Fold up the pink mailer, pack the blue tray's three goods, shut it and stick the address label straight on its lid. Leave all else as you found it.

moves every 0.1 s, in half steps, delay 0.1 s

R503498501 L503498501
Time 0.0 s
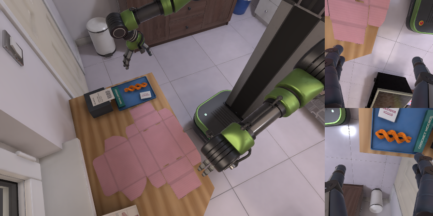C559 R470671425500600500418500442126t500425646i512574647m488574647e533586440 L552671295500600500582500558126t500575645i512426647m488426647e604584332

B502504497
B506514491
R504496499 L504498499 B512527482
B518539474
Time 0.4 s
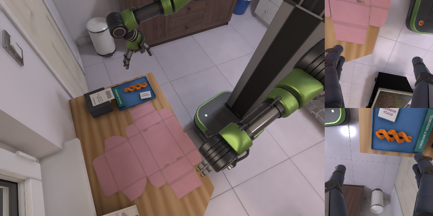C559 R470671425500600500417500445126t500425646i512574647m488574647e534586437 L549670293500600499583500555126t500575645i512426647m488426647e602584327

B522547468
B524553465
B525554464
B525552465
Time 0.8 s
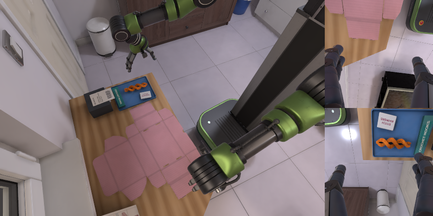C559 R475671416500600501412501453126t500425646i512574647m488574647e540586424 L540671277500600500588500547126t500575645i512426647m488426647e596584307

B521545469
B516535475
B511523484
B505511493
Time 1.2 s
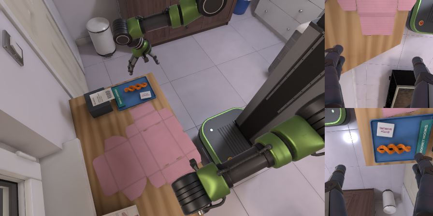C559 R478671411500600501408501460126t500425646i512574647m488574647e543586415 L532671268500600500592500540126t500575645i512426647m488426647e590584294

hold
hold
hold
hold
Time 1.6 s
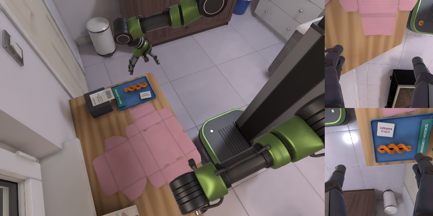C559 R478671413500600500408500460126t500425646i512574647m488574647e543586415 L532671269500600500592500540126t500575645i512426647m488426647e590585294

hold
hold
hold
hold
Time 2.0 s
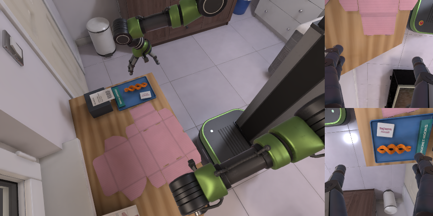C559 R478671412500600500408501460126t500425646i512574647m488574647e543586414 L531671268500600500592500540126t500575645i512426647m488426647e590584294

hold
hold
hold
hold
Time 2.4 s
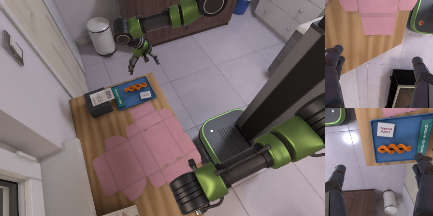C559 R478671412500600500408501460126t500425646i512574647m488574647e543586414 L532671269500600500592500540126t500575645i512426647m488426647e590584294

R482512477501486519500t500503500i500497500m500497500 L483514496486512514500t500497500i500504500m500504500
R463524454504474537500t500511500i500489500m500489500 L466528494474524527500t500488500i500512500m500512500
R450530433504462550500t500512500i500489500m500489500 L451534495463536538500t500488500i500512500m500512500
R446524422503458557500t500511499i500490499m500490499 L445528496460540541500t500489500i500511500m500511500
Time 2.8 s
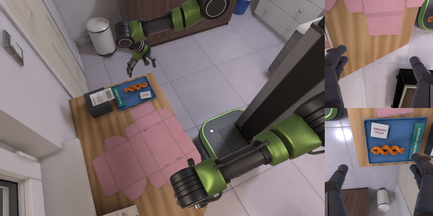C559 R473674407486599501414488450112t500435646i512564647m488564647e547589411 L527675268489599490595514530111t500565646i512437647m488437647e593588298

R447514413501454558500t500511499i500490499m500490499 L442516499458542542500t500489500i500511500m500511500
R449504408501454558500t500511500i500489500m500489500 L439504504458544542500t500489500i500511500m500511500
R455494402498452556500t500512500i500488500m500488500 L442492512458546542500t500489500i500511500m500511500
R463484394498452556500t500512500i500487500m500487500 L443480518460548539500t500489500i500511500m500511500
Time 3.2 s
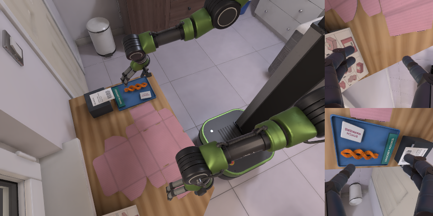C559 R462676391454588493440463429081t500450645i512549647m488549647e556595407 L515676268460588473591541497082t500550646i512451647m488451647e601596305

R472474391498450556500t500512500i500488500m500488500 L447468525460548539500t500489500i500511500m500511500
R481464385498450555500t500512500i500488500m500488500 L450458532460548539500t500489500i500511500m500511500
R491456383496450555500t500512500i500488500m500488500 L456450541461548537500t500489500i500511500m500511500
R502450379495448553500t500512500i500488500m500488500 L461442548461550537500t500493499i500505499m500505499
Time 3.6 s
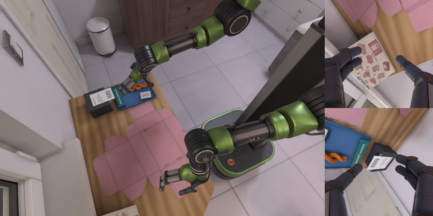C559 R458670372434571476475449418052t500465646i512534647m488534647e567601405 L506669273435570470576554464055t500537646i512464647m488464647e611602312

R514444376494448552500t500512500i500488500m500488500 L465434554460550535500t500498500i500503500m500503500
R523440382495450549500t500512500i500488500m500488500 L471434558461548532500t500493498i500505499m500505499
R520454415495464536500t500502500i500499500m500499500 L481448546471536524500t500485497i500511498m500511498
R513474452t500508498i500494499m500494499 Lt500496500i500503500m500503500
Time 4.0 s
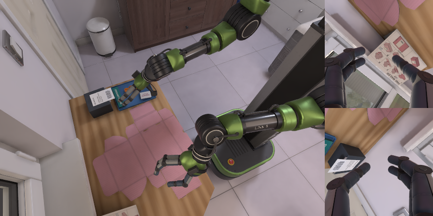C559 R460661354427553457509445417032t500476646i512525647m488525647e576605405 L501659281419553476555555437037t500526644i512472645m488472645e621607316

Rt500504500i500496500m500496500 Lt500505501i500497501m500497501
R502496495t500504500i500495500m500495500
Rt500500501i500499500m500499500
Rt500510497i500492498m500492498
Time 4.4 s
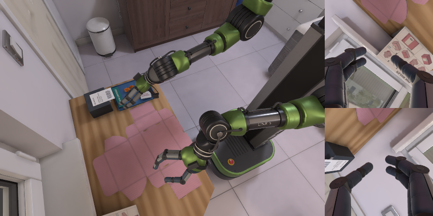C559 R460661353427552455512445417023t500480645i512520646m488520646e577605405 L501659282418552477552555435048t500533645i512468647m488468647e623607317

Rt500501500i500498500m500498500
Rt500505498i500496499m500496499
R503496503t500496501i500502501m500502501 L504496499
L504496499
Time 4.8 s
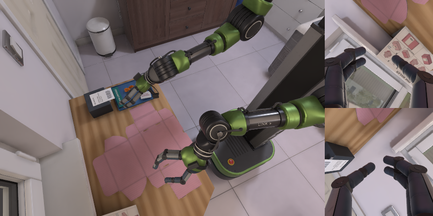C559 R461661353427551455512445418015t500485644i512516646m488516646e578605405 L501659282417552477552555435049t500533645i512467647m488467647e623607317

hold
Rt500498501
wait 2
R504500500 L503502501
R503510501e497510499 L503510501e497512499
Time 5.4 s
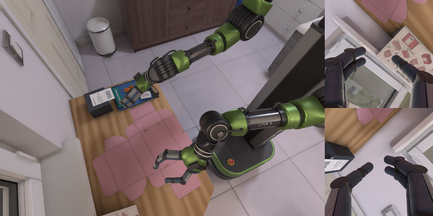C559 R461660353427551455511445418020t500481645i512518646m488518646e578605405 L501658281417552477552555435049t500533645i512467647m488467647e623607317

R502524499e497526499 L503526501e497526499
R502540499e497542497 L503540501e497542499
R502554499e495550498 L502556499e496550500
R502564499e495552498 L502566499e495554498
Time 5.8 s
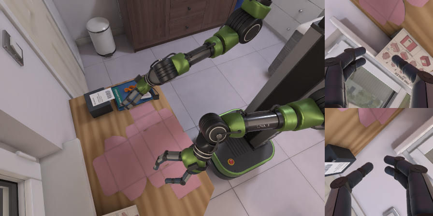C559 R461666353427552455511445417020t500481646i512518646m488518646e578611405 L501664282417552477552555435049t500533645i512467647m488467647e623613317

R503564501e495554498 L502564499e496554500
R503560501e495554498 L503558501e496554500
R503554501e497554499 L503554501e496554500
R503554501e497554499 L503554501e496554500
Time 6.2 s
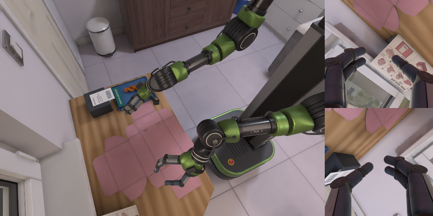C559 R461677353427551455512445417020t500481646i512518646m488518646e578620405 L501675281417552477552555435049t500533645i512467647m488467647e623622317

R503552501e497554497 L503554501e496554500
R502552499e497554497 L503552501e496554500
R500552500e497554499 L500552500e496554500
R500554500e497554497 L502554499e496556500
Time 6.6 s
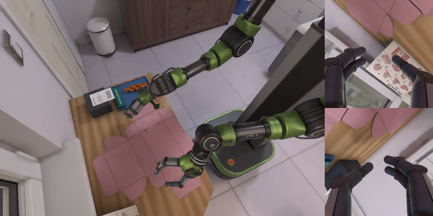C559 R461685353427551455512445417020t500481646i512518646m488518646e578629405 L501683282417552477552555435049t500533645i512467647m488467647e623630317

R503552501e497556499 L502552499e497556499
R503552501e497556499 L503554501e497556499
R503548501e497556499 L503548501e497556499
R503540501e500554500 L503540501e498554501
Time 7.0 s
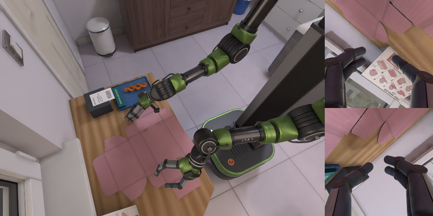C559 R461694353427551455511445417020t500481646i512518646m488518646e578638405 L501692281417552477552555435049t500533645i512467647m488467647e623640317

R502526499e500538500 L503524501e497538499
hold
R502502499
hold
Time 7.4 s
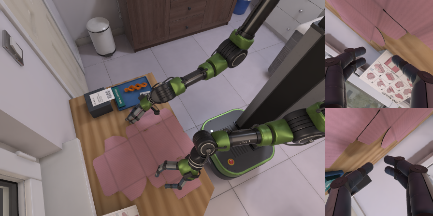C559 R461697353427551455512445418020t500481646i512518646m488518646e578643405 L501695282417552477552555435049t500533645i512467647m488467647e623644317

hold
R500520500 L500520500
R497538499 L499540498
R497550499502498499500 L497552499
R497550499 L499550498
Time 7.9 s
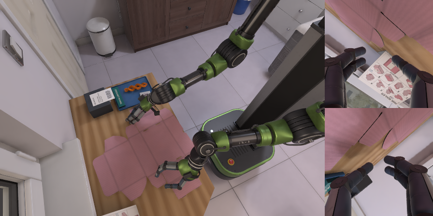C559 R460702353427552455512445417020t500481646i512518646m488518646e576642404 L501700281417552477552555435049t500533645i512467647m488467647e622644316

R500542500 L500542500
R503534501 L503532503
R512520498 L506520510
R520510496 L509510518
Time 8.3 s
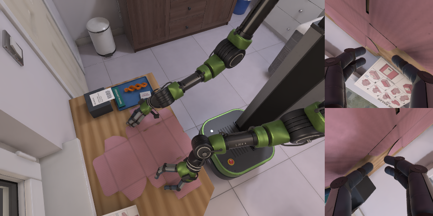C559 R460708353427552455512445417020t500481646i512518646m488518646e574641403 L501706282417552477552555435049t500533645i512467647m488467647e620644316

R532502498 L515504518
R539502502 L525502514t500501501
R546502503 L533502508t500502501
R552502508 L538502504
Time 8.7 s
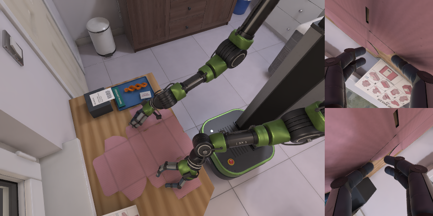C559 R465708352427552455512445417019t500482645i512518646m488518646e579643405 L503706284417551477552555435048t500532645i512467647m488467647e623645317

R559502509500500500500 L544502502t500503500
R564502510 L548502503t500503500
R568502510t500497501 L553502503t500504500
R570502509 L555502502
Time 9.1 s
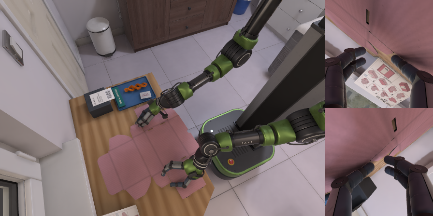C559 R473708354427552455512446417018t500483645i512518646m488518646e588646409 L509706284417551477552555435048t500532645i512467647m488467647e630646318

R570502509 L555502502
R569504512t500497501 L554502501t500504501
R566504511t500496501 L550502502
R562504510 L548504501t500504501
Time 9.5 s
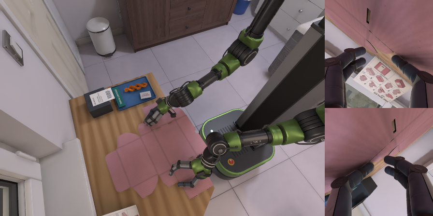C559 R484708355427552455512445417019t500482645i512518646m488518646e596648414 L517706285417551477552555435049t500533645i512467647m488467647e639648319

R555504509 L541504501
R545504506 L537504501t500504500
R532504505 L527504502502498499500t500505500
R519502504t500496501 L517502500
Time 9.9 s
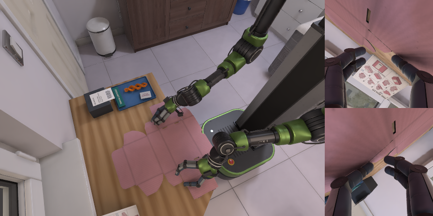C559 R492708356427551455512446417020t500481645i512518646m488518646e602648417 L524706285417551477552555435049t500533646i512467647m488467647e644648319

R501492504 L506492493
R495476504 L501482485502502499500
R511454496501498502500 L496478478506514500500
R538438483503496503500t500499500 L493478477511528502500t500500499
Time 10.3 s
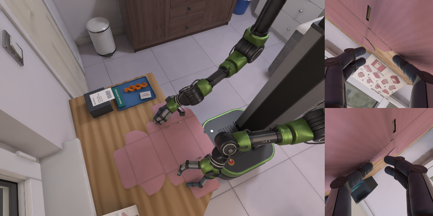C559 R493705357427552455512446417023t500478646i512518646m488518646e603649418 L524705283417552479551556435053t500538646i512467647m488467647e645649319

R573450467507494508500t500502499 L495482476516538502500t500497500
R597472456510490509500t500503499 L495484476518542502500
R611496448511488513500 L493484477518544502500
R616506444511486513500 L491484476518544502500t500499500
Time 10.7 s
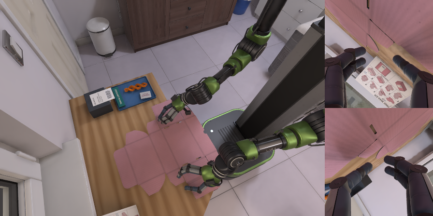C559 R504699351427551455517450415021t500480645i512518646m488518646e608649423 L523702280415553499539561431051t500535646i512467647m488467647e644648318

R616508444511486513500 L492486475518544502500
R616510444511486513500 L492486475518546502500
R616508444513486512500 L493488477518546502500
R618510445514486514500 L491486478519546504500
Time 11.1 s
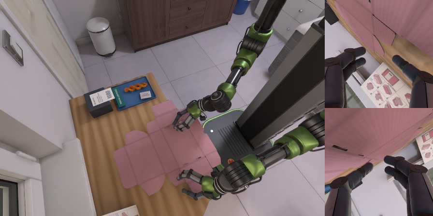C559 R524701341427549453528458414020t500481645i512518646m488518646e610649427 L521700277419550529519570431050t500534646i512467647m488467647e638648313

R618508445514486514500 L491488478518546502500
R613508448511486513500 L491486478518546502500
R582506462507490508500 L491488478520546501500
L491488478520546501500
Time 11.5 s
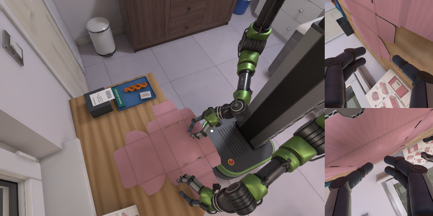C559 R540702333427547451536466413020t500481645i512518646m488518646e608649426 L520699274427546551503576435050t500534646i512467647m488467647e629645304

L489488478520546501500
L490486480518542502500
L494488485511530502500
hold
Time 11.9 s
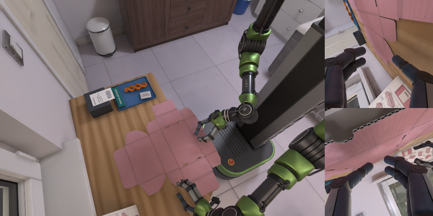C559 R544702331427547451537467413020t500481645i512518646m488518646e608649426 L518697271442539571487583445050t500534646i512467647m488467647e617638292

hold
L501496502
hold
hold
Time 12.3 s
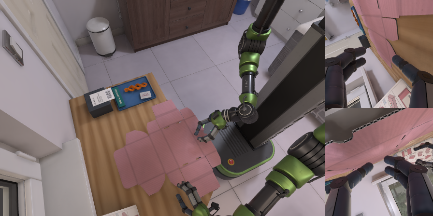C559 R544702331427547450538467413020t500481645i512518646m488518646e608649426 L518696270445537575485583447050t500534646i512467647m488467647e616637291

hold
hold
R500500500 L500500504
hold
hold
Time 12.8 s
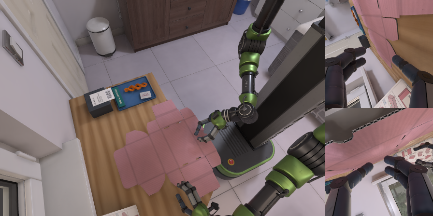C559 R544703331427547450538467413020t500481645i512518646m488518646e608649425 L518697270445537575485583447050t500534646i512467647m488467647e615637291

R499500503
hold
R501500502
hold
R496508501 L499504503
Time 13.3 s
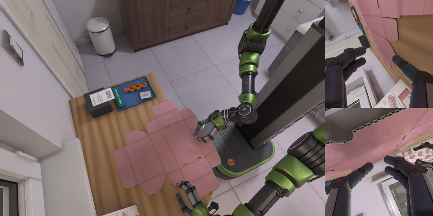C559 R544703331427547450538467413020t500481645i512518646m488518646e608649425 L518697271445537575485583447050t500534646i512467647m488467647e615637291

R488526502 L491516505500502500500
R484538504 L484526508
R489538504 L481532512
R495532504500502500500 L476530520
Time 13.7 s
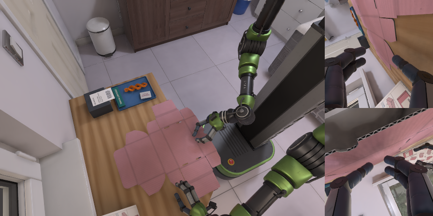C559 R542707331427547451537467413020t500481645i512518646m488518646e608649424 L516700271446537575484583447050t500534646i512467647m488467647e612635289

R500526504 L471520537
R501518504 L466510550
R503514503t500499501 L462504558
L461500560
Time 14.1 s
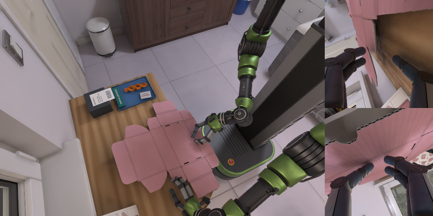C559 R541711332426547451537467413019t500482645i512518646m488518646e607649423 L510703278446537575484583447050t500534646i512467647m488467647e609634291

L459498561
Rt500498501 L459498561
L457498562
R501500502t500497501 L466498550
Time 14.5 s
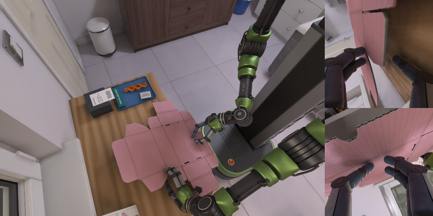C559 R542711332426547451537467413019t500482645i512518646m488518646e607649423 L503703289446537575484583447050t500534646i512467647m488467647e606633294

R500496500 L478498532
R498488501
R498478501t500496501
R475474490
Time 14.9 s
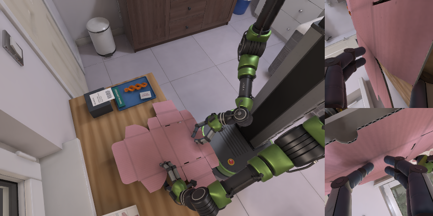C559 R541709332427547451537467413019t500481645i512518646m488518646e607649423 L501703291446537575484583447050t500535646i512467647m488467647e604633296

R435478472
R419488463t500501500
R438502473
R470514488 Lt500499500
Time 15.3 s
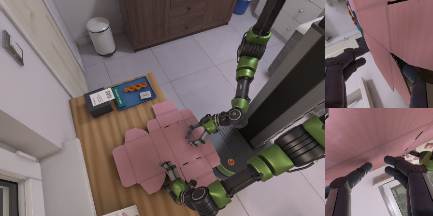C559 R531707327427547451537467413021t500480646i512518646m488518646e606649417 L501703291446537575484583447050t500535646i512467647m488467647e604633296

R490520497
R498518501
Rt500499500
hold
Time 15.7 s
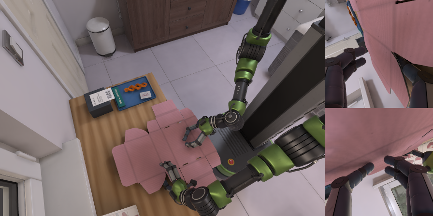C559 R530709327426546451537467413018t500483645i512518646m488518646e605648415 L501703292446537575484583447051t500536646i512467647m488467647e604632296

R502512499t500497501
Lt500497499
Rt500496502
Rt500495502 L501496502499502503500
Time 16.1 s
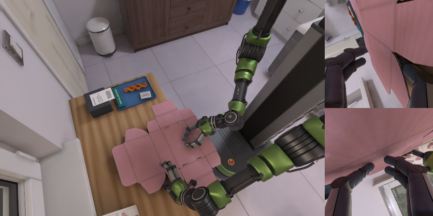C559 R530709327426546452537468413018t500483644i512518646m488518646e605648415 L501703292446537575484583447051t500535645i512467647m488467647e604632296

R503512501 L504484505495510510500t500497500
R503514501t500495502 L508470510490518519500t500496500
Rt500494502 L514458514487524528500
Rt500494503 L518450519486526531500
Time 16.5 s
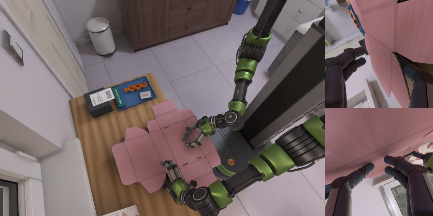C559 R530709327426546452537468413018t500483644i512518646m488518646e605648415 L502700293448536578473579445051t500535645i512467647m488467647e607634297

R502516499 L528448521487528533500
Rt500493503 L535448525487528533500t500495500
L552450529488522530500
Rt500492503 L569456533487516527500t500494499
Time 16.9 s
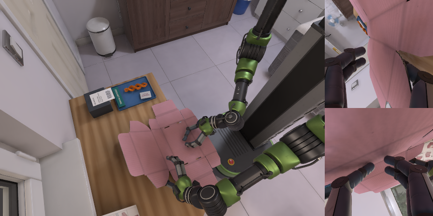C559 R530709327426546452537468413018t500483645i512518646m488518646e605648415 L509691297454533582450567445051t500535646i512467647m488467647e615639300

L584470538484514525500
Rt500491503 L591488540480514527500
L591512540479514528500
Rt500491503 L585532538479512530500
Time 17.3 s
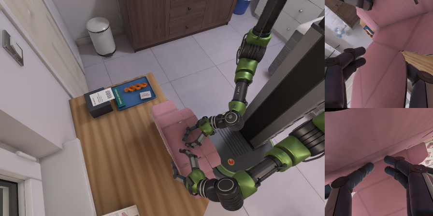C559 R530709327426546452537468413019t500482645i512518646m488518646e605648415 L522689303455536582437552442048t500532645i512467647m488467647e631646309

L572542530484508525500
Rt500491503 L556544523491502521500t500499500
L536534514
Rt500490502 Lt500501501
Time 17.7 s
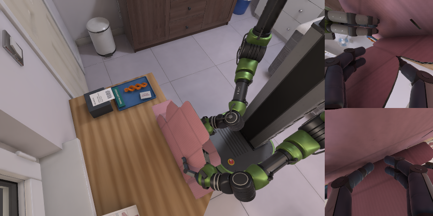C559 R530709327426546451537468413019t500482646i512518646m488518646e605648415 L531694306453536581431542441047t500531645i512467647m488467647e641648314

hold
L497506499t500502501
L474486489506500487500t500502500
L447464480510498477500t500502500
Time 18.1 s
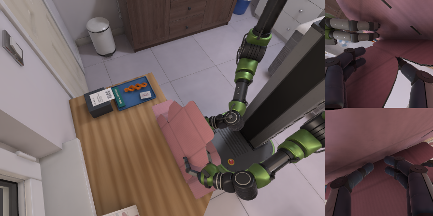C559 R530709327426546451537468413020t500481645i512518646m488518646e605648415 L530694306453535581432543441049t500533646i512467647m488467647e641648314

L424456470516494470500
Rt500490503 L415464464522490468500
L412486457521488470500
L419510452516488475500
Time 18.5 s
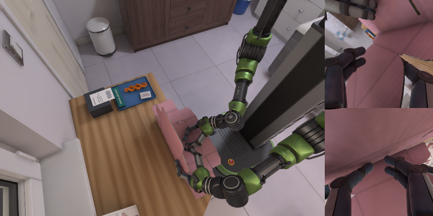C559 R530709327426546451537468413020t500481645i512518646m488518646e605648415 L518689301455534583442559444050t500535646i512467647m488467647e627645307

L456538446499492487500
L501560442485496499500
L539572440472498506500
L559570443469498510500
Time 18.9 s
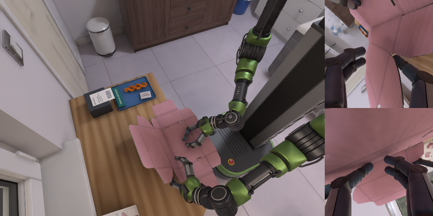C559 R530709327426546451537468413020t500481645i512518646m488518646e605648415 L515697292454539580446559440050t500534646i512467647m488467647e621642302

L566538470475500508500
L565500501
L558472533494500502500
Rt500490504 L550464556
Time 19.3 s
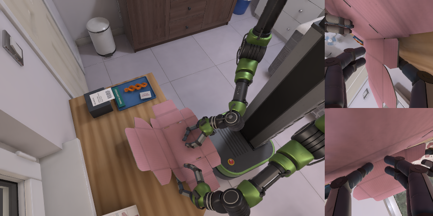C559 R530709327426546451537468413020t500481645i512518646m488518646e605648415 L525700289452545575444550434051t500535646i512467647m488467647e631645306

L536476572504504499500
L520490578509508496500
R499516503t500489503 L496510577519516493500
L472522567525520488500t500498499
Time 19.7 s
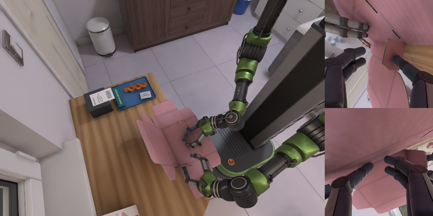C559 R530709327426546451537468413020t500481646i512518646m488518646e605648415 L529697301455543578443553438051t500535646i512467647m488467647e637647312

L459526548531514481500
Rt500489502 L455524528532504477500
L467516515523498482500
L482508505513498489500
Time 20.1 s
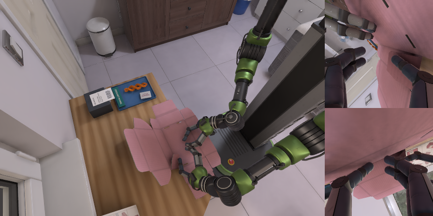C559 R530709327426546451537468413020t500481646i512518646m488518646e605648415 L523701307464533587447569451049t500533645i512467647m488467647e626644307

Lt500501501
L500498500500500500500
L514494497490502508500
L529488491481502516500
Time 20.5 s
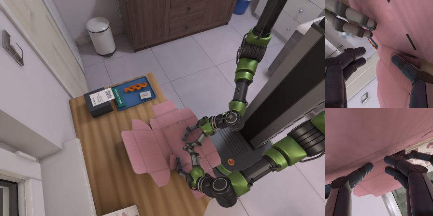C559 R530709327426546451537468413020t500481646i512518646m488518646e605648415 L523701307464533587447569451049t500533646i512467647m488467647e625644306

L542484481473496519500t500501500
L546482469471490520500
L534480450475486514500
L518478435480486510500t500501500
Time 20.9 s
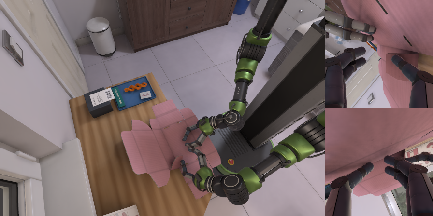C559 R530709327426546451537468413020t500481646i512518646m488518646e605648415 L530698303457542580442555440050t500534646i512467647m488467647e636647311

L505484447
L500492468
L499498487498498501500
hold
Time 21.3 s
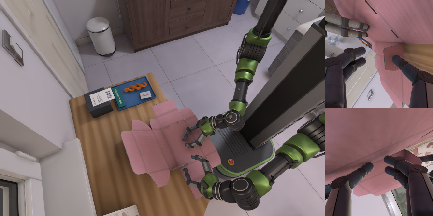C559 R530709327426546451537468413020t500481646i512518646m488518646e605648415 L530696296453545576444551435050t500534646i512467647m488467647e637647311

hold
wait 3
Rt500488502 L498502501
hold
hold
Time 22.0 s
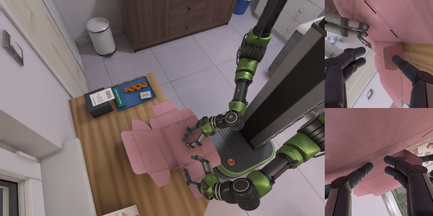C559 R530709326426546451537468413020t500481645i512518646m488518646e605648415 L530696296452545576444551435050t500534646i512467647m488467647e637647311

Rt500489503
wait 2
R500494504 L522496502514482492500
R498474505502498493500 L545494504528462485500
R489454511501492476500 L562492506541448480500
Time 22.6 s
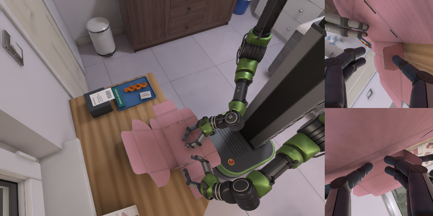C559 R530708326426547451537468413022t500478646i512518646m488518646e605649415 L531696295450543575448554434050t500534646i512467647m488467647e641648313

R482440514500484455500t500495502 L571490511547442477500
R473442515500478440500t500507499 L578492523547440477500
R466452511499476432500t500510498 L581496537548440475500
R460466507498474430500t500508497 L589502562546442476500
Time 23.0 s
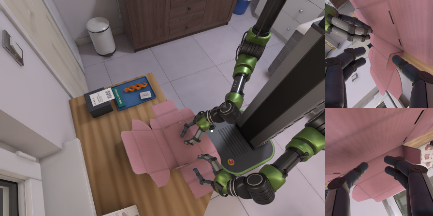C559 R527701328444563447535460415026t500475648i512518646m488518646e605649418 L542695297432533565477575438050t500534646i512467647m488467647e655649323

R456476502500474429500t500504498 L594508588547442477500
R453486501500474429500 L602510606545444478500
R457494500500474429500 L602514613545444478500
R470514501500474427500 L593530607541448480500
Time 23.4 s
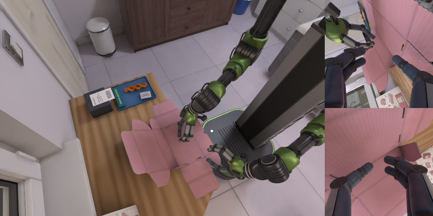C559 R521698329480579441527447420020t500481645i512518646m488518646e594647408 L557696311417528549506590457050t500534646i512467647m488467647e678644335

R484530502499474432500 L576552595538454481500
R494538502500482451500 L541584572527466487500
R499534503500490472500 L501600551521474492500
R503530501 L448570537519476493500
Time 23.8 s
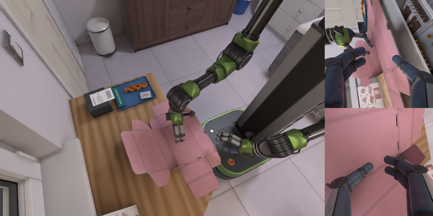C559 R518703329515579441517439423020t500481645i512518646m488518646e580642401 L567705325410529533523595478050t500534646i512467647m488467647e690640329

R503528501 L414524531522474489500
R503526501 L423494523518480491500
R501526502 L454488514
R501518502
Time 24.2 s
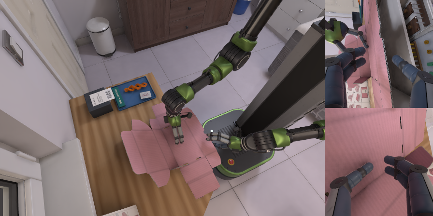C559 R519707329518579441516438423019t500482645i512518646m488518646e579642400 L556711329408530524529595491050t500534646i512467647m488467647e681644322

hold
Rt500495502
Rt500493503
hold
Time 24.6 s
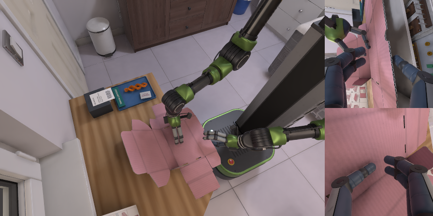C559 R518708329518579441516439423015t500486644i512518646m488518646e579642400 L555710329408531524530595493050t500534646i512467647m488467647e681644322

Rt500491504 L500500500
Rt500490504
Rt500489504
R504508499t500488504
Rt500487504 L499500498
Rt500486504
Rt500486504
Rt500485504
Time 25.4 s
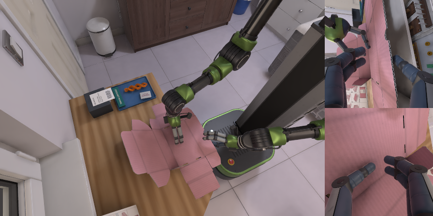C559 R518708329517579441516438423016t500485644i512518646m488518646e579642400 L555710329408531524530595493050t500534646i512467647m488467647e681644322

Rt500484505
Rt500484505
Rt500483505 L500480500
R503516501t500483504 L499448498
Rt500482504 L488420492
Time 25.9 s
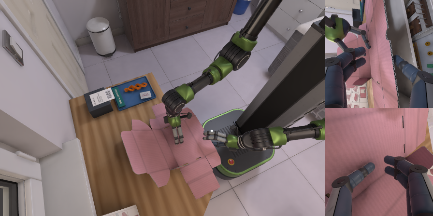C559 R518708329517579441517438423017t500484645i512518646m488518646e579642400 L555707329408531524530595493050t500535646i512467647m488467647e681644322

L470410484
Rt500481504 L447416475t500497500
Rt500479504 L423434468t500493499
L411456464500500500500t500491499
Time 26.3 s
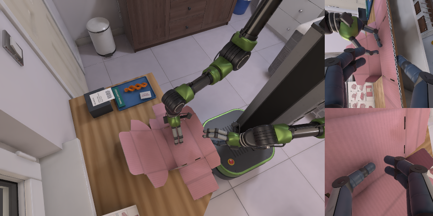C559 R518708328517579440517438423017t500484645i512518646m488518646e579642400 L548694325408532524531595493056t500540646i512467647m488467647e679644323

R508516503t500478504 L410480466499500496500t500490499
Rt500478504 L427494473t500490499
Rt500477504 L453500484497500497500t500490499
L477502492t500493500
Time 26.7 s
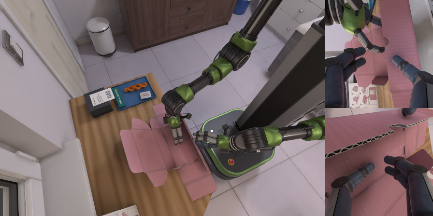C559 R518708328517578440517438423018t500483645i512518646m488518646e579642400 L537693321409534524533594492046t500530645i512467647m488467647e667647323

Rt500476504 Lt500497500
L516500509500500504500
Rt500476504 L553496525500500506500t500501501
Rt500475504 L583504526t500503501
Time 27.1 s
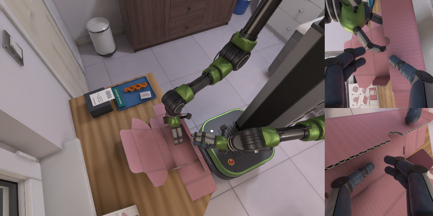C559 R518708328517578440517438423018t500483645i512518646m488518646e579642400 L539693322409533524532594492044t500528645i512467647m488467647e669647323

L598520514500504500500t500505501
Rt500474504 L588528479498508494500t500505501
L570528436495512487500
L553524404495514481500t500502500
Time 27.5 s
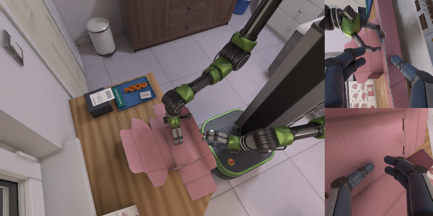C559 R518707328517578440517438424019t500482645i512518646m488518646e579642400 L555697318411537527535593489049t500533646i512467647m488467647e680644327

Rt500474504 L544520386493516477500
L521508395493516477500
Rt500473504 L485490422493512481500
L447474456494510485500
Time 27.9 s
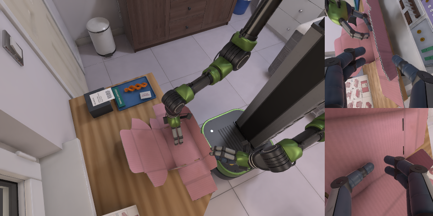C559 R518707328517578440517438424019t500482645i512518646m488518646e579642400 L558698304417546532543589483050t500534646i512467647m488467647e670646331

L422468487496510489500
L416476516496514491500
Rt500472504 L418492538496520491500
L432508557495528493500
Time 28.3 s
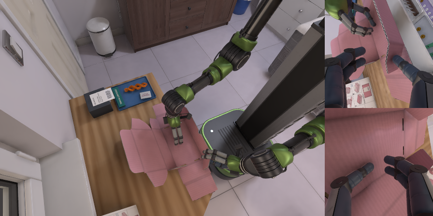C559 R518707328517578440517438423019t500482645i512518646m488518646e579642400 L546695304423552537547585478051t500535646i512467647m488467647e659648324

L452518564495536493500
L475524561496544495500
L494522552499548496500t500499500
L505518541499552498500
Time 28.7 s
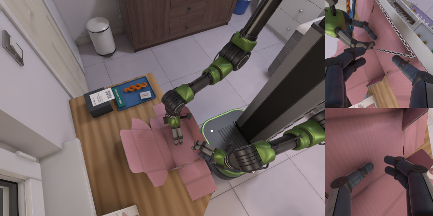C559 R518707328517578440517438424019t500482645i512518646m488518646e579642400 L540698315436555554542583464050t500534646i512467647m488467647e650649320

L510514531501552502500
L511510522503544501500
hold
Rt500472504
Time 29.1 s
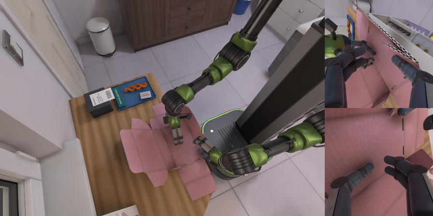C559 R518707328517578440517438424019t500482645i512518646m488518646e579642400 L542700318449555566533584457050t500534646i512467647m488467647e645649318

L501500504500504500500
L499498498500494500500
L496492489500478500500
L493488481500462500500
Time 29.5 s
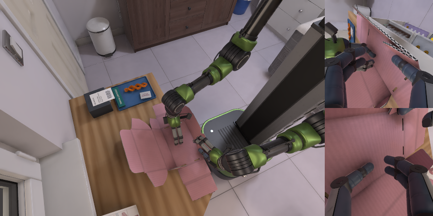C559 R518707328517578440517438424019t500482645i512518646m488518646e579642400 L542700318448554566534584458049t500534646i512467647m488467647e646649318

Rt500471504 L491486476500454500500t500500499
L492486469500450500500t500501499
L496486457501450502500
L511482446501454504500t500501500
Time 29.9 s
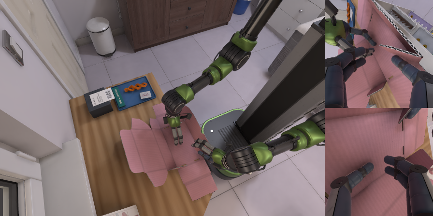C559 R518707328517578440517438424020t500481645i512518646m488518646e579642400 L540698312432554550544584468050t500534645i512467647m488467647e651649320

L534476438501460504500
L543476445501470504500t500500501
hold
L516492485501492502500
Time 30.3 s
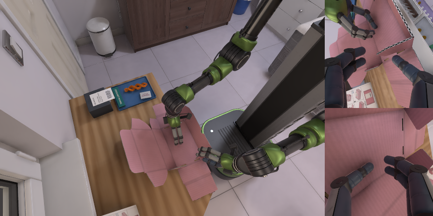C559 R518707328517578440517438424020t500481645i512518646m488518646e579642400 L545694303423552536547585478050t500534646i512467647m488467647e658648323

hold
L502500499
hold
hold
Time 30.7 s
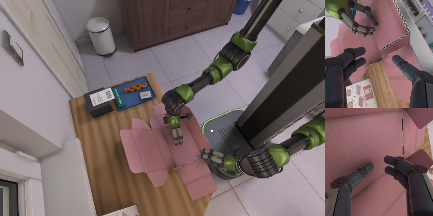C559 R518707328517578440517438424020t500481645i512518646m488518646e579642400 L546694302423552536547585478050t500534646i512467647m488467647e658648324

L534506504518484502500t500494500i500506500m500506500
Rt500471504 L567512506534468504500t500488500i500512500m500512500
L589522508549456505500t500488500i500512500m500512500
L587530509552450508500t500487500i500512500m500512500
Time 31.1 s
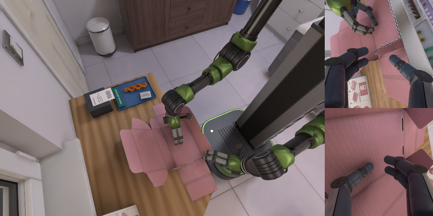C559 R518707328517578440517438424020t500481646i512518646m488518646e579642400 L555696303416545531548588502027t500523646i512478647m488478647e665647329

L568542510554450507500i500509500m500508500
L547550510554450507500t500493497i500506498m500506498
L527560509556450506500t500497500i500503500m500503500
L516568509556450506500t500495499i500504499m500504499
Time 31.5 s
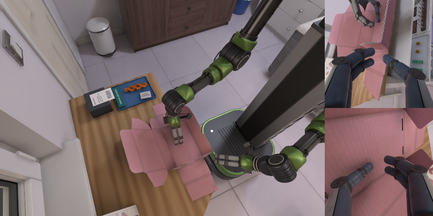C559 R518707328517578440517438424020t500481646i512518646m488518646e579642400 L562703304408535520540584536012t500515644i512485646m488485646e672645336

L509572507556448506500t500487495i500510497m500510497
L505574509556448506500t500499500i500501500m500501500
L505572507556450506500t500494497i500506498m500506498
L502570506554450507500t500506503i500496502m500496502
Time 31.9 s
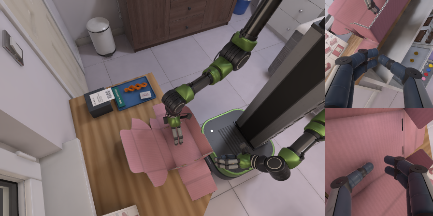C559 R518707328517578440517438424020t500481646i512518646m488518646e579642400 L563714304404528503522568570001t500508643i512490645m488490645e672645337

L497560497554450507500t500499500i500501500m500501500
L489548487553450505500t500506503i500497502m500497502
L478528472555450504500t500504502
Rt500471503 L471512460556450506500
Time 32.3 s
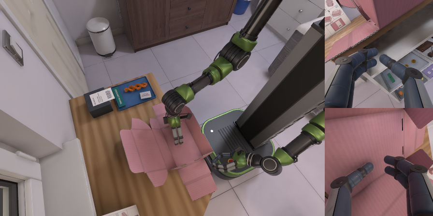C559 R518707328517578440517438424020t500481646i512518646m488518646e579642400 L562722302405526484497544590006t500512645i512489646m488489646e670646334

L463498448556450506500
L459490445552452506500
L469490458538466504500
hold
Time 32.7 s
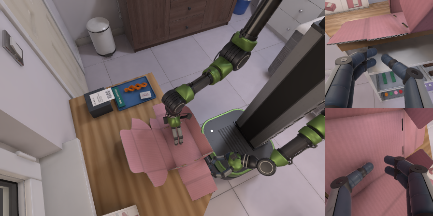C559 R518707328517578440517438424020t500481646i512518646m488518646e579642400 L556722294410530468472517595008t500513646i512488647m488488647e667647330

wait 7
L498498501
hold
hold
L499500503
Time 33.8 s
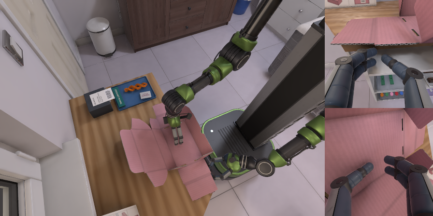C559 R518707328517578440517438424020t500481646i512518646m488518646e579642400 L555721293411531467469513594008t500513646i512488647m488488647e667647330

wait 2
L497494499
L495484498
L494464496496506495500
L493448494489514489500
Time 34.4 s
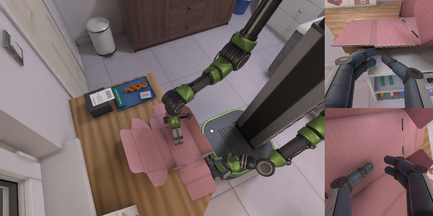C559 R518707328517578440517438424020t500481646i512518646m488518646e579642400 L555718292411532468471514595007t500513646i512490646m488488647e668647331

L492444495483522483500
L489448494479528478500i500497501
L487460494477532475500
L485468495479534474500
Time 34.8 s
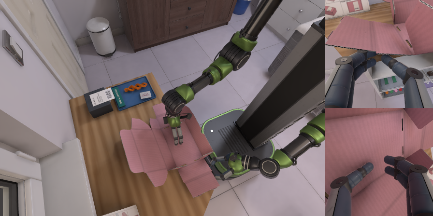C559 R518707328517578440517438424020t500481646i512518646m488518646e579642400 L554711292410538476485525596008t500513646i512488646m488488647e669646333

L486472497477536475500i500498501
L487474499478536476500
L487478501475538480500i500499500
L488480502475540484500
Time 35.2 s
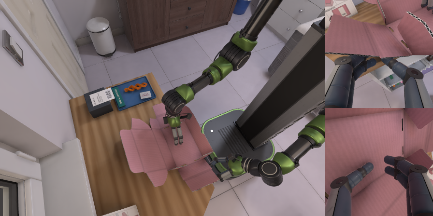C559 R518707328517578440517438424020t500481646i512518646m488518646e579642400 L552707292412547490511539591009t500513646i512487647m488488647e665647330

L491480504475540486500i500501500
L491482505476542488500i500501500
L492482507476542492500
L491484510475542497500
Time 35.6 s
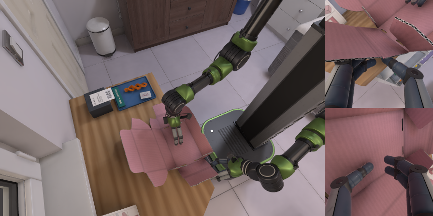C559 R518707328517578440517438424020t500481646i512518646m488518646e579642400 L551705293414551502530548582009t500513646i512487647m488488647e660648327

L491486510475542501500i500501500
L492488512476542505500
L492488512477542507500i500502499
L492488512475542508500
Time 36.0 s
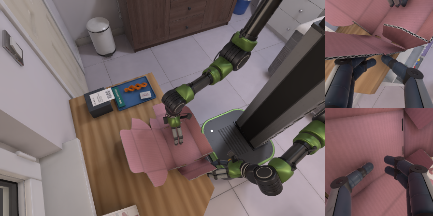C559 R518707328517578440517438424020t500481646i512518646m488518646e579642400 L549702294415551515547559566009t500513646i512487647m488488647e657648325

L489490511475540508500
L489490511474540510500
L489490511475538512500
L489492511473538515500i500502500
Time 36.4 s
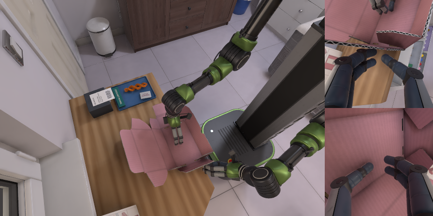C559 R518707328517578440517438424020t500481646i512518646m488518646e579642400 L548701296417549526555570545008t500513646i512488646m488488647e654649322

L487492510474538516500
L485492510472538517500
L485494510475538518500
L487494510474536516500
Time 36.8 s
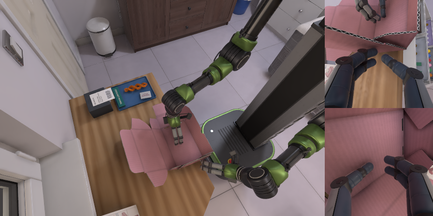C559 R518707328517578440517438424020t500481646i512518646m488518646e579642400 L545700298419545538555581519007t500513646i512489646m488488647e652649321

L490496506481526512500
L495498504490512506500i500499500
Rt500470503 L503500501502498499500
L508502499509488495500
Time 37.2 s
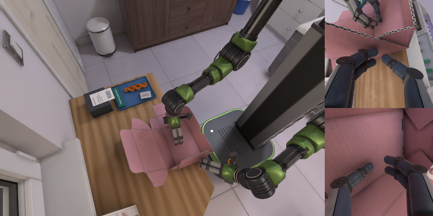C559 R518707328517578440517438424020t500481645i512518646m488518646e579642400 L544699298421545542553584511007t500513646i512490646m488488647e651649320

L511504496513480490500i500498500
L513506495515478488500
L514508492516478487500
L516508492514478486500
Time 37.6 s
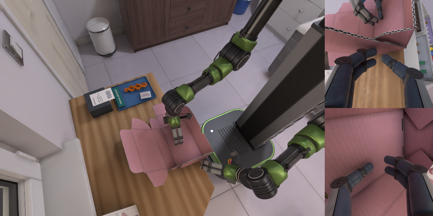C559 R518707328517578440517438424020t500481646i512518646m488518646e579642400 L546700297419546536556580523008t500513646i512488646m488488647e652649321

L516510492513480484500i500499501
L517512493512480482500i500500501
L522512496512482480500
L528510500509482479500
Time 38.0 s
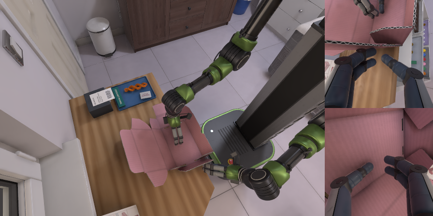C559 R518707328517578440517438424020t500481646i512518646m488518646e579642400 L550702295420552530560571537009t500513646i512487647m488488647e653649321

L531508503508484477500
L536508505507484478500
L550506513506484472500i500501499
L562504521503484469500
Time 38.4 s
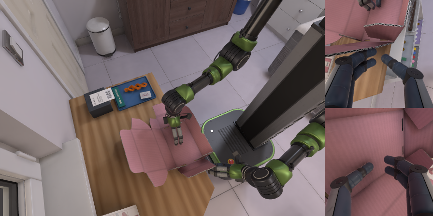C559 R518707328517578440517438424020t500481646i512518646m488518646e579642400 L555704296424560526565562544008t500513646i512488647m488488647e655649323

L551502521502488473500
hold
L511500506
hold
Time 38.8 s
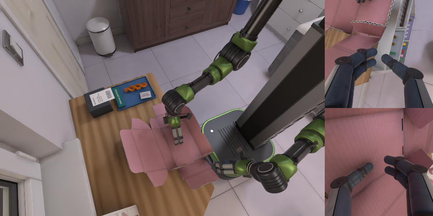C559 R518707328517578440517438424020t500481646i512518646m488518646e579642400 L562704298430568523569554548008t500513646i512488646m488488647e659648326

hold
hold
R508492510t500461500i500509500m500508500 L500462522498504501500t500506500i500494500m500494500
R506466515t500455498i500515500m500515500 L497428542496508501500
R494452552 L481410561493518503500
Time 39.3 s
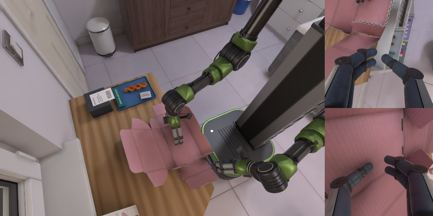C559 R518705328517578440517438423041t500467646i512525647m488525647e579642400 L562700300431568523570555547016t500517646i512485646m488484647e660648326

R477452590t500469497 L458418568489530504500
R464454621t500484497 L428444569483542507500
R456454631500498500500t500503500 L403470566479554508500
R452464624496494506500t500522502 L387490563478560509500
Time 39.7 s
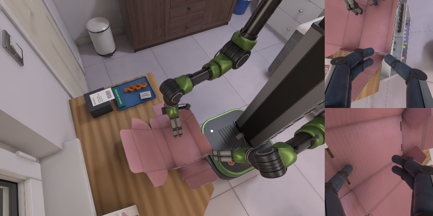C559 R514698341518579441516438423077t500439644i512533647m488533647e581644407 L554690310434569530575559531020t500519646i512483646m488482647e655649322

R446478609489488515500t500524502 L382498561478562509500
R444494588477476528500t500518500 L387504557478564509500
R443506569468468538500t500509500 L396510551476564511500
R443516557462460547500 L415518540476566509500
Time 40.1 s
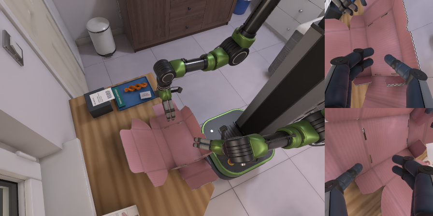C559 R505695358516575436528434430053t500463645i512533647m488533647e583645413 L536690320443570543577564497020t500519646i512482646m488482647e636647317

R439522547459460550500t500502500 L433526526476566509500
R436526534458458553500 L447534514476566509500
R435528515458458553500 L458542501474566510500
R436532484456458553500 L464550490474568510500
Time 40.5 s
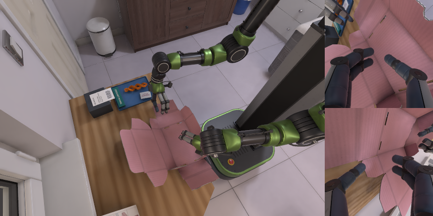C559 R496698365515563424560433456050t500466646i512533647m488533647e582645417 L525694324457574552565565461020t500519646i512482646m488482647e622644316

R440534455458460551500 L471556481476564509500
R473538435464468544500 L482550481481546507500
R507536431473478534500 L491542488
R525526447483488522500 L500532496
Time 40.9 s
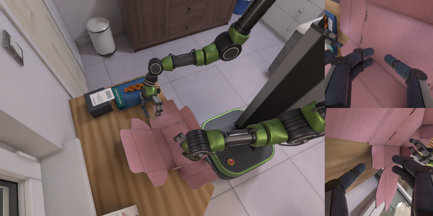C559 R488704357518548414584447488050t500466645i512533647m488533647e575643416 L520704322471579555544562435020t500519646i512482646m488482647e614641315

R523514470 L502526499
L504526499
L502526499
hold
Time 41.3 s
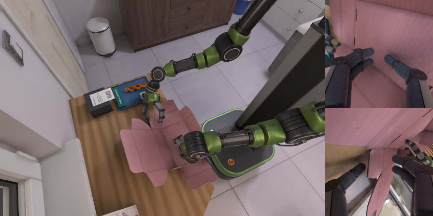C559 R491706353518546413587451492050t500466645i512533647m488533647e576643416 L520707322471579554543561434018t500517645i512482646m488482647e614641315

L501516502
Lt500507502
Lt500509503
Lt500511504
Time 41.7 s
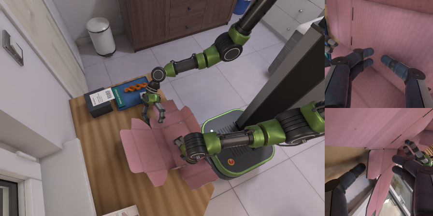C559 R491706353518545413587451492050t500466645i512533647m488533647e576643415 L520709321471579554543561434013t500512643i512482646m488482647e613641315

Lt500513505
Lt500514505
Lt500515505
Lt500516505
Lt500518505
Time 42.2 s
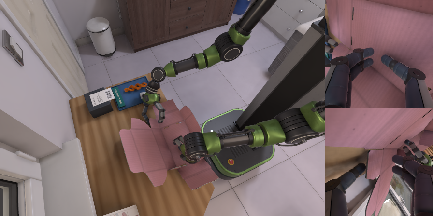C559 R491706353518545413587451492050t500466645i512533647m488533647e576643415 L520708321471579554543561434014t500513643i512482646m488482647e613641315

R501498497 Lt500519505
R501498497500498500500 Lt500520505
Lt500521505
Lt500522506
L504512500t500522506
Lt500523506
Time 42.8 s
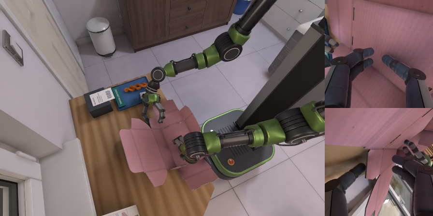C559 R491706353519545413587451493050t500466645i512533647m488533647e575643415 L520708322471579554543561434015t500515644i512482646m488482647e613641315

Lt500524505
R511490502 Lt500524505
R530470510 Lt500525505
R550454508 Lt500526505
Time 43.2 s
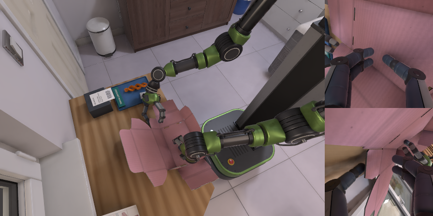C559 R492705353519545413587451493050t500466645i512533647m488533647e578644416 L520708322471579554543561434016t500515645i512482646m488482647e613641315

R565446501
R571454483499498498500 Lt500527504
R572470465498494494500 Lt500528504
R564492449495488487500
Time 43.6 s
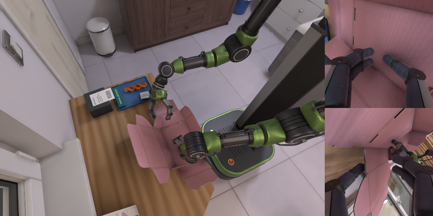C559 R503697352519545413586450493051t500465646i512533647m488533647e590647418 L520708322470579554543562434017t500517645i512482646m488482647e613641315

R546512437491480478500t500502500 Lt500528504
R524524435490482469500 Lt500528504
R501526442492490462500t500502500 Lt500529504
R490522459495498465500
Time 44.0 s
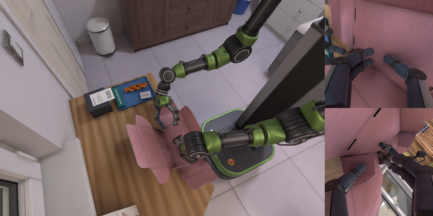C559 R508700342533537413578438503049t500467645i512533647m488533647e584645415 L520707322470579554543562434018t500517645i512482646m488482647e613641315

R491512476497502475500
Lt500530504
Rt500499500
R504496505502500506500 Lt500531504
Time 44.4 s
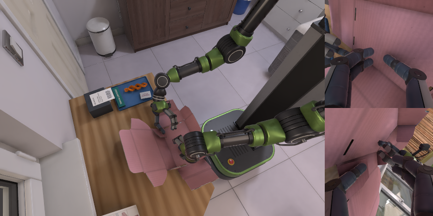C559 R507701339536532412571430503049t500467645i512533647m488533647e578644413 L520707322470579554543562434018t500517645i512482646m488482647e613641315

R509488518504498520500
R513482534505500530500t500498500
R512480547507506536500 Lt500532504
R498480555506512532500
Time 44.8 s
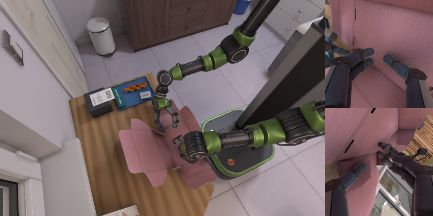C559 R509699344531539413580440501050t500466645i512533647m488533647e586646415 L520707322470579554543562434018t500517645i512482646m488482647e613641315

R474480560506514526500 Lt500533503
R467484558505522507500
R480490553502536484500
R499498548499548464500
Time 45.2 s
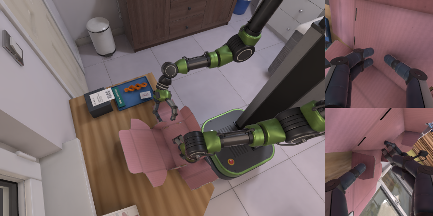C559 R504696353518544412583446490050t500466645i512533647m488533647e592648418 L519707322470579554542562434019t500518645i512482646m488482647e613641315

R513500544497556454500
R517500545498560449500 Lt500533504
R519502544497560448500
R519502544496560446500
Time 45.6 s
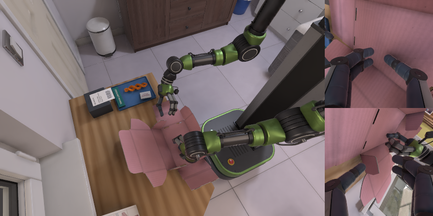C559 R506696361499540408559426468050t500466645i512533647m488533647e601649420 L519707322470579554542562434019t500519645i512482646m488482647e613641315

R517502543496560446500
R517502543497560448500 Lt500532503
R519502542497560448500
R519502542497560448500
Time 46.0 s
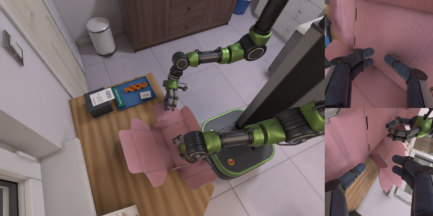C559 R509696368480540411522413456050t500466645i512533647m488533647e608649422 L519707322470579554542562434019t500519645i512482646m488482647e613641315

R520500540497560448500
R522502534497560448500
R524504529497560448500
R540512525497560448500
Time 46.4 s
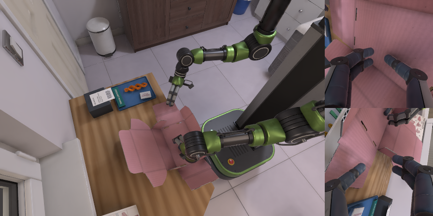C559 R513697375462548421476412459050t500466645i512533647m488533647e614648422 L519707322470579554542562434019t500519645i512482646m488482647e613641315

R568526521497560448500
R588532511497552454500
R594532498498536468500
R579522482501510491500
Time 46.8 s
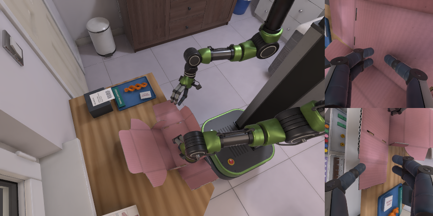C559 R526702377454557431447421470050t500466645i512533647m488533647e624647424 L519707322470579554542562434019t500519645i512482646m488482647e613641315

R557510469502480516500
R539500463503456535500
R527494459503444546500
R510484460503450542500 Lt500531504
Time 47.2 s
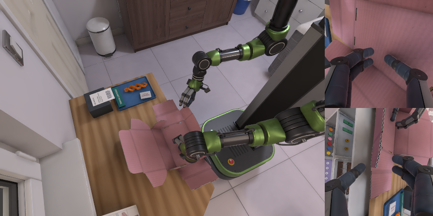C559 R532702372459551424465415461050t500466645i512533647m488533647e631645427 L519707322470579554542562434019t500519645i512482646m488482647e613641315

R481472462504466526500
R459460460505480513500
R450458453507488502500
R453464441508490499500t500501500
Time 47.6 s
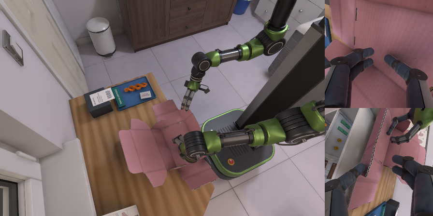C559 R528697366466549420481413455051t500465645i512533647m488533647e626647427 L519707322470579554542562434019t500519645i512482646m488482647e613641315

R462474429507488497500
R476490421507484497500
R491506417507476497500t500502500
R508518426507468497500
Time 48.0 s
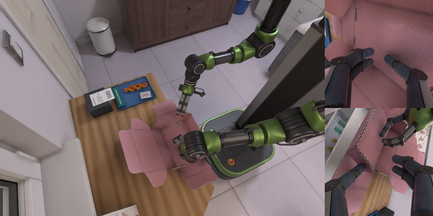C559 R523694355474553419484415449050t500465645i512533647m488533647e614648425 L519707322470579554542562434019t500519645i512482646m488482647e613641315

R520524441506460498500
R525524458504456499500
R526520473502456499500
R523516482500456500500
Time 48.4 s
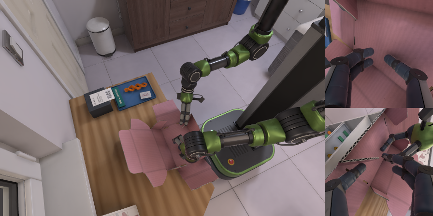C559 R527698347493555417496417445049t500467645i512533647m488533647e607649422 L519707322470579554542562434019t500519645i512482646m488482647e613641315

R522514489498456501500
R519510493498462501500
hold
Rt500499500
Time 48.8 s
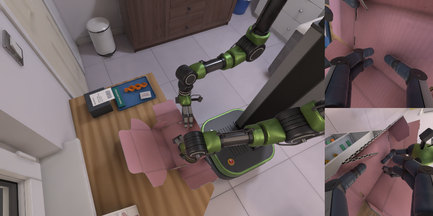C559 R530699346510555417508416446049t500467645i512533647m488533647e603649420 L519707322470579554542562434019t500519645i512482646m488482647e613641315

R501502497
R496498500500506500500
R486492503499522498500
R479488508500536500500
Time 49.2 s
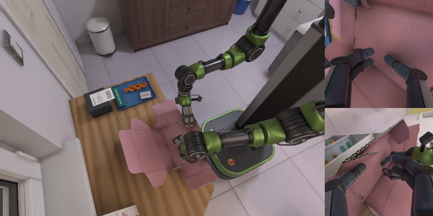C559 R530699346509554417506416446049t500467645i512533647m488533647e604649420 L519707322470579554542562434019t500519645i512482646m488482647e613641315

R476486511502546499500
R475484518500550500500t500499501
R470484527498550501500t500498501
R472482545496546500500
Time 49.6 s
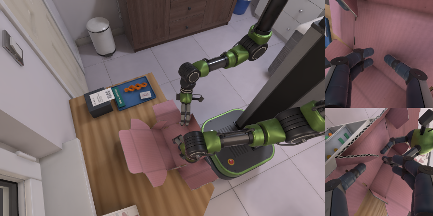C559 R525697349487554417492416446050t500466646i512533647m488533647e609649422 L519707322470579554542562434019t500519645i512482646m488482647e613641315

R481478567496540500500
R492480568496530500500t500501499
R499486548
R500494522
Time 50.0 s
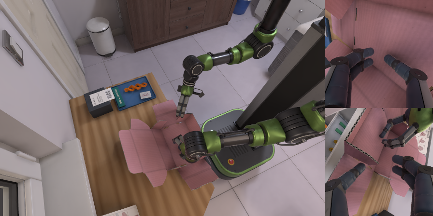C559 R523693359471552420482415451050t500466646i512533647m488533647e616648425 L519707322470579554542562434019t500519645i512482646m488482647e613641315

hold
R500500500501502502500
R499500498 Lt500532503
hold
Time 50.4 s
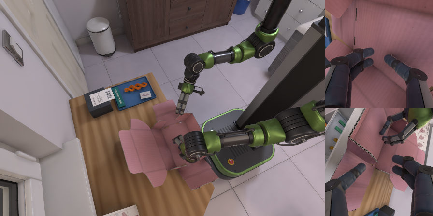C559 R523693360470552420482415451050t500466645i512533647m488533647e617648425 L519707322470579554542562434019t500519645i512482646m488482647e613641315

R498500501499506498500t500496500i500504500m500504500
R497502514490532487500t500487500i500513500m500513500
R494506528479562474500t500480500i500520500m500520500
R492506540471586464500t500475500i500525500m500525500
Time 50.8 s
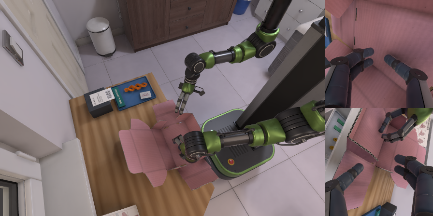C559 R522693362462551423471414458073t500454646i512544647m488544647e619648426 L519707322470579554542562434019t500519645i512482646m488482647e613641315

R490506545468596461500t500475500i500524500m500524500
R488506547469600458500t500479499i500517500m500517500
R488506546468602457500t500487500i500511500m500511500
R485506538468602457500i500507500m500507500
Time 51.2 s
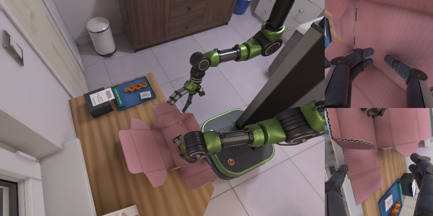C559 R519694370435550442440420498126t500426645i512570647m488570647e626647428 L519707322470579554542562434019t500519645i512482646m488482647e613641315

R484506530467600455500t500499500
R482502520465598449500
R483500511465594443500
R482498503463592439500
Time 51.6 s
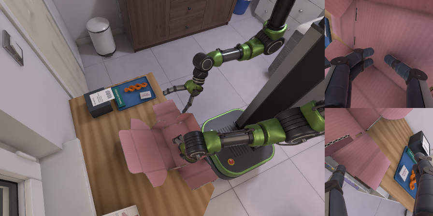C559 R516695375426561471434443548126t500425645i512574647m488574647e626646429 L519707322470579554542562434019t500519645i512482646m488482647e613641315

R482498498463590439500
R481498495463590437500
R479498495463590437500
R478498493463590437500 Lt500531503
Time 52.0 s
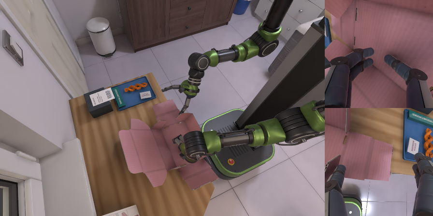C559 R513695375444583492459481589126t500425645i512574647m488574647e618648426 L519707322470579554542562434019t500519645i512482646m488482647e613641315

R479500495463590437500
R480500493463590437500
R482504492461588438500
R480508488459584434500
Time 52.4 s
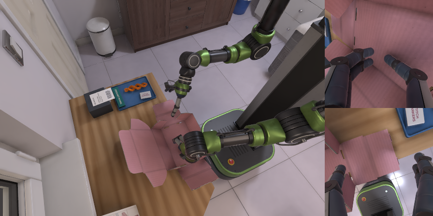C559 R511695375469595495500505600126t500425645i512574647m488574647e609649422 L519707322470579554542562434019t500519645i512482646m488482647e613641315

R480516486456580431500
R479522480453576428500
R483528479451574429500
R484530476450574427500
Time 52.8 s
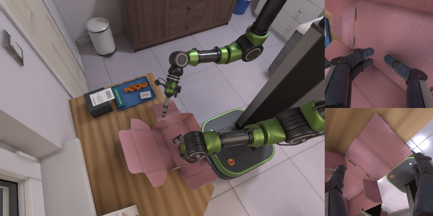C559 R508699372502597476547520586126t500425645i512574647m488574647e600648420 L519707322470579554542562434019t500519645i512482646m488482647e613641315

R489532476450574427500
R489532476450574427500
R489532478454570432500
R492522484466552451500
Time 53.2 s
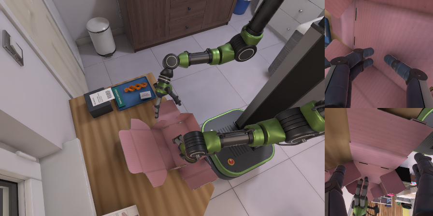C559 R507704367524578442586511549126t500425645i512574647m488574647e594648420 L519707322470579554542562434019t500519645i512482646m488482647e613641315

R496512489 Lt500531504
hold
hold
hold
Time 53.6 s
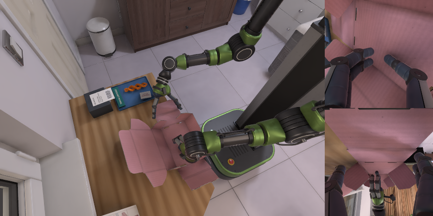C559 R507705366524573436591507541126t500425645i512574647m488574647e593648420 L519707322470579554542562434019t500518645i512482646m488482647e613641315

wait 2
Ri500500499m500500499
Rt500495498i500505497m500505497
Rt500486492i500515492m500515492
Rt500478486i500523486m500523486
Rt500478484i500523485m500523485
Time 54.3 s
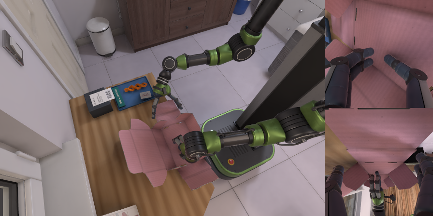C559 R507705366524573436591507541126t500416641i512583642m488583642e593648420 L519707322470579554542562434019t500518645i512482646m488482647e613641315

hold
Ri500508494m500508494
hold
hold
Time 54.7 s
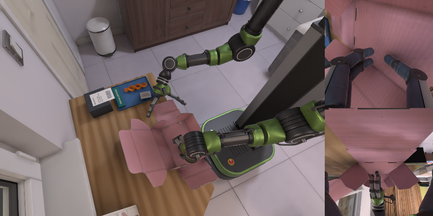C559 R507705366524573436591507541126t500399629i512602629m488602629e593648420 L519707322470579554542562434019t500518645i512482646m488482647e613641315

R508520482
R514538464
R520550452
R521550444 Lt500532504
R523538444
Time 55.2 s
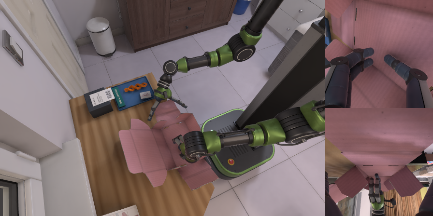C559 R509711360524573436591507542126t500399629i512602629m488602629e593648419 L519707322470579554542562434019t500518645i512482646m488482647e613641315

R523524444
R522512446
R519508450
R513504463
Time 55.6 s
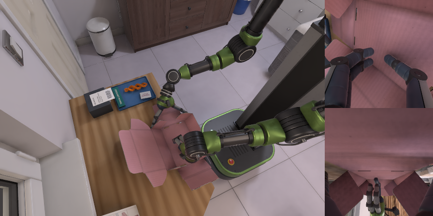C559 R512715351524573436591507541126t500399629i512602629m488602629e593648417 L519707322470579554542562434019t500519645i512482646m488482647e613641315

hold
Rt500497498
hold
Rt500498498
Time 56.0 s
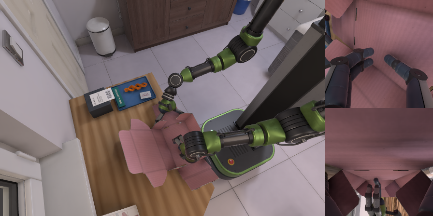C559 R513715349523573436591507541126t500397627i512602629m488602629e594648417 L519707322470579554542562434019t500519645i512482646m488482647e613641315

hold
R500496496499500498500t500510506i500490505m500490505
R501490497497500497500t500513509i500486508m500486508
R503486497496500495500t500513509
R505484496494500496500t500512509i500489508m500488508
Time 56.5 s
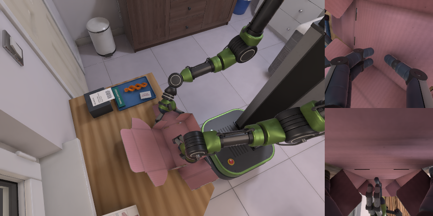C559 R513714349523572435592506540126t500405632i512592635m488593634e594648417 L519707322470579554543562434019t500519645i512482646m488482647e613641315

R505482496494500496500t500512508i500488508m500501499
R507480495494500496500t500514509i500488508 Lt500531503
R507478495493500494500t500500499i500492504
R505474496490500491500t500504502i500499500m500490506
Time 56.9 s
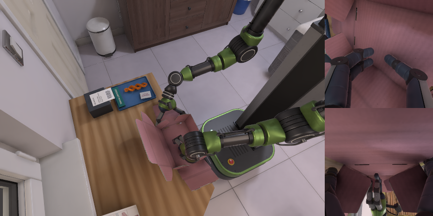C559 R514711349524569432592505538126t500415639i512580644m488592634e595648418 L519707322470579554543561434020t500519645i512482646m488482647e613641315

R502472495486500491500t500508503i500498500m500482509
R501468497484500491500t500513506i500493502m500482509
R501472497486500492500t500512505i500492503m500489505
Ri500492503m500496503
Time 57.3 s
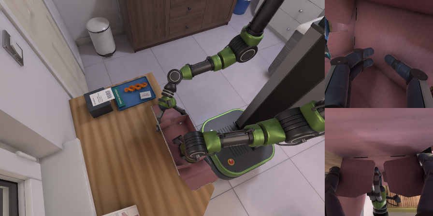C559 R514707349527563427593504537126t500420641i512577644m488579641e595648418 L519707322470579554543561434020t500519645i512482646m488482647e613641315

Rt500523507i500476506m500483508
R500496496i500475505m500482507
R500500496m500486506
R500502496i500476505m500489504 Lt500530503
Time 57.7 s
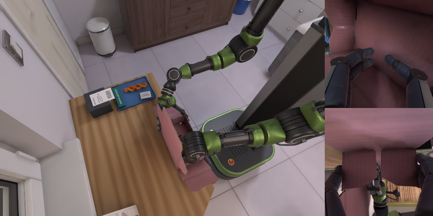C559 R514706349528560425593503537126t500425643i512574645m488574645e594648418 L519707322470579554543561433020t500520645i512482646m488482647e613641315

Ri500477505
Rm500489504
hold
Lt500529504
Rt500518505i500476505m500490503
hold
L509518501t500511504i500504500m500504500
R502504495 L509494501t500499501m500505500
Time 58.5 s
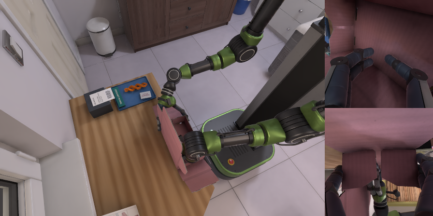C559 R514706349528560425593503537126t500425643i512574645m488574645e594648418 L520707321470579553543561433017t500518645i512484646m488484647e613641315

R502504495500500500500i500474505m500492503 L511462500504496499500t500496500i500504500m500505500
R503504497 L534432493514480499500t500497499i500501500m500502499
L559410481527462502500t500490496i500506498m500506497
L584410474537448501500t500486494i500510496m500510496
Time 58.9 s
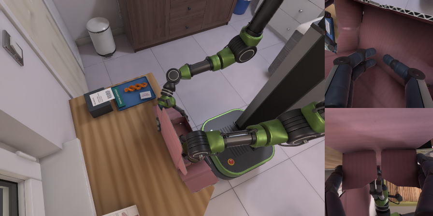C559 R514706348528560425593503537126t500425643i512574645m488574645e594648418 L525697320464575556551566444004t500511643i512489645m488490645e619643315

L592416473541440501500t500501500i500500501m500500501
L591436475544438502500t500500501i500501500m500501500
L584458480546438502500t500506503i500496502m500495502
L574480486546436502500t500503502
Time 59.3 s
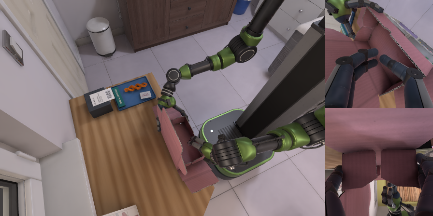C559 R514706348528560425593503537126t500425643i512573645m488574645e594648418 L538687316444561556563575481004t500511644i512490646m488490645e638648316

Ri500474506m500493503 L565496490546436502500
L557506493544436502500
L555514493544436502500
L556518495544436502500
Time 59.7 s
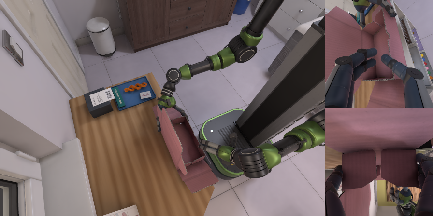C559 R514706348528560425593503537126t500425643i512573645m488574645e594648418 L546688314427549547563576517007t500513645i512489646m488488646e654649322

L557522497543438500500
L555524498541438501500
L552526497542436503500
L550528496542436503500
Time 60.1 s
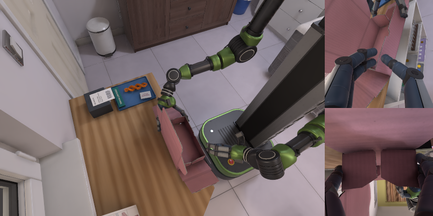C559 R514706348528560425593503537126t500425643i512573645m488574645e594648418 L554691313413540529550568554007t500513645i512489646m488488646e668647330

L547530495544436502500
L544536492543436500500
L540546487541436501500
L531566475542436503500
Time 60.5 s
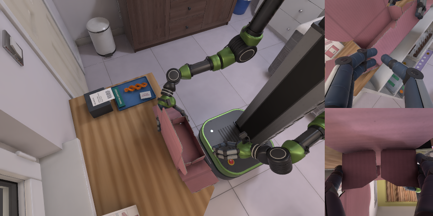C559 R514706348528560425593503537126t500425643i512573645m488574645e594648418 L561697312407535506524551582007t500513645i512489646m488488646e679643337

L522586462542438503500
L505592447539440502500
L487584434537444501500
L461548421526458501500
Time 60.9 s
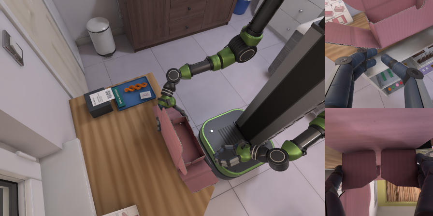C559 R514706348528560425593503537126t500425643i512573645m488574645e594648418 L562710304408535482494531595007t500513645i512489646m488488646e678643337

L441512414516476498500
L443484432501498491500
L459474460489516483500
L475472484483528479500
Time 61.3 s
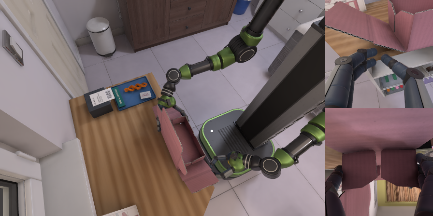C559 R514706348528560425593503537126t500425643i512574645m488574645e594648418 L553710292411541479490529595007t500513645i512489646m488489646e669646333

L483474496478534476500
L487476499477538479500m500499501
L492480501476540482500
L493480503475542486500
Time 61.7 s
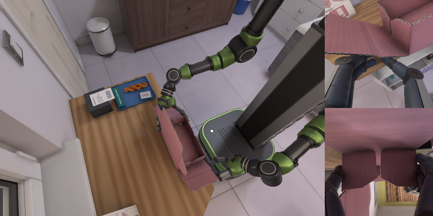C559 R514706348528560425593503537126t500425643i512574645m488574645e594648418 L551707292413548490511539591007t500513645i512489646m488488647e664647330

L493480505476542488500
L494480507476542492500
L492482507474542495500
L492484507474542499500
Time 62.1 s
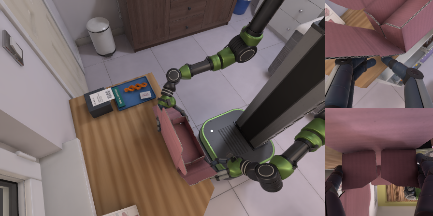C559 R514706348528560425593503537126t500425643i512573645m488574645e594648418 L550704293414552503533550580007t500513645i512488646m488488647e660648327

L493486509475542503500
L493488509474544506500i500499501
L493488509475544508500
L493488509476542509500
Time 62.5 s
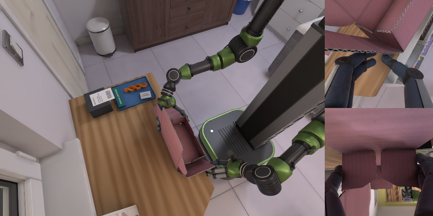C559 R514706348528560425593503537126t500425643i512573645m488574645e594648418 L548702295415551516549561562008t500513645i512488647m488488647e656649324

L491488510474542510500
L488490509473540513500
L489490511473540515500
L487492510474538516500i500501499
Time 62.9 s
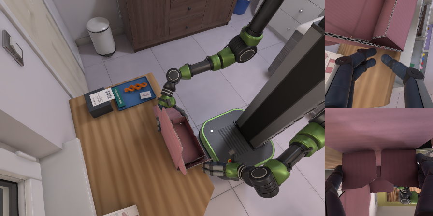C559 R514706348528560425593503537126t500425643i512574645m488574645e594648418 L547701296417548528556572540008t500513645i512487647m488488647e654649322

L487492510473538519500
L487492510473538519500
L488494509475536518500
L492494507481526512500
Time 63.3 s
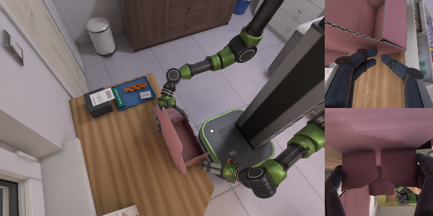C559 R514706348529560425593503538126t500425643i512574645m488575645e594648418 L545700298419545539554582517007t500513645i512489646m488488647e651649320

L496498506490516506500i500498501
L498498505
hold
Li500497502
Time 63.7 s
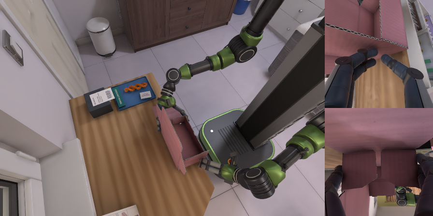C559 R514706348529560425592503538126t500425643i512574645m488575645e594648418 L544699298421545542553584509007t500513645i512490645m488488647e650649320

Li500496502
L495498504497506503500t500509500i500486502m500491500
R504502499 L485492506489516511500t500518501i500476502m500483500
L474486506481528516500t500517500i500472501m500483500
L465482505476534520500i500471501
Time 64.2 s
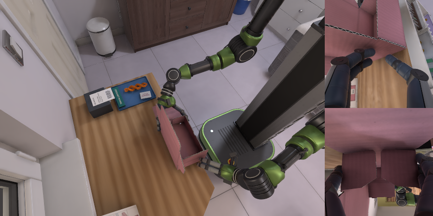C559 R513706349528560425593503537126t500424643i512573645m488575645e594648418 L543698298422543546550587502033t500528646i512480644m488475647e649649319

L461480504474538521500i500473502
L462480506474538521500i500476502
L461480509474538521500i500478503
Rt500524507i500482503m500484505 L459480512474538521500
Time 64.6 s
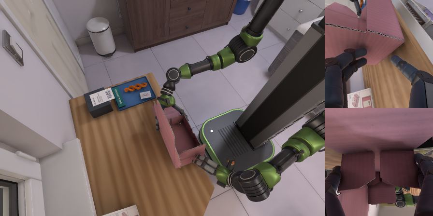C559 R513706349527560424594502535126t500422642i512571646m488575645e594648418 L538695298428541556537591480045t500532645i512469643m488470647e644648316

L458480512474540521500i500481504
L456482513473538519500i500481505
L463486515476532516500i500481506
Li500480506
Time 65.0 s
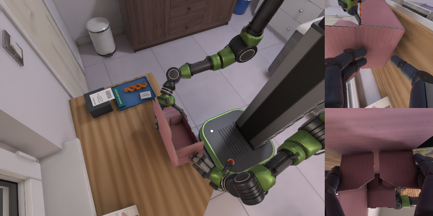C559 R512706350526560424594502534126t500420641i512570645m488572646e595648418 L533691298437541566519591462044t500532645i512472643m488469647e638648313

L481498518i500477507
Li500475507
Li500473507
L490504519497498499500
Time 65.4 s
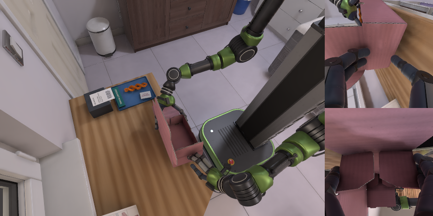C559 R512706350526560424594502533126t500420641i512570645m488572646e595648418 L532691297439542567515590458042t500532645i512476644m488469647e637647312

Li500471506
L490506519i500470505
L492508518i500469505
L498516511495496498500
L507526506492496497500i500468505
L511536502487496494500i500468504
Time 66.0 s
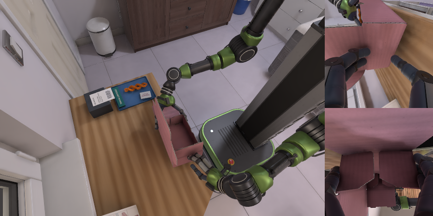C559 R512706350526560424594502534126t500420641i512570645m488572646e595648418 L532692297439543567516589457043t500532645i512474645m488469647e638647312

L515540501487496494500i500469503
L515542501487498494500
L517540500487498494500
L515538501484498493500
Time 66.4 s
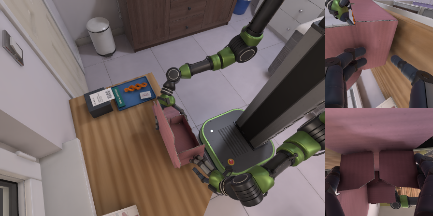C559 R513706350527560425594502535126t500421641i512571645m488572646e594648418 L535697295440547564517586452047t500532645i512466646m488469647e639648313

L513536501484496493500i500479502
L510530505i500482502
L507522508i500484502
R508502493 Li500486501
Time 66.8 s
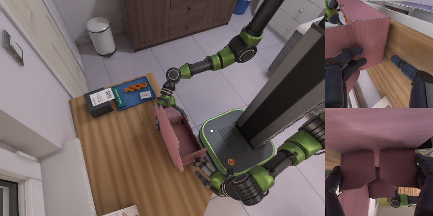C559 R513706349528560425593503537126t500423642i512572645m488572646e594648418 L538702293441553561520583447049t500532645i512462648m488469647e641648314

Li500487501
Li500488501
L497504510i500489501
Li500490501
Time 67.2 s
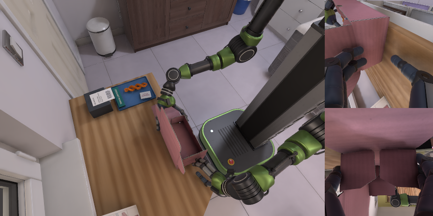C559 R513706349528561426593503537126t500423642i512572645m488572646e594648418 L538703293441553560520582447048t500532645i512463648m488469647e641648314

Li500492501
L500500500500498500500i500493501
L504494483503498501500i500494501
L504478473510496503500i500495501
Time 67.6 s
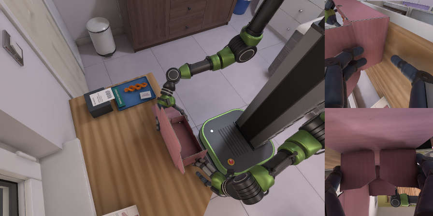C559 R513706349528560425593503537126t500423642i512572645m488572646e594648418 L539703292441553561520583447049t500532645i512463648m488469647e641648314

Rt500522507i500481505m500486505 L497454471518496508500i500497500
L487440484525498510500i500504499
L476436499525500510500i500509498
L475448508520500507500i500509498
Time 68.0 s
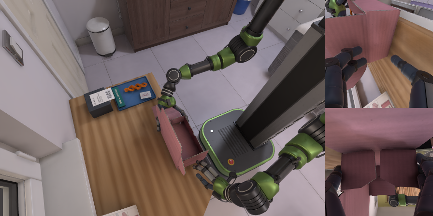C559 R514706348528560425593503537126t500424643i512572645m488573646e594648418 L536693290437542566516590459047t500532645i512465647m488469647e638647311

L481468507
Rt500521506i500479505m500484505 L491484505
L498494501503500501500
hold
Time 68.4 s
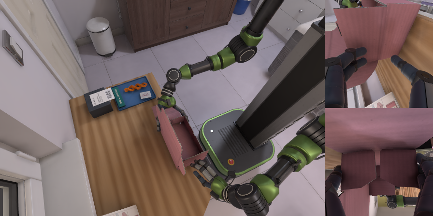C559 R514706348528560425593503537126t500424643i512572645m488573646e594648418 L534691290437539567515591462045t500532645i512469646m488469647e637647310

hold
L496500512498500501500
L490500525496500500500
L489502537495500498500
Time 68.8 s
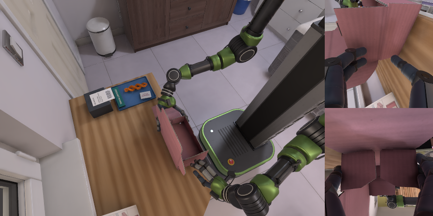C559 R514706348528560425593503537126t500424643i512572645m488573646e594648418 L534691292437539567515591462045t500532645i512469646m488469647e637647310

L487502539495500498500
L486502540495500498500
L487502539495500498500
L490502530i500498501
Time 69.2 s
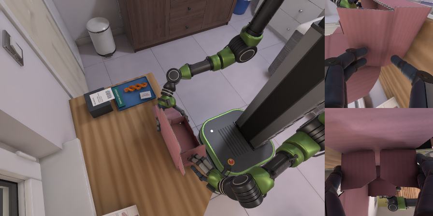C559 R514706348528560426593503537126t500424643i512572645m488573646e594648418 L531691297437542566517590459044t500532645i512472646m488469647e638647312

hold
Rt500520506m500483505 Li500496502
hold
Li500496502
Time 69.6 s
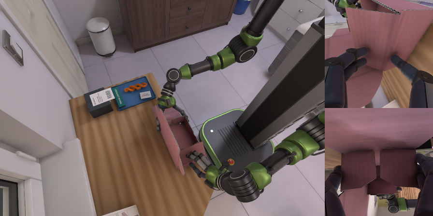C559 R514706348528560425593503537126t500424643i512572645m488573646e594648418 L531691299438542566517589458045t500532645i512470646m488469647e638647313

hold
Li500497501
R501498502
hold
Lt500499500
R502500499 Li500499500
hold
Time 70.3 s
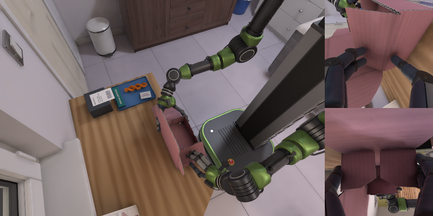C559 R514706349528560425593503537126t500424643i512572645m488573646e594648418 L531691299438542566517589458046t500532645i512468647m488469647e638648313

R503498501
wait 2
Li500500499
Rt500512505i500486504m500489504
Rt500503501i500497501m500497501 Li500501500
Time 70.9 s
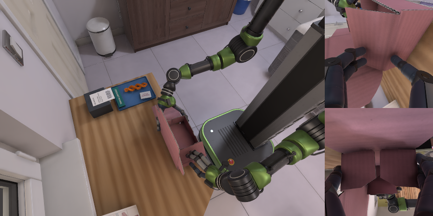C559 R514706349528560425593503537126t500423643i512572645m488573646e594648418 L531691300438542566517589458046t500532645i512468646m488469647e638648313

Rt500499500i500501500m500501500
Rt500499500i500503500m500502500 Li500502500
Rt500498500i500504500m500503499 Li500502500
Rt500497500i500506499m500504499
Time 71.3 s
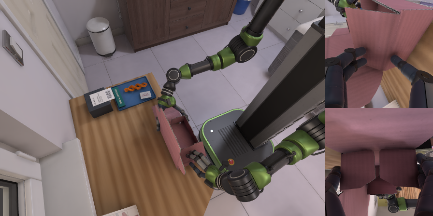C559 R514706349528560425593503537126t500420642i512575644m488577645e594648418 L531691300438542566517589458046t500531645i512468646m488469647e638648313

Rt500491495i500511494m500512492 Li500503500
Ri500508495m500512491
Ri500505497m500510492
R500500500m500506495 Li500504500
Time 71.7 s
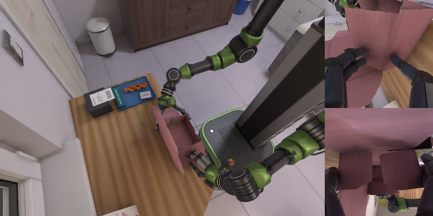C559 R514706349528560425593503537126t500411637i512585640m488589636e594648418 L531691300438542566517589458046t500531645i512468647m488469647e638647313

Rt500503501i500499500m500501499
Rt500507504i500496502m500496503
Rm500495504
Rm500495504
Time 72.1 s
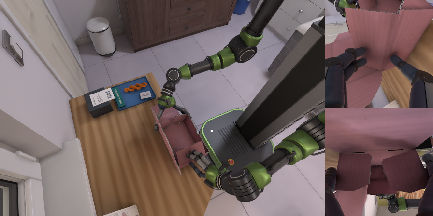C559 R514706349528560425593503537126t500413638i512583641m488591635e594648418 L531691300438542566517589458045t500531645i512469647m488469647e638647313

Rt500503502 Li500504500
hold
Rt500503502
Rt500504502i500499500 Li500504499
hold
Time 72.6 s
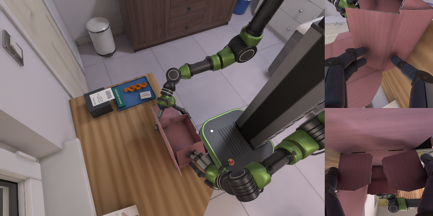C559 R514706349528560425593503537126t500414639i512582642m488589637e594648418 L531691300438542566517589458045t500531645i512469647m488469647e638647313

hold
Rm500496502
Ri500500501
Li500502500
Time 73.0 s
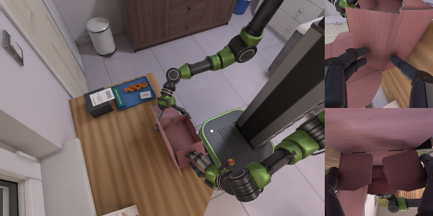C559 R514706349528560425593503537126t500415639i512581642m488588637e594648418 L531691300438542566517589458044t500531645i512471646m488469647e638647313

hold
Rm500498501 L501500502498500501500
Rt500504502 L500500504490500495500
L499500509476502488500i500501500
L499500513463502482500
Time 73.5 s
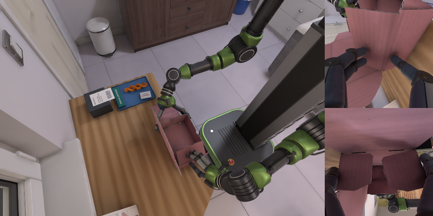C559 R514706349528560425593503537126t500415639i512581643m488588637e594648418 L530692300439547564519587454044t500531645i512470647m488469647e638648313

L498502516458504480500
Rt500503502 L496502517455504479500
Rm500497502 L496504517455504479500
L495504515456504476500
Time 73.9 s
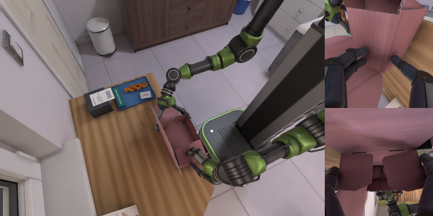C559 R514706349528560425593503537126t500415640i512581643m488588637e594648418 L530692302446565553526573437044t500531645i512470646m488469647e636647315

Ri500499500 L495506515456504476500
L494506513456504474500
L494510513456504474500i500499500
Rm500497502 L495512510458504474500t500501500i500499500
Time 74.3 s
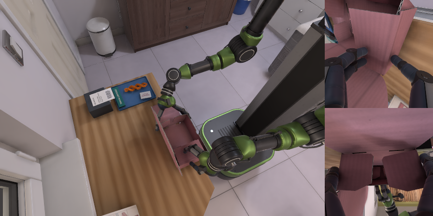C559 R514706349528560425593503537126t500416640i512580643m488588638e594648418 L529694304458584534533549420044t500531645i512471646m488469647e631647316

L495516510458504474500
Rt500503502 L495520510458502474500
L495524510458502474500
Rt500504502 L497532510458502474500
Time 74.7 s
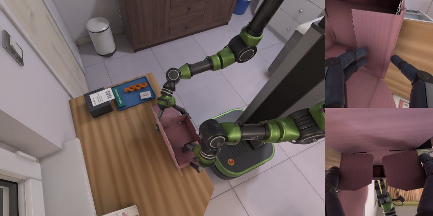C559 R514706349528560425593503537126t500416640i512580643m488587638e594648418 L529697304470594516537527411045t500532645i512470646m488469647e624645318

Rm500497502 L497538508458502474500t500499500i500500501
L498532505467502481500
Rt500502501 L500520504479500489500
hold
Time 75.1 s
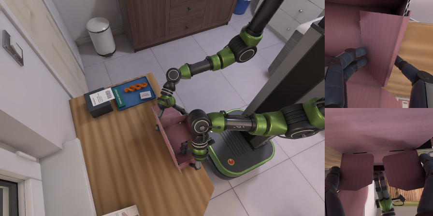C559 R514706349528560425593503537126t500417641i512580643m488587638e594648418 L528702305483598495538502408047t500533645i512468647m488469647e617643321

Li500502500
Lt500498500
L502502499
Rt500503502i500499501 Lt500499500i500501500m500505500
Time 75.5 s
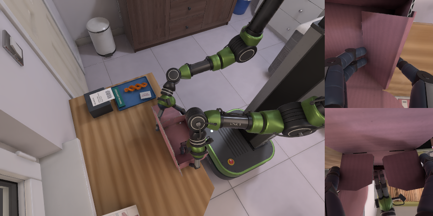C559 R514706349528560425593503537126t500417641i512580643m488587639e594648418 L528703305484598493538500408047t500533646i512469647m488470647e617642322

L505504496t500499500
Rm500497502 L506506493t500500499m500505500
Rt500504502i500498501m500496503 L506508489t500497500i500502500m500502500
Rt500504502m500495503 L506510489t500493499i500505499m500503499
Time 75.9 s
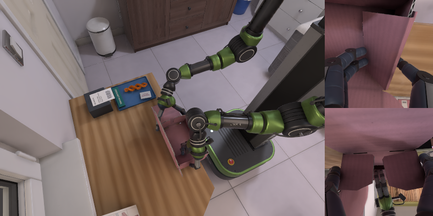C559 R514706349528560425593503537126t500418641i512580643m488586639e594648418 L529703305484598493538500408045t500533645i512469647m488473647e617643321

Rt500504502i500497501 L506510489m500503499
R502498499 L508510488i500505499m500505499
Ri500497502 L508508488i500506499
L508510488m500505499
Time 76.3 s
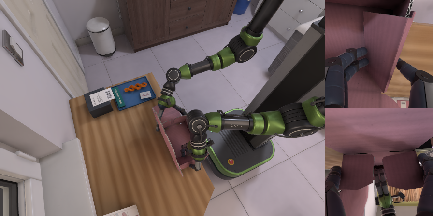C559 R514706349528560425593503537126t500419642i512578644m488584640e594648418 L530704303484598493538500408039t500529645i512471646m488474646e618643321

Rt500504502m500497502 L508510488
Ri500497501 L508510488500502500500i500504500
Rt500504502i500498501m500496502 L507506491i500503500m500503500
Rt500504502 L504502494
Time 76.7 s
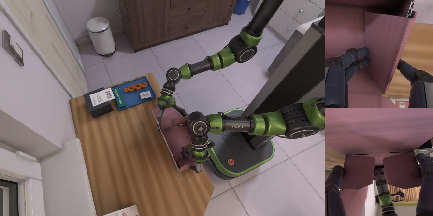C559 R514706349528560425593503537126t500421643i512575646m488583641e594648418 L530705302483598493538500407038t500529645i512472646m488475646e619643321

Rt500505502i500498501m500495503 L505500496
L503498497
Rm500495503 L504496499
Rm500494503 L504494499
Rt500506503i500496502m500492504 L504494499
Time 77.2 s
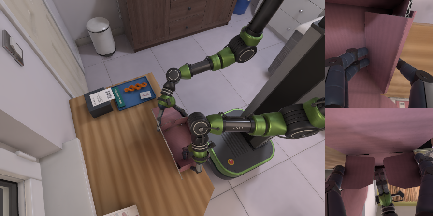C559 R514706349528560425593503537126t500423644i512574646m488582642e594648418 L530704301484598493538500407038t500529645i512472646m488475646e619643321

Rt500505502i500497501 L502492499t500494499i500505499m500504499
Rt500504502m500494503 Lt500493498i500506499m500505499
Rt500503501i500501500m500495502 Lt500492498m500505499
Rt500502501m500496502 L500498500500500500500t500491498i500506499m500505499
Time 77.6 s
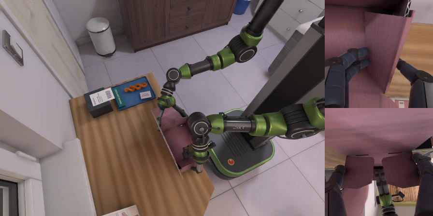C559 R514706349528560425593503537126t500424645i512571647m488580643e594648418 L531704301484598493538500407037t500529645i512474646m488477646e619643320

Lt500490498i500507499m500506499
Lt500489498
Lt500488497i500508498m500507498
Lt500487497i500508498m500507498
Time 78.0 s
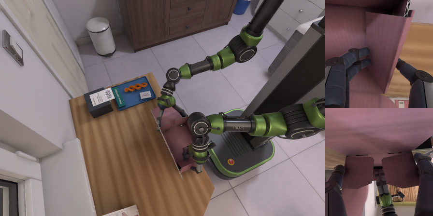C559 R514706349528560425593503537126t500424645i512573647m488580643e594648418 L530704301484598493538500407034t500528645i512475646m488478646e619643320

Rt500502501 L501498502i500509498m500508498
Rt500505502i500498500m500495502 L501496502t500486496m500508498
Rt500506503i500497501m500494503 L501494502t500485496i500509498m500508498
L501494502t500484495m500509497
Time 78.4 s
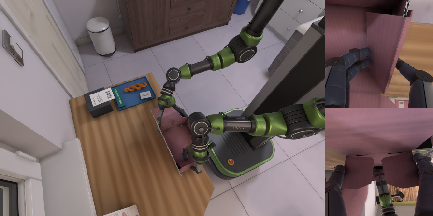C559 R513706349528560425593503537126t500424645i512571648m488580644e594648418 L530703301484598493538500407032t500527645i512476646m488479646e619643320

Rt500505502i500499500m500495502 L501492502i500510497
Ri500500499 L501492502t500483494m500510497
Rt500503501i500501499m500496501 L501492502t500482494i500511497
Rm500496502 Lm500511497
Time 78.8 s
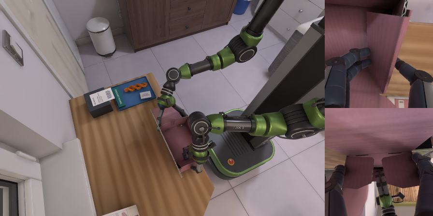C559 R513706349528560425593503537126t500424645i512570647m488580643e594648418 L530702301484598493538500407031t500526644i512477646m488480646e619643320

Ri500502500 Lt500482494i500512496
Rt500503501 Lt500481493m500512496
Rt500502501m500496502
Lt500479493i500513496m500513496
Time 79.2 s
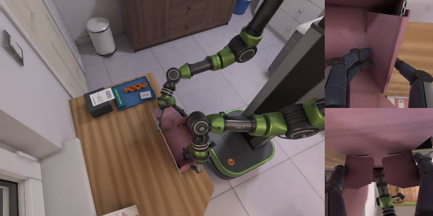C559 R513706349528560425593503537126t500424645i512572647m488581643e594648418 L530702301484598493538500407030t500526644i512477645m488480646e619643320

Rt500504502i500499500
Lt500478492i500514495m500514495
Rt500504502 L501498504
Rt500503501i500501500 L501496504t500477491i500516495m500516494
L501494504
L501492502
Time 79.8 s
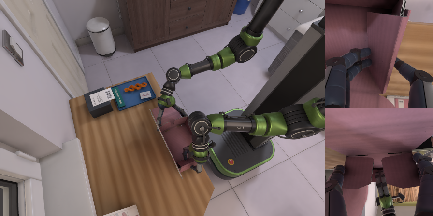C559 R513706349528560425593503537126t500423645i512572647m488580643e594648418 L530702301484598493538500407029t500525644i512478645m488481646e619643320

L501492502
L501492502
Rt500505502i500499500
Ri500498500
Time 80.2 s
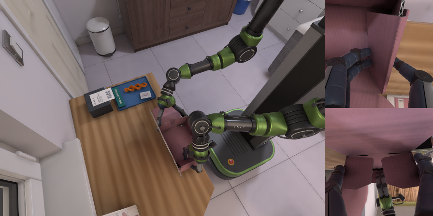C559 R513706349528560425593503537126t500423645i512573647m488580643e594648418 L530701301484598493538500407029t500525644i512478645m488481645e619643320

hold
hold
Rt500502501m500498501
Rt500499500i500501500m500499500
Rt500498499i500502500m500501499
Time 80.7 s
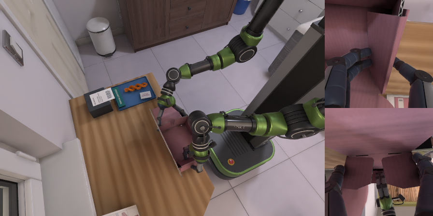C559 R513706349528560425593503537126t500422644i512571647m488581643e594648418 L530701301484598493538500407028t500525644i512478645m488481645e619643320

Rt500498498i500504499m500503498
Rt500497498i500504498m500505497 L501498502
Rt500495497i500509495
Rt500495497m500501499
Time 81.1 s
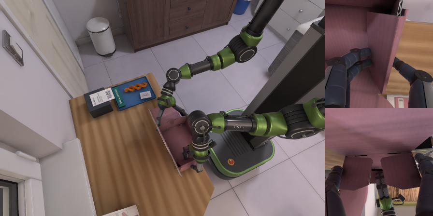C559 R514706349528560425593503537126t500418642i512576645m488585641e595648418 L530701301484598494538500407028t500524644i512478646m488481646e619643320

Rt500496497i500506496m500499500
Rt500499499i500503498m500498501
hold
Rt500501501 L501500502500500500500
L500504506503502501500
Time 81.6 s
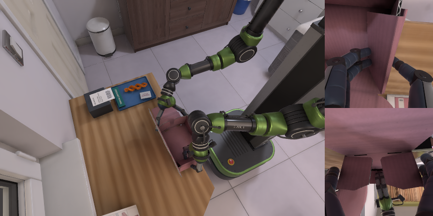C559 R514706349528560425593503537126t500415640i512582641m488583641e594648418 L530701301484598494538501407028t500524643i512478646m488480646e619643320

L497508510505502502500
L496512512505504502500
L496512512507504502500
L495512515508504503500
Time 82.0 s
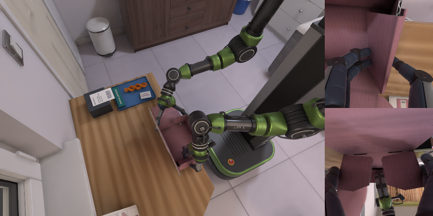C559 R514706349528560425593503537126t500415640i512582641m488585640e594648418 L530702303483598497536504407028t500524644i512478646m488481646e619643320

Rm500498501 L496510512
Rm500496502
Rt500502501m500494503
Rm500493504
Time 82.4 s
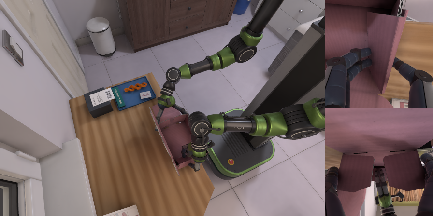C559 R513706349528560425593503538126t500415639i512582641m488587639e594648418 L529704304481598500535507407028t500524644i512478646m488481645e620643320

Rt500503501m500493504
Rt500504502m500496502
Rt500507504i500497502m500494503 Lt500483495i500512496m500512496
Rt500510505i500494503m500491504 Lt500494499i500504499m500504499
Rt500512505i500492503m500488505 Lt500501500i500499500m500499500
Rm500489505 Lt500501499i500498500m500497500
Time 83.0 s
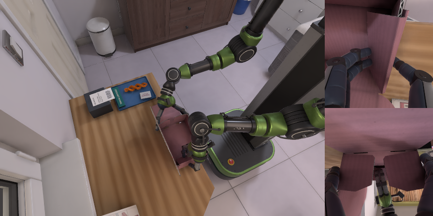C559 R513706349528560425593503537126t500419642i512580643m488585639e594648418 L529704304481598500535507407030t500527645i512478646m488481646e620643320

Ri500494502m500490505 Lt500501499i500497500m500496500
Rt500514507i500486507m500483509 Lt500499499
Rt500515506i500485507 L501498502i500498500
Rt500516505i500482506m500487506 Lt500497499
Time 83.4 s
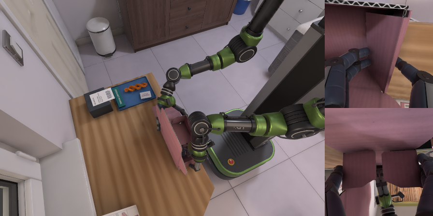C559 R513706349528560425593503537126t500425645i512575646m488576645e594648418 L529704304481598500535506407039t500531644i512475646m488477646e619643320

Rt500517504i500483504 Lt500496499
Rm500489504 Lt500495499
Lt500494499
hold
Lt500493499
hold
Ri500482505 Lt500492498i500501500
hold
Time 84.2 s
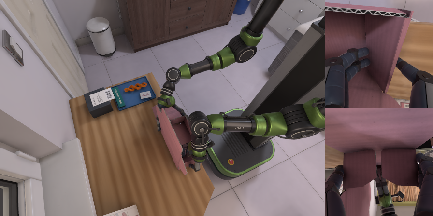C559 R513706349528560425593503538126t500426644i512574645m488576645e594648418 L529704304481598500535506407039t500531644i512474646m488477646e619643320

Rm500490503 Lt500492498
Lt500492498
Lt500492498
Lt500492498
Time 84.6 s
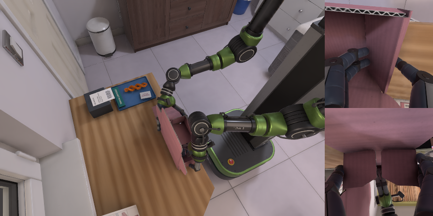C559 R513706349528560425593503537126t500426644i512575645m488575645e594648418 L529704304481598500535506407038t500530644i512474646m488476646e619643320

Lt500491498i500502500m500501500
hold
Ri500481505m500492503
hold
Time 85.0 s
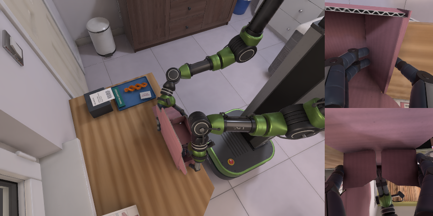C559 R513706349528560425593503537126t500426644i512575645m488575645e594648418 L529704304481598500535506407037t500529644i512474646m488477646e620643320

L501498502t500501502i500499501m500503501
L502498499t500502502
Ri500480505 L504498499497500499500m500499500
L505500496t500489497i500507498m500505498
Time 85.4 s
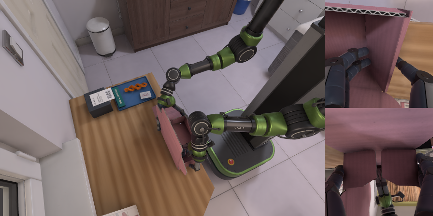C559 R513706349528560425593503537126t500426644i512574645m488575645e594648418 L529704304482598499535506407039t500531646i512473647m488477646e620643320

L504500494497498499500t500479493i500515495m500513495
L504500494497498499500t500473490i500520493m500519493
L503498497497498499500t500477491i500515495m500515495
L502498499497500499500t500478492i500510498m500512497
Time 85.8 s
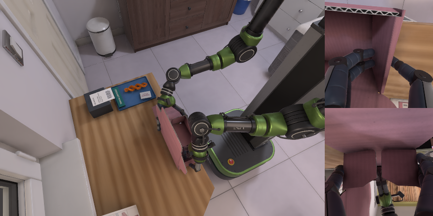C559 R513706349528560425593503537126t500426644i512575645m488576645e594648418 L530704303483598498536504407013t500520642i512489642m488490642e619643320

Rt500515504i500479506m500493503 L500496500497500499500t500480492i500506500
L502496499497500499500t500481493m500508498
Lt500481493i500505500m500509498
L502498499496498500500i500506499m500510497
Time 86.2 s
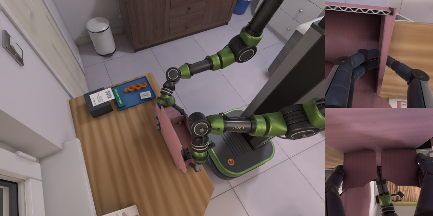C559 R513706350528560425593503537126t500426644i512575645m488576645e594648418 L530704302483599496536502407006t500515641i512492643m488493643e619643320

Ri500478506m500492503 L502498499t500481492i500507498m500511496
L502498499t500481492i500508498m500512495
L502498499t500480491i500508497m500513494
hold
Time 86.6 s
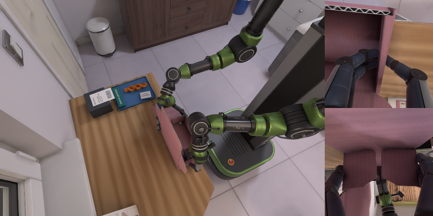C559 R513706349528560425593503538126t500426644i512575645m488576645e594648418 L530704301484598494537501407004t500514642i512493644m488493644e619643320

hold
L501498502498500501500
hold
hold
Rt500512504i500483505m500494503 L501504502500500500500
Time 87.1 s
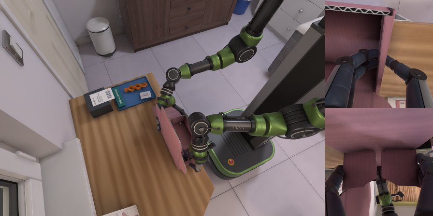C559 R513706349528560425593503538126t500426644i512575645m488576645e594648418 L530704301484598493537500407004t500514642i512493644m488493644e619643320

Rt500504502i500495502m500498501 L503508501
Rt500499500i500501500m500501500 L503512501
Rt500498500i500502500m500502500 L503514501
Rt500497500i500503499m500503499 L501514502
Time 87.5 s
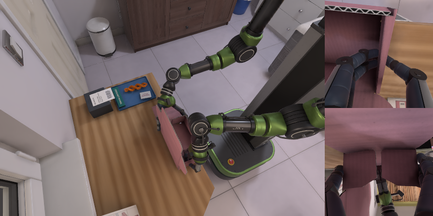C559 R514706349528560425593503538126t500424643i512576645m488578644e594648418 L530705301484598494537500407003t500513642i512493644m488493644e619643320

Rt500497500i500503499m500503499 L503518501
Rt500496498i500503498m500502498 L503522501
Rt500498499i500501499m500501499 L503524501
Rm500498501 L503524501t500482492i500511495
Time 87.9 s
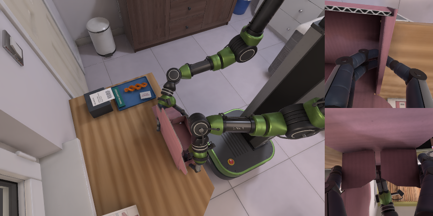C559 R514706349528560425593503537126t500419642i512580644m488581643e594648418 L530706301483598493537500407003t500513642i512493643m488493643e619643320

Rt500501500i500499500
Rt500502501 L503518503
L503512503
Ri500501500m500498501 L503508503
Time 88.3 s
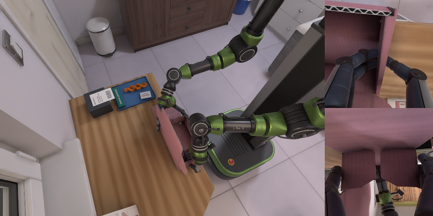C559 R514706349528560425593503537126t500420643i512578644m488579644e594648418 L530706301483598493537500407003t500513642i512493643m488493643e619643320

Rt500503501i500498501m500495502 L503506503
Rt500507503i500495502m500493503
Rt500505502i500496502
Rm500495502
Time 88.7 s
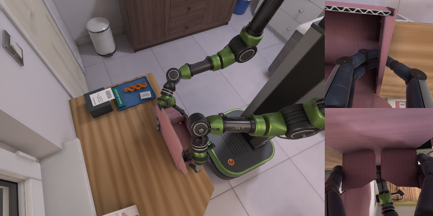C559 R514706349528560425593503537126t500422643i512576645m488578644e594648418 L530706301483598493537500407003t500513642i512492643m488493644e619643320

Rt500502501m500496502
Ri500499500
Rt500501500i500500499m500498501
Ri500501500m500498501 Lt500491497i500506498m500507498
Rt500501500i500500501m500499500 L503506501t500501500i500501500m500501500
Rt500499499i500501499m500501499 L503504501t500501500i500499500m500499500
Rt500498499i500501499m500502499 L503504501t500502500i500497500m500497500
Ri500502499 L503500501t500502500i500496500m500496500
L503498501t500506501i500491501m500490501
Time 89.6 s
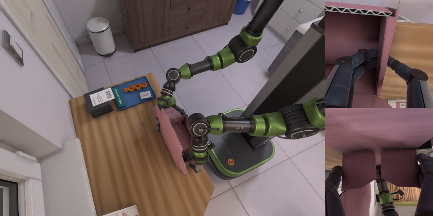C559 R514706349528560425593503537126t500420642i512577644m488580643e594648418 L530706301484598494537500407009t500516642i512490644m488490644e619643321

Rt500501501 L502486499t500509502i500488502m500487502
L502468499501500497500t500510503i500488502m500488502
L503452497502500495500t500509502i500490502m500494501
Rt500503502m500498501 L501442497503498492500t500503501i500496501m500499501
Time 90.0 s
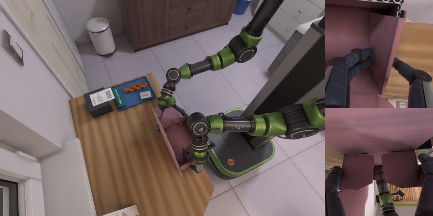C559 R514706349528560425593503537126t500420642i512579644m488581643e594648418 L530702301485599494537500407036t500528645i512474646m488477646e619643320

Rt500502501 L503438497503498492500t500494499i500506499m500504500
Rt500502501m500497501 L502438499503498492500t500486497i500513498m500510498
L506446489503500492500t500479493i500517495m500514495
L514464469503500492500t500485494i500512496m500510496
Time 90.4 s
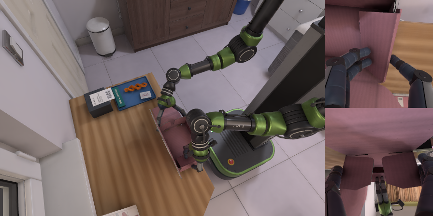C559 R514706349528560425593503537126t500420643i512579644m488581642e594648418 L531694301488599496538500407024t500522644i512480646m488483645e617642320

L517486461t500492498i500507499m500505499
Rt500501500i500501499 L514502471500500496500t500498501i500503500m500502501
Rt500498499m500501500 L509512486t500501501i500501500m500500501
Rt500497498i500502499m500502499 L505516496t500502501i500500501m500499501
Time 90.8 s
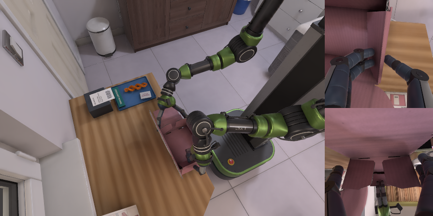C559 R514706349528560425593503537126t500422643i512579644m488579644e594648418 L533691296492600497538500407017t500518644i512484645m488485645e617642318

L502518499t500500501m500500501
Rt500498499 L502518499t500500501
L502516499m500500501
Lt500503500i500495500m500493500
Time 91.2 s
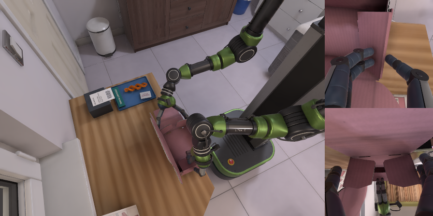C559 R514706349528560425593503537126t500418641i512581643m488580643e594648418 L533694296492600497538500407019t500520645i512483646m488485646e617642318

L502496499t500504500i500493500m500492500
L502478499i500492501
L502468499i500494500
L502472499i500496500
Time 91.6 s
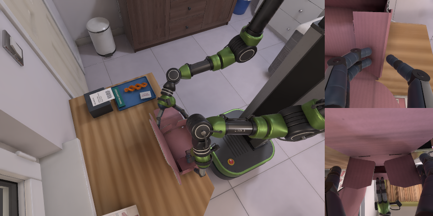C559 R514706349528560425593503537126t500418641i512581643m488581643e594648418 L533692296492600497538500407030t500524645i512476646m488477646e617642318

Li500499500
Li500502500
hold
Li500503500
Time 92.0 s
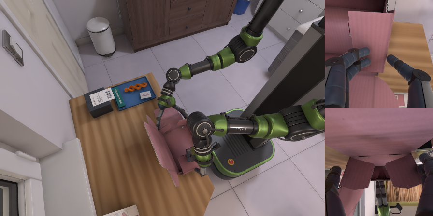C559 R514706349528560425593503537126t500418641i512581643m488581643e594648418 L533691296492600497538500407031t500524645i512475646m488477646e617642318

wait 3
L504500500i500501501
hold
hold
L504500499
hold
Li500499500
Rt500496497i500505497m500505497 L502502499501500502500t500504500i500495500m500496500
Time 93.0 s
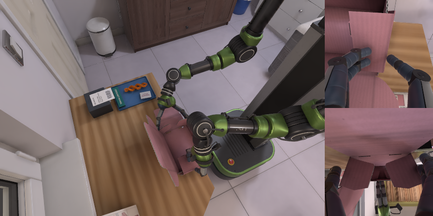C559 R514706349528560425593503537126t500418641i512581643m488581643e594648418 L533691295492600497538500407030t500524645i512477647m488477646e617642318

R503502497t500487491i500513491m500514491 L503504497504500505500t500508500i500490499m500493500
R504504494t500480486i500521486m500521486 L504508494510500509500i500489500
R506504493 L505510492517500515500i500490500m500496500
R504502494500498500500 L507510491523498521500i500492500
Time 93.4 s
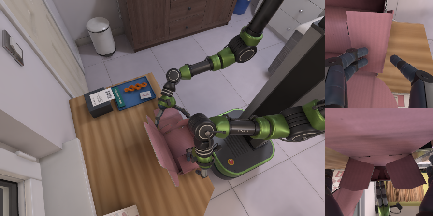C559 R514707348528560425593503537126t500399628i512601630m488601630e594648418 L533692295487599503538508408045t500531645i512469646m488470646e619643318

Rm500503498 L509512490527498526500i500494501
R502500495 L510510492528498528500i500496501
R502500495500498500500 L508510493527498526500i500498501
R502500495 L507508495525496525500i500500501
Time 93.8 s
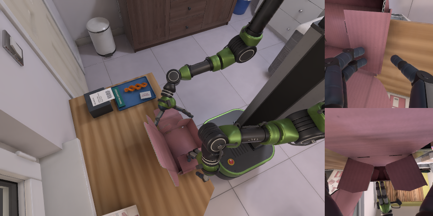C559 R514707347529560426592503538126t500397627i512602629m488602629e594648418 L534693294473595518536527411047t500532645i512465647m488470646e626645316

R505500492 L506508498524496523500i500502501
R508500486 L506508500523496521500
R510500481 L504506500517496517500i500503500
R511498479 Li500503500
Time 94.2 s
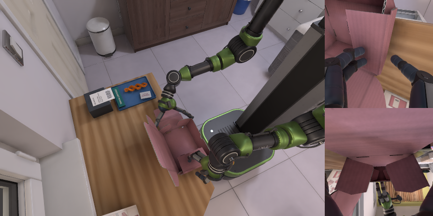C559 R515707345529560426592503539126t500397627i512602629m488602629e594648417 L534694294463589527535540415047t500532645i512466647m488470646e632647315

R511498479 Li500504500
R510498481 Li500504500
L502500499
R504500494 Li500504499
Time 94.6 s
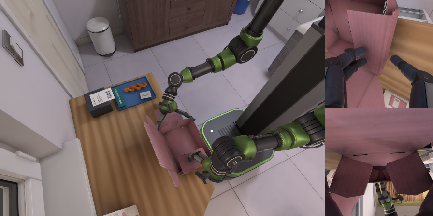C559 R516707342529560426592503539126t500397627i512602629m488602629e594648417 L534694294461588529534543416046t500532645i512468647m488470646e633647315

Li500504499
Li500504499
R502498499
Li500504500
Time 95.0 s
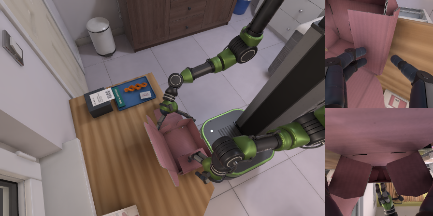C559 R517707342529560426592503539126t500397627i512602629m488602629e594648417 L534694294461587529534543416045t500532645i512469646m488470646e633647315

Rt500501501i500499501m500499501
Rt500510506i500489506m500489506 L501502502i500505500
Rt500512509i500487509m500487509 L500502504
R502498499t500512508i500488507m500502498 L498502507
Rt500502501i500489507 L499502509
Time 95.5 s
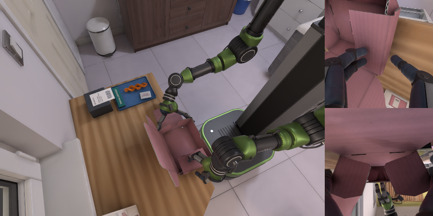C559 R516707342529560426592503539126t500408635i512589637m488598632e594648417 L534694294461587529534543416044t500532645i512471647m488470646e633647315

Rt500497497i500493505
R504498499i500495503 Li500502500
Rt500497498i500495503 Li500501500
Rt500504503i500498501m500497502
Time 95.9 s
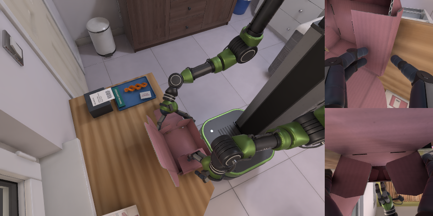C559 R517707342529560426592503539126t500405632i512583641m488600630e594648417 L534694295461587529534543417044t500532645i512472646m488470646e633647315

Rt500509506i500495502m500495504 Li500501500
R502496499t500513508i500492504m500492506 Li500499500
Rt500510506i500491504
Rt500508504i500490504m500493504
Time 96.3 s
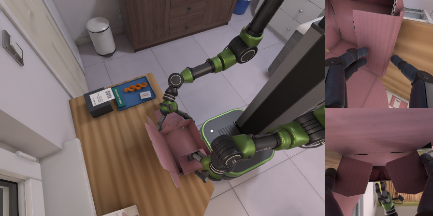C559 R517707342529560426592503539126t500413637i512580642m488594635e594648417 L534694295461588529535543416044t500532645i512471646m488470646e633647315

Ri500489504m500494503 L501500504i500499500
R502498499t500506503m500496502 L499500509i500499500
Rt500506503i500490504m500495502 L498500511
R501498497t500508505i500488505m500493503 L499498513i500499500
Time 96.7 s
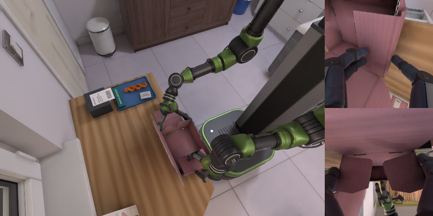C559 R517707342529560426592503539126t500416639i512576644m488588638e595648417 L534695296461588528534542416045t500532645i512470646m488470646e633647316

Rt500508505i500488505m500493503 L498498511
Ri500488505 L499498513
Rt500508504i500487505m500496502 L498500511t500497500
Ri500486505m500497502 Lt500496500
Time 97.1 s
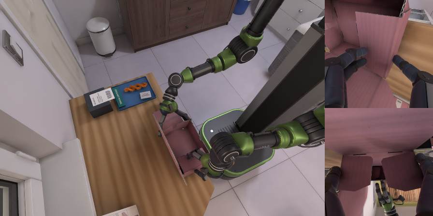C559 R517706342529560426592503539126t500418641i512575646m488583640e594648417 L533694297461588528535542416048t500535646i512470646m488470646e633647316

Rm500497502 Lt500494500
Rm500497502
Lt500493500
Lt500492500
L498502507499500498500
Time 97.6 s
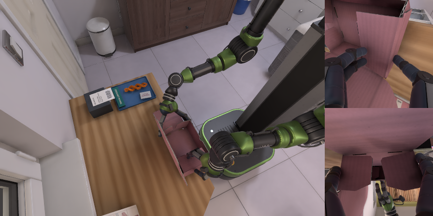C559 R517706342530560426592503539126t500418641i512574646m488582641e594648417 L533694297461588528535542416048t500535646i512470646m488470646e632647316

Rt500506503 L497506510491500493500t500491499
Ri500488504 L495512510480500486500t500491499
L496516512474500482500t500491499
R503500497 L494520513470500479500t500491499
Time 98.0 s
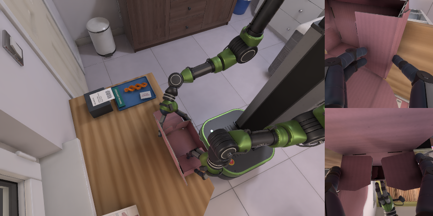C559 R517706342530560426592503539126t500418641i512574646m488582641e594648417 L533695297466591521537534413046t500533646i512470646m488470646e630646317

Rt500506503 L494524513469500480500
Ri500489504 L494528513468500478500
Rt500505503m500499501 L496540512468500478500
Ri500491504m500501500 L496550512468500478500t500490498i500501503
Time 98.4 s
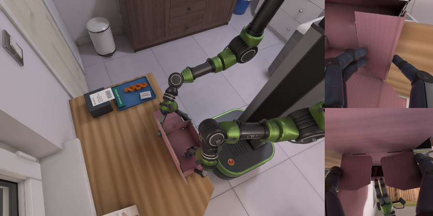C559 R517706342529560426592503539126t500417641i512573647m488581642e594648417 L532696298477597504540513409048t500535647i512469642m488470646e624645318

Ri500492503 L499552509t500492498i500499505m500502500
Rt500505502i500494502m500502498 L502552506482502488500t500489497i500500505m500504500
Rt500504502i500496501m500503498 Lt500483496i500503505m500507500
Ri500497501m500504498 Lt500475494i500507505m500511500
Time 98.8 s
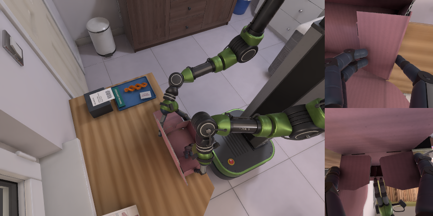C559 R517706342530560426592503539126t500416640i512573647m488583640e594648417 L532697300481598497540505409049t500539646i512473639m488473644e620643319

Ri500496501m500502499 Lt500467490i500511503m500515498
Rt500506502i500494502m500499500 Lt500466490i500512504m500516498
Rt500506503m500498501
Rt500507503i500493503m500498501 Li500511504
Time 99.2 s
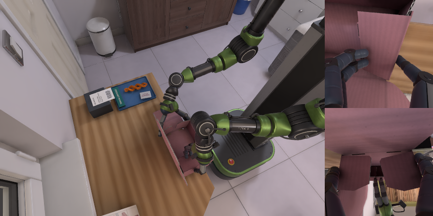C559 R517706342529560426592503539126t500416640i512573647m488583640e594648417 L532697299481598497540505409048t500538646i512473639m488473643e620644319

Rt500509504i500490503m500496502 L507538497497500499500
Rt500510505i500489504m500496502 L509522496507500506500
Rt500510505i500488504m500496502 L510510494518500512500
Rm500496502 L510500494526500518500t500470491m500515497
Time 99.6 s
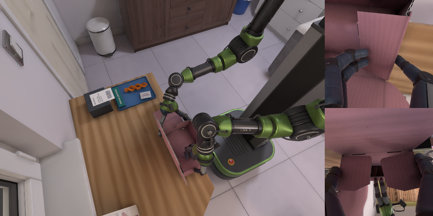C559 R517706342529560426592503539126t500418641i512574647m488581641e594648417 L532696299478597503540512409044t500535645i512472642m488476644e623645318

R502500495501498502500t500508504 L510496494532498522500t500474493i500511501m500510498
R503500492t500507503 L509492495535498525500t500479495i500510500m500505499
R505500490498496501500t500506503i500489504 L507490497536498527500t500487497i500504500m500499501
R505500485i500491503 L504490499536498527500t500494499i500498501m500493502
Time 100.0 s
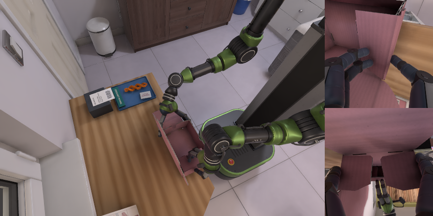C559 R516706342530560426592503540126t500417641i512574646m488580642e594648417 L534695297464590523538537415033t500528644i512476645m488481644e630647316

R506500483498496501500t500506503i500489504 L503494501530498521500t500497500i500495501m500492502
R508500482500496500500t500506503i500490503m500498501 L499496503518498514500t500501501i500495501m500491502
R507500484i500491503m500499501 L500498504t500500501i500496501m500492501
Rt500506503i500492503 Lm500495501
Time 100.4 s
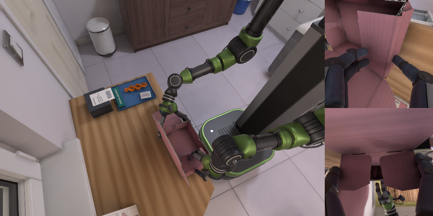C559 R516706340531560426591503540126t500416640i512573647m488580642e593648416 L534694296458585531536547420047t500536646i512471646m488472646e634647316

Rt500506503i500494502m500501500 Lt500495500
Ri500495502 Lt500493500
R502498499500500500500t500505503 L502498499500500500500t500492500
Ri500494502m500499500 Lt500491500
Lt500491499
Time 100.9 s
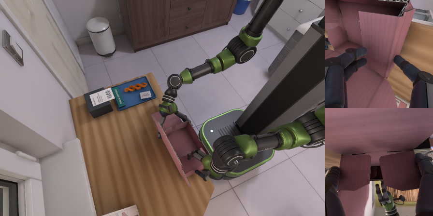C559 R516706340530560426592503540126t500416641i512574647m488581642e593648416 L534694296458585531536547419048t500535646i512470646m488470647e634647316

Lt500491499
Lt500491499
R504500499t500505502i500496502m500501500
Rt500504502i500497501m500503499 L498500505t500492499
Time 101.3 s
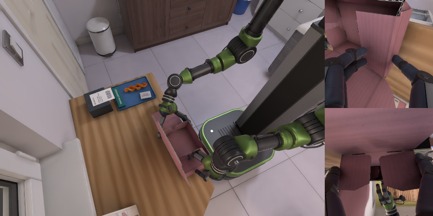C559 R516706340530560426592503540126t500416641i512574647m488581641e593648416 L534694296458585531536547419046t500532646i512470646m488470647e634647316

R509500495i500497501 L497500510
R512500493 L494500513
L494498513t500492498
R510498494t500504502i500497502 Lt500492498
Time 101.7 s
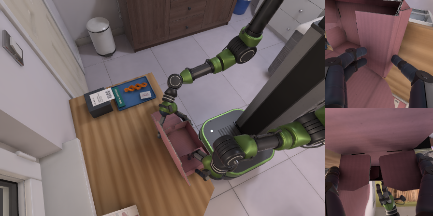C559 R516706340530560426592503540126t500415640i512575646m488584640e594648417 L534694297458586530537547419046t500532646i512470646m488470647e634647316

Rt500506503i500495503m500496502
Ri500493502m500495502
Ri500493502
Lt500490498
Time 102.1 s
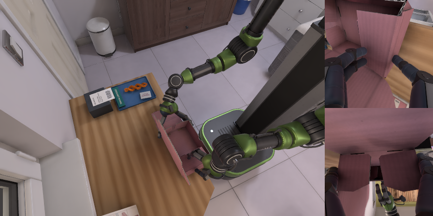C559 R517706340530560426592503540126t500414639i512574646m488582641e594648417 L534694297458586530537546419046t500533645i512470646m488470647e634647316

Rt500507504
Lt500489498
Rt500510505i500492503m500495503
Rt500512505i500491503m500493503 Lt500489499
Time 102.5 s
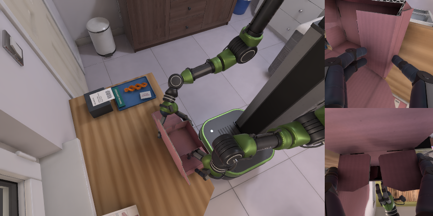C559 R517706340530560426592503540126t500414639i512574646m488582641e594648417 L534694297458586530537546419046t500533645i512470646m488470647e634647316

R507500495m500492503
Rt500511505i500491503m500494503
R505500496
R505500496
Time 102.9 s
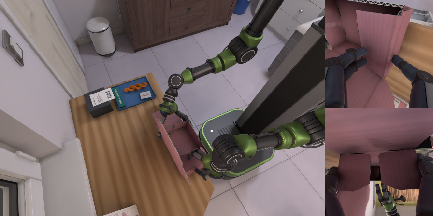C559 R517706340530560426592503539126t500415640i512573647m488578643e594648417 L534694297458586530537546419046t500533646i512470646m488470647e634647316

Lt500488498
hold
hold
hold
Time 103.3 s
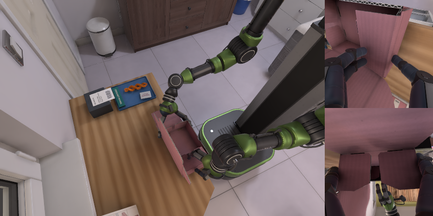C559 R517706340530560426592503539126t500416640i512573647m488578643e594648417 L534694297458586530537546419045t500532646i512470646m488470647e634647316

hold
hold
Lt500488498
hold
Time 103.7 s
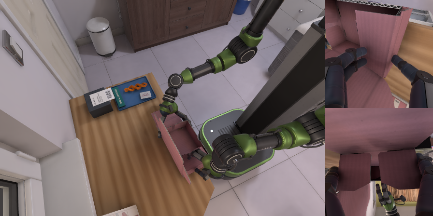C559 R517706340530560426592503539126t500416640i512573647m488578643e594648417 L534694297458586530537546419045t500532646i512470646m488470647e634647316

hold
R507500495
R507500495500494500500t500513506i500489504m500493503
R505500496i500488504m500492503
R505500496500492500500t500517507i500485503m500489504
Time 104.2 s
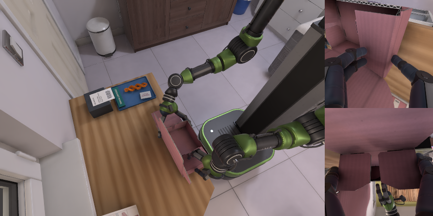C559 R516706340530560426592503540126t500416640i512572647m488577644e593648417 L534694297458586530537546419045t500532646i512470646m488470647e634647316

R505500496501492502500t500517508
R506500498501492502500
Ri500487503m500497502
hold
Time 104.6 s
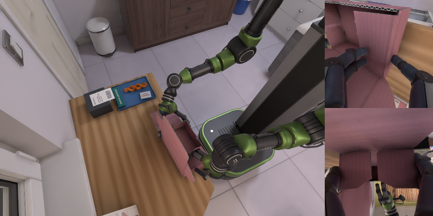C559 R516706341531560427591503541126t500417641i512569647m488571646e593647416 L534694297458586530537546419044t500531645i512470646m488470647e634647316

hold
Rt500511505i500491502 L498498505501500502500t500490498
Rt500504502i500497501m500498500 L500498504498498501500
Rt500499500i500501500m500501500 L500498504497496499500
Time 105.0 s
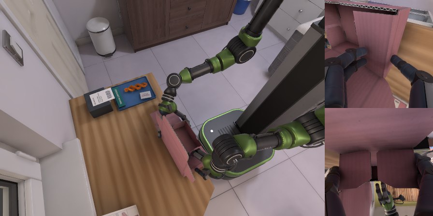C559 R516706341531560427591503541126t500416641i512569647m488572646e593647416 L534694297458586530537546419043t500530645i512470646m488470647e634647316

R509500495t500498499i500502500m500502500 L500498504496494500500t500491499
Rt500499499i500503500m500503500 L501498504495494498500t500493499
L503500503495494498500t500495499
L503498503497496499500t500496499
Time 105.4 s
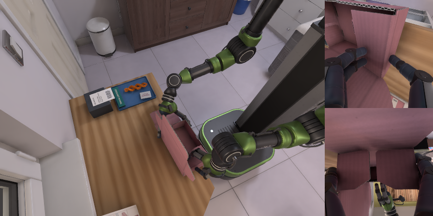C559 R516706340532560427590503543126t500412638i512572647m488576645e592647416 L535694297459587526541543419040t500527645i512469647m488470647e634647316

Rm500499501 Lt500497500
Lt500499500
Rt500503501 L499498503t500499500
Rm500497501 Lt500499500
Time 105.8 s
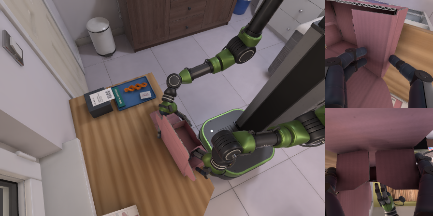C559 R517706340533560427590503543126t500412638i512572647m488577645e592647416 L535694297459588525542542420041t500528645i512469647m488470647e634647316

Lt500500499
Rt500501500i500502499m500499501 Lt500500499
Lt500500499
L499500503497500497500t500500501
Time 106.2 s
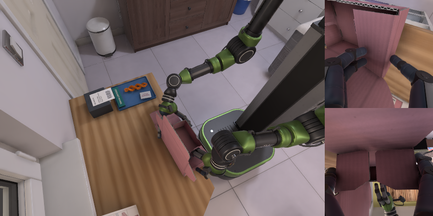C559 R517706340533560427590503543126t500412637i512574646m488578645e592647416 L535694297459588525542543420044t500530645i512469647m488470647e634647316

Rt500501501 L498504505488498492500
L497508508480498486500
L497510508476498482500t500499500
L497512510475500480500
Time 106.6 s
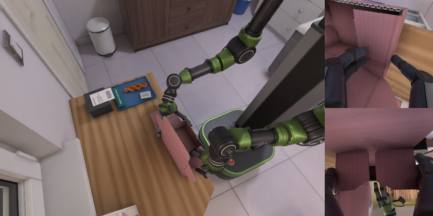C559 R517706340533560427590503543126t500411637i512574646m488578645e592647416 L534695298464592517545533417045t500532646i512469647m488470647e631647317

Rm500498500 L497514508475500480500
L498514507478502483500
Rm500498500 L500516504479502485500t500498499
R502498499 L500514504482502486500
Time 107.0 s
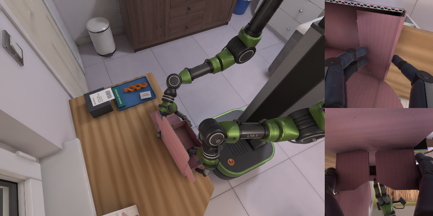C559 R517706340533560427590503543126t500412637i512574646m488576645e592647416 L534698298474596505547517413046t500532646i512469647m488470647e626645318

L500516504482500488500
L500514504485500489500
Rt500502502 L500516504485500489500
Rm500500501 L501516504487500490500
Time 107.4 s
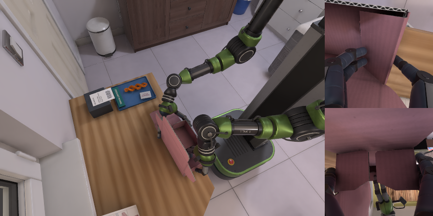C559 R517706340533560427590503543126t500411637i512574646m488576645e592647416 L534700299480598496547506412046t500532645i512469647m488470647e623644319

L500516504487500490500t500497500
Li500501500
hold
hold
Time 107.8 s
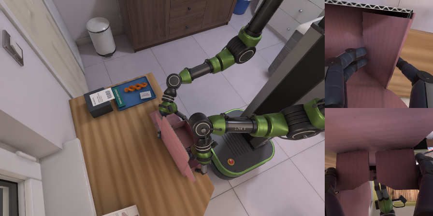C559 R517706340533560427590503543126t500411637i512574646m488578645e592647416 L533702299485598491548499412046t500533645i512470647m488470647e620644320

Lt500496500
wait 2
Rt500503501m500497500 L504502499t500499500m500505500
R500498500 L505502496
L504502494m500505500
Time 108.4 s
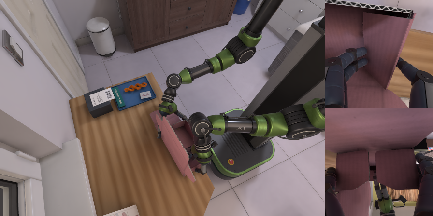C559 R517706340533560427590503543126t500412637i512574646m488576645e592647416 L534702299485598491548499412044t500533646i512470647m488473647e620644320

R499498503m500499501 L506502493m500505500
L506500493t500495499i500503500m500503500
L506500493t500484496i500511498m500509498
L506500493t500475491i500518495m500516494
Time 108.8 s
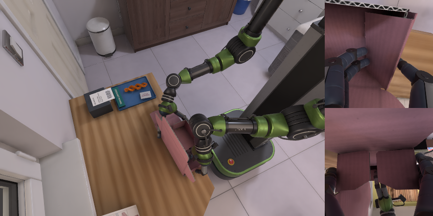C559 R516706341533560428590503543126t500413638i512574646m488577645e592647416 L534703298485598491548499412036t500528645i512473646m488477647e621644320

Rt500501501 L504500494t500476491i500518494m500518493
Rt500501501 L505500496t500480492i500515495m500517494
L503500497t500483494i500510498m500513496
L503500497t500485495m500511497
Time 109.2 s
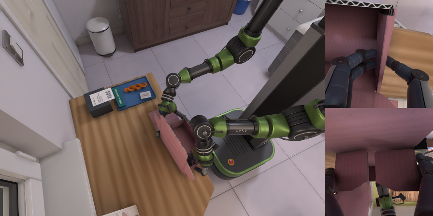C559 R516706341533560427590503543126t500410636i512574646m488578645e592647416 L535703296485598491548499412006t500514640i512490642m488491642e621644319

L503498497t500485495i500507499m500511497
Rt500504502 L503498497t500485495i500508498m500513496
L503498497t500484494i500509497m500514495
R504500499t500504502 L502498495t500484493i500510496m500515493
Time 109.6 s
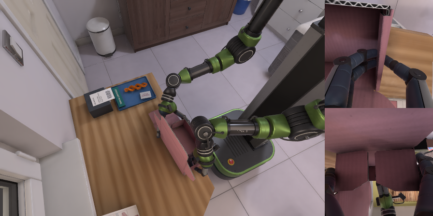C559 R516706341533560427590503543126t500411637i512574646m488578645e592647416 L536703296485598491548499412004t500512642i512490643m488491644e622644319

L504498494t500483493i500511496m500516493
Lm500517493
Rt500503502m500497501 Li500512495
Lt500483492m500518491
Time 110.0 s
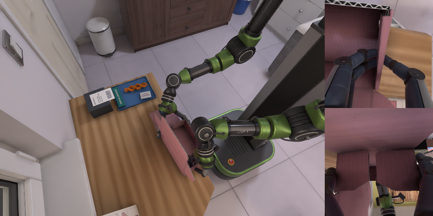C559 R516706341533561428590503543126t500412638i512574646m488577645e592647416 L536703295485598491547499412003t500511642i512491644m488491645e622644319

hold
Rm500498501
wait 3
R503498501 Li500513494m500519491
hold
hold
Rt500502501 L502504499
Rt500501501 L502510499
L502514499
Rm500499501 L501518502
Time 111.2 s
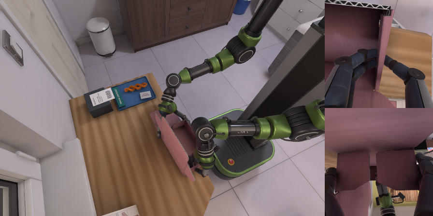C559 R516706341533560427590503544126t500412637i512574646m488576645e592647416 L536704295485598491547499412003t500511642i512491644m488491645e622644319

Rm500499501 L503522501
L503528501
Rm500499501 L502532499t500481491m500516493
L502536499
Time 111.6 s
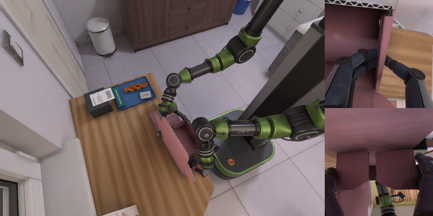C559 R517706341533560427590503544126t500411637i512574646m488577645e591647416 L536704295484598490547499412003t500512642i512492643m488492644e622644319

hold
hold
L504516500
L504510500
L504504500
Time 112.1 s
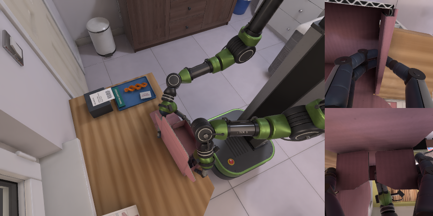C559 R517706341533560427590503544126t500411637i512574646m488578645e591647416 L536706295484598490548499412003t500512642i512492643m488492644e622644319

Rt500503501 L503500501
Rm500497500
Rt500502501
hold
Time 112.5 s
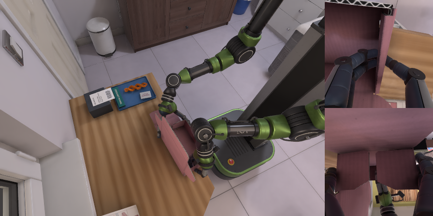C559 R516706341533560427590503544126t500412638i512574646m488576645e592647416 L536705295485598491547499412003t500512643i512491643m488492645e622644319

hold
R488474530t500501500i500495500m500501499 L503502501
R475450557t500499499i500487500m500502499
R466438573i500488500m500503499 L503500501
R474444577503496503500t500498499i500488500 L503498501500502500500
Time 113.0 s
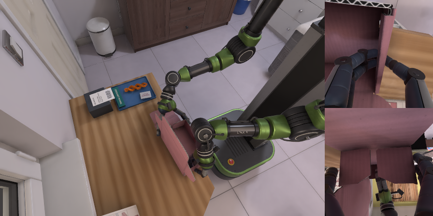C559 R514702346533560427590503543126t500412637i512565647m488577644e592647417 L536705295485598491547499412003t500512643i512491643m488492645e622644319

R504470593515480518500t500498499i500488500m500503499 L503498501500504500500
R538496614533464534500i500488500 L501500502500506500500
R564514632545450549500i500488500 L499500503500508500500
R576522636551444555500i500488500 L499500503500508500500
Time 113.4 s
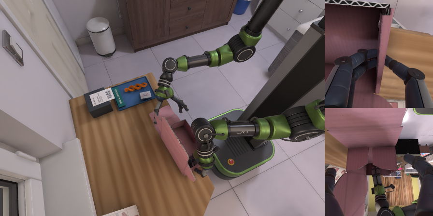C559 R515698361533571438584508554126t500410636i512551647m488580643e598648420 L535705295485598491546499411003t500512643i512491644m488492645e623644319

R584522628556438560500t500501501i500499500m500498501 L499500503500508500500
R587520612560434565500t500508504i500498500m500492503 L498500501500508500500
R580512574558426567500t500503502i500496500m500496502 L496500501500508500500
R571502534558420566500t500510506m500490502 L496500501498508501500
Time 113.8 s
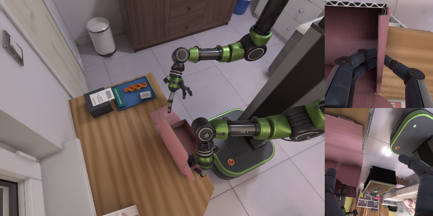C559 R527702382519594473557512581126t500414638i512544647m488576645e615648422 L535705296484598492542499409003t500512643i512491644m488492645e623644319

R559494498555416564500t500508506i500495500m500487501
R551488476554414563500t500509506m500486501 L500502500500504500500
R547486460552412561500t500510503i500498500m500488500
R546482448552412561500t500513501m500488500
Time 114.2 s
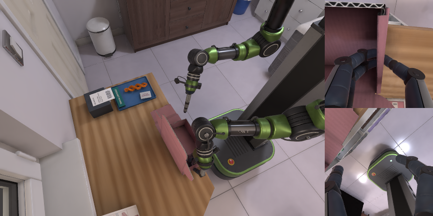C559 R536702383488599506512495599110t500423645i512539647m488562647e626646430 L534705296484598492539499408003t500512643i512491644m488492645e623644319

R544482438552412561500t500512500m500488500 Lt500481490i500514494
R543480429550412562500t500511500m500488500
R544480425550412562500t500512500m500488500
R543480423549410560500t500512500m500489500
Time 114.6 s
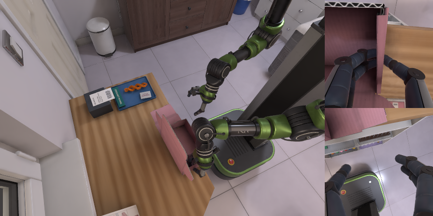C559 R542698374449584519472463589087t500439646i512539647m488547647e625645442 L534705296484598492539499408003t500512643i512491644m488492645e623644319

R541482424551410560500t500511500m500495500
R539484425551412560500t500511500m500496500
R537486425554414561500t500511500m500498500
R534488427556414560500t500503500i500496500m500496500
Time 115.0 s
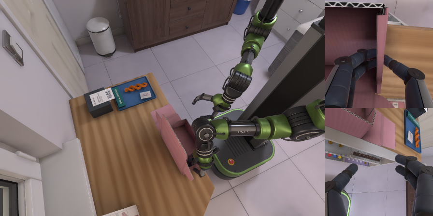C559 R547695362418557506454429553068t500454646i512539647m488539647e616645447 L534705296484598492539499408003t500512643i512491644m488492645e623644319

R529490431561418558500t500508499i500491499m500491499
R527490436567422557500t500501500i500499500m500499500
R525492437570424559500t500508499i500498500m500497500
R524492439570424559500t500501500i500505500m500505500
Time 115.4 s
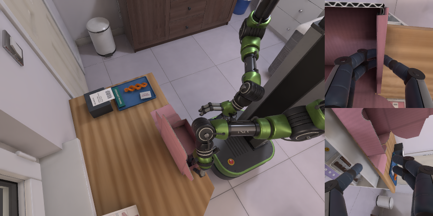C559 R551693350407530480468405504057t500460645i512534646m488534646e610646445 L534705296484598492539499408003t500512643i512491644m488492645e623644319

R519494439572426558500i500504500m500504500
R517494440572426558500
R517496440573426560500
R517494438573426560500
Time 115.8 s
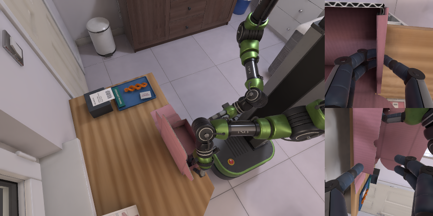C559 R555691338417514447513411456059t500461645i512538646m488538646e608646443 L534705296484598493539499408003t500512643i512491644m488492645e623644319

R515494438573426560500
R515494438572426558500
R513492439572426558500 Li500515493
R512492437570426559500
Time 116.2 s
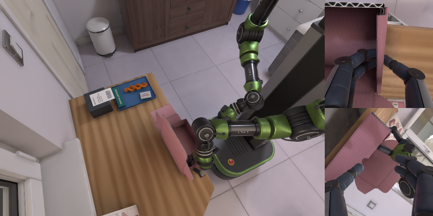C559 R557690328436516424554440442060t500461645i512538646m488538646e609646442 L534705296484598493539499408003t500512643i512491644m488492645e623644319

R508490437570426559500
R505490436564432554500
R498488434538458530500
R493488432510488503500
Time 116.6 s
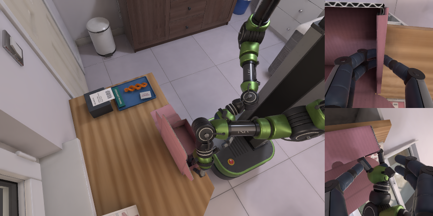C559 R559689317462531413588482456060t500461645i512538646m488538646e611647439 L534705296484598493539499408003t500512643i512491644m488492645e623644319

R488486430486510482500
R483488429476520471500
R481486428472524468500
R480488433474524467500
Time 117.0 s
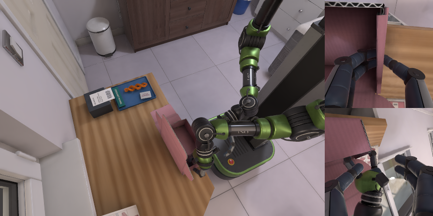C559 R556687306462529412585473454060t500461645i512538646m488538646e608648428 L534705296484598493539499408003t500512643i512491644m488492645e623644319

R485490450482518477500
hold
R498496490496504495500
hold
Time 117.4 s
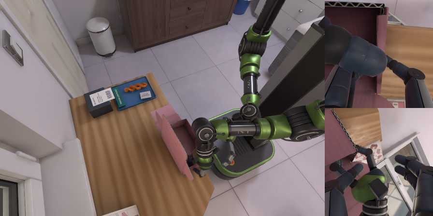C559 R553686299457526413576458450060t500461645i512538646m488538646e607649421 L534705296484598493539499408003t500512643i512491644m488492645e623644319

hold
hold
R499506496
R495510493
R495516493
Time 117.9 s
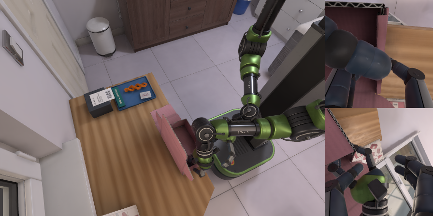C559 R553686298457526413575458450060t500461645i512538646m488538646e607649420 L534705296484598493539499408003t500512643i512491644m488492645e623644319

R496516495 L503502501
R497516497 L503504501
R499516498 L503506501
R500514500 L503508501
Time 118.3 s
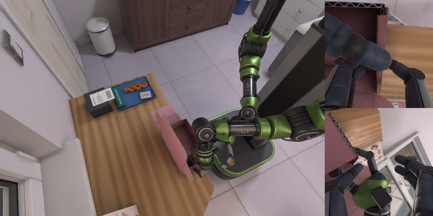C559 R552689297457526413575458450060t500461645i512538646m488538646e607649419 L534705296484598493539499408003t500512643i512491644m488492645e623644319

R501516502 L503510501
R501520502
R503524501 L503512501
R503524501t500496501
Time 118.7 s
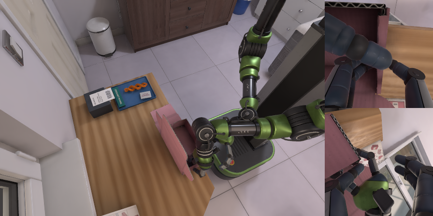C559 R552689297456524413576459450057t500464645i512538646m488538646e606649418 L535705296484598492539499408003t500512643i512491644m488492645e623644319

L501512502
Rt500494501 L501512502
Rt500493501
Rt500492501
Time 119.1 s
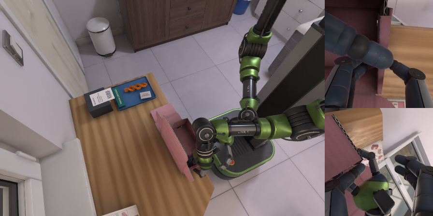C559 R552690297456524414577460450056t500465645i512538646m488538646e606649418 L535706296484598492539499408003t500512642i512491644m488492645e622644319

Rt500491501
Rt500491501
Rt500490501
Rt500490501
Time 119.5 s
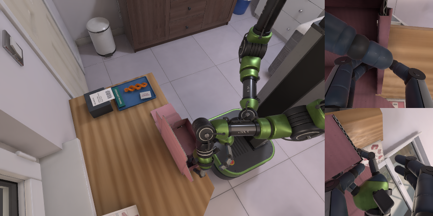C559 R552690297456524414577460450057t500464645i512538646m488538646e606649418 L535706296483598492539499408003t500512642i512491644m488492645e622644319

Rt500489501
hold
Lt500482492i500516492m500515493
Rt500489500
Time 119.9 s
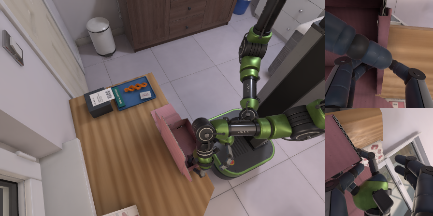C559 R552690297456524414577460450058t500463646i512538646m488538646e606649418 L535706296483598492539499408003t500512642i512491644m488492645e622644319

hold
Rt500489500 Lt500487495i500512495m500511495
Rt500489500 L501508502t500490497i500509496m500509497
L501506502t500493498i500507497m500506497
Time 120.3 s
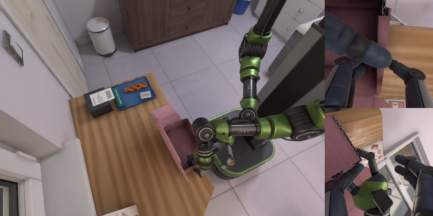C559 R553690297456524414577460450059t500462645i512538646m488538646e606649418 L535706296484598492539499408004t500512642i512490644m488492645e622644319

Rt500489500 L501504502t500495499i500506498m500505498
L503502501t500496499i500505498m500504499
Rt500488501 Lt500496499i500504498m500503499
Lt500497499m500502499
Lt500497500i500503499
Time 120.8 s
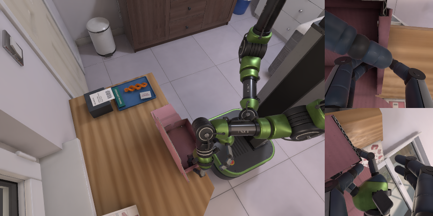C559 R553690297456524414576460450059t500462645i512538646m488538646e606649418 L535705296484598492538499408006t500514644i512490644m488491646e623644319

hold
Rt500487500
Lm500502500
Lt500496499
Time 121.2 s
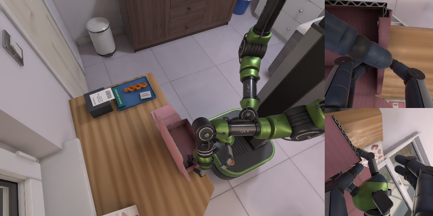C559 R553690297456524414576460450059t500461645i512538646m488538646e606649418 L535706296484598492538499408006t500514645i512490644m488491646e623644319

hold
hold
hold
hold
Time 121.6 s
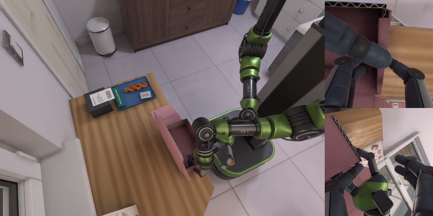C559 R553690297456524414576460450060t500461645i512538646m488538646e606649418 L535706296484598492538499408006t500514645i512490644m488491646e623644319

Rt500487501
R499516503t500499501i500495500m500495500 Lt500493497i500505498m500505498
R499506503t500510500i500488500m500488500 Lt500487494i500510496m500510496
R501494502t500512500i500488500m500488500 Lt500482491i500514494m500513494
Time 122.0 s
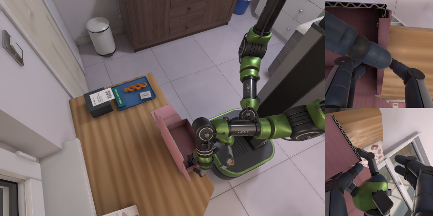C559 R552690297456525414576460449055t500463646i512536646m488536646e606649418 L535706296484598492538499408005t500513644i512490644m488492646e623644319

R505480502t500512500i500488500m500488500 L500502500
R510470509503496501500t500512500i500488500m500488500 Lt500483492m500513494
R520482541516484524500t500512500i500488500m500488500 L500498500
R528498573529474547500t500504500i500498500m500498500
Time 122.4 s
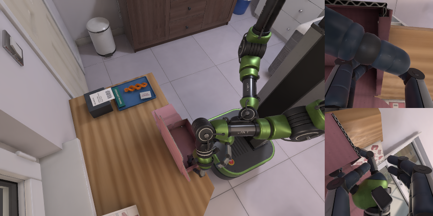C559 R553688298457526413577460450025t500478646i512520647m488520647e607649421 L535706296484598493538499408004t500512644i512491644m488492646e623645319

R537508591531470552500t500507497i500495498m500495498 L500496500
R544506590522478541500t500505500i500496500m500496500
R547500576499498503500 L501498504498502501500
R550492562478520466500i500497501m500497501 L503498503498506501500
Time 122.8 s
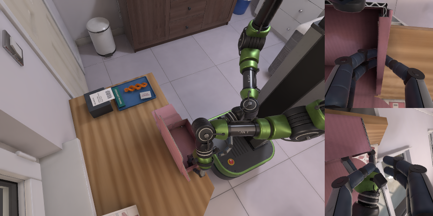C559 R559688311463530412590487458012t500486645i512515646m488515646e609648436 L534706296484598493538499408004t500512644i512491644m488492646e623644319

R547488550461536438500t500505498i500496499m500496499 L503500503500508500500
R544490547454542426500t500500499i500499500m500499500 L503500503500510500500
R530500550452544422500t500499500 L503500503500510500500
R518512557452544422500 L504500505500508500500
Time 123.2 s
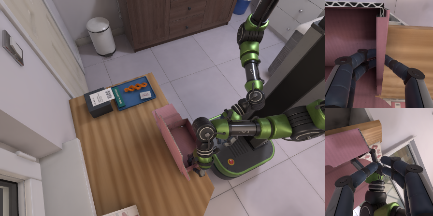C559 R566687320456525414571451449006t500488644i512512646m488512646e608646444 L535706296484598493534499406004t500512644i512491644m488492646e624645319

R501526564452546422500t500499501 L504498505500508500500
R490536568452546422500 L504498505500508500500
R480540570452546422500 L504498505500510500500
R477542569451544423500 L503500503500510500500
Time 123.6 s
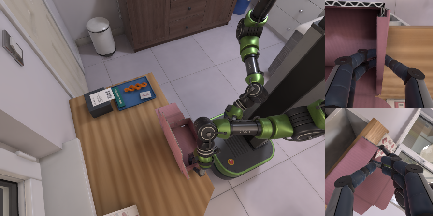C559 R566691330445524420529416455008t500487645i512512647m488512646e610644451 L535705297484598494530499405004t500512644i512491644m488492646e625645320

R476542571451544423500 L503500503
R477540567455542428500
R484526547467530448500
hold
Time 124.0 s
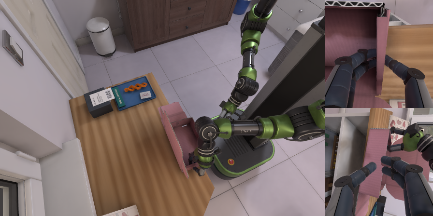C559 R562698341437529428481404478008t500487646i512512647m488512646e619641457 L535706297484598494527499404004t500512644i512491644m488492646e626645320

R499504509
hold
hold
hold
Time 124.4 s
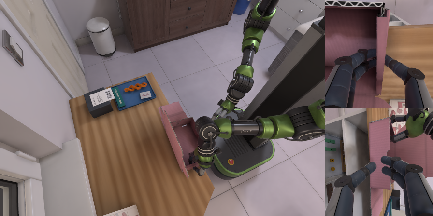C559 R561699343436530429473405484008t500487646i512512647m488512646e620641458 L535706297483598494527499404004t500512644i512491644m488492646e626645320

hold
hold
R502502499
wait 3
R501502504499502496500 Lt500484493
R496518519487508484500 L502498499t500492497i500507497m500506497
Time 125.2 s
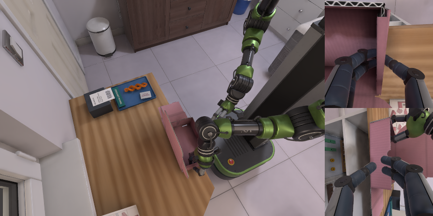C559 R561699343436530429472405485008t500487646i512512647m488512646e620641457 L535706297483598494527499404004t500512644i512491644m488492646e626645320

R493536537472516468500 Lt500501500i500500501m500499500
R488548552462524457500 L502496499t500501500i500498500m500498500
R486552557456528453500 Lt500502500i500497500m500497500
R485554560455530451500 L503496501t500503500i500496500m500497500
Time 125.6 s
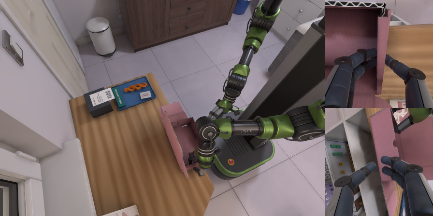C559 R559707351435532431450414507008t500487646i512512647m488512646e629639457 L535705297483598494527499404010t500515644i512488645m488489646e626645320

R483554560454530449500 L503492501i500497500
R480552559454530449500 L502480499m500496500
R478548554453528450500 L502464499i500497501m500494501
R471540548451530452500 L503446501500496500500t500502501i500497501
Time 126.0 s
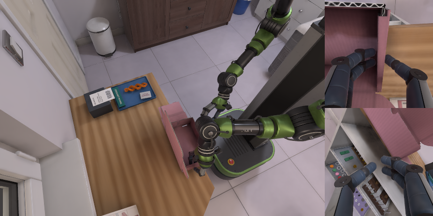C559 R556716360433534434433433532008t500487646i512512647m488512646e640639447 L535703297483598494526499404015t500517644i512485645m488485646e626645320

R462532540453532456500 L501436504500492500500i500497501m500496500
R448524533455542466500 L501430504500490500500t500502501i500497501m500498500
R437518527458550474500 L497430510503490501500
R424512521462558480500 L485442538516490502500
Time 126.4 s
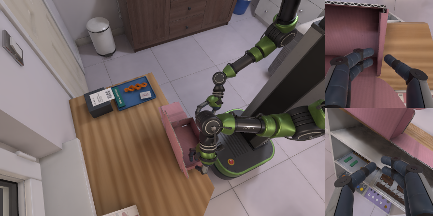C559 R549720365427532440432460561008t500487646i512512647m488512646e640642435 L535692298483598494531499405020t500519645i512482646m488482646e625645320

R416506516465560481500 L469462570531490503500t500501500
R410502511465562481500 L461486588546490503500
R413500508467558483500 L459508589556490506500
R438500505478542487500 L469534570562488506500
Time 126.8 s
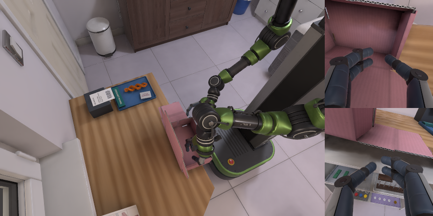C559 R534721368413530461454481587008t500487646i512512647m488512646e633644434 L530689310481597513536519409022t500520645i512481646m488482646e619643320

R467500502 L478554547565488507500
R490500502495510498500 L487572528568488508500
L492578518566488509500
L495568510548490507500
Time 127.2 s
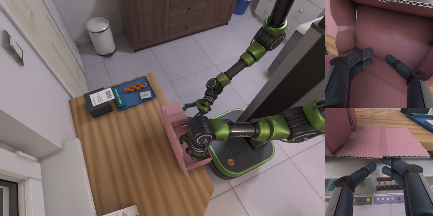C559 R530721368410531468463487592008t500487646i512512647m488512646e630645434 L526700318476584549540554426022t500520645i512481646m488482646e618643316

L498550505
L501536502
L503530501
L503528501
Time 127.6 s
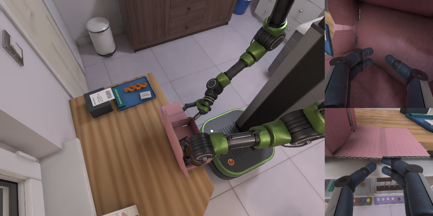C559 R530721368410531468463487592008t500487646i512512647m488512646e630645434 L526706319474580554541560432022t500520645i512481646m488482646e618643315

L503526501
L502518499
R502500499
Lt500506502
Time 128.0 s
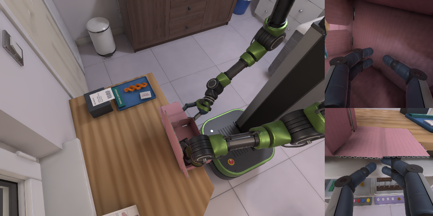C559 R530721368410531468463487592008t500487646i512512647m488512646e630645434 L526708318473580554541560432016t500515643i512481646m488482646e618643315

Lt500508503
Lt500509504
Lt500510504
Lt500512504
Lt500513504
Lt500514505
Lt500515505
R498498501 Lt500515505
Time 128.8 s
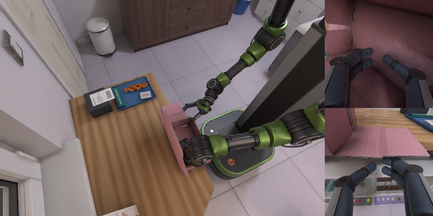C559 R530721368410531468463487592008t500487646i512512647m488512646e630645434 L526708318473580554541560431017t500515644i512481646m488482646e618643315

Lt500516504
Lt500517504
hold
Lt500518504
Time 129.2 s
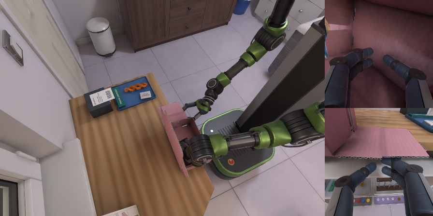C559 R530721369410531468463487592008t500487646i512512647m488512646e630645434 L526708318473580554541560431018t500517645i512481646m488482646e618643315

Lt500519504
hold
R500486500502498499500 Lt500520504
R500462500506494500500 L503514501t500521504
R499444498514486499500 L503516501
R497440499523478498500 Lt500522504
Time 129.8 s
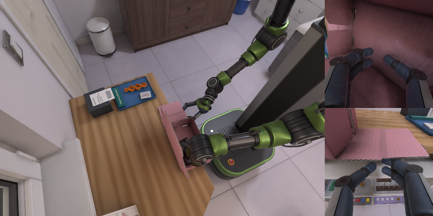C559 R530716368411532466460484590008t500487646i512512647m488512646e633644435 L526708318473580554541560431019t500517645i512481646m488482646e618643315

R496450500528472495500 L503516501
R493462498532468494500 Lt500523505
R495472498535466495500
R497476497535464495500 Lt500524504
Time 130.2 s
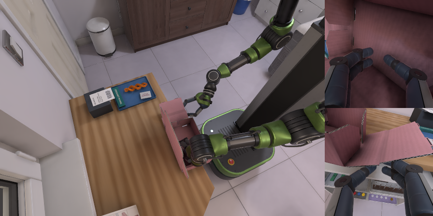C559 R530709368420541457443470577008t500487646i512512647m488512646e637643433 L526707318473580554541560431019t500518645i512481646m488482646e618643315

R496478495533462498500 Lt500524504
R495480493532462500500 Lt500525504
R496480491529460504500
R496480489528458506500i500499500 Lt500525504
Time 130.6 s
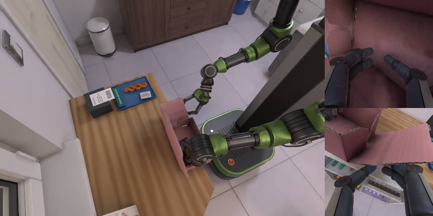C559 R529706367429548450431459560008t500487646i512512647m488512646e635644430 L526707319473580554541560431020t500518645i512481646m488482646e618643315

R498482488524458508500 Lt500526504
R498484488523458510500
R497484486521458515500 Lt500527504
R499486486518456519500
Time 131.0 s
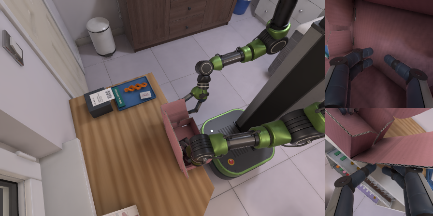C559 R529704366438552441422449536008t500487646i512512647m488512646e630646428 L526707319473580554541560431020t500518645i512481646m488482646e618643315

R500488483514456520500 Lt500527504
R500488483515456522500
R500490483513458523500 Lt500528504
R498490484513458523500
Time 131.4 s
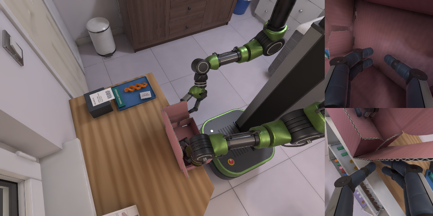C559 R529701363447551432423437513008t500487646i512512647m488512646e626647427 L526707319473580554541560431020t500519645i512481646m488482646e618643315

R498492484512458525500
R496492484511460528500 Lt500529504
R495492482512462530500
R495492482510462531500
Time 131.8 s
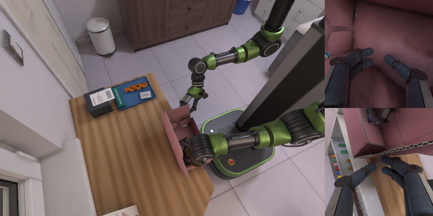C559 R529700361456548424433426492008t500487646i512512647m488512646e623647426 L525707319473580554541560431020t500519645i512481646m488482646e618643315

R495494482510462531500 Lt500529504
R493494483508462531500
R494496485508468525500
Ri500501500 Lt500530504
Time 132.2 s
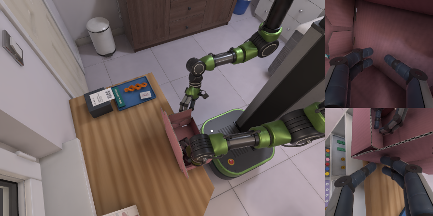C559 R528699358465545418449417476008t500487646i512511646m488512646e620648426 L525707319473580554541560431021t500519645i512481646m488482646e618643315

R498498494503490507500
hold
hold
Ri500502500 Lt500530503
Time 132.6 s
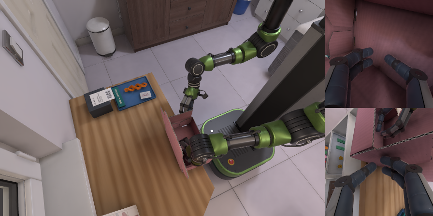C559 R528699358467545417453416473008t500487646i512511646m488512646e619648425 L525707319473580554540560431021t500519645i512481646m488482646e618643315

hold
Ri500502501
R499500496i500502501 Lt500530503
R498500494
Ri500503501 Lt500530503
hold
R499502496i500503502
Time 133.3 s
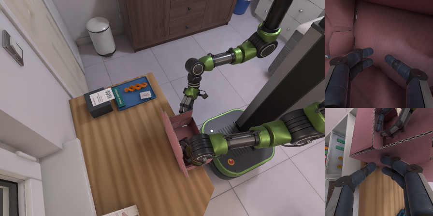C559 R528699358467545417453416473008t500487646i512511646m488512646e619648425 L525707319473580554540560431021t500520645i512481646m488482646e618643315

hold
Lt500531503
hold
R499500496t500495500i500507500m500505500
R495498498500494506500t500488500i500516500m500512500
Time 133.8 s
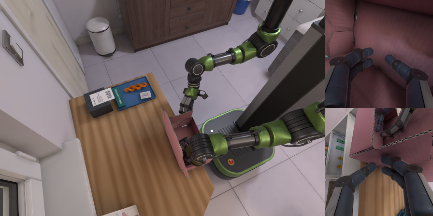C559 R528699358467545417453416473010t500486646i512513647m488513647e619648425 L525707319473580554540560431021t500520646i512481646m488482646e618643315

R492494497500488511500i500518500
R489492498499482515500i500517500
R489490498498480518500i500512500
R488490496498480518500
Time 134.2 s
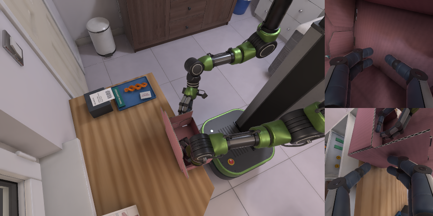C559 R527698358470543415460413471033t500475646i512528646m488523647e618648425 L525707319473580554540560431022t500520646i512481646m488482646e618643315

R487490494498480518500i500503501
R487492494498480518500i500500501
R484492493498480518500i500499501
R486492492500480517500i500498501
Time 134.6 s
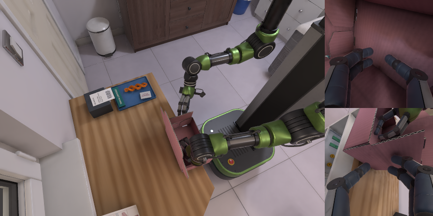C559 R525696357476539411473409468035t500475646i512530646m488524647e616648424 L525707319473580554540561431022t500520646i512481646m488482646e618643315

R486490491500480517500i500498501
R486492491500480517500i500498501
R485492489499478520500i500498501
R483492485499474524500
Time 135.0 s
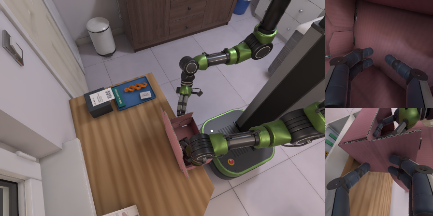C559 R523694356483536409485407466033t500475646i512525647m488524647e612649423 L525707319473580554540560431022t500520646i512481646m488482646e618643315

R482492481499470526500
R480492476502470527500i500501500
R480494471508474525500
R486498469519482522500
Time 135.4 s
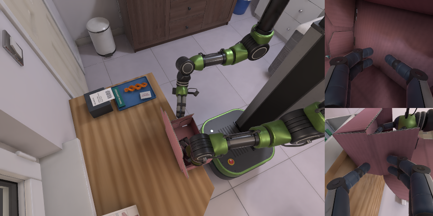C559 R520693353494535406507407465031t500475646i512522646m488524647e607649422 L525707319473580554540560431022t500520646i512481646m488482646e618643315

R490500468531490518500i500503501
R496502467541494516500
R497502471546496514500i500503501
R499506477547496512500i500503501
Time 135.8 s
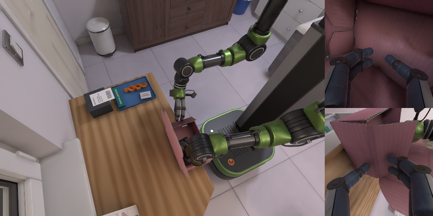C559 R519693349495548413517414451032t500475646i512523646m488524647e604649420 L525707319473580554540560431022t500520646i512481646m488482646e618643315

R501506480549496511500i500503501
R502508484549496511500
R502508484549496511500
R503510486549496511500
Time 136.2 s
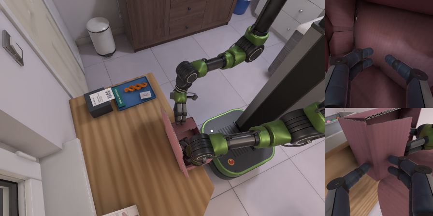C559 R519694347493571430524433429033t500475646i512526647m488524647e601648418 L525707319473580554540560431022t500520646i512481646m488482646e618643315

R503510486549496509500
R503510486549496509500i500500501
R501510487549498509500i500499500
R501512487549498509500i500498500
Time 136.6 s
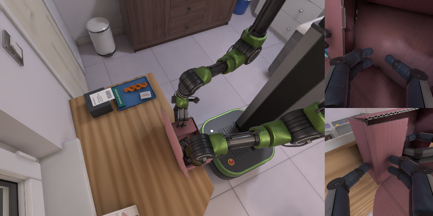C559 R520696346491585448528453417034t500475646i512527647m488524647e596648412 L525707319473580554540561431022t500520646i512481646m488482646e618643315

R501512487549498509500
R502516489549498509500i500498500
R502520489549498509500i500498500
R503534490548498507500i500497500
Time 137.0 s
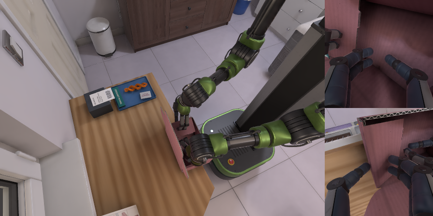C559 R520698345487595473531478408033t500475646i512526647m488524647e591646404 L525707319473580554540561431022t500520646i512481646m488482646e618642315

R501542491543498507500
R500534496530500505500
hold
R500510500507500502500i500497499
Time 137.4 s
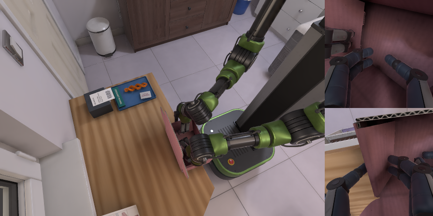C559 R520703344484598493532499405033t500474646i512524647m488524647e588644398 L525707319473579554540561431022t500520646i512481646m488482646e618643315

Rt500501500
hold
hold
R499502503i500499500m500498500
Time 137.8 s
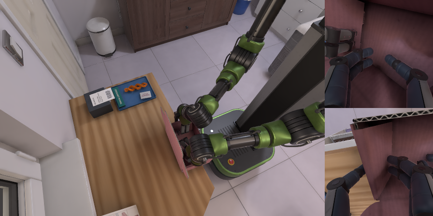C559 R520704344483598495532501405032t500475646i512523646m488524647e588643397 L525707319473579554540561431022t500520646i512481646m488482646e618643315

R498504505i500500501m500495500
R497506508
R495508510m500499500
R495508510t500506498i500495498m500496498 Lt500531502
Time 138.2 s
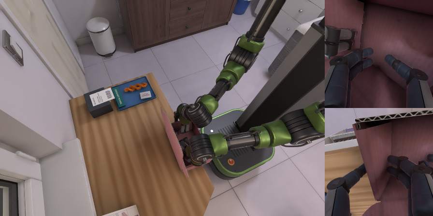C559 R520704345483598495532501405031t500475646i512524647m488522647e588644398 L525707319473579554540561432022t500520646i512481646m488482646e618643315

R495508510i500495498
R497504508t500505499i500495499m500496499
R498498505t500503499i500496499m500496499
R500496504t500503499i500495499m500495499
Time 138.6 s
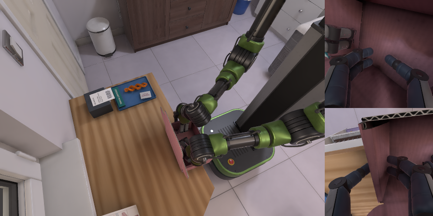C559 R519705346483598495532501405024t500481644i512523647m488522646e588644398 L525707319473579554540561432021t500520645i512481646m488482646e618643315

R499494503t500503499i500493498m500493498
R499494503t500503499i500493498 Lt500532504
R498492501t500504499i500493498m500493498
Rt500505499i500492498m500493498 Lt500531504
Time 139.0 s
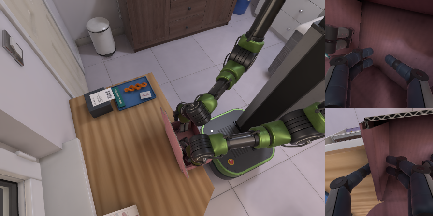C559 R519704346483598495532501405019t500484643i512521646m488519646e588644399 L525707319473579554540561432022t500520645i512481646m488482646e618643315

R498492501t500505499i500492498m500492498
Rt500506498i500491498m500491498
Rt500507498i500490498m500490498
Rt500508497i500489497m500490497 Lt500530504
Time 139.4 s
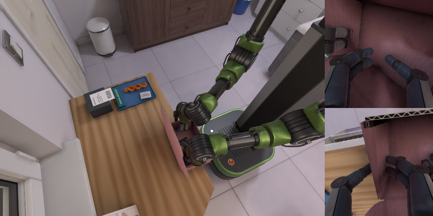C559 R519703346484599495532501405017t500485643i512519646m488518646e588644399 L525707319473579554540561432021t500520645i512481646m488482646e618643315

Rt500509496i500488496m500489496
Rt500511496i500488496m500488496
Ri500487496m500487496
Rt500512495
R500494500i500486495m500486495
Rt500513494i500485495m500485495
R500492500t500515493i500484494m500484494 Lt500530503
R498490501
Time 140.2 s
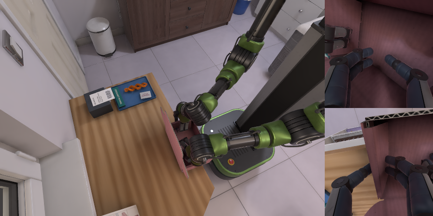C559 R519703346484599495532501405016t500485644i512519646m488517646e588644399 L525707319473579554540561432021t500520645i512481646m488482646e618643315

R498488501t500516493i500483494m500483494 Lt500530504
Rt500517492
R500488500t500518491i500482493m500482493
hold
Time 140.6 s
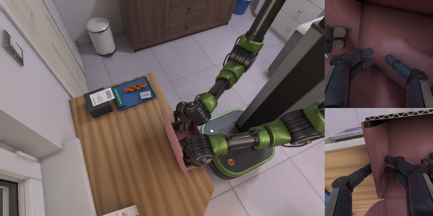C559 R519703346484599495532501405015t500486644i512518646m488517647e588644399 L525707319473579554541561432021t500520645i512481646m488482646e618643315

Rt500520491i500481493m500481492 Lt500530504
R500490500t500520490i500482493m500481492
Rt500521489i500483493m500482492
Rt500521489i500485494m500483493
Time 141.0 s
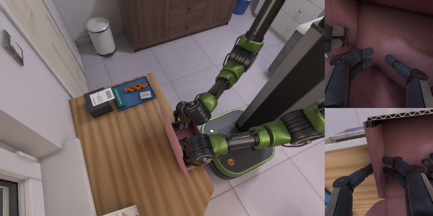C559 R519703347484599495532501405004t500490643i512510644m488510645e589644399 L525707319473580554541560431021t500520645i512481646m488482646e618643315

hold
R500492496
R500498496t500520489
R500506496m500484493
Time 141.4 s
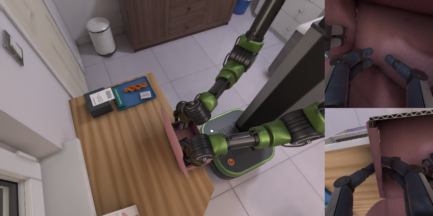C559 R519703347484599495532501405004t500490643i512510645m488510645e589644399 L525707319473580554541560431021t500520645i512481646m488482646e618643315

R500512496
R501518497
R501524497
R501528497
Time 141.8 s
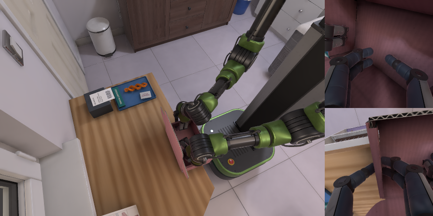C559 R519704347483598495532501405003t500490642i512510645m488510645e588644399 L525707319472580554540561431022t500521646i512481646m488482646e618642315

R501534497t500519490i500485493
R501538497 Lt500528503
hold
hold
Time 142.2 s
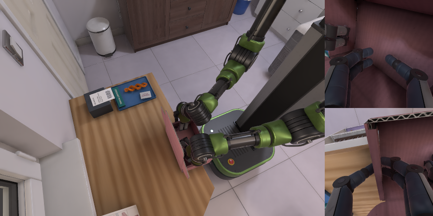C559 R519705347482598495532501405003t500490642i512510644m488510645e588644399 L525707319472580554540561431022t500521646i512481646m488482646e618642315

R501518497
R501514497
R501510497
R501508497
Lt500528503
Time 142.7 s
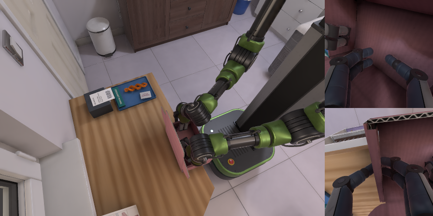C559 R519705347483598495532501405003t500489642i512510644m488510645e588644399 L525707319472580554540561431022t500520646i512481646m488482646e618643315

hold
hold
L504492499
L508462499
L526430496t500526503
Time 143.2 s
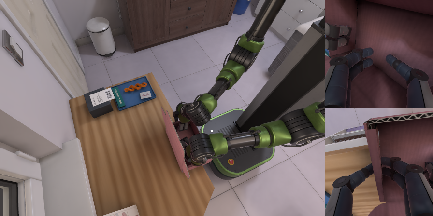C559 R519705347483598495532501405003t500489642i512510644m488510645e588644399 L525705319473580554541560431032t500530648i512481646m488482646e618643315

R499510498 L549410494t500517501
R487510494500498500500 L570398486t500493499
R473510491500496500500 L583402476t500478497
R459510488500494500500 L591426458500496500500t500478497
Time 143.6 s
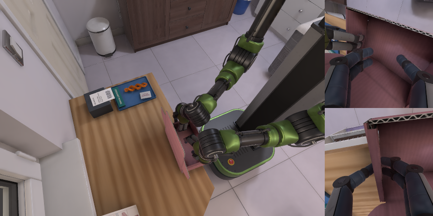C559 R517705346483598495532501405003t500489642i512510644m488510645e587644398 L535690316473580554541560431037t500535648i512481646m488482646e626645315

R452510487500492500500 L597454441499492498500t500485497
R449510485500492500500 L602478426499490498500t500493499
R451510485502492499500 L604492419499490498500
R451510485502492499500 L603498417497490499500
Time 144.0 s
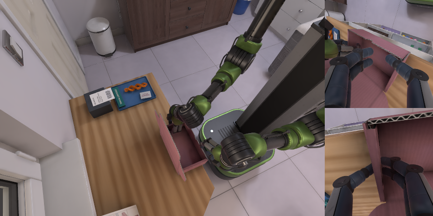C559 R509705343484599494537501407003t500490642i512510644m488510645e582641394 L552684304470580552545560434022t500521646i512481646m488482646e638648316

R454510486500492500500 L603500417497490499500
R465510492 L602502415497488499500
L598508421497486499500
L579530439495478498500
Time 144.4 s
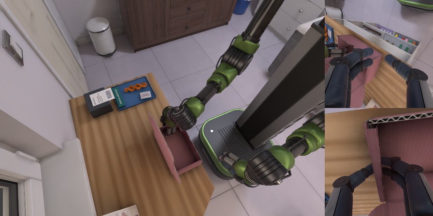C559 R504705341484598494540501408003t500490642i512510644m488510645e578639391 L568685290467581549550559436022t500520646i512481646m488482646e648649319

L553556464493468498500
L514582499490460497500
L486594525489458498500
L479572530491468499500
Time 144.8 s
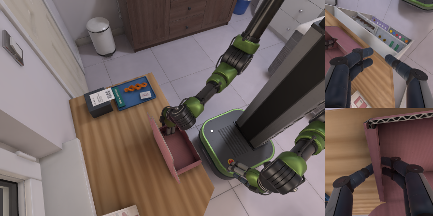C559 R504705341484598493540501408003t500490642i512510644m488510645e578639391 L571695288459583539561556444022t500520646i512481646m488482646e655649323

L486542520
hold
hold
hold
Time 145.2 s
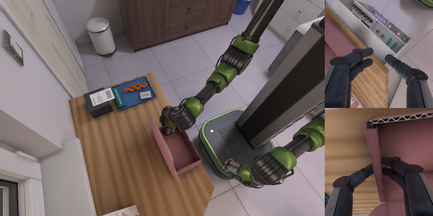C559 R504705341484598493540500408003t500490642i512510644m488510645e578639391 L570701291456584534565555448022t500520646i512481646m488482646e657648324

hold
hold
hold
L497500503
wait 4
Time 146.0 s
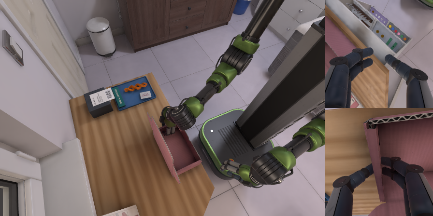C559 R504705341484598493540500408003t500490642i512510644m488510645e578639391 L569701291456583534565555448022t500520646i512481646m488482646e657648324

R501500502
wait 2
Rt500519491m500483492
R501498502
hold
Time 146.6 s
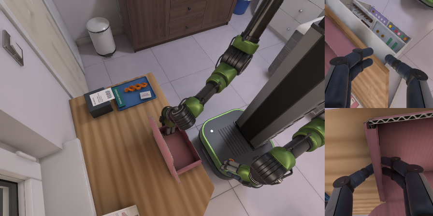C559 R503705341484599494540501408004t500490642i512510644m488510645e578639391 L569701291456584534565555448022t500520646i512481646m488482646e657649324

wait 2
R501500502t500514494i500489496m500488495
R501506502t500504499i500497499m500496499
R501510502t500499500i500501500m500501500
Rt500498500i500502500m500502500
Rt500497500i500503500m500503500
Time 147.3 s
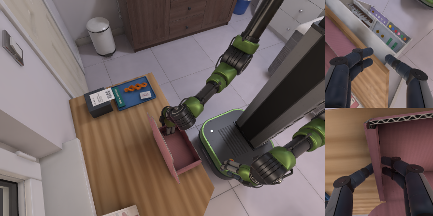C559 R503705341484598494540501408007t500488643i512512645m488512646e578639391 L569701291456583534565555448022t500520646i512481646m488482646e657648324

R500504500t500496500i500505500m500505500
Rt500485502i500515501m500515501
Rt500481502i500519502m500519501
Rt500484502
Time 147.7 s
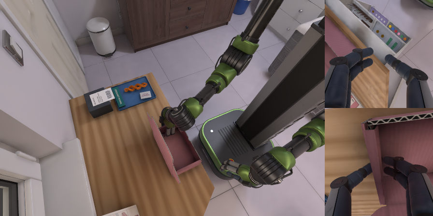C559 R503706341484599494540501408027t500478644i512522646m488522646e578639391 L569701291457584534565555448022t500520646i512481646m488482646e657648324

hold
Rt500496500i500504500
Rt500498500m500502500
hold
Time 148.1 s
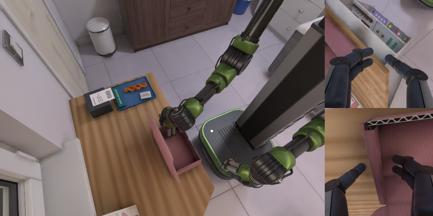C559 R503706341484598494540501408051t500465645i512534647m488534647e578639391 L569701291456584534565555448022t500520646i512481646m488482646e657648324

R501498502
R501494502
R501478502
R501456502
R501426502
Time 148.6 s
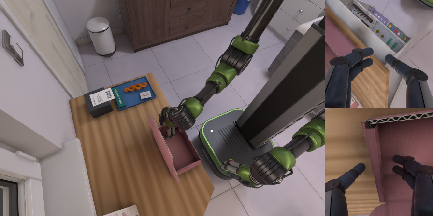C559 R503704341484598494540501408052t500465645i512534647m488534647e578639391 L569701291456584534565555448022t500520646i512481646m488482646e657648324

R502404510
R501400542501500497500
R499412580502500495500
R490442613503500492500
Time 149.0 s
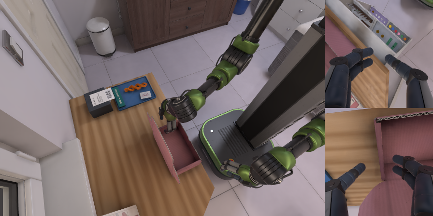C559 R503689346485599494540501408052t500465645i512534647m488534647e580640394 L569701291456583534565555448022t500520646i512481646m488482646e657648324

R478468631503500492500 L501498502
R471488640505500492500
R467498642505500492500
R467502642503500492500
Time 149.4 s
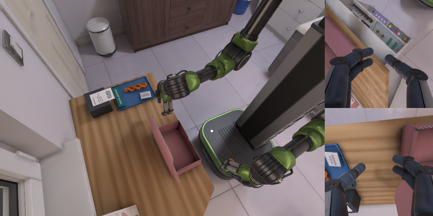C559 R498685370490599496540500408052t500465645i512534647m488534647e581643403 L569701291456584534565555448022t500520646i512481646m488482646e657648324

R468506643503502492500
R468510643503502492500
R469518641505500492500
R468528639506500493500
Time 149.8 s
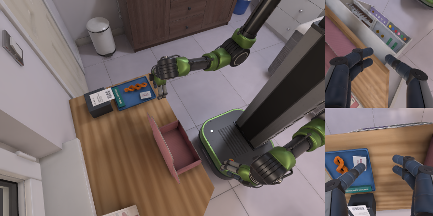C559 R494686390495600497540499408052t500465645i512534647m488534647e582645410 L569701291456584534565555448022t500520646i512481646m488482646e657648324

R472536638506500493500
R471542636506500493500
R476540625506500493500
R483528588
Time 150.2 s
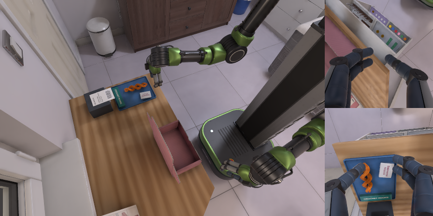C559 R489694414500600500540500408052t500465645i512534647m488534647e580645415 L569701291456584534565555448022t500520646i512481646m488482646e657648324

R491514549
hold
hold
R503498501
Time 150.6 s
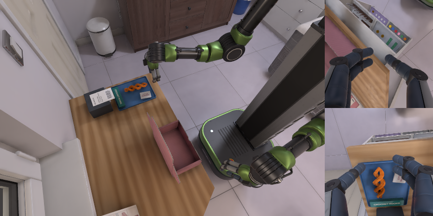C559 R488695418500600501540501408052t500465645i512534647m488534647e580645417 L569701291457584534565555448022t500520646i512481646m488482646e657648324

hold
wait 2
R503498503
R505498502
hold
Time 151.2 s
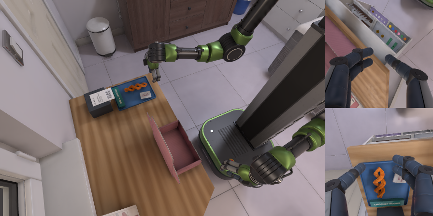C559 R488695418500600501540501408052t500465645i512534647m488534647e580645417 L569701291457584534565555448022t500520646i512481646m488482646e657648324

hold
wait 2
R502496499 L502496499
R502484499e497486499 L502486499e497486497
R500470500e497470499 L502470499e497472497
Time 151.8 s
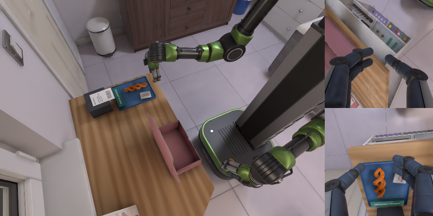C559 R488695418500600501540501408052t500465645i512534647m488534647e580644417 L569701291457584534565555448022t500520646i512481646m488482646e657648324

R501452502e497454499 L503452501e497456497
R503440501e497446499 L503438501e497448497
R503432501e497444499 L503432501e497444497
R503434501e497442499 L503436501e497444497
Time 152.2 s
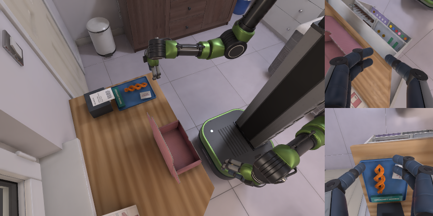C559 R488687419500600501540501408052t500465645i512534647m488534647e580637417 L569693291457584534565555448022t500520646i512481646m488482646e657641324

R502440499e497442499 L501440502e497444497
R500442500e497442499 L500444500e497444497
R502444499e497442499 L500444500e497444497
R502440499e497442499 L502442499e497444499
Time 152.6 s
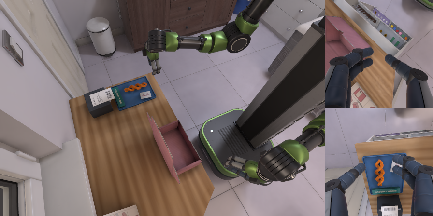C559 R488677418500600501540501408052t500465645i512534647m488534647e580628417 L569683291457584534565555448022t500520646i512481646m488482646e657631323

R503442501e498442501 L503444501e497444499
R503440501e498442501 L503442501e497444499
R503442501e498442501 L503442501e497444499
R502442499e497442499 L502442499e497444499
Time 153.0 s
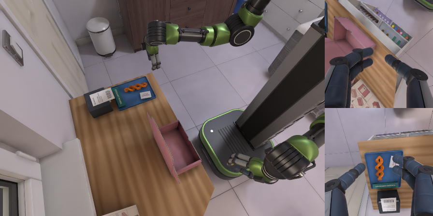C559 R488668419500600501540501408052t500465645i512534647m488534647e580619417 L569674291457584534565555448022t500520646i512481646m488482646e657622324

R502450499e497442499 L502448499e497444499
R502462499e498448501 L502460499e497448499
R503476501
L503490501
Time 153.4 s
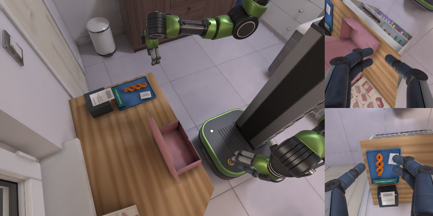C559 R488660418500600501540501408052t500465645i512534647m488534647e580610417 L569666291457584534565555448022t500520646i512481646m488482646e657614324

R503496501
hold
hold
B503500500
B513501500
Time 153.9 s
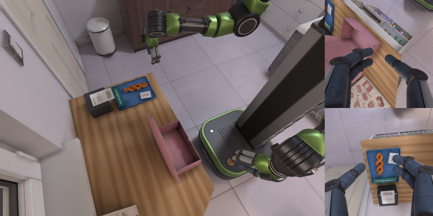C559 R488660418500600501540501408052t500465645i512534647m488534647e580610417 L569666291456584534565555448022t500520646i512481646m488482646e657614323

B527503500
B539504499
L491504493501500497500 B545505499
B545505499
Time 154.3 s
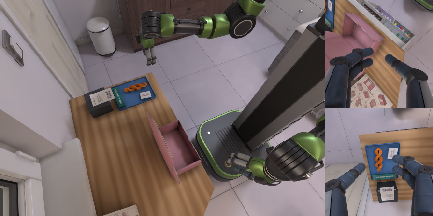C559 R478659413499600501540501408052t500465645i512534647m488534647e567610409 L559665286456583533565555448022t500520646i512481646m488482646e643614316

B540504499
L508496503 B530503500
B515502500
hold
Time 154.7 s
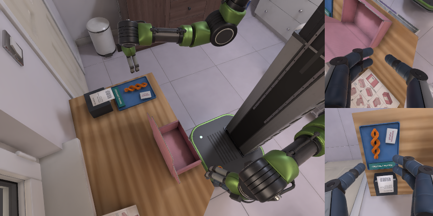C559 R462660404500600501540501408052t500465645i512534647m488534647e556610403 L543666277458584534566554448022t500520646i512481646m488482646e632614310

hold
hold
hold
hold
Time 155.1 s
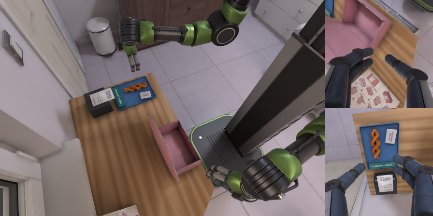C559 R465659406499600501539501408052t500465645i512534647m488534647e556610403 L546665278457584534565555448022t500520646i512481646m488482646e632614310

hold
hold
hold
hold
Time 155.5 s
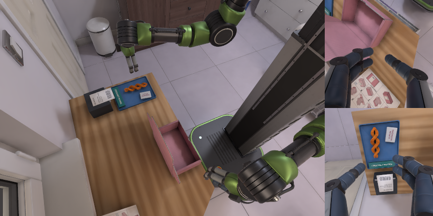C559 R463660405500600501539501408052t500465645i512534647m488534647e556610403 L544666277457584534566555448022t500520646i512481646m488482646e632614310

hold
hold
hold
R500538504t500497500i500503500m500503500
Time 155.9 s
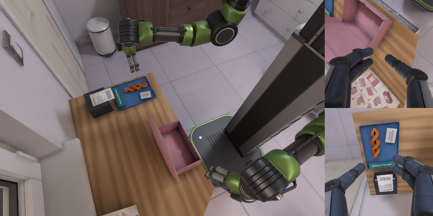C559 R464660405500600501539501408052t500465645i512534647m488534647e556610403 L544666277457584534566555448022t500520646i512481646m488482646e632614310

R499578509500502500500
R499610513
R498620516498504501500
R496622517t500499500
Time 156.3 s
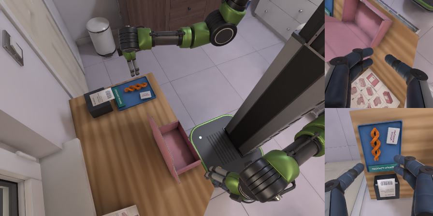C559 R463672407500600501539501408057t500463645i512536647m488536646e555609403 L544666277457584534566555448022t500520646i512481646m488482646e632614310

R495622515498504501500
R496618512
R498610511
R501594508
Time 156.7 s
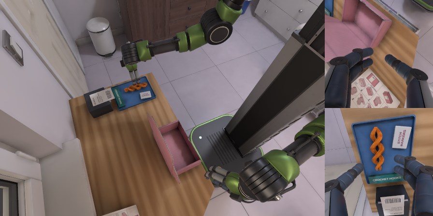C559 R462692409501600500537500407057t500462645i512537647m488537646e548607403 L544666277457584534566555448022t500520646i512481646m488482646e632614310

R501578504
R503568501
R503560501
R503540501
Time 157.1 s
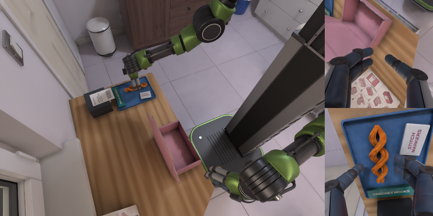C559 R462707410501600500537500407057t500462645i512537647m488537646e540604402 L544666277457584534566555448022t500520646i512481646m488482646e632614310

hold
R502506499
hold
hold
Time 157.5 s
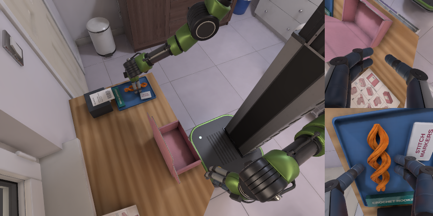C559 R462709410500600500537500407057t500462645i512537647m488537646e537602402 L544666277457584534566555448022t500520646i512481646m488482646e632614310

hold
Rt500505500i500495500m500495500
hold
Rt500505500
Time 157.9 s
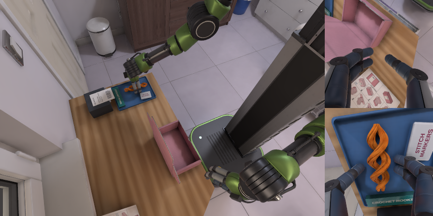C559 R462709410500600500537500407052t500465645i512534646m488534646e537602402 L544666277457584534566555448022t500520646i512481646m488482646e632614310

Rt500505500i500495500m500495500
Rt500505500i500495500m500495500
Rt500505500i500495500m500495500
Rt500505500i500495500m500495500
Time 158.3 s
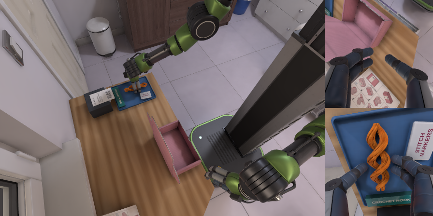C559 R462709410500600500537500407043t500470645i512530647m488529646e537602402 L544666277457584534566555448022t500520646i512481646m488482646e632614310

Rt500505500i500495500m500495500
Rt500501500i500495500m500495500
Rt500502500i500499500m500499500
Rt500508498i500495499m500495499
Rt500513496i500492498m500492498
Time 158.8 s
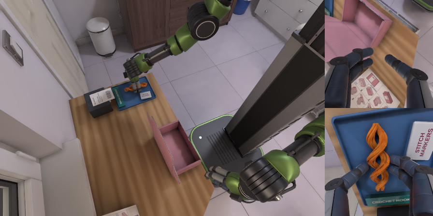C559 R462709410500600500537500407038t500472646i512527647m488527647e537602402 L544666277457584534566555448022t500520646i512481646m488482646e632614310

R504486500t500514496i500491498m500491498
R505460502i500489497m500489497
R503432501
R503414501i500489497m500489497
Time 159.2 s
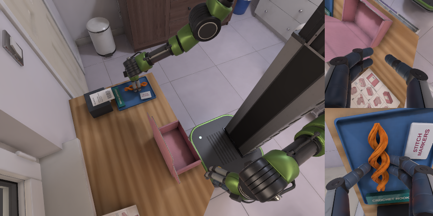C559 R462705410500600500537500407032t500476644i512525646m488525646e542605403 L544666277457584534566555448022t500520646i512481646m488482646e632614310

R504424500
R504450499
R502476499t500511497i500492498
hold
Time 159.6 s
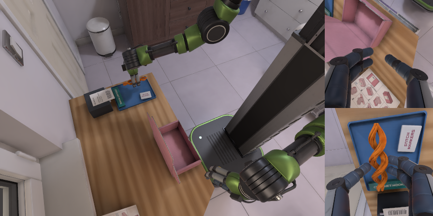C559 R462695410500600500537500407029t500477644i512523645m488523646e548607403 L544666277457584534566555448022t500520646i512481646m488482646e632614310

hold
hold
R539486468478530511500
R575472434459560520500t500510497i500491498m500491498
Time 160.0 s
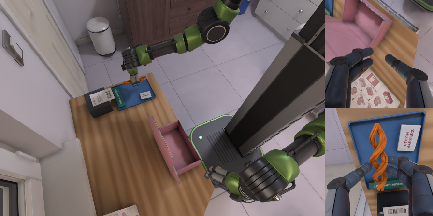C559 R463695409499600498534499406028t500478644i512523645m488522645e550608404 L544666277457584534566555448022t500520646i512481646m488482646e632614310

R606462407443582529500
R614458396437590531500
R615462387438590528500
R612466379444586522500
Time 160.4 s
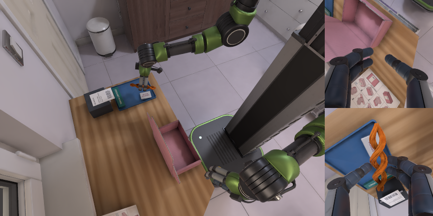C559 R479689392475593473491470405027t500478644i512522645m488521646e574613406 L544666277457584534565555448022t500520646i512481646m488482646e632614310

R604470370457578510500
R598474359468570500500
R593478352477564490500
R591482347480560486500
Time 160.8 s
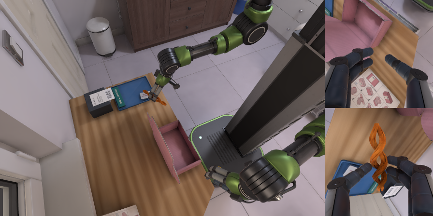C559 R494684370459586469457452424027t500478644i512522645m488521646e587614410 L544666277457584534566555448022t500520646i512481646m488482646e632614309

R588484346481558484500
R585488344483558483500
R582496341485554484500
R575508340488548485500
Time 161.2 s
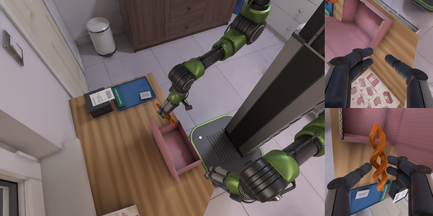C559 R509683342456586476430450450027t500478644i512522645m488521646e583614408 L544666277457584534566555448022t500520646i512481646m488482646e632614310

R562530339490538487500
R548548346495526487500
R523560384498516488500
R502562428500508489500
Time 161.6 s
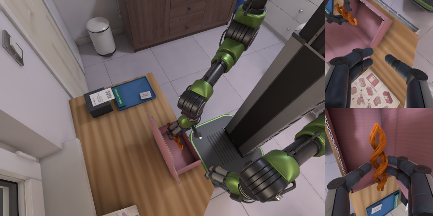C559 R515689322457588481421453462027t500478644i512522645m488521646e574612395 L544666277457584534566555448022t500520646i512481646m488482646e632614310

R486564465502502489500
R481564484504500488500
R484560493504500488500
R488554496505500490500
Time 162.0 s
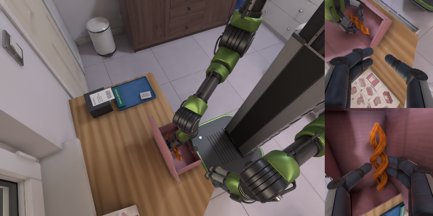C559 R513700317463591483417459462027t500478644i512522645m488521646e566609385 L544666277457584534566555448022t500520646i512481646m488482646e632614310

R493546498503500492500
R497540499503500492500
R501526502
hold
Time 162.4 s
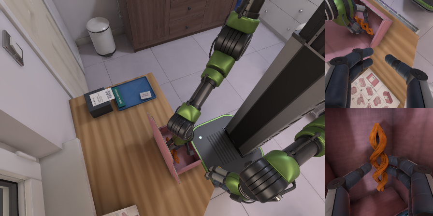C559 R512707316467593485415463461027t500478644i512522645m488521645e561607379 L544666277457584534566555448022t500520646i512481646m488482646e632614310

hold
hold
hold
Rt500508498i500494499m500494499
Rt500503500i500498500m500498500
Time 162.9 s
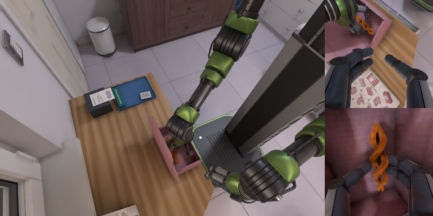C559 R512707317467593485415464461027t500478644i512522645m488521646e561606378 L544666277457584534566555448022t500520646i512481646m488482646e632614310

Rt500499500i500501500m500501500
Rt500498500i500502500m500502500
Rt500497500i500503500m500503500
Rt500497500i500504500m500504500
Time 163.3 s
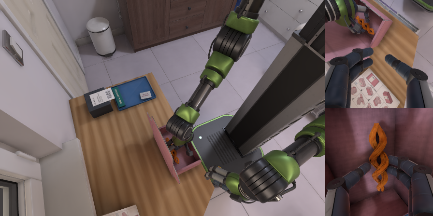C559 R512707316467593485415464461032t500475645i512524646m488523646e561606378 L544666277457584534566555448022t500520646i512481646m488482646e632614310

Rt500493500i500507500m500508500
Rt500492500
Rt500491501
R503500501t500492501i500502501m500503501
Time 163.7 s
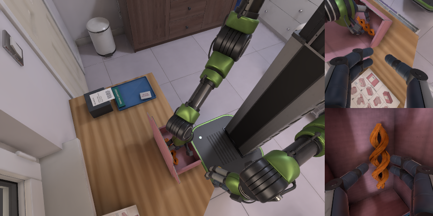C559 R512707316467593485415464461043t500471645i512531646m488530646e561606378 L544666277457584534566555448022t500520646i512481646m488482646e632614310

Rt500492501
Rt500492501
R503496503499500503500t500492501
R508466505497500508500t500492501
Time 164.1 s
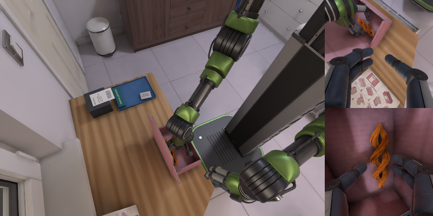C559 R512707316467593485415464461048t500467645i512532647m488532647e561606378 L544666277457584534566555448022t500520646i512481646m488482646e632614310

R514434508494500513500
R524406512491500516500t500499501
R531396518491498516500t500504500
R526412533t500505500
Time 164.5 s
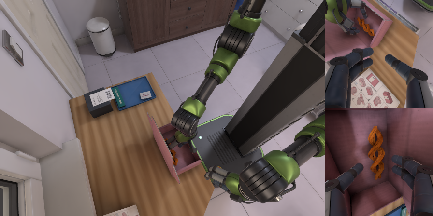C559 R515695317460590481418456463053t500463646i512532647m488533647e570611389 L544666277457584534565555448022t500520646i512481646m488482646e632614310

R514432546497500508500
R504450554
R498460555
R499474541
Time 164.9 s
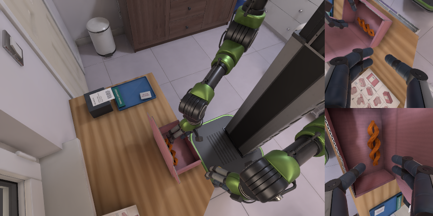C559 R516685325458588480420453463049t500466646i512532647m488533647e576613398 L544666277457584534566555448022t500520646i512481646m488482646e632614310

hold
R502494510
hold
R501498502
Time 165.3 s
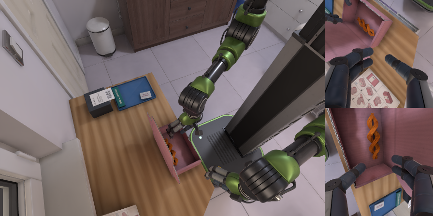C559 R516683328457588480420453463049t500466646i512532647m488533647e577613400 L544666277457584534566555448022t500520646i512481646m488482646e632614310

hold
hold
R488490547495532504500t500497500i500504500m500504500
R474484592491566505500t500488500i500513500m500512500
R458482624486594508500t500480500i500520500m500520500
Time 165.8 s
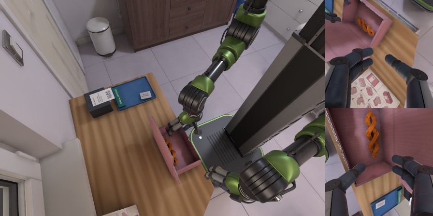C559 R514682333454587485416451475058t500462646i512536647m488537647e579614404 L544666277457584534566555448022t500520646i512481646m488482646e632614310

R444486627483606507500t500476500i500525500m500525500
R431492619482610505500t500475499i500524499m500525499
R421498610482612503500t500477498i500523498m500523498
R411502603479612502500t500477493i500524493m500524493
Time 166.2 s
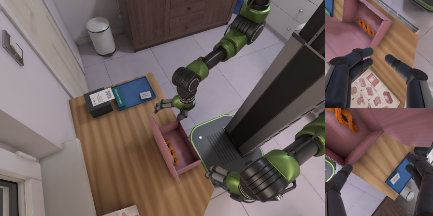C559 R502681355449586509422450538126t500428645i512570646m488571646e584614409 L544666277457584534566555448022t500520646i512481646m488482646e632614310

R408506600479612502500t500484494i500517494
R406506601479612502500
R404504602479612502500
R406508601478612500500
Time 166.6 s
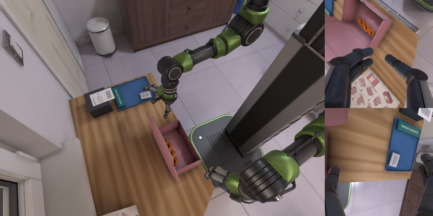C559 R487682372461588528461457582126t500415640i512583641m488584641e580614407 L544666277457584534566555448022t500520646i512481646m488482646e632614310

R407510596477612501500
R416512586472610500500
R425514577467608498500
R434516568463606499500
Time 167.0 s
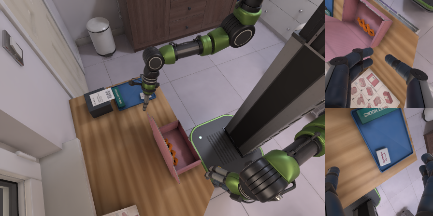C559 R474684386482593531517472595126t500415640i512583641m488584641e571613405 L544666277457584534566555448022t500520646i512481646m488482646e632614310

R437518565461606498500
R440518562459606499500
R440520562459606499500
R440520562460606501500
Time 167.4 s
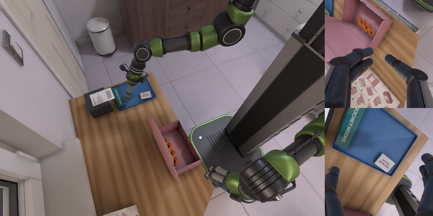C559 R464688396497599515568491572126t500415640i512583641m488584641e563612406 L544666277457584534566555448022t500520646i512481646m488482646e632614310

R444520560461600500500
R461514543472572500500
R480508525484540502500
R493502509494516502500
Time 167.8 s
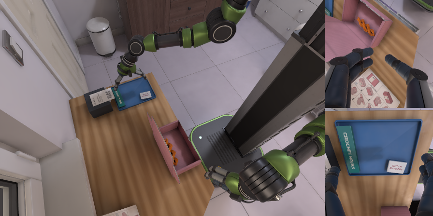C559 R458690402500600501590499543126t500415640i512583641m488584641e557610408 L544666277457584534566555448022t500520646i512481646m488482646e632614310

hold
hold
hold
R502530499
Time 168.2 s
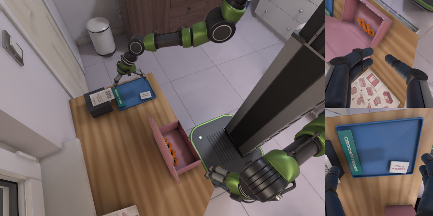C559 R458691402500600500591500541126t500415640i512583641m488584641e557610408 L544666277457584534566555448022t500520646i512481646m488482646e632614310

R501558497
R496574495
R488570492
R479556489
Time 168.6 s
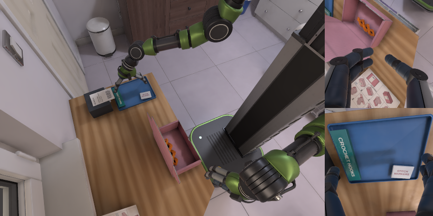C559 R457701401500600500591500541126t500415640i512583641m488584641e551608408 L544666277457584534566555448022t500520646i512481646m488482646e632614310

R473546487
R474536489
R479528491
R490518495
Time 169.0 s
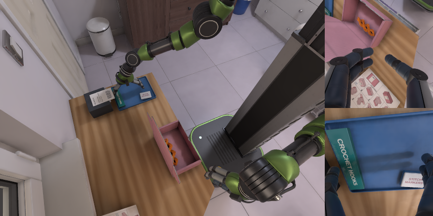C559 R452708399500600500591500541126t500415640i512583641m488584641e541604407 L544666277457584534566555448022t500520646i512481646m488482646e632614310

hold
R505502502
R510498503
R513496506
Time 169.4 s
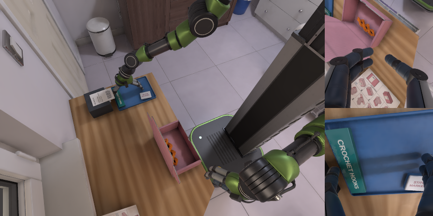C559 R452709399500600500591500541126t500415640i512583641m488584641e539603407 L544666277457584534566555448022t500520646i512481646m488482646e632614310

R515498505
R520498507
R523498508
R525498510
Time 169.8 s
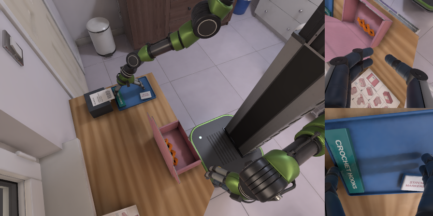C559 R455709401500600500591500541126t500415640i512583641m488584641e543605408 L544666277457584534566555448022t500520646i512481646m488482646e632614310

R523498510
R517498506
hold
hold
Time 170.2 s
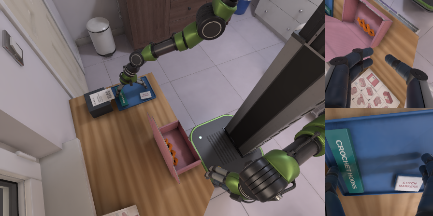C559 R457709402500600500591500541126t500415640i512583641m488584641e547607408 L544666277457584534566555448022t500520646i512481646m488482646e632614310

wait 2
R500500500t500505503i500495503m500495503
hold
R497500499t500501500i500495503
Rt500498499i500496503m500496503
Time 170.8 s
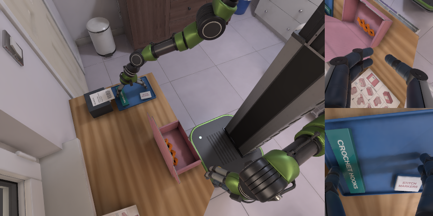C559 R457709402500600500591500541126t500419642i512580643m488580643e546606408 L544666277457584534566555448022t500520646i512481646m488482646e632614310

R497498497i500496502m500496502
R497498497i500495502m500495503
R497498497i500494502m500494502
Ri500496501
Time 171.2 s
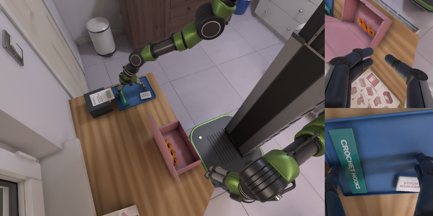C559 R456709401500600500591500541126t500416640i512574646m488575646e545606408 L544666277457584534566555448022t500520646i512481646m488482646e632614310

R497498499i500494500m500495500
R497498499i500495500m500495500
R497498497i500495500m500495500
Ri500495500m500495500
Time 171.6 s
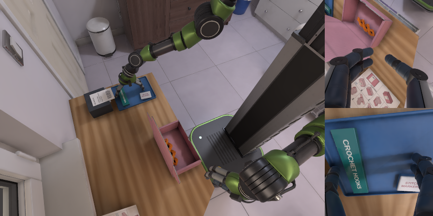C559 R456709401500600500591500541126t500416640i512567647m488568647e544606408 L544666277457584534566555448022t500520646i512481646m488482646e632614310

R497498497i500495500m500496500
Ri500496500m500496500
R497498499i500496500m500496500
R497498499i500496500m500496500
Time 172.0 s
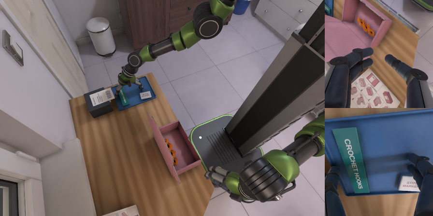C559 R455709400500600500591500541126t500416640i512561647m488562647e543605408 L544666277457584534566555448022t500520646i512481646m488482646e632614310

R497498499i500496500m500496500
R497498497i500496500m500496500
Ri500495500m500496500
R499498498i500495500m500496500
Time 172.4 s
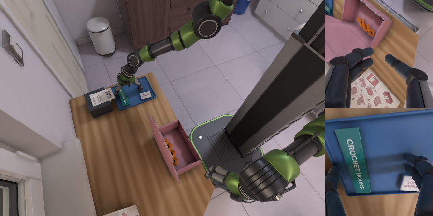C559 R454709400500600500591500541124t500416641i512557647m488558647e542605408 L544666277457584534566555448022t500520646i512481646m488482646e632614310

R499498498i500495500m500496500
R497498497i500495500m500496500
Ri500495500m500495500
R497498497i500495500m500495500
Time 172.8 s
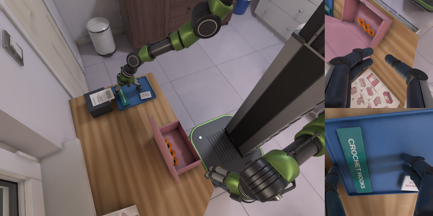C559 R454709400500600500591500541118t500416641i512550647m488552647e541604408 L544666277457584534566555448022t500520646i512481646m488482646e632614310

R497498499i500495500m500495500
R497498499i500495500m500495500
R497500499i500495500m500495500
R497500499i500495500m500495500
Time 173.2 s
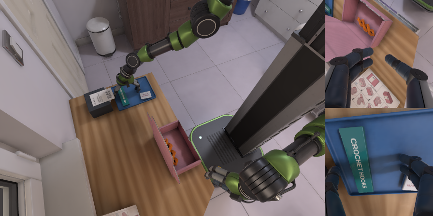C559 R453709400500600500591500541113t500416641i512545647m488547647e540604407 L544666277457584534566555448022t500520646i512481646m488482646e632614310

R497498497i500495500m500495500
R497498497i500495500m500495500
Ri500495500m500495500
R497500499i500495500m500495500
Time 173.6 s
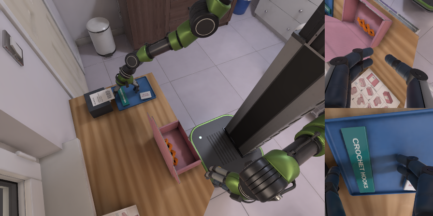C559 R452709399500600500591500541107t500416640i512539647m488541647e539603407 L544666277457584534566555448022t500520646i512481646m488482646e632614310

Ri500495500m500495500
Ri500495500m500495500
Ri500495500m500495500
Ri500495500m500495500
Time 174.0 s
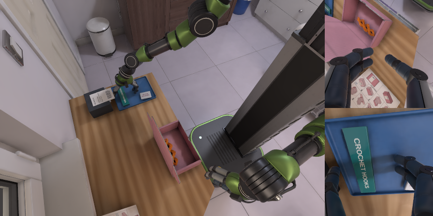C559 R452709399500600500591500541103t500416640i512535647m488537647e538602407 L544666277457584534565555448022t500520646i512481646m488482646e632614310

Ri500495500m500495500
R502498499i500495500m500495500
Ri500495500m500495500
Ri500495500m500495500
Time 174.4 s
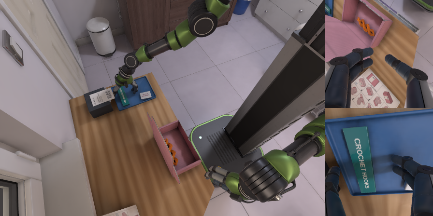C559 R452709399500600500591500541098t500416640i512530647m488533647e538602407 L544666277457584534566555448022t500520646i512481646m488482646e632614310

Ri500495500m500495500
R502492499i500495500m500495500
R500480500i500495500m500495500
R500474500i500495500m500495500
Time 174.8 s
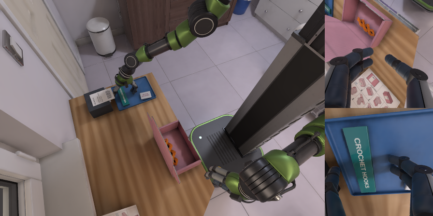C559 R452709399500600500591500541093t500416640i512524647m488527647e539603407 L544666277457584534566555448022t500520646i512481646m488482646e632614310

R502478499i500495500m500495500
Ri500495500m500495500
Ri500495500m500495500
Ri500495500m500495500
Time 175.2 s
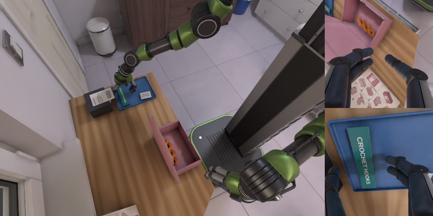C559 R452706399500600500591500541087t500416640i512519647m488521647e541604407 L544666277457584534566555448022t500520646i512481646m488482646e632614310

Ri500495500m500495500
Ri500495500m500495500
Ri500495500m500495500
Rt500516504i500520502m500521502
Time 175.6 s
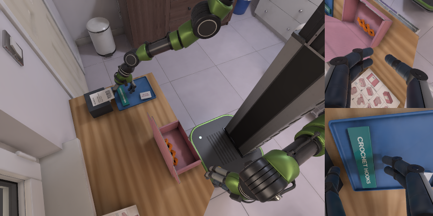C559 R452706399500600500591500541081t500416640i512513647m488515647e541604407 L544666277457584534566555448022t500520646i512481646m488482646e632614310

Rt500521505i500542501m500543500
hold
Rt500512501i500528497
hold
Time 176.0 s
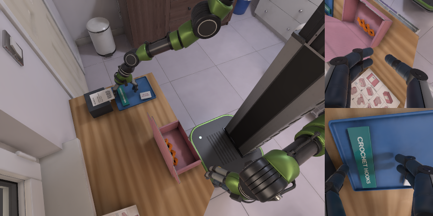C559 R452706399500600500591500541099t500437645i512552648m488555647e541604407 L544666277457584534566555448022t500520646i512481646m488482646e632614310

hold
R500498500
hold
hold
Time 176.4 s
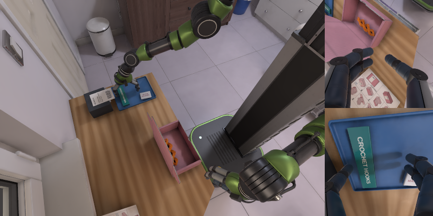C559 R451706399500600500591500541100t500441645i512558646m488557647e541604407 L544666277457584534566555448022t500520646i512481646m488482646e632614310

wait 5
R500498500
hold
hold
R502498499
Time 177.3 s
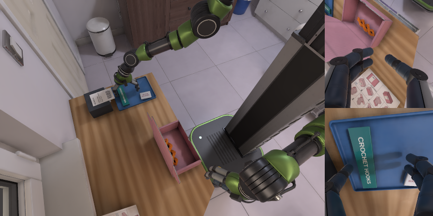C559 R451706399500600500591500541100t500441645i512558646m488557647e541604407 L544666277457584534566555448022t500520646i512481646m488482646e632614310

hold
R502502499
R502508499
R502512499
R504514500
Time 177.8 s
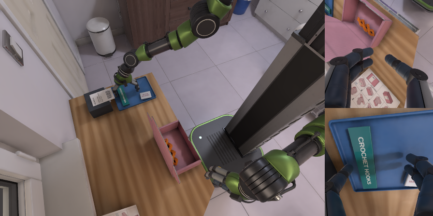C559 R451707399500600500591500541100t500441645i512558646m488557647e539603407 L544666277457584534566555448022t500520646i512481646m488482646e632614310

R510510505
R517504506
R523500510
R526498511
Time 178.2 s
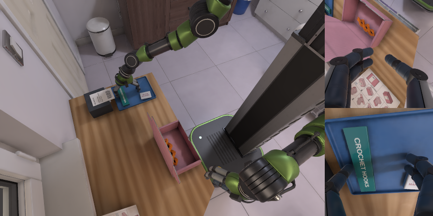C559 R453708399500600500591500541100t500441645i512558646m488557647e541604407 L544666277457584534566555448022t500520646i512481646m488482646e632614310

R526498511
R526498511
R525498510
R522498507
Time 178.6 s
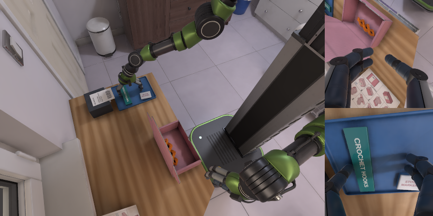C559 R457708401500600500591500541100t500441645i512558646m488557647e546607408 L544666277457584534566555448022t500520646i512481646m488482646e632614310

R504498499
R484498491
R466498485
R463500482
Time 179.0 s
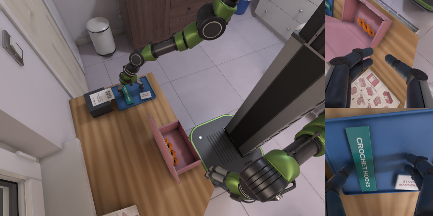C559 R456708400500600500591500541100t500441645i512558646m488557647e544606408 L544666277457584534566555448022t500520646i512481646m488482646e632614310

R472500487
R484502493
hold
hold
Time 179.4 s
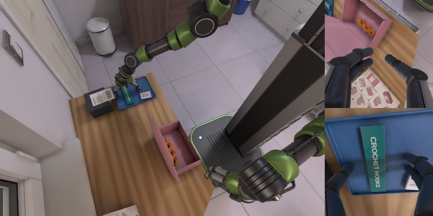C559 R452709399500600500591500541100t500441645i512558646m488557647e538603407 L544666277457584534566555448022t500520646i512481646m488482646e632614310

hold
hold
hold
Rt500506500i500494500m500495500
hold
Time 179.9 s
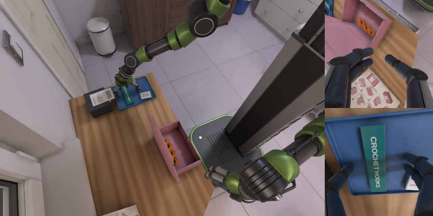C559 R452709399500600500591500541097t500442645i512557646m488556647e538603407 L544666277457584534566555448022t500520646i512481646m488482646e632614310

Rt500506500i500494500m500495500
Rt500506500i500494500m500495500
Rt500506500i500494500m500495500
Rt500506500i500494500m500495500
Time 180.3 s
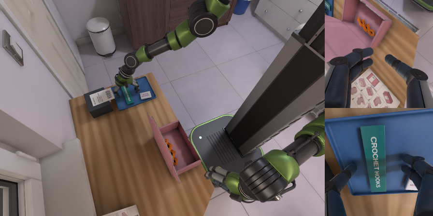C559 R452709399500600500591500541082t500450645i512549646m488550647e538603407 L544666277457584534566555448022t500520646i512481646m488482646e632614310

Rt500505500i500494500m500495500
Rt500506500i500494500m500495500
Rt500505500i500495500m500495500
Rt500505500i500495500m500495500
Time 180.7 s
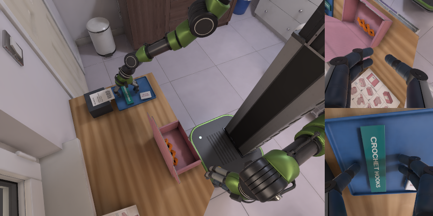C559 R452709399500600500591500541069t500457645i512542646m488544647e538603407 L544666277457584534566555448022t500520646i512481646m488482646e632614310

Rt500505500i500495500m500495500
Rt500505500i500495500m500495500
Rt500505500i500495500m500495500
Rt500505500i500495500m500495500
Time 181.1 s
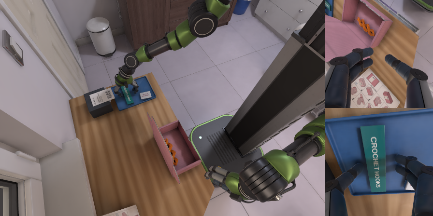C559 R452709399500600500591500541058t500463645i512537646m488538647e538603407 L544666277457584534566555448022t500520646i512481646m488482646e632614310

Rt500505500i500495500m500495500
Rt500505500i500495500m500495500
Rt500505500i500495500m500495500
Rt500505500i500495500m500495500
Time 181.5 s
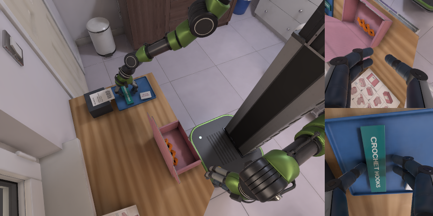C559 R452709399500600500591500541046t500469645i512531646m488533647e538603407 L544666277457584534566555448022t500520646i512481646m488482646e632614310

Rt500505500i500495500m500495500
Rt500505500i500495500m500495500
Rt500505500i500495500m500495500
Rt500505500i500496500m500495500
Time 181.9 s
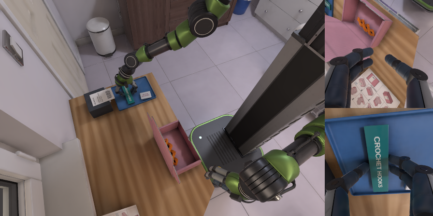C559 R452709399500600500591500541034t500475646i512526647m488526647e538603407 L544666277457584534566555448022t500520646i512481646m488482646e632614310

Rt500499500i500501500m500495500
Rt500501500i500499500m500499500
Rt500506498i500495499m500496499
Rt500512496i500491498m500493498
Rt500515495i500490497m500490497
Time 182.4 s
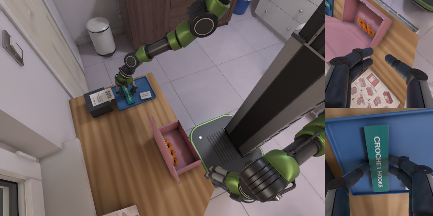C559 R452709399500600500591500541032t500476645i512525647m488525647e538603407 L544666277457584534566555448022t500520646i512481646m488482646e632614310

Rt500513496i500490497
Ri500489497m500490497
hold
hold
R500498500
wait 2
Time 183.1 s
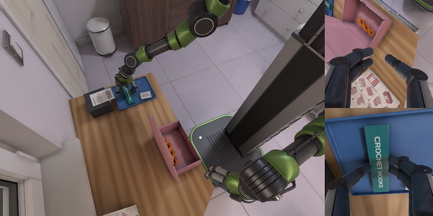C559 R452709399500600500591500541031t500477645i512525646m488524647e538602407 L544666277457584534566555448022t500520646i512481646m488482646e632614310

R502498499
R502498499
hold
hold
R502498499
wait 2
R502498499
hold
R500498500
hold
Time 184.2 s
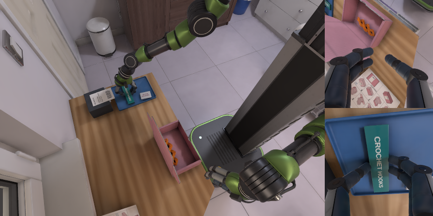C559 R451709399500600500591500541031t500477645i512525646m488524647e537602407 L544666277457584534566555448022t500520646i512481646m488482646e632614310

hold
R502498499
hold
R502496499
R504482500
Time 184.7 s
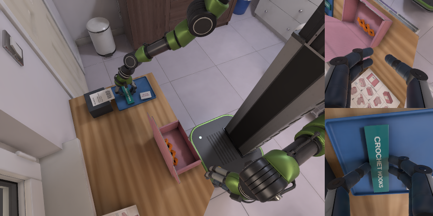C559 R451709399500600500591500541031t500477645i512525646m488524647e537602407 L544666277457584534566555448022t500520646i512481646m488482646e632614310

R510466503
R517448506
R525436510
R530428512
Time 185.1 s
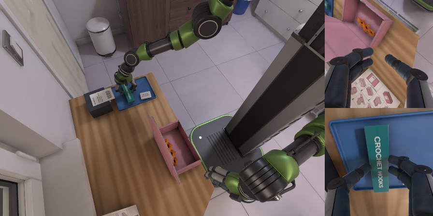C559 R453703399500600500591500541031t500477645i512525646m488524647e546606407 L544666277457584534566555448022t500520646i512481646m488482646e632614310

R531430514
R523450510
R513472506
hold
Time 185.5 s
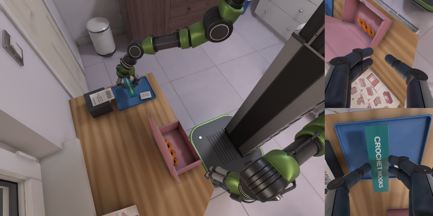C559 R457694401500600500591500541031t500477645i512525646m488524647e555610408 L544666277457584534566555448022t500520646i512481646m488482646e632614310

hold
hold
R505498496502494499500
R527494481511464502500
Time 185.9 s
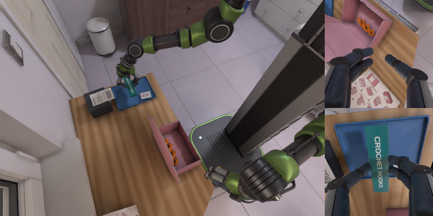C559 R457694401500600500591500542031t500477645i512525646m488524647e555610408 L544666277457584534566555448022t500520646i512481646m488482646e632614310

R551492461525430503500
R570490447534404504500
R577490440536392505500
R581490438536388505500
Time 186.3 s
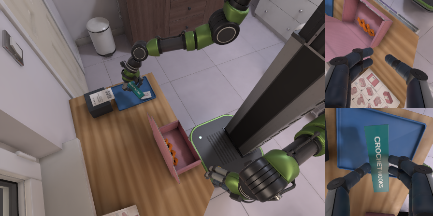C559 R467692393493598517558490581031t500477645i512525646m488524647e563612406 L544666277457584534566555448022t500520646i512481646m488482646e632614310

R582490440536386505500
R582490440538386504500
R580490441538386504500
R579490439538386504500t500511497m500489497
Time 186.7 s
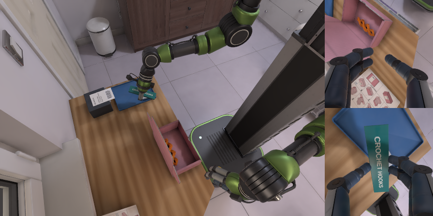C559 R478691385478593528508474596031t500477645i512525646m488524647e574613406 L544666277457584534566555448022t500520646i512481646m488482646e632614310

R578490435538386504500
R581488426536386503500
R586486413531384503500
R594482395526384501500
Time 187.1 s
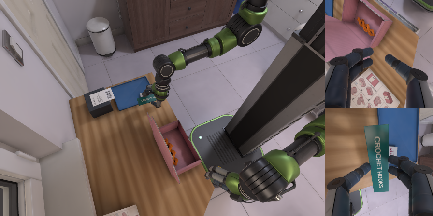C559 R490689373457587525452455575031t500477645i512525646m488524647e582614407 L544666277457584534566555448022t500520646i512481646m488482646e632614310

R598480378523382498500
R599478367520382496500
R596478360518382495500
R587486354518388495500
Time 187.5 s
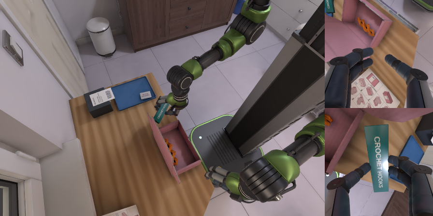C559 R507685349448585501416449516031t500477645i512525646m488524647e584614409 L544666277457584534566555448022t500520646i512481646m488482646e632614310

R575496346515394494500
R558516340512408493500
R538532344510424492500
R513550379508450493500
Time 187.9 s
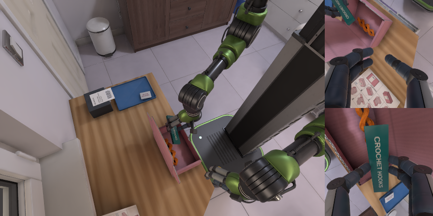C559 R515687327454587484417451474031t500477645i512525646m488524647e576613399 L544666277457584534566555448022t500520646i512481646m488482646e632614309

R493560426503474492500
R482560466503490492500
R482554486502498493500
R484546493502500493500
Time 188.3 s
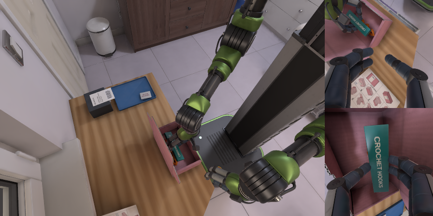C559 R514697317459590482419455463031t500477645i512525646m488524647e569611387 L544666277457584534566555448022t500520646i512481646m488482646e632614310

R488540496
R490528497500500496500
hold
hold
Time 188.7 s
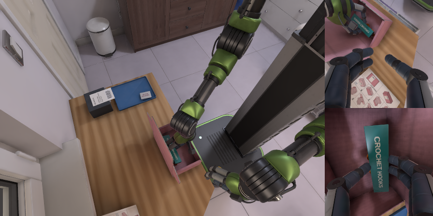C559 R512703316462591482417458463031t500477645i512525646m488524647e565609383 L544666277457584534566555448022t500520646i512481646m488482646e632614310

hold
hold
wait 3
R501500502
hold
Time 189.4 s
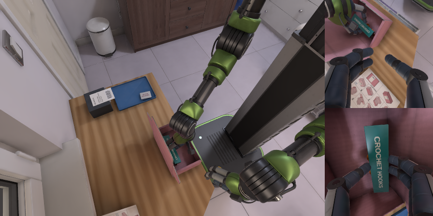C559 R512703316462591482417458463031t500477645i512525646m488524647e565609383 L544666277457584534566555448022t500520646i512481646m488482646e632614310

hold
hold
Rt500506499i500495499m500495499
R501498502t500501500i500499500m500499500
Rt500499500i500502500m500502500
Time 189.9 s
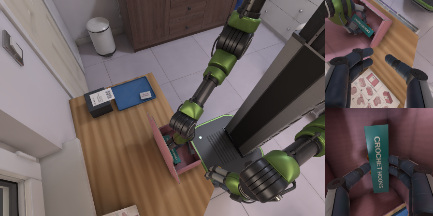C559 R512703316462591482417458463032t500476645i512525647m488525647e565609383 L544666277457584534566555448022t500520646i512481646m488482646e632614310

Rt500498500i500503500m500503500
Rt500497500i500504500m500504500
Rt500497500
Rt500497500i500501500
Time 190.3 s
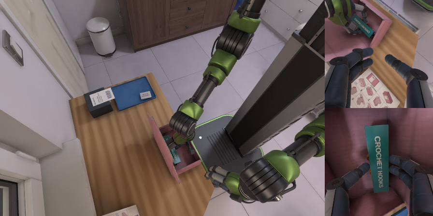C559 R512703316462591482417458463038t500473645i512529647m488528647e565609383 L544666277457584534566555448022t500520646i512481646m488482646e632614310

hold
Rt500498500
R501498502
R506484504499500503500
R514458508498500507500
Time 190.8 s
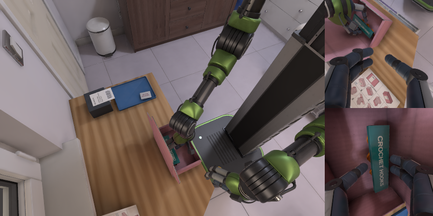C559 R512702316462591482417458463042t500470645i512529647m488529647e565609383 L544666277457584534566555448022t500520646i512481646m488482646e632614310

R524436512497500508500
R532424516497500508500
R524422540497506508500
R506424581497520508500
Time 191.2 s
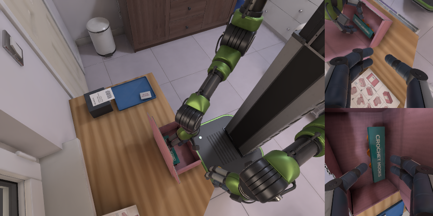C559 R516690320457588481419453465042t500470645i512529647m488529647e572612392 L544666277457584534565555448022t500520646i512481646m488482646e632614310

R483436616497538508500
R467450631492560507500
R458468624490580508500
R453484611486598508500
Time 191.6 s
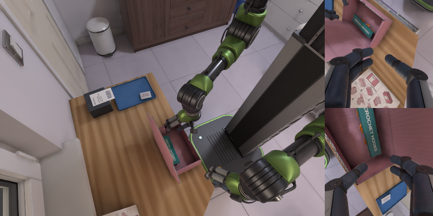C559 R511683337450586490414450489042t500470645i512529647m488529647e580614405 L544666277457584534565555448022t500520646i512481646m488482646e632614310

R449496599486608508500
R445502595484614508500
R444504593484616508500
R444506593482616509500
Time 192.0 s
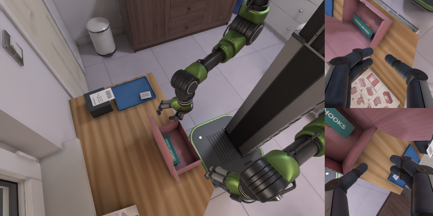C559 R502682353449584515427448544042t500470645i512529647m488529647e583614408 L544666277457584534566555448022t500520646i512481646m488482646e632614310

R444506593481616507500
R441506592481616507500
R442506589479616508500
R445508584477616507500
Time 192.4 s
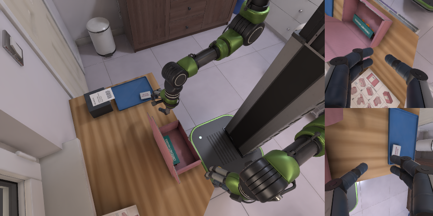C559 R493684369462585536472453583042t500470645i512529647m488529647e582614407 L544666277457584534566555448022t500520646i512481646m488482646e632614310

R450510575470614505500
R455510567464610506500
R459510561459608505500
R462512558457608504500
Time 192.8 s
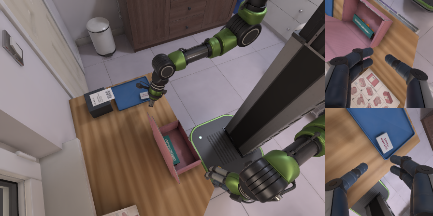C559 R485686381487593535536472589042t500470645i512529647m488529647e579614406 L544666277457584534566555448022t500520646i512481646m488482646e632614310

R462512558455608505500
R462514558455608505500
R462514558455608507500
R464514557455608507500
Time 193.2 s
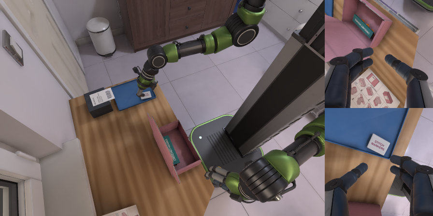C559 R480688389499599517578490562042t500470645i512529647m488529647e577614407 L544666277457584534566555448022t500520646i512481646m488482646e632614310

R471512548464590506500
R482508531476558505500
hold
hold
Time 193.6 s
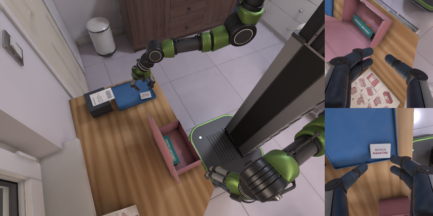C559 R476690394500600500596500528042t500470645i512529647m488529647e576614407 L544666277457584534566555448022t500520646i512481646m488482646e632614310

hold
hold
R503508501t500496500i500504500m500504500
R503518501t500487500i500512500m500512500
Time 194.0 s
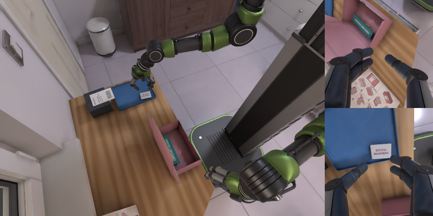C559 R476691394500600500596500527047t500468645i512531647m488531647e576614407 L544666277457584534566555448022t500520646i512481646m488482646e632614310

R503526503t500486500i500514500m500514500
R503528503
R501528504t500496500
R503528501
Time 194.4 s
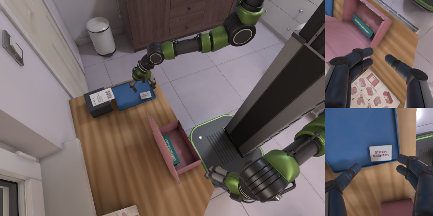C559 R476695395500600500596500527070t500456645i512543647m488543647e575614407 L544666277457584534566555448022t500520646i512481646m488482646e632614310

R501528502
R503530501
R501530502
R503530501
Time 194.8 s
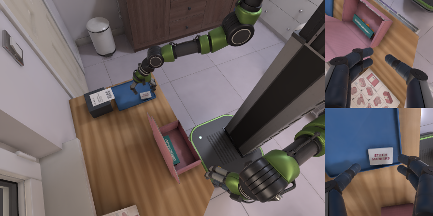C559 R476700395500600500596500527071t500456645i512543647m488544647e574613407 L544666277457584534566555448022t500520646i512481646m488482646e632614310

R503534501
R503538501
R501540502500500500500
R501538502
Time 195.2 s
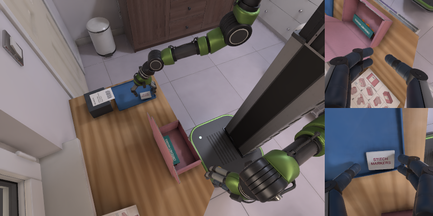C559 R476707395500600500596500527071t500456645i512543647m488544647e571613407 L544666277457584534566555448022t500520646i512481646m488482646e632614310

R503526501
R503514501
hold
hold
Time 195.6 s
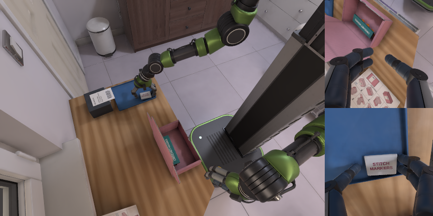C559 R476709395500600500596500527071t500456645i512544647m488544647e569613407 L544666277457584534566555448022t500520646i512481646m488482646e632614310

hold
Rt500504500i500496500m500496500
Rt500505500i500495500m500495500
Rt500505500
Rt500505500i500495500m500495500
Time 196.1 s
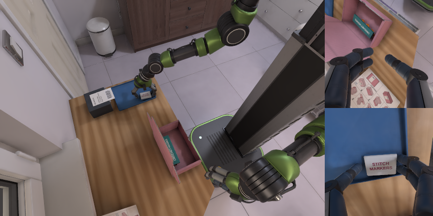C559 R476709395500600500596500527064t500460646i512541647m488541647e569613407 L544666277457584534566555448022t500520646i512481646m488482646e632614310

Rt500505500i500495500m500495500
Rt500505500i500495500m500495500
Rt500505500i500495500m500495500
Rt500499500i500499500m500499500
Rt500505499i500496500m500496500
Rt500510498i500492499m500492499
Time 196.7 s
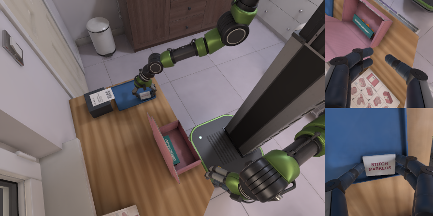C559 R476709395500600500596500527058t500464646i512539647m488539647e569613407 L544666277457584534566555448022t500520646i512481646m488482646e632614310

R502496499t500515497i500489499m500489499
R502472499t500513497
R502446499i500488498m500488498
R502422499
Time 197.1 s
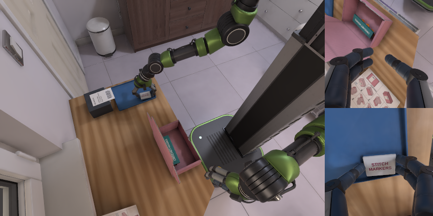C559 R476707395500600500596500527055t500466645i512538647m488538647e571613407 L544666277457584534566555448022t500520646i512481646m488482646e632614310

R503418501
R503436501
hold
hold
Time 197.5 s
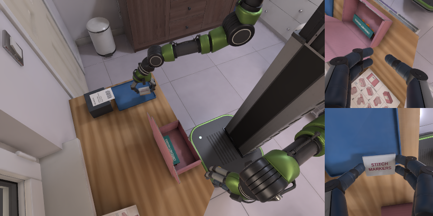C559 R476696395500600500596500527055t500466645i512538646m488538646e575614407 L544666277457584534565555448022t500520646i512481646m488482646e632614310

hold
R500498500
hold
hold
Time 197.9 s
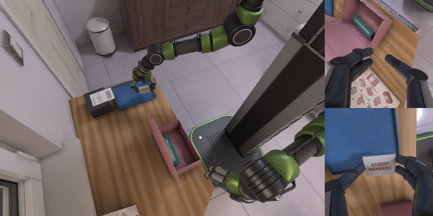C559 R476695395500600500596500527055t500466645i512538646m488538646e575614407 L544666277457584534566555448022t500520646i512481646m488482646e632614310

R511494483517468500500
R519492467534436500500
R527488453549412498500
R530488450553402499500
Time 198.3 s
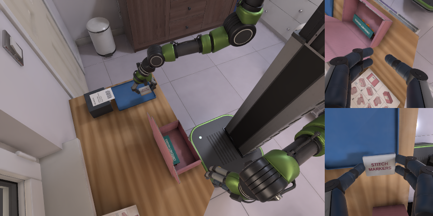C559 R478694392498599515586494551055t500466645i512538646m488538646e576614407 L544666277457584534566555448022t500520646i512481646m488482646e632614310

R532486449553400499500
R534488450553398499500
R534488450553398499500
R534488450555398498500
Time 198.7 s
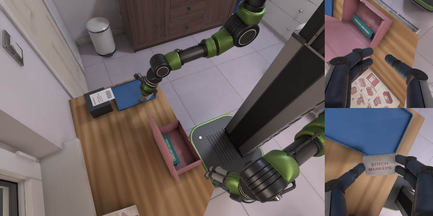C559 R483692383481589542540469586055t500466645i512538646m488538646e578614406 L544666277457584534566555448022t500520646i512481646m488482646e632614310

R532488451555398498500
R533488453555398498500
R534490455553400499500
R534490455553400499500
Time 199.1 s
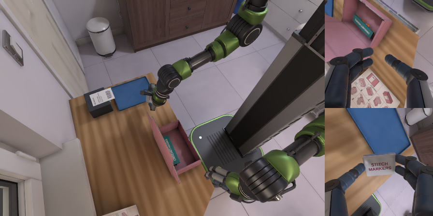C559 R487690377458576549497445583055t500466645i512538646m488538646e581614407 L544666277457584534566555448022t500520646i512481646m488482646e632614310

R534490455553400499500
R535492457555398498500
R535492458555398498500
R535492458554398496500
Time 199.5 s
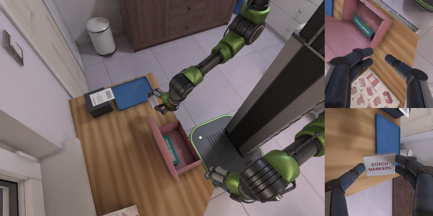C559 R492688369433563539457424549055t500466645i512538646m488538646e585614409 L544666277457584534566555448022t500520646i512481646m488482646e632614310

R535492458552398490500
R535492457548398481500
R534492455548400475500
R535492457547400471500
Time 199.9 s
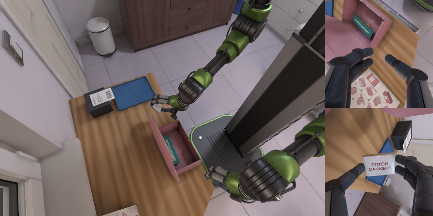C559 R497687361422561514438422495055t500466645i512538646m488538646e587614412 L544666277457584534566555448022t500520646i512481646m488482646e632614310

R532492455546400469500
R534494455548398469500
R531494453548398469500
R534496455548398469500
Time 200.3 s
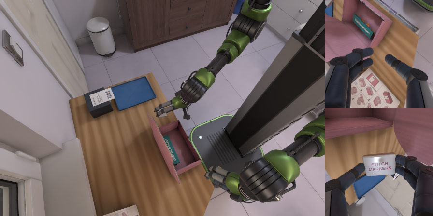C559 R502686353433573490444441442055t500466645i512538646m488538646e586614411 L544666277457584534566555448022t500520646i512481646m488482646e632614310

R531494453548400469500
R531496453548400469500
R531496452548400469500
R532496449548400469500
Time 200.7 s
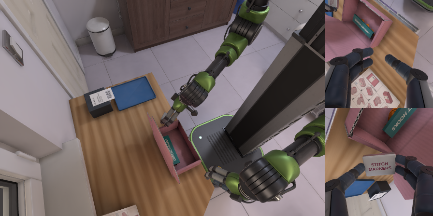C559 R507686345456588480480469407055t500466645i512538646m488538646e581614406 L544666277457584534566555448022t500520646i512481646m488482646e632614310

R535498441547404471500
R543502428545412472500
R553510400539426474500
R559520382536440475500
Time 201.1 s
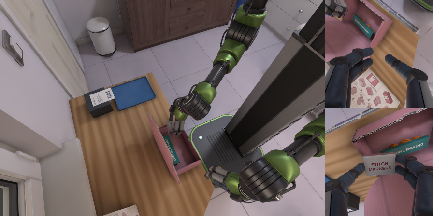C559 R514687334480597487525493404055t500466645i512538646m488538646e575613395 L544666277457584534566555448022t500520646i512481646m488482646e632614310

R548540404525462477500
R531558441517480478500
R515570477510492481500
R506570493507498484500
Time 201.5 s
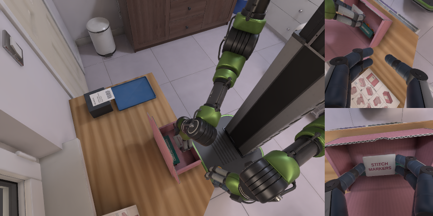C559 R520695322493600498541501409055t500466645i512538646m488538646e568608379 L544666277457584534566555448022t500520646i512481646m488482646e632614310

R503562501
R503554501
R503548501499500498500
R503542501
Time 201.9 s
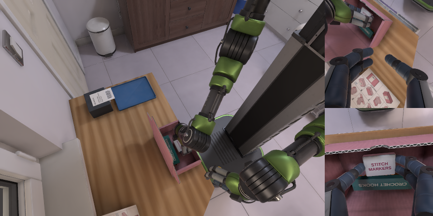C559 R521706322498600499541500409055t500466645i512538646m488538646e563604371 L544666277457584534566555448022t500520646i512481646m488482646e632614310

R501530502
hold
hold
R501500504
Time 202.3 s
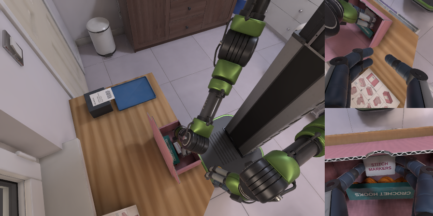C559 R520709321498600499541500409055t500466645i512538646m488538646e562602368 L544666277457584534566555448022t500520646i512481646m488482646e632614310

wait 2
Rt500507499i500494499m500494499
Rt500501500i500499500m500499500
R500498500t500499500i500501500m500501500
Rt500497500i500503500m500503500
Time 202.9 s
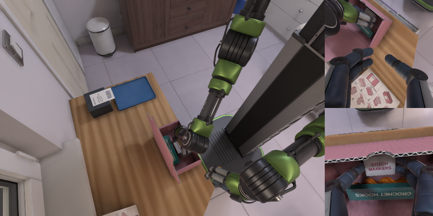C559 R521709322498600499541500409058t500464645i512539646m488539646e562602368 L544666277457584534566555448022t500520646i512481646m488482646e632614310

Rt500497500i500504500m500504500
Rt500497500i500504500m500504500
Rt500496500i500501500m500501500
Rt500496500
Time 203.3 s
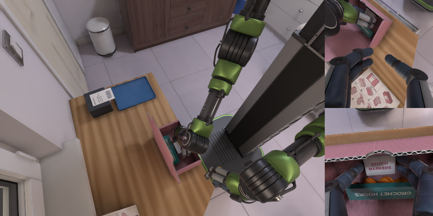C559 R520709321498600499541500409065t500460645i512542646m488542646e562602368 L544666277457584534566555448022t500520646i512481646m488482646e632614310

hold
hold
R501484502
R501458502
R501436504499500503500
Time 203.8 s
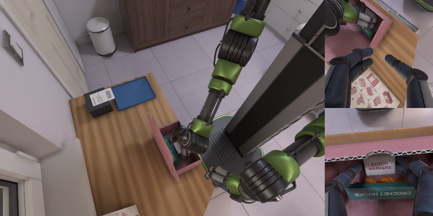C559 R520707321498600499541500409067t500458645i512542646m488542646e563603369 L544666277457584534566555448022t500520646i512481646m488482646e632614310

R501422504498500505500
R502416506495500510500
R500414506493500516500
R498414516486512508500
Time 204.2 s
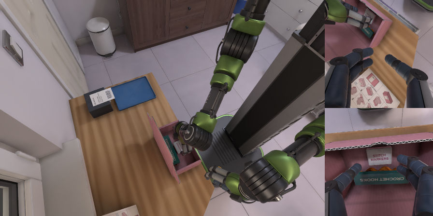C559 R520696322494600498541500409067t500458645i512542646m488542646e568608379 L544666277457584534565555448022t500520646i512481646m488482646e632614310

R491412531472534489500
R483410545459554473500
R478408554452566461500
R480416553449572458500
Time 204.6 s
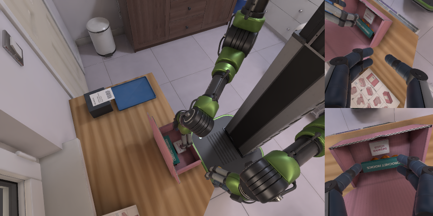C559 R518680327500598479517480404067t500458645i512542646m488542646e571612391 L544666277457584534565555448022t500520646i512481646m488482646e632614310

R481432546448572456500
R484446541448572456500
R484456536448572456500
R486460536447574456500
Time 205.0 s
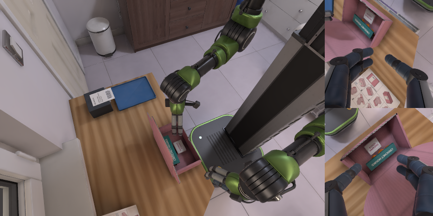C559 R516670333508586450471454416067t500458645i512542646m488542646e573613400 L544666277457584534565555448022t500520646i512481646m488482646e632614310

R485462534447574456500
R485462534447574456500
R485462534447572456500
R485462534447572456500
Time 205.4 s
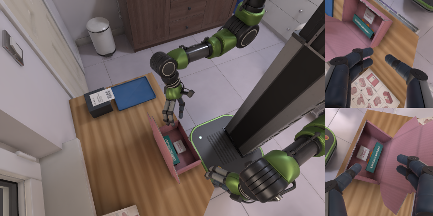C559 R513664338501567425431447452067t500458645i512542646m488542646e579614406 L544666277457584534565555448022t500520646i512481646m488482646e632614310

R487462533447572456500
R487464533447574456500
R489464532447574456500
R491470527456562464500
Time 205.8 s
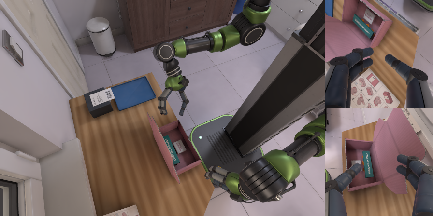C559 R510659342484547413410457493067t500458645i512542646m488542646e588614409 L544666277457584534566555448022t500520646i512481646m488482646e632614310

R494480517472538477500
hold
hold
hold
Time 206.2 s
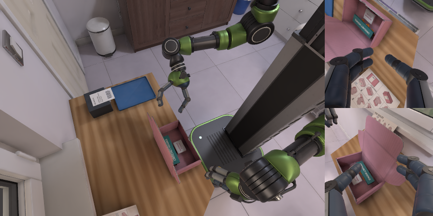C559 R509655344470536412407470519067t500458645i512542646m488542646e593613409 L544666277457584534566555448022t500520646i512481646m488482646e632614309

hold
hold
hold
R504498500
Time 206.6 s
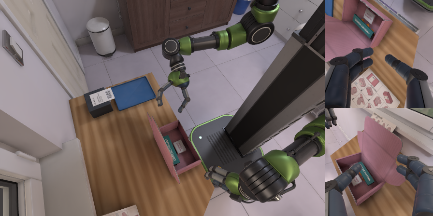C559 R509655344470536412407470519067t500458645i512542646m488542646e593613409 L544666277457584534566555448022t500520646i512481646m488482646e632614310

R504498500
hold
hold
R482492498t500505500i500496500m500496500 L512516525499476498500t500501500i500499500m500498500
R461486494501500497500t500512500i500488500m500488500 L519532548500452494500
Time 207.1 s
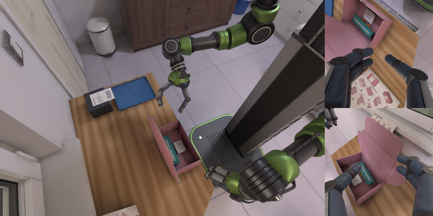C559 R509655344470536412407470519065t500459645i512541646m488541646e593613409 L544666278456584533567554449022t500520646i512481646m488481647e633614310

R443480492t500512500i500488500m500488500 L527546569499434492500m500499500
R438480490t500512500i500488500m500488500 L527550575499426492500
R437484482501502497500t500511500i500488500m500488500 L525550576499424492500
R439486475t500503500i500497500m500498500 L521550576499424492500
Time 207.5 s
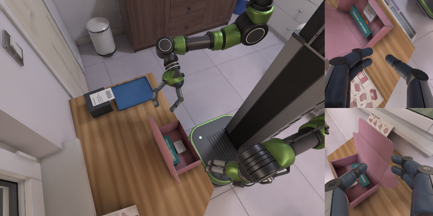C559 R500653343470537412406471519039t500472645i512528647m488528647e583614408 L547673287452586517582551474024t500521646i512480646m488480647e642612311

R444490466t500502500i500498500m500498500 L509550578501426491500
R449494462t500502500i500498500m500498500 L494550579501430491500
R465496471500500500500t500507498i500494498m500493498 L472550582502436493500
R481498484t500501500i500499500m500499500 L454548585500444494500
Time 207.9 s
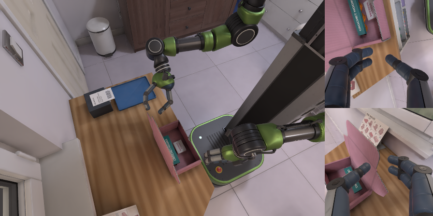C559 R490651337470538412406472520028t500478645i512523646m488523646e574613406 L547682301454589494588547512024t500521646i512480646m488480647e643612307

Rt500504499i500496499m500497499 L439546586500450496500
R501500497t500499501i500500501m500500501 L435544581500454496500
R508506488t500502500i500498500m500498500 L450544558501468497500
R516514475t500498501i500500501m500500501 L467548532
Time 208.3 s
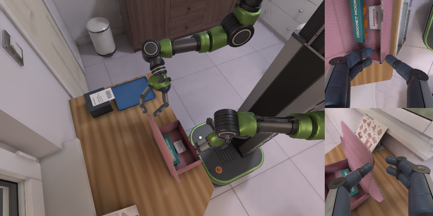C559 R489652336470538412406472520024t500479645i512521646m488521646e573613406 L539689312459589483583545533024t500521646i512480646m488480647e630614306

R520520464 L485550510
R523522459 L494550500502498499500
R518516469 L497534499
hold
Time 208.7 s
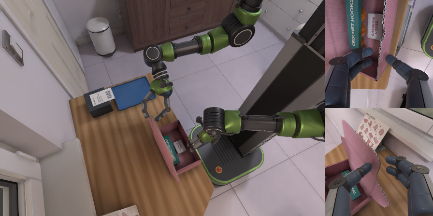C559 R492655330470538412406472520026t500478645i512521647m488521647e574613405 L536698315460590481582544537024t500521646i512480646m488480647e625614307

hold
hold
hold
hold
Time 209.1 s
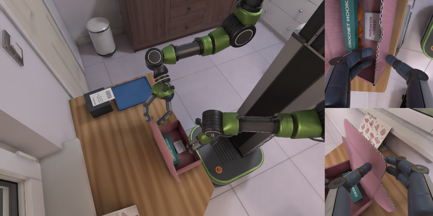C559 R493656329470537412406472520026t500478645i512521647m488521647e574613405 L536699315460590482582544537024t500521646i512480646m488480647e625614307

L502500499
R499498498 L504500499
hold
hold
hold
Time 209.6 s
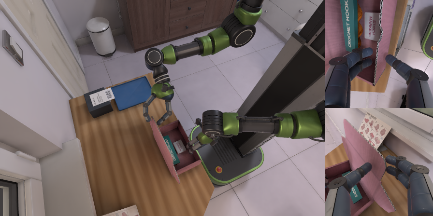C559 R492655329470537412406472520026t500478645i512521647m488521647e574613405 L536699314460590482582544537024t500521646i512480646m488480647e625614307

hold
Rt500505500i500494500m500495500 Lt500494500i500505500m500505500
hold
Rt500505500i500494500m500494500 Lt500494500i500505500m500505500
Rt500505500i500494500m500494500 Lt500494500i500505500m500505500
Rt500505500i500494500m500494500 Lt500494500i500505500m500505500
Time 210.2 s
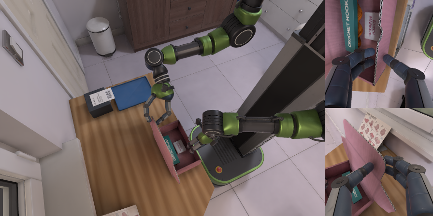C559 R492655329470537412406472520015t500483645i512515647m488516647e574613405 L536699314460590482582544537013t500515646i512485647m488485647e625614307

Rt500505500i500494500m500494500 Lt500494500i500505500m500505500
Rt500505500i500494500m500494500 Lt500500499i500505500m500505500
Rt500505500i500494499m500494499 Li500505500m500505500
Rt500501499i500497499m500498499 Li500505500m500503500
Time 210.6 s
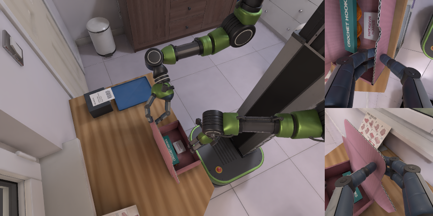C559 R492655329470537412406472520004t500488646i512509648m488509647e574613405 L536699314460590482582544537003t500512645i512492647m488492647e625614307

Rt500506497i500495497m500495497 Lt500494498i500503498m500503498
Rt500510495i500491496m500492496 Lt500489497i500505497m500506497
Rt500513494i500490495m500490496 Lt500486494i500508495m500509495
R506500504496496512500 Lt500488495i500509496
R514504508487486533500i500490495
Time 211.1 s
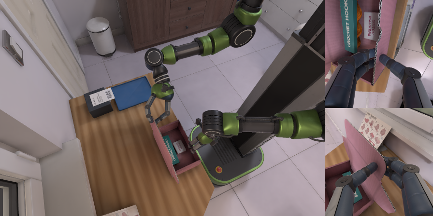C559 R492655329470537412406472519001t500490645i512508647m488508646e574613405 L536699314461590482582544537000t500508644i512492646m488492646e625614307

R519508510482478552500 Lm500510496
R521510511478474564500
R522512513480472570500
R522516513483474571500t500510496i500487495m500493497
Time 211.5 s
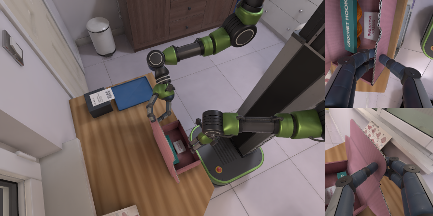C559 R495656330473520406415449513001t500491644i512510647m488507646e576614406 L536699314461590482582544537000t500508644i512492646m488492646e625614307

R521520511486474574500
R519524510489476575500i500484493m500494497
R516526509494480578500i500482491
R514528508496484579500
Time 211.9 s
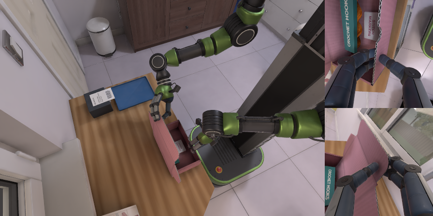C559 R498658332484501401445417508000t500493643i512514649m488506646e576614406 L536699314460590482582544537000t500508644i512492646m488492646e625614307

R511530506498488578500t500506498i500479491
R508532505499490580500
R506532504501494579500
R503532503501496579500
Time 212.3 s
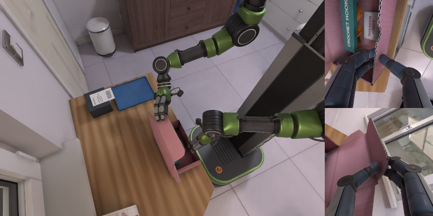C559 R500662333491494401480402507000t500493644i512511648m488507646e579614407 L536699314460590482582544537000t500508644i512492646m488492646e625614307

R501530502501502579500
R498530501499506580500t500506497i500485493
R497528497497510581500
R494528496494512579500
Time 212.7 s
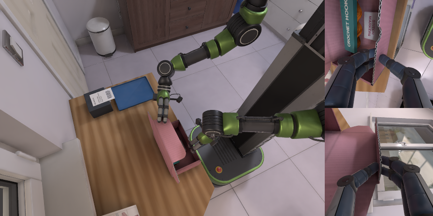C559 R500666333495490401523403509000t500492644i512509647m488507646e581614407 L536699314461590482582544537000t500508644i512492646m488492646e625614307

R492524497496512566500
R495518498497510542500
hold
hold
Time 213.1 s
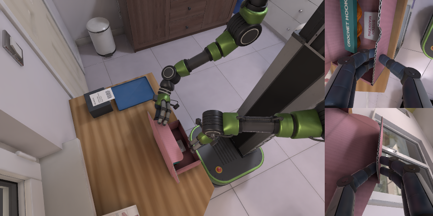C559 R499669332494485401554417509000t500492644i512508646m488507646e580614407 L536699314461590482582544537000t500508644i512492646m488492646e625614307

hold
hold
hold
R505490502504496473500t500504498i500494497m500496498 L502498499t500495498i500505498m500505498
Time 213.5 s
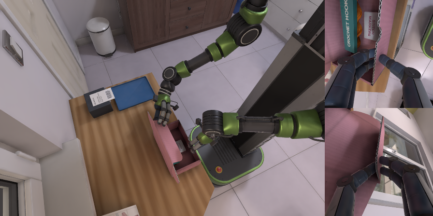C559 R499669332494485401556418509000t500492644i512508646m488507646e580614407 L536699314461590482582544537000t500508644i512492646m488492646e625614307

R508482503506492444500t500501500i500500501m500499500 Lt500499500i500501500m500501500
R508474505508490422500t500499500i500502500m500502500 L502496499t500501500i500498500m500498500
R508472503506492412500t500497500i500502500m500503500 Lt500502500i500497500m500497500
R505472502505494408500t500496500i500503499m500504500 L502486499t500504499i500496499m500496499
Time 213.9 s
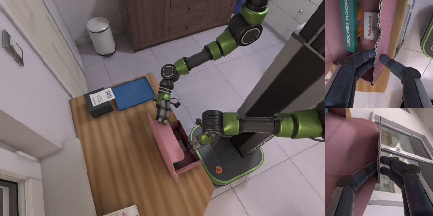C559 R500667333494489401530405509002t500491644i512511647m488509646e581614407 L536699314461590482582544537002t500510645i512490647m488490647e625614307

R501472504504498411500t500491500i500507499m500508500 L503474501t500508500i500492500m500492500
R501472519504500421500t500487501i500514499m500513500 L505452502t500514500i500487500m500488500
R502472538504502438500t500489501i500513499 L509438496503500501500t500511501m500490500
R502472561500502457500i500507500 L509438458513498510500
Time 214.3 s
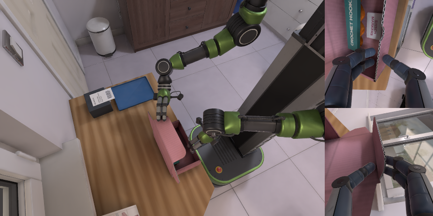C559 R500662335491495401479402507027t500478645i512523646m488521646e580614407 L536693314460590482582544537026t500522645i512479646m488479646e627614306

R501476575501504470500t500497500i500501500 L507448414525498520500m500497500
R494484573512512470500 L508460377536496527500t500501500
R483492562526522462500t500499500 L504462361540496532500t500501500
R476498550536530454500 L500462356541496533500
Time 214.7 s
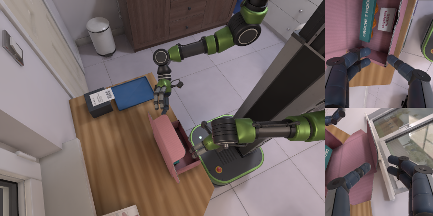C559 R499659346486500401464407505031t500475645i512525646m488523646e582614408 L537686302452588494577545545031t500524645i512476646m488477646e635613308

R470502544538534449500 L494460358541496533500
R467506536540534448500 L472452372538496530500
R461510528540536448500 L448442389532496528500
R455518516542536447500 L423432408528496523500
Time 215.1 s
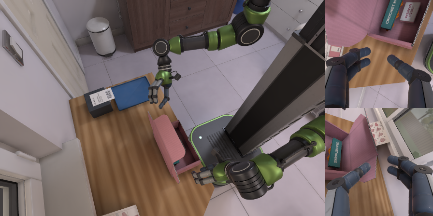C559 R494661353473527408439421495032t500475645i512524646m488523646e582614408 L534679280437577513568546557031t500525645i512476646m488476646e628614307

R450526504542536447500 L413430426525496520500
R445530498542536447500 L434446451516498513500
R448530494541534450500
R463522497529524465500 L488486492503500503500
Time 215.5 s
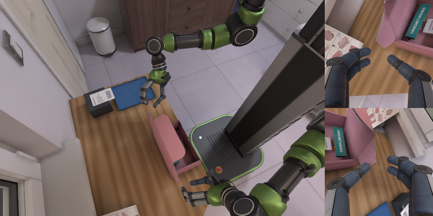C559 R484666354468559426416447494032t500475645i512524646m488523646e572613406 L521669269430568521562545564032t500525645i512476646m488476646e617613299

hold
hold
R500498500501502497500
hold
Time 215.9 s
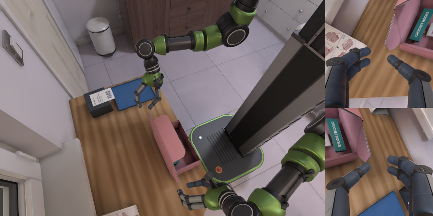C559 R482668354469567432411454495032t500475645i512524646m488523646e568613405 L521668268429567521562545564032t500525645i512476646m488476646e617613299

hold
hold
R510508487504498499500t500504500i500497500m500497500 L493508516499502496500t500499500m500501500
R518514474507498497500 L486514531496506495500t500495498i500504499m500504499
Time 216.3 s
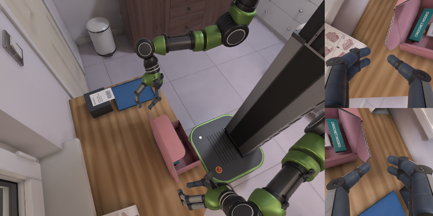C559 R482668353469567432411455496031t500475645i512524646m488523646e568613405 L520668268429567521562545564032t500525645i512476646m488476646e616613299

R524520463510496498500i500497500 L481520544495508493500t500499500i500501500m500501500
R526522458510496498500t500502499i500499500 L478522547495510491500t500495499i500504499m500504499
R526524456510496498500t500506498i500496499m500496499 L476524548496510491500t500499501i500502501m500502501
R525522458509496496500t500501500i500501500m500500501 L477522545496510491500t500498500i500502500m500502500
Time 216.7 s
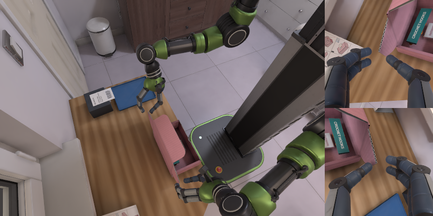C559 R485672348471571435410456492024t500480645i512521646m488521646e568613404 L517671275433571523567544560025t500521645i512479646m488479646e614613299

R518516469t500503500i500498500m500498500 L485516534t500494498i500505499m500505499
R511508485504498499500t500497501i500500501m500501500 L493508520499504496500t500500501i500500501m500500501
Rt500497501 L499502509t500502501i500499501m500499501
hold
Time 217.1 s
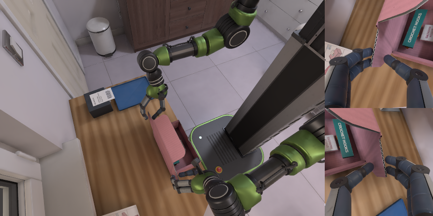C559 R488674343474573438410458489022t500480645i512520646m488520646e568613403 L515674280436573524570542557022t500519645i512481647m488481647e612612298

Lm500499500
hold
Rt500505500i500495500m500496500 Lt500495500i500506500m500506500
Lm500506500
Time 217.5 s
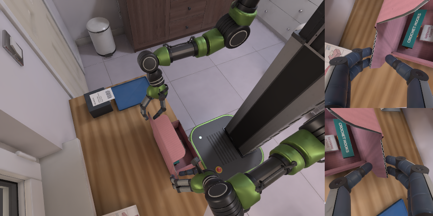C559 R488674343474574438410458489020t500481646i512518647m488518646e568613403 L515674280437574524570542557018t500518645i512483647m488483647e612612298

Rt500505500i500495500 Li500506500m500506500
Rt500505500i500495500m500496500 Lt500495500i500506500m500506500
Rt500505500i500495500 Li500506500m500506500
Rt500505500i500495500m500496501 Lt500495500i500506499m500506499
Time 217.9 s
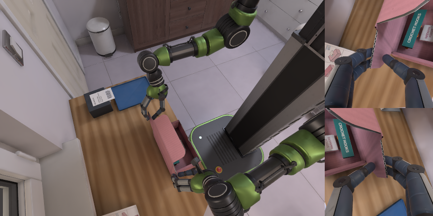C559 R488674343474573438410458489008t500488645i512512647m488514646e568613403 L515674280437573524570542557006t500513645i512490647m488490647e612612298

Rt500505500i500495500m500496500 Lt500495500i500506499m500506499
Rt500505500i500495500m500495500 Lt500495500i500506500m500505500
Rt500501500i500498500m500495500 Lt500498499i500502499m500502499
Rt500499499i500500499m500495500 Lt500494496i500505497m500505497
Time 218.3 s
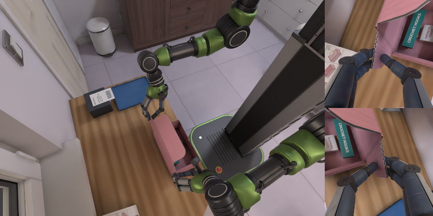C559 R488674343474573438410458489003t500490646i512510647m488510647e568613403 L515674280437574524570542557002t500511646i512492647m488492647e612612298

Rt500504498i500496498m500498499 Lt500489494i500509495m500509495
Rt500510496i500493497m500496497 Lt500488494
Rt500515494i500490496m500493496 Lt500489495i500509496
Ri500489496m500492496
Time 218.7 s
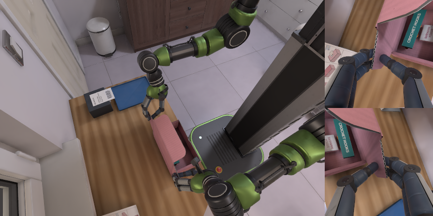C559 R488674343474574438410458488000t500492645i512509646m488509646e568613403 L515674280437574524570542557000t500509644i512493646m488493646e612612298

R507498502501510497500 L505498502501490497500
R513498501502528489500t500511495m500491496 L512498508507472491500
R522498502502546482500 L517498515511454485500
R527498502501556476500 L520498518515444483500
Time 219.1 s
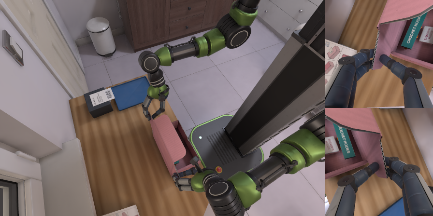C559 R489674343469576443407464503000t500493645i512508646m488510646e570613404 L516674281438576517562536569000t500509644i512494646m488493646e615613300

R530498501499560475500 L521498522518440485500
R532500498494562474500 L520500524521438488500t500490496i500507497m500510496
R532500494491562476500 L519500527524438491500
R533502491487562477500i500491496m500488495 L517502528526438494500t500491496m500512495
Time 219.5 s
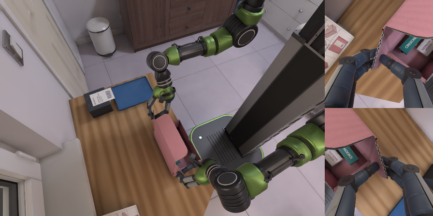C559 R494675344462580453409477535000t500494644i512508646m488511646e578614406 L519675284440580504537523590000t500508644i512494646m488491647e622614304

R532502490483560479500 L516502530527440498500
R534504489478560481500 L514504531529440504500
R534504489473558485500 L515504533531442509500
R534506489469558486500 L512506532531442514500
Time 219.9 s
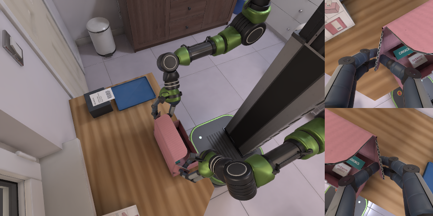C559 R498675342456579458422490562000t500494644i512508646m488509646e587614410 L521675288439579497509510599000t500508644i512493646m488493646e630614308

R534508487464556490500 L512508532531444520500
R533512485459554494500 L510510532532446526500
R534516489457548504500i500489496m500491497 L514514531528452534500
R536522493456540513500 L519520531520460541500
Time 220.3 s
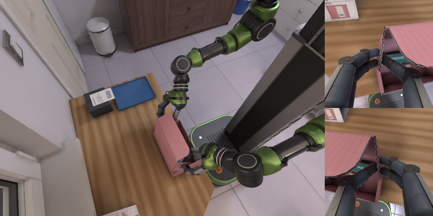C559 R502676340446572457444508582000t500493645i512508647m488508645e597613415 L523676293432572491480492598000t500509644i512493646m488494645e641613312

R537530501457530527500 L525530527511470549500
R539540506460520539500 L531538524498480556500i500508497m500508497
R539550513466512550500i500489495m500493498 L535548519489488560500
R534558515470506557500 L533554513481494561500
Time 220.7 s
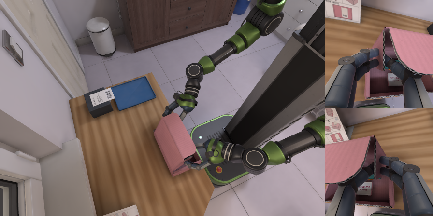C559 R509681340427546449452519586000t500492645i512508646m488508645e603611419 L527681298413547483472481594000t500510645i512493646m488494645e648611314

R527560515474504560500 L529556508476496561500
R520558514478502558500 L524554506476498559500
R513550512480502553500 L519546504475498553500
R508532510487502537500 L513530499482498537500
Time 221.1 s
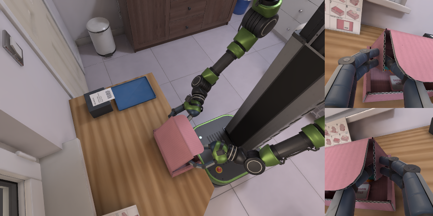C559 R513688341418519446448515584000t500492645i512508646m488508645e594613415 L531689299404519479476484596000t500510645i512493646m488494646e639613310

R502516506
hold
Rt500512494i500491497m500493497
hold
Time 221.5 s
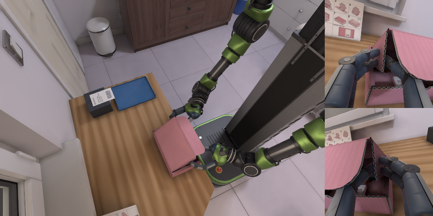C559 R513690342416510446448513584000t500492645i512507646m488508646e588614411 L531690298403510477476486596000t500510645i512494645m488494646e632614308

L501498502
hold
Ri500492497 Li500506498
Rt500506498i500496499m500497499 Lt500495498i500503499m500504499
R502500499t500499500i500501500m500500501 L501498502t500501500i500500499m500499500
Rt500498500i500502500m500502500 Lt500502500i500499500m500498500
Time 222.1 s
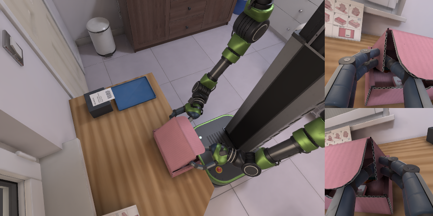C559 R513690342416510446448513584000t500492646i512508646m488509646e588614411 L531690299403510477476486596000t500510645i512494646m488493646e632614308

Rt500497500i500503500m500503500 Lt500503500i500497500m500497500
Rt500497499i500503499m500503499 Lt500504500i500497500m500497500
Rt500491500i500508500m500508500 Lt500507500i500491500m500492500
Ri500508500m500506500 Lt500505500i500491500
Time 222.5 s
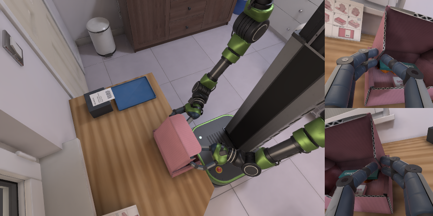C559 R513690342416510446447513584007t500488645i512512646m488512646e588614411 L531690299403510477476486596008t500514645i512489646m488490646e632614308

Ri500507500 Li500491500
Ri500503500 Li500495500m500497500
Ri500500501m500501501 Lt500501500i500499500
R503498501i500499500 Li500502500
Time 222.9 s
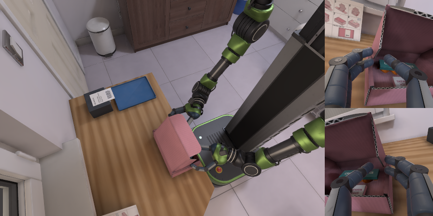C559 R513690342416510446447513584020t500481646i512519647m488518646e588614411 L531690299403510477476486596020t500519645i512480646m488482646e632614308

L503498501
R514496508i500499500 L515496505i500501501
R531494518 L534494510
R545492532 L553492509
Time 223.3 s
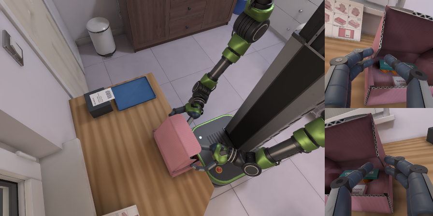C559 R515690343416510446447513584020t500481646i512518647m488518647e590613412 L534690299403510477476486596020t500519645i512482647m488482646e634613309

R549490543500498500500 L564490505500502500500
R536488548498490501500 L560488494499508503500
R515488550498482501500 L548490479499518503500
R500494549498474501500 L536494467500526500500
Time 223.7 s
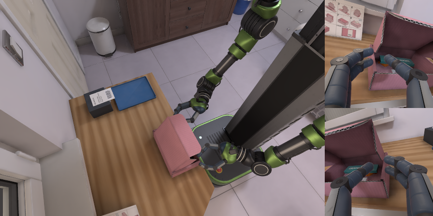C559 R521688351420509441442514581020t500481646i512518647m488518647e598612414 L543688298402509483482487597020t500519645i512482647m488482646e640612314

R489498549500470500500 L531498458499530498500
R482498559502464499500 L530498445501536497500
R474496572502456499500 L535498431499544498500
R466480561510458503500 L530498433492548501500
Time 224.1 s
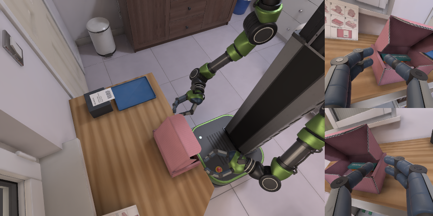C559 R518687358431509428429513569020t500481646i512518647m488518647e593613407 L547687292400509500499487599020t500519645i512482647m488482646e631613313

R454454524524468506500 L513500450474548504500
R444426483537480511500 L495500472461548509500
R441402452546486519500 L483502483447550514500
R445390436554488524500 L476502488440552517500
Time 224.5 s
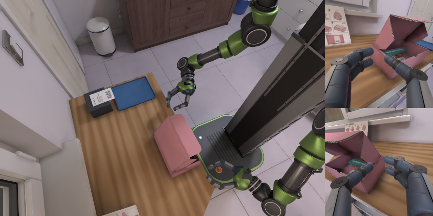C559 R510679359442519421419499559020t500481646i512518647m488518647e595613407 L548688286403508525525505597020t500519645i512482647m488482646e623614300

R468396422563486529500 L472502487436554518500
R494410414571484533500 L470502490434554519500
R529430409577482537500 L469502491434554517500
R554446408579482538500 L469502491434554517500
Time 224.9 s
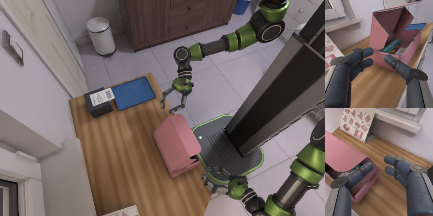C559 R509665344445543429417461541020t500481645i512518647m488518647e604611413 L542689284415513552551545573020t500519645i512482647m488482646e617612292

R573458407577482539500 L469500493436554516500
R581464406577482539500 L467500492436554518500
R583468405577482537500 L451502491438552518500
R583472403577482537500 L431504488438550518500
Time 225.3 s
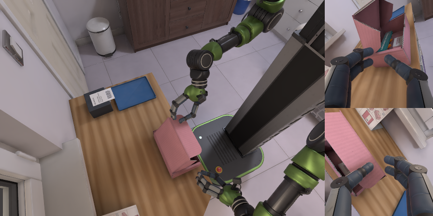C559 R520660331441558443424436513020t500481645i512518647m488518647e600611425 L538689283429524567561568540020t500519645i512482647m488482646e612611290

R584474403578482536500 L402508486438550518500
R583474405578482536500 L379510483438550518500
R565476430558488529500 L366510481437552516500
R540484459534494517500 L365510484437552516500
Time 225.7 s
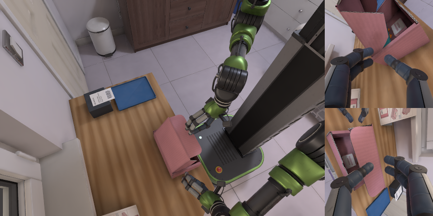C559 R532657316434565463439425477020t500481645i512518647m488518647e585614414 L521691281446542573559581497020t500519645i512482647m488482646e598607285

L381512497436552518500
L404516512434552519500
L434524530434552519500
L460526539436552518500
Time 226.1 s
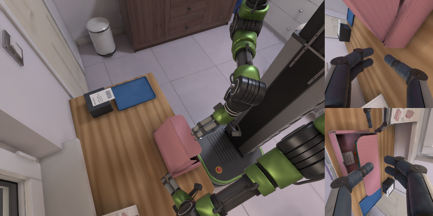C559 R534656314432566467441425471020t500481645i512518647m488518647e584614411 L504695281462563568543577453020t500519645i512482647m488482646e583601285

L481522535452538514500
hold
hold
L501500502496502501500
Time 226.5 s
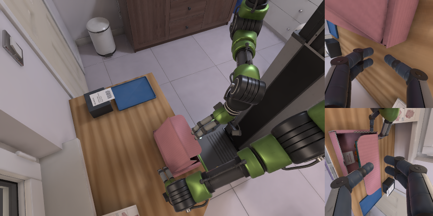C559 R534656314432566467441425471020t500481645i512518647m488518647e584614411 L502698285469574560529567432020t500519645i512482647m488482646e584603291

hold
hold
hold
hold
R501498504 L501498504
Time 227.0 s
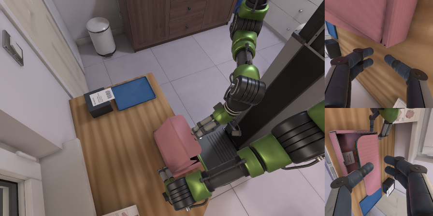C559 R534656314432566467441425471020t500481645i512518647m488518647e584614411 L502698285469574560529567432020t500519645i512482647m488482646e585603291

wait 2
L503498501
hold
L503498501
hold
R500500500t500492500i500507500m500507500 L500504511
R495502498t500484500i500516500m500515500 L497514531
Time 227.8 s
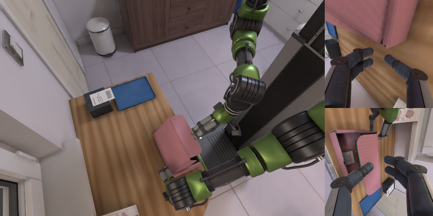C559 R534656315432566467441425471023t500479646i512519647m488520647e584614411 L502698286469574560529567432020t500519645i512482647m488482646e585603291

R492506495t500482500i500518500m500517500 L496522545
R487506494t500488500 L497522546
R486508492499500503500 L499516535
R486506492
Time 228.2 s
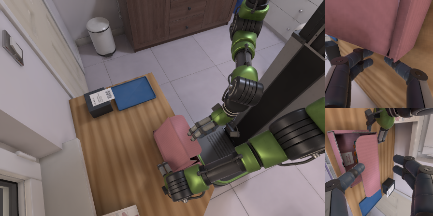C559 R531657313432565467441424471057t500462646i512537647m488536647e583614409 L501702293469574560529567432020t500519645i512482647m488482646e583602293

R486506491
R486506491
R486506491
R486506491
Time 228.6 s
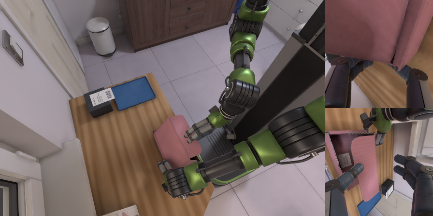C559 R529658312432565467442424472058t500462646i512537647m488536647e583614408 L501702293469574560529567432020t500519645i512482647m488482646e583602293

R489514494
R495530498501500497500
R500546500502500495500
R501556502503500492500
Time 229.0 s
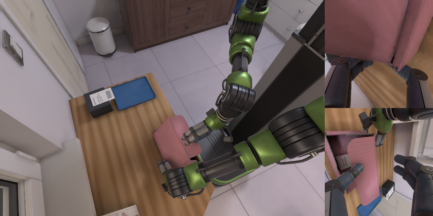C559 R528663311433566467440425471057t500463645i512537647m488536647e582614406 L501702293469574560529567432020t500519645i512482647m488482646e583602293

R498558501503500492500
R494554496505500490500
R490550495506500489500
R484548493506500487500t500498500
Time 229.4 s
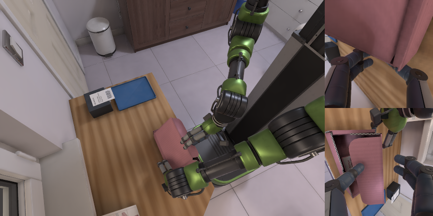C559 R527671310436570469437429469057t500463645i512537647m488536647e581614403 L501702293469574560529567432020t500519645i512482647m488482646e583602293

R484540493505500490500
R488526496
hold
hold
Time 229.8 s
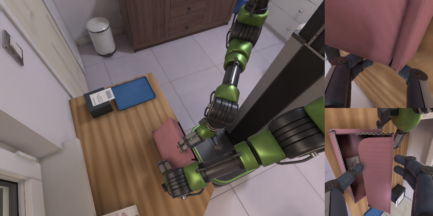C559 R525677310439574471434433468058t500462645i512537647m488536647e580613400 L501702293469574560529567432020t500519645i512482647m488482646e583602293

hold
R501500502500500500500 Li500501499
Rt500503500i500497500m500496500
Rt500512500i500488500m500489500
R500498500
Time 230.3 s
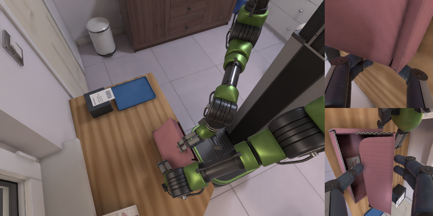C559 R525677310440574471433433468048t500467646i512532647m488531647e579613400 L501702293469574560529567432020t500519645i512482646m488482646e583602293

Rt500503499i500498499m500498499
Rt500504498i500497498m500497498
Rt500510497i500493498m500493498
hold
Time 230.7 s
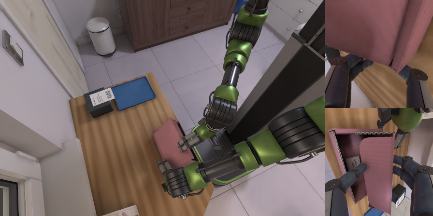C559 R525677310440574471433433468045t500469645i512531646m488530646e579613400 L501702293469574560529567432020t500519645i512482646m488482646e583602293

R503500501t500512497i500490498m500490498
R503504501500500500500 Li500500501
R505506502
R505506502501500497500t500512498m500490498
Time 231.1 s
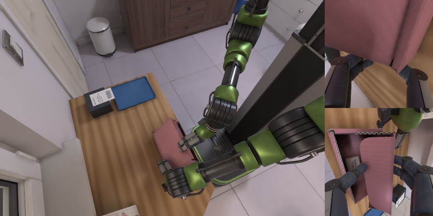C559 R525677309439574471433433468044t500469644i512530646m488529646e579613400 L501702293469574560529567432020t500519645i512482647m488482646e583602293

R505508502
R503508501501502497500
R503510501501502497500
R503510501 Li500499499
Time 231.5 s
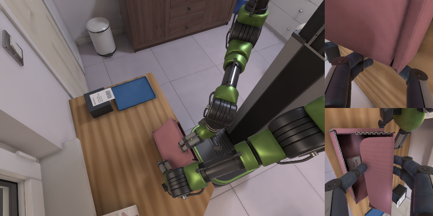C559 R525678310440575471433433468043t500469645i512530646m488529646e579613399 L501702293469574560529567432020t500519645i512482647m488482646e583602293

hold
R501506502501500497500
hold
hold
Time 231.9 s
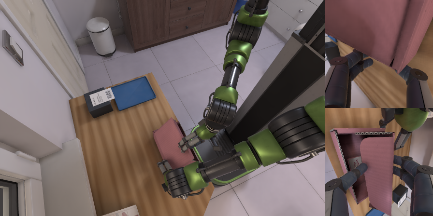C559 R525678310440575471432434468043t500470645i512530646m488529646e579613399 L501702293469574560529567432020t500519645i512482646m488482646e583602293

hold
R503502501502500495500
R503504501503500492500t500509498i500493499m500493499
R503504501506500489500t500508498m500494499
R500504500506500489500t500507499i500494500 Li500500501
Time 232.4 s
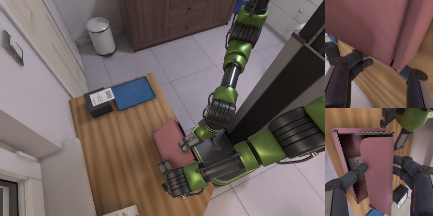C559 R525679310442577472431436467043t500469645i512530646m488529646e579613398 L501702293469574560529567432020t500519645i512482646m488482646e583602293

R500504500506500487500i500495500
R500506500506500487500t500506499m500494500
R503514501506500489500m500495500
R505524502505500490500
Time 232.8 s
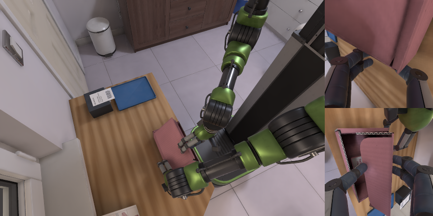C559 R525679310448581475427442465044t500469645i512531646m488530646e577613396 L501702293469574560529567432020t500519645i512481647m488482646e583602293

R508530503506500489500
R508534503507500484500
R506534504509500479500m500495499
R506534504513500473500t500503500
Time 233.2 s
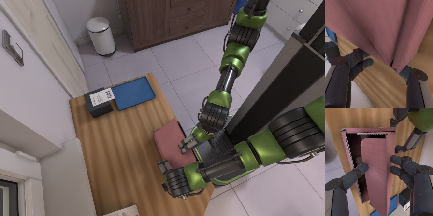C559 R527683310452585477423447463040t500471645i512529646m488528646e576612393 L501702293469574560529567432020t500519645i512481647m488482646e583602293

R506532504514500471500i500497500m500497500
R506528504514500471500
R503520503511500479500 Li500501499
hold
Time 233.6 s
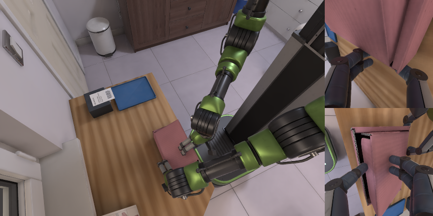C559 R528688311466592483417462460039t500470645i512527646m488527646e572611387 L501702293469574560529567432020t500519645i512481647m488482646e583602293

hold
R501504502
hold
hold
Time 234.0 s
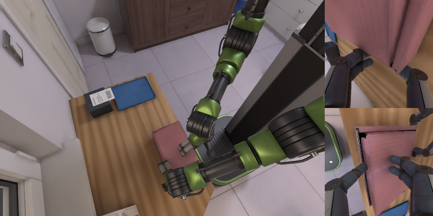C559 R528689311469594485415465460040t500470645i512528646m488527646e571610386 L501702293469574560529567432020t500519645i512482646m488482646e583602293

R501502502500500500500
R510502505495500508500t500503499i500499500m500499500
R521502509492500518500t500499499i500503500m500503500
R523504510492500518500t500494500i500507500m500507500
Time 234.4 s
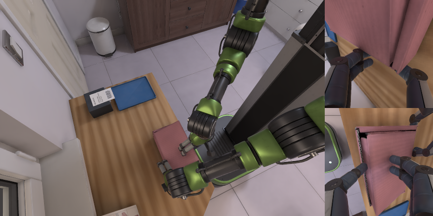C559 R529689311465592483417461460041t500470645i512529646m488528646e573611388 L501702293469574560529567432020t500519645i512482646m488482646e583602293

R521508509t500492500i500507500m500508500 Li500500501
R516512509i500505500
R513516506t500497500
R511522506m500501500
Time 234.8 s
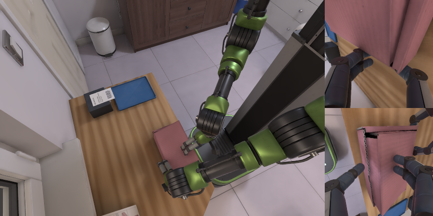C559 R532691312460590481419456461057t500463645i512537646m488537646e575612392 L501702293469574560529567432020t500519645i512482647m488482646e583602293

R511526506
R508530505
R508530505m500498500
R506528504i500497500
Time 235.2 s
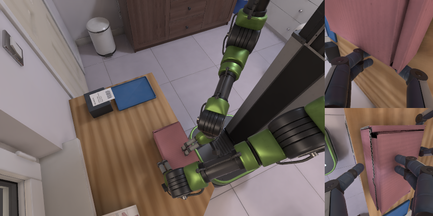C559 R533696313460590481419456461058t500463645i512538646m488538647e575612392 L501702293469574560529567432020t500519645i512482647m488482646e583602293

R503524503
R503516503m500497500
R501510502i500496500m500496500
hold
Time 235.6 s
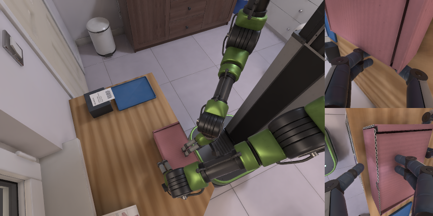C559 R533698313460590481419456461058t500463645i512538646m488538646e575612391 L501702293469574560529567432020t500519645i512482647m488482646e583602293

hold
Ri500495500m500495500 Li500500499
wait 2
R503480503t500508500i500491500m500491500 L499492487
R503456503t500512500i500488500m500488500 L500486472
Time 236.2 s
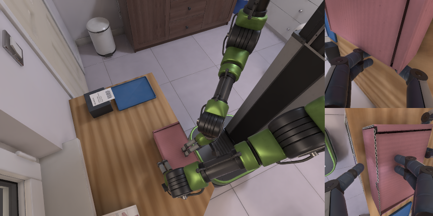C559 R533698313459589481419455462057t500463645i512537647m488537647e575612391 L501702293469574560529567432020t500519645i512482646m488482646e583602293

R503434501t500512500i500488500m500488500 L500480461500502500500
R496426506t500511500i500489500m500488500 L501474459
R471436537497500503500t500503499i500497499m500497499 L502450473503498501500
R444452571496500506500t500502500i500497500m500497500 L505422490507494502500
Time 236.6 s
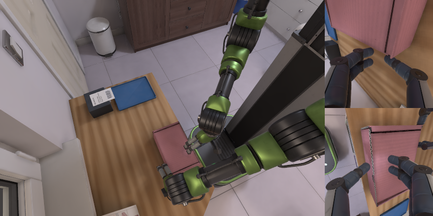C559 R533688313460590481419456461028t500477645i512523647m488522647e577613395 L501699287470574560529567432020t500519645i512482646m488482646e584602291

R423466601495500510500t500502500i500498500m500498500 L514406514509490501500
R416472614496500512500t500507499i500494499m500494499 L524404534511490502500
R413474618494500513500t500501500i500499500m500499500 L541422557513488501500
R411474618494500513500t500504499i500496499m500496499 L551442570516488502500
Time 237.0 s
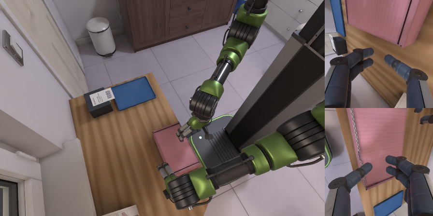C559 R521683328457587478421451462020t500481644i512519646m488519646e581614405 L503685289466571561532570436020t500519645i512482646m488482646e596608295

R408476615494502513500t500498501i500501501m500501501 L542466559
R405478614495502515500t500502500i500498500m500498500
R402482611495502515500t500498501i500501501m500501501
R398484608497500514500
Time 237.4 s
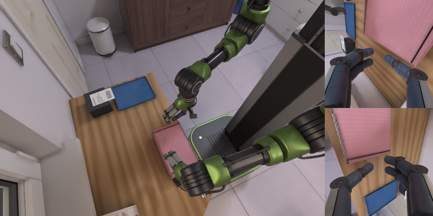C559 R504678349450583475425444465019t500482645i512518646m488518646e586614410 L508679297462567564534574442020t500519645i512482646m488482646e604611299

R393486606497500514500m500501500
R392486602495500515500
R388490599495502515500
R386492598495502515500
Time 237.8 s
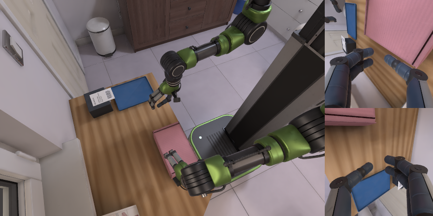C559 R489677363446579473428439466022t500480645i512519647m488519646e584614408 L508680297462567564534574442020t500519645i512482646m488482646e604611299

R382496595495502515500
R380496594496502517500
R381498591495502515500
R381498591495502515500
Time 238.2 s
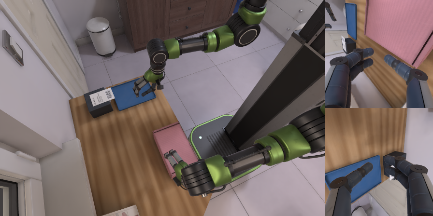C559 R470676378440574470433433469022t500480645i512519647m488519646e575614406 L508680297462567564534574442020t500519645i512482646m488482646e604611299

R381498591495502515500
R388496587497500514500
R420496563497500510500
R456496536
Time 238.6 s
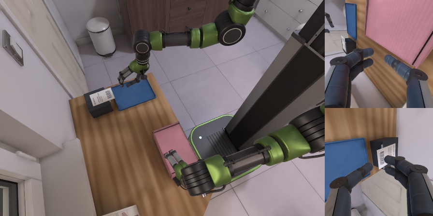C559 R449676394434568468439426471022t500480645i512519647m488519646e561611408 L508680297462567564534574442020t500519645i512482646m488482646e604611299

hold
hold
hold
hold
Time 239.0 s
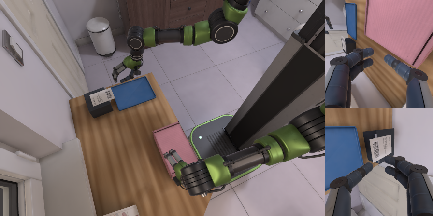C559 R447676395433567468439426471022t500480645i512519647m488519646e559611408 L508680297462567564534574442020t500519645i512482646m488482646e604611299

hold
hold
R501498497 L499500498
R503498497
hold
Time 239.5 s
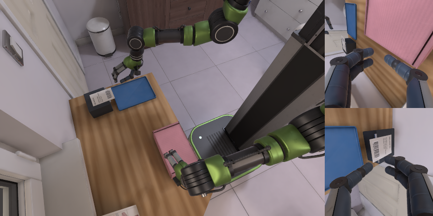C559 R447676395433567468439426471022t500480645i512519647m488519646e559611408 L508680297462567564534574442020t500519645i512482646m488482646e603611299

hold
hold
hold
R496528495491500521500
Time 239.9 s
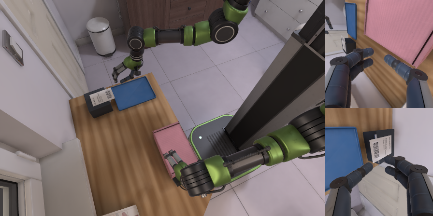C559 R447676395433567468439426471022t500480645i512519647m488519646e559611408 L508680297462567564534574442020t500519645i512482646m488482646e603611299

R489558494481500540500
R487582490472500556500
R484586491470500561500
R479580491473502558500
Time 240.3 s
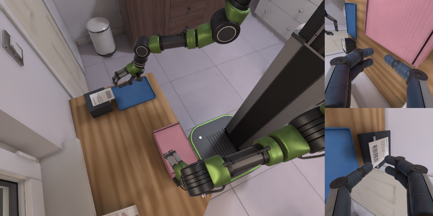C559 R444686392420544460460410481022t500480645i512519647m488519646e562611409 L508680297462567564534574442020t500519645i512482646m488482646e603611299

R473566491478502549500
R467546493487504533500
R467528493
R466512490
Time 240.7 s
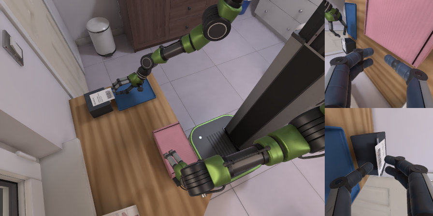C559 R439694390412521457480402491022t500480645i512519647m488519646e549608410 L508680297462567564534574442020t500519645i512482646m488482646e603611299

R467504487501502502500
R476500488 L504498500
hold
hold
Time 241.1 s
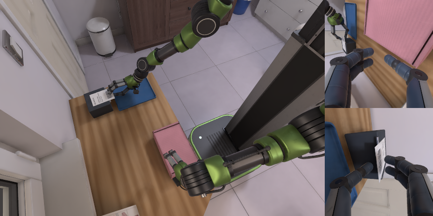C559 R434695389412521458481402491022t500480645i512519647m488519646e540604409 L508680297462567564534574442020t500519645i512482646m488482646e604611299

hold
hold
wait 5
Rt500505500i500494500m500495500
hold
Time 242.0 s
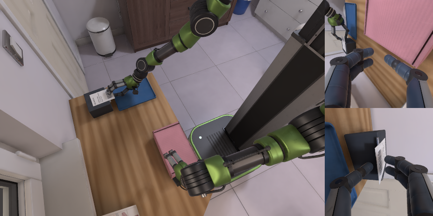C559 R434695389412521458481402491017t500482645i512516647m488517647e540603409 L508680297462567564534574442020t500519645i512482646m488482646e604611299

Rt500505500i500494500m500495500
Rt500505500i500494500m500495500
Rt500505500i500494500m500495500
Rt500505500i500494499m500495500
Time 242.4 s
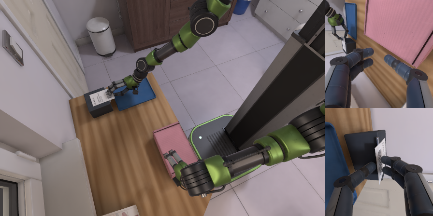C559 R434695389412521458481402491005t500488645i512509647m488511647e540603409 L508680297462567564534574442020t500519645i512482646m488482646e604611299

Rt500505500i500494499m500495500
Rt500505500m500495500
R510496505t500502500i500499500m500498500
R525492510t500503498i500497498m500498498
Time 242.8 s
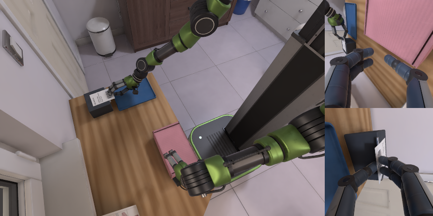C559 R435695389412521458481402491000t500492646i512508647m488508647e540604409 L508680297462567564534574442020t500519645i512482646m488482646e604611299

R539490517502500499500t500506496i500494497m500496497
R547488520t500508496i500493497m500495497
R552486523501500497500t500507497
R550484524m500497499
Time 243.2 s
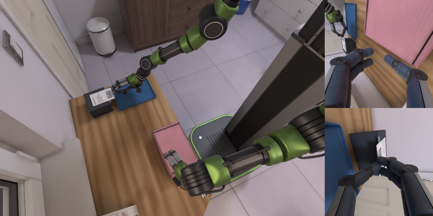C559 R441694392412522458480402490000t500496643i512504645m488505645e553609410 L508680297462567564534574442020t500519645i512482646m488482646e604611299

R552480523501500497500m500497499
R554476524502500495500
R558468527504500494500m500497499
R561462530503500492500t500504498i500496498
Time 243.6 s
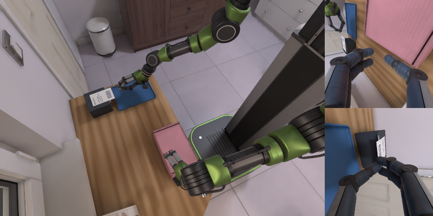C559 R449691396413525458477403489000t500496643i512504645m488505645e566612410 L508680297462567564534574442020t500519645i512482646m488482646e603611299

R560452526505500490500
R554436524507500484500t500499501i500500501m500501501
R557432504507500484500i500500501
R567440474506502489500i500499500
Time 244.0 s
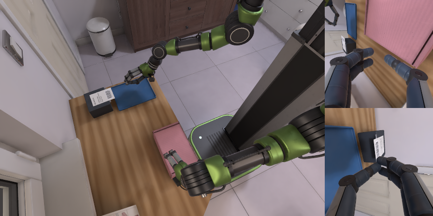C559 R459681399415534459469406485000t500495644i512505646m488506646e579614408 L508680297462567564534574442020t500519645i512482646m488482646e603611299

R577458440m500499500
R586476413t500504498i500496498m500497499
R589488399499502503500t500506497i500494497m500495498
R592496394498502505500t500501500i500499500m500499500
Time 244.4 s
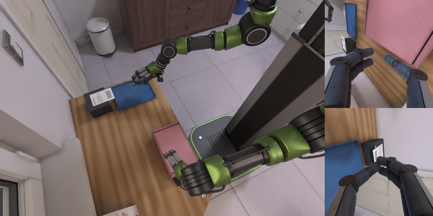C559 R473677385415536461467407485000t500496644i512504646m488505645e594613408 L508680297462567564534574442020t500519645i512482646m488482646e603611299

R592498394
R593498393496500506500i500499500
R593498393496500506500
R593498391496500506500i500498499
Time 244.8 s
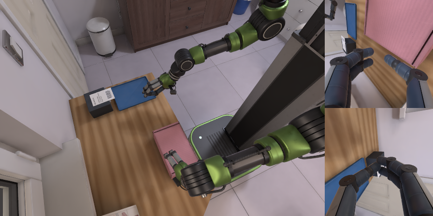C559 R485677370414534462469406486000t500495645i512504646m488505646e604611415 L508680297462567564534574442020t500519645i512482646m488482646e603611299

R591498392
R591498392498500505500
R593498391496500506500
R593498391
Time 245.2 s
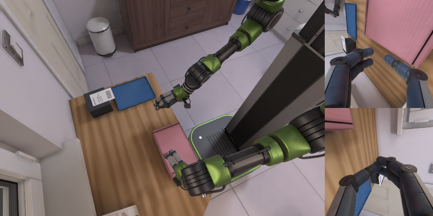C559 R501677350413530462473405487000t500495645i512504646m488505646e602610426 L508680297462567564534574442020t500519645i512482646m488482646e603611299

R593498391495502504500
R591498392497502503500
R593500391497502503500
R593498391498502505500
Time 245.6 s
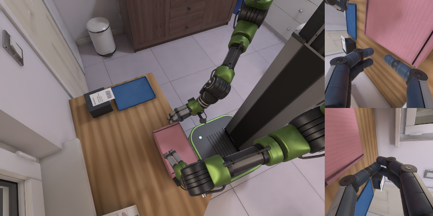C559 R514677335411528463474404489000t500495645i512504646m488505646e591612427 L508680297462567564534574442020t500519645i512482646m488482646e603611299

R578498409
R550498442
hold
hold
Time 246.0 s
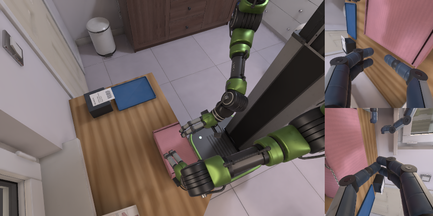C559 R523677324411526463476403490000t500495645i512504646m488505646e585613421 L508680297462567564534574442020t500519645i512482646m488482646e603611299

hold
hold
hold
hold
hold
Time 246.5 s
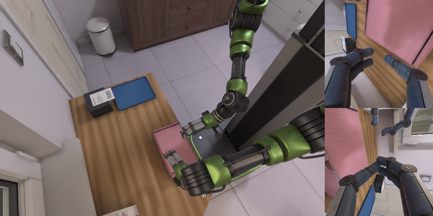C559 R524677323411526463476403490000t500495645i512504646m488505646e585613421 L508680297462567564534574442020t500519645i512482646m488482646e603611299

R500500500
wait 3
R474502538
R446504577500498500500t500497500i500503500m500503500
R424506609t500490501i500510501m500510501
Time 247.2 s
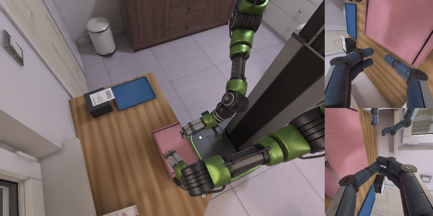C559 R520677327411526463476404490000t500494645i512504646m488506646e587612423 L508680297462567564534574442020t500519645i512482646m488482646e603611299

R418506620t500485501i500515501m500514501
R414506621500498500500i500513500
R409508619t500493500m500507500
R404512612500498500500
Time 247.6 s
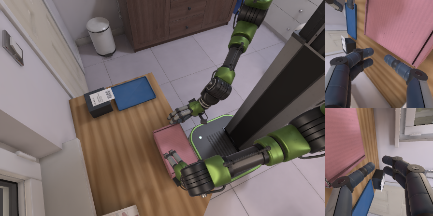C559 R506679346412527461475404489021t500480646i512519646m488519647e598610428 L508680297462567564534574442020t500519645i512482646m488482646e603611299

R398514608
R392518602
R386518598501500502500
R382522593
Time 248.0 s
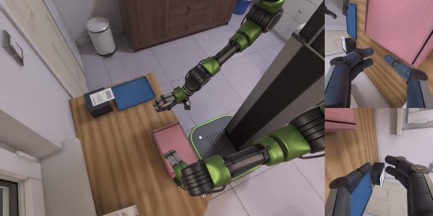C559 R492681361412528460475404489024t500479645i512520646m488520647e603611418 L508680297462567564534574442020t500519645i512482646m488482646e603611299

R380524589501500502500
R380526588500500500500
R379526586500498500500
R379524586
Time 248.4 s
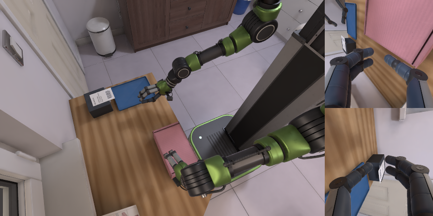C559 R472686375413527460475404489024t500479645i512520646m488520647e590614409 L508680297462567564534574442020t500519645i512482646m488482646e603611299

R378524584
R378524584502500499500
R382524578
R401526549498500505500
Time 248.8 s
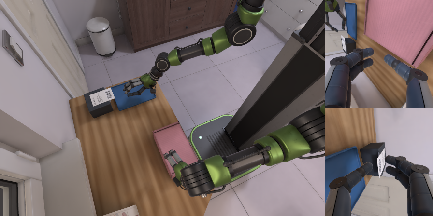C559 R453690388413527458476404489024t500479645i512520646m488520647e568613408 L508680297462567564534574442020t500519645i512482646m488482646e603611299

R423528517495500510500
R445522496495500510500
R458514486
R466508485
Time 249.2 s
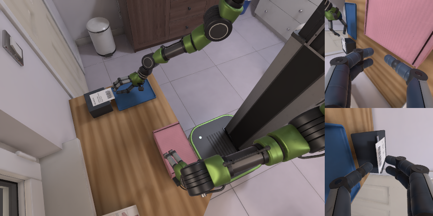C559 R439694391412521457481402491024t500479645i512520646m488520647e549608410 L508680297462567564534574442020t500519645i512482646m488482646e604611299

R470504484
R479500489
hold
hold
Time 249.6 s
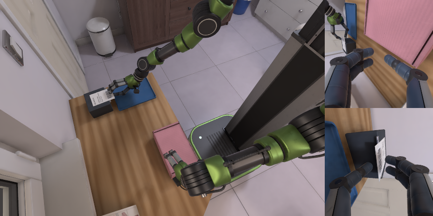C559 R434695389412521458481402491024t500479645i512520646m488520647e541604409 L508680297462567564534574442020t500519645i512482646m488482646e604611299

hold
hold
R502498499
R502498499
Rt500505500i500496500m500495500
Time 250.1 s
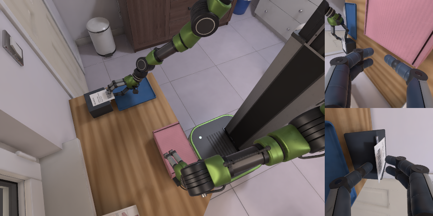C559 R434695389412521457481402491024t500479645i512520646m488520647e540604409 L508680297462567564534574442020t500519645i512482646m488482646e604611299

R502498499
R499498498t500505500i500496500m500495500
Rt500505500i500496500m500495500
Rt500505500i500496500m500495500
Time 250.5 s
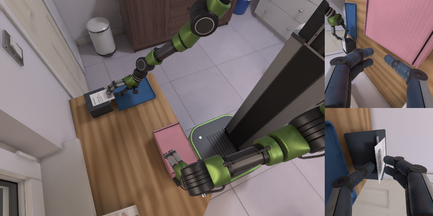C559 R434695389412521457481402491014t500484645i512516646m488515647e539603409 L508680297462567564534574442020t500519645i512482646m488482646e604611299

Rt500505500i500496500m500495500
Rt500505500i500495500m500494500
Rt500505500i500495500m500494500
Rt500505500i500495500m500494500
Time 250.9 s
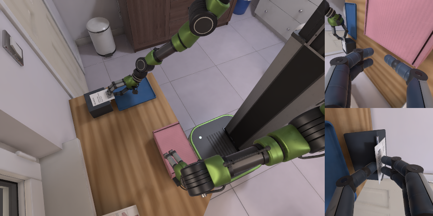C559 R434695389412521457481402491002t500491646i512511646m488509647e539603409 L508680297462567564534574442020t500519645i512482646m488482646e604611299

Ri500495500m500499499
Rt500501500i500495500m500499499
Rt500506497i500496498m500493497
Rt500512494i500492496m500488496
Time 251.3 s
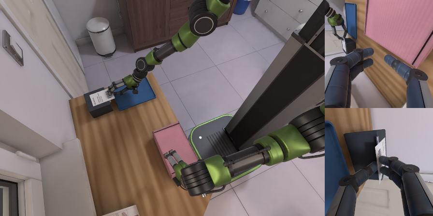C559 R434695389412521457481402491000t500492646i512508647m488508647e539603409 L508680297462567564534574442020t500519645i512482646m488482646e604611299

Rt500517491i500489494m500485494
hold
hold
hold
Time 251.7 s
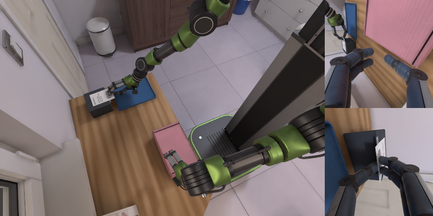C559 R434695389412521458481402491000t500494645i512507646m488507647e539603409 L508680297462567564534574442020t500519645i512482646m488482646e603611299

R510496503
R516494507
R523494508
R530494512
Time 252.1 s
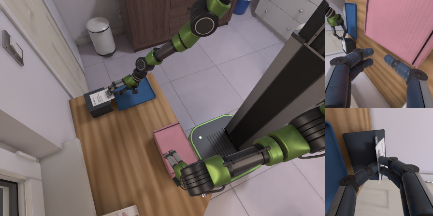C559 R434695389412521457481402491000t500494645i512507646m488506647e542605409 L508680297462567564534574442020t500519645i512482646m488482646e604611299

R536490514
R536488516501500497500
R540488519t500512493i500488494m500484492
R540486521
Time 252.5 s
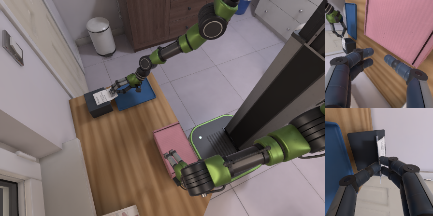C559 R440693392412522458480403490000t500496644i512508646m488507648e552609410 L508680297462567564534574442020t500519645i512482646m488482646e604611299

R545484521501500497500
R549480522501500497500
R557474525502502495500
R558468527504500494500
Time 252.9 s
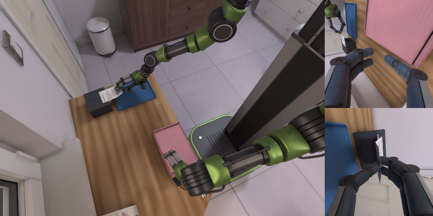C559 R446692395413524458478403490000t500495644i512507646m488507647e564612410 L508680297462567564534574442020t500519645i512482646m488482646e603611299

R558460527505500492500
R555454526505500490500
R549440522508500486500
R543430517509500484500t500512495
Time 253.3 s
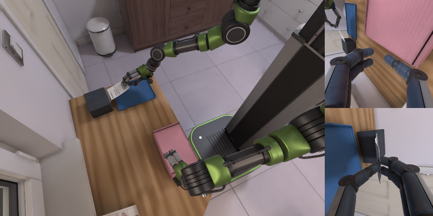C559 R457684400414531459472405487000t500495644i512507646m488506647e577614409 L508680297462567564534574442020t500519645i512482646m488482646e603611299

R530442512508500486500
R518466508
hold
hold
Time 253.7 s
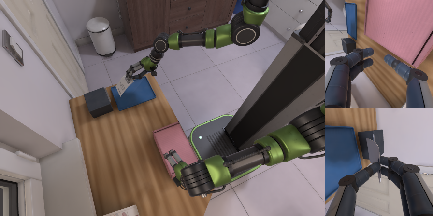C559 R460678401416538460466407483000t500495644i512507646m488506647e582614408 L508680297462567564534574442020t500519645i512482646m488482646e603611299

hold
hold
R529498465499502503500
R557498431
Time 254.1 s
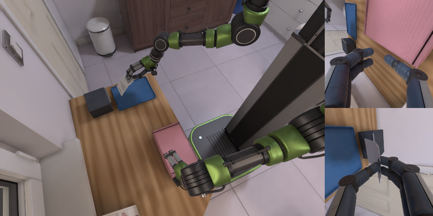C559 R460678401416538460466407484000t500495644i512507646m488506647e583614408 L508680297462567564534574442020t500519645i512482646m488482646e603611299

R579498405497502503500
R588496395498502505500
R589496392
R589496392498500505500
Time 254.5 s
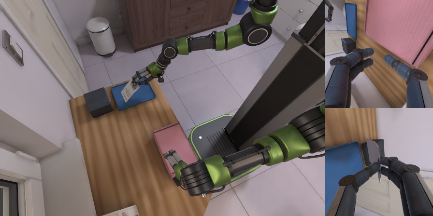C559 R472677387415536461467407485000t500495644i512507646m488506647e597613409 L508680297462567564534574442020t500519645i512482646m488482646e603611299

R589496392496500506500
R589498392496500506500
R589498392496500506500
R589498392
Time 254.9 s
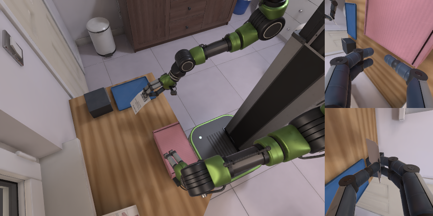C559 R486677369414533462470406486000t500495644i512507646m488506647e605611417 L508680297462567564534574442020t500519645i512482646m488482646e603611299

R591498392498502505500
R589496392498502505500
R589498392496502506500
R589498392
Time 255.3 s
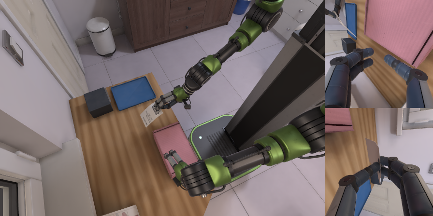C559 R500677352412531463472405487000t500495644i512507646m488506647e600610426 L508680297462567564534574442020t500519645i512482646m488482646e603611299

R589498392495500504500
R591498392497500503500
R589498392497502503500
R584498396497502503500
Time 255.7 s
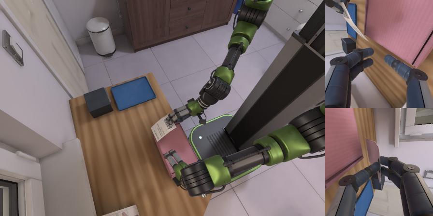C559 R513677334411528463475404489000t500495644i512507646m488506647e590612425 L508680297462567564534574442020t500519645i512482646m488482646e603611299

R563498426t500511495i500487493
hold
R516498485
R505498496
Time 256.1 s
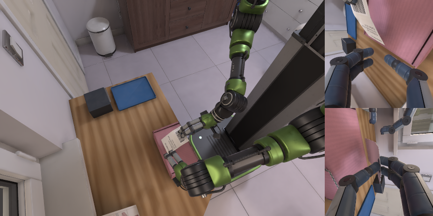C559 R523676323411526463476403490000t500495644i512507646m488506647e585613420 L508680297462567564534574442020t500519645i512482646m488482646e603611299

hold
hold
R501514502
R503528501500502500500
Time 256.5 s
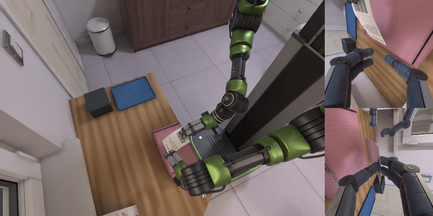C559 R523677322411526463476403490000t500495644i512507646m488506647e585613420 L508680297462567564534574442020t500519645i512482646m488482646e603611299

R503538503501502497500
R506542504504504494500
R507542506507502484500
R508540505510502475500
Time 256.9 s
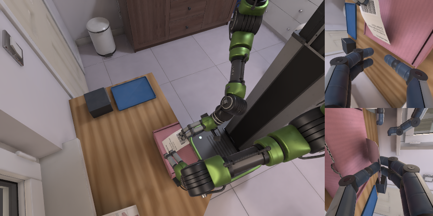C559 R523682323411528465474404490000t500495644i512507646m488506647e585613417 L508680297462567564534574442020t500519645i512482646m488482646e603611299

R508538503513500467500
R508538503514500464500
R504526500511500472500
R504514500506500483500
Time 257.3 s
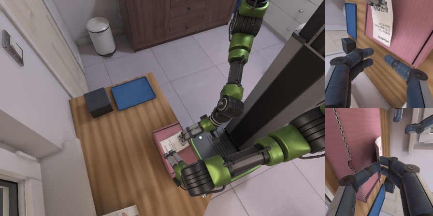C559 R524689324417545468458411483000t500495644i512507646m488506647e585614414 L508680297462567564534574442020t500519645i512482646m488482646e603611299

hold
hold
Rt500510496m500484492
hold
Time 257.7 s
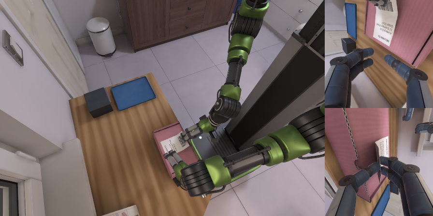C559 R525691323419550469453413482000t500495644i512507646m488506647e585614414 L508680297462567564534574442020t500519645i512482646m488482646e603611299

hold
L493502526
L486504553
L480508574
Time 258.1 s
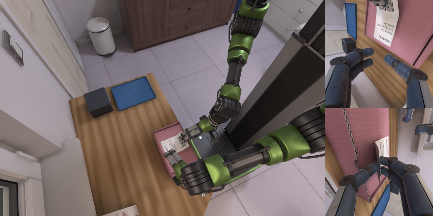C559 R525691323419550469453413482000t500494645i512507646m488506647e585614414 L507680300462567564534574442020t500519645i512482646m488482646e603611299

L477512578
L479522568
L483530556
L488538541
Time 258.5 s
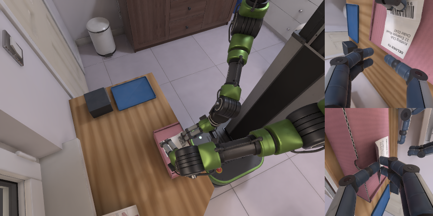C559 R525691323419550469453413482000t500494645i512507646m488506647e585614414 L504683311462567564534574442020t500519645i512482646m488482646e601610301

L491542531
L495538519
L498530511
L500518506
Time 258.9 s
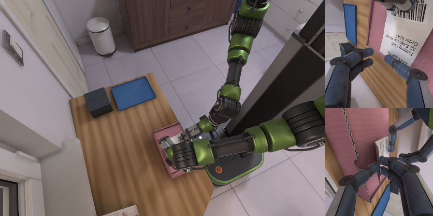C559 R525691323419550469453413482000t500494645i512507646m488506647e585614414 L502690315462567564534574442019t500519645i512482646m488482646e598609302

L503508503
L513504506t500502501
L523504510t500504502
L533504513
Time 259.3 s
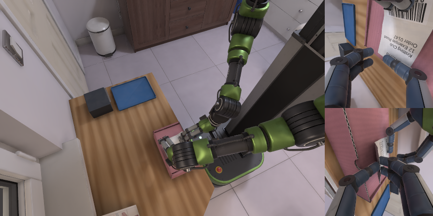C559 R525691323419550469453413482000t500494645i512506645m488506647e585614414 L503691316462567564534574442016t500516644i512482646m488482646e598610302

L536502514t500506502
L530502512t500506502
Lt500507502
Lt500507502
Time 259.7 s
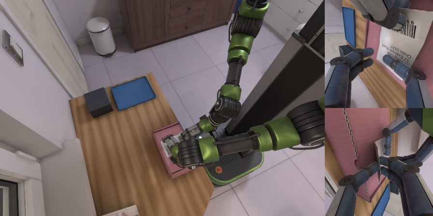C559 R525691323419550469453413482000t500494645i512506645m488506647e585614414 L507691318462567564533574442017t500516645i512482646m488482646e603611303

Lt500507502
Lt500508502
Lt500508503
R500498500t500506498i500494497m500491496 L505504502t500509503
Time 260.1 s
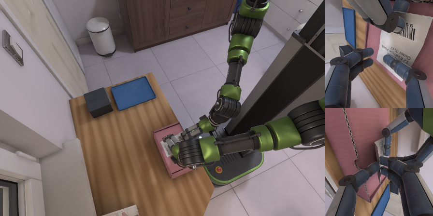C559 R525691323419550469453413482000t500494645i512506645m488506647e585614414 L507690318462567564533574442018t500517645i512482646m488482646e603611303

R498496501t500500499i500499500m500499500 L505508502
R497494499t500498500i500502500m500502500 Lt500509502
R497492499t500497500i500503500m500503500
R496492500t500496500i500504499m500504499 L505508502t500511502
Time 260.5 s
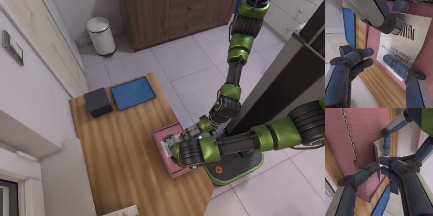C559 R524690323419550469453413482000t500492645i512509645m488509647e585614414 L507691318462567564533574442017t500516645i512482646m488482646e603611303

R495490498t500491500i500508500m500509499 Lt500511503
R496490500t500481500i500517501m500516500 Lt500512503
R497490499t500477500i500516501m500517500 Lt500513503
R497492499t500479500i500511501
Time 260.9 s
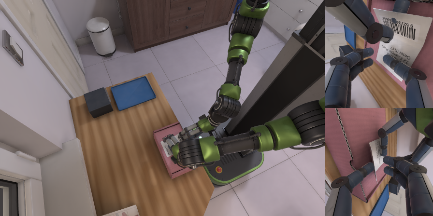C559 R524688323419550468453413482034t500473644i512524646m488524647e585614414 L507691318462567564533574442017t500517645i512482646m488482646e603611303

R495492498t500485500m500506500 Lt500514503
R497494499m500502500 Lt500514504
R497494499i500501500 Lt500514504
R497496499t500494501 Lt500515504
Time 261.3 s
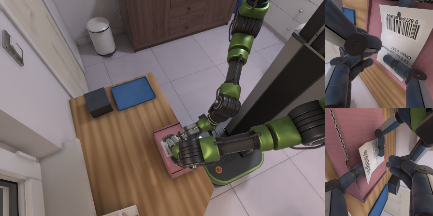C559 R523687323419550469453413482045t500465644i512527647m488528647e585614414 L507690318462567564533574442018t500517645i512482646m488482646e603611303

R497494499t500497501
Rt500499501 Lt500515503
R497496499t500501501 Lt500516503
R503498503t500503501
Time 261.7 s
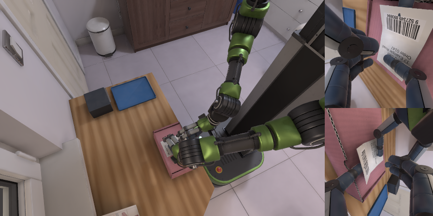C559 R523686323419550469453413482046t500464645i512527647m488528647e585614414 L507690318462567564533574442018t500517645i512482646m488482646e603611303

R516498507t500504501
R526498511t500505501 Lt500516503
R536498516t500506500 Lt500517503
R536496516t500506499
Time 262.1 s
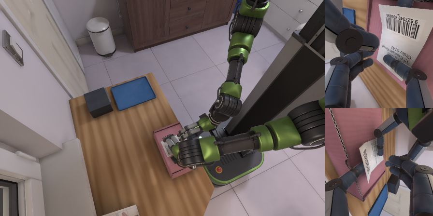C559 R525686323419550468454413482043t500467647i512527647m488528647e585614415 L508691318462567564534574442018t500517645i512482646m488482646e603611303

R528496513t500506499 Lt500518504
Rt500506498
Lt500519504
Rt500505498
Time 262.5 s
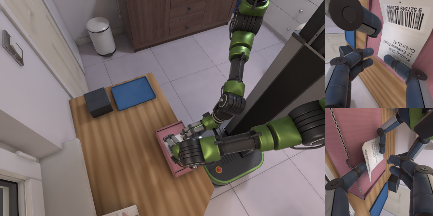C559 R527686325419549468454413482040t500470647i512527647m488528647e585613417 L508690318462567564534574442019t500518645i512482646m488482646e603611303

Rt500505498 Lt500519504
Rt500501498i500504500m500504500
R503492501t500491498i500512500m500511500
R500488500t500490498 Lt500520504
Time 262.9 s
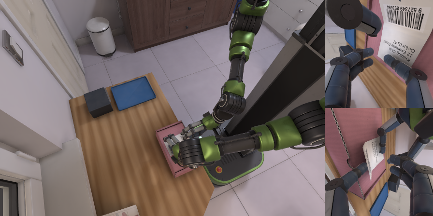C559 R528686325419549468454413482047t500468645i512531647m488532647e585613417 L508690318462567564534574442019t500518645i512482646m488482646e603611303

R497486497t500491499
R495486498t500494499
hold
R497492499m500501500 Lt500520504
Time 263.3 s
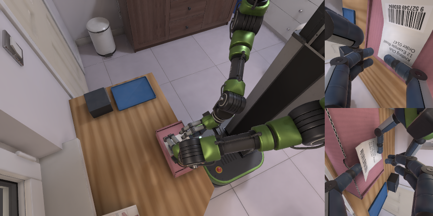C559 R527684324419550468454413482064t500457644i512539646m488538647e585613417 L508690318462567564534574442019t500518645i512482646m488482646e603611303

hold
Rt500501500
Rt500502501 Lt500520504
hold
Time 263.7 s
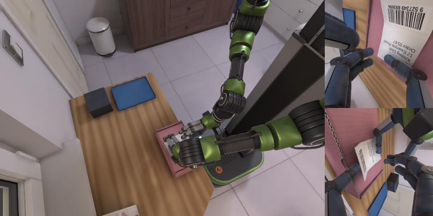C559 R527683324419550469454413482064t500458645i512539646m488538647e585613417 L508690318462567564534574442019t500519645i512482646m488482646e603611303

Rt500502501
Rt500502501 Lt500520504
hold
hold
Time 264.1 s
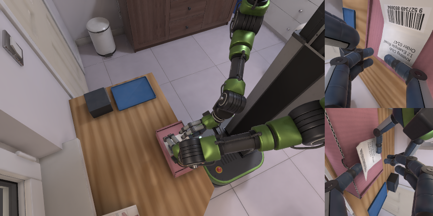C559 R527683324419550469453413482062t500460646i512539646m488539647e585613417 L508690318462567564534574442020t500519646i512482646m488482646e603611303

Rt500501500 Lt500520504
hold
R497500499
hold
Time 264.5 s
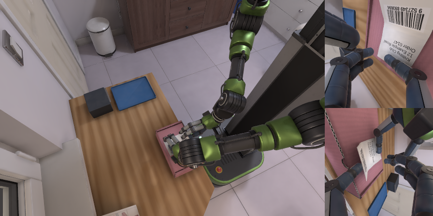C559 R527683324419550469453413482061t500461646i512539646m488539647e585613417 L508690318462567564534574442020t500519646i512482646m488482646e603611303

hold
R508502503 Lt500520503
R516502507
R523502510t500500499
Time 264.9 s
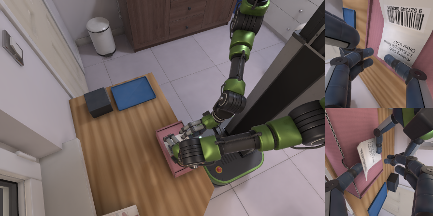C559 R527684325419550468454413482062t500460646i512539646m488539647e585613418 L508690318462567564534574442020t500519646i512482646m488482646e603611303

R528500513
R526500511 Lt500521503
R519498510
hold
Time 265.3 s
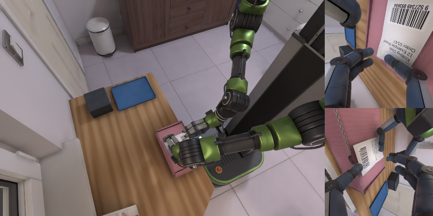C559 R531684326419550469454413482061t500460645i512539646m488539647e585613420 L508690318462567564534574442021t500520646i512482646m488482646e603611303

hold
Rt500499501
hold
R517506506
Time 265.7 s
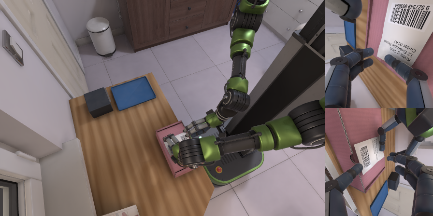C559 R531684326419550469454413482062t500460646i512539646m488539647e586613420 L508690318462567564534574442020t500520645i512482646m488482646e603611303

R550518519
R570542531500498500500
R571570534500492500500
R553594531500488500500
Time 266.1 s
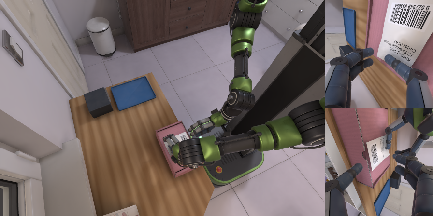C559 R540689330419550468454413482062t500459646i512539646m488539647e584613423 L508690318462567564534574442020t500520645i512482646m488482646e603611303

R535612525500484500500
R514610514501486497500 Lt500519504
R495592504501490497500
R481564496
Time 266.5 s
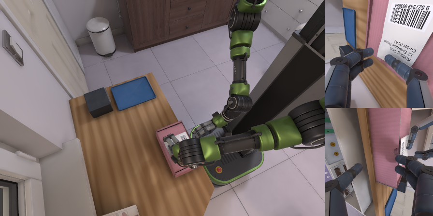C559 R544706333422550462456413478062t500459646i512539646m488539647e583613420 L508690318462567564534574442020t500520646i512482646m488482646e603611303

R475536490
R477518492 L510514505
R484506493 L521512509
L534514515
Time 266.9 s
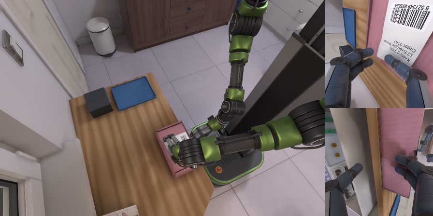C559 R540711331423550461455413477062t500459646i512539646m488537646e584614415 L508690318461567564533574442021t500520646i512482646m488482646e604611303

L547514520
R497500499 L552516523t500518503
Rm500503501 L552514523
L551514521
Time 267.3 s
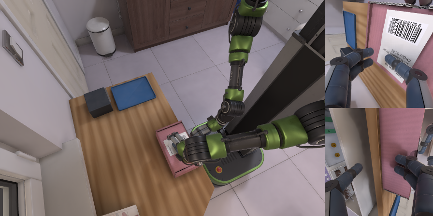C559 R540711331422550461455413477061t500459646i512539646m488537646e584614415 L514690321461567563533574442021t500520646i512482646m488482646e610612305

Rm500504501 L553514520t500517503
L553516520
Rm500505501 L551514521
L549512522t500517502
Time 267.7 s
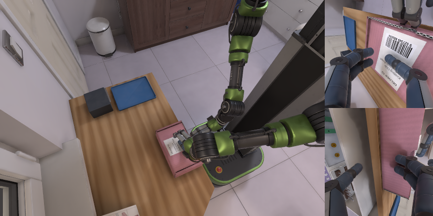C559 R540711331422550461455413477061t500459646i512539646m488537646e584614415 L520690323461567564533574442021t500520646i512482646m488482646e617613306

L549512522t500516502
Rm500506501 L543512517
hold
L520512507501498497500t500514502
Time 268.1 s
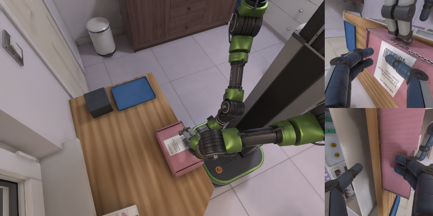C559 R540711331422550461455413477061t500459646i512539646m488537646e584614415 L526690326461567564533574442022t500521646i512482646m488482646e623614306

Rm500507501
Lt500514503
Rm500508501 Lt500514503
Lt500513503
hold
R500498500t500496500i500504500m500513501 L508506503t500519502i500494500m500494500
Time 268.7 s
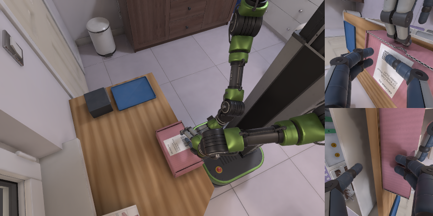C559 R540711331422550461455413477062t500459646i512539646m488537646e584614415 L526690326461567563534574442021t500520645i512482646m488482646e624614306

R520494512t500492499i500509500m500520500 L505486502t500529500i500486500m500486500
R539484528t500492500m500522500 L506464498t500540498i500479501m500479501
R532462554t500495500m500519499 L511446479501498497500t500541496i500483500m500483500
R510442582m500503499 L521442455499494498500t500534496
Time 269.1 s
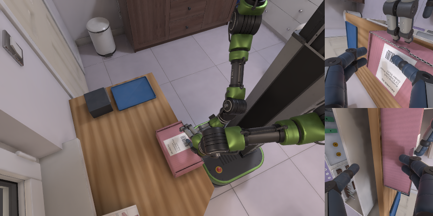C559 R544709335423550461455414477083t500452646i512547647m488557647e584613421 L526685325461567563534574442065t500546645i512464647m488464647e626614306

R486424598m500493500 L537446423499490496500t500522496
R470416604500498500500m500491500 L547452400497488497500t500505499
R458412602501494497500m500493500 L556458386497486497500t500483503
R450412599504488494500 L557462381497484497500t500478503
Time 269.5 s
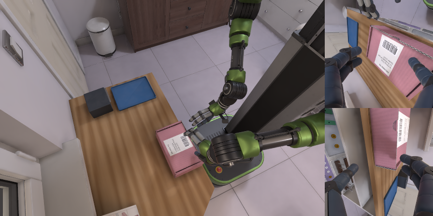C559 R540696351424552461454414476081t500451646i512547646m488550646e589608441 L532678311459568560539573444084t500561643i512460646m488460646e632614308

R447416589507484491500 L556468386497484497500t500482502
R443420580508482488500 L553470394495486498500t500490501
R442426572508482488500 L551472399494488496500
R441426570508482488500 L549472399494488496500
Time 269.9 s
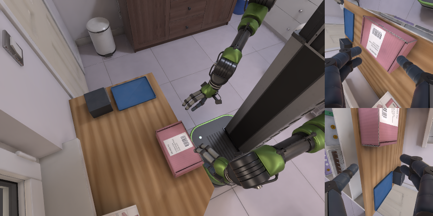C559 R532684364432559456451419468080t500451646i512547646m488549646e613602442 L541673294455570555544571446065t500542645i512460646m488460646e635613311

R443428567508482488500 L547472400497488497500
R456444553507486491500 L537478423497490497500
R474468532
hold
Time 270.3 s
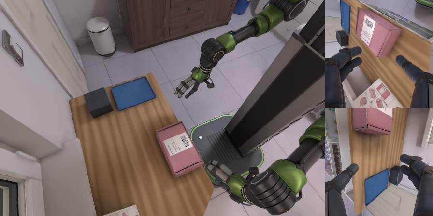C559 R525674373439564453449424461080t500451646i512547646m488549646e625602427 L547669280453572552548570447065t500541645i512460646m488460646e634613312

R496496506500498500500 L503498497
hold
hold
L502500499
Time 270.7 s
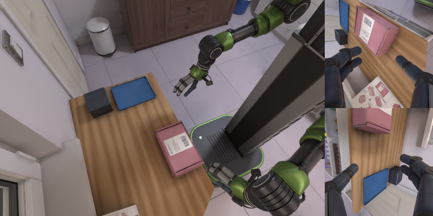C559 R524674374440564453449424461080t500451646i512547646m488549646e625602426 L547669280453572551549569447065t500541645i512460646m488460646e634613312

hold
hold
hold
R503500501
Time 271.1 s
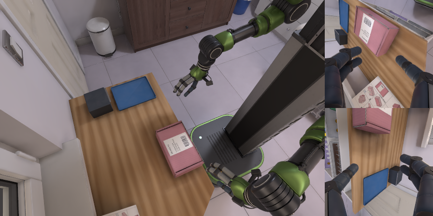C559 R524674374440564453449424460080t500451646i512547646m488549646e625602426 L547669279453572551549569447065t500541645i512460646m488460646e634613312

hold
R503500501
hold
hold
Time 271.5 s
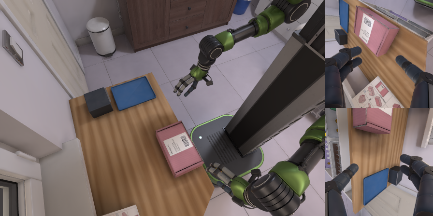C559 R524674374440564453449424460080t500451646i512547646m488549646e625602426 L547669279453572551549569447065t500541645i512460646m488460646e634613312

hold
hold
hold
hold
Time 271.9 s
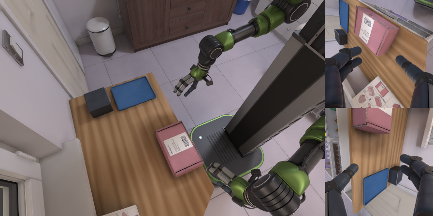C559 R524674374440564453449424460080t500451646i512547646m488549646e625602426 L547669279453572551549569447065t500541645i512460646m488460646e634613312

done
